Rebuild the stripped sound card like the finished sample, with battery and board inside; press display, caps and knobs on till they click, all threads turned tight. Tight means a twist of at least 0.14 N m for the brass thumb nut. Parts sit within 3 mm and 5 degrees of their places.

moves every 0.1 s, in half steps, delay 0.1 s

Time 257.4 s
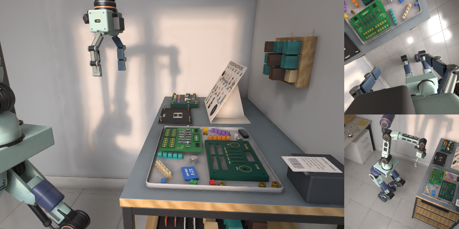C518 R450525437499600500474500404138e362457434

hold
R500496500
R500486500e500484500
R500470500e500468500
R500458500e500460500
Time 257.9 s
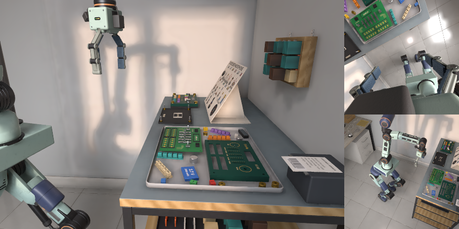C518 R450523437499600500474500404138e362456434

R500450500e500460500
R500450500e500458500
R500458500e500458500
R500458500e500458500
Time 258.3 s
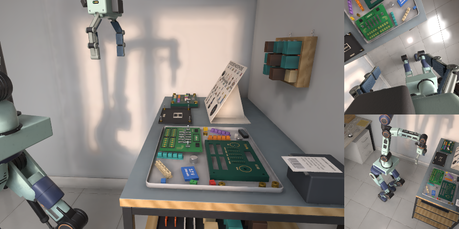C518 R450512437499600500474500404138e362447434

R500460500e500458500
R500460500e500460500
R500462500e500460500
R500460500e500460500
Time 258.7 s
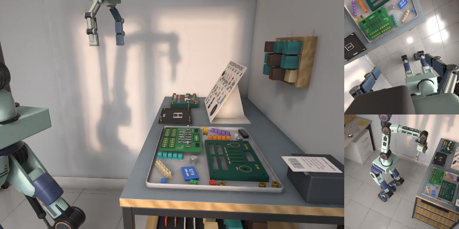C518 R450503437499600500474500404138e362437434

R500462500e500460500
R500466500e500458500
R500480500e500466500
hold
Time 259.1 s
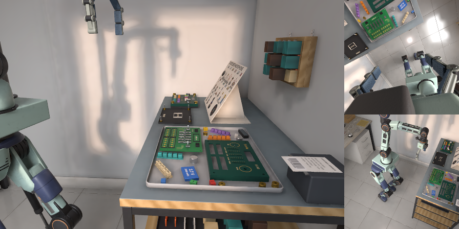C518 R450495437499600500474500404138e362428434

hold
hold
hold
hold
B502500501
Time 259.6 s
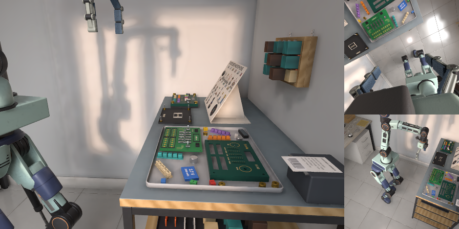C518 R450495437499600500474500404138e362426434

B509502505
B521504512
B535507519
B546509526
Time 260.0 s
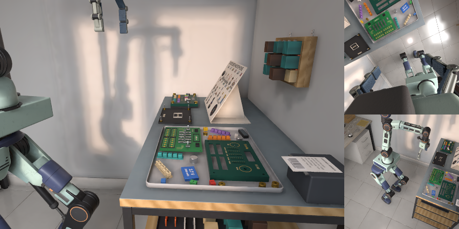C518 R456495439500600500476500403138e366426434

B553510530
B558511532
B559512533
B557512533
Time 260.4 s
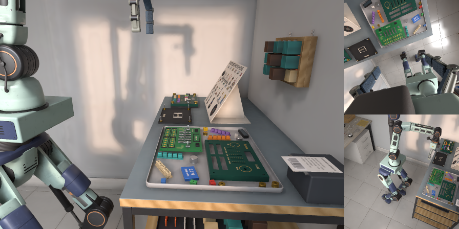C518 R479495448500600500485500401138e389426434

B551511529
B543509524
B533506519
B520504512
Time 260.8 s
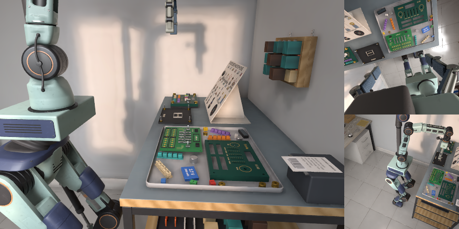C518 R500495459499600500494500400138e413426437

hold
hold
hold
hold
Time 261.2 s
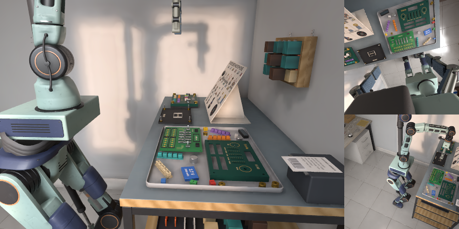C518 R503495460499600500495500400138e418426438

hold
hold
R501504498
R503520486500508500500
R507540471500516500500
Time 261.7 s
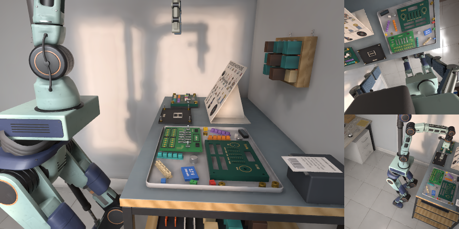C518 R503495460499600500495500400138e418426438

R512564451500522500500
R516582440500524500500
R517596432500524500500
R517600425501524498500
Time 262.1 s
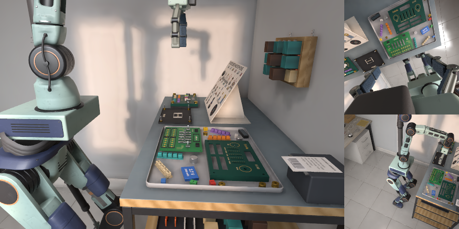C518 R505509451499600500480500402138e420427438

R518602423499526497500
R517600425499526497500
R517602425498524499500
R517600425498524499500
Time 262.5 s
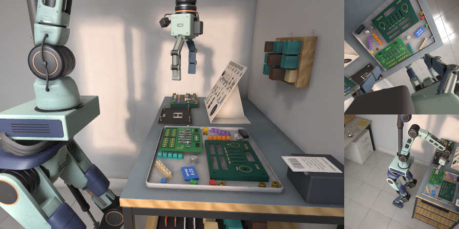C518 R509531435499600501461500408138e428428436

R517592432499522497500
R514580441499516497500
R512556457499508497500
R508536473
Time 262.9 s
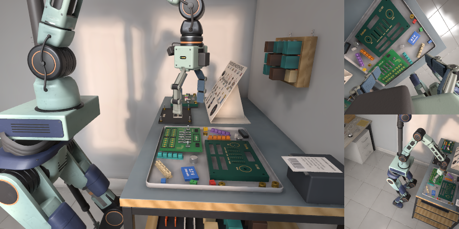C518 R513552420499600500447500415138e441433433

R502518488
hold
R500498500500502500500
hold
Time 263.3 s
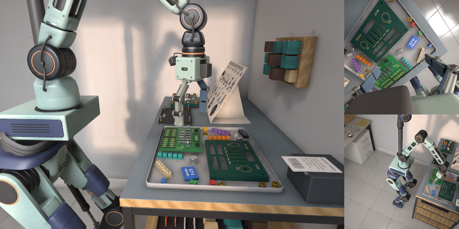C518 R514557416500600500446500416138e445434431

hold
hold
hold
R496500482500518500460
R494500459500540500460
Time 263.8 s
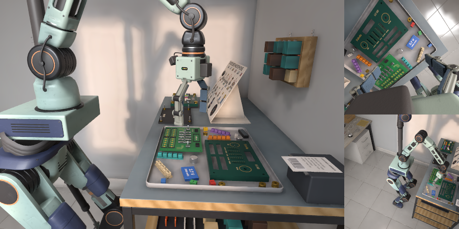C518 R514557416500600500444500417138e445434431

R492504437500556500460
R489516427500564500460
R491548439500566500460
R495578456500564500460
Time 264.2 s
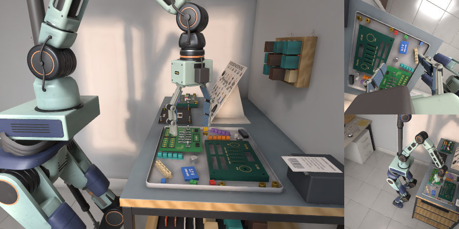C518 R512559402500600500414500449098e447435429

R498586476498554499461
R499574491498542499500
R497554501498524499500
R499536502500510500500
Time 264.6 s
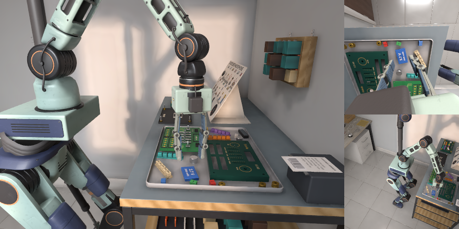C518 R511576398500600500401500484052e458442427

R500516500
hold
hold
hold
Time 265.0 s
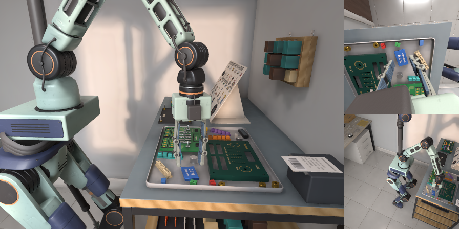C518 R511580398500600500401500486052e460444427

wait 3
R500516500
R500532500
R501536498
R500530500
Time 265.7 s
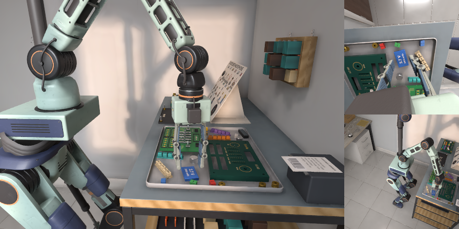C518 R511583398500600500401500486052e462446426

R500520500
R500510500
hold
R500502500
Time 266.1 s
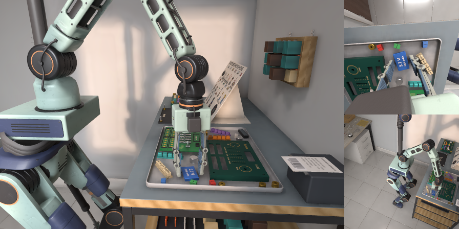C518 R511588397500600500401500486052e465448425

R500500500498500499482
hold
hold
hold
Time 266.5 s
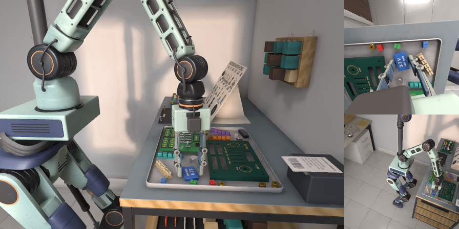C518 R511588397500600499401500486043e465448425

hold
hold
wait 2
R500476500
R500448504
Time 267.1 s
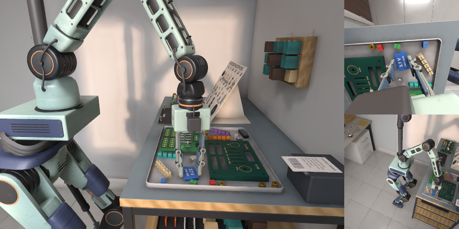C518 R511588397500600499401500486039e465448426

R499428525
R497426548502502501500
R497446582502504501500
R496476607500504500500
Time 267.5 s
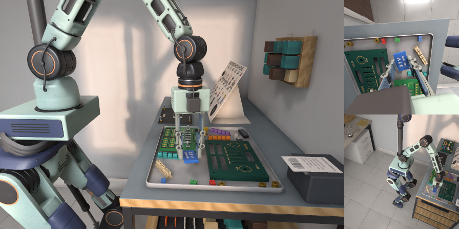C518 R511576401500600500401500486039e456441431

R497492621500504500500
R497498621502504501500
R495500620502504501500
R497500623502504501500
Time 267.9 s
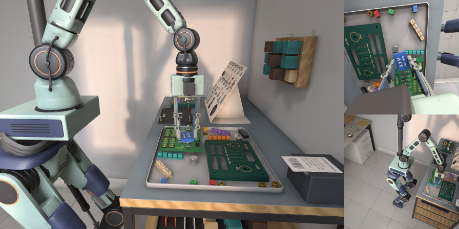C518 R510570428500600500401500490039e450437442

R497500621502506501500
R495500620
R495500622500504500500
R496500625500504500500
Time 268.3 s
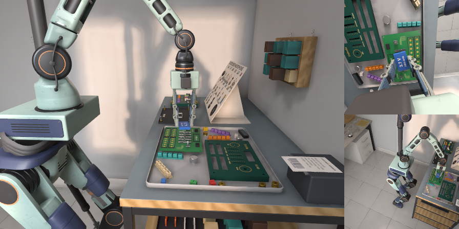C518 R509571451500600500400500493039e448438452

R497500623503504499500
R496500618503504499500
R495500620503504499500
R495500620502504501500
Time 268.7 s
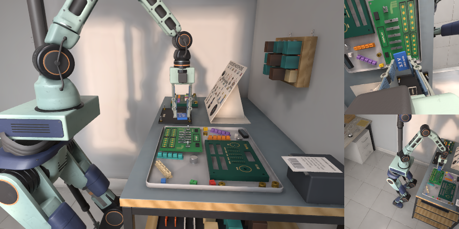C518 R508570481500600499400500497039e446440464

R497500623502506501500
R497500623
R495500622501504498500
R495500616501504498500
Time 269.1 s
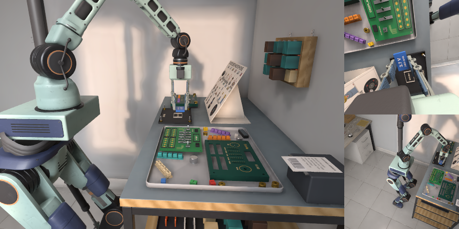C518 R507571505499600499400499500039e446446476

R496500607503504499500
R498504591
R498508563
R499510538
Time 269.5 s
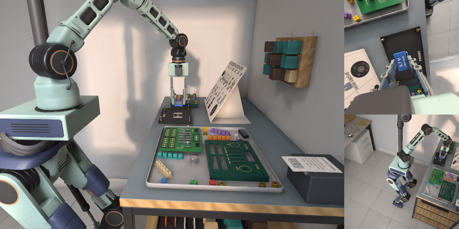C518 R506571532500600499400500503039e446454488

R500506517
hold
hold
hold
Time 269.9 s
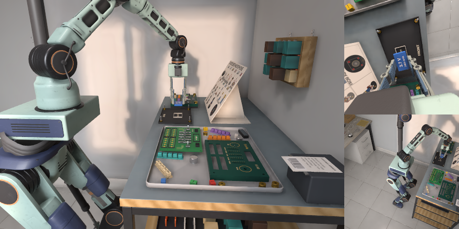C518 R505572537500600500400500503039e446456490

hold
hold
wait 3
R500516500500502500500
R499532497
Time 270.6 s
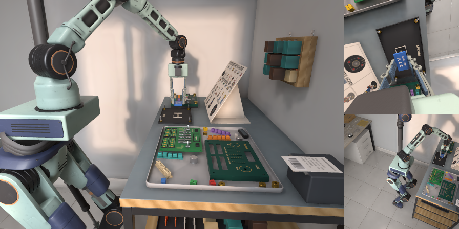C518 R505573537500600500400500503039e446456490

R498538495
R498536495
R499536497500502500500
R498536499
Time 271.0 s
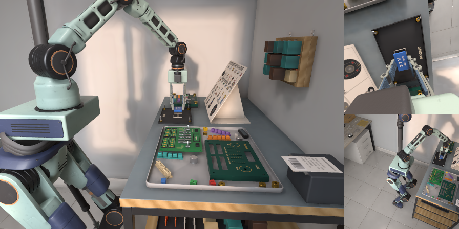C518 R505581536500600500400500504039e448459492

R499524502
R500516500
R500514500
R500514500
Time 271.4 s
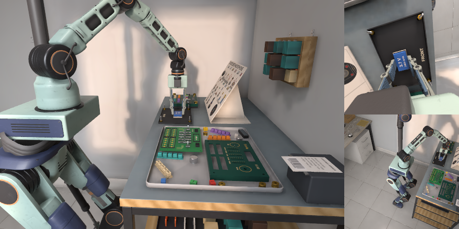C518 R505586536500600500400500505039e450462494

R500508500
hold
hold
R500500500
hold
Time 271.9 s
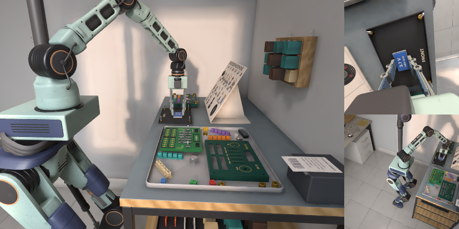C518 R505587536500600500400500505039e450463494

hold
hold
R502502501500500500510
R502502501500500500509
hold
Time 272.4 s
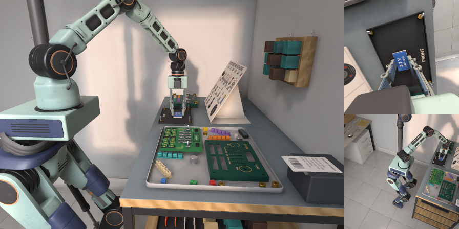C518 R505587536500600500400500505039e450463494

hold
hold
hold
R498476499
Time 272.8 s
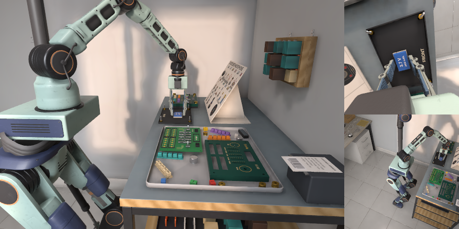C518 R505587536500600500400500505048e450463494

R497450497500496500540
R500432477500480500540
R502430449500464500540
R505450419500450500540
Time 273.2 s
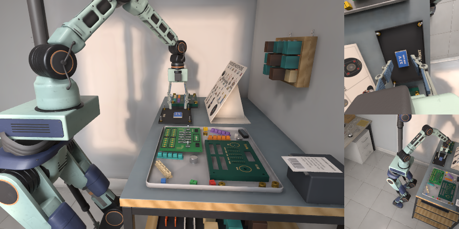C518 R505576532500600500400500495068e448457490

R505476395497440501540
R505494384497438501531
R506500383499436502500
R504500382499436502500
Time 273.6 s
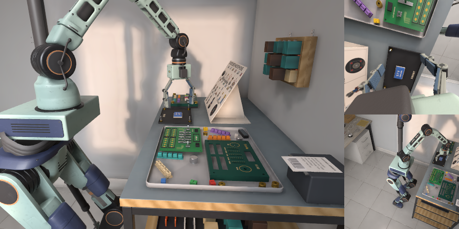C518 R506571509500600500413500451120e448446475

R505500384497436501500
R504500386498438499500
R504502386498438499500
R505502380497436501500
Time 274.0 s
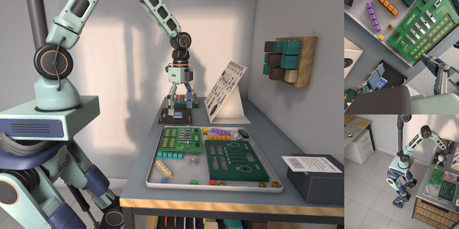C518 R507571484501600500445501416120e449440459

R504506386497438501500
R504522405497448501500
R503534429499460502500
R502538460500476500500
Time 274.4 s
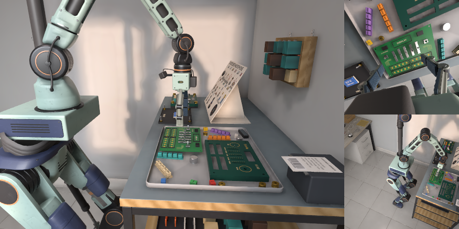C518 R508573463500600500482500402120e451438447

R499532485498490499500
R501518498
hold
R500500500
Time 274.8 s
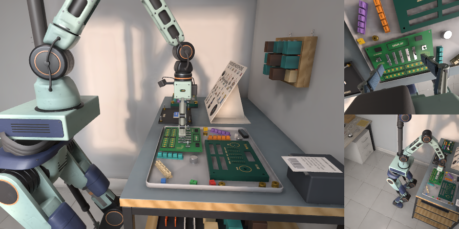C518 R508580458500600500493500400120e455441444

hold
hold
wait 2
R501522498
R499540497
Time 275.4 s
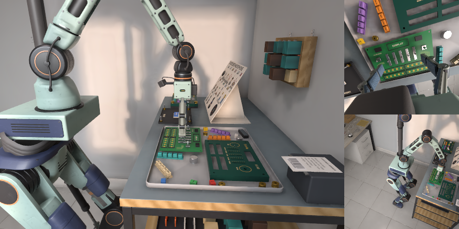C518 R508580458500600500493500400120e455441445

R499536497
R498518499
R498508499
R500506500
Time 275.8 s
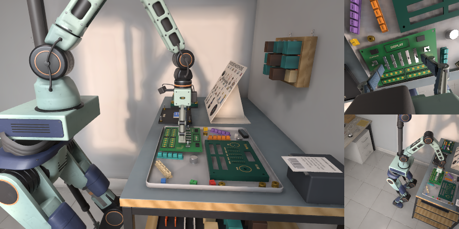C518 R508586457500600500493500400120e460444445

R500504500
hold
R500500500500500500474
hold
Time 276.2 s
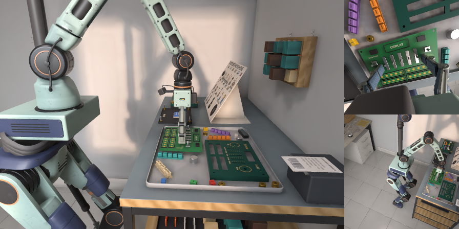C518 R508587457500600500493500400120e460444446

hold
hold
hold
hold
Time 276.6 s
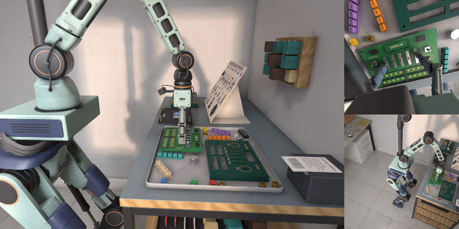C518 R508587457500600500493500400105e460444445

hold
hold
R500476500
R500450506
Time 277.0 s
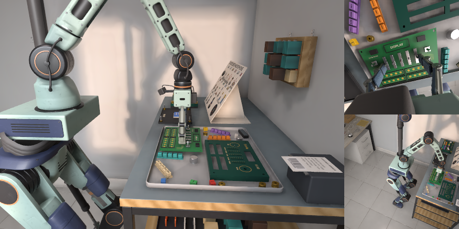C518 R508587457500600500493500400104e460444445

R497438531500498500500
R495442560
R493460587
R493482604500498500500
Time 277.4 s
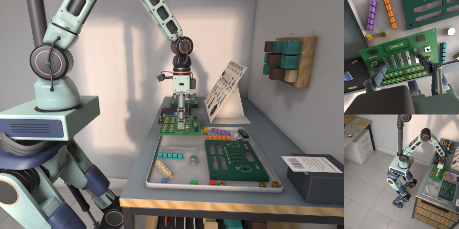C518 R507574466500600500494500400104e452439447

R491498614
R490500612502498501500
R489500614
R489500614
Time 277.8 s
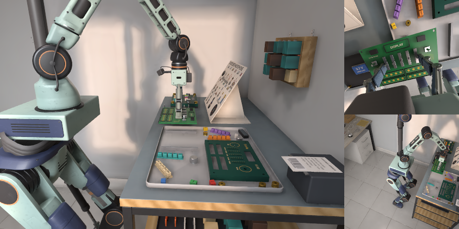C518 R505573491500600499495499400104e451441457

R492500612
R491502610
R491512593
R493522574
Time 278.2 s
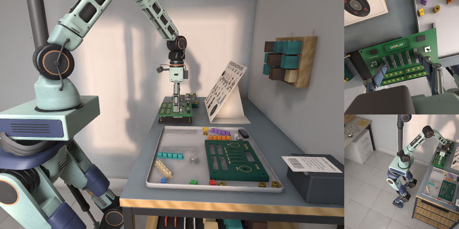C518 R503574515500600499495499400104e453446469

R496528545
R500526517
R502514501
hold
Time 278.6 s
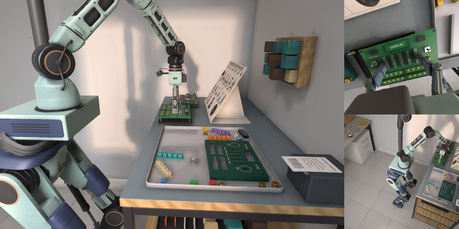C518 R502580523500600500495500400104e455452476

hold
hold
R500500500
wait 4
R502500518
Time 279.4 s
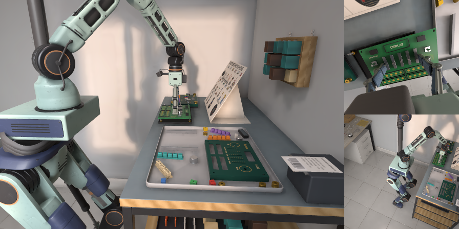C518 R502580523500600500495500400104e455452476

R502500535
R502502541
R503502542
R503502542
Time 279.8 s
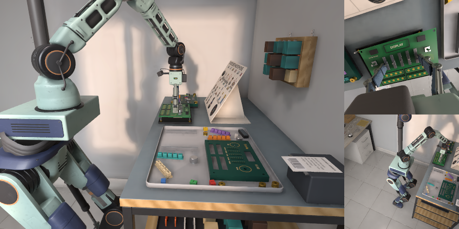C518 R503580530500600500495500400104e456455480

R502502539
R502502524
R502502507
hold
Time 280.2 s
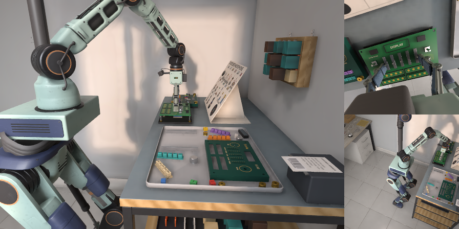C518 R503581537500600500495500400104e456458484

hold
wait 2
R500500500
R500504500
R500506500
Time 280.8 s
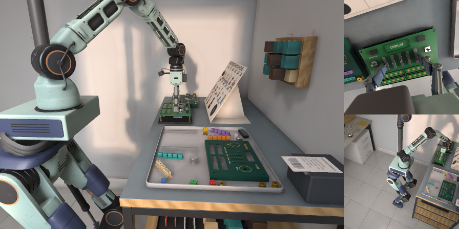C518 R503581537500600500495500400104e456459484

R500508500
R500510500
R500500500
hold
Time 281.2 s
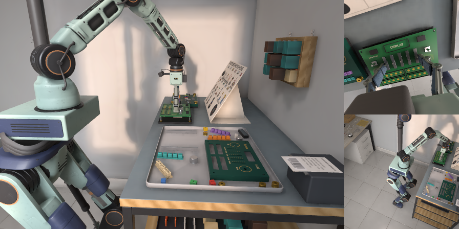C518 R503582537500600500495500400104e457459484

hold
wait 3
R500496500
R500494500
hold
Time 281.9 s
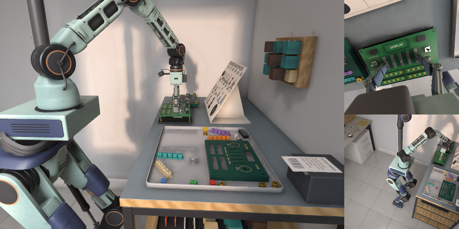C518 R503581537500600500495500400104e456459484

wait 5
R503500499
hold
hold
hold
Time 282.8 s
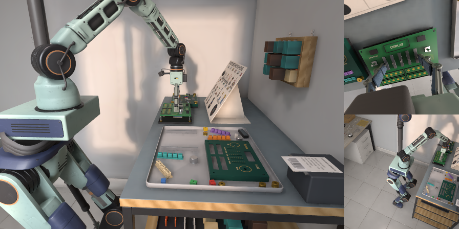C518 R504581537500600500495500400104e457459484

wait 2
R500502500
R500506500
R500508500
R499510502
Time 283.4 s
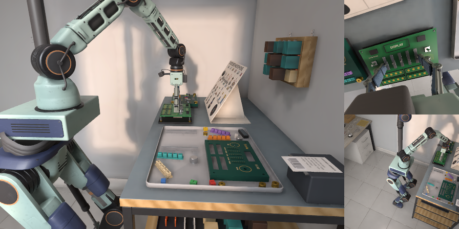C518 R503582537500600500495500400104e457459484

R500498500
hold
hold
hold
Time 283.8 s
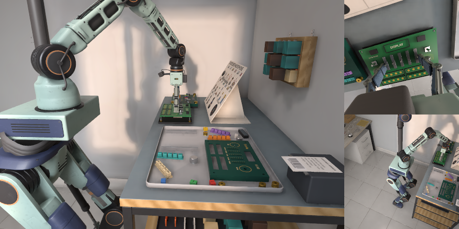C518 R503582537500600500495500400104e457459484

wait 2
R499498502
R499496502
R500496500
hold
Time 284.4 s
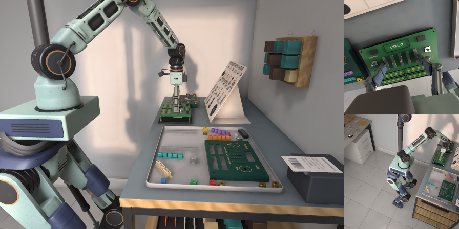C518 R503581537500600500495500400104e457459484

hold
hold
hold
R499498502
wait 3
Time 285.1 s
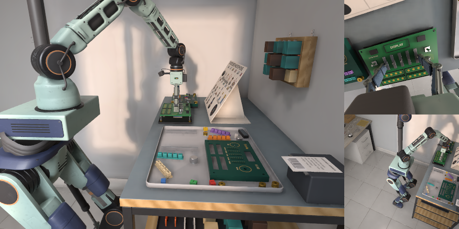C518 R503581537500600500495500400104e457459484

R500500500
R500502500
R500506500
R500508500
R500508500
R500500500
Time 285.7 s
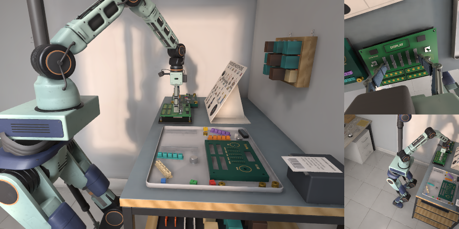C518 R503582537500600500495500400104e457459484

hold
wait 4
R500498500
R500496500
R500494500
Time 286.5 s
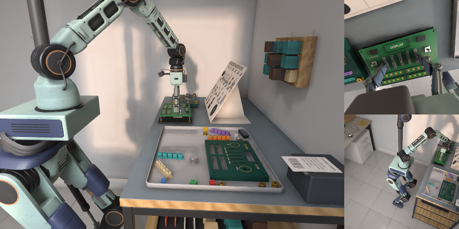C518 R503582537500600500495500400104e457459484

hold
hold
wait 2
R498500499
hold
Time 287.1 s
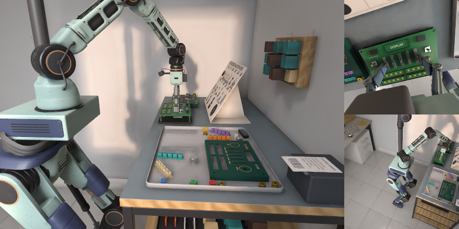C518 R503581537500600500495500400104e457459484

hold
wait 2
R500502500
R500504500
R500508500
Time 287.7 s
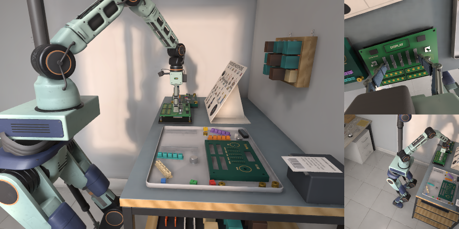C518 R503581537500600500495500400104e456459484

R500508500
R500500500
hold
hold
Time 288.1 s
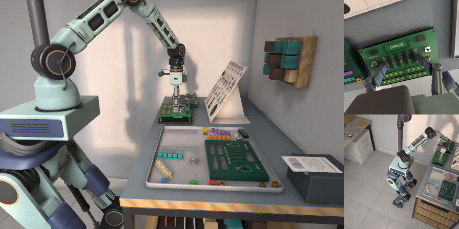C518 R503582537500600500495500400104e457459484

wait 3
R500496500
hold
R500496500
hold
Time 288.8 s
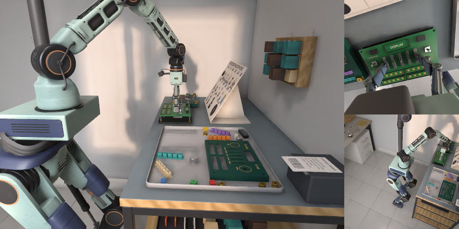C518 R503581537500600500495500400104e456459484

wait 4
R501498498
hold
hold
hold
R500500500
R500502500
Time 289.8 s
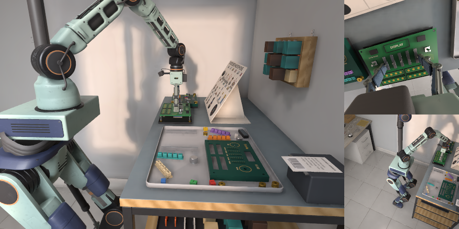C518 R503581537500600500495500400104e456459484

R500506500
R500508500
R500508500
R500508500
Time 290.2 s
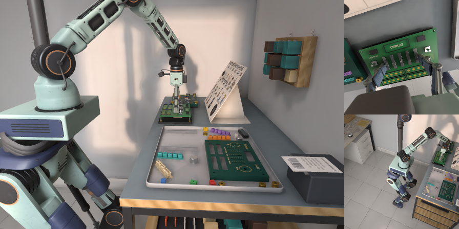C518 R503582537500600500495500400104e457459484

R499508502
R499508502
R502508501
R502508501
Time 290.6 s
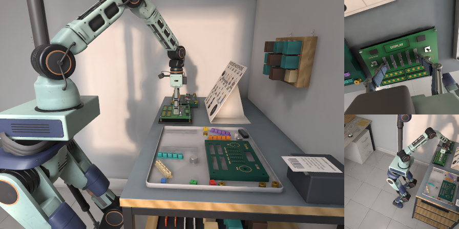C518 R503584537500600500495500400104e457460485

R499508502
R499508502
R499510502
R500510500
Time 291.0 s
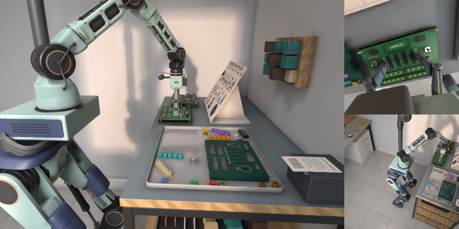C518 R503586537500600500495500400104e458461485

R500506500
hold
R500500500
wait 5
R500500500500500500513
hold
hold
hold
hold
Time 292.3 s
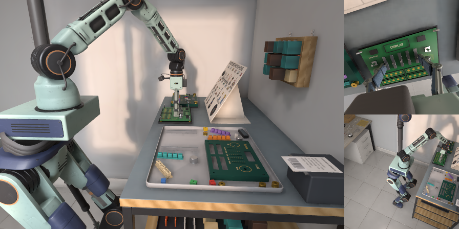C518 R503587537500600500495500400104e458462485

hold
hold
hold
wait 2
R500476500
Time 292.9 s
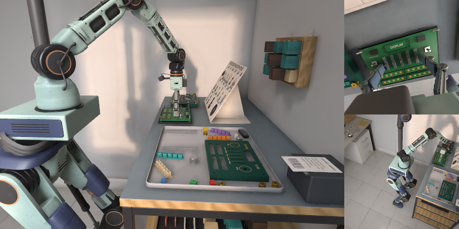C518 R503587537500600500495500400117e458462485

R503448497500500500460
R514430475500500500460
R528430449500500500460
R544450418500500500460
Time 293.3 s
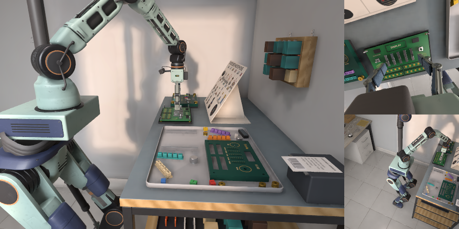C518 R505576533500600500495500400098e456457482

R553480400500500500460
R558496391499500502460
R559500390499500502463
R559500390
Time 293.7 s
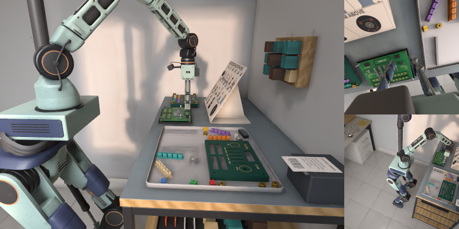C518 R517571511500600500495500400041e458451470

R561500390
R560500392
R559502390
R559502390
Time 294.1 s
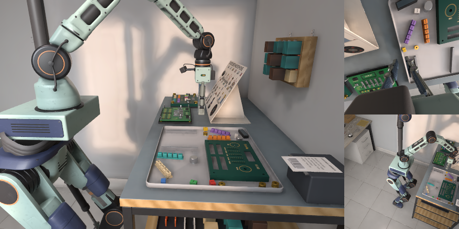C518 R531571487500600501495501400025e464451458

R559504390
R551518404
R542532424
R524538458
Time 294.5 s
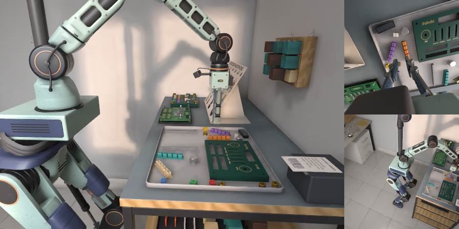C518 R543574465499600501495501400025e471454448

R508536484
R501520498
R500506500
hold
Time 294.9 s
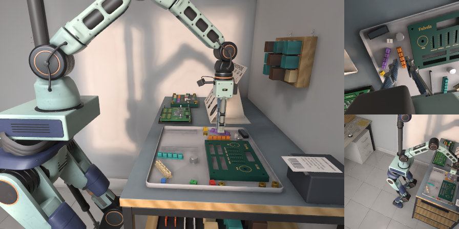C518 R545580461500600500495500400025e475459446

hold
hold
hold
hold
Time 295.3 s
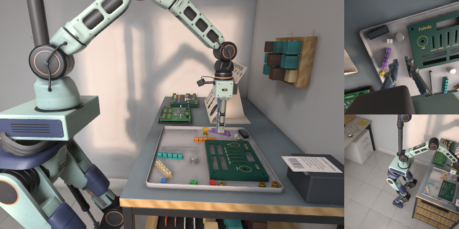C518 R545580461500600500495500400025e475459446

hold
R486500497500498500495
R471500491
R462498488
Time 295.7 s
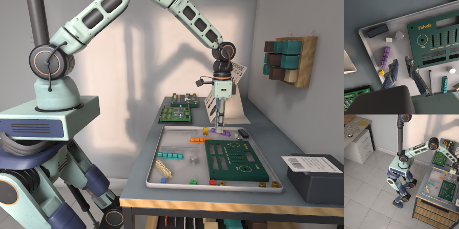C518 R543580460500600500496500400022e474458446

R458500486
R466500489
R475500493
R488500498
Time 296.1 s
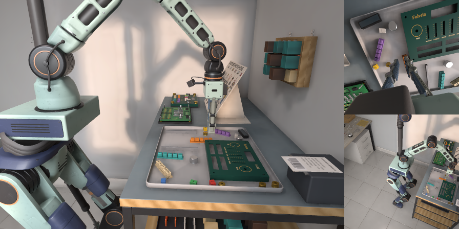C518 R535580458500600500496500400020e470453444

hold
hold
hold
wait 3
R479500494500500500505
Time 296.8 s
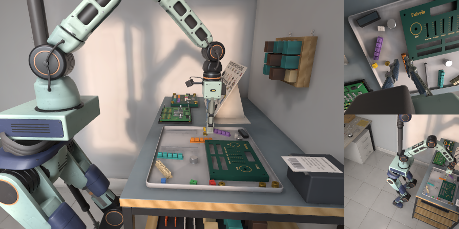C518 R534580458500600500496500400020e469452444

R459500491
R455498489
R467498492
R481500495
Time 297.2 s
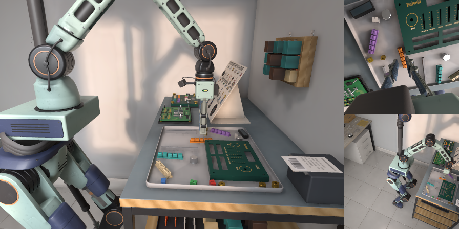C518 R526579456500600500496500400025e465448443

hold
hold
hold
hold
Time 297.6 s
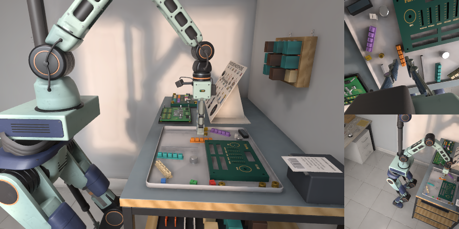C518 R525579455500600500496500400025e464447443

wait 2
R498518499
R498534499
R500532500
R500520500
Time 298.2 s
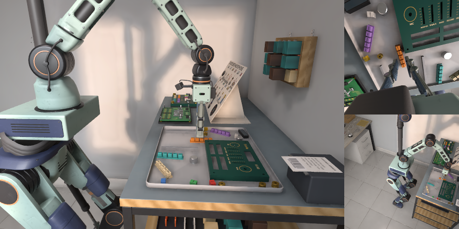C518 R524583455500600500496500400025e466449443

R500510500
R500506500
R500504500
hold
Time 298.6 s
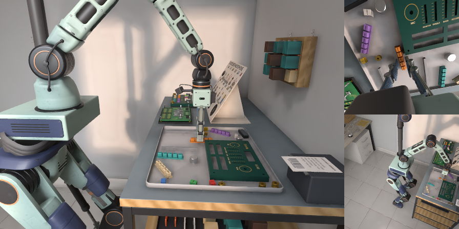C518 R524586455500600500496500400025e467450444

R500500500498500499483
hold
hold
hold
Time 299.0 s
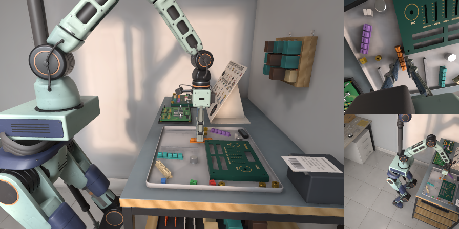C518 R524586455500600499496499400019e467450444

hold
hold
hold
hold
R500474500
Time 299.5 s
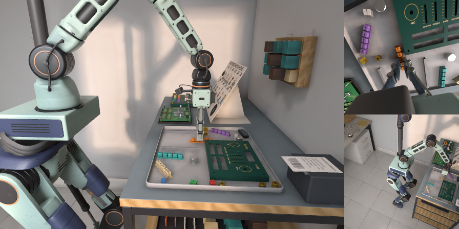C518 R524586455500600499496499400012e467450444

R499448504500496500500
R491430524500482500500
R484428549500468500500
R474450580499456502500
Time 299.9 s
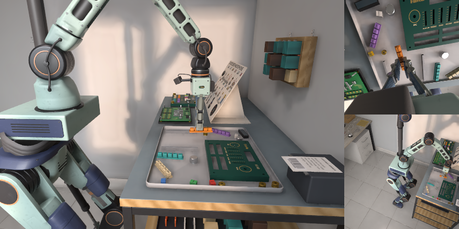C518 R523575459501600500505500400012e462445444

R467476605499448502500
R464494617500444500500
R463500616502446501500
R463500616502446501500
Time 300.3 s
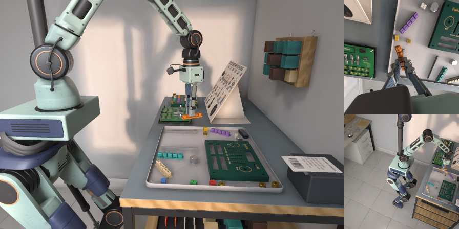C518 R516569481501600499544499410012e456442449

R465500615500444500500
R463500614500444500500
R462502618502444501500
R462502618502446501500
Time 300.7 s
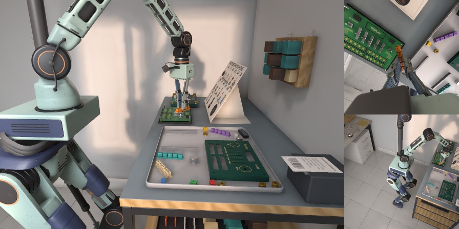C518 R508569507500600500577499436012e457445458

R463500614502446501500
R463500616502444501500
R466504613501446498500
R469514599501456498500
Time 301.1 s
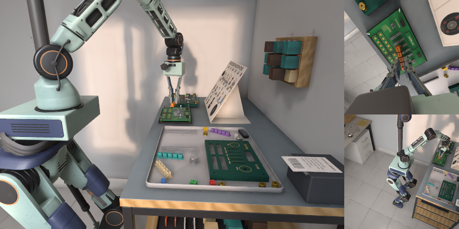C518 R499570532500600500596500474012e459451468

R474524580502466501500
R484530547502480501500
R495530519503492499500
R499518504
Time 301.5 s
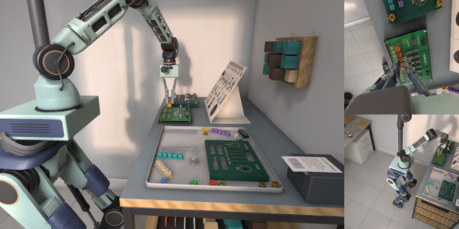C518 R494575547500600500600500495012e461459479

R501506498500500500500
hold
hold
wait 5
R500514500
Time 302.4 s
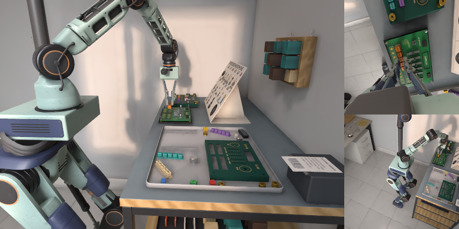C518 R494577547500600500600500496012e462460479

R499528502
R499526502
R500516500
R500510500
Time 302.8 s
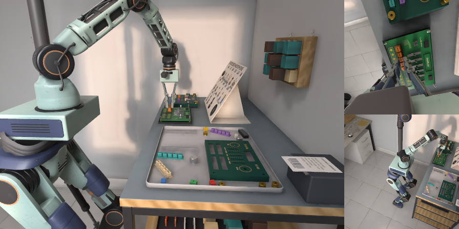C518 R494581547500600500600500496012e463462481

R500510500
hold
hold
hold
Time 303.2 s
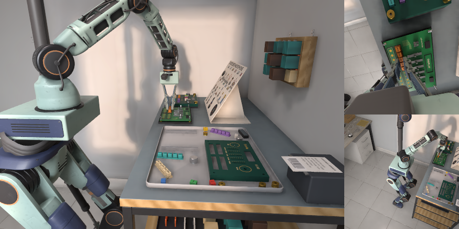C518 R494583547500600500600500496012e463463481

R500502500500500500510
R500502500500500500509
hold
hold
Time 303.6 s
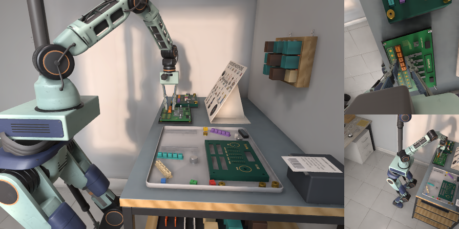C518 R494583547500600500600500496022e463463481

hold
hold
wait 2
R501474498
R505450493500504500504
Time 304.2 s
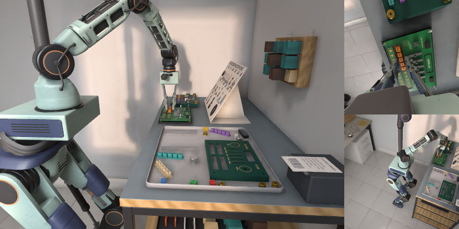C518 R494583547500600500600500496022e463463481

R525444467500524500500
R548454435500548500500
R565472413500566500500
R573488403500576500500
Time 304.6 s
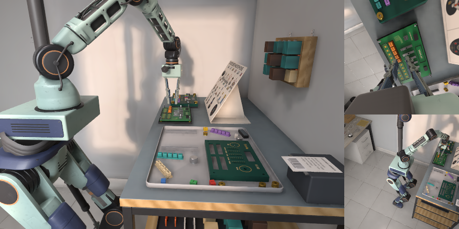C518 R500573540501600500597500478026e461456475

R576498400499578502500
R577500397500582500500
R577500399500580500500
R574500400500580500500
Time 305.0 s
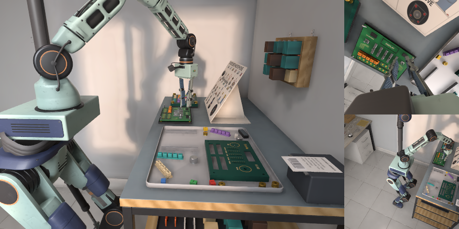C518 R516571518500600500568500427026e463453467

R574500400500580500500
R574500400500578500500
R577500399500580500500
R575504404500580500500
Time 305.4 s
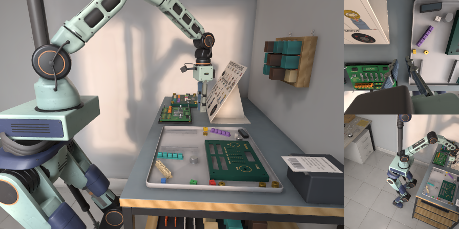C518 R533571496500600500513500401026e467455460

R563518417498578499500
R552530430499576497500
R530536460499558497500
R513534483499538497500
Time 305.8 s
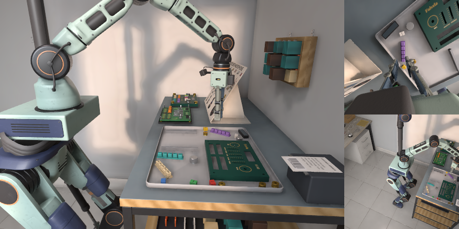C518 R547575478499600500454500411026e474461457

R503522499500518500500
R499506502500504500500
hold
hold
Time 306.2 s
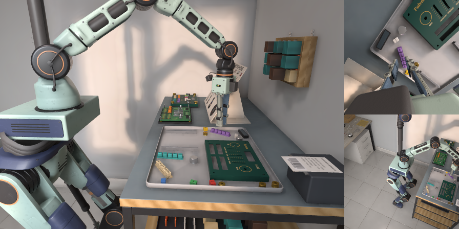C518 R549579476500600500439500421026e476464458

hold
hold
hold
R498518499
R496534499
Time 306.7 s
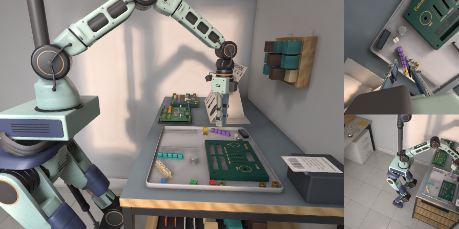C518 R549580476500600500439500421026e476464458

R496532499
R498520499
R500512500
R502508501
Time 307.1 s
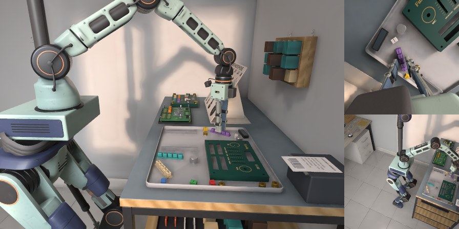C518 R548586475500600500439500421026e478466459

hold
R500500500
R498500499500500500483
hold
hold
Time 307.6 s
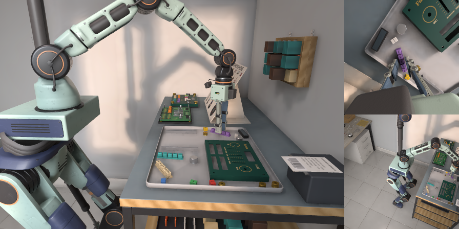C518 R548586475500600500439500421025e478467459

hold
hold
hold
hold
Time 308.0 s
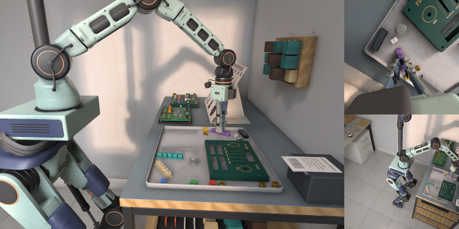C518 R548586475500600500439500421013e478467459

hold
R500474500
R499448504500496500500
R484432513500476500500
R468430529500452500500
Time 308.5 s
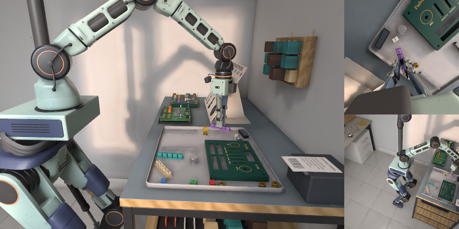C518 R548579476500600500442500419013e476464458

R445448550500434500500
R428474567497426501500
R421494575497422501500
R417498578499420502500
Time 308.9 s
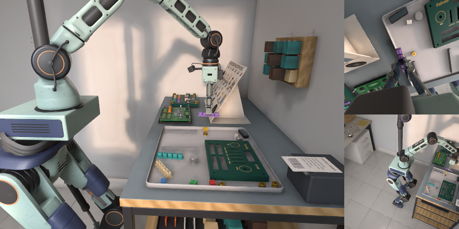C518 R535570488501600500490500401013e467453458

R419500574499420502500
R421500575499420502500
R421500575502422501500
R421502573502424501500
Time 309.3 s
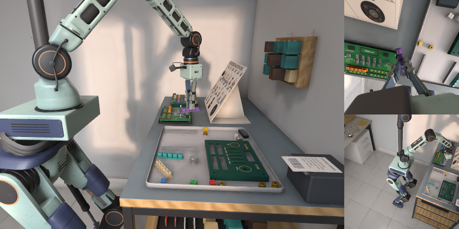C518 R517570504501600500550499413013e460448461

R421502575499422502500
R421506573499422502500
R432516562499420502500
R448524547500424500500
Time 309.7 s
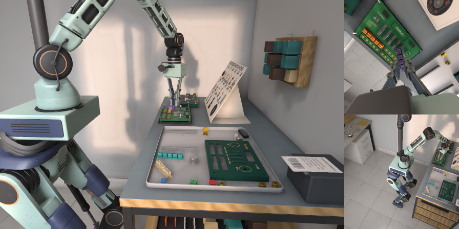C518 R499571520500600500591500457013e456447464

R473528526502444501500
R490528509502462501500
R497518501502482501500
R500504500500494500500
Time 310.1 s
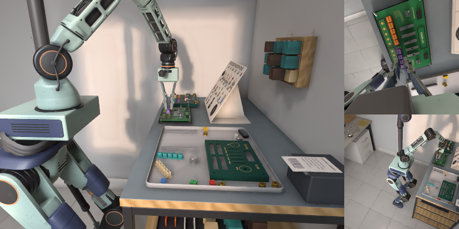C518 R494577525500600500600500495013e459450467

hold
R500500500
hold
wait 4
R500516500500502500500
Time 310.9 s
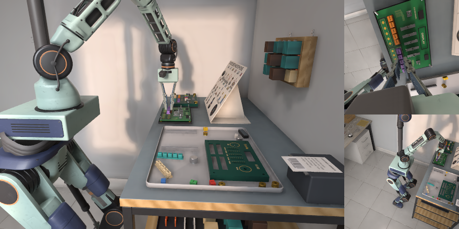C518 R493577525500600500600500496013e459450467

R502528501
R502526501
R500516500
R500510500
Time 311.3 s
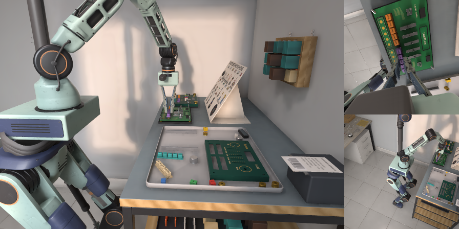C518 R494581525500600500600500495013e461452468

R500510500
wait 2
R500504500
R500502500
R503502499
hold
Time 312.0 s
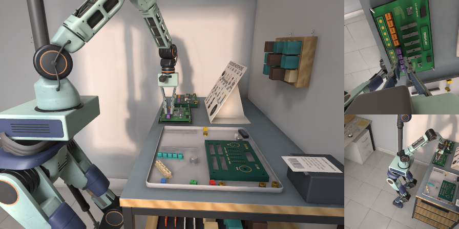C518 R493582525500600500600500495012e461453469

R502500501
R499500502
R497500501
R496500499
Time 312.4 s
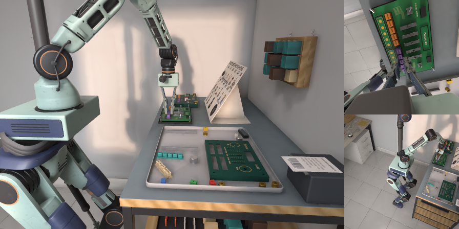C518 R494582525500600500600500495013e461453469

R501498498
R505500498
R504500501
R500500504
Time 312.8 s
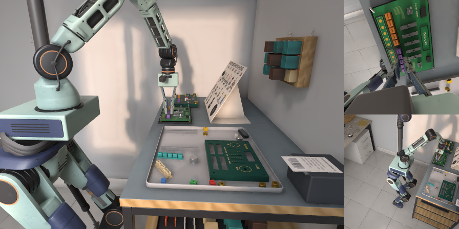C518 R494582525500600500600500495013e461453468

R497500503
R496500500
R499500497
R503500497
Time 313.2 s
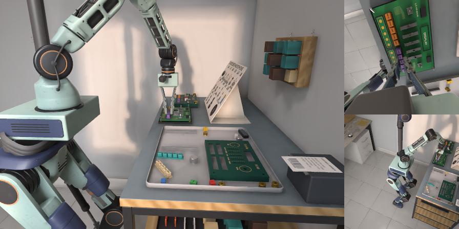C518 R493582525500600500600500495013e461452469

R504500500
R505500504
R501500503
R498500499
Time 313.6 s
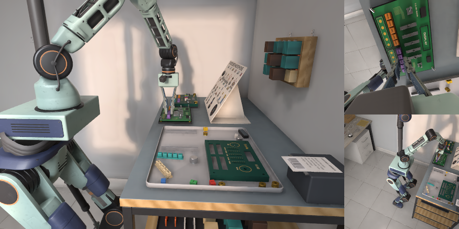C518 R494582525500600500600500496013e461453469

R498504499
R500506500
R500506500
hold
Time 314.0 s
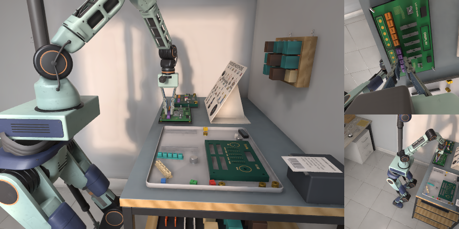C518 R494583525500600500600500495013e461453469

hold
R500502500500500500510
R500502500500500500508
hold
hold
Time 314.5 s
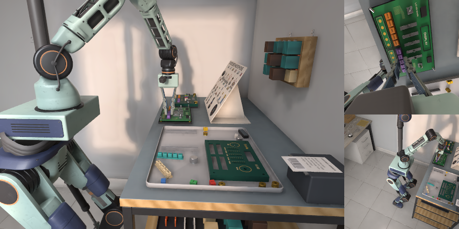C518 R494583525500600500600500495019e461453469

hold
hold
R501474498
R499450491500500500505
R497444456500496500500
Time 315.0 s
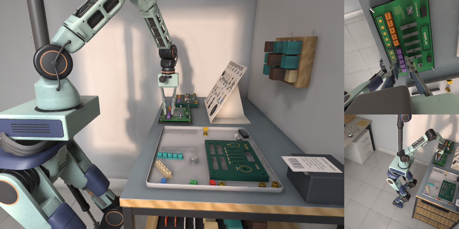C518 R494581525500600500600500495021e461452468

R497454418499490502500
R499472389499486502500
R497492377500484500500
R496500368500484500500
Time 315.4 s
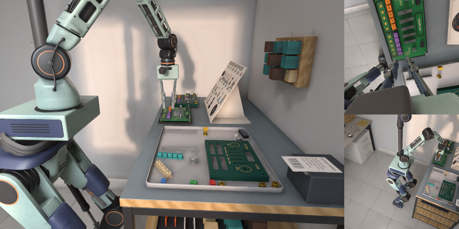C518 R493571509500600501600500502026e455443456

R496500368497484501500
R497500373497482501500
R498500369497482501500
R497500371497484501500
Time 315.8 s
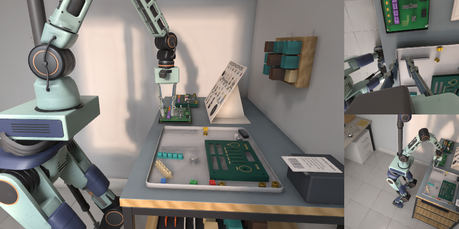C518 R493571480500600501599500515026e448436441

R498500369497484501500
R498500369498484499500
R497500371498484499500
R496500370497482501500
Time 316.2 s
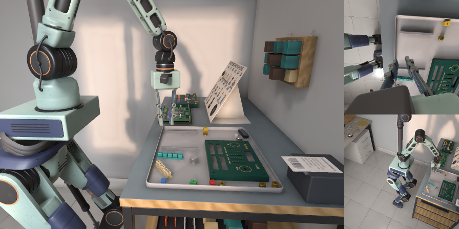C518 R493571452500600501596499527026e441433429

R497500373497482501500e481500448
R497500371498484499500
R498504369498484499500
R497516388497486501500
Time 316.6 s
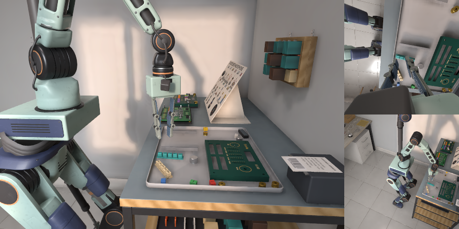C518 R492571423500600501592499539026e436433417

R497530405497490501500
R498538444498494499500
R501536479
R501520498
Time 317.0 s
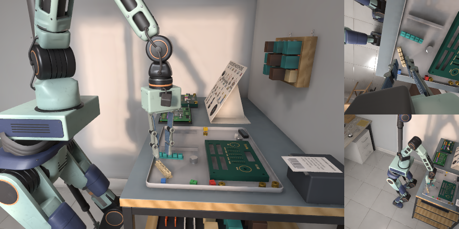C518 R492577403500600501589499546026e438437407

hold
R500500500
hold
hold
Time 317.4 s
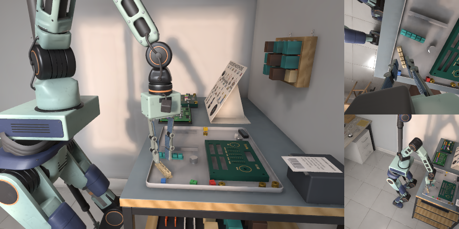C518 R492579403500600500588500547026e440438406

hold
hold
R501516503
R503532503
R501532503
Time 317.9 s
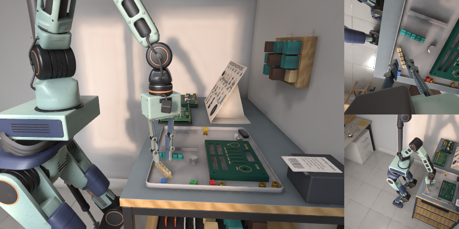C518 R492581403500600500589500546026e441438406

R500520500
R500512500
R500508500
R500504500
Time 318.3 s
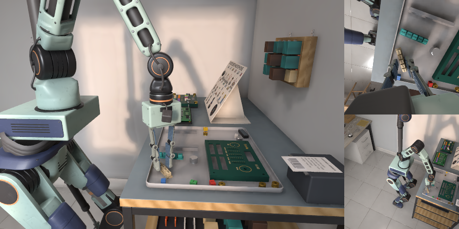C518 R492586403500600500589500546026e446441404

hold
hold
R500500500500500500483
hold
hold
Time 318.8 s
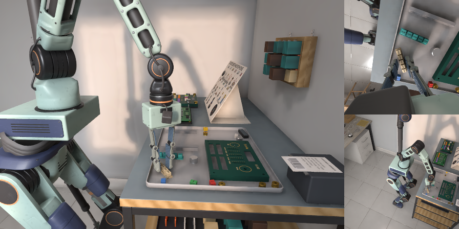C518 R492587403500600500589500547023e446441404

hold
hold
hold
R500500500500500500496
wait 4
R500474500
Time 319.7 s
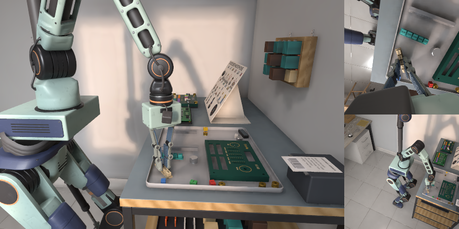C518 R492587403500600500589500547013e446441404

R500448504
R498428527500504500500
R500426558502508501500
R500448592501510503500
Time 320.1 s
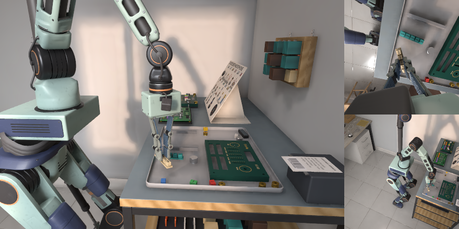C518 R492577406501600500589499545013e439436408

R499480617501512503500
R499496628502514501500
R498500630501514498500
R496502631502512501500
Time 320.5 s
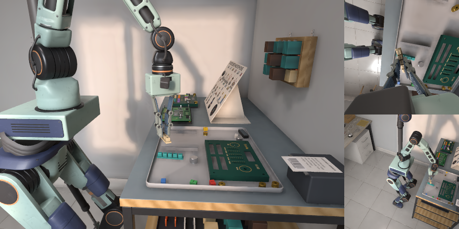C518 R492569429500600500593500537013e436432421

R497500627502512501500
R499500628502514501500
R498502630503514499500
R498502630503512499500
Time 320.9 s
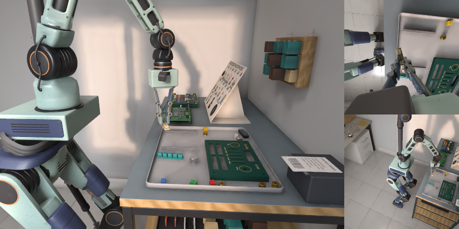C518 R490569457500600499596500527013e440433431

R498500625502512501500
R497500627502514501500
R497500632502514501500
R499500628503514499500
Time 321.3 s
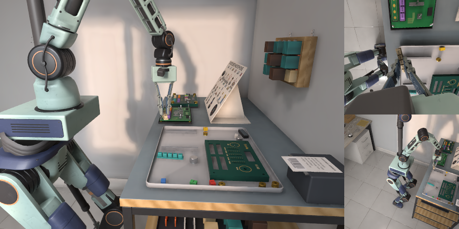C518 R490570486500600499598500518013e448436442

R498500625503514499500
R496500629503512499500
R498500630503512499500
R499500628503514499500
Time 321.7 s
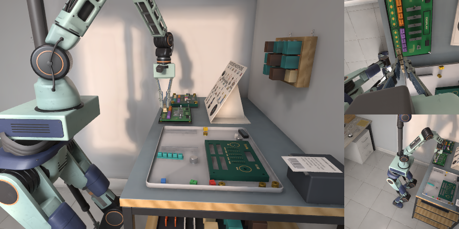C518 R489570514500600499600500508013e455443457

R498502623503512499500
R497512614503510499500
R498522596502508501500
R498528557
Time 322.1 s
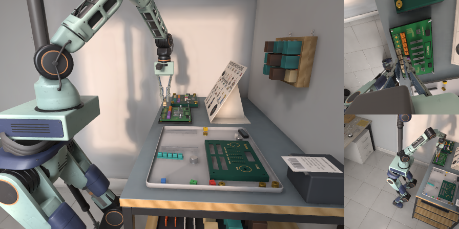C518 R488571542500600499600500498013e459453474

R500530523501502498500
R500520504
hold
hold
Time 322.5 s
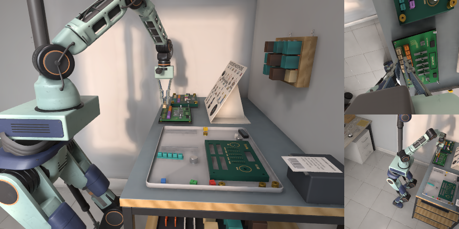C518 R488577550500600499600500496013e460460481

hold
hold
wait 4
R503518499
R503532499
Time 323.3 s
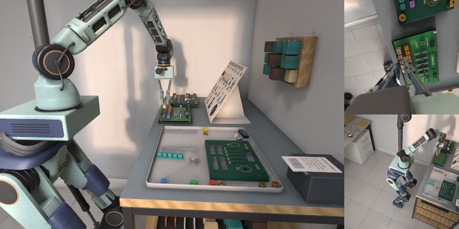C518 R488576549500600500600500496013e460459481

R500528500
R500516500
R500510500
R500510500
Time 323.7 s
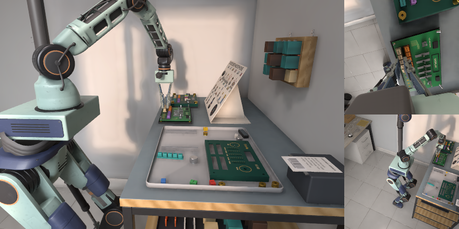C518 R488582549500600500600500496013e461462482

hold
hold
R498502499502500501510
R498502499502500501504
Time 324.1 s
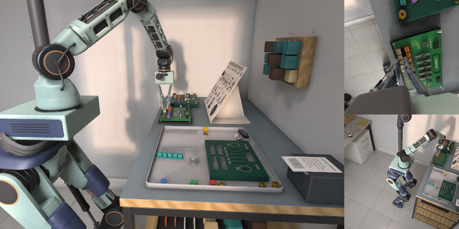C518 R488583549500600500600500496013e462463482

R500500500500500500500
hold
R500500500
hold
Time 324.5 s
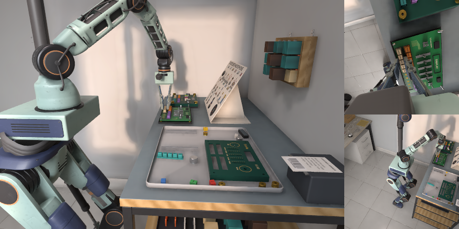C518 R488583549500600500600500496017e462462482

hold
hold
R500474500
R500450494500502500509
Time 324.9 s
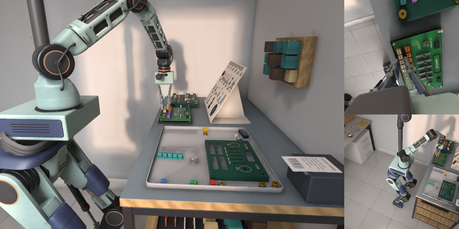C518 R488583549500600500600500496017e462462482

R502442460500514500500
R505452425500528500500
R506470398500538500500
R506488387499542502500
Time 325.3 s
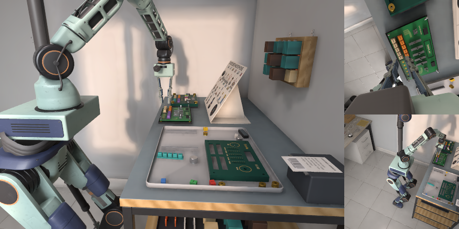C518 R489571538501600501598499482026e458453474

R510498378499546502500
R508500377500548500500
R508500377500548500500
R507500379499548502500
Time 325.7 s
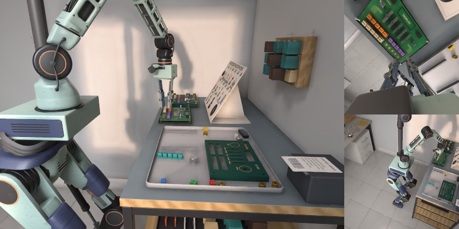C518 R490571512501600501586500449026e452442461

R509500379499546502500
R508500381497544501500
R508500381497546501500
R508500381497546501500
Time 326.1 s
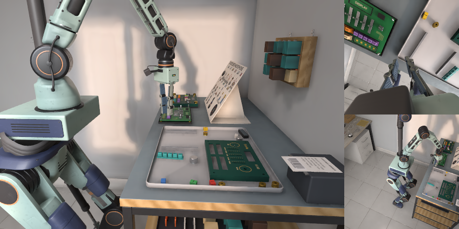C518 R493571485500600501562500422026e446436450

R507500381497544501500
R507500379500546500500
R509500379500546500500
R509500379498546499500
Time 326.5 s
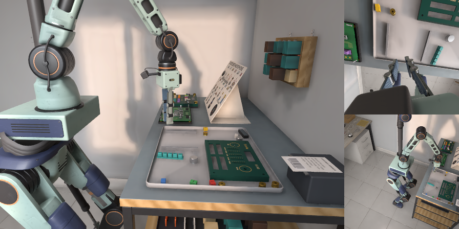C518 R494571458500600501530501405026e442433441

R508502383498546499500
R507504385497544501500
R507518396497538501500
R506532421498528499500
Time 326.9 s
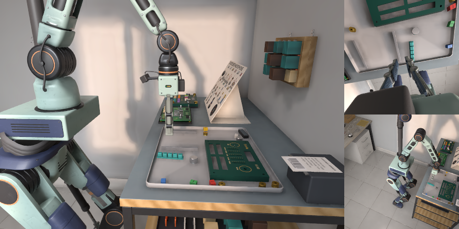C518 R496572432500600501496501400026e441433433

R504536456498516499500
R502532484498506499500
R501520498
hold
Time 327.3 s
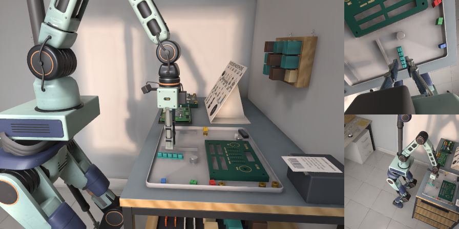C518 R497579424500600500485500401026e447436429

R499500502500500500500
R500498500
hold
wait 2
R501518498
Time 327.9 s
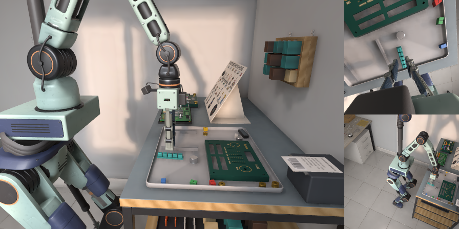C518 R497579424500600500485500401026e448436429

R501534498
R501532498
R500518500
R498512499
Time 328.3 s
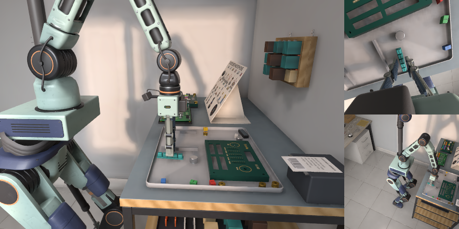C518 R497585423500600500485500401026e452439429

R500508500
hold
hold
R500500500500500500483
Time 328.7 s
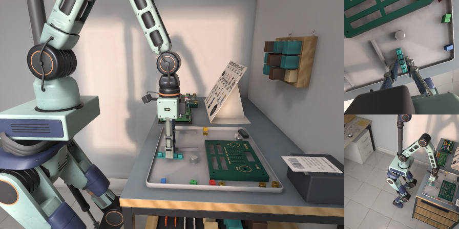C518 R497586423500600500485500401026e454440428

hold
hold
hold
hold
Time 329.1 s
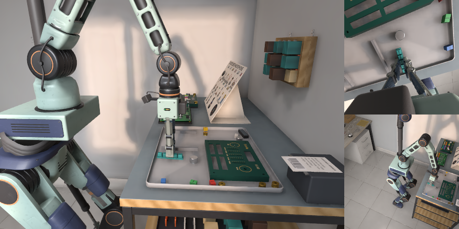C518 R497586423500600500485500401013e454440428

hold
R500500500500500500496
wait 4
R500474500
R500448504500504500500
R496430526500516500500
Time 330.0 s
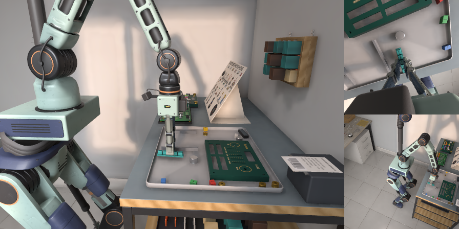C518 R497583423500600500485500401013e452439429

R494426555500530500500
R491448591500542500500
R490478618502550501500
R491496627501550503500
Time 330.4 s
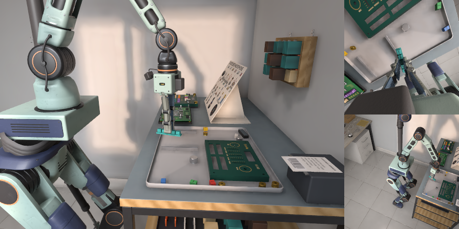C518 R496570438501600499460500408013e440432436

R489500626502552501500
R488500628502554501500
R488500628503552499500
R488502628503552499500
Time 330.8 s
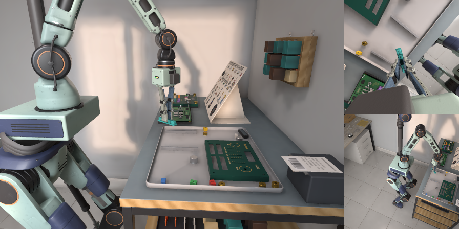C518 R493569466500600499428499430013e439432447

R489500626503552499500
R488500628504554501500
R490500629502554501500
R489500626503552499500
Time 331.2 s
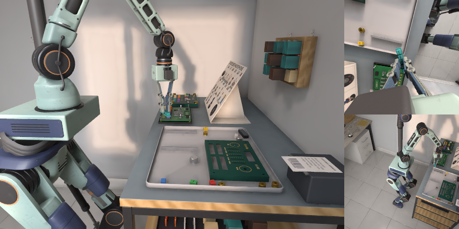C518 R490570491500600499409500459013e439435460

R487502625503550499500
R491512610503542499500
R493522593502534501500
R496530556502520501500
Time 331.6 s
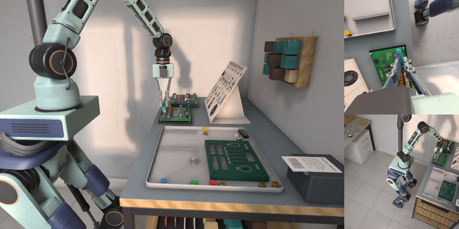C518 R487571520500600499400500498013e438442475

R498532523503508499500
R500520504
hold
R501500498500500500500
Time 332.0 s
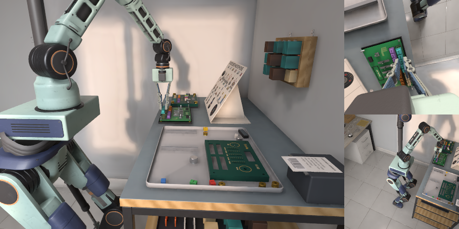C518 R487577526500600500400500504013e440446482

hold
hold
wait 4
R501514498
R500528496
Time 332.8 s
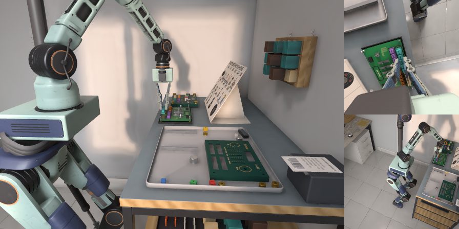C518 R487577525500600500400500504013e440446482

R499526497
R500516500
R500510500
R502510501
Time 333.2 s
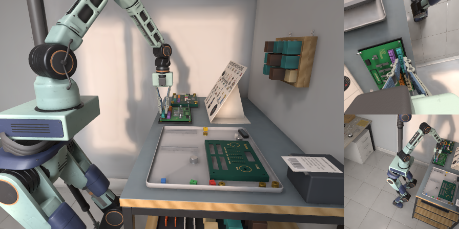C518 R487582525500600500400500504013e442448484

R500506500
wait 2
R500504500
R500502500
R503502499
hold
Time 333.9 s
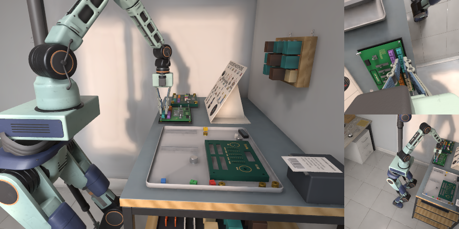C518 R487582525500600500400500504013e442449484

R502502501
R499500504
R497498503
R496498499
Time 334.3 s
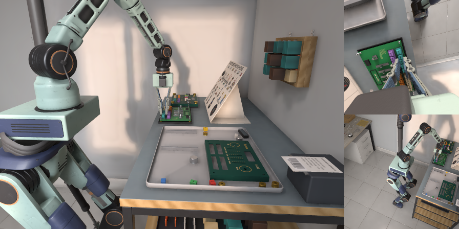C518 R487583525500600500400500504013e442449484

R499500497
R503500497
R504500501
R502500505
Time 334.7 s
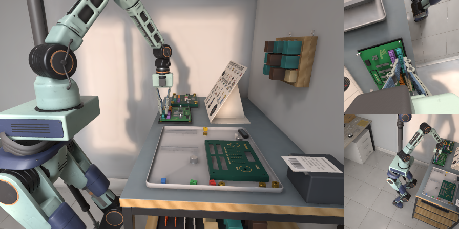C518 R487582525500600500400500504013e442449484

R497500503
R496500500
R497500497
R501500496
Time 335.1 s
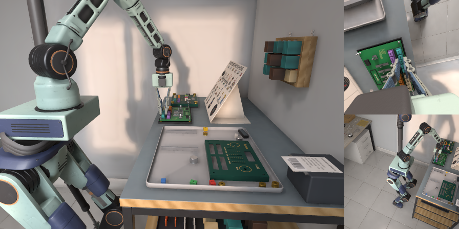C518 R487582525500600500400500504013e442449484

R504500500
R505500504
R501500503
R498500499
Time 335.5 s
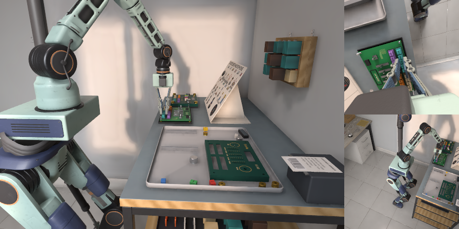C518 R487582525500600500400500504013e442449484

R498502499
R500504500
hold
hold
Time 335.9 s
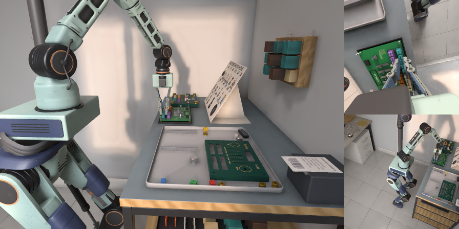C518 R487583525500600500400500504013e442449484

hold
R498500499500500500510
R496500500500500500504
hold
hold
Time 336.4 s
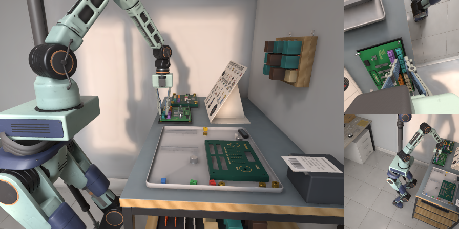C518 R487583525500600500400500504019e442449484

hold
hold
hold
R503476499
R508450495500496500540
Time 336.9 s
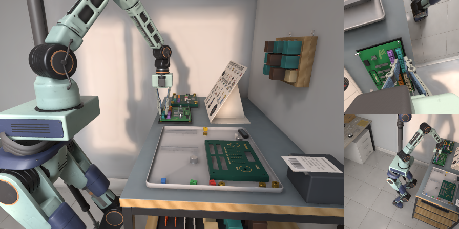C518 R487583525500600500400500504017e442449484

R534442479500476500540
R563454458498452499540
R587474445500434500540
R598490439499424502540
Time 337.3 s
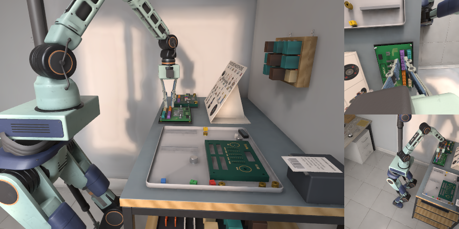C518 R496571519500600500402500479017e443445477

R604500434497420501540
R604502434498418499540
R599500437500420500540e567526448
R602500434500418500500
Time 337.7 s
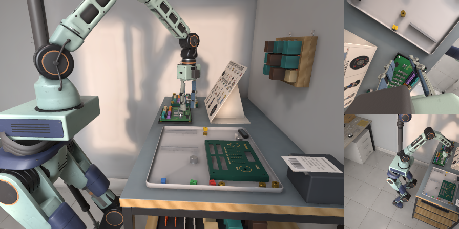C518 R519571505500600499432499427058e457449468

R605502433501418498500
R601502436501422498500
R601500436499436497500
R603500436498452499500
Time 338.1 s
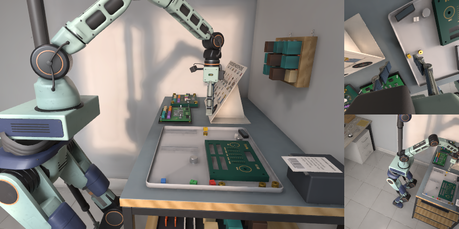C518 R542571490500600500484500401077e471457457

R601502437500472500500
R599508437501488498500
R587520445501494498500
R567534459
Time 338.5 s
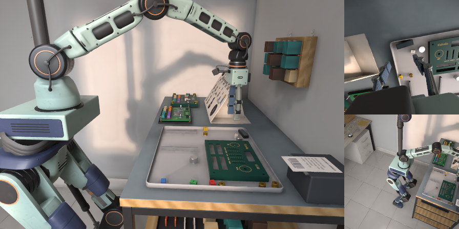C518 R564572476499600500503500400077e484472450

R538540478
R515534493499500497500
R502518501
hold
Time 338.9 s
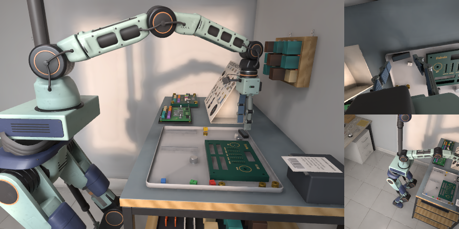C518 R571580472499600500504500400077e490485449

hold
hold
hold
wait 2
R498516499
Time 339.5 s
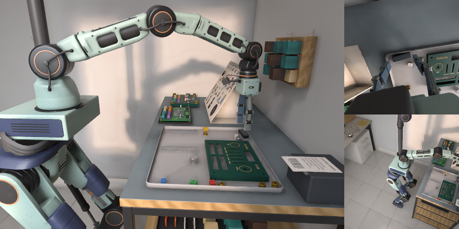C518 R571580472500600500504500400077e490485449

R497532501500498500500
R498534499
R500528500
R500518500
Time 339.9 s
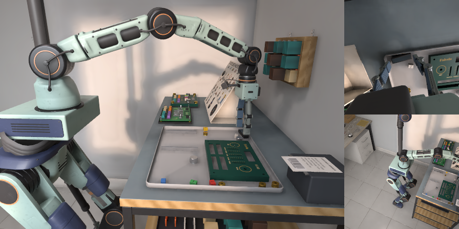C518 R570585472500600500505500400077e490487449

R500510500
hold
hold
hold
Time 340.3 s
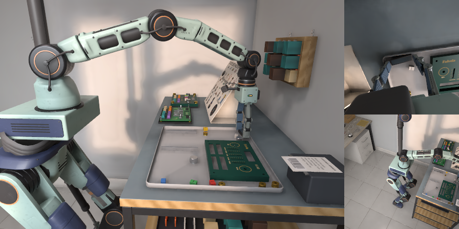C518 R570588472500600500505500400077e491488449

R500500500500500500481
hold
hold
hold
hold
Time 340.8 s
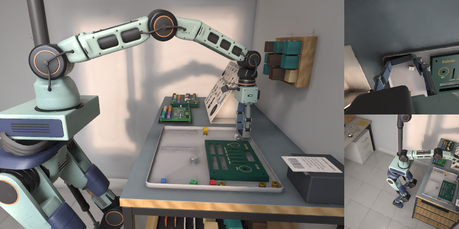C518 R570588472500600500505500400069e491488449

hold
hold
hold
R493476502
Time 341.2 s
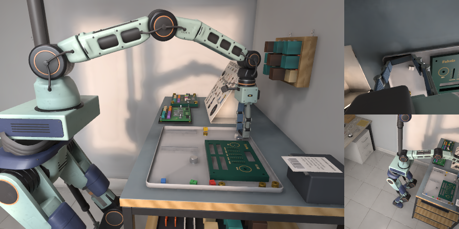C518 R570588472500600500505500400069e491488449

R483450504
R467430515
R448430530500502500500
R431446553500504500500
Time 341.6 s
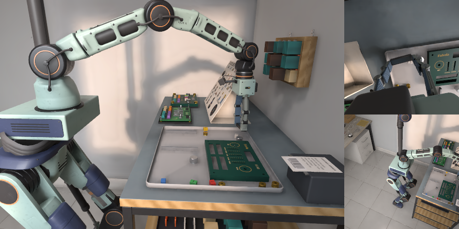C518 R566578474501600500505500400069e487479449

R419472572499504502500
R416492582499504502500
R414498587501504503500
R417498590501504503500
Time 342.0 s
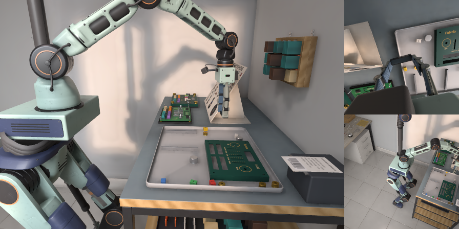C518 R549571488501600500502500400069e477463455

R424500595499504502500
R431500598500504500500
R431502602
R436500602502504501500
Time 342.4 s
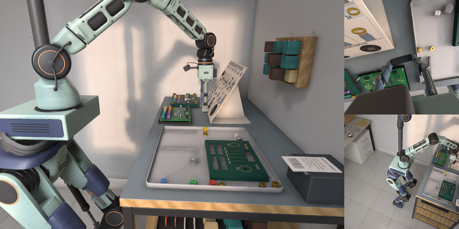C518 R532571509500600499499499400069e469458464

R439502601
R445514588502502501500e486514542
R456524571500502500500e493520536
R475530544
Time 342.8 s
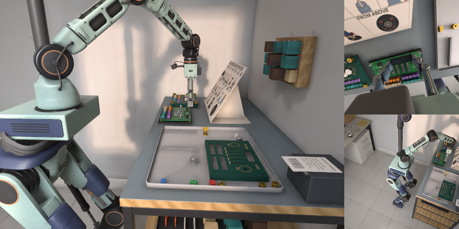C518 R519572530500600500497500400069e464459475

R490530520
R497520503
hold
hold
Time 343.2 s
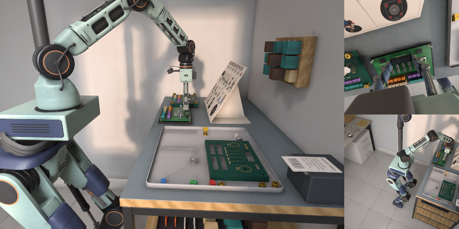C518 R515578536500600499496499400069e464463479

hold
hold
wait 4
R501516503
R503530503
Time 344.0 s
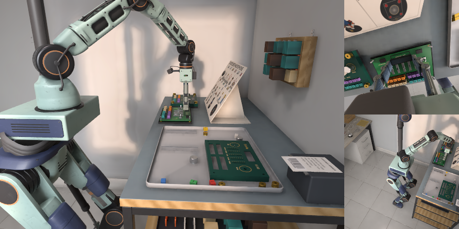C518 R515578536500600500496500400069e464463479

R501528503
R500518500
R500512500
R500514500
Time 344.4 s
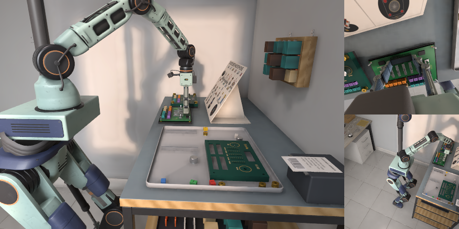C518 R515583536500600500496500400069e466466481

R500514500
R500520500
R500526500
R500530500
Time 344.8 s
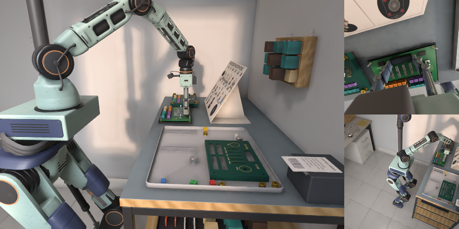C518 R515584536501600500496500400069e466466481

hold
hold
R500520500
R500510500
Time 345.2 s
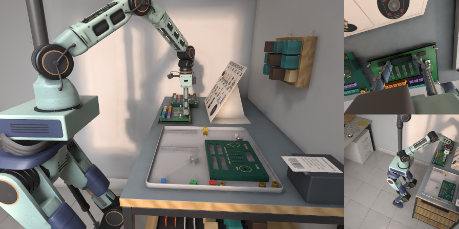C518 R515584536501600500496500400069e466467481

R500504500
R500500500502500501510
R500500500502500501508
hold
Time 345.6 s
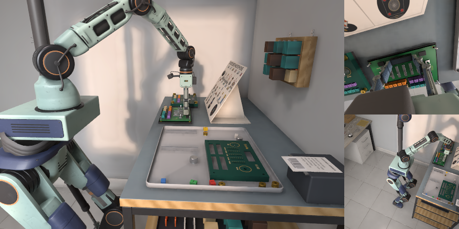C518 R515584536500600500496500400075e466466481

hold
hold
hold
R500474500
R500450494500498500540
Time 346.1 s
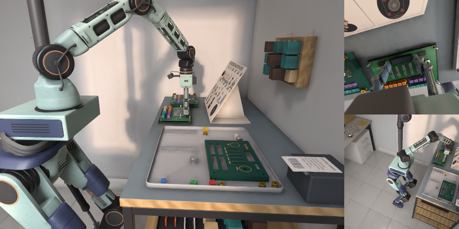C518 R515584536500600500496500400077e466466481

R508438460500486500540
R516446423497472501540
R525468394499462502540
R528488380500454500533
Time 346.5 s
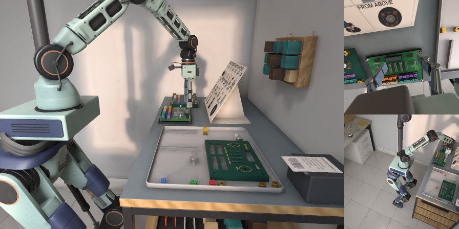C518 R517572528500600500507500400101e464458473

R528498374498452499500
R529500372497452501500
R530502375499454502500
R529502372499452502500
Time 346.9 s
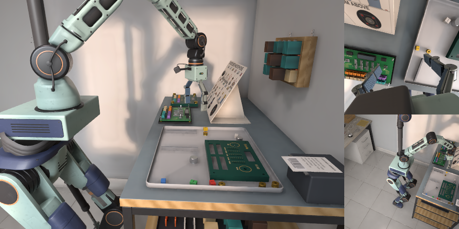C518 R525571497500600500546500411133e466451456

R528500374498452499500
R529500372498452499500
R528500374497454501500
R529500372497452501500
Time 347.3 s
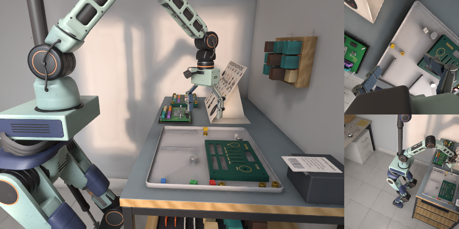C518 R531571469500600501575500433133e467449439

R530500375500452500500
R530500370498452499500e502514420
R529504372498452499500
R527510378500454500500
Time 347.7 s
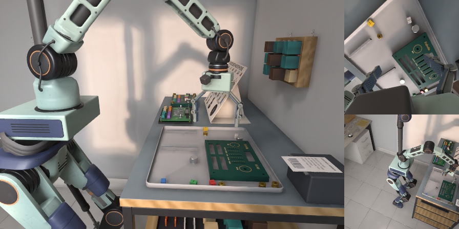C518 R537571445500600500592500460133e467451422

R524530398500460500500
R518550423498470499500
R512552457498482499500
R503540486498494499500
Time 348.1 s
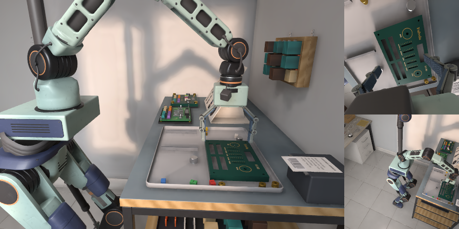C518 R543579421500600501600500491133e470459408

R500522500498498499500
hold
hold
hold
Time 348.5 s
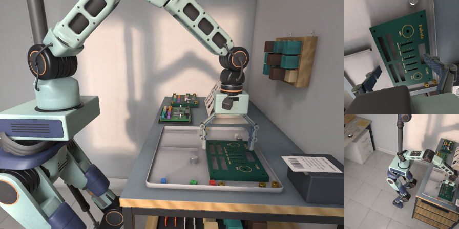C518 R543583420500600500600500493133e472462407

hold
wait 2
R501518503
R501534503
R501530503
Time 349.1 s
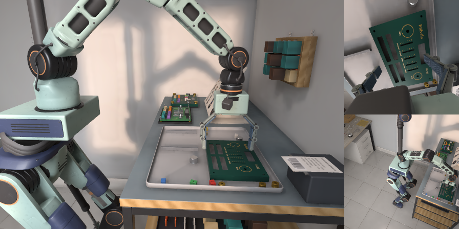C518 R543584420500600500600500493133e473462407

R499516502
R500508500
R500506500
hold
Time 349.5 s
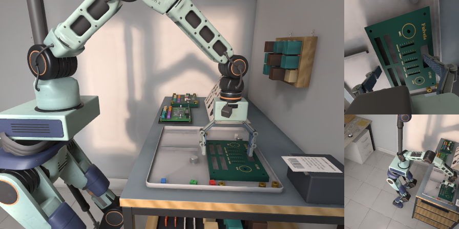C518 R543589420500600500600500493133e475465407

hold
R500500500500498500479
hold
hold
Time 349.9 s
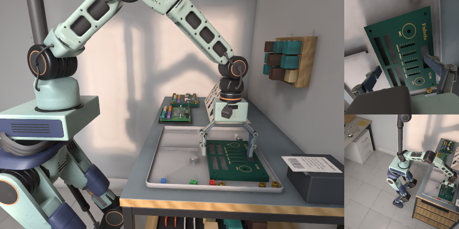C518 R543589420500600500600500494131e475465407

hold
hold
hold
hold
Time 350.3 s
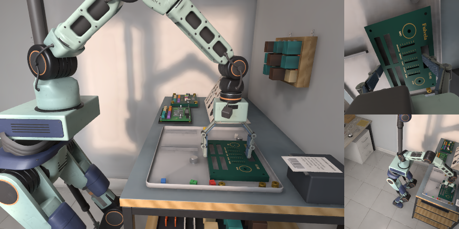C518 R543589420500600500600500494124e475465407

hold
R500476500
R499448504
R491426524
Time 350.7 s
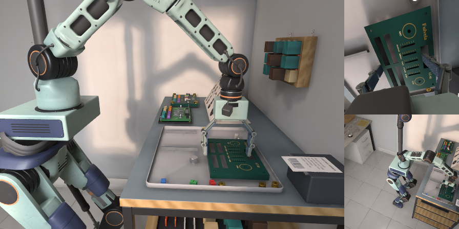C518 R543586420500600500600500494124e474464407

R482422549
R470444580
R463474604
R460494613
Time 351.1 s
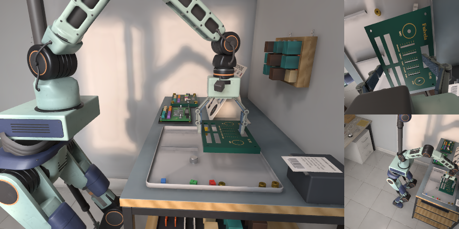C518 R538572434500600500600500493124e468454413

R457498614
R457498614502498501500
R458498617
R459500615
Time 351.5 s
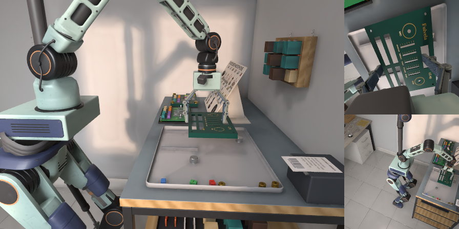C518 R528572459500600500600500494124e466449425

R456500616
R457498614501498498500
R457498614
R456498616
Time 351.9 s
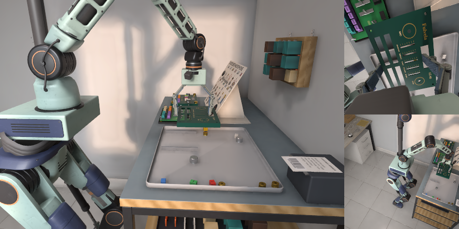C518 R518572484500600500600500495124e465448438

R460498613502498501500
R459498615
R457498614
R457500614e503522559
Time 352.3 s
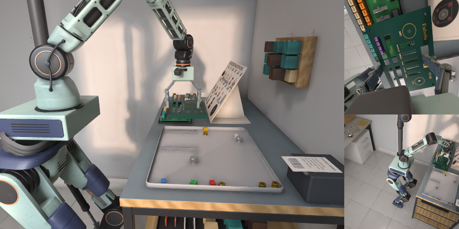C518 R509572510500600500600500495124e466450451

R458502610
R463512599
R470522580
R484528547
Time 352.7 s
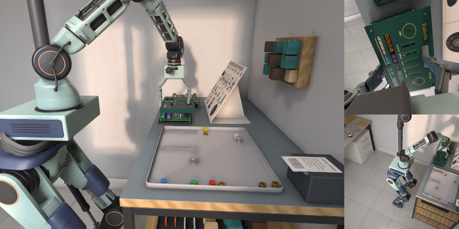C518 R500574533500600499600500496124e466456465

R495528519
R499516504
hold
R501498498
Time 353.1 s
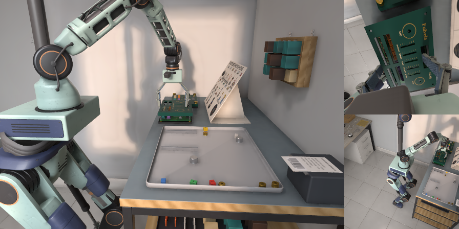C518 R498579537500600500600500496124e467460471

hold
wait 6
R499500502
R497504501
R498506499
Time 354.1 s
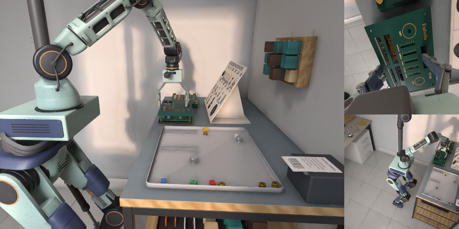C518 R498579537500600500600500496124e467460471

R500508500
R500508500
R500508500
R500508500
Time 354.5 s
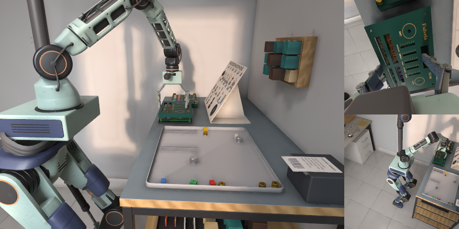C518 R498581537500600500600500496124e468461471

R500508500
R500508500
R500508500
R500506500
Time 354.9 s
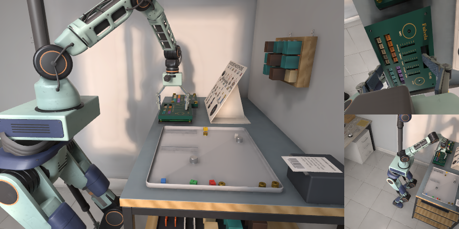C518 R498583537500600500600500496124e468462472

R500506500
R500508500
R500506500
R500502500
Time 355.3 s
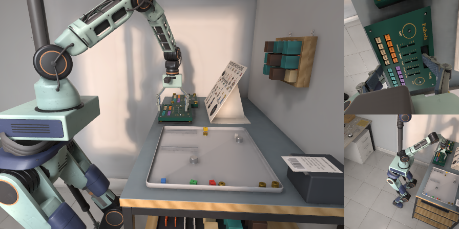C518 R498585537500600500600500496124e469463473

hold
hold
R500500500500500500510
R500500500500500500506
hold
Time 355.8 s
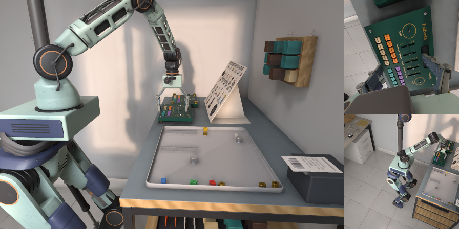C518 R498586537500600500600500496126e469463473

hold
hold
hold
R500476500
R500450494500500500460
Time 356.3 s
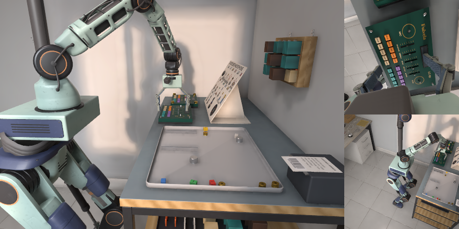C518 R498586537500600500600500496130e469463473

R503434469500500500460
R506436438500500500460
R509458407500500500460
R510482388499502502460
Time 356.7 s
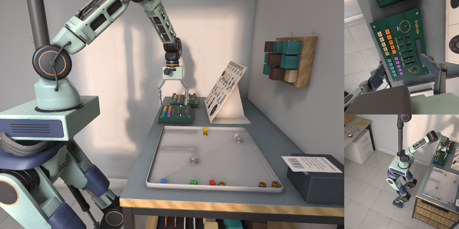C518 R499573530501600500600499496110e465454465

R512496378499502502460
R512500376499500502460
R511500376497500501464
R511500380498502499500
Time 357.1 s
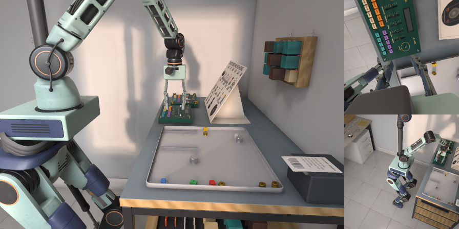C518 R502571504500600501600500495052e460445449

R510500378
R510500378
R511500380
R513500381497502501500
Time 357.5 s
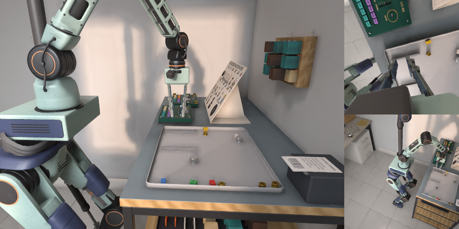C518 R504571477501600501600499495031e455440436

R512500376
R511500380e484496445
R509500379
R509500379
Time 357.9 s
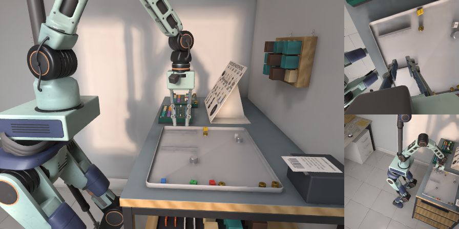C518 R507571451500600500600500494031e450438424

R512500378500502500500
R511500380
R510500378497502501500
R511500380
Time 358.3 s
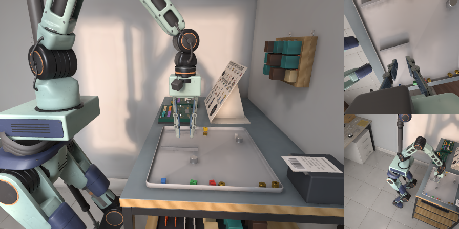C518 R509571424500600501600500493031e447439412

R512502378
R510506382498502499500
R510518395
R508530417
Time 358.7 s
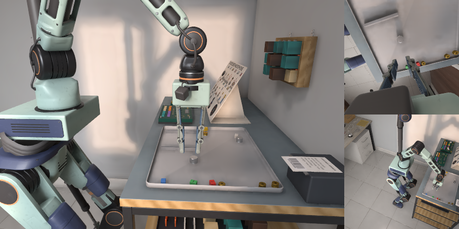C518 R512571397500600501600500492031e446443401

R504536455
R501532485
R501520498
hold
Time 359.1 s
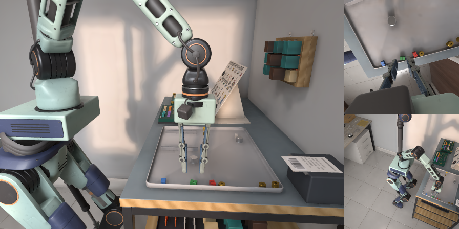C518 R513578386500600501600500492031e449448394

hold
hold
R500500500
hold
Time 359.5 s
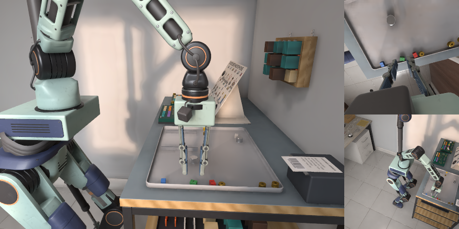C518 R513579386500600500600500492031e450449394

hold
R500508504500494500503
R503516508500488500500
R503520508
R502520501500496500500
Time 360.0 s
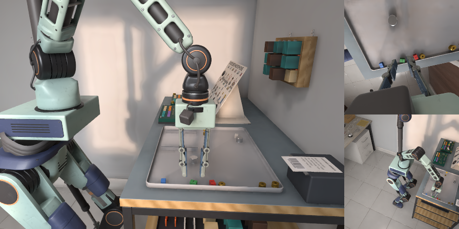C518 R513581387500600500600500496034e451449394

R498522499
R500524500
R500518500
R500510500
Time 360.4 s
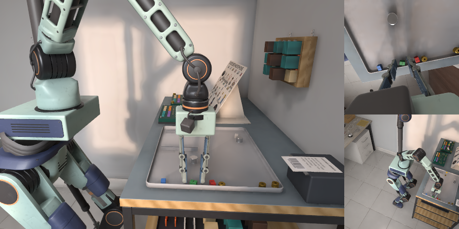C518 R513586387500600500600500498034e453452393

R500504500
hold
hold
R500500500500500500476
hold
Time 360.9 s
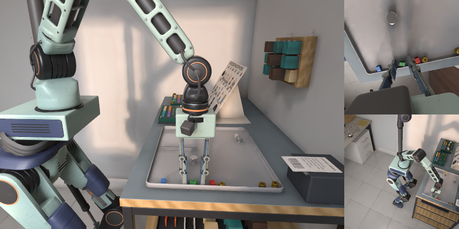C518 R513587387500600500600500498034e454453392

hold
hold
hold
hold
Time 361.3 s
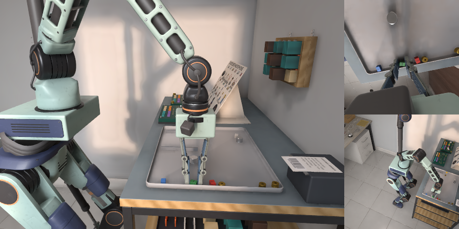C518 R513587387500600500600500498021e454453392

hold
hold
R500474500
R500446504
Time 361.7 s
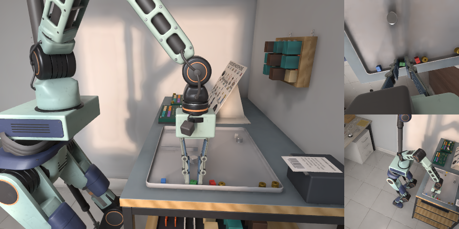C518 R513587387500600500600500498020e454453392

R498428529500498500500
R497426559500496500500
R497450593500494500500
R496480618502492501500
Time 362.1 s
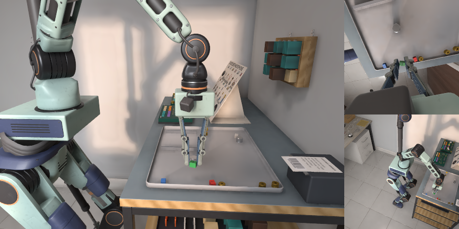C518 R513575391500600500600500499020e447444399

R496496631501492503500
R496500629502492501500
R496500631502492501500
R494500630502492501500
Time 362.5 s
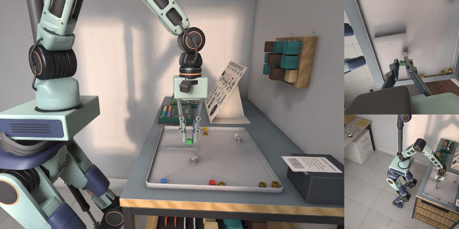C518 R512571420500600500600500505020e448440411

R496500631502490501500
R496502629500490500500
R495502626500492500500
R494500630503492499500e526510544
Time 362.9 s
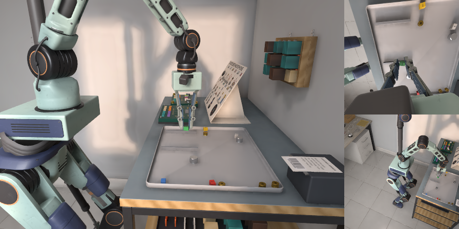C518 R511571449500600499599500512020e453440422

R496498629503492499500
R496500629502492501500
R496500629502492501500
R494500630503492499500
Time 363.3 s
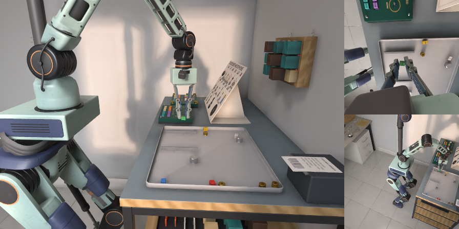C518 R509571478500600499598500518020e459443434

R494500630501492498500
R495500626500492500500
R495500626502492501500
R494500628503490499500
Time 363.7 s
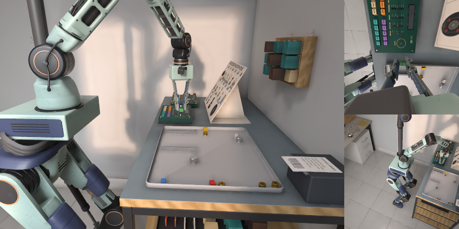C518 R508571507500600499597501525020e466450449

R496500631503490499500
R494502628501492498500
R495508616501494498500
R497514599503494499500
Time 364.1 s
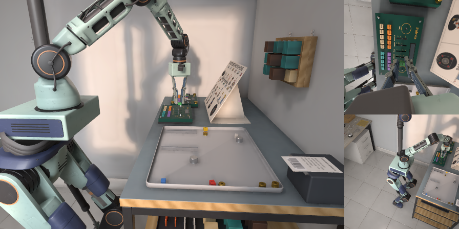C518 R506571535499600499595501531020e470460467

R499522566
R499528530
R501518509
R502506501
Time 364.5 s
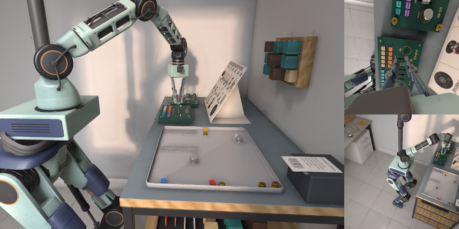C518 R505575550500600500594501534020e471470478

hold
hold
hold
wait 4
R498504499
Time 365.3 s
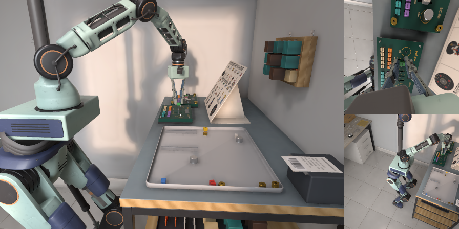C518 R506576550500600500594500533020e471470478

R498508499
R500510500
R500510500
R500510500
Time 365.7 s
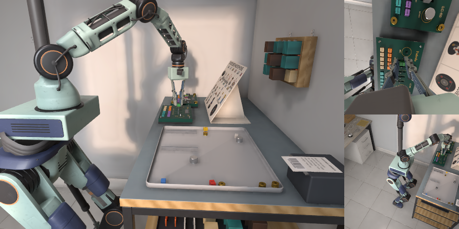C518 R505578550500600500594500533020e471470478

R500510500
R500506500
hold
R500506500
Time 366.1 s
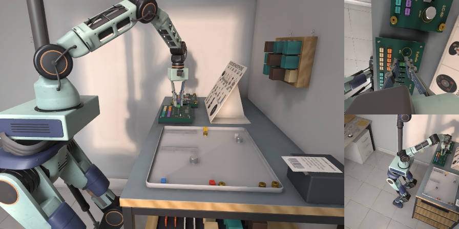C518 R505579550500600500594500534020e472471478

hold
hold
R500504500
R500510500
R500512500
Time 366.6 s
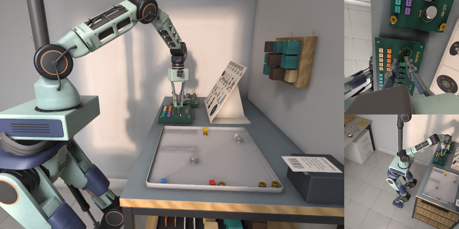C518 R505580550500600500594500533020e472471478

R498512499
R498516499
R498522499
R498526499
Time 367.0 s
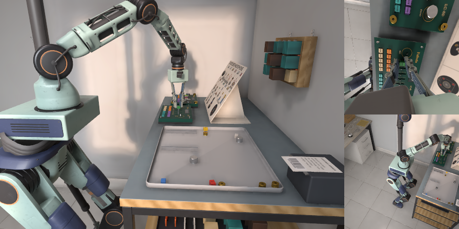C518 R505581550500600500594499533020e472472479

R498530499
R500530500
hold
hold
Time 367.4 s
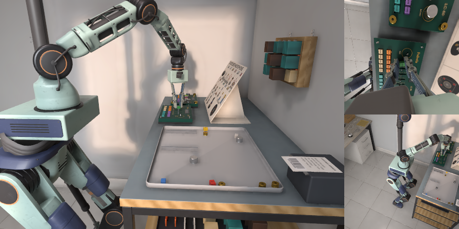C518 R505581550501600500595499532018e472472479

R498518499
R498508499
R498502499
R500498500500496500510
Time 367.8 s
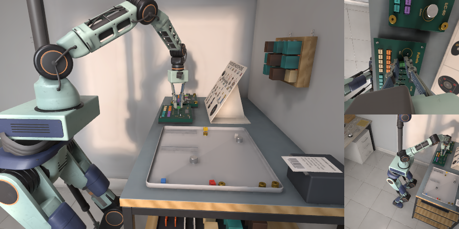C518 R505581550500600500595500532018e472472479

R500498500500498500508
R500498500
hold
R500498500
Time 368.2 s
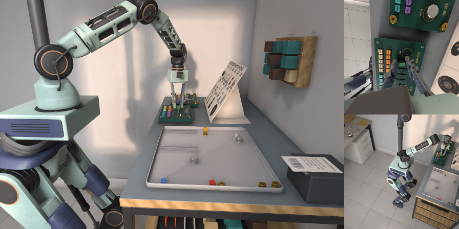C518 R505581550500600500594500533026e472472479

R500486500
R501476498
R503482493
R504496489
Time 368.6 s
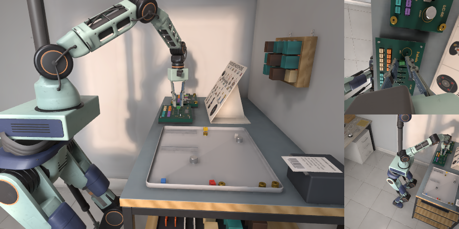C518 R505578550500600500594500533026e471470478

hold
R501502498
R500500500500500500480
hold
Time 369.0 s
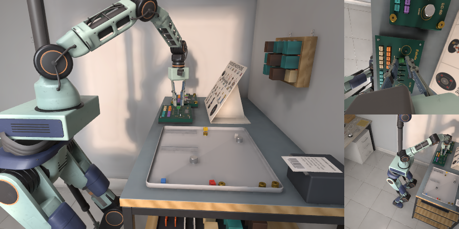C518 R506578549500600500594500533026e471470477

hold
hold
R500502500
R500506500
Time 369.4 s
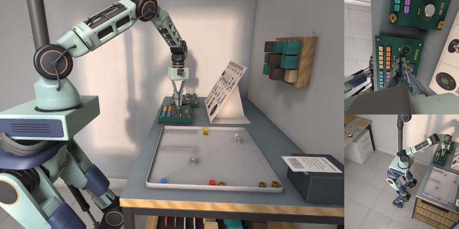C518 R506578549500600500594500533003e471469477

R500512500
R500514500
R500514500
R500518500
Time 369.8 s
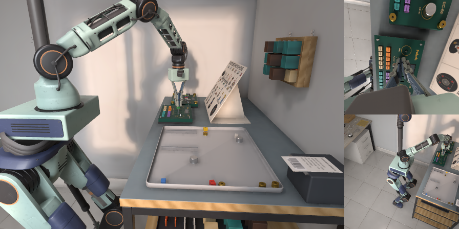C518 R506579549500600501594500533003e472470477

R500524500
R500530500e510518502
R500534500
R502536501499500502496
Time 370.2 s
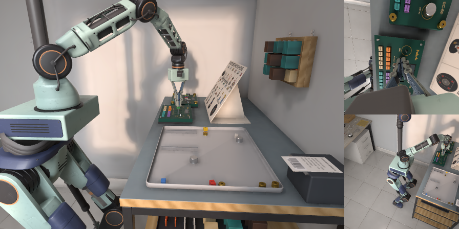C518 R506579549501600501594499533000e472471477

hold
hold
R502534501500500500508
hold
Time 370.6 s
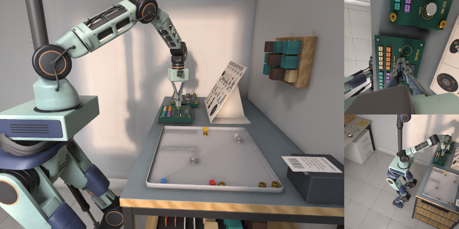C518 R506579549500600501594500533000e472472477

hold
R502518501
R503502499
R504480495
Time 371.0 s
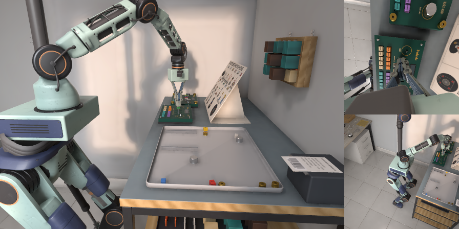C518 R506579549500600501594499533000e472471477

R508458486500500500524
R519456456500502500500
R533470425500506500500
R544486401500510500500
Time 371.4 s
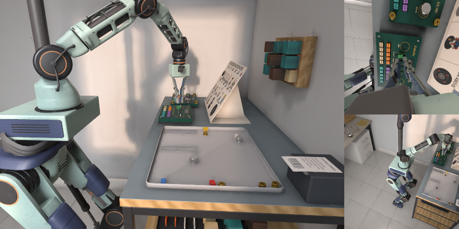C518 R507574546500600501594500533011e471466473

R547496394499510502500
R547500394499510502500
R547500394500512500500
R547500394498512499500
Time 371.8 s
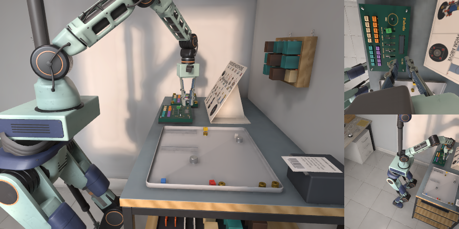C518 R518571522500600501597500526024e473460458

R547502394498510499500
R547504394499510502500
R545506397499512502500
R538520416498510499500
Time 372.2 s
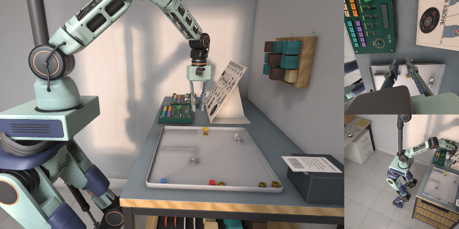C518 R528571498500600501598500517024e473457445

R529534434498506499500
R517536461498504499500
R507530488
R500518500
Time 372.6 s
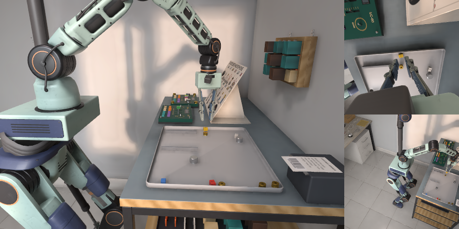C518 R535577484500600500599500512024e476459439

hold
hold
hold
hold
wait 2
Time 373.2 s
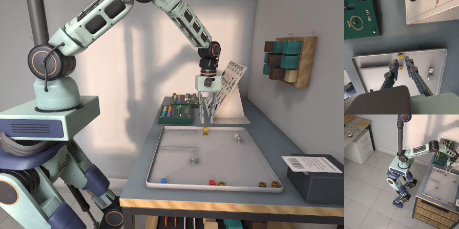C518 R535579484500600500599500511024e477460439

R497518501500502500500
R496534500500504500500
R497536501
R500526500e512514496
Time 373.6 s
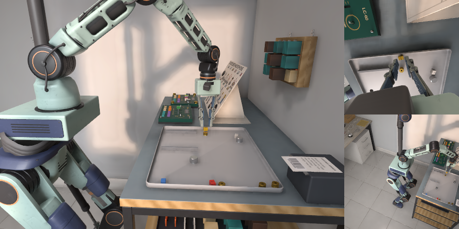C518 R534584484500600500600500510024e478462440

R500518500
R498512499
hold
R500500500
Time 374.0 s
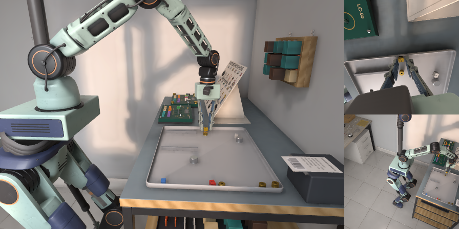C518 R534587484500600500600500510024e480464440

R500500500500500500484
R500500500
hold
hold
hold
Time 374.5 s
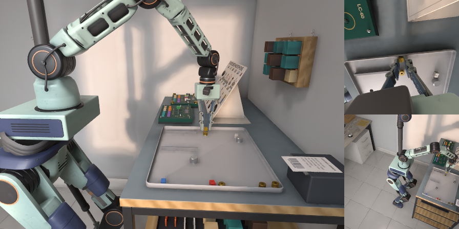C518 R534587484500600500600500510018e480464440

hold
hold
hold
R500474500
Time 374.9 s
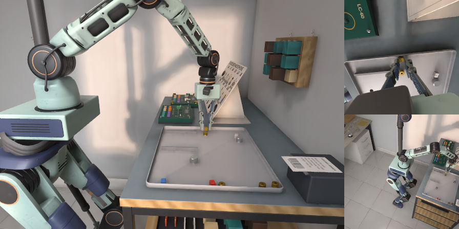C518 R534587484500600500600500510017e480464440

R499448504
R486428525500502500500
R473426554502506501500
R459450585500508500500
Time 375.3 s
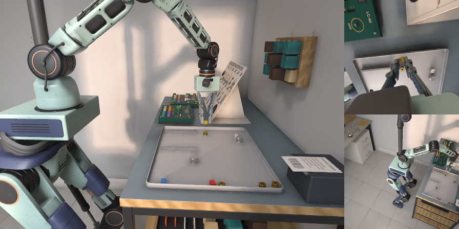C518 R534580485500600500600500509017e476459440

R448478609499508502500
R442496619499508502500
R443500617500508500500
R444500616503508499500
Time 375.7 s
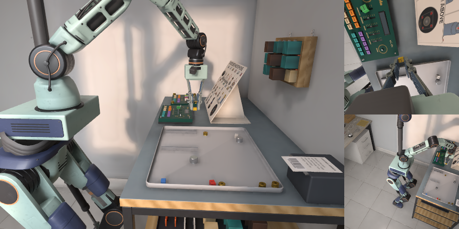C518 R522571508500600500600500503017e472456452

R442502613502508501500
R447508606502506501500
R455516592502504501500
R473524556
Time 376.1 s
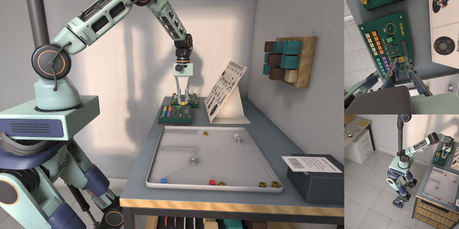C518 R510571533500600500600500497017e469459467

R488526527
R497516507
R499506502
hold
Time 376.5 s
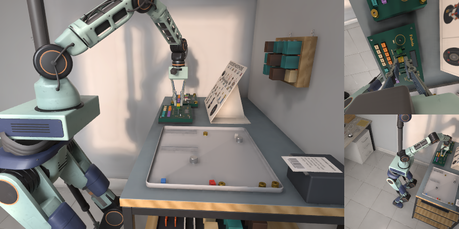C518 R506576541500600500600500496017e469463473

hold
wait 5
R500504500
R501508498
R501512498
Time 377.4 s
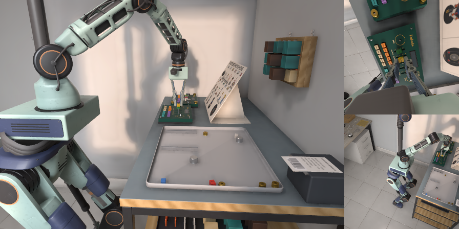C518 R506576541500600500600500496017e469463473

R500512500
R500510500
R500510500
hold
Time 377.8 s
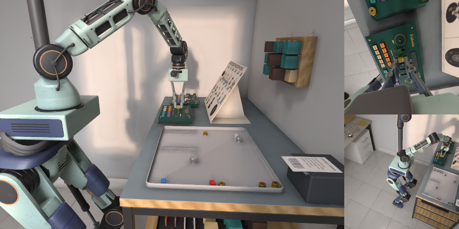C518 R506579541500600500600500496017e470464473

hold
R500504500498500499500
R500502500
R497502501
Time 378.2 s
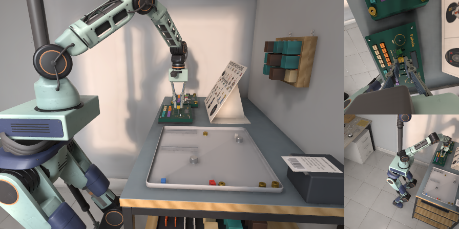C518 R506579541500600500600500496017e470464474

hold
R498502499
R501502498
R503500497
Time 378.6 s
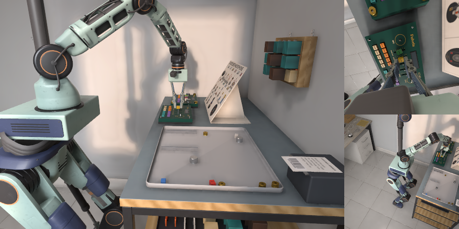C518 R505579541500600500600500496017e469464474

R504500500
R501500503
R499500504
R496500500
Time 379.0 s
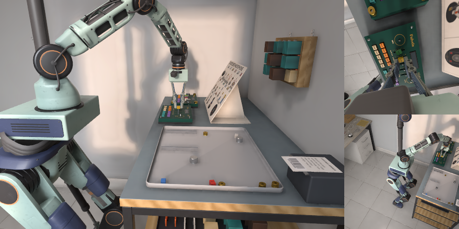C518 R506579541500600500600500496017e470465474

R497500497
R501500496
R505500498
R506500502
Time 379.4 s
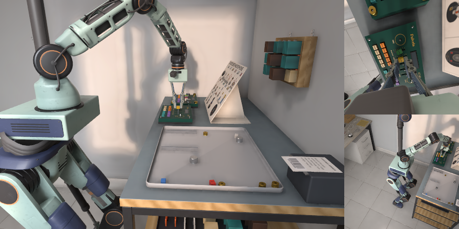C518 R505579541500600500600500496017e469464474

R500500504
R494500504
R494500500
R499500497
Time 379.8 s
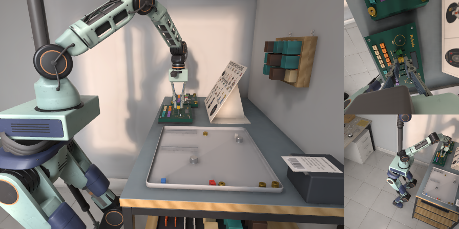C518 R506579541500600500600500496017e469465474

hold
R503504499
hold
R502504501
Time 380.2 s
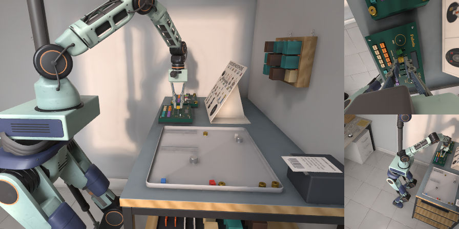C518 R505579541500600500600500496017e470464474

R500502500
hold
hold
R500504500
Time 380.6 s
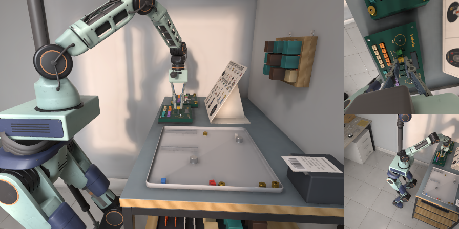C518 R506580541500600500600500496017e470465474

R500506500500500500510
R500506500500500500506
hold
hold
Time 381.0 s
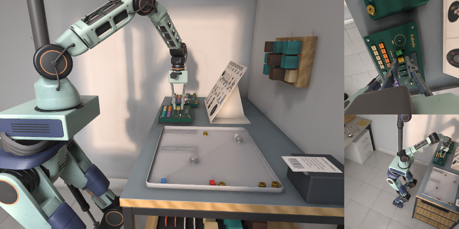C518 R506581541500600500600500496023e470465474

R500498500
R500488500
R500478500
R502484507
R501496513
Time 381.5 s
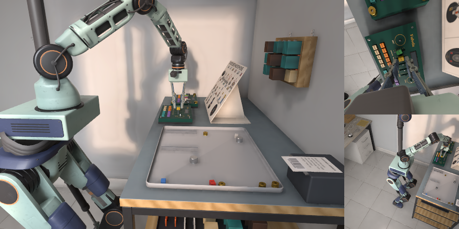C518 R505578541500600500600500496024e469464474

R498502510
hold
R500500500
R502500501500500500486
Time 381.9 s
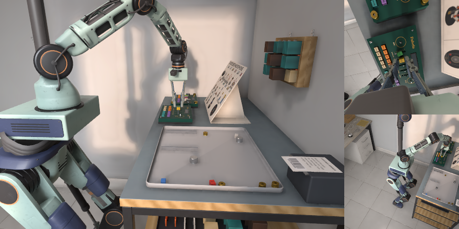C518 R506578543500600500600500496023e469465475

hold
hold
hold
R498502499
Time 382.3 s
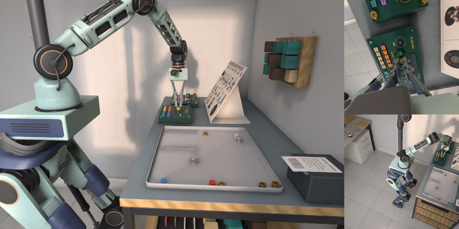C518 R506578543500600500600500496009e469465475

R498506499
R500510500
R502514501
R502514501
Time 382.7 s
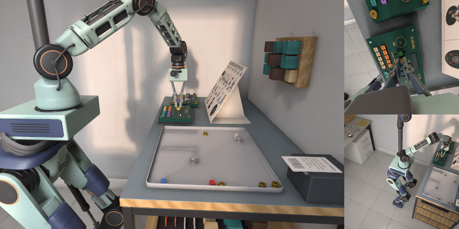C518 R506579543500600500600500496009e469465475

R500520500
R500526500
R500532500
R500536500
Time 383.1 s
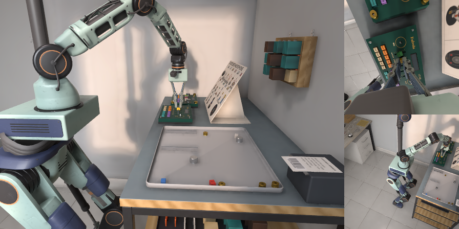C518 R506579543501600500600499496009e470466475

hold
hold
R502520501
R503502499
R504480495
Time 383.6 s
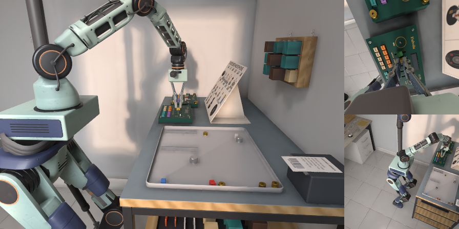C518 R505579543500600500600500496009e470466476

R512458485500498500525
R532456454502492501500e508478456
R556472425502486501500e519484439
R573488403500482500500e524490432
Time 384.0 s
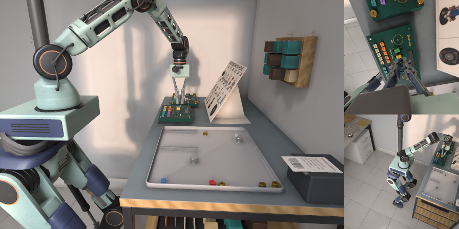C518 R509573538500600500600500499015e470462471

R575496398500478500500
R576500394500476500500
R576502396498476499500
R577500397498476499500
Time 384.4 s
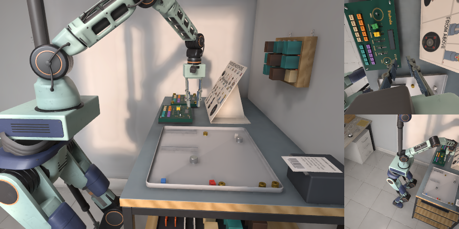C518 R525571516500600501599500515034e475461455

R575500398500476500500
R577502392498476499500
R576502396498478499500
R574500400498478499500
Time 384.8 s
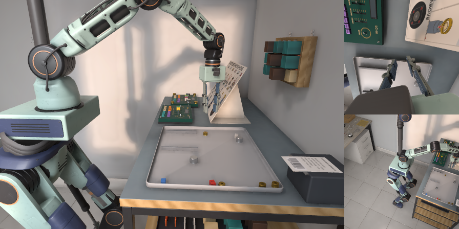C518 R543571493500600500594500533034e480465442

R574504400500476500500
R566518410500480500500
R555530422498484499500
R531536458
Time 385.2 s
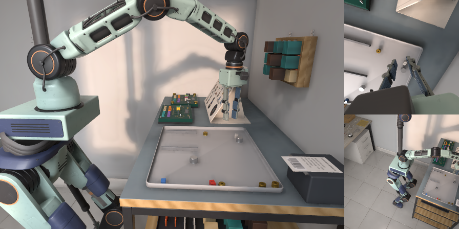C518 R559572471499600501587500548034e486474432

R513536483499496497500
R503522497
R502506501
hold
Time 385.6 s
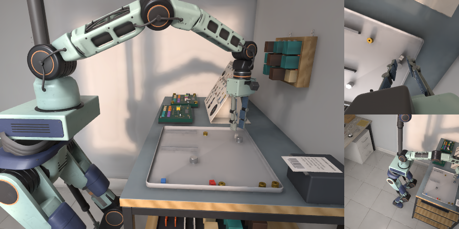C518 R563579465500600500585500553034e488479431

hold
hold
hold
hold
R497516503500498500500
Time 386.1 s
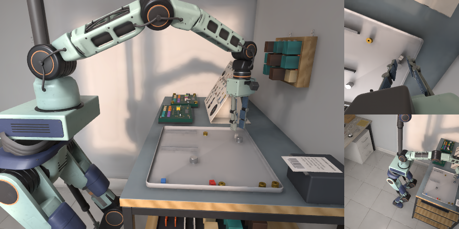C518 R563579466500600500585500552034e488479431

R495532502
R497536503500498500500
R499528502
R498518499
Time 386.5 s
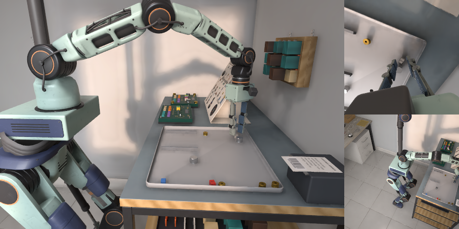C518 R563585466500600500584500554034e489481431

R501510498
R501504498
hold
R500500500500500500476
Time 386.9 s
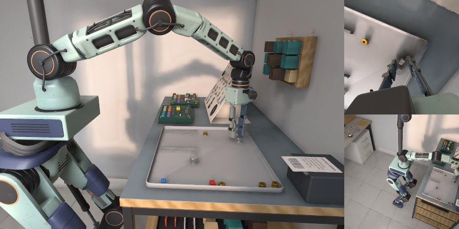C518 R563587466500600500584500554034e489482431

hold
hold
hold
hold
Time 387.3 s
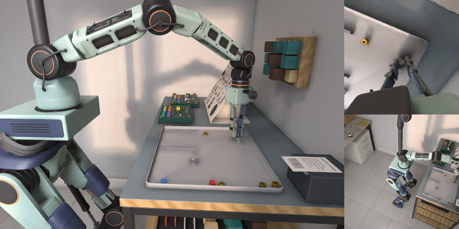C518 R563587466500600500584500554021e489482431

hold
hold
hold
R500476500
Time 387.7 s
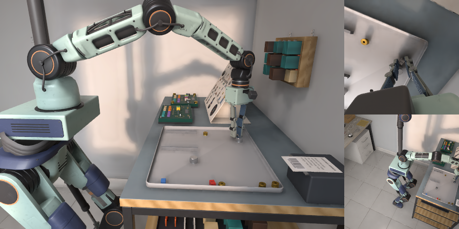C518 R563587466500600500584500554021e489482431

R497448503500502500500
R483428517500516500500
R465428536499530502500e473448509
R443448560499542502500
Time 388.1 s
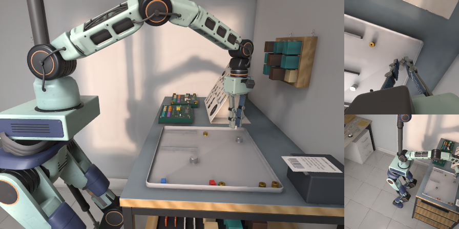C518 R560576468501600500589499546021e487476431

R426476577502550501500
R418492587502552501500
R416498588499552502500
R417500584499552502500
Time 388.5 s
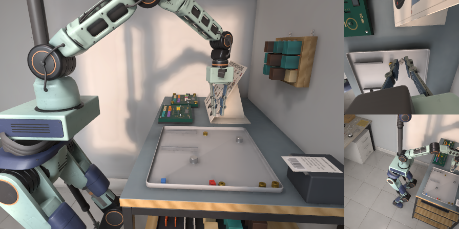C518 R546570483501600500599499516021e479464438

R419500585502552501500
R419500585502552501500
R419500585502552501500
R418500587502552501500
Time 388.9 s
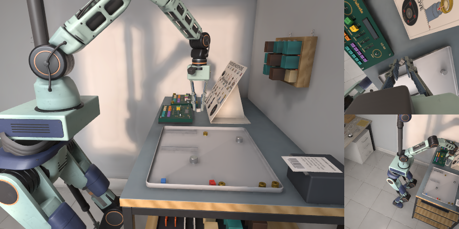C518 R525571504501600500596500471021e472456450

R420502583500550500500
R429508574499544502500
R440516563501534503500
R464524538502520501500
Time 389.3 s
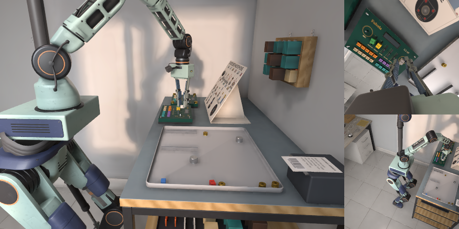C518 R509572521500600499580499440021e464452462

R485526516
R496516505
hold
hold
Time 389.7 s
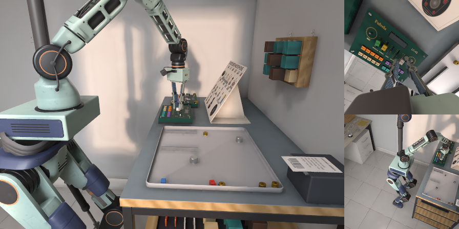C518 R505576525500600500576500435021e464454467

hold
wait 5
R500504500500498500500
R501508498500496500500
R501510498
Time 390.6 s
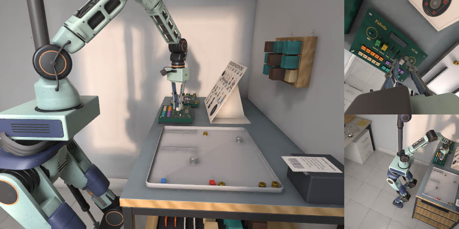C518 R505576525500600500577500436021e464454467

R500512500
R500512500
R500512500
hold
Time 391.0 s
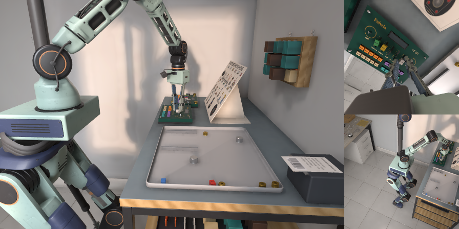C518 R505579525500600500578500437021e465455467

hold
hold
R500504500
R500508500500500500510
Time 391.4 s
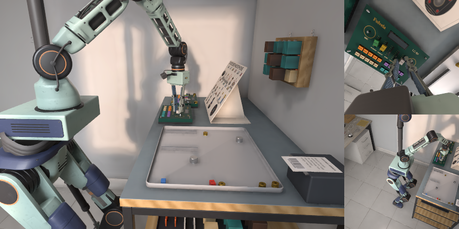C518 R505579525500600500578500437021e465456468

R500506500500500500506
hold
hold
R500498500
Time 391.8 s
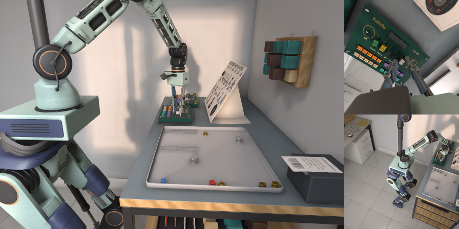C518 R505581525500600500578500437027e465456468

R500488500
R500480500
hold
hold
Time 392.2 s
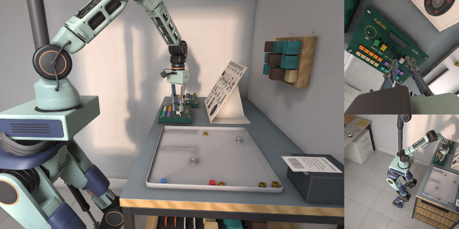C518 R505578525500600500578500437027e464455467

R500502500500500500480
hold
hold
hold
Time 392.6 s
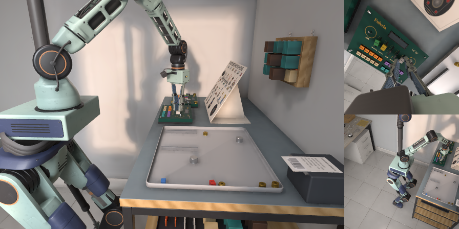C518 R505578525500600500578500437012e464455467

hold
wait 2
R500506500
R500512500
R500514500
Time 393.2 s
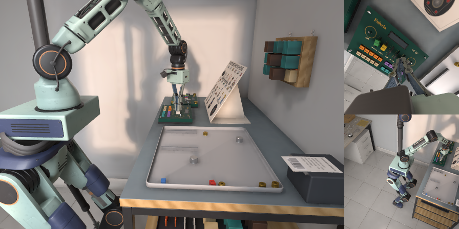C518 R505578525500600500578500437004e464455467

R500514500
R498520499
R498524499
R498530499
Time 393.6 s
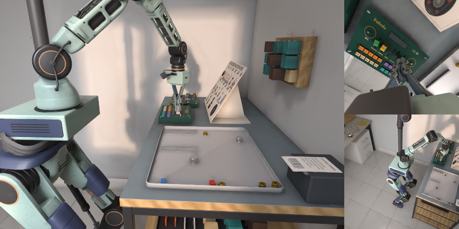C518 R505579525501600501578500437000e465455468

R498534499
hold
hold
R498518499
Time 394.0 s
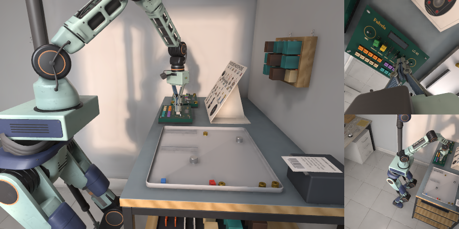C518 R505579525501600501578499437000e465456468

R499502497
R498480495
R500458483500500500531
R505456446
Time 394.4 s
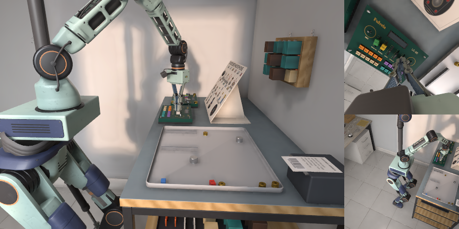C518 R505577524500600500578500437004e464455467

R509470407
R511486385
R512496376
R513500375
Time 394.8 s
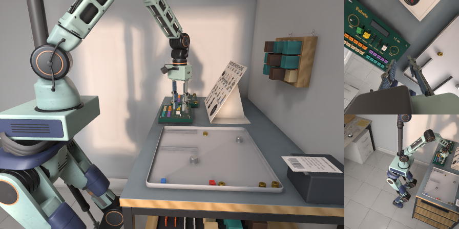C518 R507571503501600501578500437037e460446455

R512500372
R511500374
R513500375e489488438
R511500374497500501500
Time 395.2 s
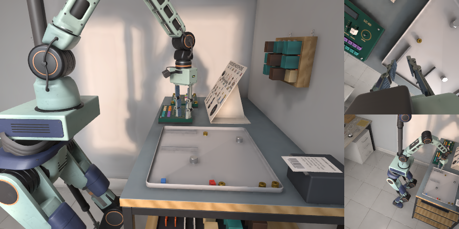C518 R510571475500600501578500437037e456441441

R512500372
R512500372
R512502376
R511502376
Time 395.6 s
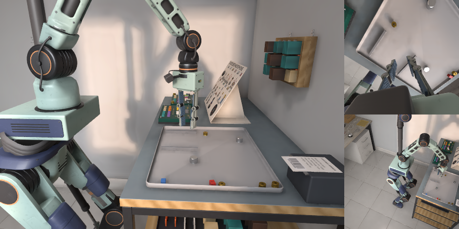C518 R513571447500600501578500437037e453439428

R512504378
R510516388
R509530409
R505536446
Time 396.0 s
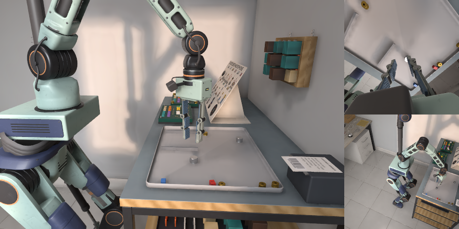C518 R515573421500600501578501437037e453441417

R501536479
R501520498
R499506502
hold
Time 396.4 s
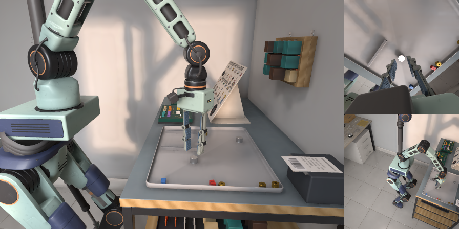C518 R516579417500600500578500437037e456444413

hold
hold
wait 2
R502518501
R501534503
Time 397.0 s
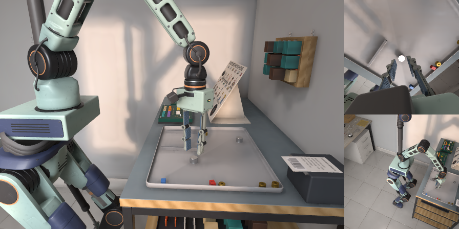C518 R516579417500600500578500437037e456444413

R501534503
R500524500
R500516500
R500510500
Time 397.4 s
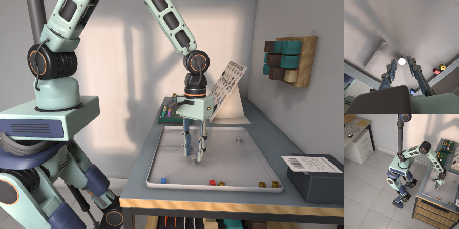C518 R516586417500600500578500437037e460447413

hold
hold
R500500500500500500477
hold
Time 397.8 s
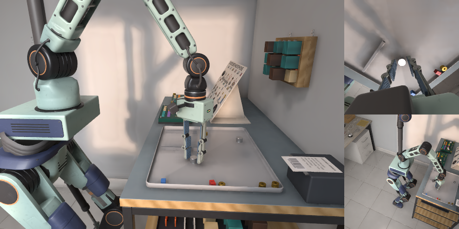C518 R516587417500600500578500437037e461448413

hold
hold
hold
hold
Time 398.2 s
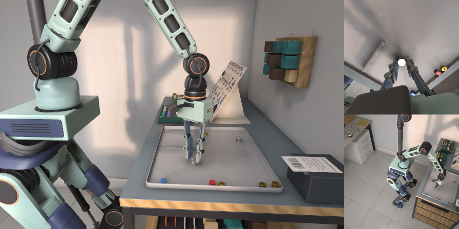C518 R516587417500600500578500437025e461448413

hold
hold
R500474500
R500448504
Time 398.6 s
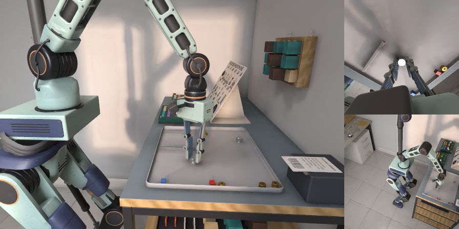C518 R516587417500600500578500437024e461448413

R496430526
R497428552
R497450587
R496476612
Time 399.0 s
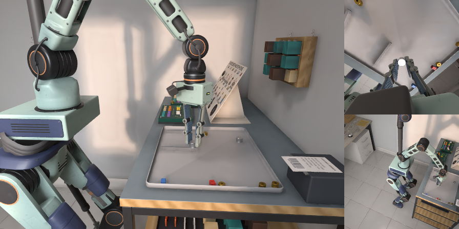C518 R516573423501600500578500437024e453441417

R497494623
R495498626500502500500
R496500625
R495502622
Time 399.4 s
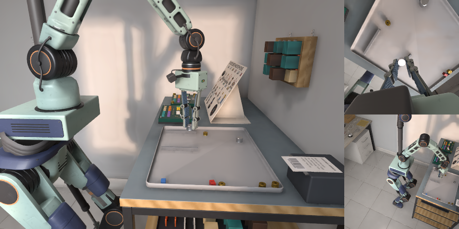C518 R515570449500600499577499436024e454439429

R495502622
R497500623
R497500623
R495500622
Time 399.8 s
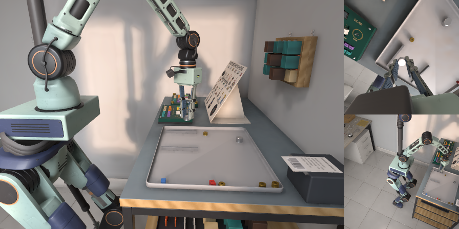C518 R513570476500600499577499436024e458442441

R495500622503502499500
R496500625e521528553
R495500622
R496500625502500501500
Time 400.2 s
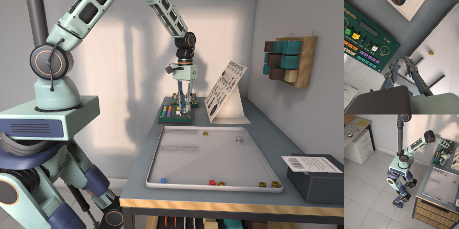C518 R512570499500600499576499436024e462447453

R495500626
R496500625
R495500620
R495502620
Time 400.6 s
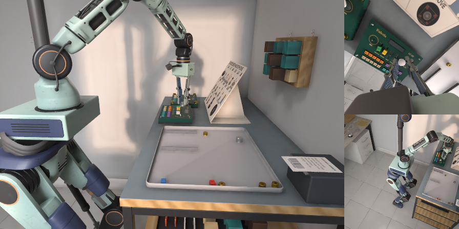C518 R511570530499600499576500435024e466457469

R495510605
R497516588
R500522556
R501524526
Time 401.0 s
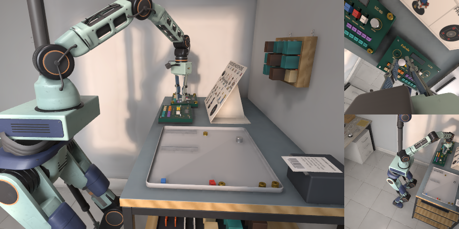C518 R509572554499600499576500435024e466470485

R500516506
hold
hold
hold
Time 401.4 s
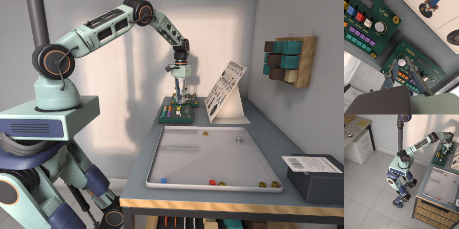C518 R509576557500600500576500435024e467473487

R500500500
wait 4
R500502500
R499504502
R499508502
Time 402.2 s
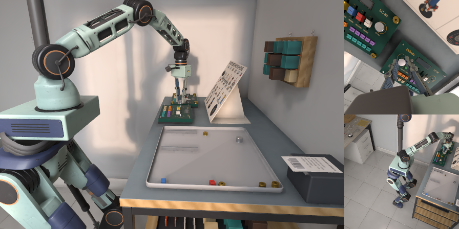C518 R509576557500600500576500435024e467473487

R500510500
R500510500
R500510500
R500508500
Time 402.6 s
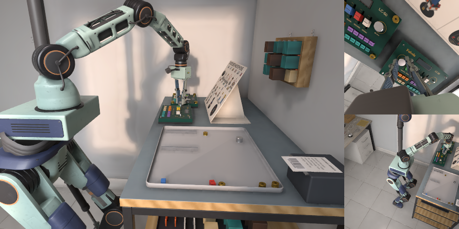C518 R509578557500600500576500435024e467474488

hold
hold
hold
R500504500
R500508500
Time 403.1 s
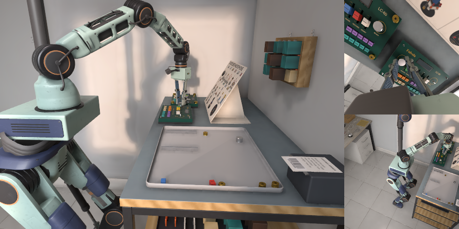C518 R509579557500600500576500435024e467475488

R500512500
R500512500
R500512500
R500516500
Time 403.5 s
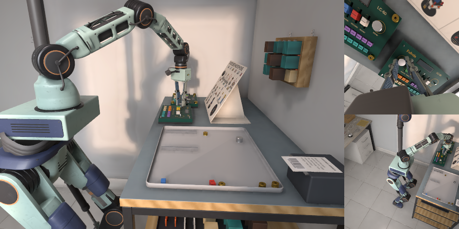C518 R509580557500600500576500435024e467476488

R500522500
R500526500
hold
hold
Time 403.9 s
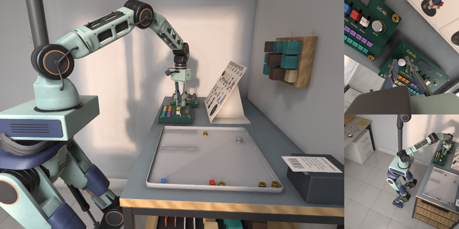C518 R509581557500600500576500435024e468476488

hold
R498516499
R498508499
R498504499
R498500499500502500510
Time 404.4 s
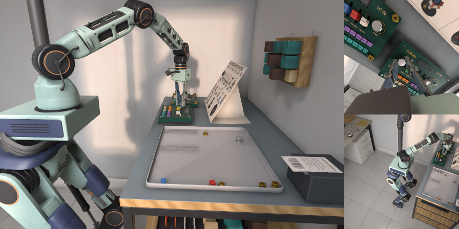C518 R509581557500600500576500435024e467476488

R500500500500502500508
R500500500
hold
hold
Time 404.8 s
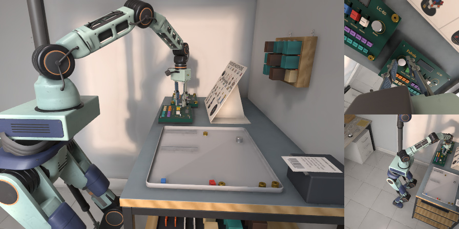C518 R509581557500600500576500435032e467475488

hold
R501476496
R507454488500500500505
R523450457
R539466425
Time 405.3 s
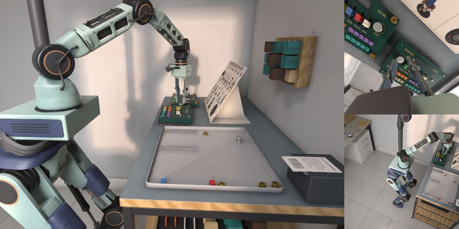C518 R510574555500600500576500435034e467472486

R551484404
R556496397
R557500393
R558500391
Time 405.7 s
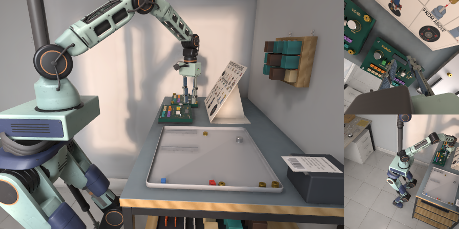C518 R522571534500600501576500435037e470465474

R555500393
R557500393e521496439
R557500395e520500441
R558500391e519502443
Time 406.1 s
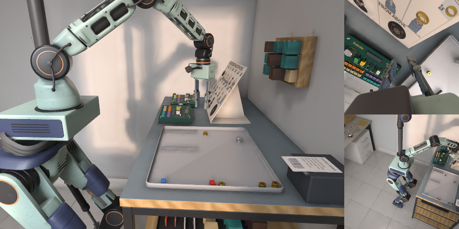C518 R535571510500600501576500435037e474462460

R555500393498500499500
R555500395
R558500391
R557500393
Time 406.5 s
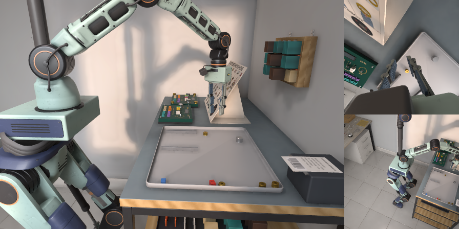C518 R546571490500600500576500435037e478463448

R555502395
R553506398
R546518411
R537530431
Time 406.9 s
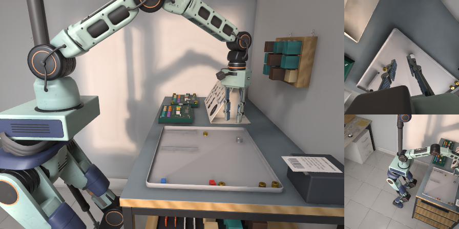C518 R559572464500600501576500435037e482467437

R521536461
R508534484498500499500
R503520499
hold
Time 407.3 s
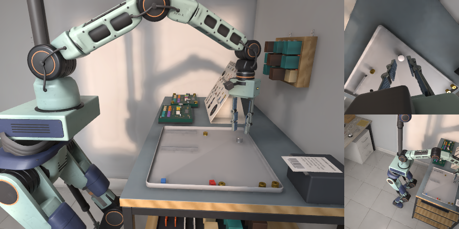C518 R563579456500600500576500435037e486474433

hold
hold
hold
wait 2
R497516501
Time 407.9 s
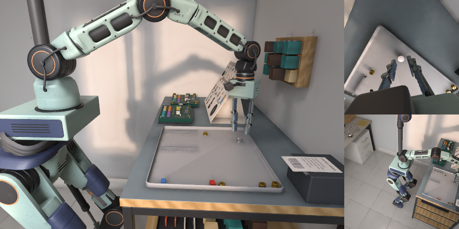C518 R564579456500600500576500435037e486474434

R497532503
R499534504
R499524502
R498516499
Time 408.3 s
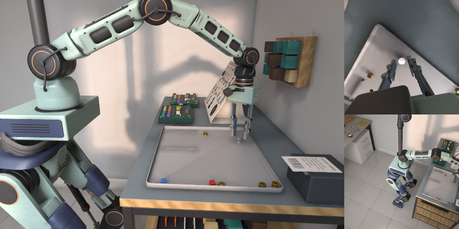C518 R563585457500600500576500435037e487476434

R500510500
hold
hold
R500498500500500500476
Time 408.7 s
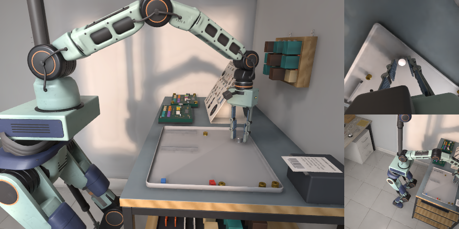C518 R563587457500600500576500435037e487478434

hold
R500500500
hold
hold
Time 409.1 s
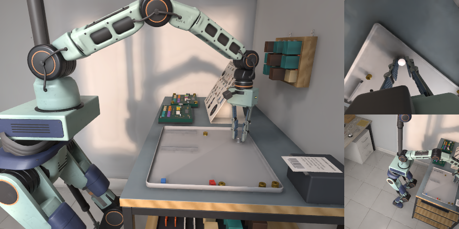C518 R563587457500600500576500435025e487477434

hold
hold
hold
R498476499
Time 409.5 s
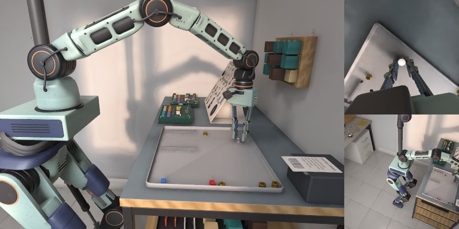C518 R563587457500600500576500435025e487477434

R495448502500502500500
R481430516500518500500
R463428535500536500500
R443448560500550500500
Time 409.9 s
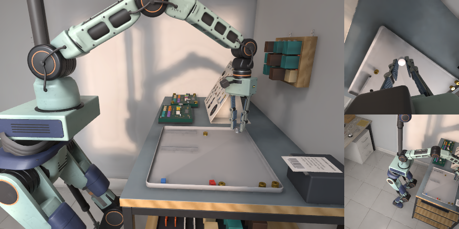C518 R560575459501600500569500428025e484471434

R431474576501558503500
R423494584501560503500
R420498587502562501500
R419500589500564500500
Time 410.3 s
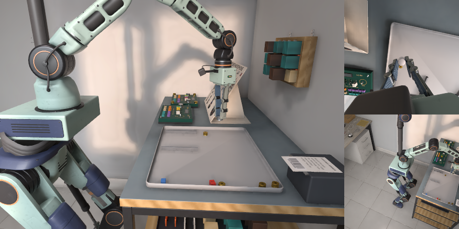C518 R544570476500600500532500405025e475458444

R423500586499562502500e465472549
R425500585501560503500e463478546
R420500587502562501500e459478551
R423500586502562501500
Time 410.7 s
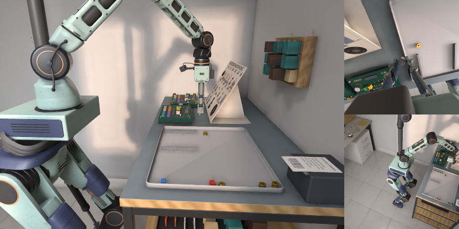C518 R527570495500600500485500401025e466451455

R426502583502560501500
R433508575502552501500
R443516562500540500500
R466524539500524500500
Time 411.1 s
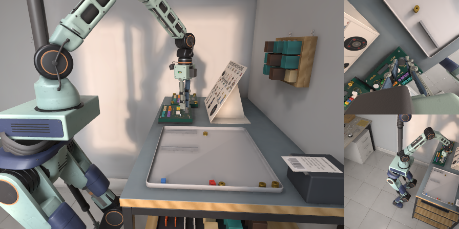C518 R511571512500600500446500416025e457448467

R485526518
R497516503502502501500
hold
hold
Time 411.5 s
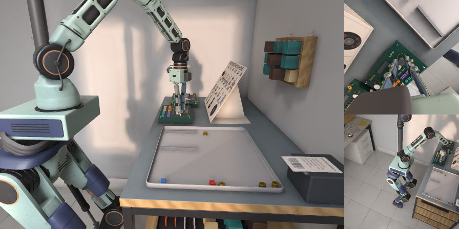C518 R508576516500600500440500420025e456450471

hold
R500500500
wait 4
R501502498
R501504498
R501508498
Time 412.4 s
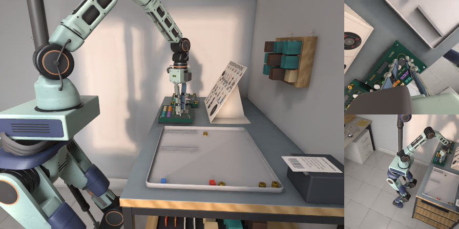C518 R508576516500600500440500420025e456450471

R500510500
R500512500
R500510500
R500506500
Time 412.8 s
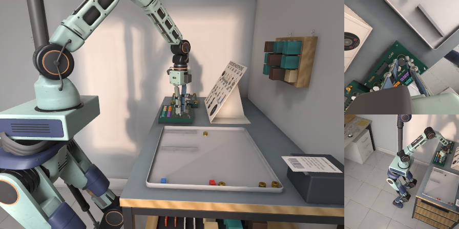C518 R508578516500600500440500420025e457451471

hold
hold
R500506500
R500510500
R500512500
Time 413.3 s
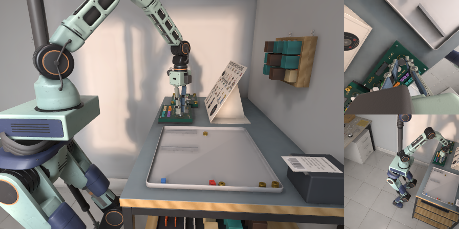C518 R508579516500600500440500420025e458451472

R500510500
R500512500
R500518500
R500522500
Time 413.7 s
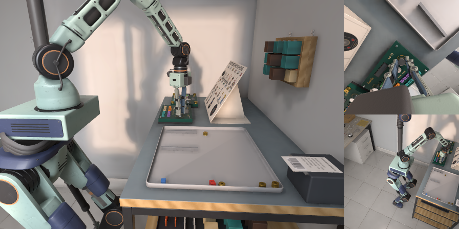C518 R508580516500600500440500420025e458452472

R500526500
hold
hold
hold
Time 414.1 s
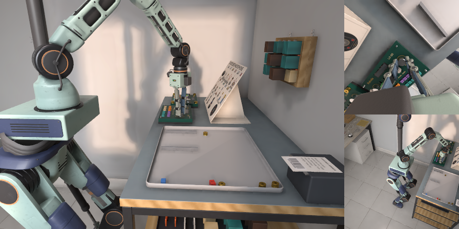C518 R508581516501600500440501420025e458452473

R498516499
R498508499
R498504499
R500500500499500502510
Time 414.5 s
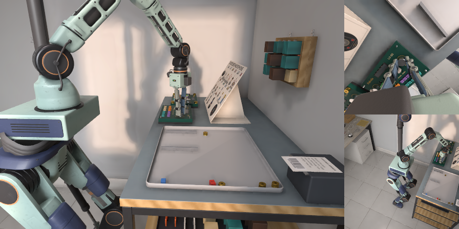C518 R508581516501600500440501420024e458452472

R500500500499500502508
R500500500
hold
R500496500
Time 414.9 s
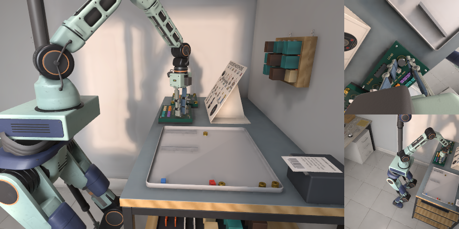C518 R508581516500600500440500420033e458452472

R500484500
R500474500
R500480500
R500496500
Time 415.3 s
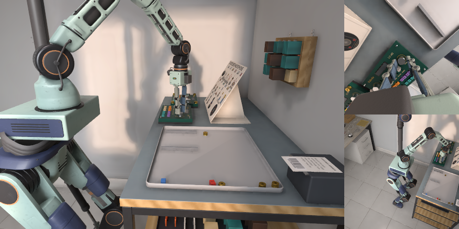C518 R508577516500600500440500420033e457451471

hold
R500502500500500500480
hold
hold
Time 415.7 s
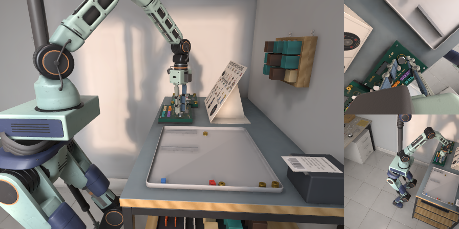C518 R508577516500600500440500420031e457450471

hold
hold
R500506500
R500512500
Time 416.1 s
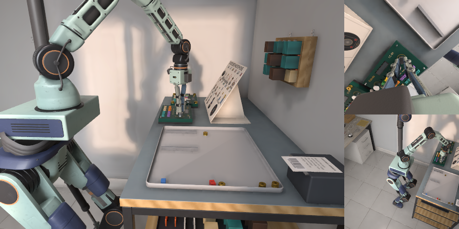C518 R508577516500600500440500420013e457450471

R500514500
R500514500
R500520500
R500526500
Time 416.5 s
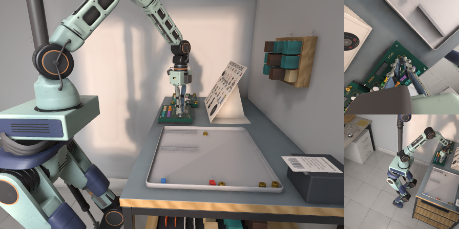C518 R508578516500600500440500420013e457451472

R500530500
R500536500
hold
hold
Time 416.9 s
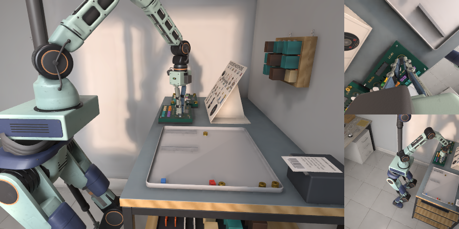C518 R508578516500600500440501420013e458451472

R500518500
R498502499
R498480493
R497460480500502500513
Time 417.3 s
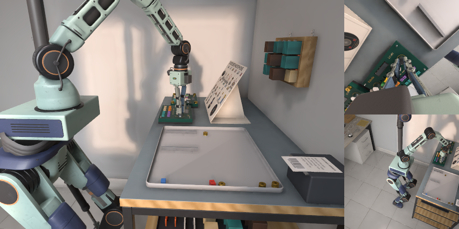C518 R508578516500600500440500420013e457451472

R493462446500508500500
R489476410500516500500
R487488388500522500500
R485496381500524500500
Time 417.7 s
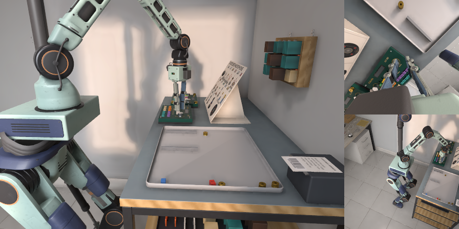C518 R506571504500600500435500424026e452444465

R485502381500526500500
R487502382499526502500
R486500379497526501500
R486500379497526501500
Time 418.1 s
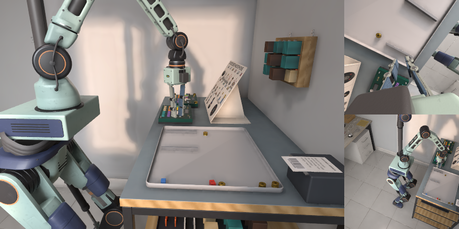C518 R503571478500600501422501438026e447437453

R485500381500526500500
R486500379500528500500
R484500378497528501500
R484500378497526501500
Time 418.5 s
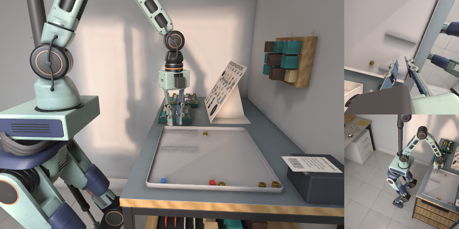C518 R500571451500600501411501455026e443434443

R486502379497526501500
R486500379497526501500
R485500381500526500500
R485500381500526500500
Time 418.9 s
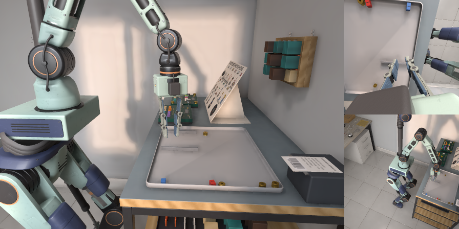C518 R497571428500600500404500472026e442433435

R485502381497526501500
R486506384497526501500
R488518401498522499500
R488532423498516499500
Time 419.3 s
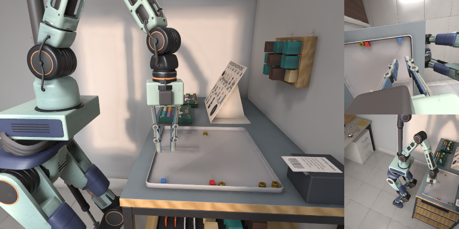C518 R494571398500600501400500494026e444435426

R494538455497510501500
R500534483
R501520498
hold
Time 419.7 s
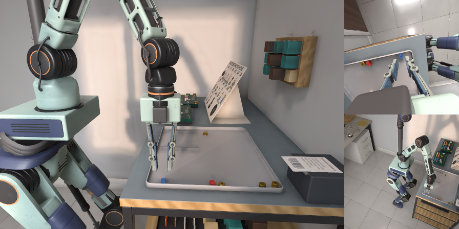C518 R493579387499600500400499503026e451439420

hold
hold
hold
hold
hold
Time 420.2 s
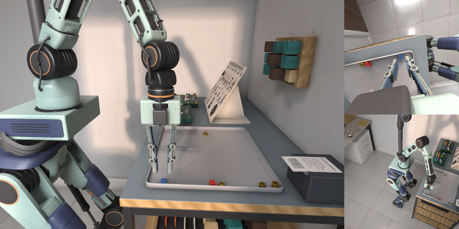C518 R492579387500600500400500502026e451439420

R502518501500502500500
R503534499501504498500
R503536499
R500526500
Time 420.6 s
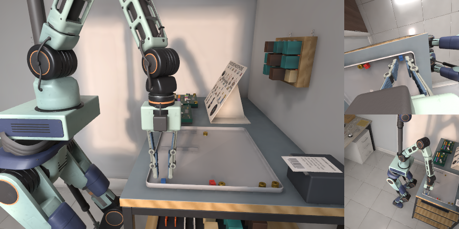C518 R493584387500600500400500504026e454441419

R499518502
R500510500
hold
hold
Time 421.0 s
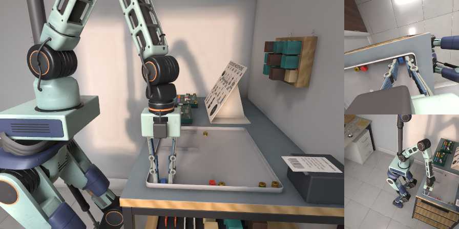C518 R493587387500600500400500504026e456443417

R500500500500500500474
hold
hold
hold
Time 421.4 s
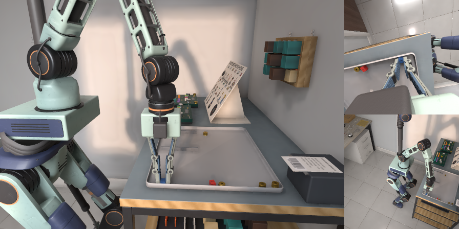C518 R493587387500600500400500504013e456443417

hold
hold
hold
hold
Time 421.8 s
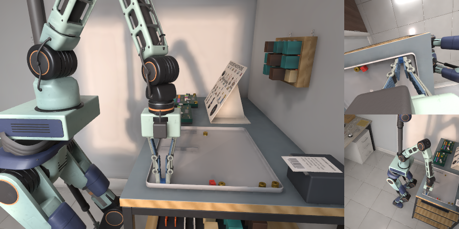C518 R493587387500600500400500504012e456443417

R504496512
R507494522
R505498521
R505504515500500500510
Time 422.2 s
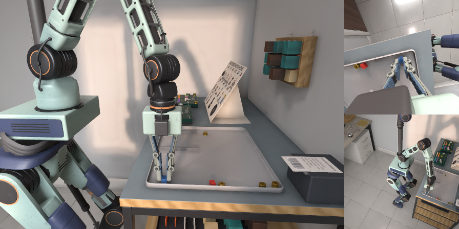C518 R494587390500600500400500504012e456443419

R503504508500500500507
R501502503
hold
hold
hold
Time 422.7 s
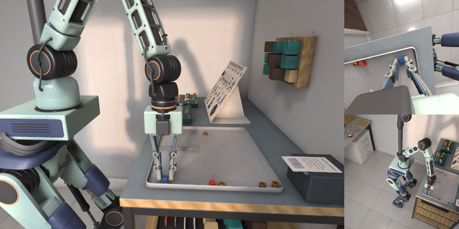C518 R494587392500600500400500504019e457443420

R500476500
R501456498500496500508
R499464497500476500500
R499486497499454502500
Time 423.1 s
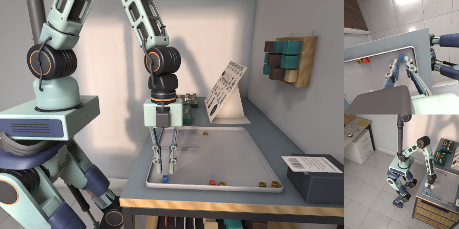C518 R494581392501600500400501500022e453440421

R501496498499436502500
R500494500500424500500
R499494497500420500500
R499496497500420500500e483498472
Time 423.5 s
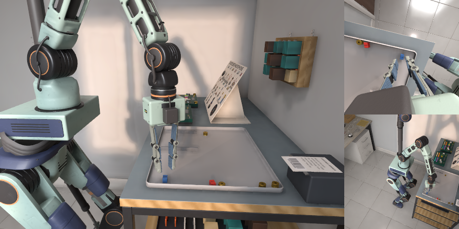C518 R494580391500600500413500451027e450439419

R501498498499422502500
R499498497499422502500
R499500497500420500500
R499500497500422500500
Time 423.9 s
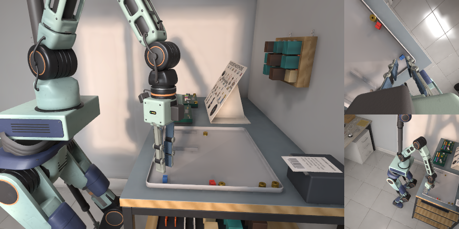C518 R494579391500600500457500410027e447438414

R499500497500442500500
R501500498500462500500
R500500500500480500500
hold
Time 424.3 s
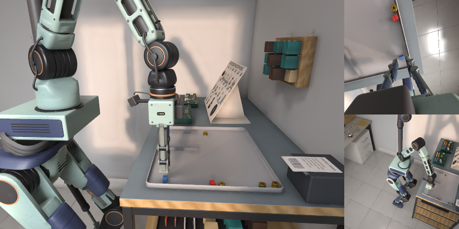C518 R494579390500600500495500400027e445438410

hold
hold
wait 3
R503518499500502500497
R503534499
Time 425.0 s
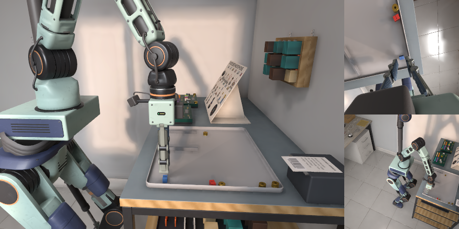C518 R494579390500600500496500400027e445438410

R503534499
R500526500
R500518500500500500500
R500510500
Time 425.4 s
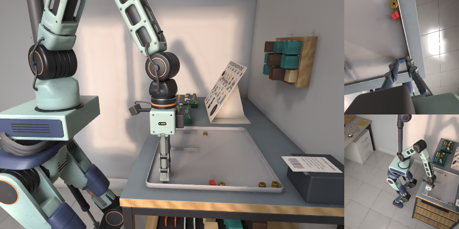C518 R494585390500600500495500400024e450442408

R501504498
hold
hold
R500498500500500500484
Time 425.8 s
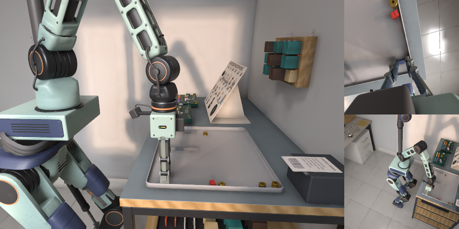C518 R494588390500600500495500400024e451443407

hold
R500500500
hold
hold
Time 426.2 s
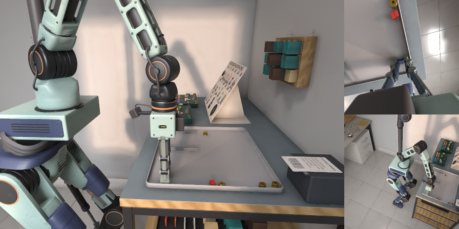C518 R494587390500600500495500400018e451443407

hold
hold
hold
R500476500
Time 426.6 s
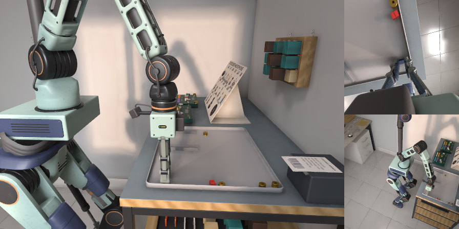C518 R494587390500600500495500400017e451443407

R500448504500498500500
R502428529500488500500
R504426557500478500500
R509450591499468502500
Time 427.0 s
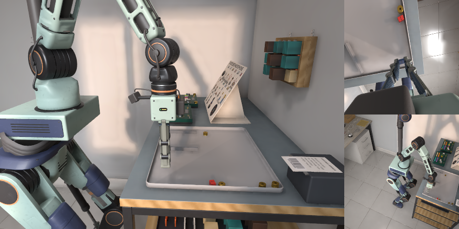C518 R495575394501600500501500400017e444437412

R511478618501462503500
R512496626502460501500
R511500628502460501500
R511500630502460501500
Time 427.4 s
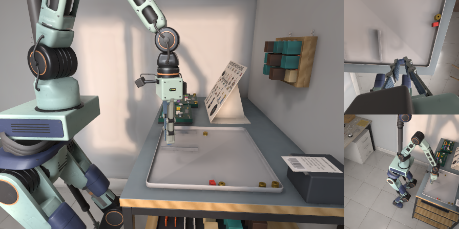C518 R497570419500600499530499404017e440433422

R511500628502460501500
R511500630503460499500
R511502628503460499500
R510502626502462501500
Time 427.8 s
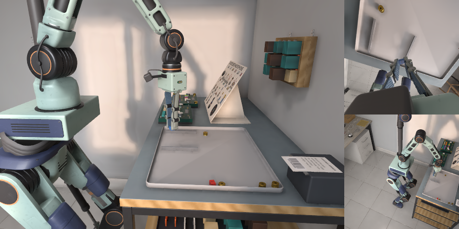C518 R499570448500600499557499418017e443434430

R510500628500462500500
R511500628501460498500
R511500628503460499500
R511500628502460501500e544528536
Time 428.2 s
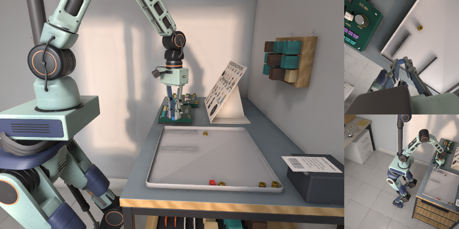C518 R501570476500600499579499439017e450437439

R510500626502460501500
R510500626503460499500
R510500626503462499500
R511500628500460500500
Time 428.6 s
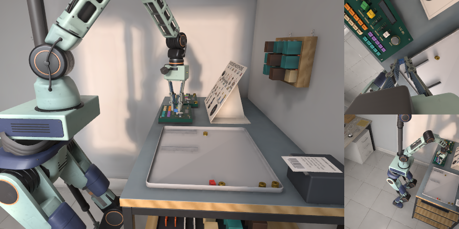C518 R503570504500600500594500466017e459444449

R510502626500462500500
R508508614503468499500
R508516597503474499500
R505524560501486498500
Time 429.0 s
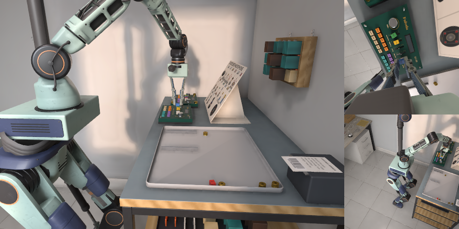C518 R505572530499600499600501492017e467455463

R503526527501494498500
R501516509
R502506501
hold
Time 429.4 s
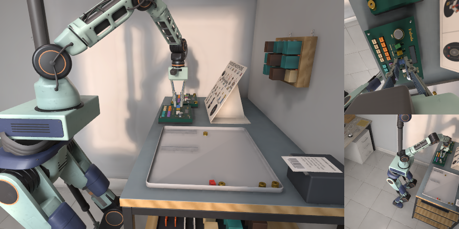C518 R505576537500600500600500497017e470462469

hold
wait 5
R499504502
R499508504
R499510504
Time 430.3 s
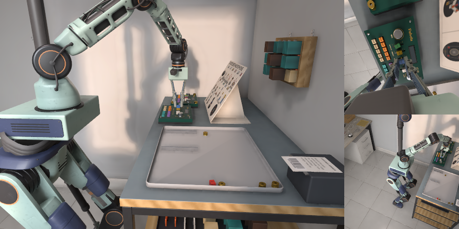C518 R505576536500600500600500497017e470462469

R500510500
R500512500
R500512500
hold
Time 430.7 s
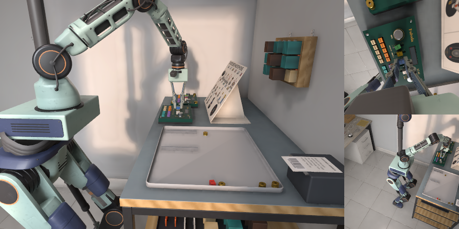C518 R505578537500600500600500497017e470463470

hold
hold
R500504500
R500508500500500500510
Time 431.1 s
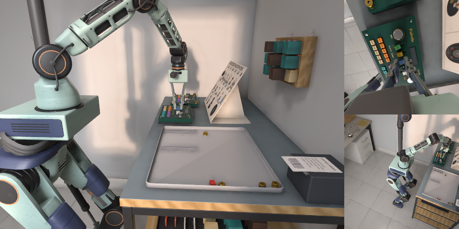C518 R505579537500600500600500497017e471463470

R500506500500500500507
hold
hold
hold
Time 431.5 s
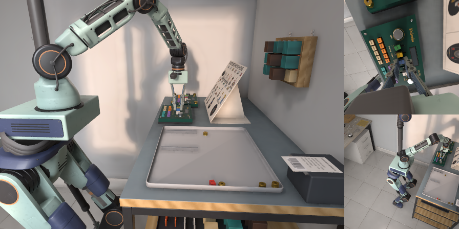C518 R505580537500600500600500497017e471464471

hold
hold
hold
R500498500
R500488500
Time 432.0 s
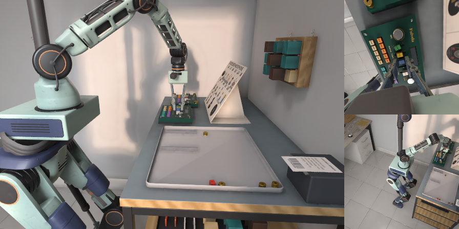C518 R505580537500600500600500497024e471464471

R500480500
R500486500
hold
R500502500
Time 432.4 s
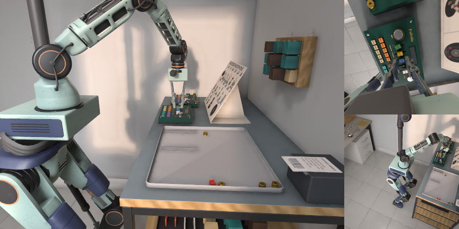C518 R505578537500600500600500496025e470462470

R500502500500500500485
hold
hold
hold
R500502500
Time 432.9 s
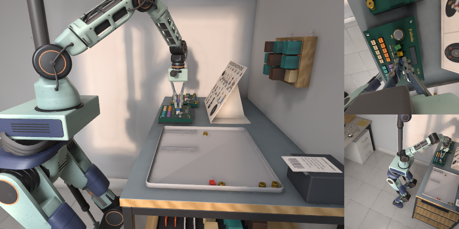C518 R505578537500600500600500496009e470463470

R500508500
R500512500
R500514500
R500518500
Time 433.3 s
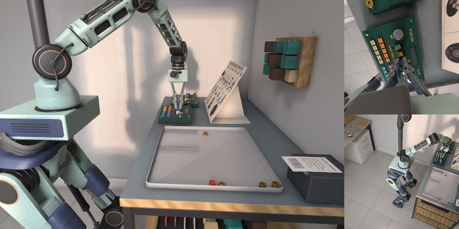C518 R505579537500600500600500496009e470463470

R500522500
R498528499
R500532500
R500534500
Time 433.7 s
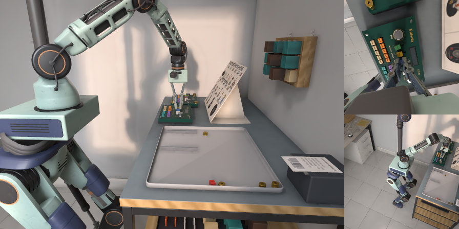C518 R505579537501600500600499496009e471463471

hold
hold
R500520500
R499504502
R500488513
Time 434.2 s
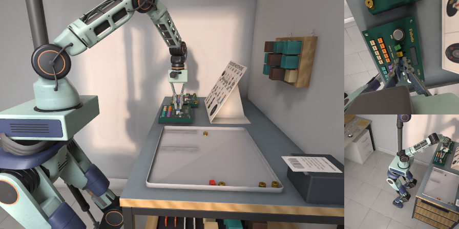C518 R505579537500600500600500496009e471464471

R500474528498500499516
R500476539486492497500
R502488541470484495500
R501498537456478496500
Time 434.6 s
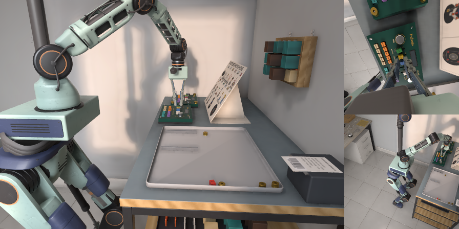C518 R505576541500600497600500497016e469465476

R502500529450476496500
R501500520459480495500
R498500512473486498500
R499498504485494499500
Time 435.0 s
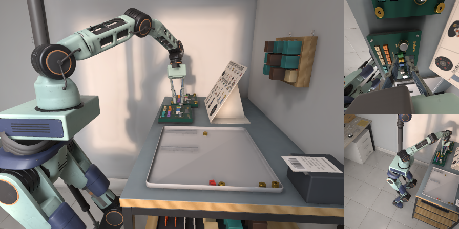C518 R506575549506593464599499515025e464485498

hold
hold
hold
hold
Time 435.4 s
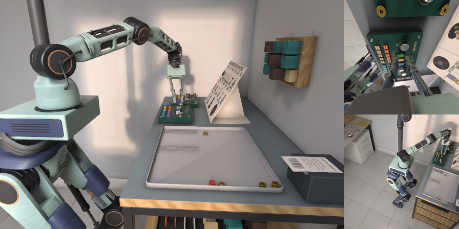C518 R506575549508591458598500518025e462490502

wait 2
R503510499500506500500
R503520497500510500500
R501522496500508500500
R500516500
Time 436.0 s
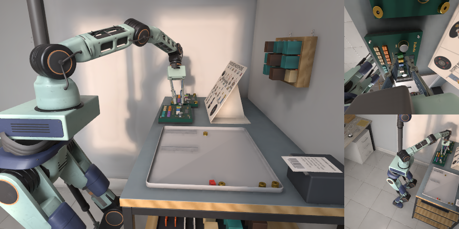C518 R506577549506591458599500514025e462493502

R500512500
R500508500
R500504500
hold
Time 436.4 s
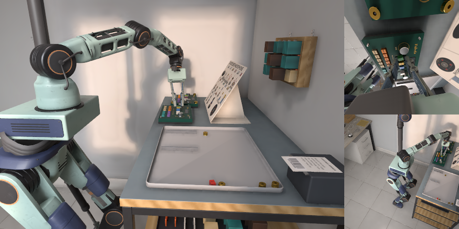C518 R506579549506591458599500513025e462494502

R500500500500500500492
hold
hold
hold
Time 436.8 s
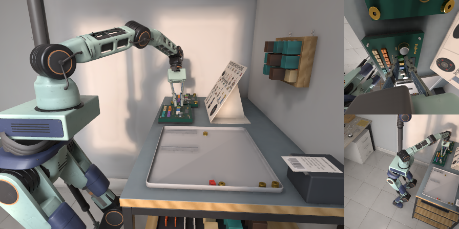C518 R506580549506591458599500513019e462494503

R500502500
R500504500
R500508500
R500510500
R500512500
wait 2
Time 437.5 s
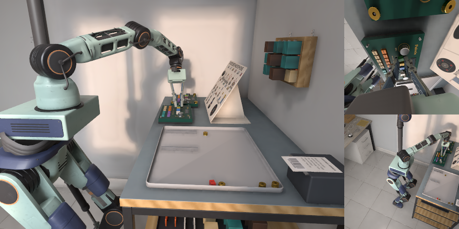C518 R506580549506591458599500513018e462495503

R500506500500500500491
R500506500500500500491
R500506500500500500491
hold
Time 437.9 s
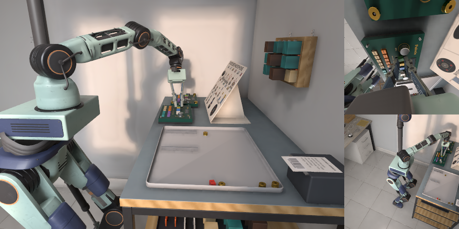C518 R506580549506591458599500513018e462495503

R500506500502500501500
R500506500504500501500
R500508500507500503500
R501508498512500502500
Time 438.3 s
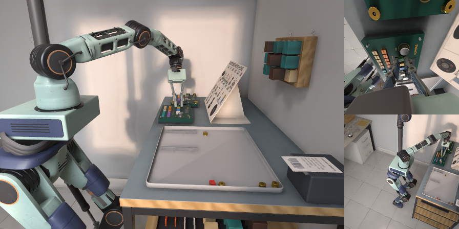C518 R506580549506591459599500513017e463494502

R499508497512500502500
R501508498512500502500
R501508498515498501500
R501508498515498501500
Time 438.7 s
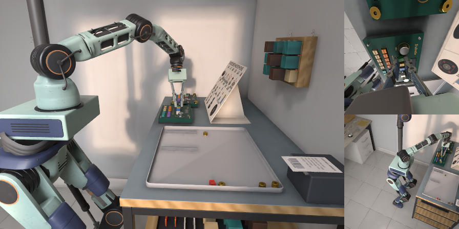C518 R506580548504594466599500512017e465488498

R500508500511498500500
R500510500506498500500
hold
R500510500
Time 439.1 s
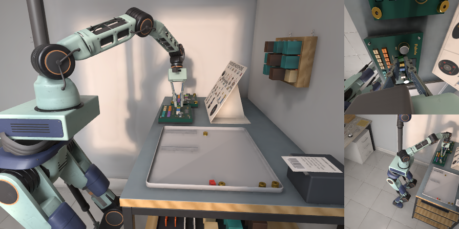C518 R506580548504596472599500513017e466483494

hold
hold
R500506500498498499500
R499502502496498500510
R499502502496500500500
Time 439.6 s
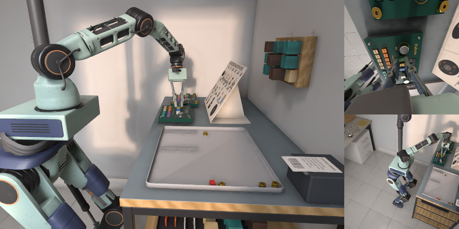C518 R506580548504596471599500513017e466483494

hold
hold
R500496500
R500490500
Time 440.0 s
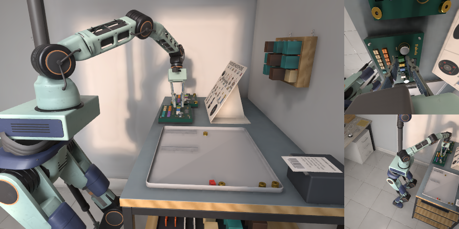C518 R506580548504595469599500513028e466485495

R502484501503500499500
R502488501507502498500
R500494500511506500500
R500498500516508502500e515472465
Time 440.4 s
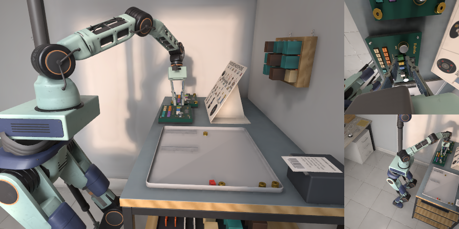C518 R506578548504596471599499512027e466482494

R500498500519510501500
R499496502519510501500
R497496503521512501500
R499498502521512501500
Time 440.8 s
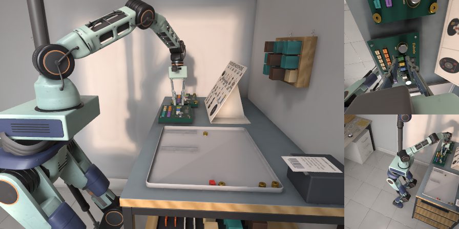C518 R506577548502599484600499505027e468475486

R502498501521510501500
R500498500515508501500
R500498500510506502500
hold
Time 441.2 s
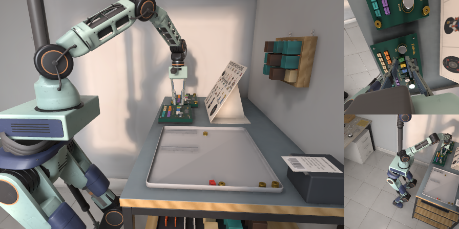C518 R506576549501600498600499497027e470469479

hold
hold
hold
hold
R500508500
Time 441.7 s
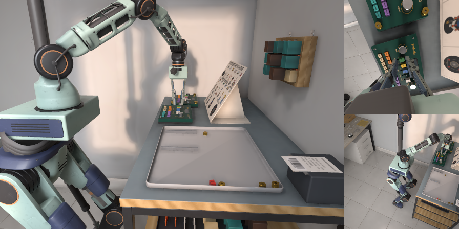C518 R506576549500600500600500496028e470468477

R500516500
R500518500
R500514500
R500510500
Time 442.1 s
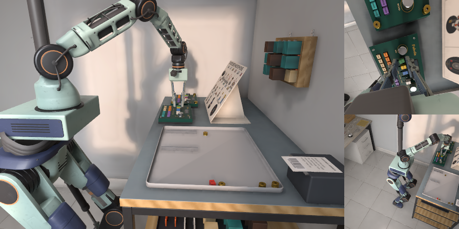C518 R506579549500600500600500496027e471470478

R500506500
hold
R500500500500500500473
hold
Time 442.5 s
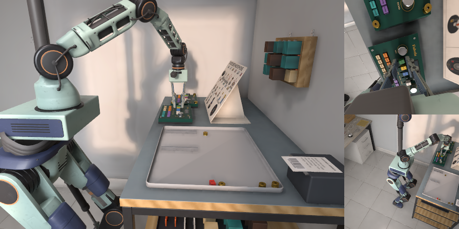C518 R506580549500600500600500496027e471470478

hold
hold
hold
hold
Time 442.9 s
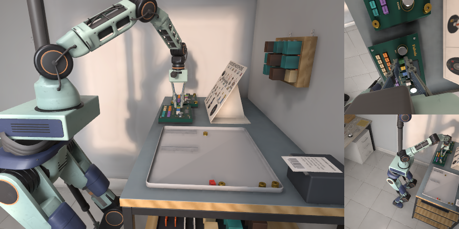C518 R506580549500600500600500496018e471470478

hold
hold
R500506500
R500514500
R500520500
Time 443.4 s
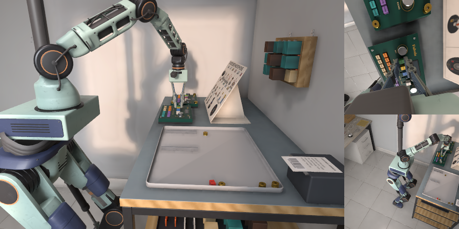C518 R506580549500600500600500496017e471470478

R500526500
R500532500
R500536500
R500536500
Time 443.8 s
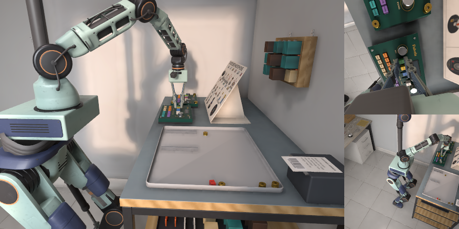C518 R506581549501600500600499496017e471471479

hold
hold
R500522500
R500512500
R500504500
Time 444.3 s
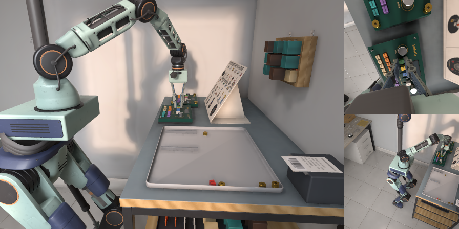C518 R506581549501600500600500496017e471471479

R500500500500500500510
R500498500500500500508
hold
hold
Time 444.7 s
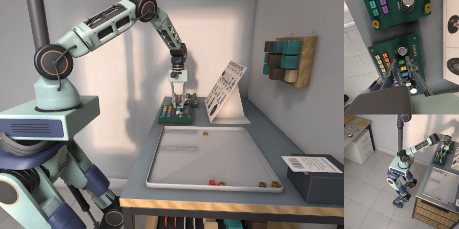C518 R506581549501600500600499496026e471470478

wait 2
R500490500
R499480497
R500482489
R500492478500500500484
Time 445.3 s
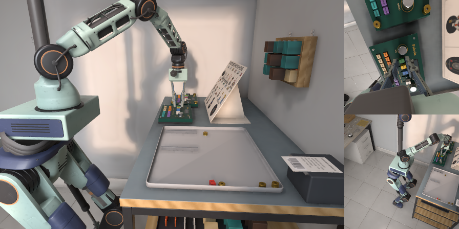C518 R506578548500600500600500496026e470469478

R499498474
R498502476
R499502485
hold
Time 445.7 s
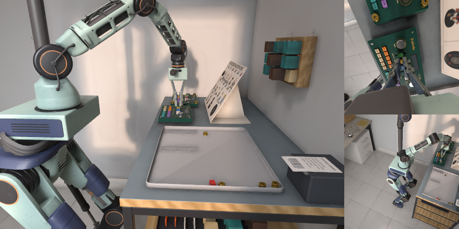C518 R506577544500600500600500496009e470465474

R500506500
R500512500
R500514500
R500514500
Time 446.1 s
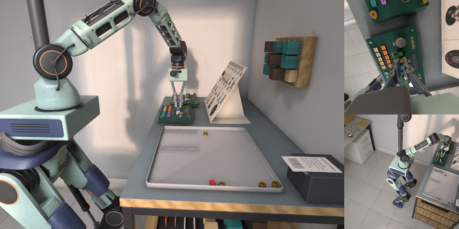C518 R506579543500600500600500496009e471466474

R500518500
R500524500
R500530500
R500534500
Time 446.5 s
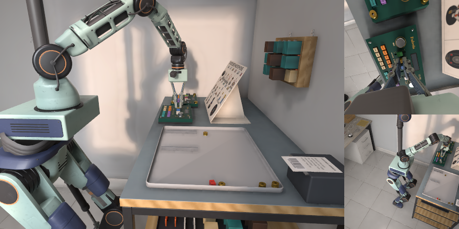C518 R506579543501600501600499496009e471466474

R500536500
hold
hold
R500520500
R500502500
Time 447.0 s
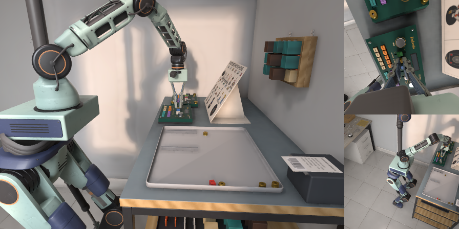C518 R506579543501600501600499496009e471466474

R500480496
R502458484500500500527e497478475
R505456446496498499500
R512472406492498499500
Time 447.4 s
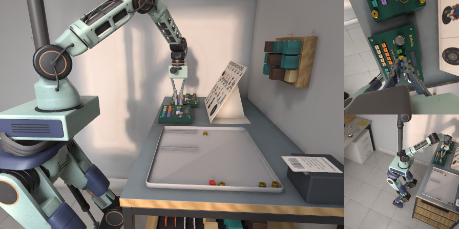C518 R506573540501600500600499496013e470464472

R514486383489498500500
R516496378487496500500
R516502373484494498500
R516500373484496498500
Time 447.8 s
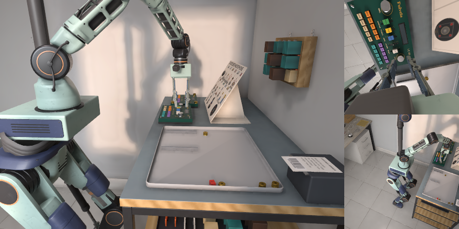C518 R509571514502600492600498499036e467454460

R515500375485496501500
R514500377485496501500
R515500375484496498500
R516500373484496498500
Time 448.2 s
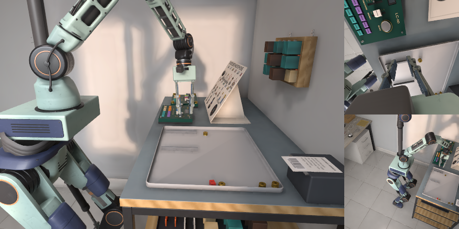C518 R513571486503598481600497503036e464448450

R514500377485496501500
R514500377485496501500
R516500373485496499500
R516500373485496499500
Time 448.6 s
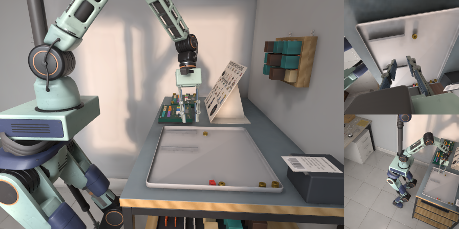C518 R516571459505595470600497506036e461445442

R515498375483496500500e496496466
R514498377483496500500
R515500375485496499500
R516500378485494499500
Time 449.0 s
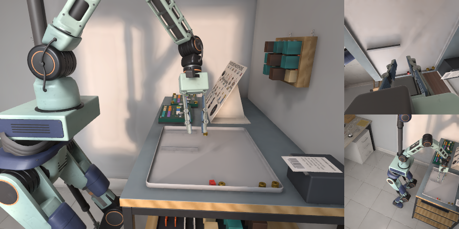C518 R520571431506592460599498510036e459443434

R515500375483494500500
R514500377485496501500
R515500375485498499500
R515504380485496499500
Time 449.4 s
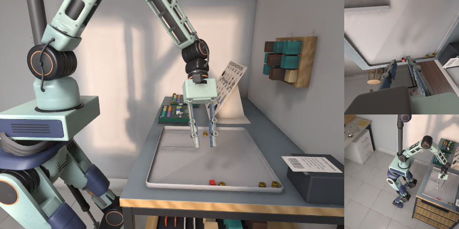C518 R523571403507587451599499514036e460444428

R513520398487496500500
R510536416489498500500
R506540455494498500500
R503534486
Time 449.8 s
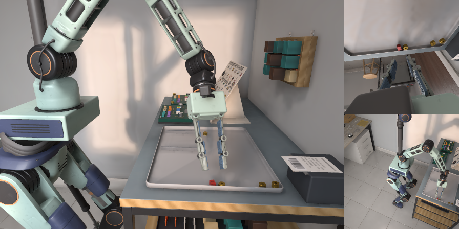C518 R526576382508583444599501515036e464449423

R502520501499500497500
R501508503
hold
hold
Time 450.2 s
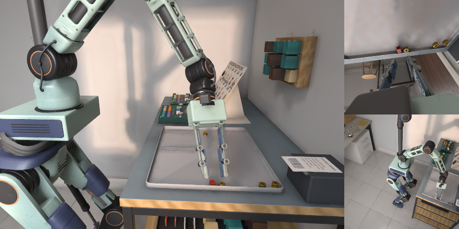C518 R526580382509582444599500516036e468451423

hold
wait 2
R502508501500500500464
R503516499
R503518499
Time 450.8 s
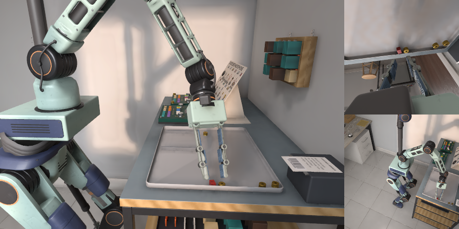C518 R526581382509582444599500516032e468452423

R500516500
R498514499
R498514499
R500514500
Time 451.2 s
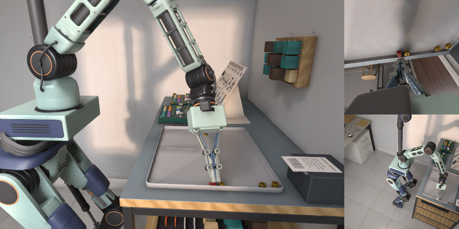C518 R526585382509582444599500516000e470454423

R502512501
R500508504
R499506508
R497506514e503502499
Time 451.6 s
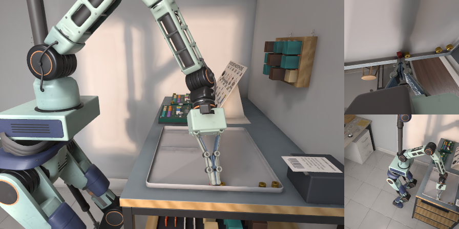C518 R526586382509582444599500516000e471455423

R498502516
R496500516
R497500518
R499502515
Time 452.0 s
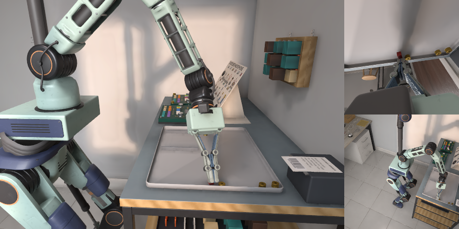C518 R525587385509582443599500516000e472455424

R501502509
R499502504
R499500502
hold
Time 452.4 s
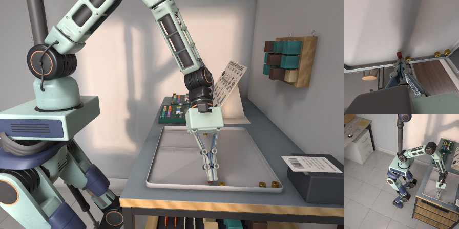C518 R525587387509582444599500516000e472455425

hold
R500478500
R500458500501504498527
R497466501507514492500
R497488501516528485500
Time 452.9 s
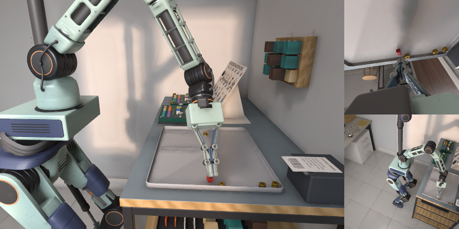C518 R525582387509582444599499515000e469452425

R500496500523540479500
R500496500524548477500
R499496502526552478500
R499498502527552480500
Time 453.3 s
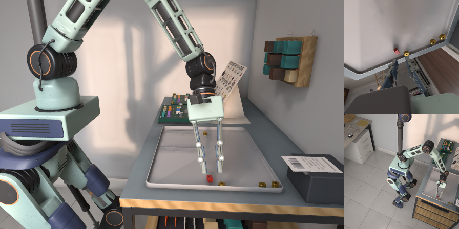C518 R525580387507589454598485485027e465449420

R500498500526552482500
R499500502525552484500
R499500502525554486500
R499498502524556488500
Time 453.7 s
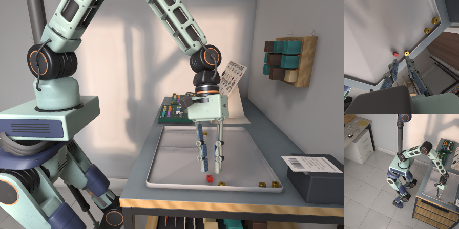C518 R525580388505595470581479445027e462448414

R497500503524554492500
R497500503524554494500
R497500501523556496500
R499500502522554498500
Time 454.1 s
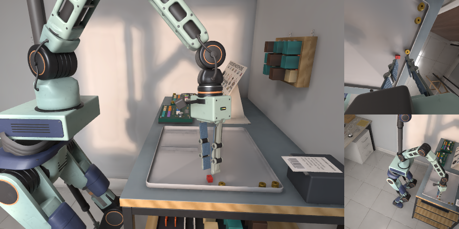C518 R525579388502599485553486416027e460449408

R499502502517542500500
R499502502512528502500
R500500500506514500500
hold
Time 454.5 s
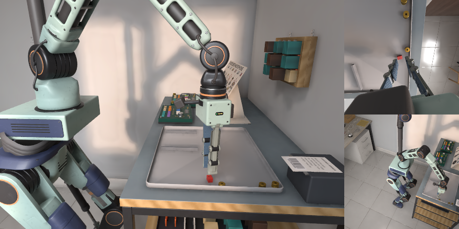C518 R524579389500600499517499401027e460451403

hold
hold
hold
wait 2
R500508506500502500503
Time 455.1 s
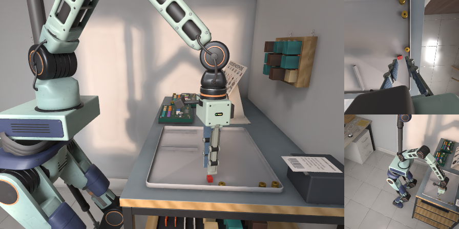C518 R524579389500600500515500401027e460451403

R502518511500504500500
R502522507
R501520503
R500522500
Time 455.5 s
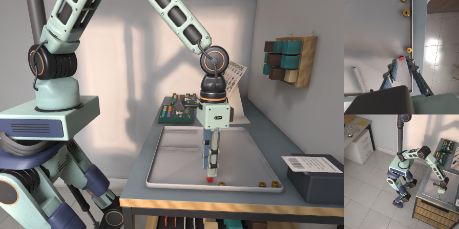C518 R525582390500600500514500401030e461452403

R500524500
R501518498
R500508500
hold
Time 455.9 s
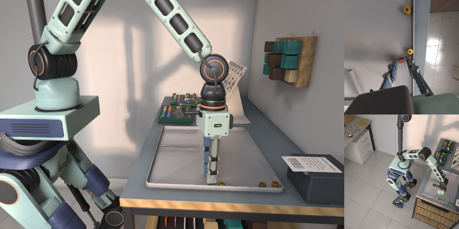C518 R525587390500600500514500401030e463455403

R500502500
R500502500500500500478
R500500500
hold
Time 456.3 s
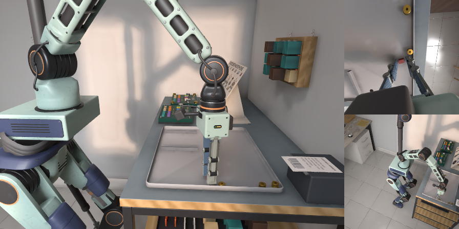C518 R525587390500600500514500401030e464455402

hold
hold
hold
hold
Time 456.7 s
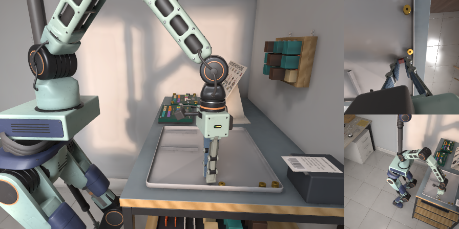C518 R525587390500600500514500401018e464455402

hold
R500476500e485488499
R499448504e474474505
R495428524500490500500e467462520
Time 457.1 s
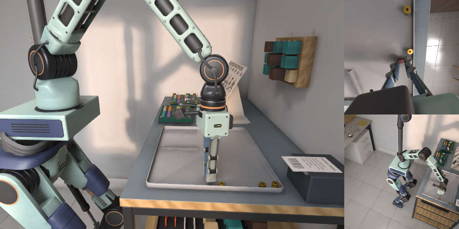C518 R525585390500600500514500401017e462454402

R495426554499480502500e465458530
R488448588499472502500
R486478612500466500500
R485496620500464500500
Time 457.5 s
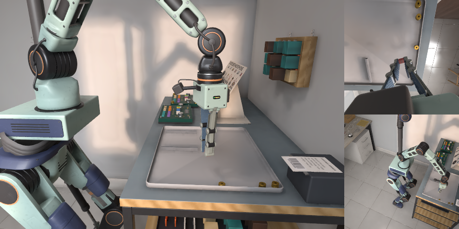C518 R523571402500600500527500404017e455445409

R486500621502466501500
R483500624501466503500
R483500624502464501500
R483500624502464501500
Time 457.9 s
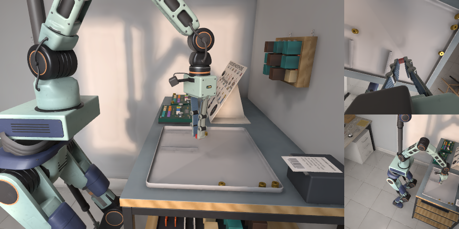C518 R519570428500600499551499414017e454442419

R485500620502466501500
R486500621500466500500
R486500623500466500500
R484500622502466501500
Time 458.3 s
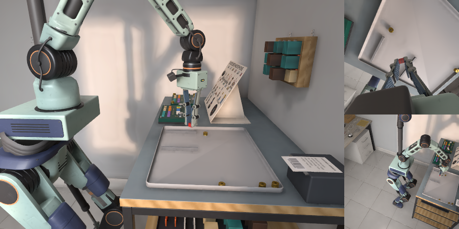C518 R515570456500600499573500431017e456441428

R483502620502466501500
R485500625503464499500
R485500625500464500500
R484500622500466500500e527526547
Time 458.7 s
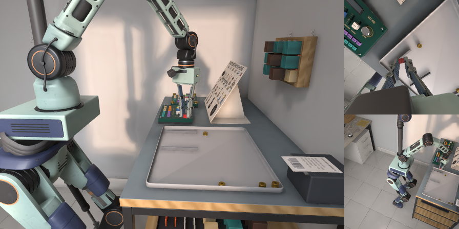C518 R512571483500600500588500453017e461444439

R485502620503466499500
R484500622503464499500
R484502622500466500500
R485508608500472500500
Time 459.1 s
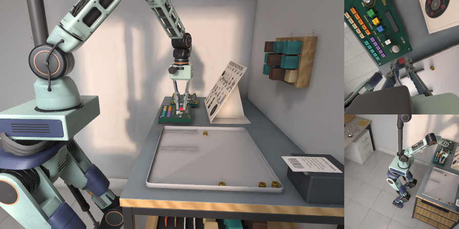C518 R508570510500600500598500479017e466450450

R487516591503478499500
R491522557503488499500
R496526528502494501500
R499518508
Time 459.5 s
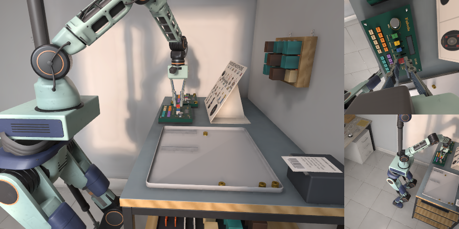C518 R505574529500600499600500495017e470458463

hold
hold
hold
hold
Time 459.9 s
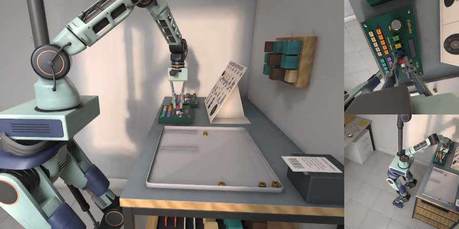C518 R505576530500600500600500496017e471460463

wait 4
R502504501
R503508499
R503510499
R500510500
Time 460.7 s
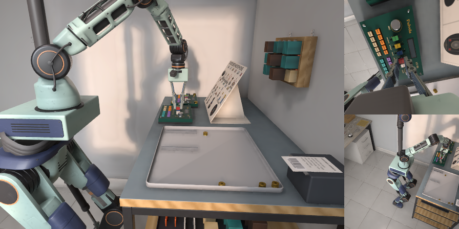C518 R505577530500600500600500496017e471460463

R499512502
R500512500
hold
hold
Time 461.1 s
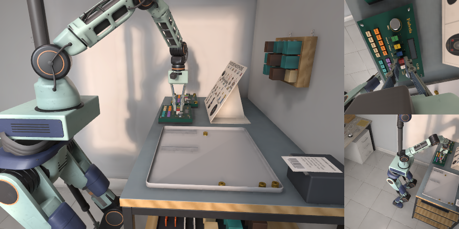C518 R505579530500600500600500496017e472461464

hold
R500506500
R500512500
R500514500
R500514500
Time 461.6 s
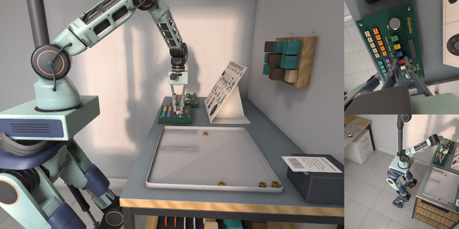C518 R505581530500600500600500496017e472462464

R500520500
R500526500
R500530500
R500534500
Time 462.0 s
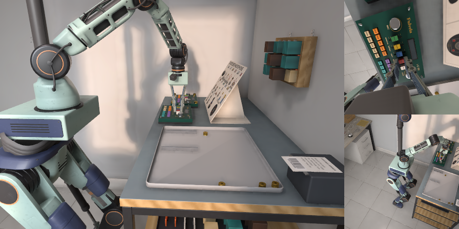C518 R505581530500600501600500496017e473462465

R500536500
hold
hold
hold
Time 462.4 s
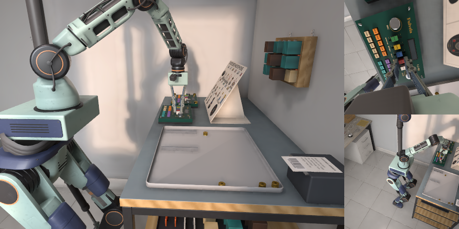C518 R505581530500600501600500496017e473463465

R500522500
R500510500
R498504499
R500500500498500499510
R500500500498500499506
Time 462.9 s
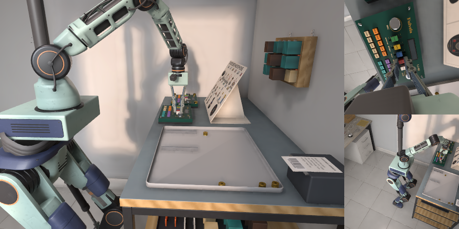C518 R505581530500600501600500496017e472462465

hold
hold
hold
hold
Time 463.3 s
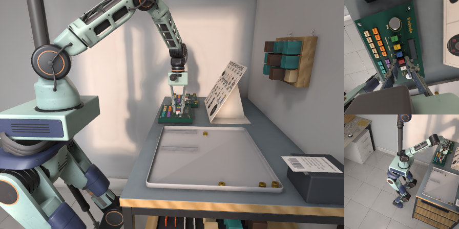C518 R505581530500600500600500496023e472462465

R501474498
R504452489500500500513
R518448453496500500500
R531466418490500503500
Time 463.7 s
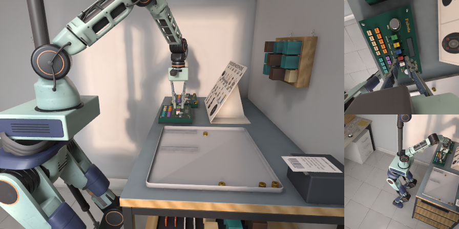C518 R506574528500600499600499496025e471459463

R542482394487500501500
R546494383483502500500e506494455
R547500381482502502500e511500459
R548500379482500502500
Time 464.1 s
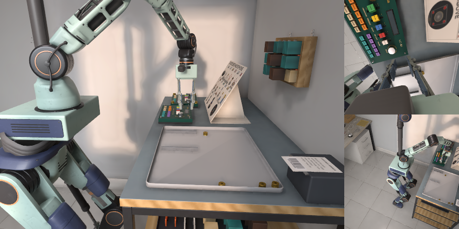C518 R515571505500599489600500495036e470455453

R550498380480500501500
R546500383480502501500
R547502381482502502500
R548500379482500502500
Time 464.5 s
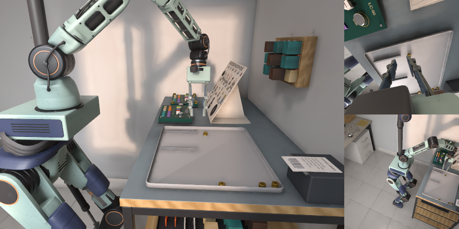C518 R526571478498597476600501495036e472455446

R550500380481500499500
R546500383481500499500
R546500383483500500500
R547500381483500500500
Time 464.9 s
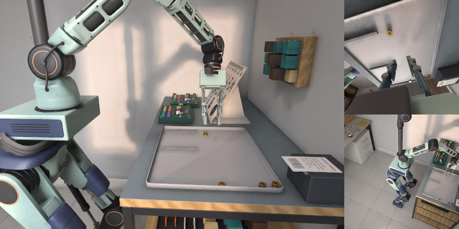C518 R537571452498593463600501495036e475457440

R546500383483500500500e519524473
R546498385481500499500e521528474
R547498381481500499500
R547500385483500500500
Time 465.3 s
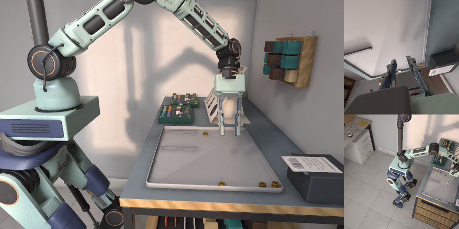C518 R547571426497587452600500494036e479463434

R548500384485500501500
R546500383489500500500
R546500385494500498500
R547506385496500499500
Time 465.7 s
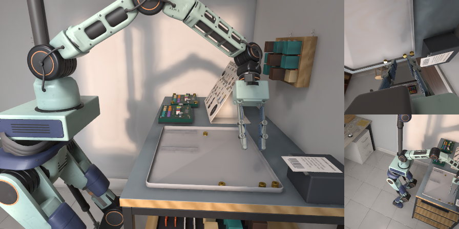C518 R558571400496583444600501493036e484471428

R540526406
R530546426
R517548461499498497500
R506546485
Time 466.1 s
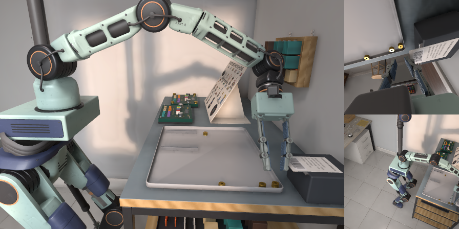C518 R565577381495582443600501493034e488482420

R504530500
hold
hold
hold
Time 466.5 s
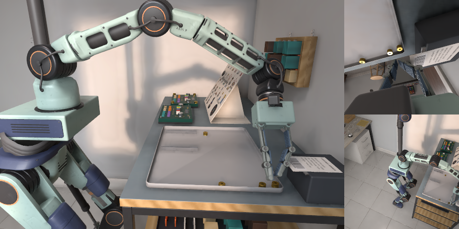C518 R566581379497582443600500494031e489485420

hold
hold
hold
R495500507
R489492507
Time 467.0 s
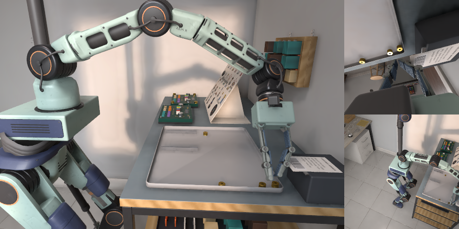C518 R566581379497582443600500494031e489485419

R480486507
R473484505
R471488502
R478494502e488476491
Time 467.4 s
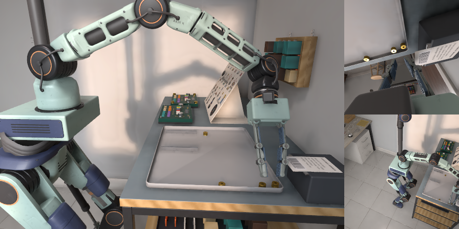C518 R562578380497582443600500494035e487479419

R486498503
hold
hold
hold
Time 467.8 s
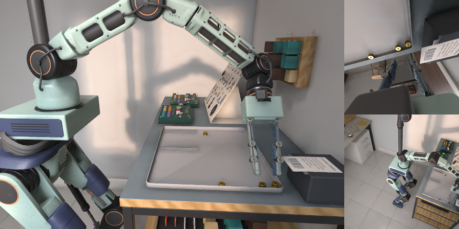C518 R559577381497582443600500494036e485475418

R499506502523498502487
R498510506546494502500
R497508503562490500500
R499506508569488498500
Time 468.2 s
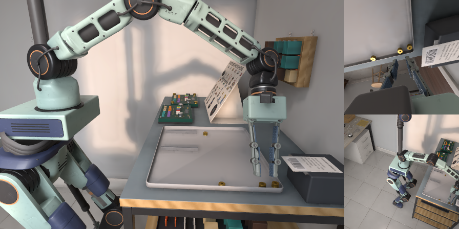C518 R558579381497592462600502497023e483475411

R500504504559490497500
R500504504542494497500
R500502504520496497500
hold
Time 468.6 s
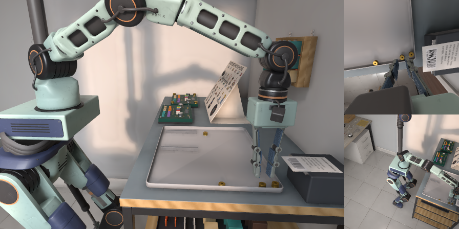C518 R558579383500600499600501504024e476479393

hold
hold
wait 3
R501516503
R500532504
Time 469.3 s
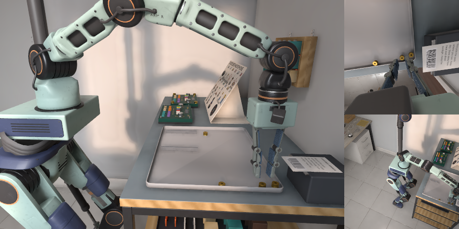C518 R558579383500600500600500504023e476479392

R501538503
R500530500502500501500
R500518500
R500510500
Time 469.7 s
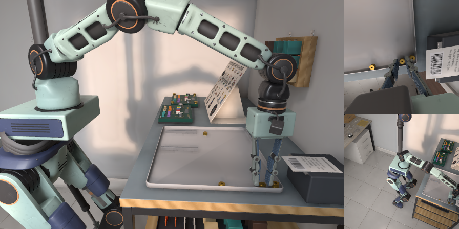C518 R558586383500600500600500504023e477483391

hold
hold
R500500500498500499487
hold
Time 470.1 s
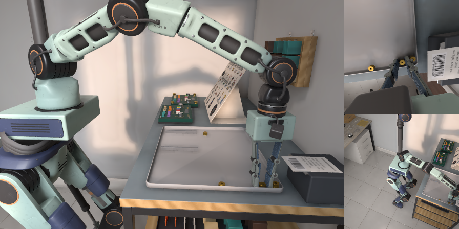C518 R558588383500600500600500504023e478484391

hold
hold
hold
hold
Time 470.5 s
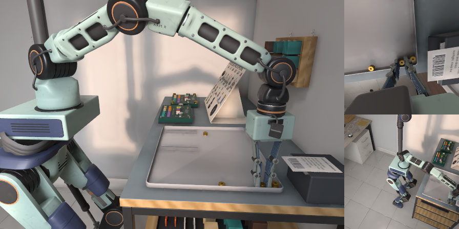C518 R558588383500600500600500504016e478483391

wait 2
R498474499
R496448505
R486430525502494501500
R475428548502488501500
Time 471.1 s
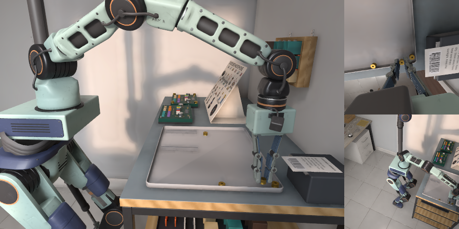C518 R558582384500600500600500504016e476480392

R466448579499482502500e470438518
R459476604499478502500
R457494614501478503500
R454498615502478501500
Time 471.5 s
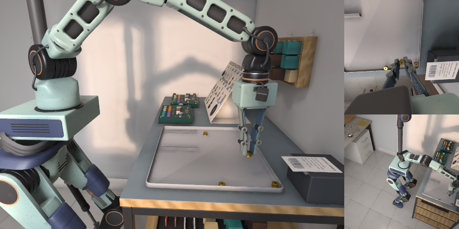C518 R551571400500600499599500517016e470466396

R454500615502478501500
R455500613502478501500
R457500614501478503500
R454500615499478502500
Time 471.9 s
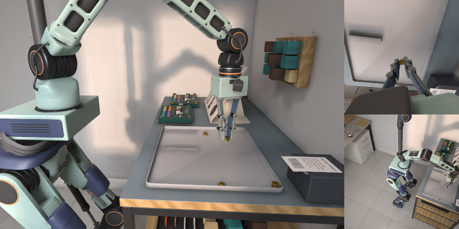C518 R540571425500600500594500534016e467457404

R456500616500478500500
R454500617502478501500e501488537
R454500617502478501500
R457500614502478501500
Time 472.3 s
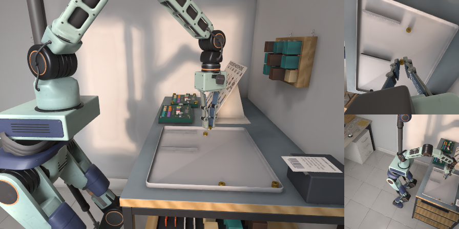C518 R530571451500600499587500549016e467452414

R456500618502478501500
R454500615502478501500
R455500613500478500500
R455500613500478500500
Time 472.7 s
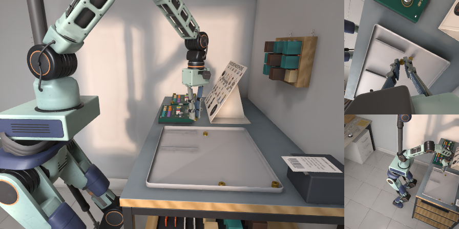C518 R520571476500600500577500563016e468451425

R454500617502478501500
R454500617502478501500
R454500615500478500500
R457500614500478500500
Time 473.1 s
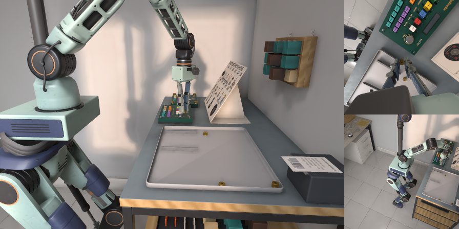C518 R510571502500600500566500575016e471453439

R457500614502478501500
R454500617502476501500
R454500615502478501500e507534571
R454500615503478499500e504538574
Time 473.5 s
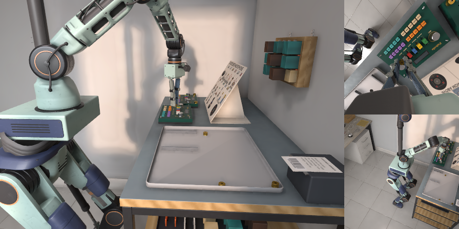C518 R500571527499600499551501586016e473459455

R456500612501478498500e496538578
R456500612501478498500
R459508602502482501500
R465516587502486501500
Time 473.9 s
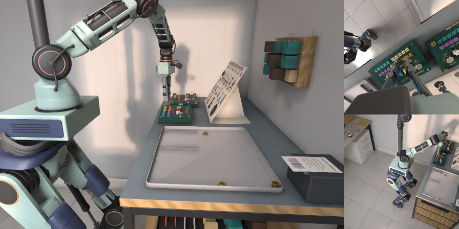C518 R489571552500600499536501593016e472468473

R480522554503492499500
R490526526
R498518506
hold
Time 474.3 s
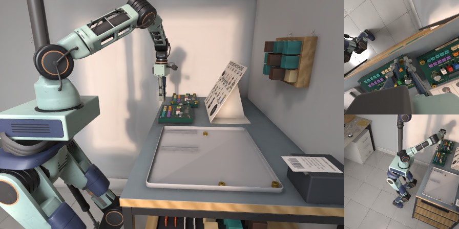C518 R484576565500600499530501595016e470475484

R500498500
hold
hold
hold
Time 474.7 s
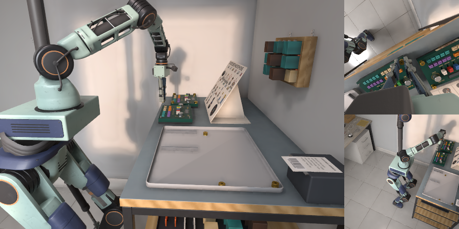C518 R484576565500600500530500595016e470475484

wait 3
R508502497
R514504492
R511506493
R503506497
R500508500
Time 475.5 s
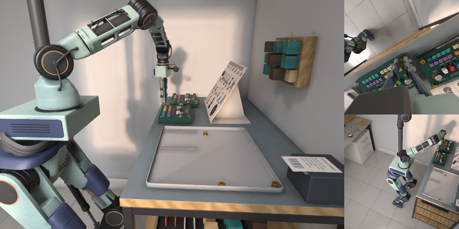C518 R486577564500600500530500595016e471476483

R500510500
R500512500
R500510500
R500506500
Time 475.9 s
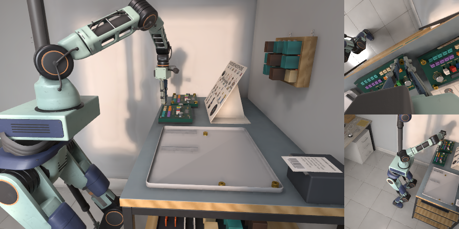C518 R486579564500600500530500595016e471477484

hold
hold
R500502500
R500506500500506500500
R500506500500546500500
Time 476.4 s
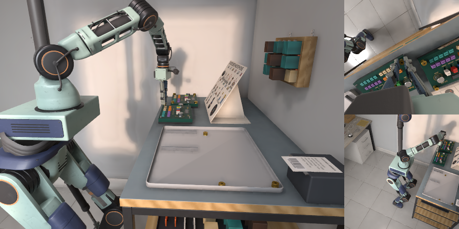C518 R486580564500600500530500595016e472477484

R501502503500590500500
R501502503500610500500
R502500501500614500500
R502500501500614500500e483488511
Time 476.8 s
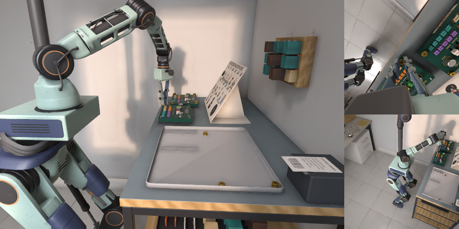C518 R486581565500600500576500565016e468475486

R500500500500612500500
R500500500502612501500
R501500498502612501500
R501500498500612500500
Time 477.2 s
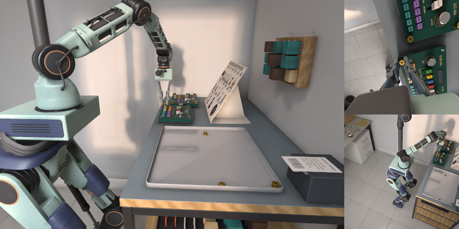C518 R487581565500600500599500483016e464472489

R498500499500612500500
R498500499500610500500
R498500499500612500500
R498500499502614501500
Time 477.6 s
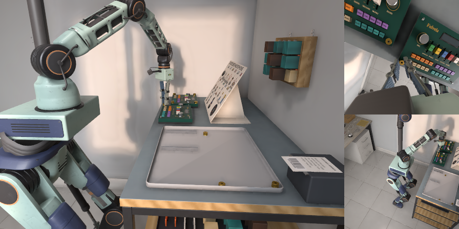C518 R487581564500600500553500415016e458469492

R496498499502614501500
R496498500502616501500
R496498500500612500500
R496498500502612501500e477496515
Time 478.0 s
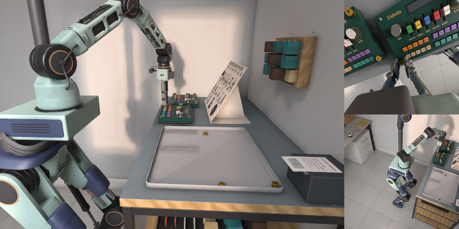C518 R487581564500600500469500405016e452467496

R495498502502614501500
R495498502502614501500
R497498503502612501500
R496498505502612501500
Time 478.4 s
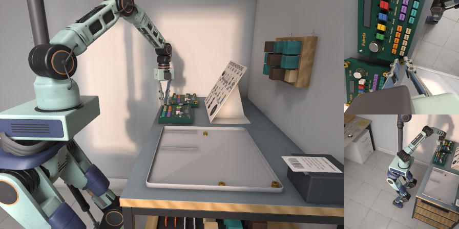C518 R487581563500600500408500462016e446466499

R496498505500604500500
R498498506501568498500
hold
hold
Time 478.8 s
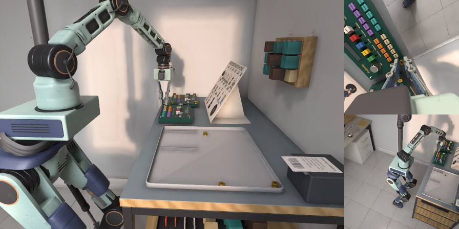C518 R486581563500600499404500529016e441467503

hold
R500500500500500500500
hold
hold
hold
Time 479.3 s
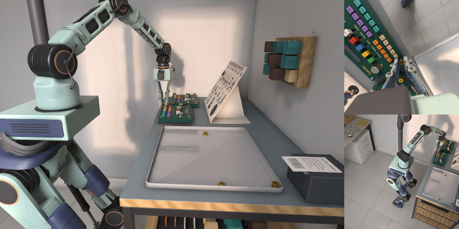C518 R486581563500600499406501533016e441467503

R501498503500452500510
R500498504500406500509
R500498504500390500500
R501500503500392500500
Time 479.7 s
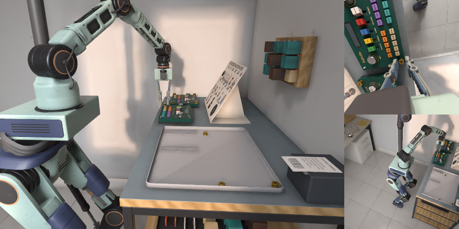C518 R486581564500600500401500488025e443466501

R502500501500392500500
R500500500500392500500
R498500499498390499500
R500502500498392499500
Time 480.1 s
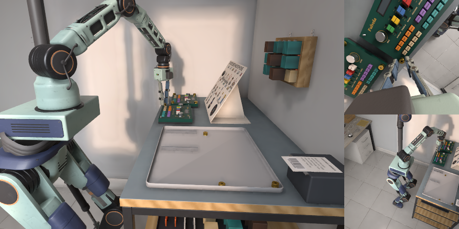C518 R486581564500600501441501419025e449466498

R500502500500390500500
R500500500499392502500
R500500500498390499500
R500500500500392500500
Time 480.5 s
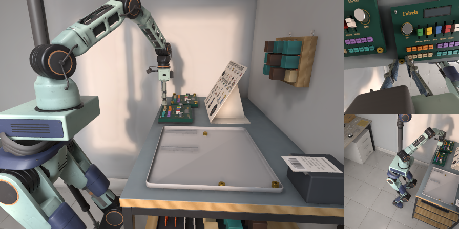C518 R486581564500600500521500402025e454467494

R498500499500392500500e533512480
R501500498498390499500
R500502500498392499500
R499500502500394500500
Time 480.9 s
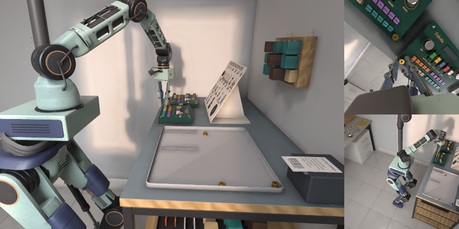C518 R486581564500600500587500451025e461470490

R500502500499394502500
R501502498498390499500
R500500500498392499500
R498500499500392500500
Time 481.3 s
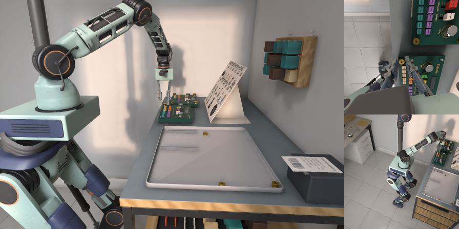C518 R486581564500600500595500530025e466473488

R502500501500392500500
R500500500500390500500
R500502500498392499500e524522488
R501500498498390499500
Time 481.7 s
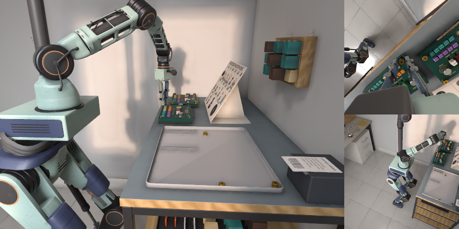C518 R486581564500600500552500586025e470476485

R500500500499390502500
R500502500500390500500
R500502500500390500500
R498500499500408500485
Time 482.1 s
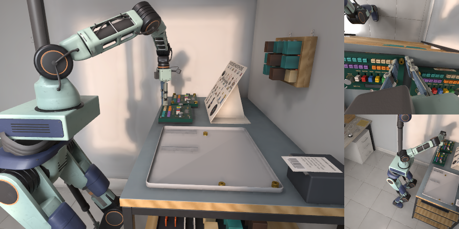C518 R486581564500600500461500592025e474480482

R500500500500486500500
R500500500500572500500e491492507
R499498502500612500500
R499498502500620500500
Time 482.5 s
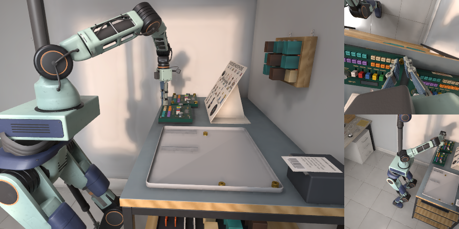C518 R486581564500600500469500595016e475481482

R499498502500620500500
R500498500501616498500
R500498500501618498500
R500498500502616501500e484484509
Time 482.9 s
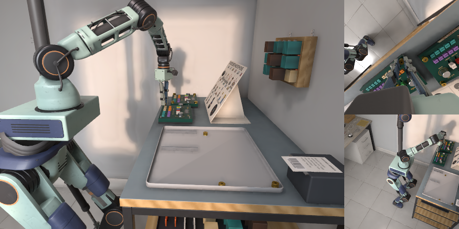C518 R486581564500600499556501583016e470477485

R500498500502616501500
R500498500500618500500
R498498499500616500500
R498498499500618500500
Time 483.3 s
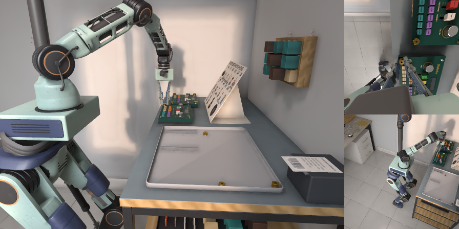C518 R487581564499600500600501510016e466473487

R498496499500620500500
R498496499500618500500
R497496501500618500500e478488513
R497496501500618500500
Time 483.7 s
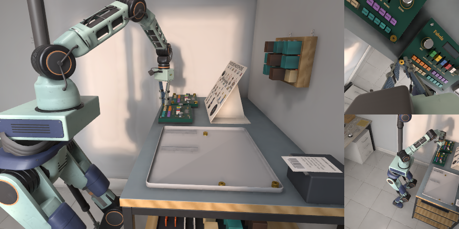C518 R487581564500600500569500428016e460469491

R497496501502616501500
R497496501502616501500
R497496501502616501500
R497496501500616500500
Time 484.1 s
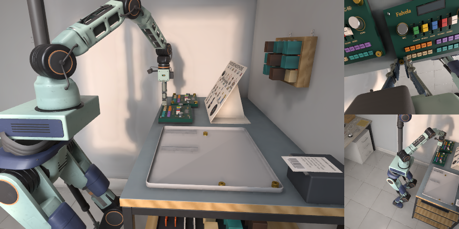C518 R487581564500600500487500401016e454467494

R497496503500618500500
R497496503501614498500
R497494503501616498500
R499494504503616499500
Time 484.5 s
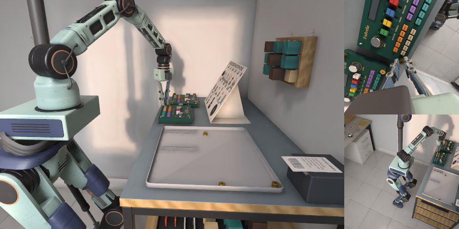C518 R487581564500600500414500448016e448467499

R499494504503614499500
R499494504503608499500
R499494504502570501500
hold
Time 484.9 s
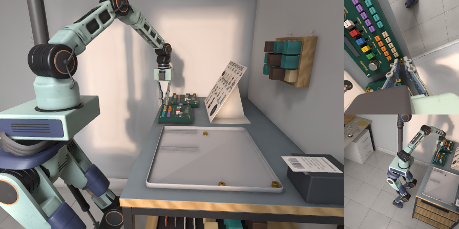C518 R486581564500600500404500527016e441467503

R499494504501502498500
hold
hold
R500500500500500500500
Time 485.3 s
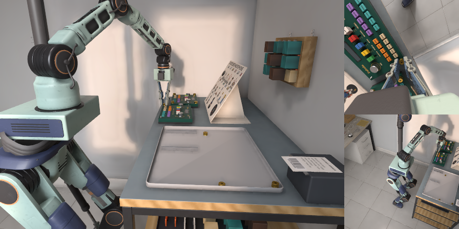C518 R486581564500600499405501531016e440467503

hold
hold
hold
R500500500500500500500
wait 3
R500500500500492500510
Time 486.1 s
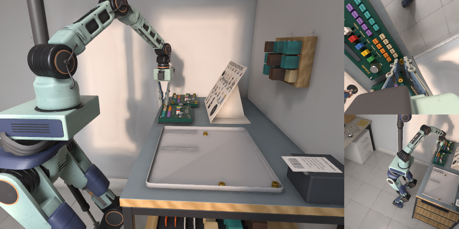C518 R486581564500600499405501532016e440467503

R499498502500452500509
R499496502500412500500
R502496501500396500500
R500498500500392500500
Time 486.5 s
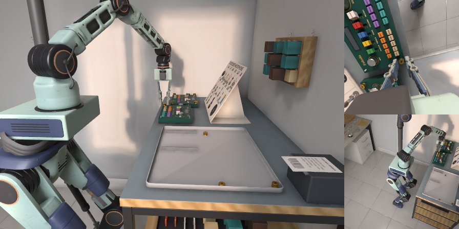C518 R486581564501600500400501497025e443466502

R500500500500392500500
R500502500498390499500
R500502500498392499500
R498500499499392502500
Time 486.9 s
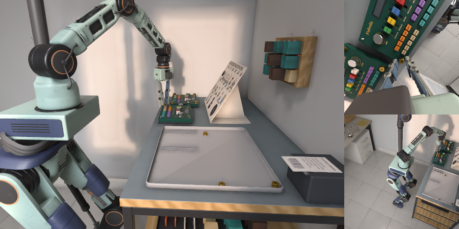C518 R486581564501600501427501432025e448466498

R501500498499392502500
R502500501500394500500
R500500500500392500500
R498500499498392499500
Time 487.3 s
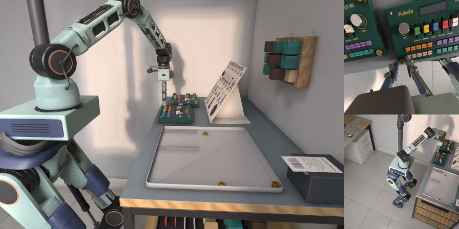C518 R487581564500600500502500400025e454467494

R500502500498390499500
R500502500500392500500e530512482
R501500498500390500500
R500498500500392500500
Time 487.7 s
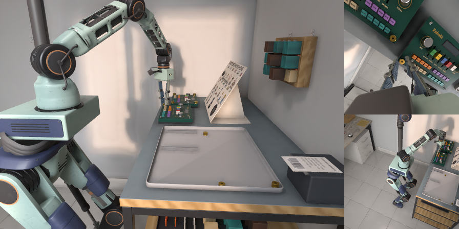C518 R486581564500600500581500441025e460469491

R497500501498392499500
R500502500498390499500
R500502500500392500500
R501500498499392502500
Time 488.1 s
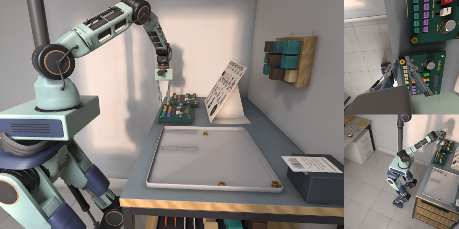C518 R486581564500600500598500521025e465472488

R500500500498392499500
R500500500500390500500e525520486
R500502500500392500500
R502500501500392500500
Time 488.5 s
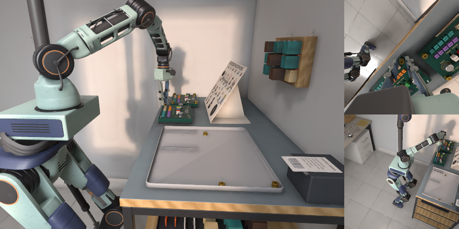C518 R486581564500600500559500580025e470476485

R498500499498392499500
R500500500498390499500
R500502500500392500500
R500502500500408500485e518520487
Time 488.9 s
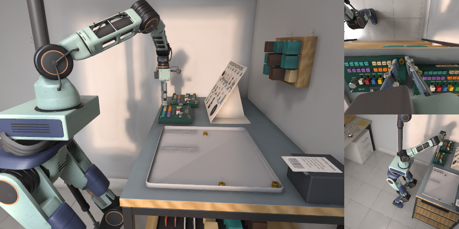C518 R486581564500600499470501595025e474480483

R501500498500486500500
R500500500500574500500
R499498502500610500500
R499498502500618500500
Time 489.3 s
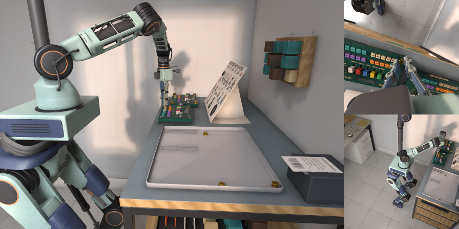C518 R486581564500600500459500591016e475481482

R500498500500618500500
R500498500501618498500
R500498500501616498500e484482509
R500498500502614501500
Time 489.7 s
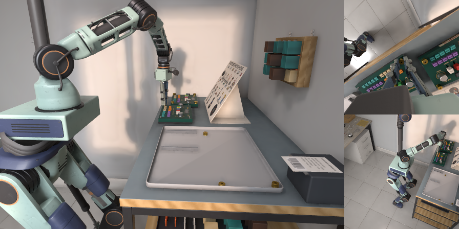C518 R486581564500600499547501588016e470476485

R500498500502616501500
R500496500500616500500
R498496499500618500500
R498496499500616500500
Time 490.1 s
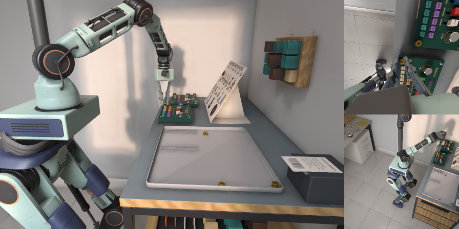C518 R487581564499600500598501520016e466472488

R498496499500616500500
R497496501500620500500
R497496501500618500500
R497496501500614500500
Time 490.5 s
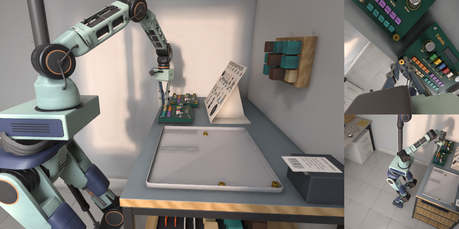C518 R487581564500600500576500435016e460469491

R497496501502616501500
R497496501502618501500
R497496501500618500500
R497494501500614500500e475494514
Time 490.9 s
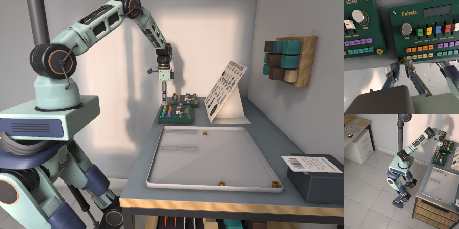C518 R487581564500600500497500400016e453467495

R497494501501618498500
R497494503503616499500
R499494504502618501500
R499494504502618501500
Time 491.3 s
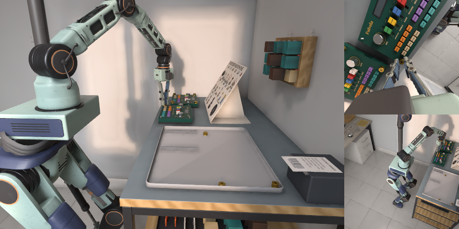C518 R487581564500600500421500438016e447466499

R499494504501618498500
R499494504501608498500
R499494504501564498500
R499494504503522499500
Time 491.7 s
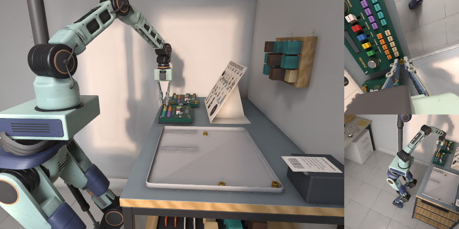C518 R486581564500600499402500521016e441467503

hold
hold
R500500500500500500500
hold
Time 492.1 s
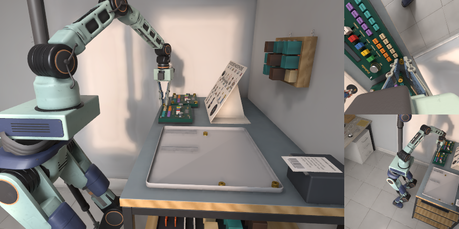C518 R486581564500600500405500532016e440467503

hold
hold
R499496502500452500510
R499494504500406500509
R499494504500392500500
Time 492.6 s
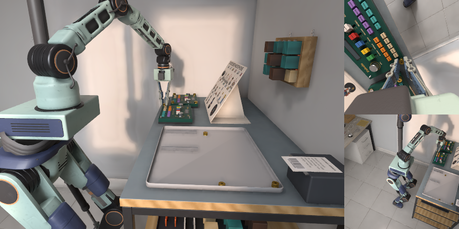C518 R486581564500600500404501527016e441467503

R501500498498394499500
R501502498498392499500
R501502498500392500500
R501502498500392500500
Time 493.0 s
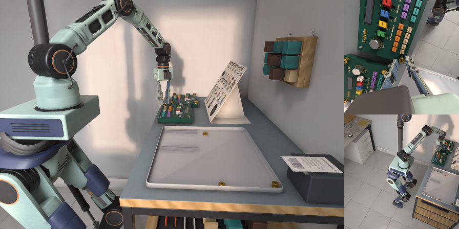C518 R486581564501600500420501439025e446466499

R500500500498390499500
R500500500498392499500
R500500500497392501500
R500500500499392502500
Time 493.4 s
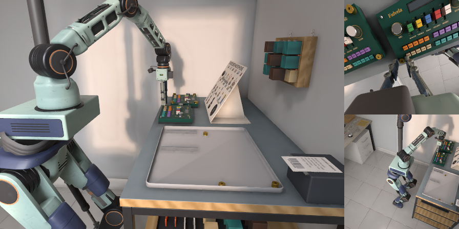C518 R486581564501600500491500400025e452466496

R500500500500392500500
R501502498500392500500
R498502499498392499500e530514482
R500502500498392499500
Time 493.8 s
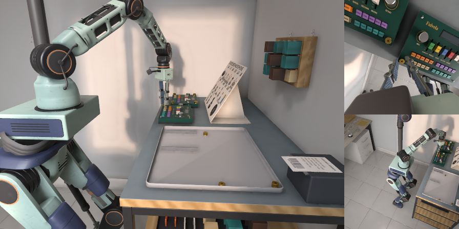C518 R486581564500600501567500426025e458468492

R500500500500392500500
R500500500499392502500
R500500500497390501500
R500500500500390500500
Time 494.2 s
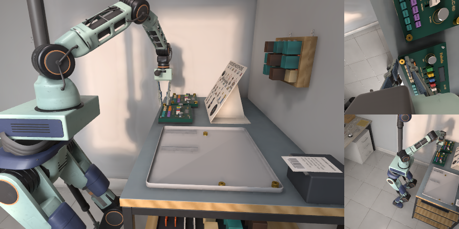C518 R486581564500600500600500500025e464471489

R500500500500392500500
R500500500500392500500
R500502500500392500500
R500502500500392500500
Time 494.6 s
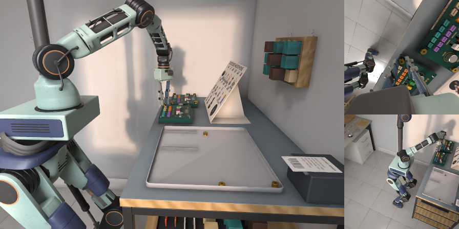C518 R486580564500600500575501567025e469475486

R500500500500390500500
R500500500498392499500
R500500500500392500500e521520489
R500500500500390500500
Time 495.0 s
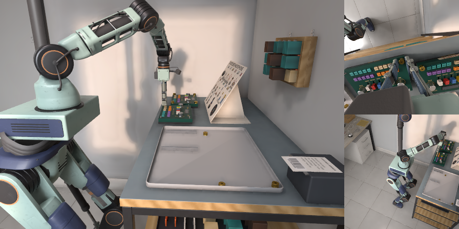C518 R486581564500600499491501600025e472478484

R500502500500410500485
R498502499500488500500
R500500500500570500500
R499498502500610500500e484484509
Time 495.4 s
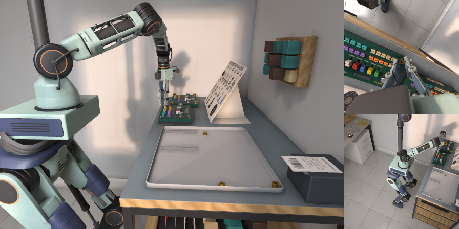C518 R487581564500600500443500582017e475481482

R499498502500618500500
R499498502500618500500
R499498502501618498500
R500496500501618498500
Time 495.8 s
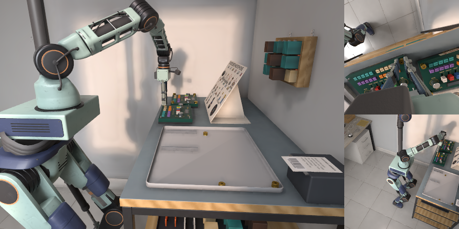C518 R486581564499600499524501597016e471477485

R500496500502616501500
R500496500502618501500e481484510
R499496502500620500500
R497496501500618500500
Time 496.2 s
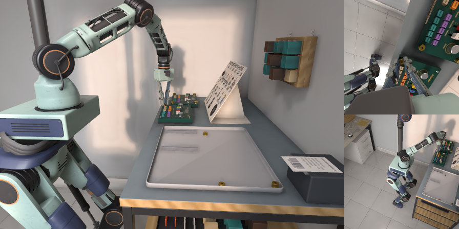C518 R487581564499600500591501542016e467473487

R497496501500618500500
R497496501500618500500
R497496501500618500500
R497496501500616500500
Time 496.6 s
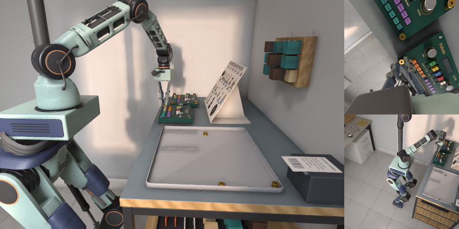C518 R487581564499600500589501454016e461470491

R497494501500616500500
R497494501501618498500
R497494501503618499500e475490514
R497494501502618501500
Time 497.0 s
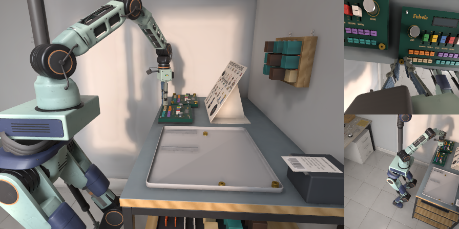C518 R487581564500600500521500402016e454468495

R497494501502616501500
R497494503500616500500
R497494503500618500500
R499494504503616499500
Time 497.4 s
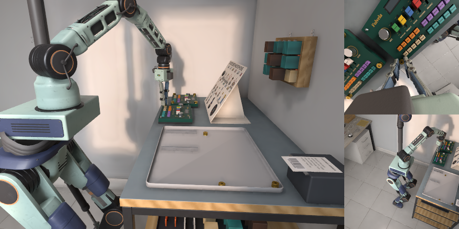C518 R487581564500600500437500423016e449467498

R499494504503618499500
R499494504501616498500
R499494504500610500500
R499494504503568499500
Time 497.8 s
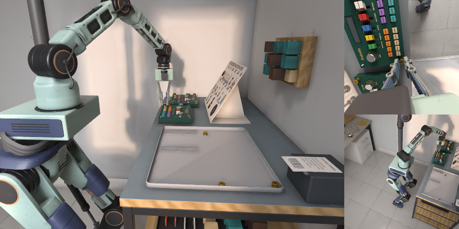C518 R487581564500600499400500501016e442467502

R499494504503522499500
hold
hold
R500500500500500500500
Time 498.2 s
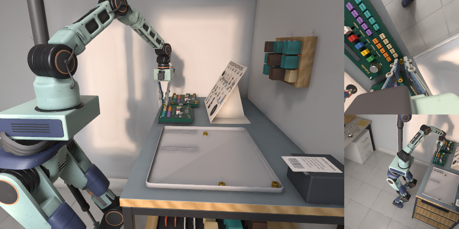C518 R486582564500600500405500531016e440467504

hold
hold
hold
R500500500500500500500
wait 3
R499496502500450500510
R499494502500402500509
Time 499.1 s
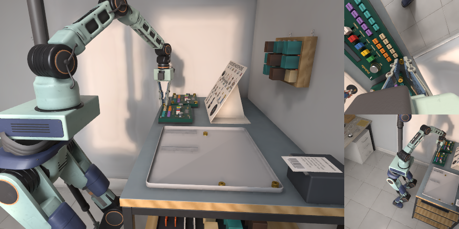C518 R486582564500600500405500532016e440467504

R499496502500388500500
R500500500498388499500
R501500498498386499500
R501500498500388500500
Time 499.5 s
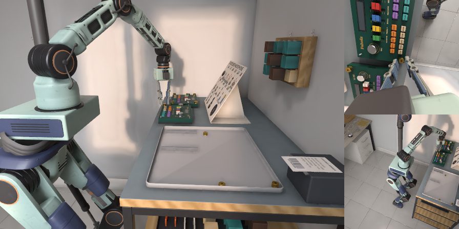C518 R486581564501600500411500455025e445466500

R501500498500388500500
R500502500498388499500
R500502500498388499500
R500500500499388502500
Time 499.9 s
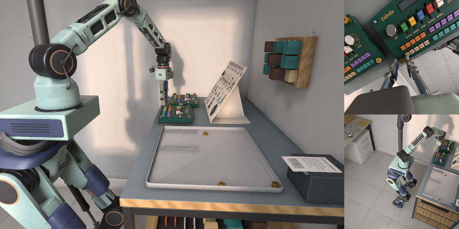C518 R486581564501600500476501403025e451466497

R500500500499386502500
R500500500500386500500
R500500500498390499500
R498500499498388499500
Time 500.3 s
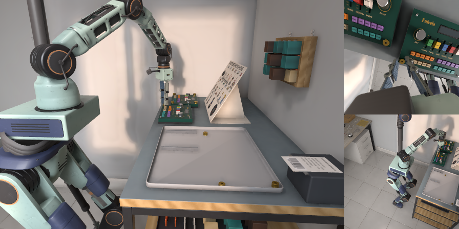C518 R486581564500600501558501419025e457468493

R500502500500388500500e533514480
R501500498500388500500
R501500498498388499500
R497502501498386499500
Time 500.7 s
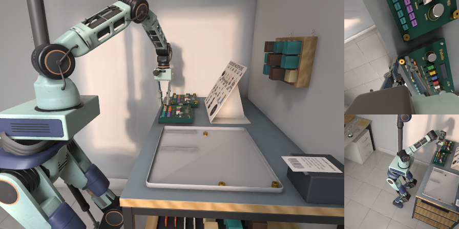C518 R487581564500600500600500490025e463471489

R500502500500386500500
R501500498499390502500
R500500500498388499500
R499502502498386499500
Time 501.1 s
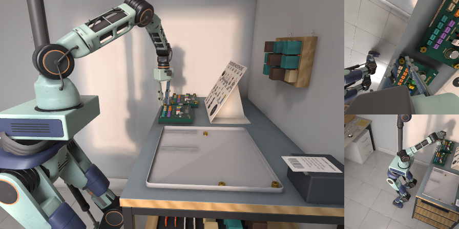C518 R486581564500600500572500569025e468474486

R500502500500388500500
R501500498500402500485
R500500500500484500500e506506496
R499500502500570500500
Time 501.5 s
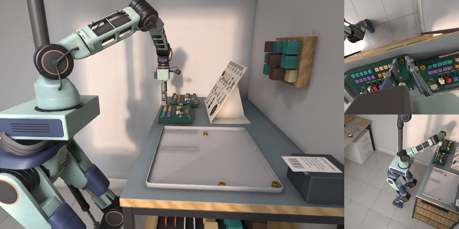C518 R487581564500600500507500600025e472477484

R500498500500610500500
R500498500502620501500
R500498500502618501500
R500498500500616500500
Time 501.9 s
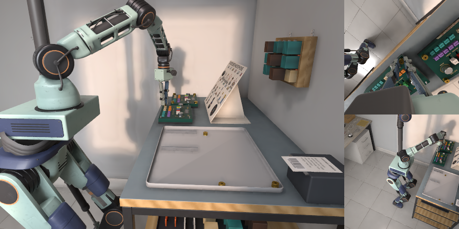C518 R486581564500600500563500577016e469475486

R500498500500618500500
R500498500500618500500
R500498500500618500500e478488513
R498496499500616500500
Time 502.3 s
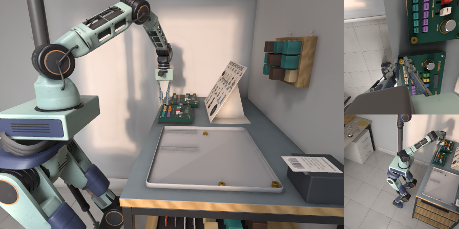C518 R487581564499600500600501499016e463471489

R498496499500616500500
R498496499500618500500
R497496501500616500500
R497496501502612501500
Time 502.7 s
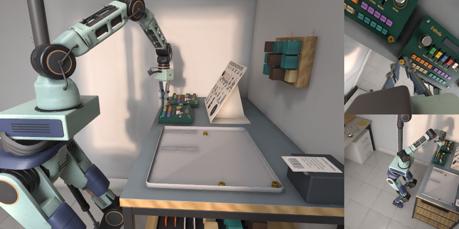C518 R487581564500600500562500421016e458468492

R497496501502592501500
R497496501500570500500
R497496501500560500500
R497496501500560500500
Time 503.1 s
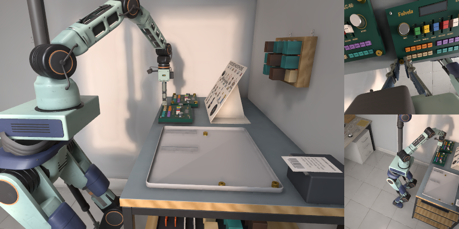C518 R487581564500600500496500400016e453467496

R497496501500560500500
R497496501501558498500
R497496503503558499500
R499496504502558501500
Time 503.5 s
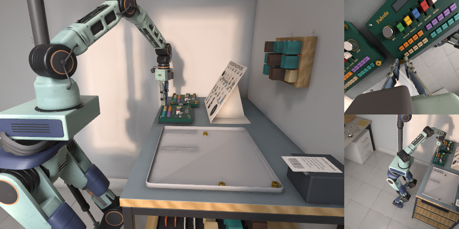C518 R487581564500600500452500412016e449467498

R499496504502558501500
R499496504500558500500
R499494504500560500500
R499494504503556499500
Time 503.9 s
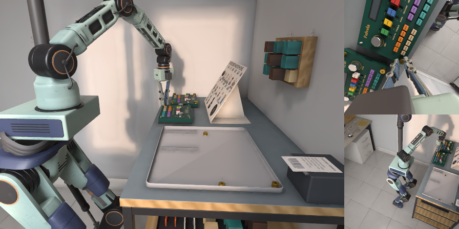C518 R487581564500600500419500442016e446467500

R499494504503542499500
R500500500500490500500
hold
hold
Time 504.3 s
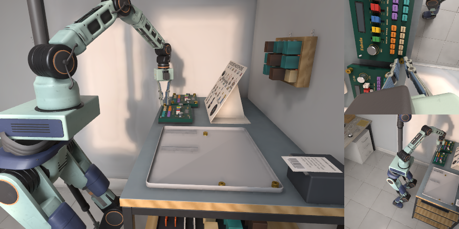C518 R486581564500600500408500460016e444467501

hold
hold
R501500498500506500500
R501500498500512500500
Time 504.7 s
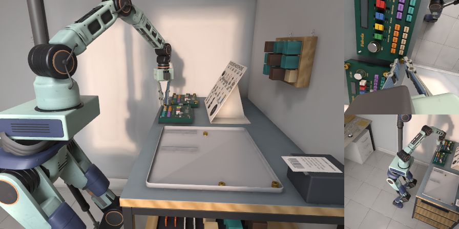C518 R486581564500600500410500457016e445467501

R501500498498510499500
hold
hold
R501500498500502500510
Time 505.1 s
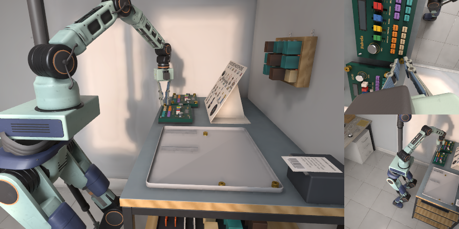C518 R486581564500600499408500461016e444467501

hold
hold
hold
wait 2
R501474498
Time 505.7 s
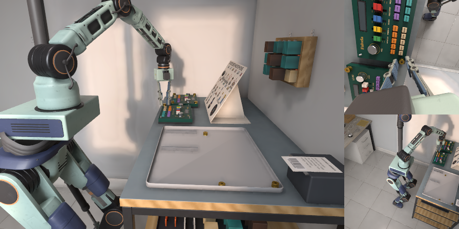C518 R487581564500600499407500462026e444467501

R502452490
R511448455500502500500
R521464416499506502500
R528480393499508502500
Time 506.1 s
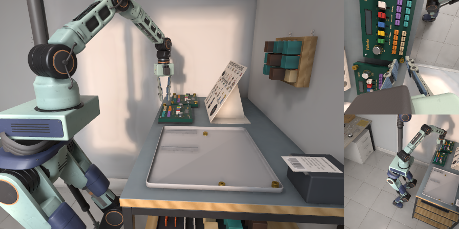C518 R488573559501600499407500463026e443461497

R529494385500508500500
R528500380500508500500
R528500380499508502500
R530500381497508501500
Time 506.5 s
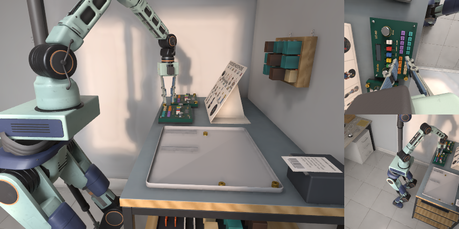C518 R494571534500600500405500469026e444449484

R530500381498508499500
R530500381500508500500
R528500380499508502500
R527500382497508501500
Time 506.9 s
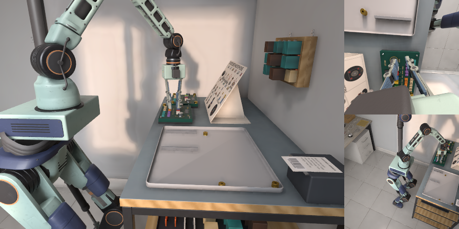C518 R501571508500600500403500475026e445443471

R530500381498508499500
R531500379498508499500
R531500377498508499500
R529500383498508499500
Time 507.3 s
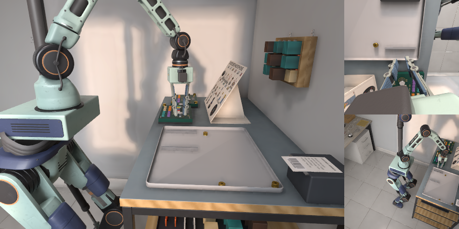C518 R507571481500600500402500481026e448440460

R528500380497508501500
R529500378499508502500
R531500379500508500500
R529500378498508499500
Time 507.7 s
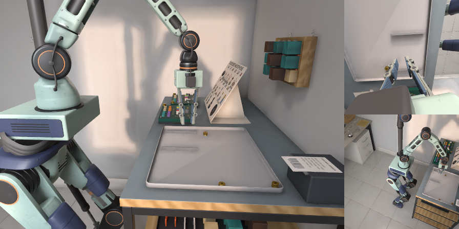C518 R514571455499600500401499486026e452439450

R528500380498508499500
R529500378498508499500
R528500380498508499500
R529500378498508499500
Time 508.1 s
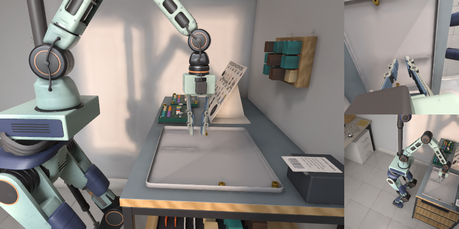C518 R520571428500600500400500493026e457441440

R530500381500510500500
R530500381500510500500
R527504382498508499500
R524518398498506499500
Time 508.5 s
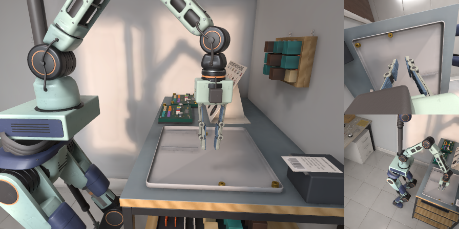C518 R527571402499600500400499500026e464447429

R520532420498504499500
R513538454
R504534482
R501518498
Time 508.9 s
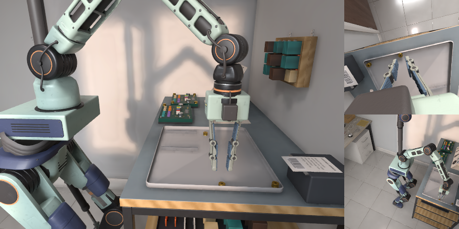C518 R531577384499600500400499503026e471455420

hold
hold
hold
hold
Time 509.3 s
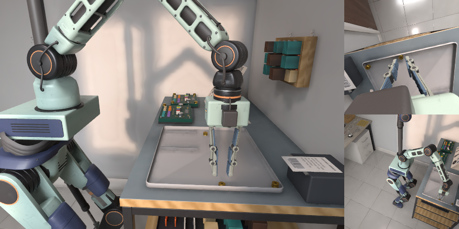C518 R531579384500600499400500503026e472456420

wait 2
R501518503500502500500
R502534505
R503538503
R502530501
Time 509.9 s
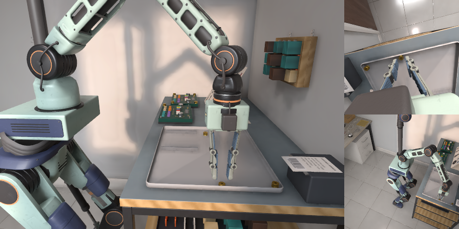C518 R532583384499600499400499504026e473458420

R500518500
R500510500
R500504500501500498500
hold
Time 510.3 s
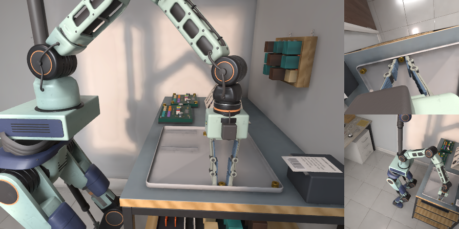C518 R532588384499600499400499504026e475460419

hold
R500498500500500500484
hold
hold
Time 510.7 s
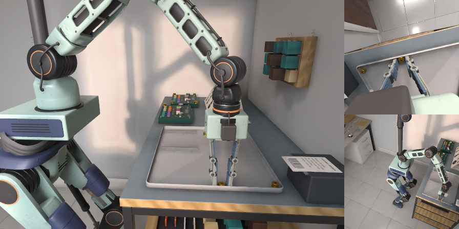C518 R532588384500600500400500504025e475460419

hold
hold
hold
R500500500500500500504
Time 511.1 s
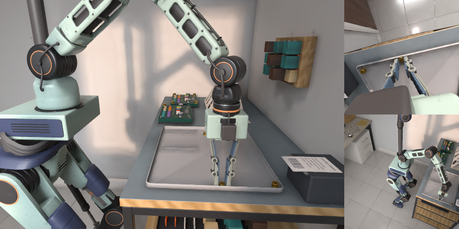C518 R532588384500600500400500504017e475460419

hold
hold
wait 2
R500476500
R499448504500498500500
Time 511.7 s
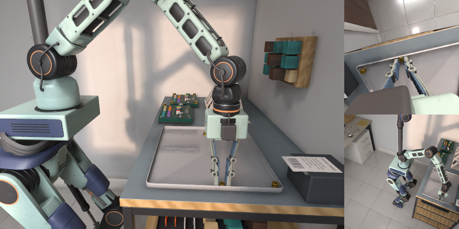C518 R532588384500600500400500504017e475460419

R498428529500486500500
R497424559499474502500
R496446595499462502500
R493480619501456503500e473468539
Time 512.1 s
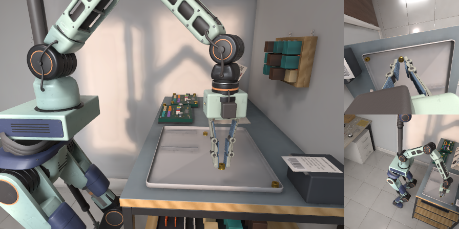C518 R532574391501600499400501493017e468451423

R493498628501456503500e480478537
R494500628500456500500
R493500632500454500500
R493500632502454501500
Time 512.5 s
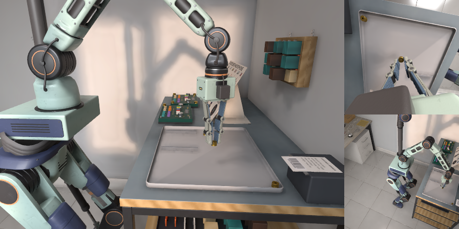C518 R530571418500600499408500460017e463446433

R493500632502454501500
R494500630502454501500
R493500632502454501500
R493500632500454500500
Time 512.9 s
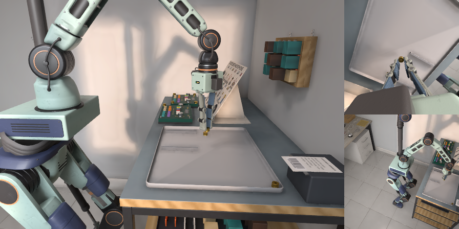C518 R528571443500600499425500434017e461444442

R494500630500454500500
R494500630502454501500
R494500628502454501500
R494500630500454500500
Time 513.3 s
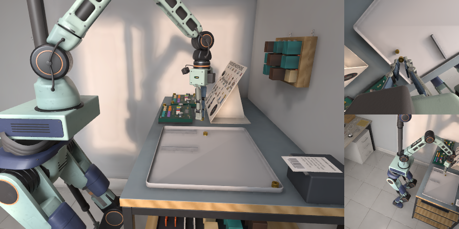C518 R526571476500600499457499410017e461446453

R493500632501456498500
R492500629503456499500
R493500632502454501500
R494502628500454500500
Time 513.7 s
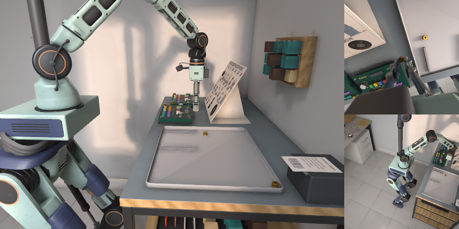C518 R524571505500600500491500400017e464452464

R493500632501454498500
R493500632501454498500
R493500628503456499500
R493502628502456501500
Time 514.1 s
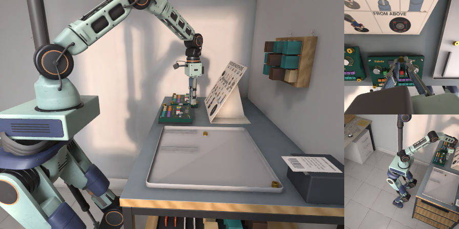C518 R523571533500600499526499403017e467464477

R495506616501462498500
R495514603503470499500
R497522565503484499500
R499526532503494499500
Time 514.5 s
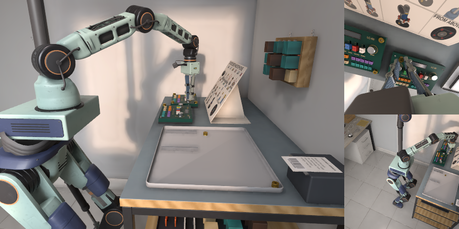C518 R521572559500600499552500415017e468483492

R502516511
R503506503
hold
hold
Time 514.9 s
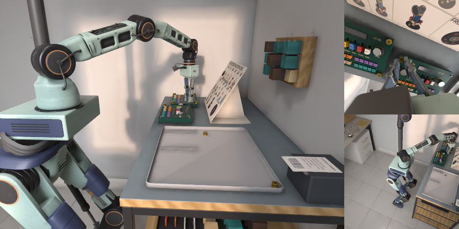C518 R521576563500600500555500416017e468488495

hold
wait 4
R493502495
R486504491
R490504492
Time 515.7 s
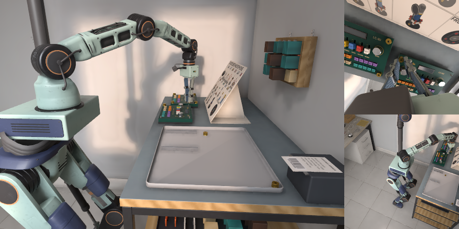C518 R520577563500600500554500416017e468487495

R497506497
R500508500
R499510502
R499510502
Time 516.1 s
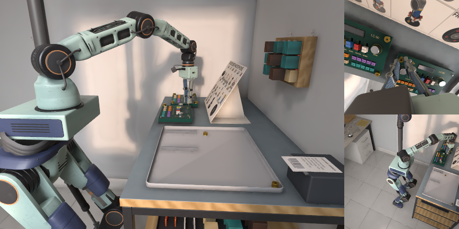C518 R519578562500600500554500416017e467485494

R500510500
hold
R500504500
hold
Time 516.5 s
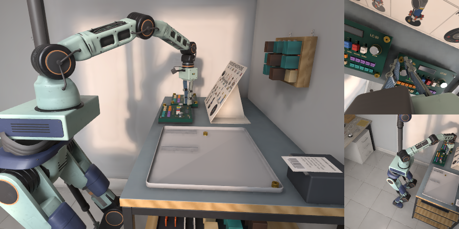C518 R519580562500600500554500416017e468486494

hold
R500502500
R500506500498508499500
R499506502500548500500
R498502506500592500500
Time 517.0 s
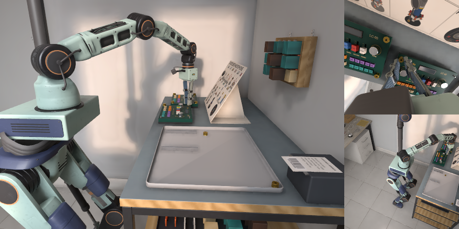C518 R519581562500600500552500415017e467487495

R499500508500612500500
R499500508502614501500
R502500507502618501500
R502500507503618499500
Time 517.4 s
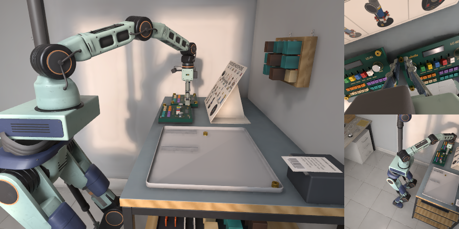C518 R519581563500600499478499402017e465488498

R503500508503614499500
R504500506503618499500
R507500505503616499500
R507500505500616500500
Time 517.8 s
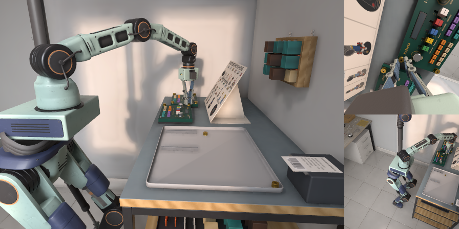C518 R520581564500600500410500455017e463490501

R507500503500618500500
R506500502503610499500
R504498501503568499500
R501498503501524498500
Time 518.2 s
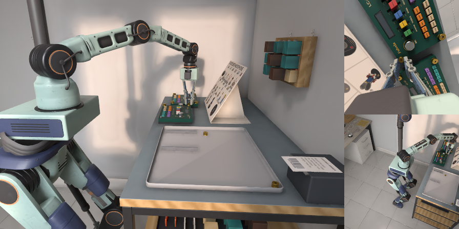C518 R521581564499600500408499539017e462492502

hold
hold
R497500501500452500510
R496500500500406500508
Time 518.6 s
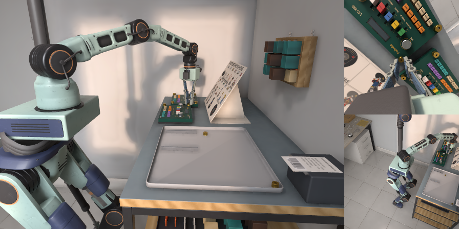C518 R521581564500600500413500549017e462492503

R496500499500390500500
R498500495500390500500
R498500495498392499500
R500498496498392499500
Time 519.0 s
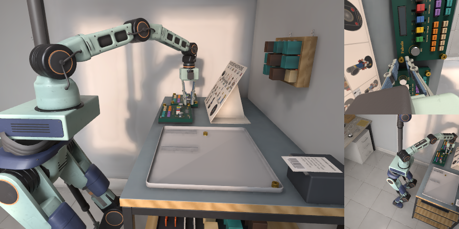C518 R520581564500600500403500475025e463490501

R501500496500390500500e516496485
R502500494500390500500
R501500496498392499500
R500500500498392499500
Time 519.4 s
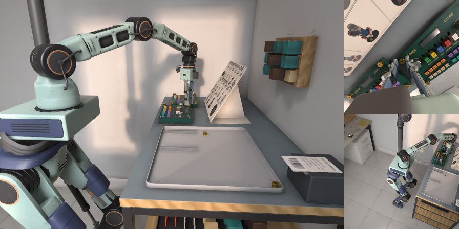C518 R521581563500600500445500417025e465489498

R500502500497392501500
R500500500499390502500
R500500500500392500500
R501500498500392500500
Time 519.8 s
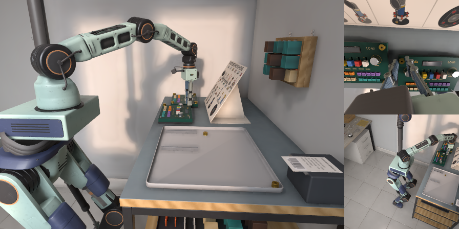C518 R520581563500600500535500406025e467490496

R500500500498392499500
R502502501498392499500
R499500502500392500500
R500500500500390500500
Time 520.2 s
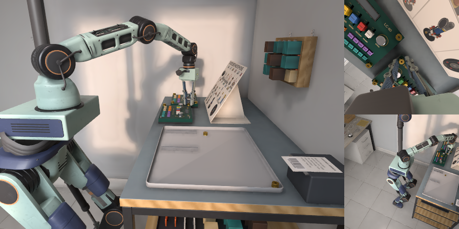C518 R521581563500600500592500461025e469490495

R501500498498392499500
R500500500498392499500
R500500500500388500500
R500500500500388500500
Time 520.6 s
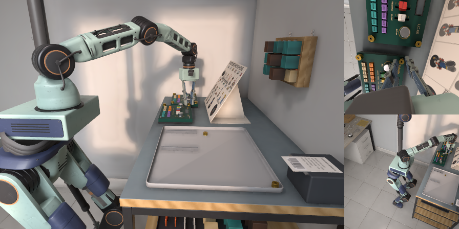C518 R521581563501600500591500542025e471491493

R500502500498390499500
R498502499498394499500
R500500500500392500500
R500498500500392500500
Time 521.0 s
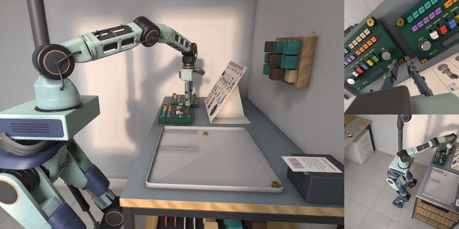C518 R520581563500600500528500596025e473492491

R500500500498392499500
R500500500498406499485e509512493
R500500500500486500500
R500500500500570500500
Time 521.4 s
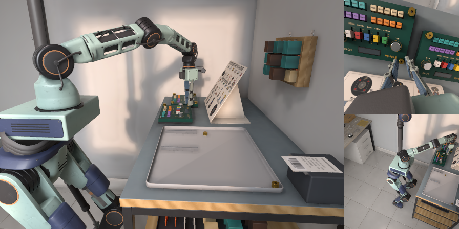C518 R520581563500600500453500588025e475493489

R500500500500610500500
R500500500502618501500
R500500500502618501500
R500498500500616500504
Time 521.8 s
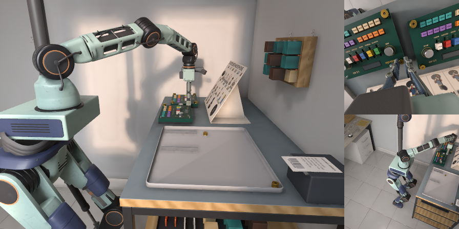C518 R521581563500600500520500598017e474492490

R500498500500618500500
R500498500500618500500
R500498500500618500500
R500498500501616498500
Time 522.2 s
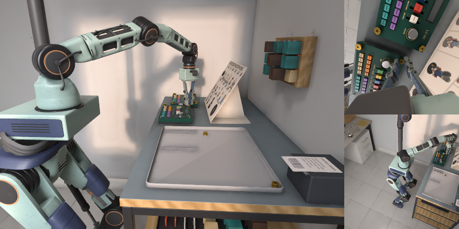C518 R521581563500600500589500545017e471491493

R500498500501616498500
R500498500500616500500
R500498500502616501500
R500498500503618499500
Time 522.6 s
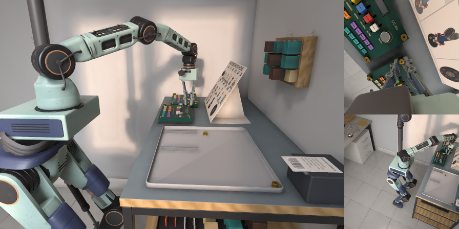C518 R521581563500600500591500459017e469490495

R500498500500618500500
R499498502500616500500
R499498502500618500500
R500498500503616499500
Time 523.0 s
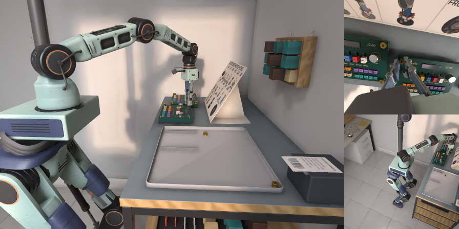C518 R521581563500600499525499403017e467490497

R500496500503618499500e497492503
R499496502500618500500
R499496502502616501500
R499496502503618499500
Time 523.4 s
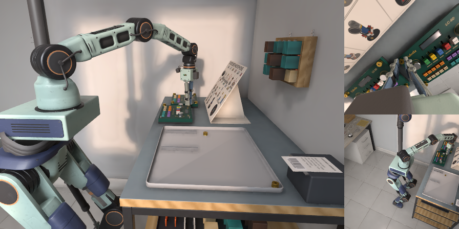C518 R521581563499600499441499420017e465490498

R499496502501618498500
R499496502500618500500
R499496502502618501500
R499496502503608499500
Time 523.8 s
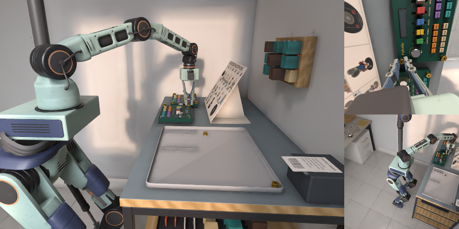C518 R521581563499600500400499496017e463490500

R499496502501566498500
R499496502500524500500
R499496502500504500500
hold
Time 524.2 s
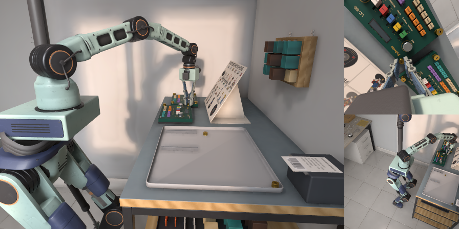C518 R521581563500600500412500547017e461489502

hold
R499498502500452500510
R499500502500408500508
R499500502500392500500
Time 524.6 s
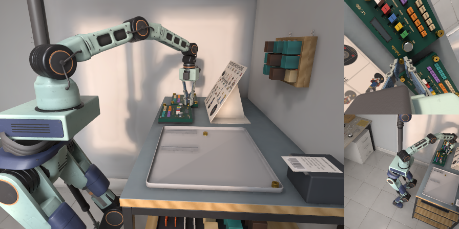C518 R521581563500600500406500534017e462490501

R501504498498390499500
R501502496498390499500
R501502498500392500500
R500500500500392500500
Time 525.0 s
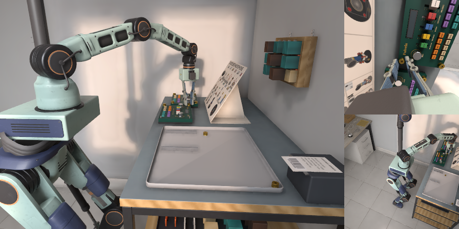C518 R521581563500600500411500454025e464489500

R501500498498392499500
R500500500497392501500
R500500500499390502500
R500502500500390500500
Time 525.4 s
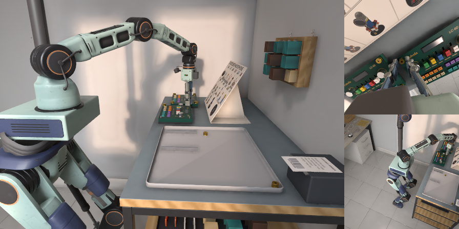C518 R521581563500600500473500404025e466490498

R500500500500390500500
R500500500498392499500
R501500498498390499500
R500500500500392500500
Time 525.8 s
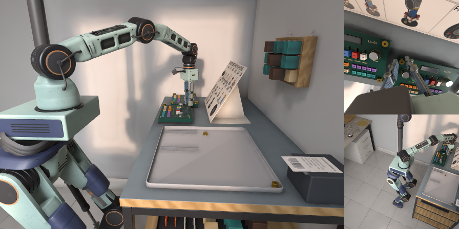C518 R521581563500600500545500411025e468490496

R500500500500392500500
R500500500498392499500
R500500500498392499500
R500500500500394500500
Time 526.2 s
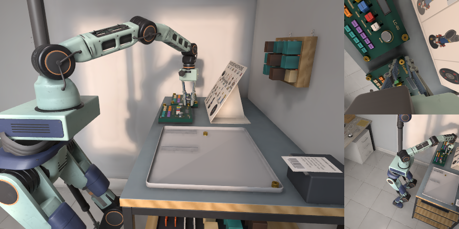C518 R520581563500600500599500484025e470490494

R500500500500390500500
R500500500498390499500
R500502500498392499500
R500500500497390501500
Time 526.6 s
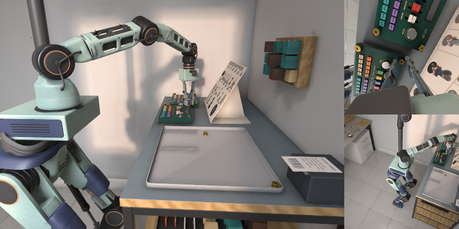C518 R521581563500600500580499560025e472491492

R500500500499392502500e511512489
R500500500500392500500
R499500497500394500500
R497500501500390500500
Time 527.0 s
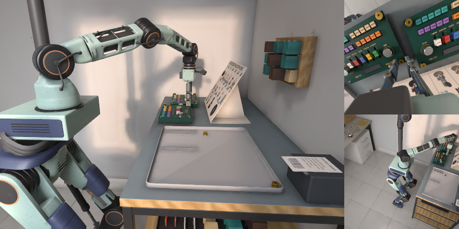C518 R521581563500600500509500600025e474493490

R500502500500406500485
R502500501500486500500
R502500501500570500500
R500498500501610498500
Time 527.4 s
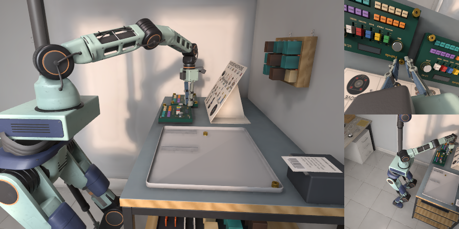C518 R521581563499600500458500591018e475494490

R500498500501620498500
R500498500500616500500
R500498500502616501504
R500498500502616501500e497496503
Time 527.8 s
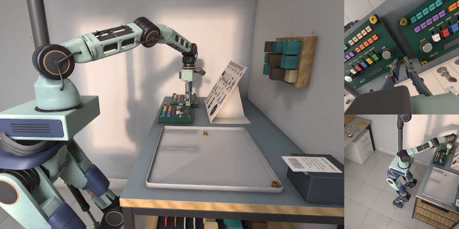C518 R521581563500600500542500591017e473492491

R500498500500618500500
R500498500500616500500
R500498500500616500500
R500498500500616500500
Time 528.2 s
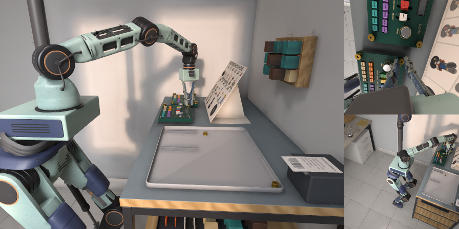C518 R521581563500600500597500524017e471491493

R500498500501616498500
R500498500501616498500
R500498500502616501500
R500496500502616501500
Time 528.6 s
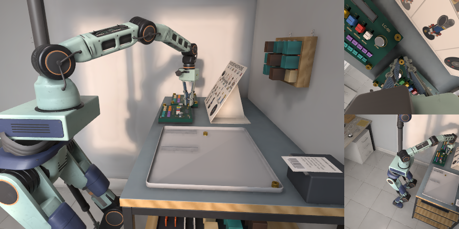C518 R521582563500600500580500439017e469490495

R500496500500616500500
R499496502500616500500
R499496502501618498500
R499496502501614498500
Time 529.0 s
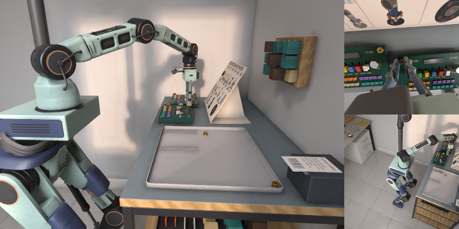C518 R521582563499600499502500400017e467490497

R499496502503616499500
R499496502503620499500
R499496502502618501500
R499496502502616501500
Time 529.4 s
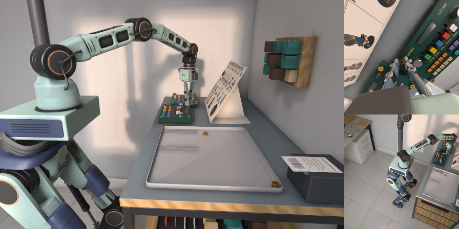C518 R521582563500600500424500435017e464489499

R499496502501618498500
R499496502501616498500
R499496502502608501500
R499496502500566500500
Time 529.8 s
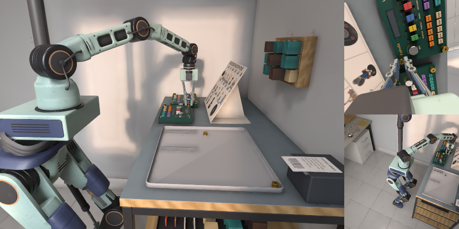C518 R521582563500600500402500519017e462490501

R499496502500524500500
hold
hold
R499496502501454498510
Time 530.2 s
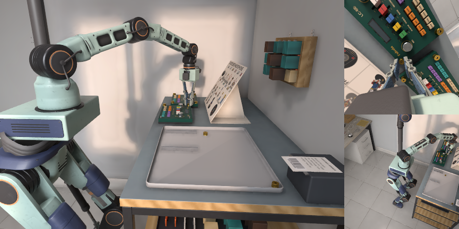C518 R521582563499600500412500547017e461490502

R499496502500408500508
R499496502500390500500
R501504496498388499500e516496485
R501502498500390500500
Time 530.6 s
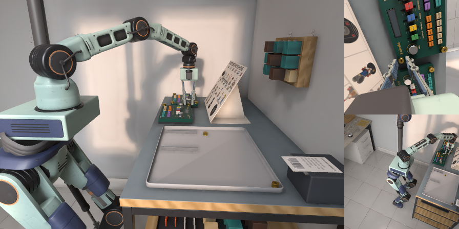C518 R521581563500600500400500494027e462489501

R501500498499392502500
R501500498498394499500
R500502500498392499500
R500500500500392500500
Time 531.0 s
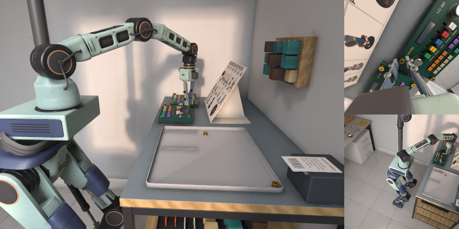C518 R521581563500600500438500422025e465489498

R501502498499392502500
R498500499498390499500
R500500500498394499500
R500498500500392500500
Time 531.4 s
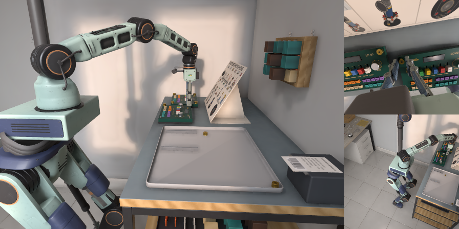C518 R521581563500600500515500401025e467489496

R500502500500392500500
R500500500498390499500
R500500500498390499500
R500500500500390500500
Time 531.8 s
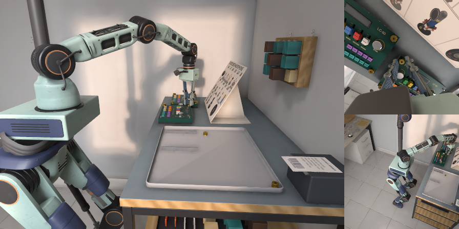C518 R521581563500600500583500444025e469490495

R500500500500390500500
R500500500498390499500
R500500500498392499500
R500500500498392499500
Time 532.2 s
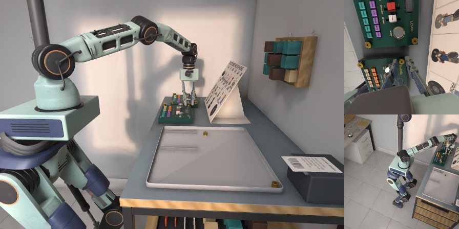C518 R521581563500600500597499524025e471490493

R500502500497392501500
R500502500497392501500
R500500500500390500500
R500500500500390500500
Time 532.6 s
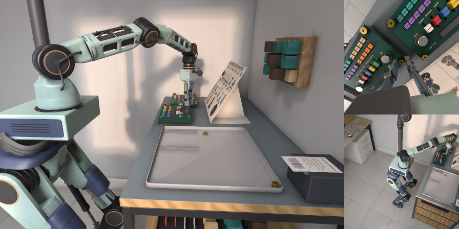C518 R521581563500600500548500588025e473493492

R500500500500392500500
R500500500500390500500
R501500498500406500485
R500500500500488500500
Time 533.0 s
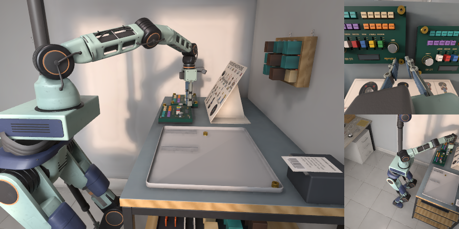C518 R521581563500600500467500595025e474493490

R499500502500570500500e499502502
R500498500500608500500
R500498500502618501500
R500498500500618500500
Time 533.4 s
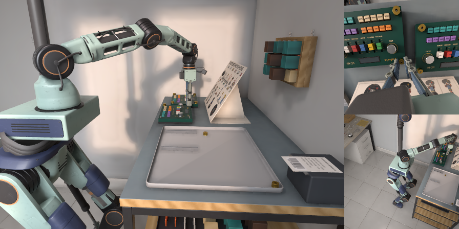C518 R521581563500600500498500600017e474494490

R500498500500620500504
R500498500501614498500
R500498500501616498500
R500498500500618500500
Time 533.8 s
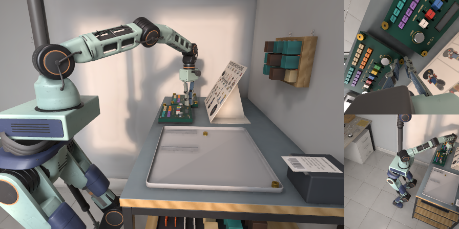C518 R521581563500600500576500565017e472492492

R500498500502618501500
R500498500503620499500
R500498500500616500500
R500498500500618500500
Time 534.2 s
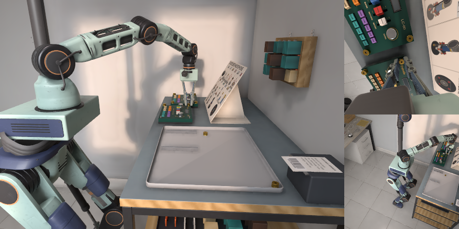C518 R521581563500600500598500481017e470490493

R500498500500616500500
R500498500500616500500
R499496502500618500500
R499496502501616498500
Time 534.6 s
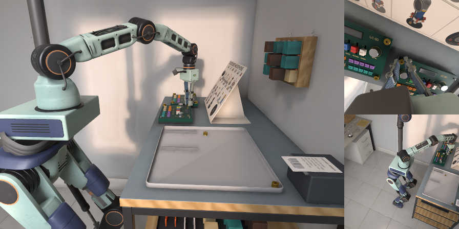C518 R521582563500600499546500411017e468490496

R499496502503616499500
R500496500503616499500
R499496502502616501500
R499496502500618500500
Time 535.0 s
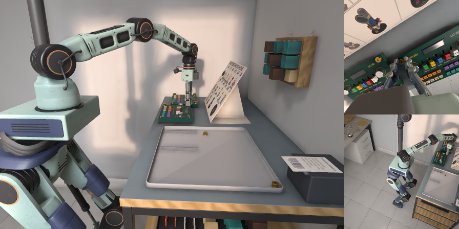C518 R521582563500600500460500408017e465489498

R499496502501616498500
R499496502501616498500
R499496502503616499500
R499496502503616499500
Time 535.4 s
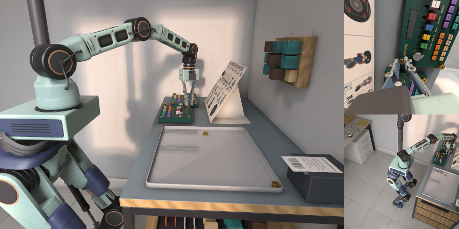C518 R521582563500600500403500474017e463490500

R499496502502612501500
R499496502500566500500
R499496502500524500500
hold
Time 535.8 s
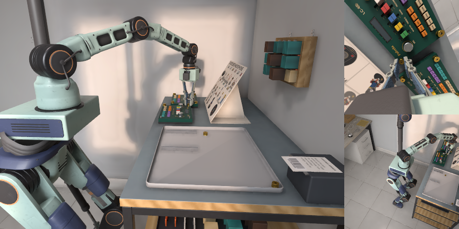C518 R521582563500600500411500545017e461490502

hold
R499496502500454500510
R499496502500408500508e514496486
R500498500500390500500
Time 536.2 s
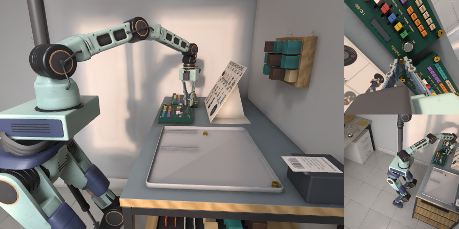C518 R521582563500600500406500535018e461490502

R501502496500388500500
R501502498498390499500
R500500500498392499500
R500502500499392502500
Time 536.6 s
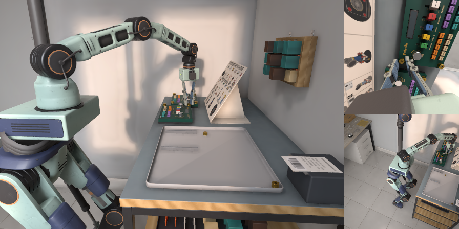C518 R521581563500600500411500454025e464489499

R499502497499392502500
R501502498498392499500
R500498500500390500500
R500500500500392500500
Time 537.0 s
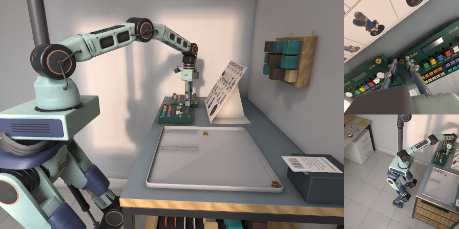C518 R521581563500600500474500403025e466490498

R500500500498394499500
R500500500498392499500
R500502500500392500500
R500500500500392500500
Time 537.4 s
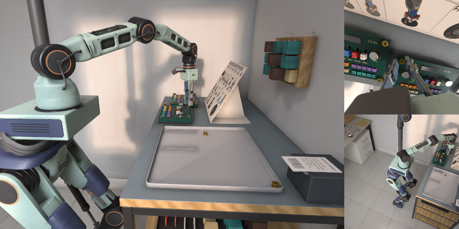C518 R521581563500600500554499416025e468490496

R500498500498394499500
R500500500498392499500
R500500500499390502500
R500500500499392502500
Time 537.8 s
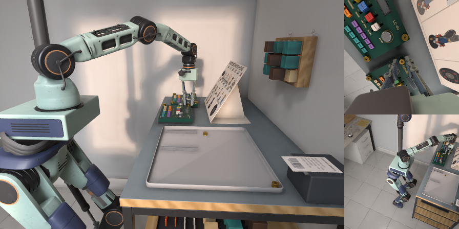C518 R521581563501600500599499483025e470490494

R500502500498392499500
R500502500498390499500
R500500500500392500500
R500500500500390500500
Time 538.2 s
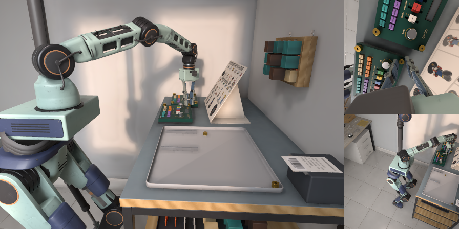C518 R521581563500600500580500561025e472492493

R500500500500392500500
R500500500500392500500
R500500500500394500500e512510490
R500500500498392499500
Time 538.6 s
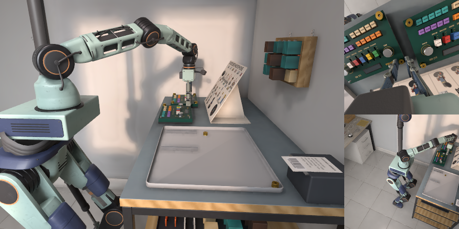C518 R521581563500600500508500600025e474493491

R501500498498406499485
R500500500500486500500
R499500502502572501500
R500500500502610501500
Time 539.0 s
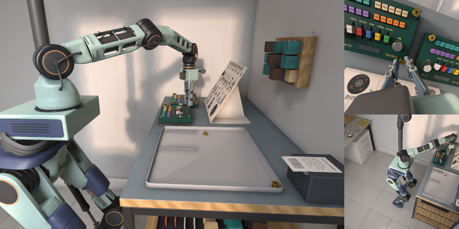C518 R521581563500600500458500591017e475494489

R500500500500618500500
R500500500500616500500
R500498500501618498500
R500498500500616500500
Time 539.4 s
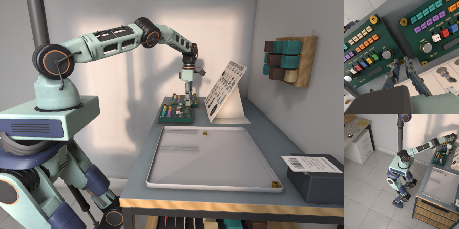C518 R521581563500600500542500591016e473492491

R500498500500618500500
R500498500500618500500
R500498500500618500500
R500498500501618498500
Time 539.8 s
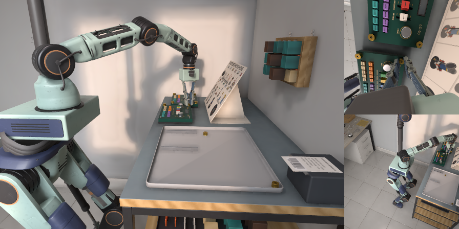C518 R521581563500600500597500525016e471491493

R500498500501616498500
R500498500502618501500
R500498500502618501500e498500506
R500498500500618500500
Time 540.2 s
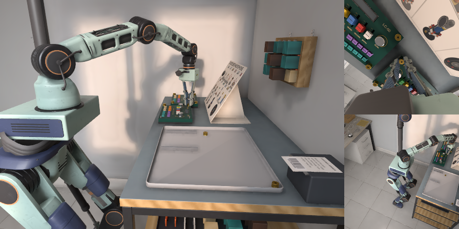C518 R521581563500600500580500440016e469490495

R500498500500618500500
R500498500501618498500
R499498502501618498500
R499496502502618501500
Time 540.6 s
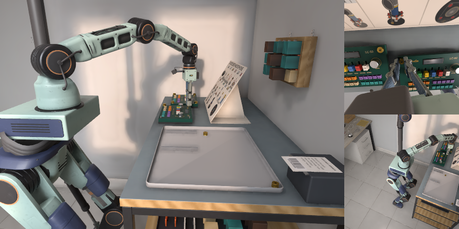C518 R521582563500600499504499400016e467490497

R499496502502618501500
R499496502501616498500
R499496502501616498500
R499496502503618499500
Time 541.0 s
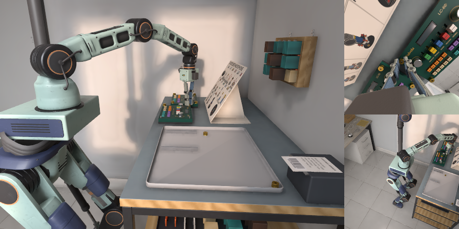C518 R521582563499600499424499434016e465490499

R499496502503614499500
R499496502500592500500
R499496502500570500500
R499496502501560498500
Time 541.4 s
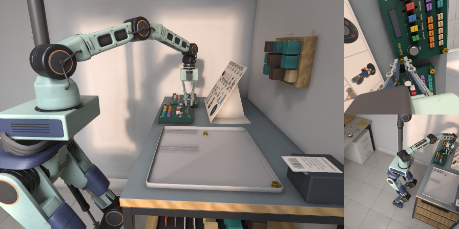C518 R521582563500600500401500511016e462490501

R499496502503554499500
R499496502502534501500
R499496502500512500500
hold
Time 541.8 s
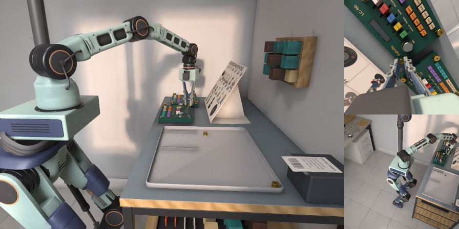C518 R521582563500600500411500546016e461489502

hold
R499496502500508500500
R499496502500514500500
hold
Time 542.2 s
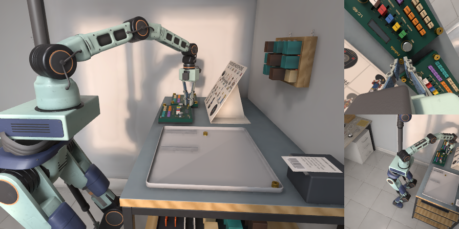C518 R521582563500600500412500548016e461490502

hold
R499496502502506501500
R499496502502510501500
hold
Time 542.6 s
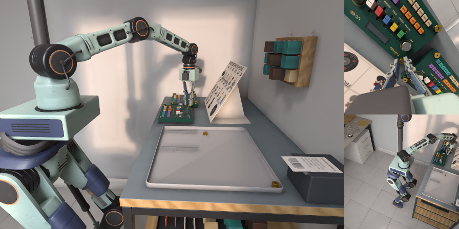C518 R521582563499600500416500554016e461490502

R499496502501502498500
hold
hold
R499496502500500500511
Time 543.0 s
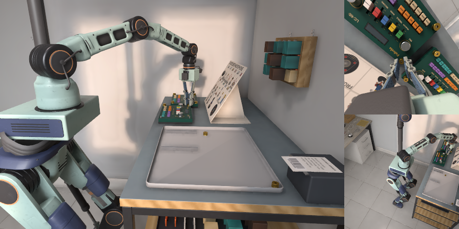C518 R521582563500600500418500557016e461489502

hold
hold
hold
hold
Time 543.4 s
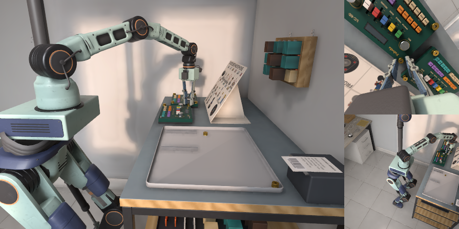C518 R520581563500600500418500557027e461489502

hold
hold
hold
R501476496
R502452488500498500503
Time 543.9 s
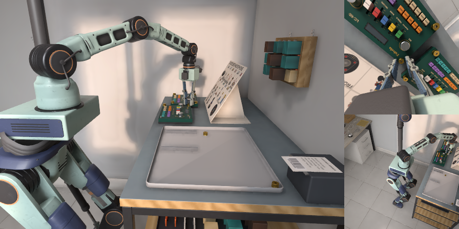C518 R520581563500600500418500557027e461489502

R507448453500488500500
R512464412500478500500
R516480389500470500500
R515492382499464502500
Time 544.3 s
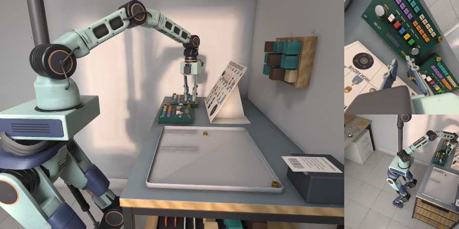C518 R523571549500600501412500547030e460476496

R516500378497462501500e513440430
R518500374497460501500e512446428
R516500373499460502500
R516500378499462502500
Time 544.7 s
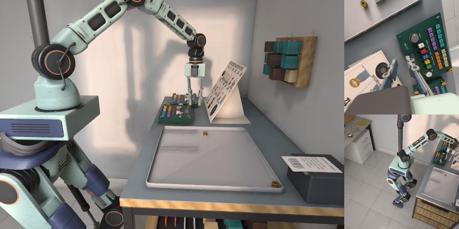C518 R526571523500600501402500519030e461461481

R518500374498462499500
R518500374498462499500
R515500375497460501500
R516504378497462501500
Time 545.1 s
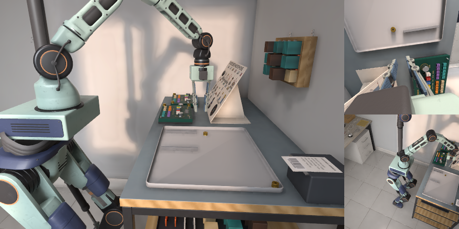C518 R530571495500600500401500490030e463453466

R515518392499468502500
R512530417500476500500
R506538451498486499500
R503534482498494499500
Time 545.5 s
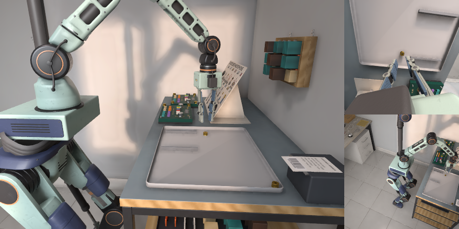C518 R533576474500600501405500468030e466451454

R501520498
R500506500
hold
hold
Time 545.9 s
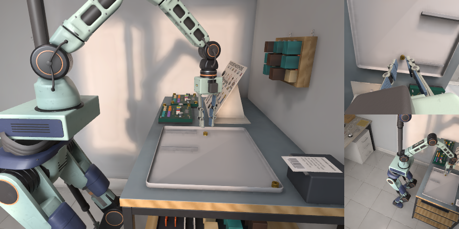C518 R533579473500600500406500467030e468453454

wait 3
R498508499
R494516498
R496520499
R500520500
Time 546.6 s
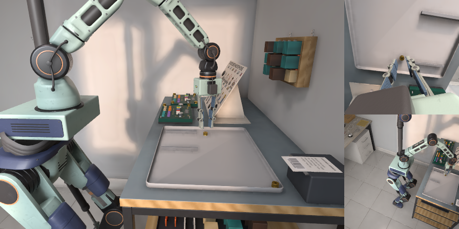C518 R533580473500600500406500467030e469453454

R500524500
R500526500
R500520500
R500510500
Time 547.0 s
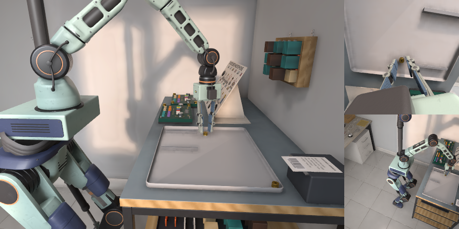C518 R532586473500600500406500467030e471456454

hold
hold
R500500500500500500480
hold
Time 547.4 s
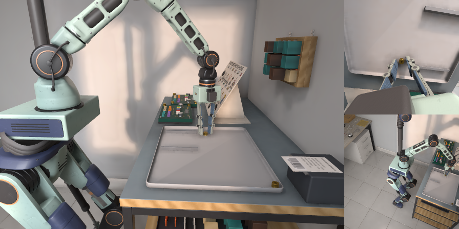C518 R532588473500600500406500467030e471457455

hold
hold
hold
hold
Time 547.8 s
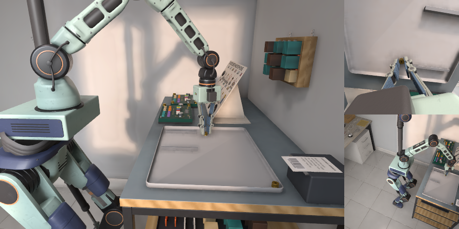C518 R532588473500600500406500467017e471457455

hold
R500500500500500500504
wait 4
R500474500
R497448503500502500500
R479428516500506500500
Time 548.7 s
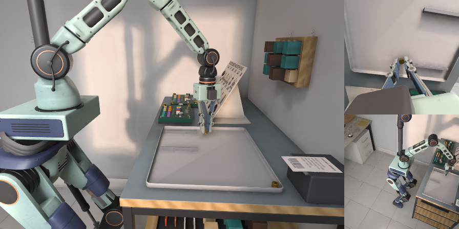C518 R532584473500600500406500467017e470456454

R456428532499512502500e448452502
R430448555500518500500
R411480567500520500500
R401494576499522502500
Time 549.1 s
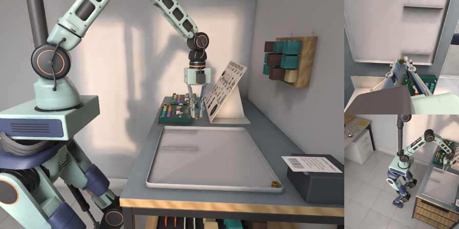C518 R521571482501600500403501477017e459446455

R401498576501522503500
R403500575501520503500
R405502571501520503500
R411508567502518501500
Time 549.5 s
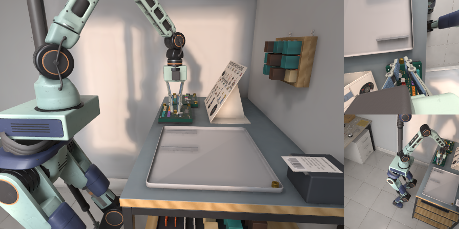C518 R498571498500600500400500493017e447440463

R428516556502514501500
R454524536
R477528517499504502500
R493518506
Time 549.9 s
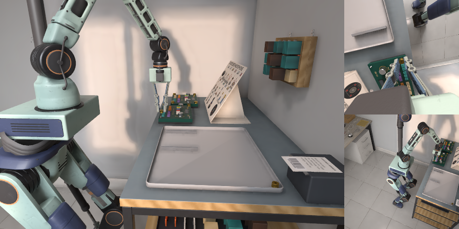C518 R485575508500600500400500502017e440439469

hold
hold
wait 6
R500502506
R498504512
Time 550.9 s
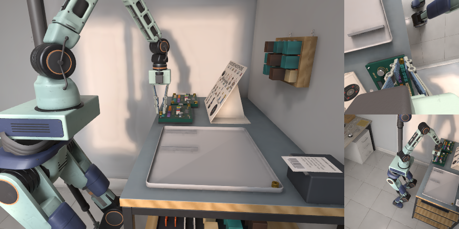C518 R485576508500600500400500503017e441440470

R498506510
R499506502
R501508498
R500510500
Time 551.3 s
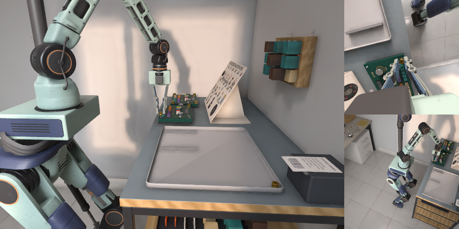C518 R484577510500600500400500503017e442441472

R500512500
R500510500
R500506500
hold
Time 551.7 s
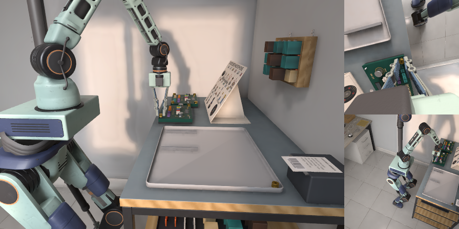C518 R484580510500600500400500503017e443442472

hold
R500502500
R500506500500492500510
R500506500500450500508
R500502500500408500500
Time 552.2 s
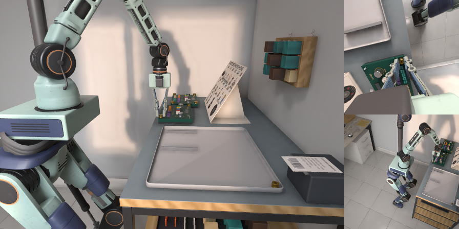C518 R484580510500600500400500500018e443442473

R501500498500388500500
R501500498500388500500
R500500500500386500500e529504468
R500500500500386500500
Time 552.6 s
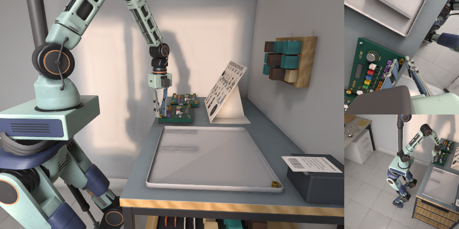C518 R484581510500600500429500430025e448443468

R500500500500386500500
R498502499498384499500
R500502500498384499500
R500500500500384500500
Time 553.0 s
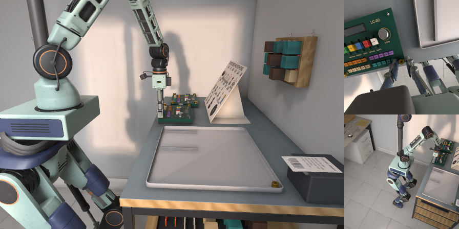C518 R484581510500600500508500400025e454444462

R500500500500384500500
R498500499499386502500e532514467
R500500500497388501500
R503500499500386500500
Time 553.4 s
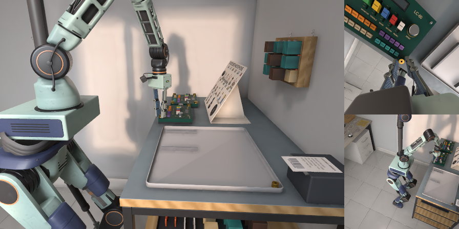C518 R484581510500600500582500443025e460446455

R500502500500384500500
R498502499500386500500e534522468
R500500500500388500500
R501500498500388500500
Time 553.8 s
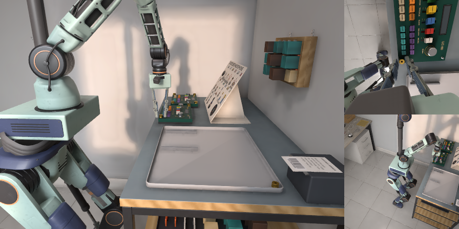C518 R484581510500600500596500527025e466450449

R500500500498386499500
R499502502498386499500
R499502502500386500500e532534467
R500500500500386500500
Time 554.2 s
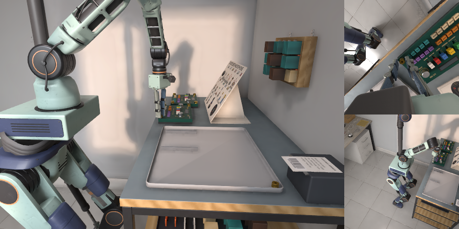C518 R484581510500600500541500591025e473455443

R501500498500386500500
R498502499499402502485
R500502500500486500500
R500500500500572500500e485480516
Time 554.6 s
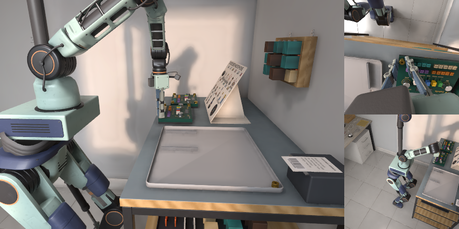C518 R484581510500600500460500592025e479463436

R501500498500608500500
R501500498500620500500
R501498498500618500500
R501498498500618500500
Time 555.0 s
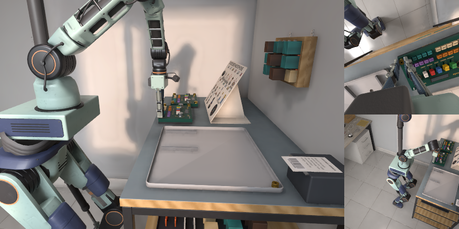C518 R484581510500600501527499596016e474457441

R499498497500618500500e470474529
R500498496500618500500
R500498496500618500500
R500498496497620501500
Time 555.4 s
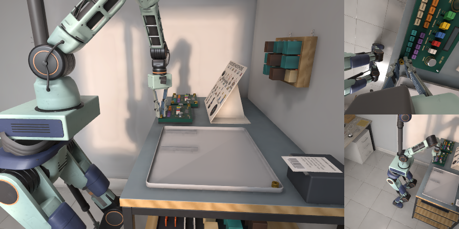C518 R484581510500600501587500550016e468451447

R500498496497618501500
R500498496500618500500
R499496497500618500500
R499496497500618500500
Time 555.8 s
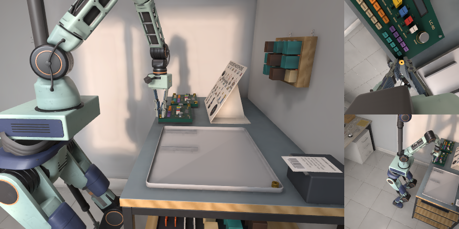C518 R484581510500600500588500453016e461447455

R499496497500620500500e473488526
R499496497500618500500
R499496497499618502500
R499496497500618500500
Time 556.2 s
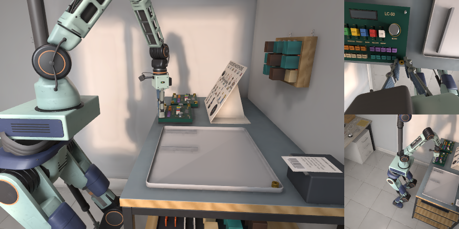C518 R485581510500600500518500402016e455444461

R498496499500618500500
R498496499500618500500
R498496499500620500500
R498496499500618500500
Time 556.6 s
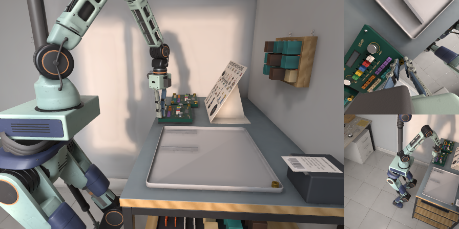C518 R484581510500600500435500424016e449443467

R498496499500618500500
R500496500500618500500
R500496500500616500500e478498519
R500496500501610498500
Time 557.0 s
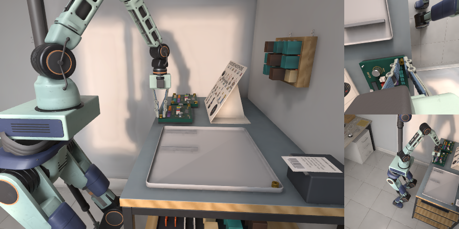C518 R484581510499600500400499503016e443443473

R500494500501568498500
R500494500500524500500
hold
hold
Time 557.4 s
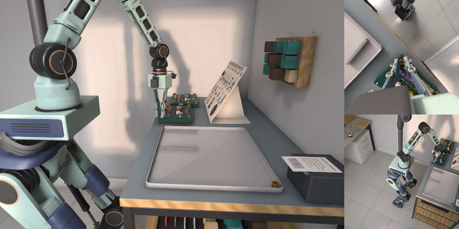C518 R484581510500600500416500553016e441443476

R500496500500450500510
R500496500500400500509
R500496500500384500500
R500500500500384500500
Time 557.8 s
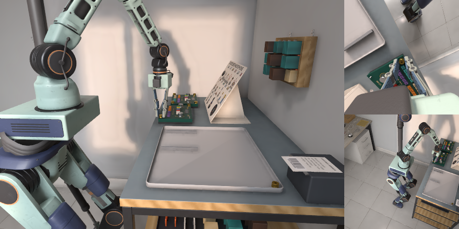C518 R484581510500600500402500519026e443442474

R500502500500384500500
R499502497500384500500
R498500499498382499500
R500500500498384499500e528504470
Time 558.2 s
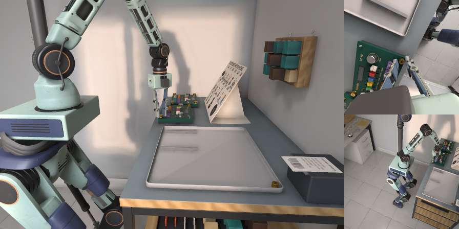C518 R484581510500600500424500435025e448443468

R500500500500384500500
R501502498499384502500
R498502499499384502500
R500500500500384500500
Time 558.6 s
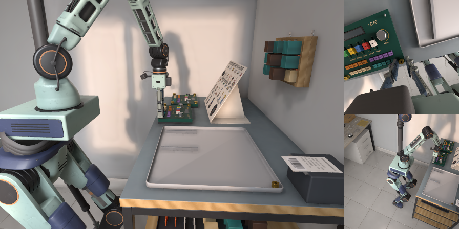C518 R484581510500600500502500400025e454444462

R500500500500384500500
R500500500498384499500
R500500500498382499500
R498500499500384500500e534518466
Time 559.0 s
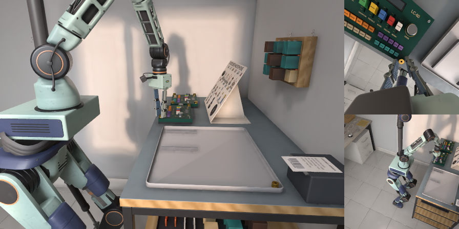C518 R484581510500600500579500439025e459446456

R500502500499384502500
R501502498499382502500
R500500500500384500500
R500500500500384500500
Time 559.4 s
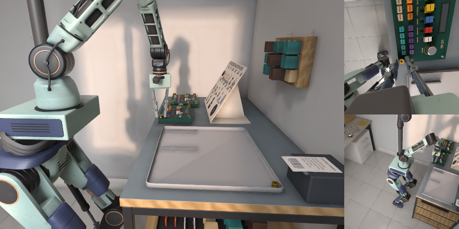C518 R484581510500600500599500513025e467450449

R500502500500386500500
R500502500500384500500e532532467
R498500499500382500500
R500500500500382500500
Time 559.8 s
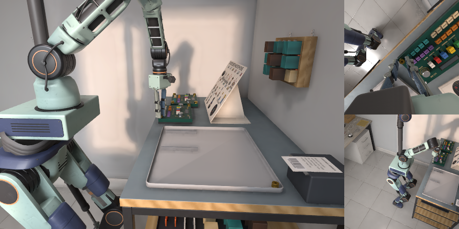C518 R484581510500600500543500590025e473456442

R499502502500382500500
R500502500500398500485
R500500500500482500500e507508494
R500500500500572500500
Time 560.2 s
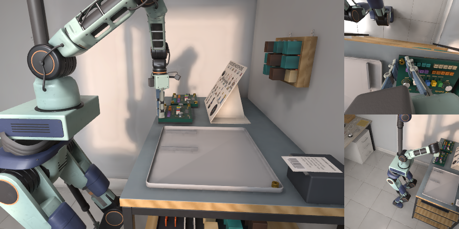C518 R484581510500600500460500592022e479463436

R501500498498610499500
R501498498500618500500
R501498498500618500500
R501498496498618499500e472472530
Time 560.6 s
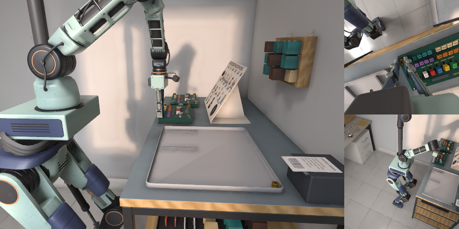C518 R484581510500600500517500599016e474457441

R501498496498620499500
R501498496500620500500
R500498496500618500500
R500498496498618499500
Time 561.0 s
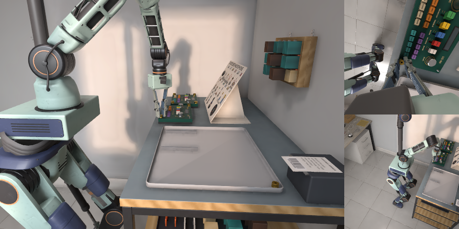C518 R484581511500600501592500539016e468451447

R500498496497618501500
R500498496500620500500
R498496495500620500500
R498496495499618502500
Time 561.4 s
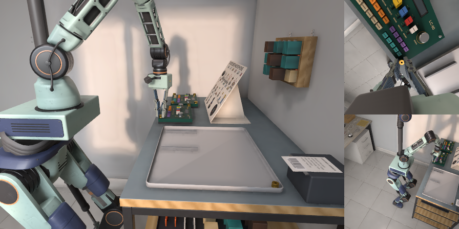C518 R485581510500600500588500452016e461447455

R497496497499618502500e474490524
R497496497500618500500
R497496497500618500500
R497496497499620502500
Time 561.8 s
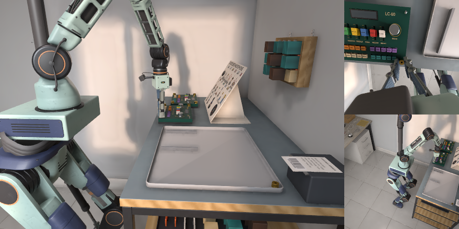C518 R485581510500600500519500402016e455444460

R496496499499620502500
R496496499500620500500
R498496499500618500500
R498496499500618500500
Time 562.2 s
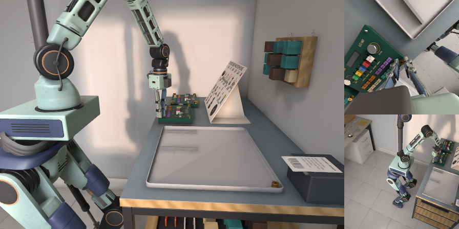C518 R485581510500600500435500424016e449443467

R497496501500618500500e477496521
R499496502500618500500
R499496502500616500500
R499496502500608500500
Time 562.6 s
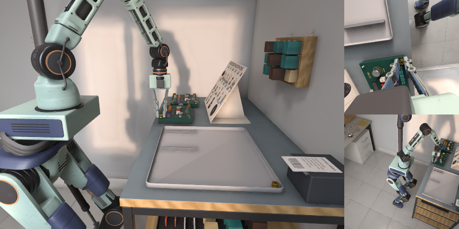C518 R484581510500600500400500504016e444443472

R500494500501566498500
R502494501501524498500
hold
hold
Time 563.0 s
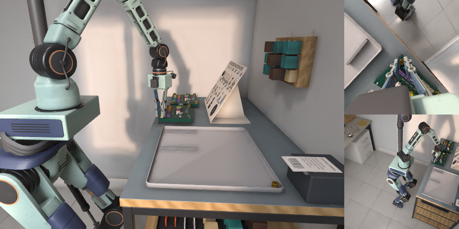C518 R484581510500600500416500554016e441443476

R502496501500454500510
R499496502500408500509
R498498499500394500500
R499500497500390500500
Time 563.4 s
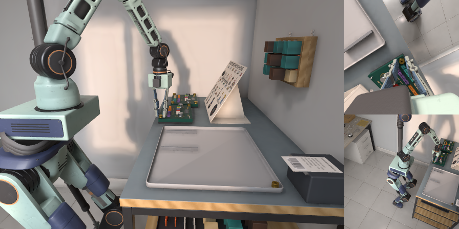C518 R484581510500600500403500523026e442442474

R499502497500392500500
R500502500498390499500
R500500500498392499500
R500500500500394500500e528504470
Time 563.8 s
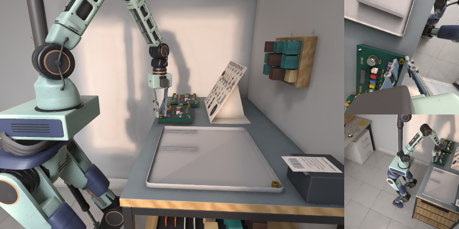C518 R484581510500600500413500451025e447443469

R499500497499392502500
R500500500499392502500
R499502502500392500500
R500502500500390500500
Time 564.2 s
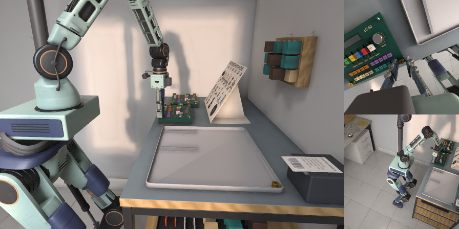C518 R484581510500600500486500401025e453443463

R501500498498394499500
R500500500498392499500
R498500499500392500500
R500500500500392500500e532516467
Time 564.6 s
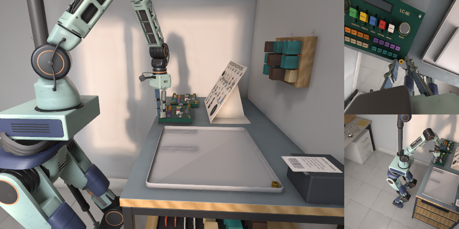C518 R484581510500600499564499424025e458445458

R500500500499392502500
R500502500499392502500
R500502500500392500500
R498500499500394500500
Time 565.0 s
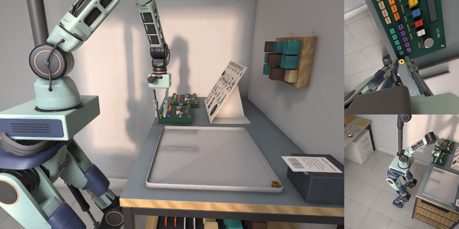C518 R484581510500600500600500496025e465449450

R498500499500390500500
R500500500500390500500
R500502500500392500500e530528471
R500502500498390499500
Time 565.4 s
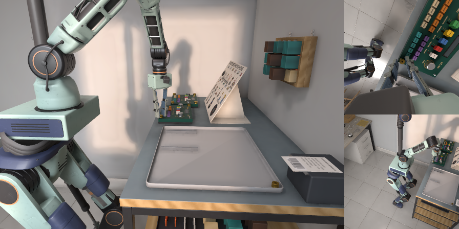C518 R484581510500600500571500571025e470453444

R501500498498392499500
R500500500500392500500e528534470
R500502500500392500500
R500502500500408500485
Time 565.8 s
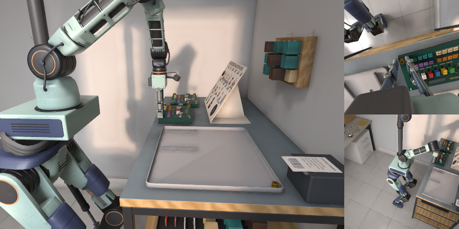C518 R484581510500600500495500600025e477460438

R500500500500486500500
R500500500500572500500
R501500498500612500500e476468525
R501500498500618500500
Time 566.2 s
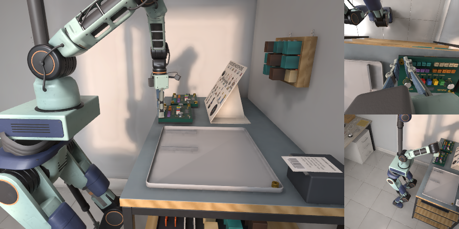C518 R484581510500600500483500599016e477461438

R501498498500616500500
R501498498500620500500
R501498496500620500500
R500498496498620499500e470474529
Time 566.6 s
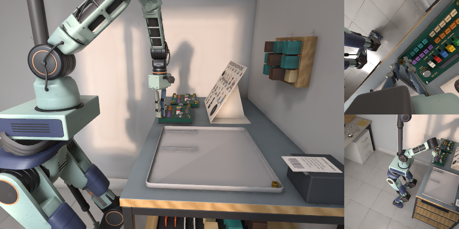C518 R484581510500600501566500575016e471454444

R500498496498616499500
R500498496500620500500
R500498496500618500500
R498498495499620502500
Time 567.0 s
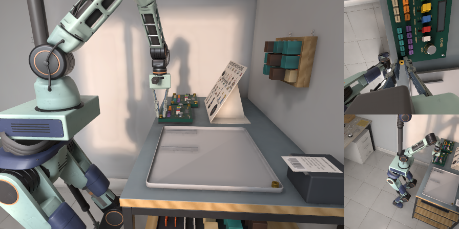C518 R484581511500600501600500507016e465449450

R498496495499620502500
R497496497497618501500
R497496497497618501500
R497496497500616500500
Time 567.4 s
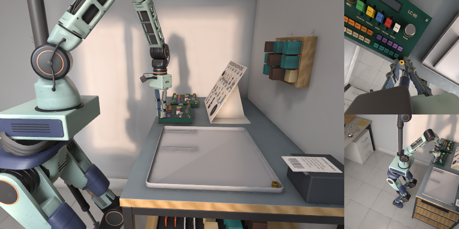C518 R485581510500600500558500419016e458445458

R497496497500618500500e474490524
R496496499500620500500
R496496499500620500500
R496496499502616501500
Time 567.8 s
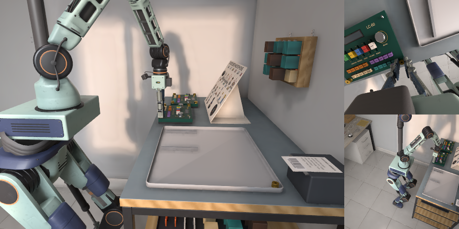C518 R485581510500600500473500404016e452444464

R496496500502618501500
R497496501500618500500
R497496501500620500500
R497496501500618500500
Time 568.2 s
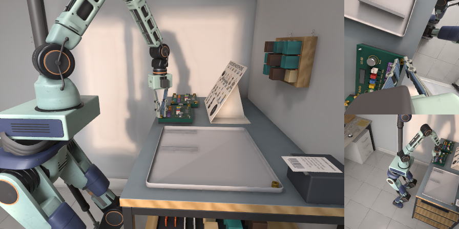C518 R485581510500600500409500460016e447443470

R499496502502616501500e478498519
R499494502502610501500
R499494502500568500500
R501494503500524500500
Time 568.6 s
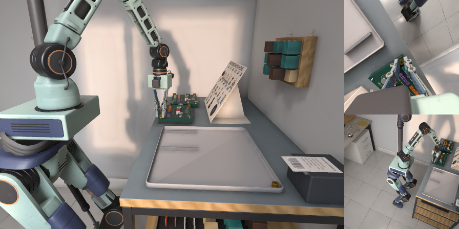C518 R484581510500600500410499545016e442443475

R502494501
hold
hold
R502496501501454498510
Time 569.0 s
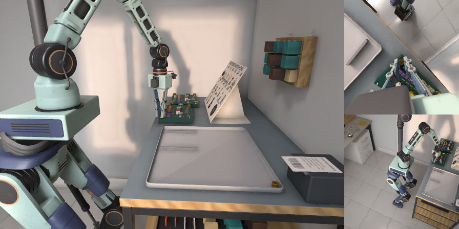C518 R484581510499600500416499554016e441443476

R502496501501408498509
R500496500500392500500
R498500499498392499500
R498502499500392500500
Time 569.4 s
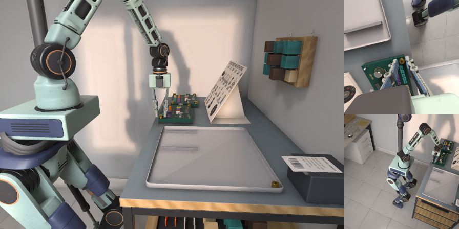C518 R484581510500600500400500492025e444442472

R498502499500392500500
R501500498500390500500e528504470
R500500500498392499500
R500500500498392499500
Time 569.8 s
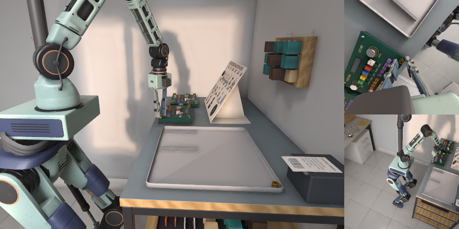C518 R484581510500600500440500420025e449443467

R498500499499394502500
R500500500499392502500
R500502500500392500500
R500502500500390500500e528510470
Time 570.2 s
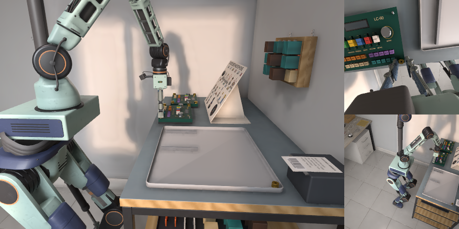C518 R484581510500600500518500402025e454444461

R498500499498392499500
R500500500498394499500
R500500500500394500500
R501500498499392502500e532518467
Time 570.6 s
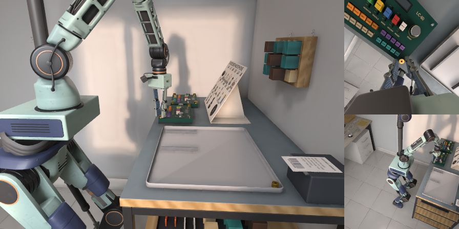C518 R484581510501600500585499447025e460446456

R500502500499392502500
R500502500500390500500
R500500500500392500500
R498500499498390499500
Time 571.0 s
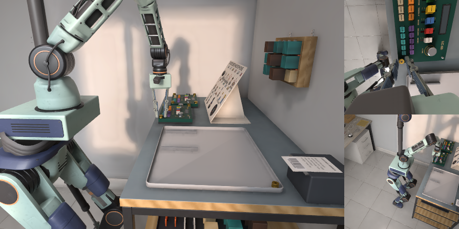C518 R484581510500600500596500527025e466450449

R500500500500394500500e530526471
R500500500500392500500
R500502500500392500500
R498502499500392500500
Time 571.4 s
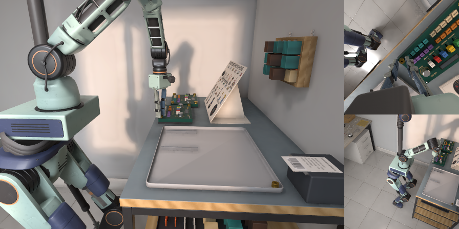C518 R484581510500600500545500589025e472455442

R500500500500394500500e528534470
R500500500500390500500
R500502500500406500485
R500500500500488500500
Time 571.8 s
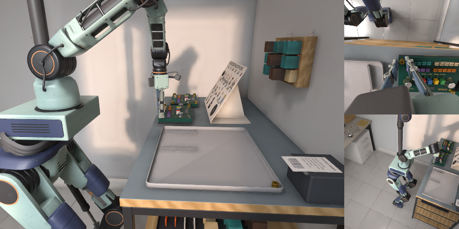C518 R484581510500600500466500594025e478462436

R500500500500572500500
R500500500500612500500e476468525
R503500499500614500500
R503498499500588500500
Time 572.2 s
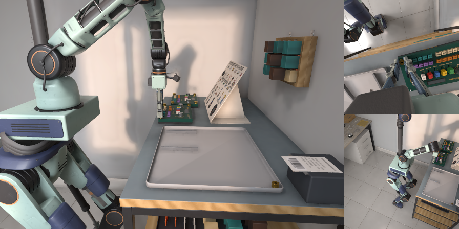C518 R484581510500600501515499599016e476460439

R503498497498558499500
R503498497498544499500
R501498496498542499500
R502498494498540499500
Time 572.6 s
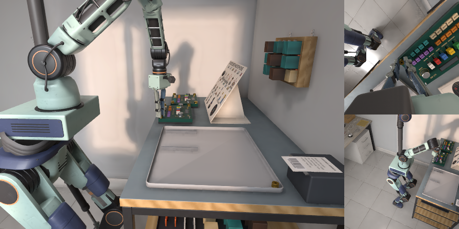C518 R484581511500600500556500583016e473456442

R502498494498546499500
R502498494498574499500e484484515
R502498494500604500500
R502498494500618500500
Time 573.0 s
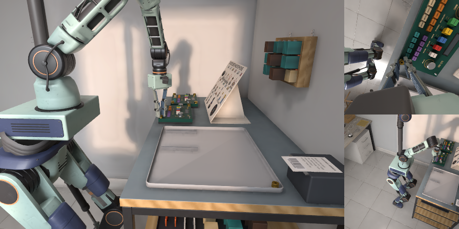C518 R484581511500600501587500549016e470453445

R500498494498620499500
R500498494498618499500
R498498493497618501500
R498498493497618501500
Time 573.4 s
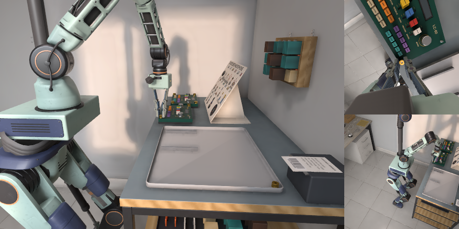C518 R485581511500600501593500464016e463448452

R496498494499622502500
R496496494499618502500e472488524
R495496496499618502500
R495496496499618502500
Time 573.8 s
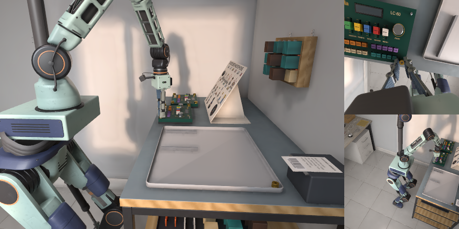C518 R485581510500600501529501404016e457445459

R494496498500618500500
R494496498500620500500
R496496500499618502500
R496496500499618502500e479494522
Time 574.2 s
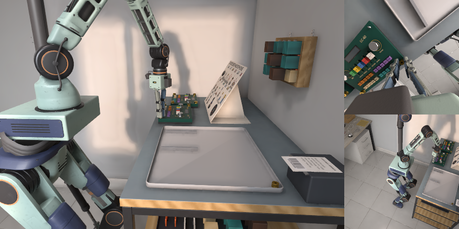C518 R485581510500600500443500418016e451443465

R497496501500618500500
R497496501502620501500
R499496502503618499500
R501496503501618498500
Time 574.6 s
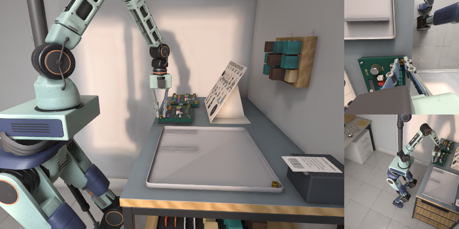C518 R484581510499600500400499493016e446443470

R501494503500610500500
R503494503501568498500
hold
R503494503501502498500
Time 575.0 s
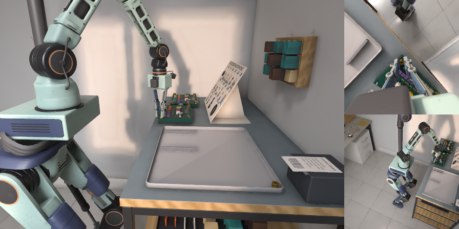C518 R484581510500600500416500554016e441443476

hold
R504494501501492498510
R504496501501454498509
R502496501500412500500
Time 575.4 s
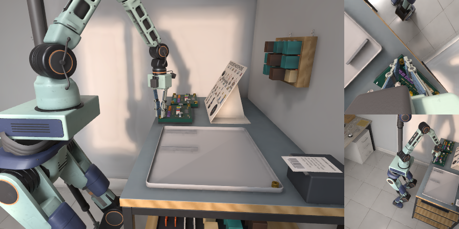C518 R484581510500600500413500549021e441443476

R502500501500392500500
R502500501500390500500
R498500499498394499500e528502472
R498500499498394499500
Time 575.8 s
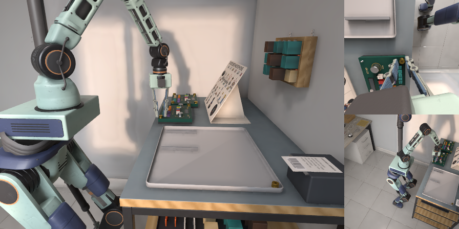C518 R484581510500600500404500471025e445442471

R501502498500390500500
R501502498499390502500
R500500500499392502500
R500500500500392500500
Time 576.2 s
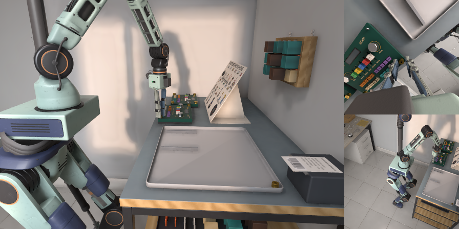C518 R484581510500600500457500410025e451443465

R500500500500392500500
R500500500500392500500
R500500500500394500500
R498502499498394499500
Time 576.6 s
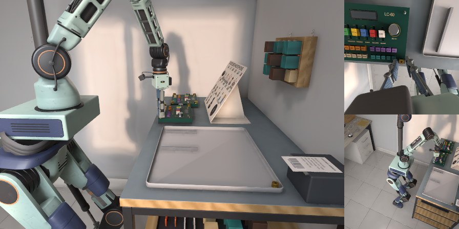C518 R484581510500600500537500407025e456444459

R500502500498392499500e530514471
R500500500500394500500
R501500498499390502500
R500500500500390500500
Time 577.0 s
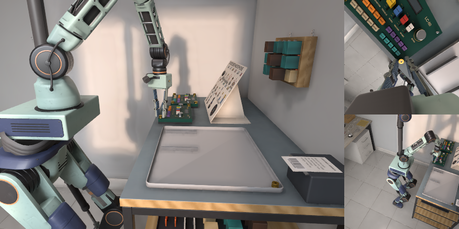C518 R484581510500600500594500465025e462447453

R500502500500394500500
R498500499498392499500
R500500500498394499500
R500500500500408500485e528524472
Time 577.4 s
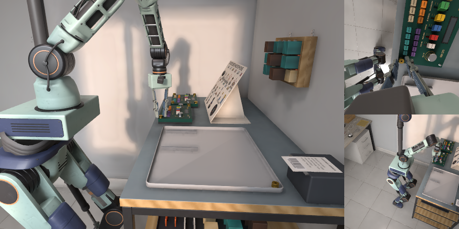C518 R484581510500600500593500536025e468451447

R500500500500486500500
R500500500500572500500
R497500501500610500500
R497500501502620501500
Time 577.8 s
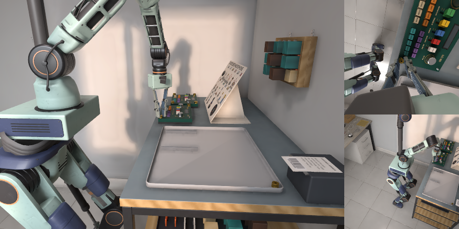C518 R484581510500600500593500538017e469452446

R499500502502620501500
R501500503500618500500
R501498503500616500504e473486526
R502498501500618500500
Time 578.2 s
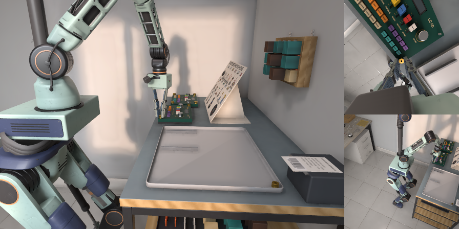C518 R484581510500600500592500460017e462447454

R504498501501618498500
R504498501501618498500
R504498500501616498500
R504498500501612498500
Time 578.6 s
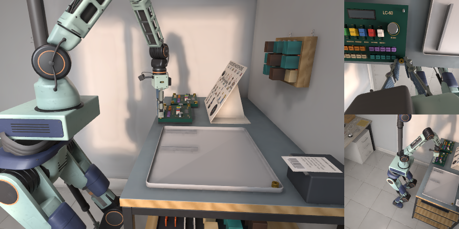C518 R484581510499600500516500401017e456445460

R505498498501594498500
R505498498501570498500
R505498498501562498500
R505498498500560500500
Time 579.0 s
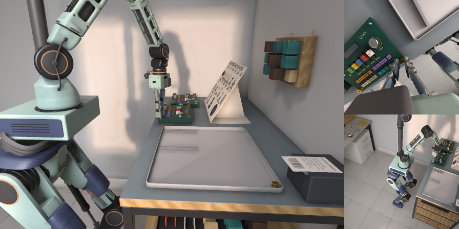C518 R484581510499600500452500412017e451443465

R504498495500560500500
R503498497498556499500
R501498498498542499500
R501498498498528499500
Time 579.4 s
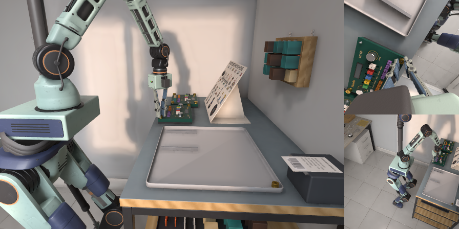C518 R484581510499600500420499440016e448443468

R500498500501520498500e498498499
R500498500500520500500
R500498500500520500500
R500498500500520500500
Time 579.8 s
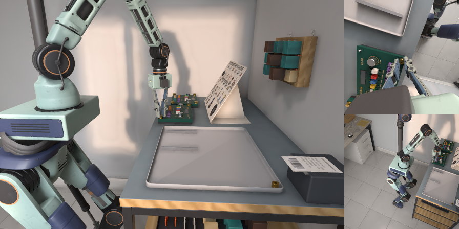C518 R484581510500600500411499454016e448443468

R500498500500520500500
R500498500500520500500
R500500500500496500500
hold
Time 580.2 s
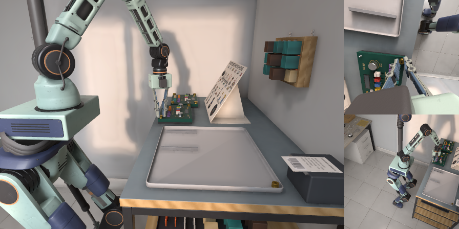C518 R484581510500600500406500466016e447443470

hold
hold
hold
R500500500500508500500
R500500500500514500500
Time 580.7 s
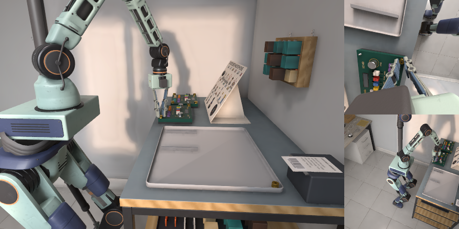C518 R484581510500600500407500462016e447443469

R500500500500510500500
hold
hold
R500500500500502500511
hold
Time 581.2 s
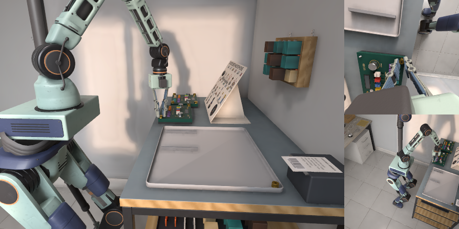C518 R484581510500600500406500467016e447443470

hold
hold
hold
hold
R501476496
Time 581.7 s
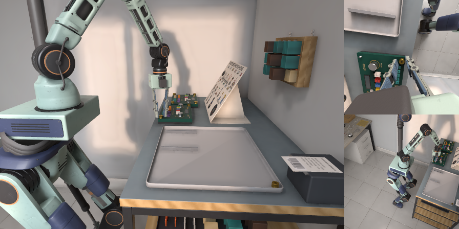C518 R484581510500600500405500468027e447443470

R507452488500498500473
R525450456496490500500
R547464421491480501500
R561482401489470502500
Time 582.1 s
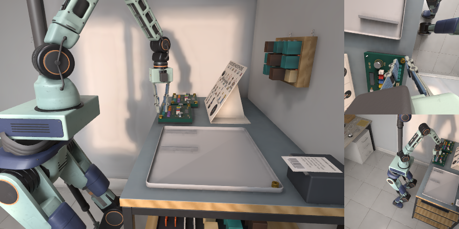C518 R487573506500600498407499464018e444439465

R567494391486464503500
R568500389485464505500
R568500389485464505500
R568500387485462505500
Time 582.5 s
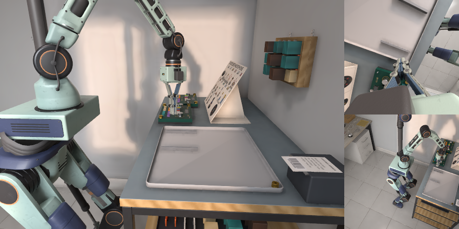C518 R501571483499599490418493443000e449439457

R568500389487462506500
R567500391486464508500
R566500386485464507500
R568500387486464508500
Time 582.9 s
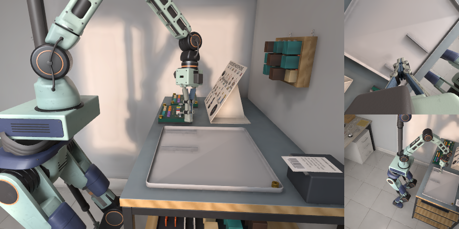C518 R516571458498598480438483424000e457443450

R568500389486464510500
R567500391486464510500e542530462
R566500392485466511500
R565498390487466512500
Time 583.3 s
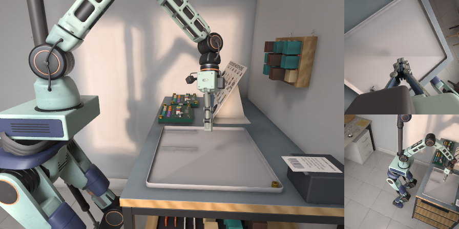C518 R531571433497595469463471412000e466449443

R567500391487466512500
R567500391488472508500
R566500392491480507500
R568502389494488504500
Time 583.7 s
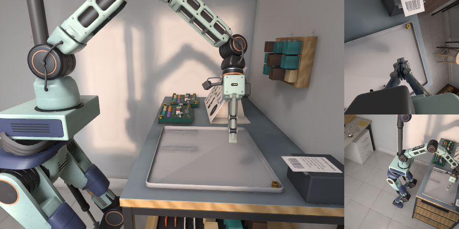C518 R546571409497592460488460409000e475458434

R566508392
R560522409498498499500
R551536427
R537542452
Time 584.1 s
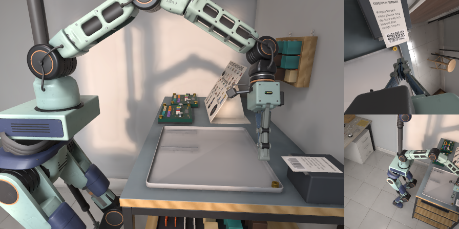C518 R560573386496591458494458409000e484472424

R520534475
R508518495
R504506501
hold
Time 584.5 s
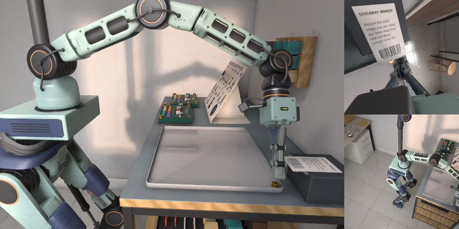C518 R566580379497591458494458409000e488482420

hold
hold
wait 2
R499508502
R501518503
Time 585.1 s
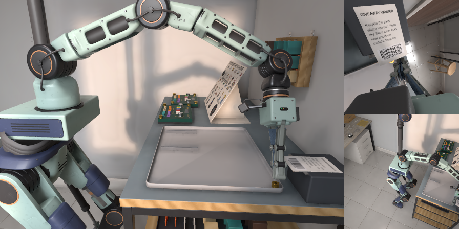C518 R566580379497591458494458410000e488482420

R501520503
R502516501
R500514500
R500514500
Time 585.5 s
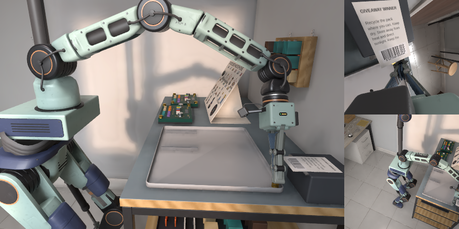C518 R566584379497591458494458410000e489484421

R500514500
R500512500
R501506503
R500502506
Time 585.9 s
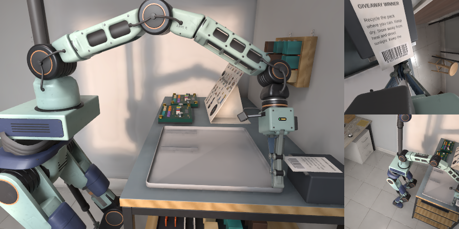C518 R566587379497591458494458410000e490485421

R500500511
R500500511
R500502511
R501502509
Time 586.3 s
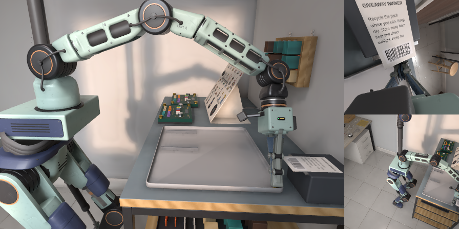C518 R566587381497591458494458410000e490485422

R500502504
hold
R501502503
hold
R501498503
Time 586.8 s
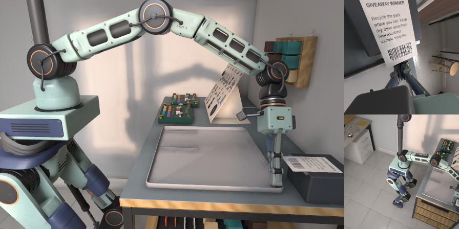C518 R566587382497591458494458410000e490485422

R499478504
R499460504502498501529
R499466504511500500500
R498484506522500498500
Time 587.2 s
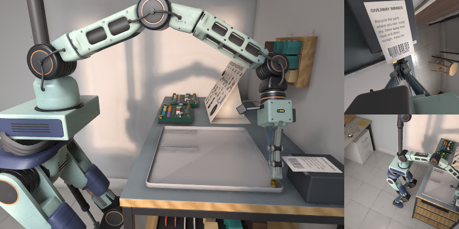C518 R566582383497591459495459409001e489482422

R498492506531500497500
R499494508535500498500
R500496506537500499500
R500500506535500498500
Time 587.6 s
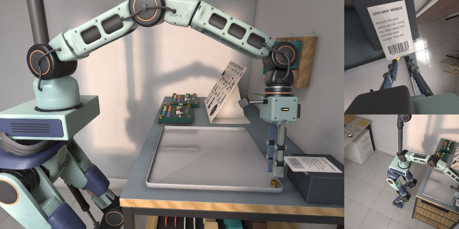C518 R566580385499598482494482402029e486480413

R499498504527500497500
R499500504518500498500
R499500504509500499500
hold
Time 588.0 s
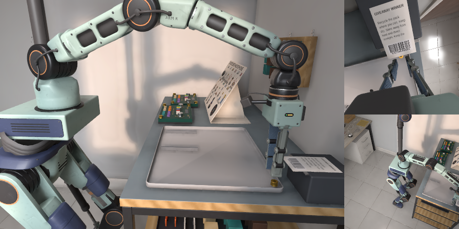C518 R566579386500600499494499400029e484482404

hold
hold
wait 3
R505508498502500501497
R510516497
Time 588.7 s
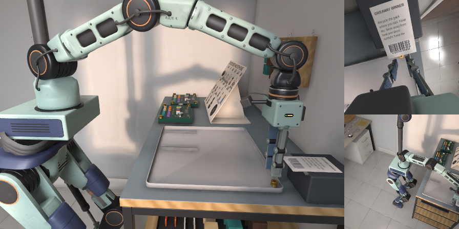C518 R566579386500600500494500400029e483482404

R507522498500502500500
R502522501
R500524500
R500526500
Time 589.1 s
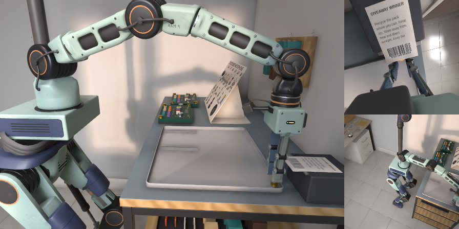C518 R567584386500600500493500400026e485486403

R500518500
R500510500
hold
hold
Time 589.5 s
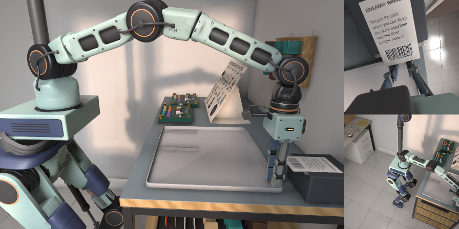C518 R567587386500600500493500400026e486488403

R500500500500500500484
hold
hold
hold
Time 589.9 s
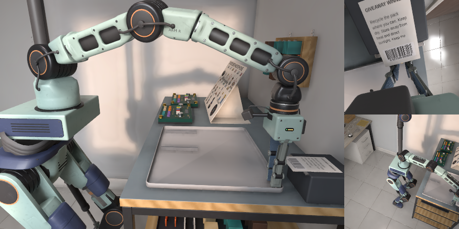C518 R567588386500600500493500400016e486488403

hold
hold
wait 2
R493476502
R483450504
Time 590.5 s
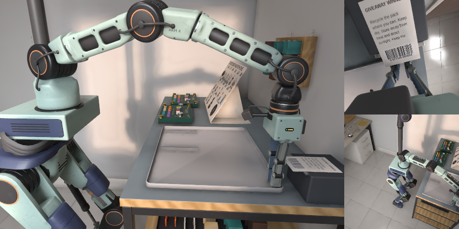C518 R567588386500600500493500400016e486488403

R472428524e470428501
R463426548500502500500
R458448578499504502500
R458474606501504503500
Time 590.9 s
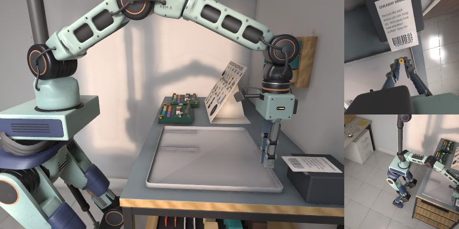C518 R561574391501600500492500400016e479473404

R458494617501504503500
R459498619502504501500
R460500622502504501500
R462500618502504501500
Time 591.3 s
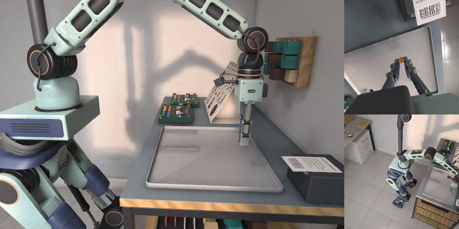C518 R552571416501600500489500401016e473459415

R460500617502504501500
R460500617502504501500
R459500621502504501500
R461500620500504500500e490486550
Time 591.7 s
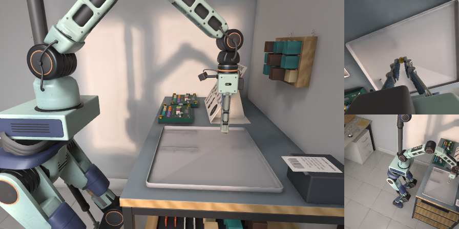C518 R544571439501600500487500401016e470452428

R461500620499504502500
R460500622502504501500
R459500619
R459498619502504501500
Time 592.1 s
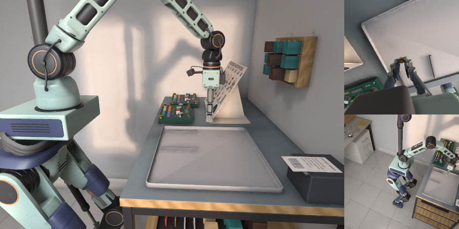C518 R534571468500600500483500401016e468450440

R459500621
R461502616500504500500
R466508607
R470514591502502501500
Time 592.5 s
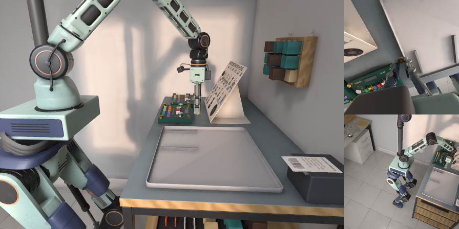C518 R524571494500600500480500402016e466450453

R481524557
R493526525
R497518507
R499506502
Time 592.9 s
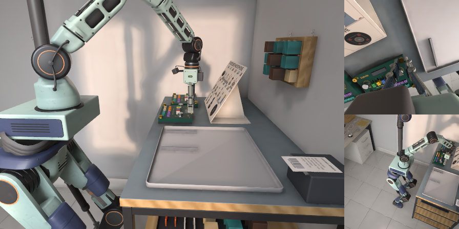C518 R520576508500600500479500402016e467454461

hold
hold
hold
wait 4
R493502502
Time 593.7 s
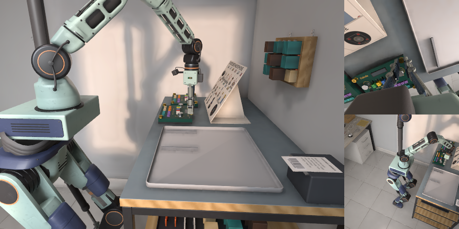C518 R520576508500600500479500402016e467454461

R485504505
R488504504
R496506500
R500508500
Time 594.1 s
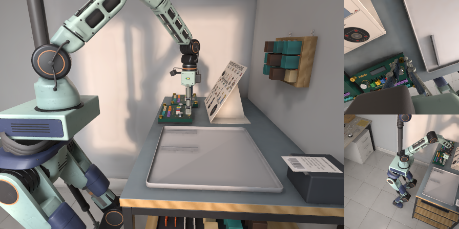C518 R517577509500600500479500402016e466453462

R500510500
R500510500
R500510500
R500508500
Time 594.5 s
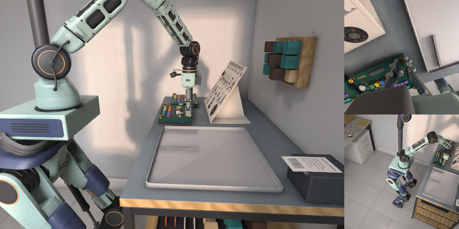C518 R517579509500600500479500402016e467454462

hold
R500500500
hold
hold
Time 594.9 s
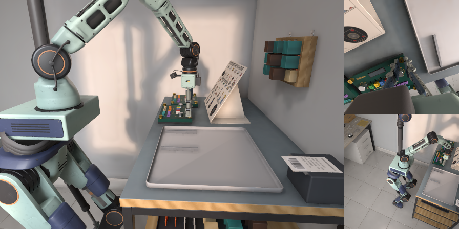C518 R517580509500600500479500402016e467455462

R500502500
R500506500500508500500
R502506501500548500500
R501502503500590500500e487498523
R503502503500608500500
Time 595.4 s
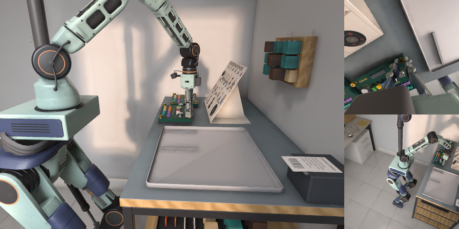C518 R517580509500600500464500407016e466455464

R504502501501610498500
R504502501501612498500
R506502502500614500500
R506502500500612500500
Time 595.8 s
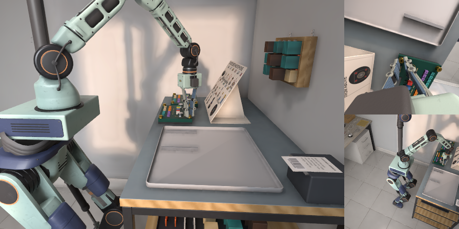C518 R518581510500600500407500464016e462454470

R506502500501612498500
R504502500501610498500
R504500500501602498500e485504524
R504500500499566497500
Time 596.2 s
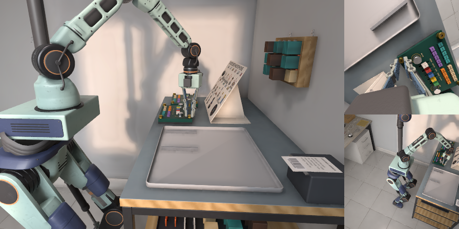C518 R518581509499600500411499546016e458455477

hold
R504500500500504500500
hold
hold
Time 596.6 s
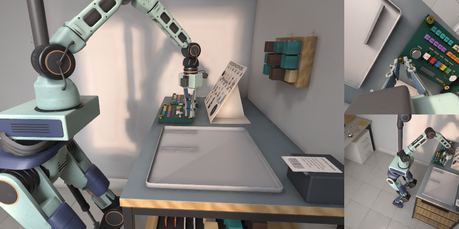C518 R519581509499600500429500570016e457456479

R502500501501452498510
R500502500501406498509
R499502497498392499500
R496500499498390499500
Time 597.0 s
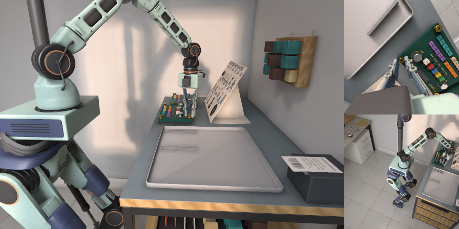C518 R519581509500600500409500542025e459455477

R496498499500388500500
R499500497500390500500
R501500498499392502500
R501500498499390502500e525504462
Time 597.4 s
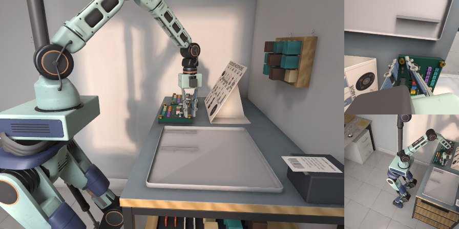C518 R518581509501600500408501461025e462454470

R501500498500392500500
R500502500500390500500
R499502502500392500500
R500500500500392500500
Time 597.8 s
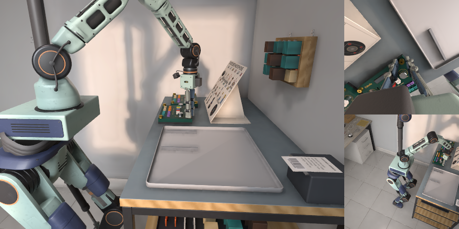C518 R518581509500600500468500405025e467455463

R501500498498394499500
R500500500498392499500
R500500500499392502500e526516465
R500500500499390502500
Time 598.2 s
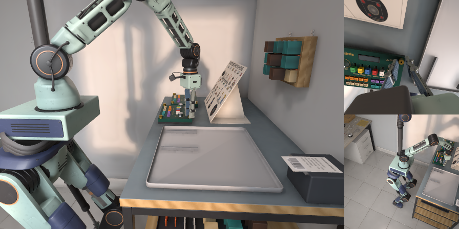C518 R518581509501600500548500412025e471457457

R500502500500390500500
R497502501500390500500
R500500500500392500500
R501500498498390499500
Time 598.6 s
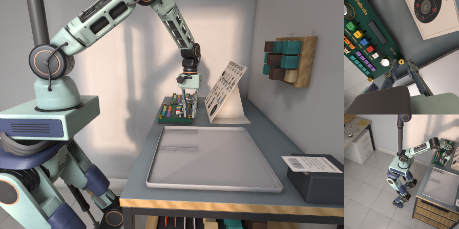C518 R518581509500600500597500476025e476461450

R500500500498390499500e522524470
R498502499499390502500
R501502498499390502500
R500500500500394500500
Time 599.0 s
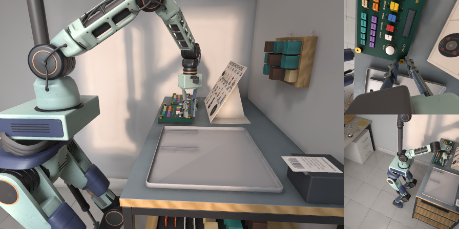C518 R518581509500600500582500557025e481466443

R499500502500392500500
R500500500500390500500
R500502500500390500500
R498502499500408500485e514526480
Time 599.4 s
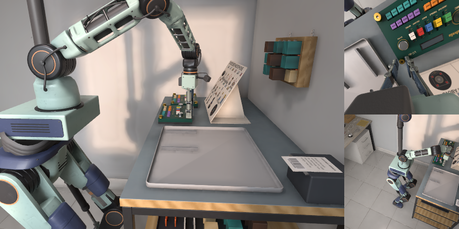C518 R518581509500600500514500599025e484470438

R500500500500488500500
R500500500500572500500
R503498499500610500500
R501498498500616500500
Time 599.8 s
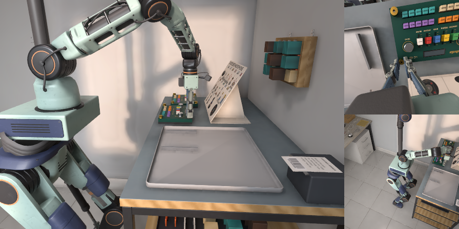C518 R518581509500600500502500600016e484471438

R501498498500618500500e485474524
R501498498500618500500
R501498498500616500500
R501498498498618499500
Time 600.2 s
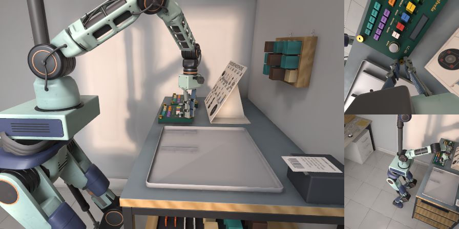C518 R518581509499600501579500562016e481466443

R501498498498618499500
R501498498500616500500e479480526
R501496498500618500500
R501496498500616500500
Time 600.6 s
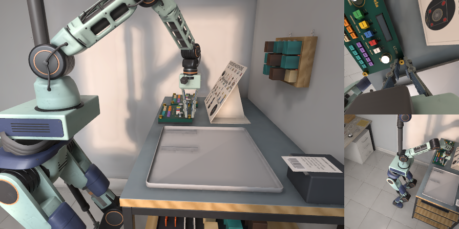C518 R518581509500600501597501476016e476461449

R501496498500616500500
R501496498500620500500
R501496498500616500500
R501496498500616500500e481490529
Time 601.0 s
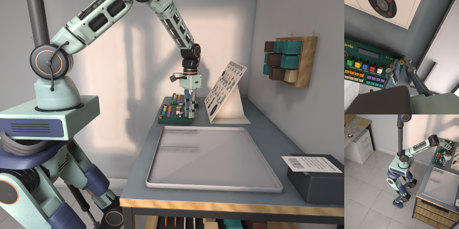C518 R518581509500600501543501410016e471457457

R501496498500616500500
R501496498500616500500
R501496498500618500500
R501494498500616500500
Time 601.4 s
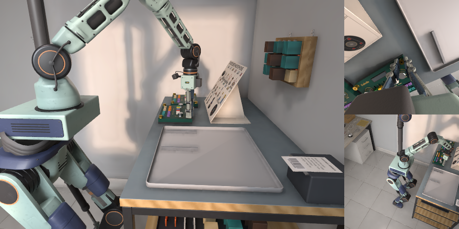C518 R518581509500600500456500410016e467455464

R500494500500616500500
R502494501499616497500
R502494501499618497500
R503494499500616500500e481498527
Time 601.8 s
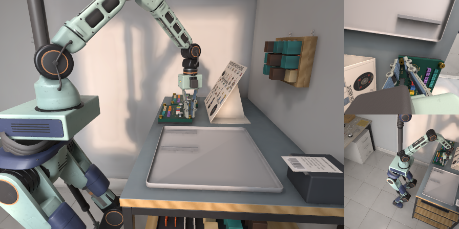C518 R518581509500600500402500478016e462455471

R501494498500616500500
R501494498501610498500
R501494498501566498500
hold
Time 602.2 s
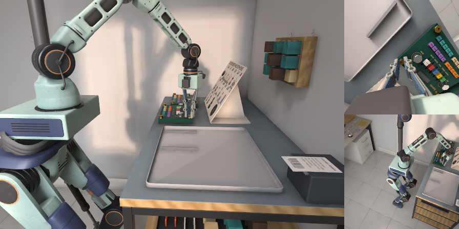C518 R518582509500600500420500560016e458455478

R501494498498502499500
hold
hold
R501496498500454500510
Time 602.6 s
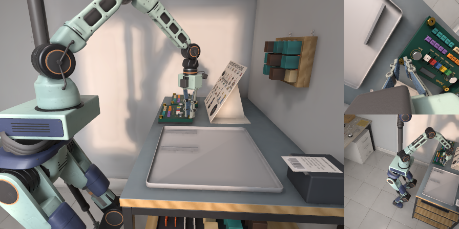C518 R518582509500600500427500568016e457455479

R501498498498408499509
R499500497498390499500
R497504501500390500500
R497502501499392502500e522502464
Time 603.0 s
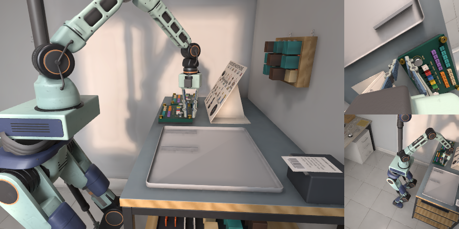C518 R519581509500600500402501519025e460455475

R500502500497392501500
R500500500500390500500
R498500499500392500500
R500500500500392500500
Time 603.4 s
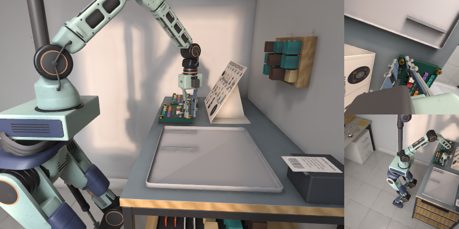C518 R519581509500600500414500450025e464455468

R500502500499390502500
R500502500499390502500
R500500500500392500500
R500500500500392500500e522510465
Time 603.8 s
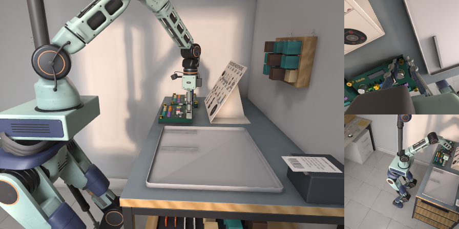C518 R518581509500600500489500401025e469456461

R498500499498392499500
R500500500500390500500
R500500500500392500500
R501502498500392500500
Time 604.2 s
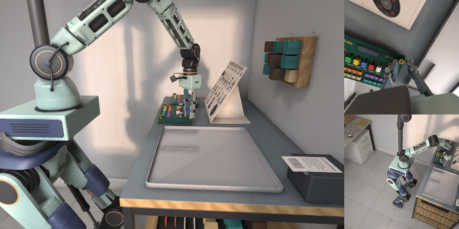C518 R518581509500600500566500425025e473458454

R500502500497392501500e525520469
R500500500498392499500
R500500500500394500500
R498500499499390502500
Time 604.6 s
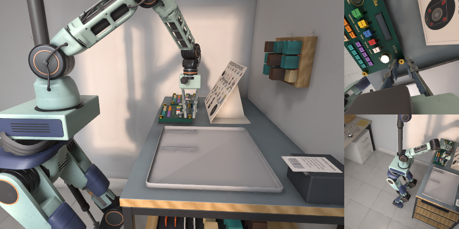C518 R519581509500600500600500498025e478462448

R500500500500392500500
R500502500500392500500
R500500500500394500500e518526475
R500502500500392500500
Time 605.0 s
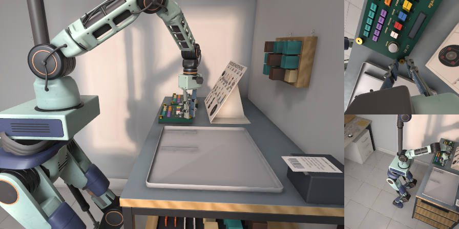C518 R518581509500600500576500565025e481467442

R500502500500392500500
R497500501498390499500
R500500500498408499485e513526482
R500500500500488500500
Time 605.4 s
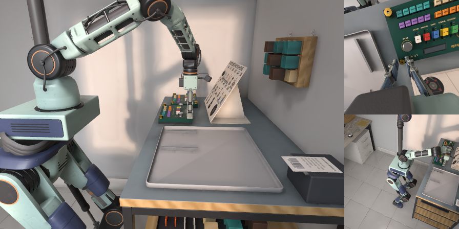C518 R518581509500600500493500600025e485472437

R501500498502572501500
R500498500500612500500
R501498496500620500500
R501498496500620500500
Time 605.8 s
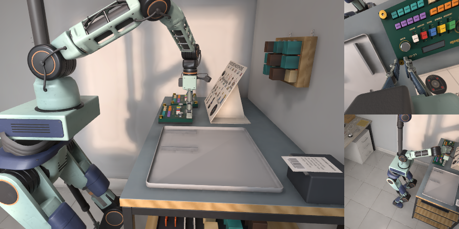C518 R518581509500600500523500597016e484471439

R501498496500618500500e484476526
R501498496498618499500
R500498496498620499500
R500498494500618500500
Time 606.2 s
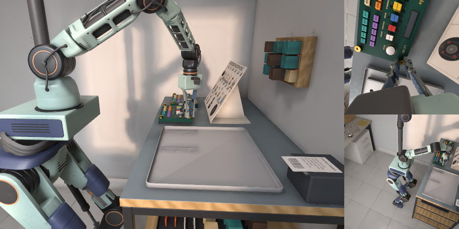C518 R518582509500600501590500543016e480465444

R500498494500620500500
R500498496499618502500e481482529
R500496496499620502500
R498496495499618502500
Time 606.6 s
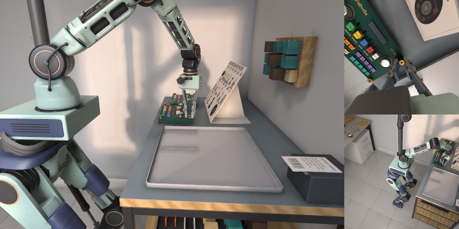C518 R519582509500600501590500457016e475460451

R498496495497618501500
R500496496498620499500
R499496497500618500500e479486528
R499496497500620500500
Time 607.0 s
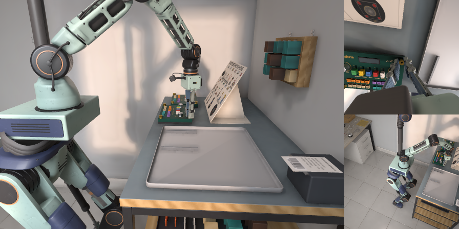C518 R518582509500600500523500403016e471457458

R499496497500620500500
R500496500500618500500
R500496500500620500500
R500494500501620498500
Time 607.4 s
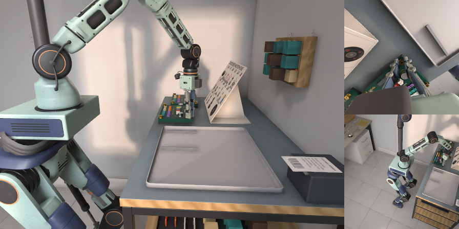C518 R518582509500600500439500421016e466455465

R500494500501618498500
R502494501500618500500e479498528
R502494501500618500500
R502494501501618498500
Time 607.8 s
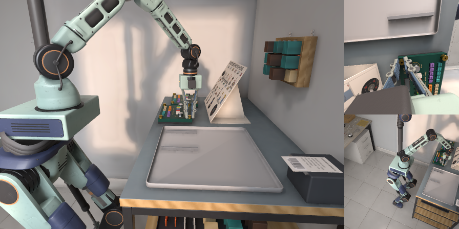C518 R518582508499600500400499499016e462455473

R502494501501608498500
R502494501501568498500
hold
R500494500498504499500
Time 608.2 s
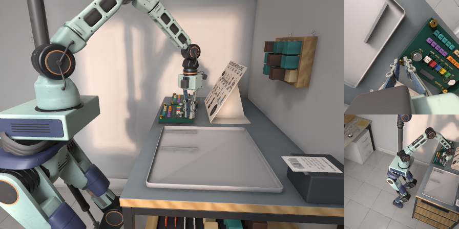C518 R518582509500600500424500565016e458456479

hold
hold
R499494497500454500510
R499494497500408500509
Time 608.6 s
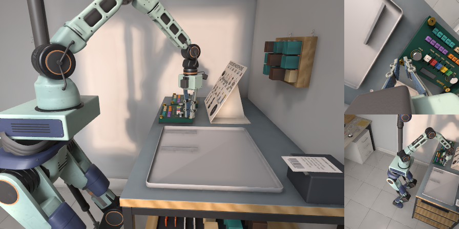C518 R518582509500600500427500568016e458456479

R499494497500392500500
R498502499498390499500e522498464
R500504500498392499500
R500502500499390502500
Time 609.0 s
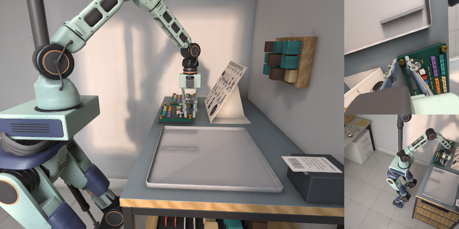C518 R518581509501600500400501500025e461455472

R497502501499390502500
R498502499500392500500
R498500499500392500500
R500500500499392502500
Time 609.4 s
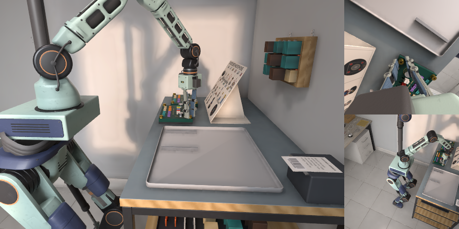C518 R518581509501600500433500426025e465455466

R500500500497392501500
R500500500500392500500
R500500500500392500500
R501502498500392500500e523514466
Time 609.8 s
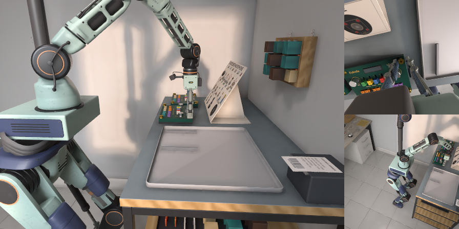C518 R518581509500600500500500400025e470457459

R500502500500390500500
R500500500500392500500
R500500500498392499500
R500500500498392499500
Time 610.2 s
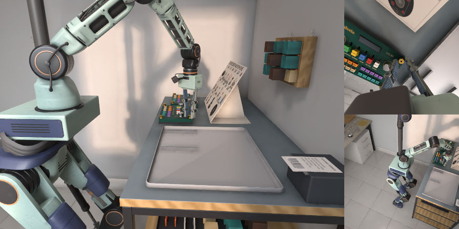C518 R518581509500600501580500440025e474459452

R500500500499390502500e523522468
R500500500499390502500
R500502500500390500500
R500502500500392500500
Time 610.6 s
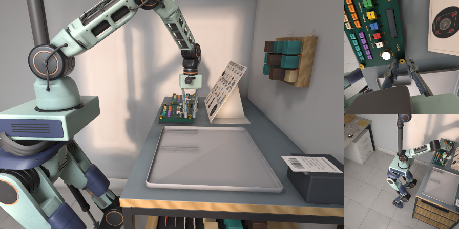C518 R518581509500600500600500509025e479464446

R498500499498394499500e519524471
R500500500500392500500
R500502500500392500500
R500502500500390500500
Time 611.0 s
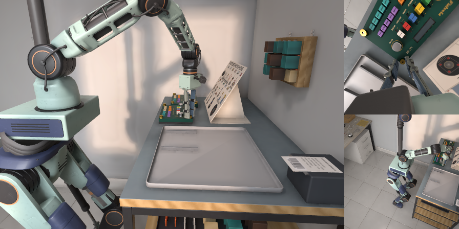C518 R518581509500600500553500585025e483469440

R500500500500392500500
R500500500500406500485
R500500500500486500500
R500500500500572500500e493486512
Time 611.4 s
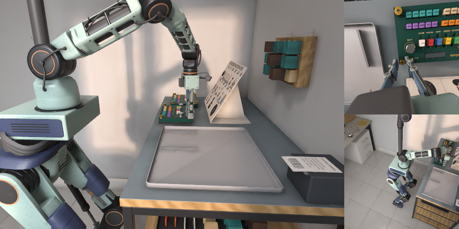C518 R518581509500600500477500597025e486474436

R500498500500612500500
R501498496500620500500
R500498494498620499500
R500498494498622499500
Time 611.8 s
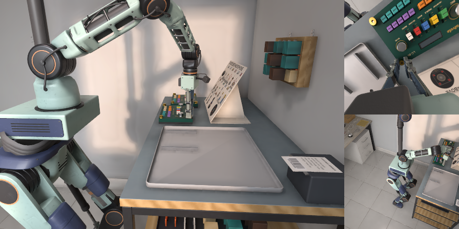C518 R518581510500600501543499590016e483469440

R500498494500620500500e483476523
R501498492500618500500
R499498491499620502500
R498498493497622501500
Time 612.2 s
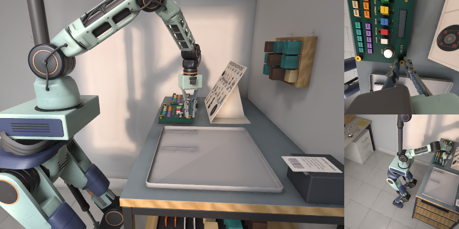C518 R518582510500600501597500523016e479464445

R498498493497620501500
R498498493498620499500
R498496495498620499500
R498496495500618500500e479486528
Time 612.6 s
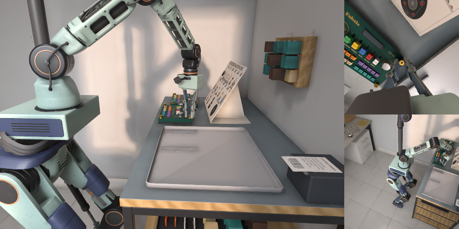C518 R519582509500600501585501447016e474459453

R499496497500618500500
R499496497500618500500
R498496499500618500500
R498496499500620500500
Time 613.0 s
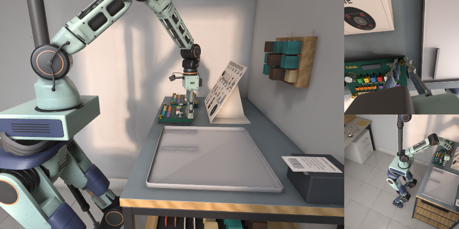C518 R519582509500600500501500400016e470457459

R499496502502618501500
R499496502502622501500
R499496504501616498500
R500494504501618498500e478496530
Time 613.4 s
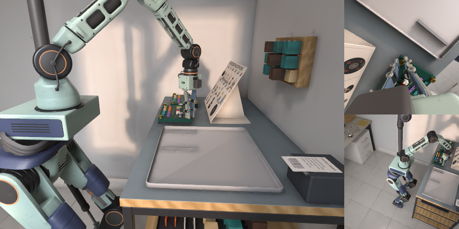C518 R518582508500600500422500437016e465455467

R500494504501618498500
R502494505503616499500
R502494505503616499500
R502494505501612498500
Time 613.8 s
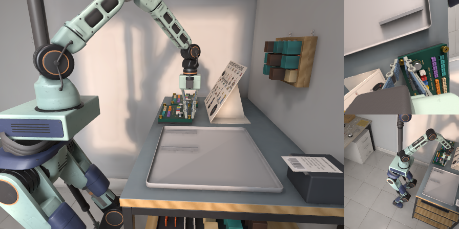C518 R518582508499600500402500521016e461455474

R503494503501570498500
hold
R503494503501504498500
hold
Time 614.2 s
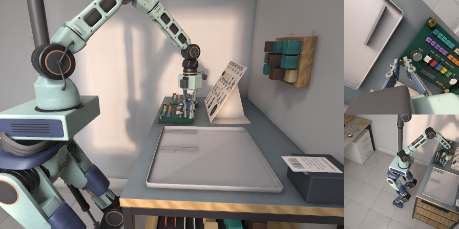C518 R518582508499600500426500568016e458456478

hold
R503494503501454498510
R503494503501408498509
R504496501500390500500
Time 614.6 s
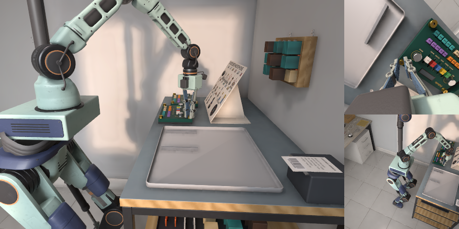C518 R518582508500600500419500558017e458455478

R501500498498390499500
R501502498500390500500e524498464
R500500500500392500500
R502500501500394500500
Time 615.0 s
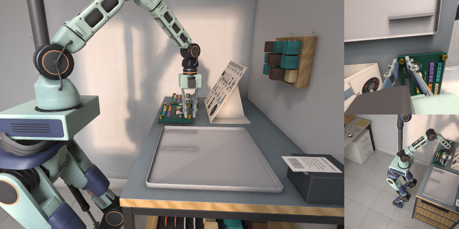C518 R518581509500600500403500478025e462455471

R499500502500392500500
R500500500500392500500
R499502497497390501500
R499502497497392501500e523510466
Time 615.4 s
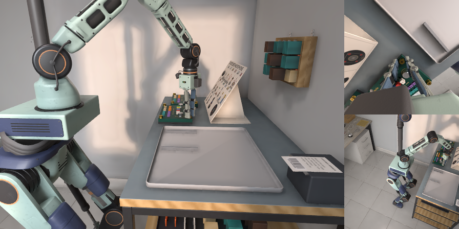C518 R518581509500600501450501414025e467455464

R500500500500394500500
R500500500500390500500
R500500500500390500500
R500500500500394500500
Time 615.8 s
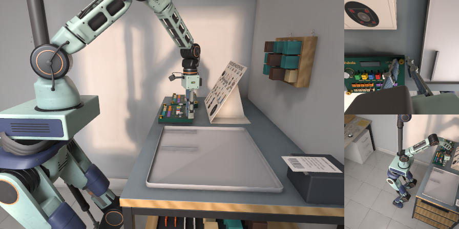C518 R518581509500600500531500405025e471457457

R500500500499392502500
R500502500497390501500
R500500500500392500500e521520467
R498500499500392500500
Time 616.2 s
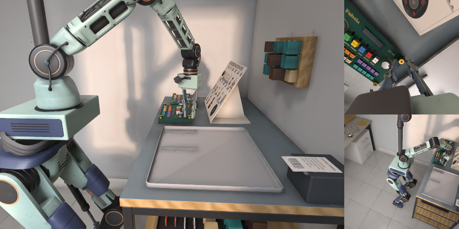C518 R518581509500600500591500458025e476460451

R500500500500392500500
R499502502500392500500
R500502500500392500500
R501500498498392499500e521526474
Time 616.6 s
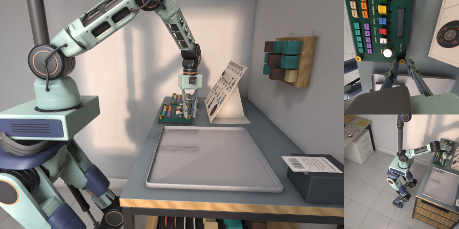C518 R518581509500600500592500539025e480465444

R500500500500390500500
R500502500500394500500
R500502500500394500500
R499500502500394500500
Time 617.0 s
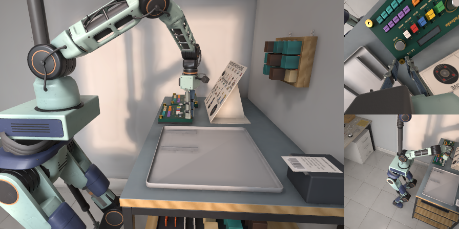C518 R518581509500600500533500594025e484470439

R500500500498408499485e513526482
R500500500500486500500
R500500500500572500500
R499498502500610500500
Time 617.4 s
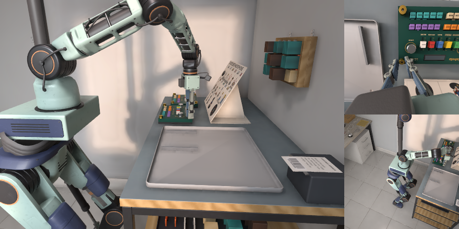C518 R518581509500600500482500598019e486474435

R501498498500620500500
R501498498500618500500
R501498498500618500500
R501498498500616500500e483476523
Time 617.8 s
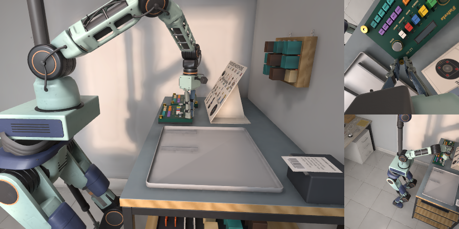C518 R518581509500600500564500577016e482468441

R501498498500618500500
R501498498500616500500
R501498498498618499500
R501496498498620499500
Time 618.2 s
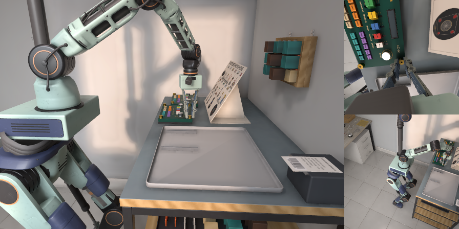C518 R518582509500600501600500500016e478463447

R501496498500616500500e479482526
R499496497500618500500
R501496498500616500500
R501496498500616500500
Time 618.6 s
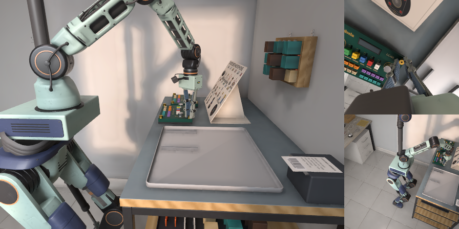C518 R518582509500600501562501421016e474459454

R501496498500616500500
R500496500500618500500
R500496500500616500500
R500496500500618500500e479492528
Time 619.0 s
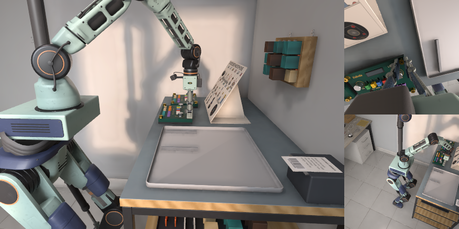C518 R518582509500600501478500403016e469456461

R500494500500616500500
R500494500500616500500
R500494500498616499500
R500494500499616497500
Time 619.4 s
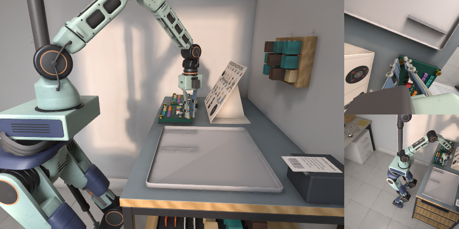C518 R518582509499600501410500457016e464455468

R500494500501616498500
R500494500501618498500
R500494500500610500500e481500527
R500494500500566500500
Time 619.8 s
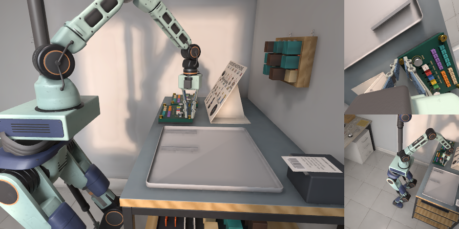C518 R518582509500600500410500544016e459455476

R500494500500524500500
hold
hold
R500494500500456500510
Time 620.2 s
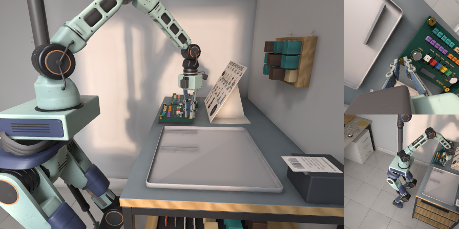C518 R518582509500600500427500568016e458456478

R500494500498410499509
R499496497498394499500
R496504499500396500500
R498504499499394502500
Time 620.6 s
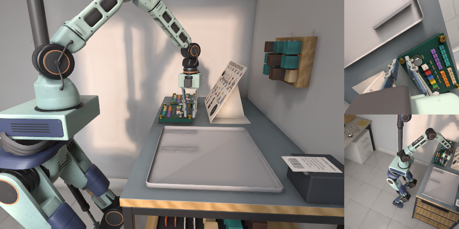C518 R519581509500600500402501522026e460455474

R500500500497396501500
R500500500500394500500e522502464
R498502499500394500500
R501502498500394500500
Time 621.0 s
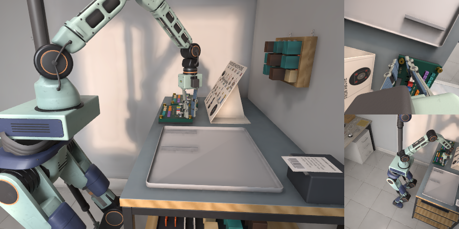C518 R518581509500600500417500445025e464455468

R500500500499394502500
R501500498499396502500
R500500500500412500485
R500500500500490500500
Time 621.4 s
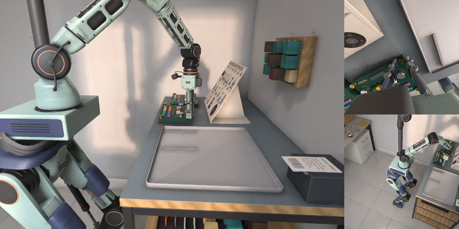C518 R518581509500600500482500402025e469456461

R500500500500570500500
R501500498500586500500
R501500498500574500500e490496515
R501500498500562500500
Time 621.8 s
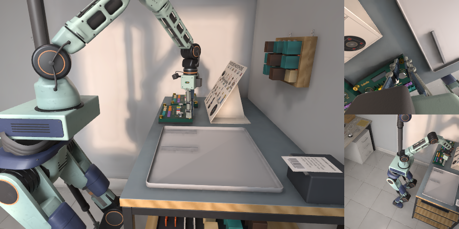C518 R518581509500600500459500409017e467456463

R499500497500562500500
R499500497500560500500
R499498497498560499500
R499498497498558499500
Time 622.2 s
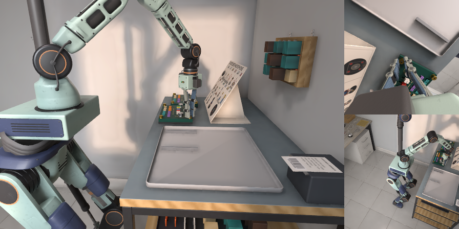C518 R518581509500600501426500433016e465455466

R499498497500560500500
R499498497500560500500
R500500500500492500504
hold
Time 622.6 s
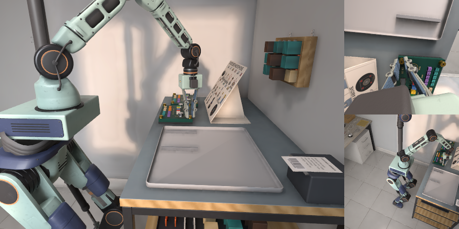C518 R519581509500600500403500476017e463455470

hold
hold
hold
R500500500500508500500
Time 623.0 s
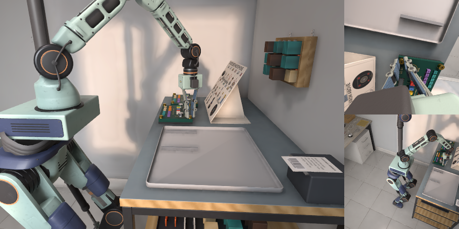C518 R518581509500600500407500463017e464455469

R500500500500514500500
R500500500500512500500
hold
hold
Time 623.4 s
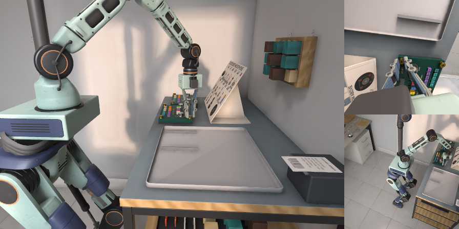C518 R518581509500600500405500469017e463455470

R500500500500502500510
R500500500500502500509
R500500500500500500500
hold
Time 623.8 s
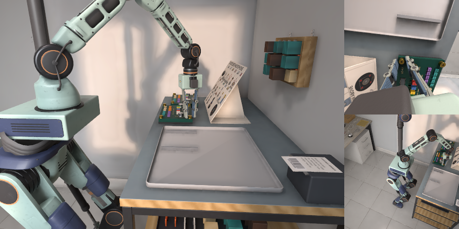C518 R518581509500600500405500469026e463455470

hold
hold
R500474500
R499446504500500500540
R491420518500500500540
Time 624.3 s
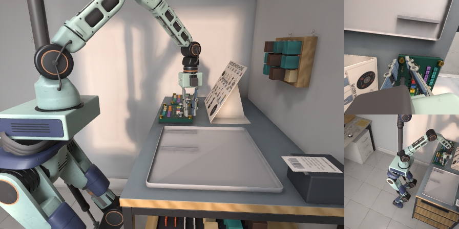C518 R519578509500600500405500469026e462454469

R480412535500500500540
R469420561500500500540
R459434585499500502540
R453448598499500502540
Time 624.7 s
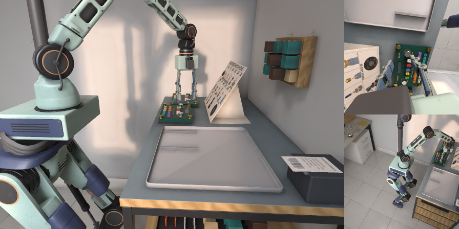C518 R513560519500600501405501469065e454447469

R452458599500500500538
R454460594500500500500
R460464583
R470474563
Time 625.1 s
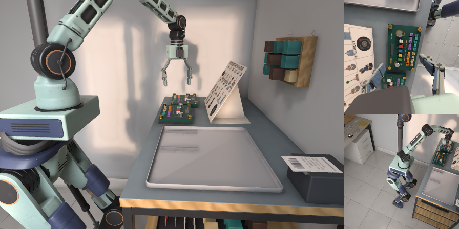C518 R503550540500600500405500469110e449448477

R479484539
R491492518
hold
hold
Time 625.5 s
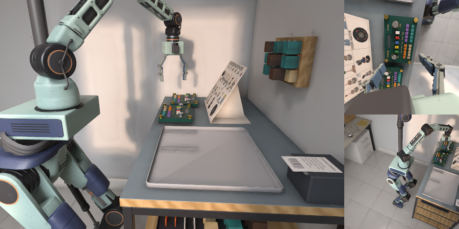C518 R499547548500600500405500469110e447450482

hold
hold
hold
hold
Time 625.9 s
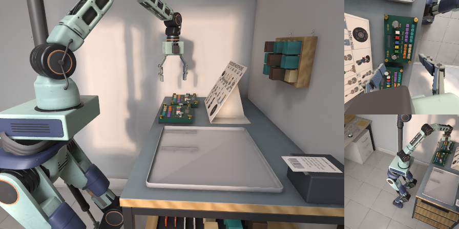C518 R499547547500600500405500469110e447450482

hold
hold
hold
hold
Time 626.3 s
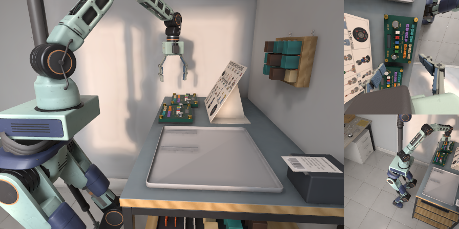C518 R499547547500600500405500469110e447450481

done
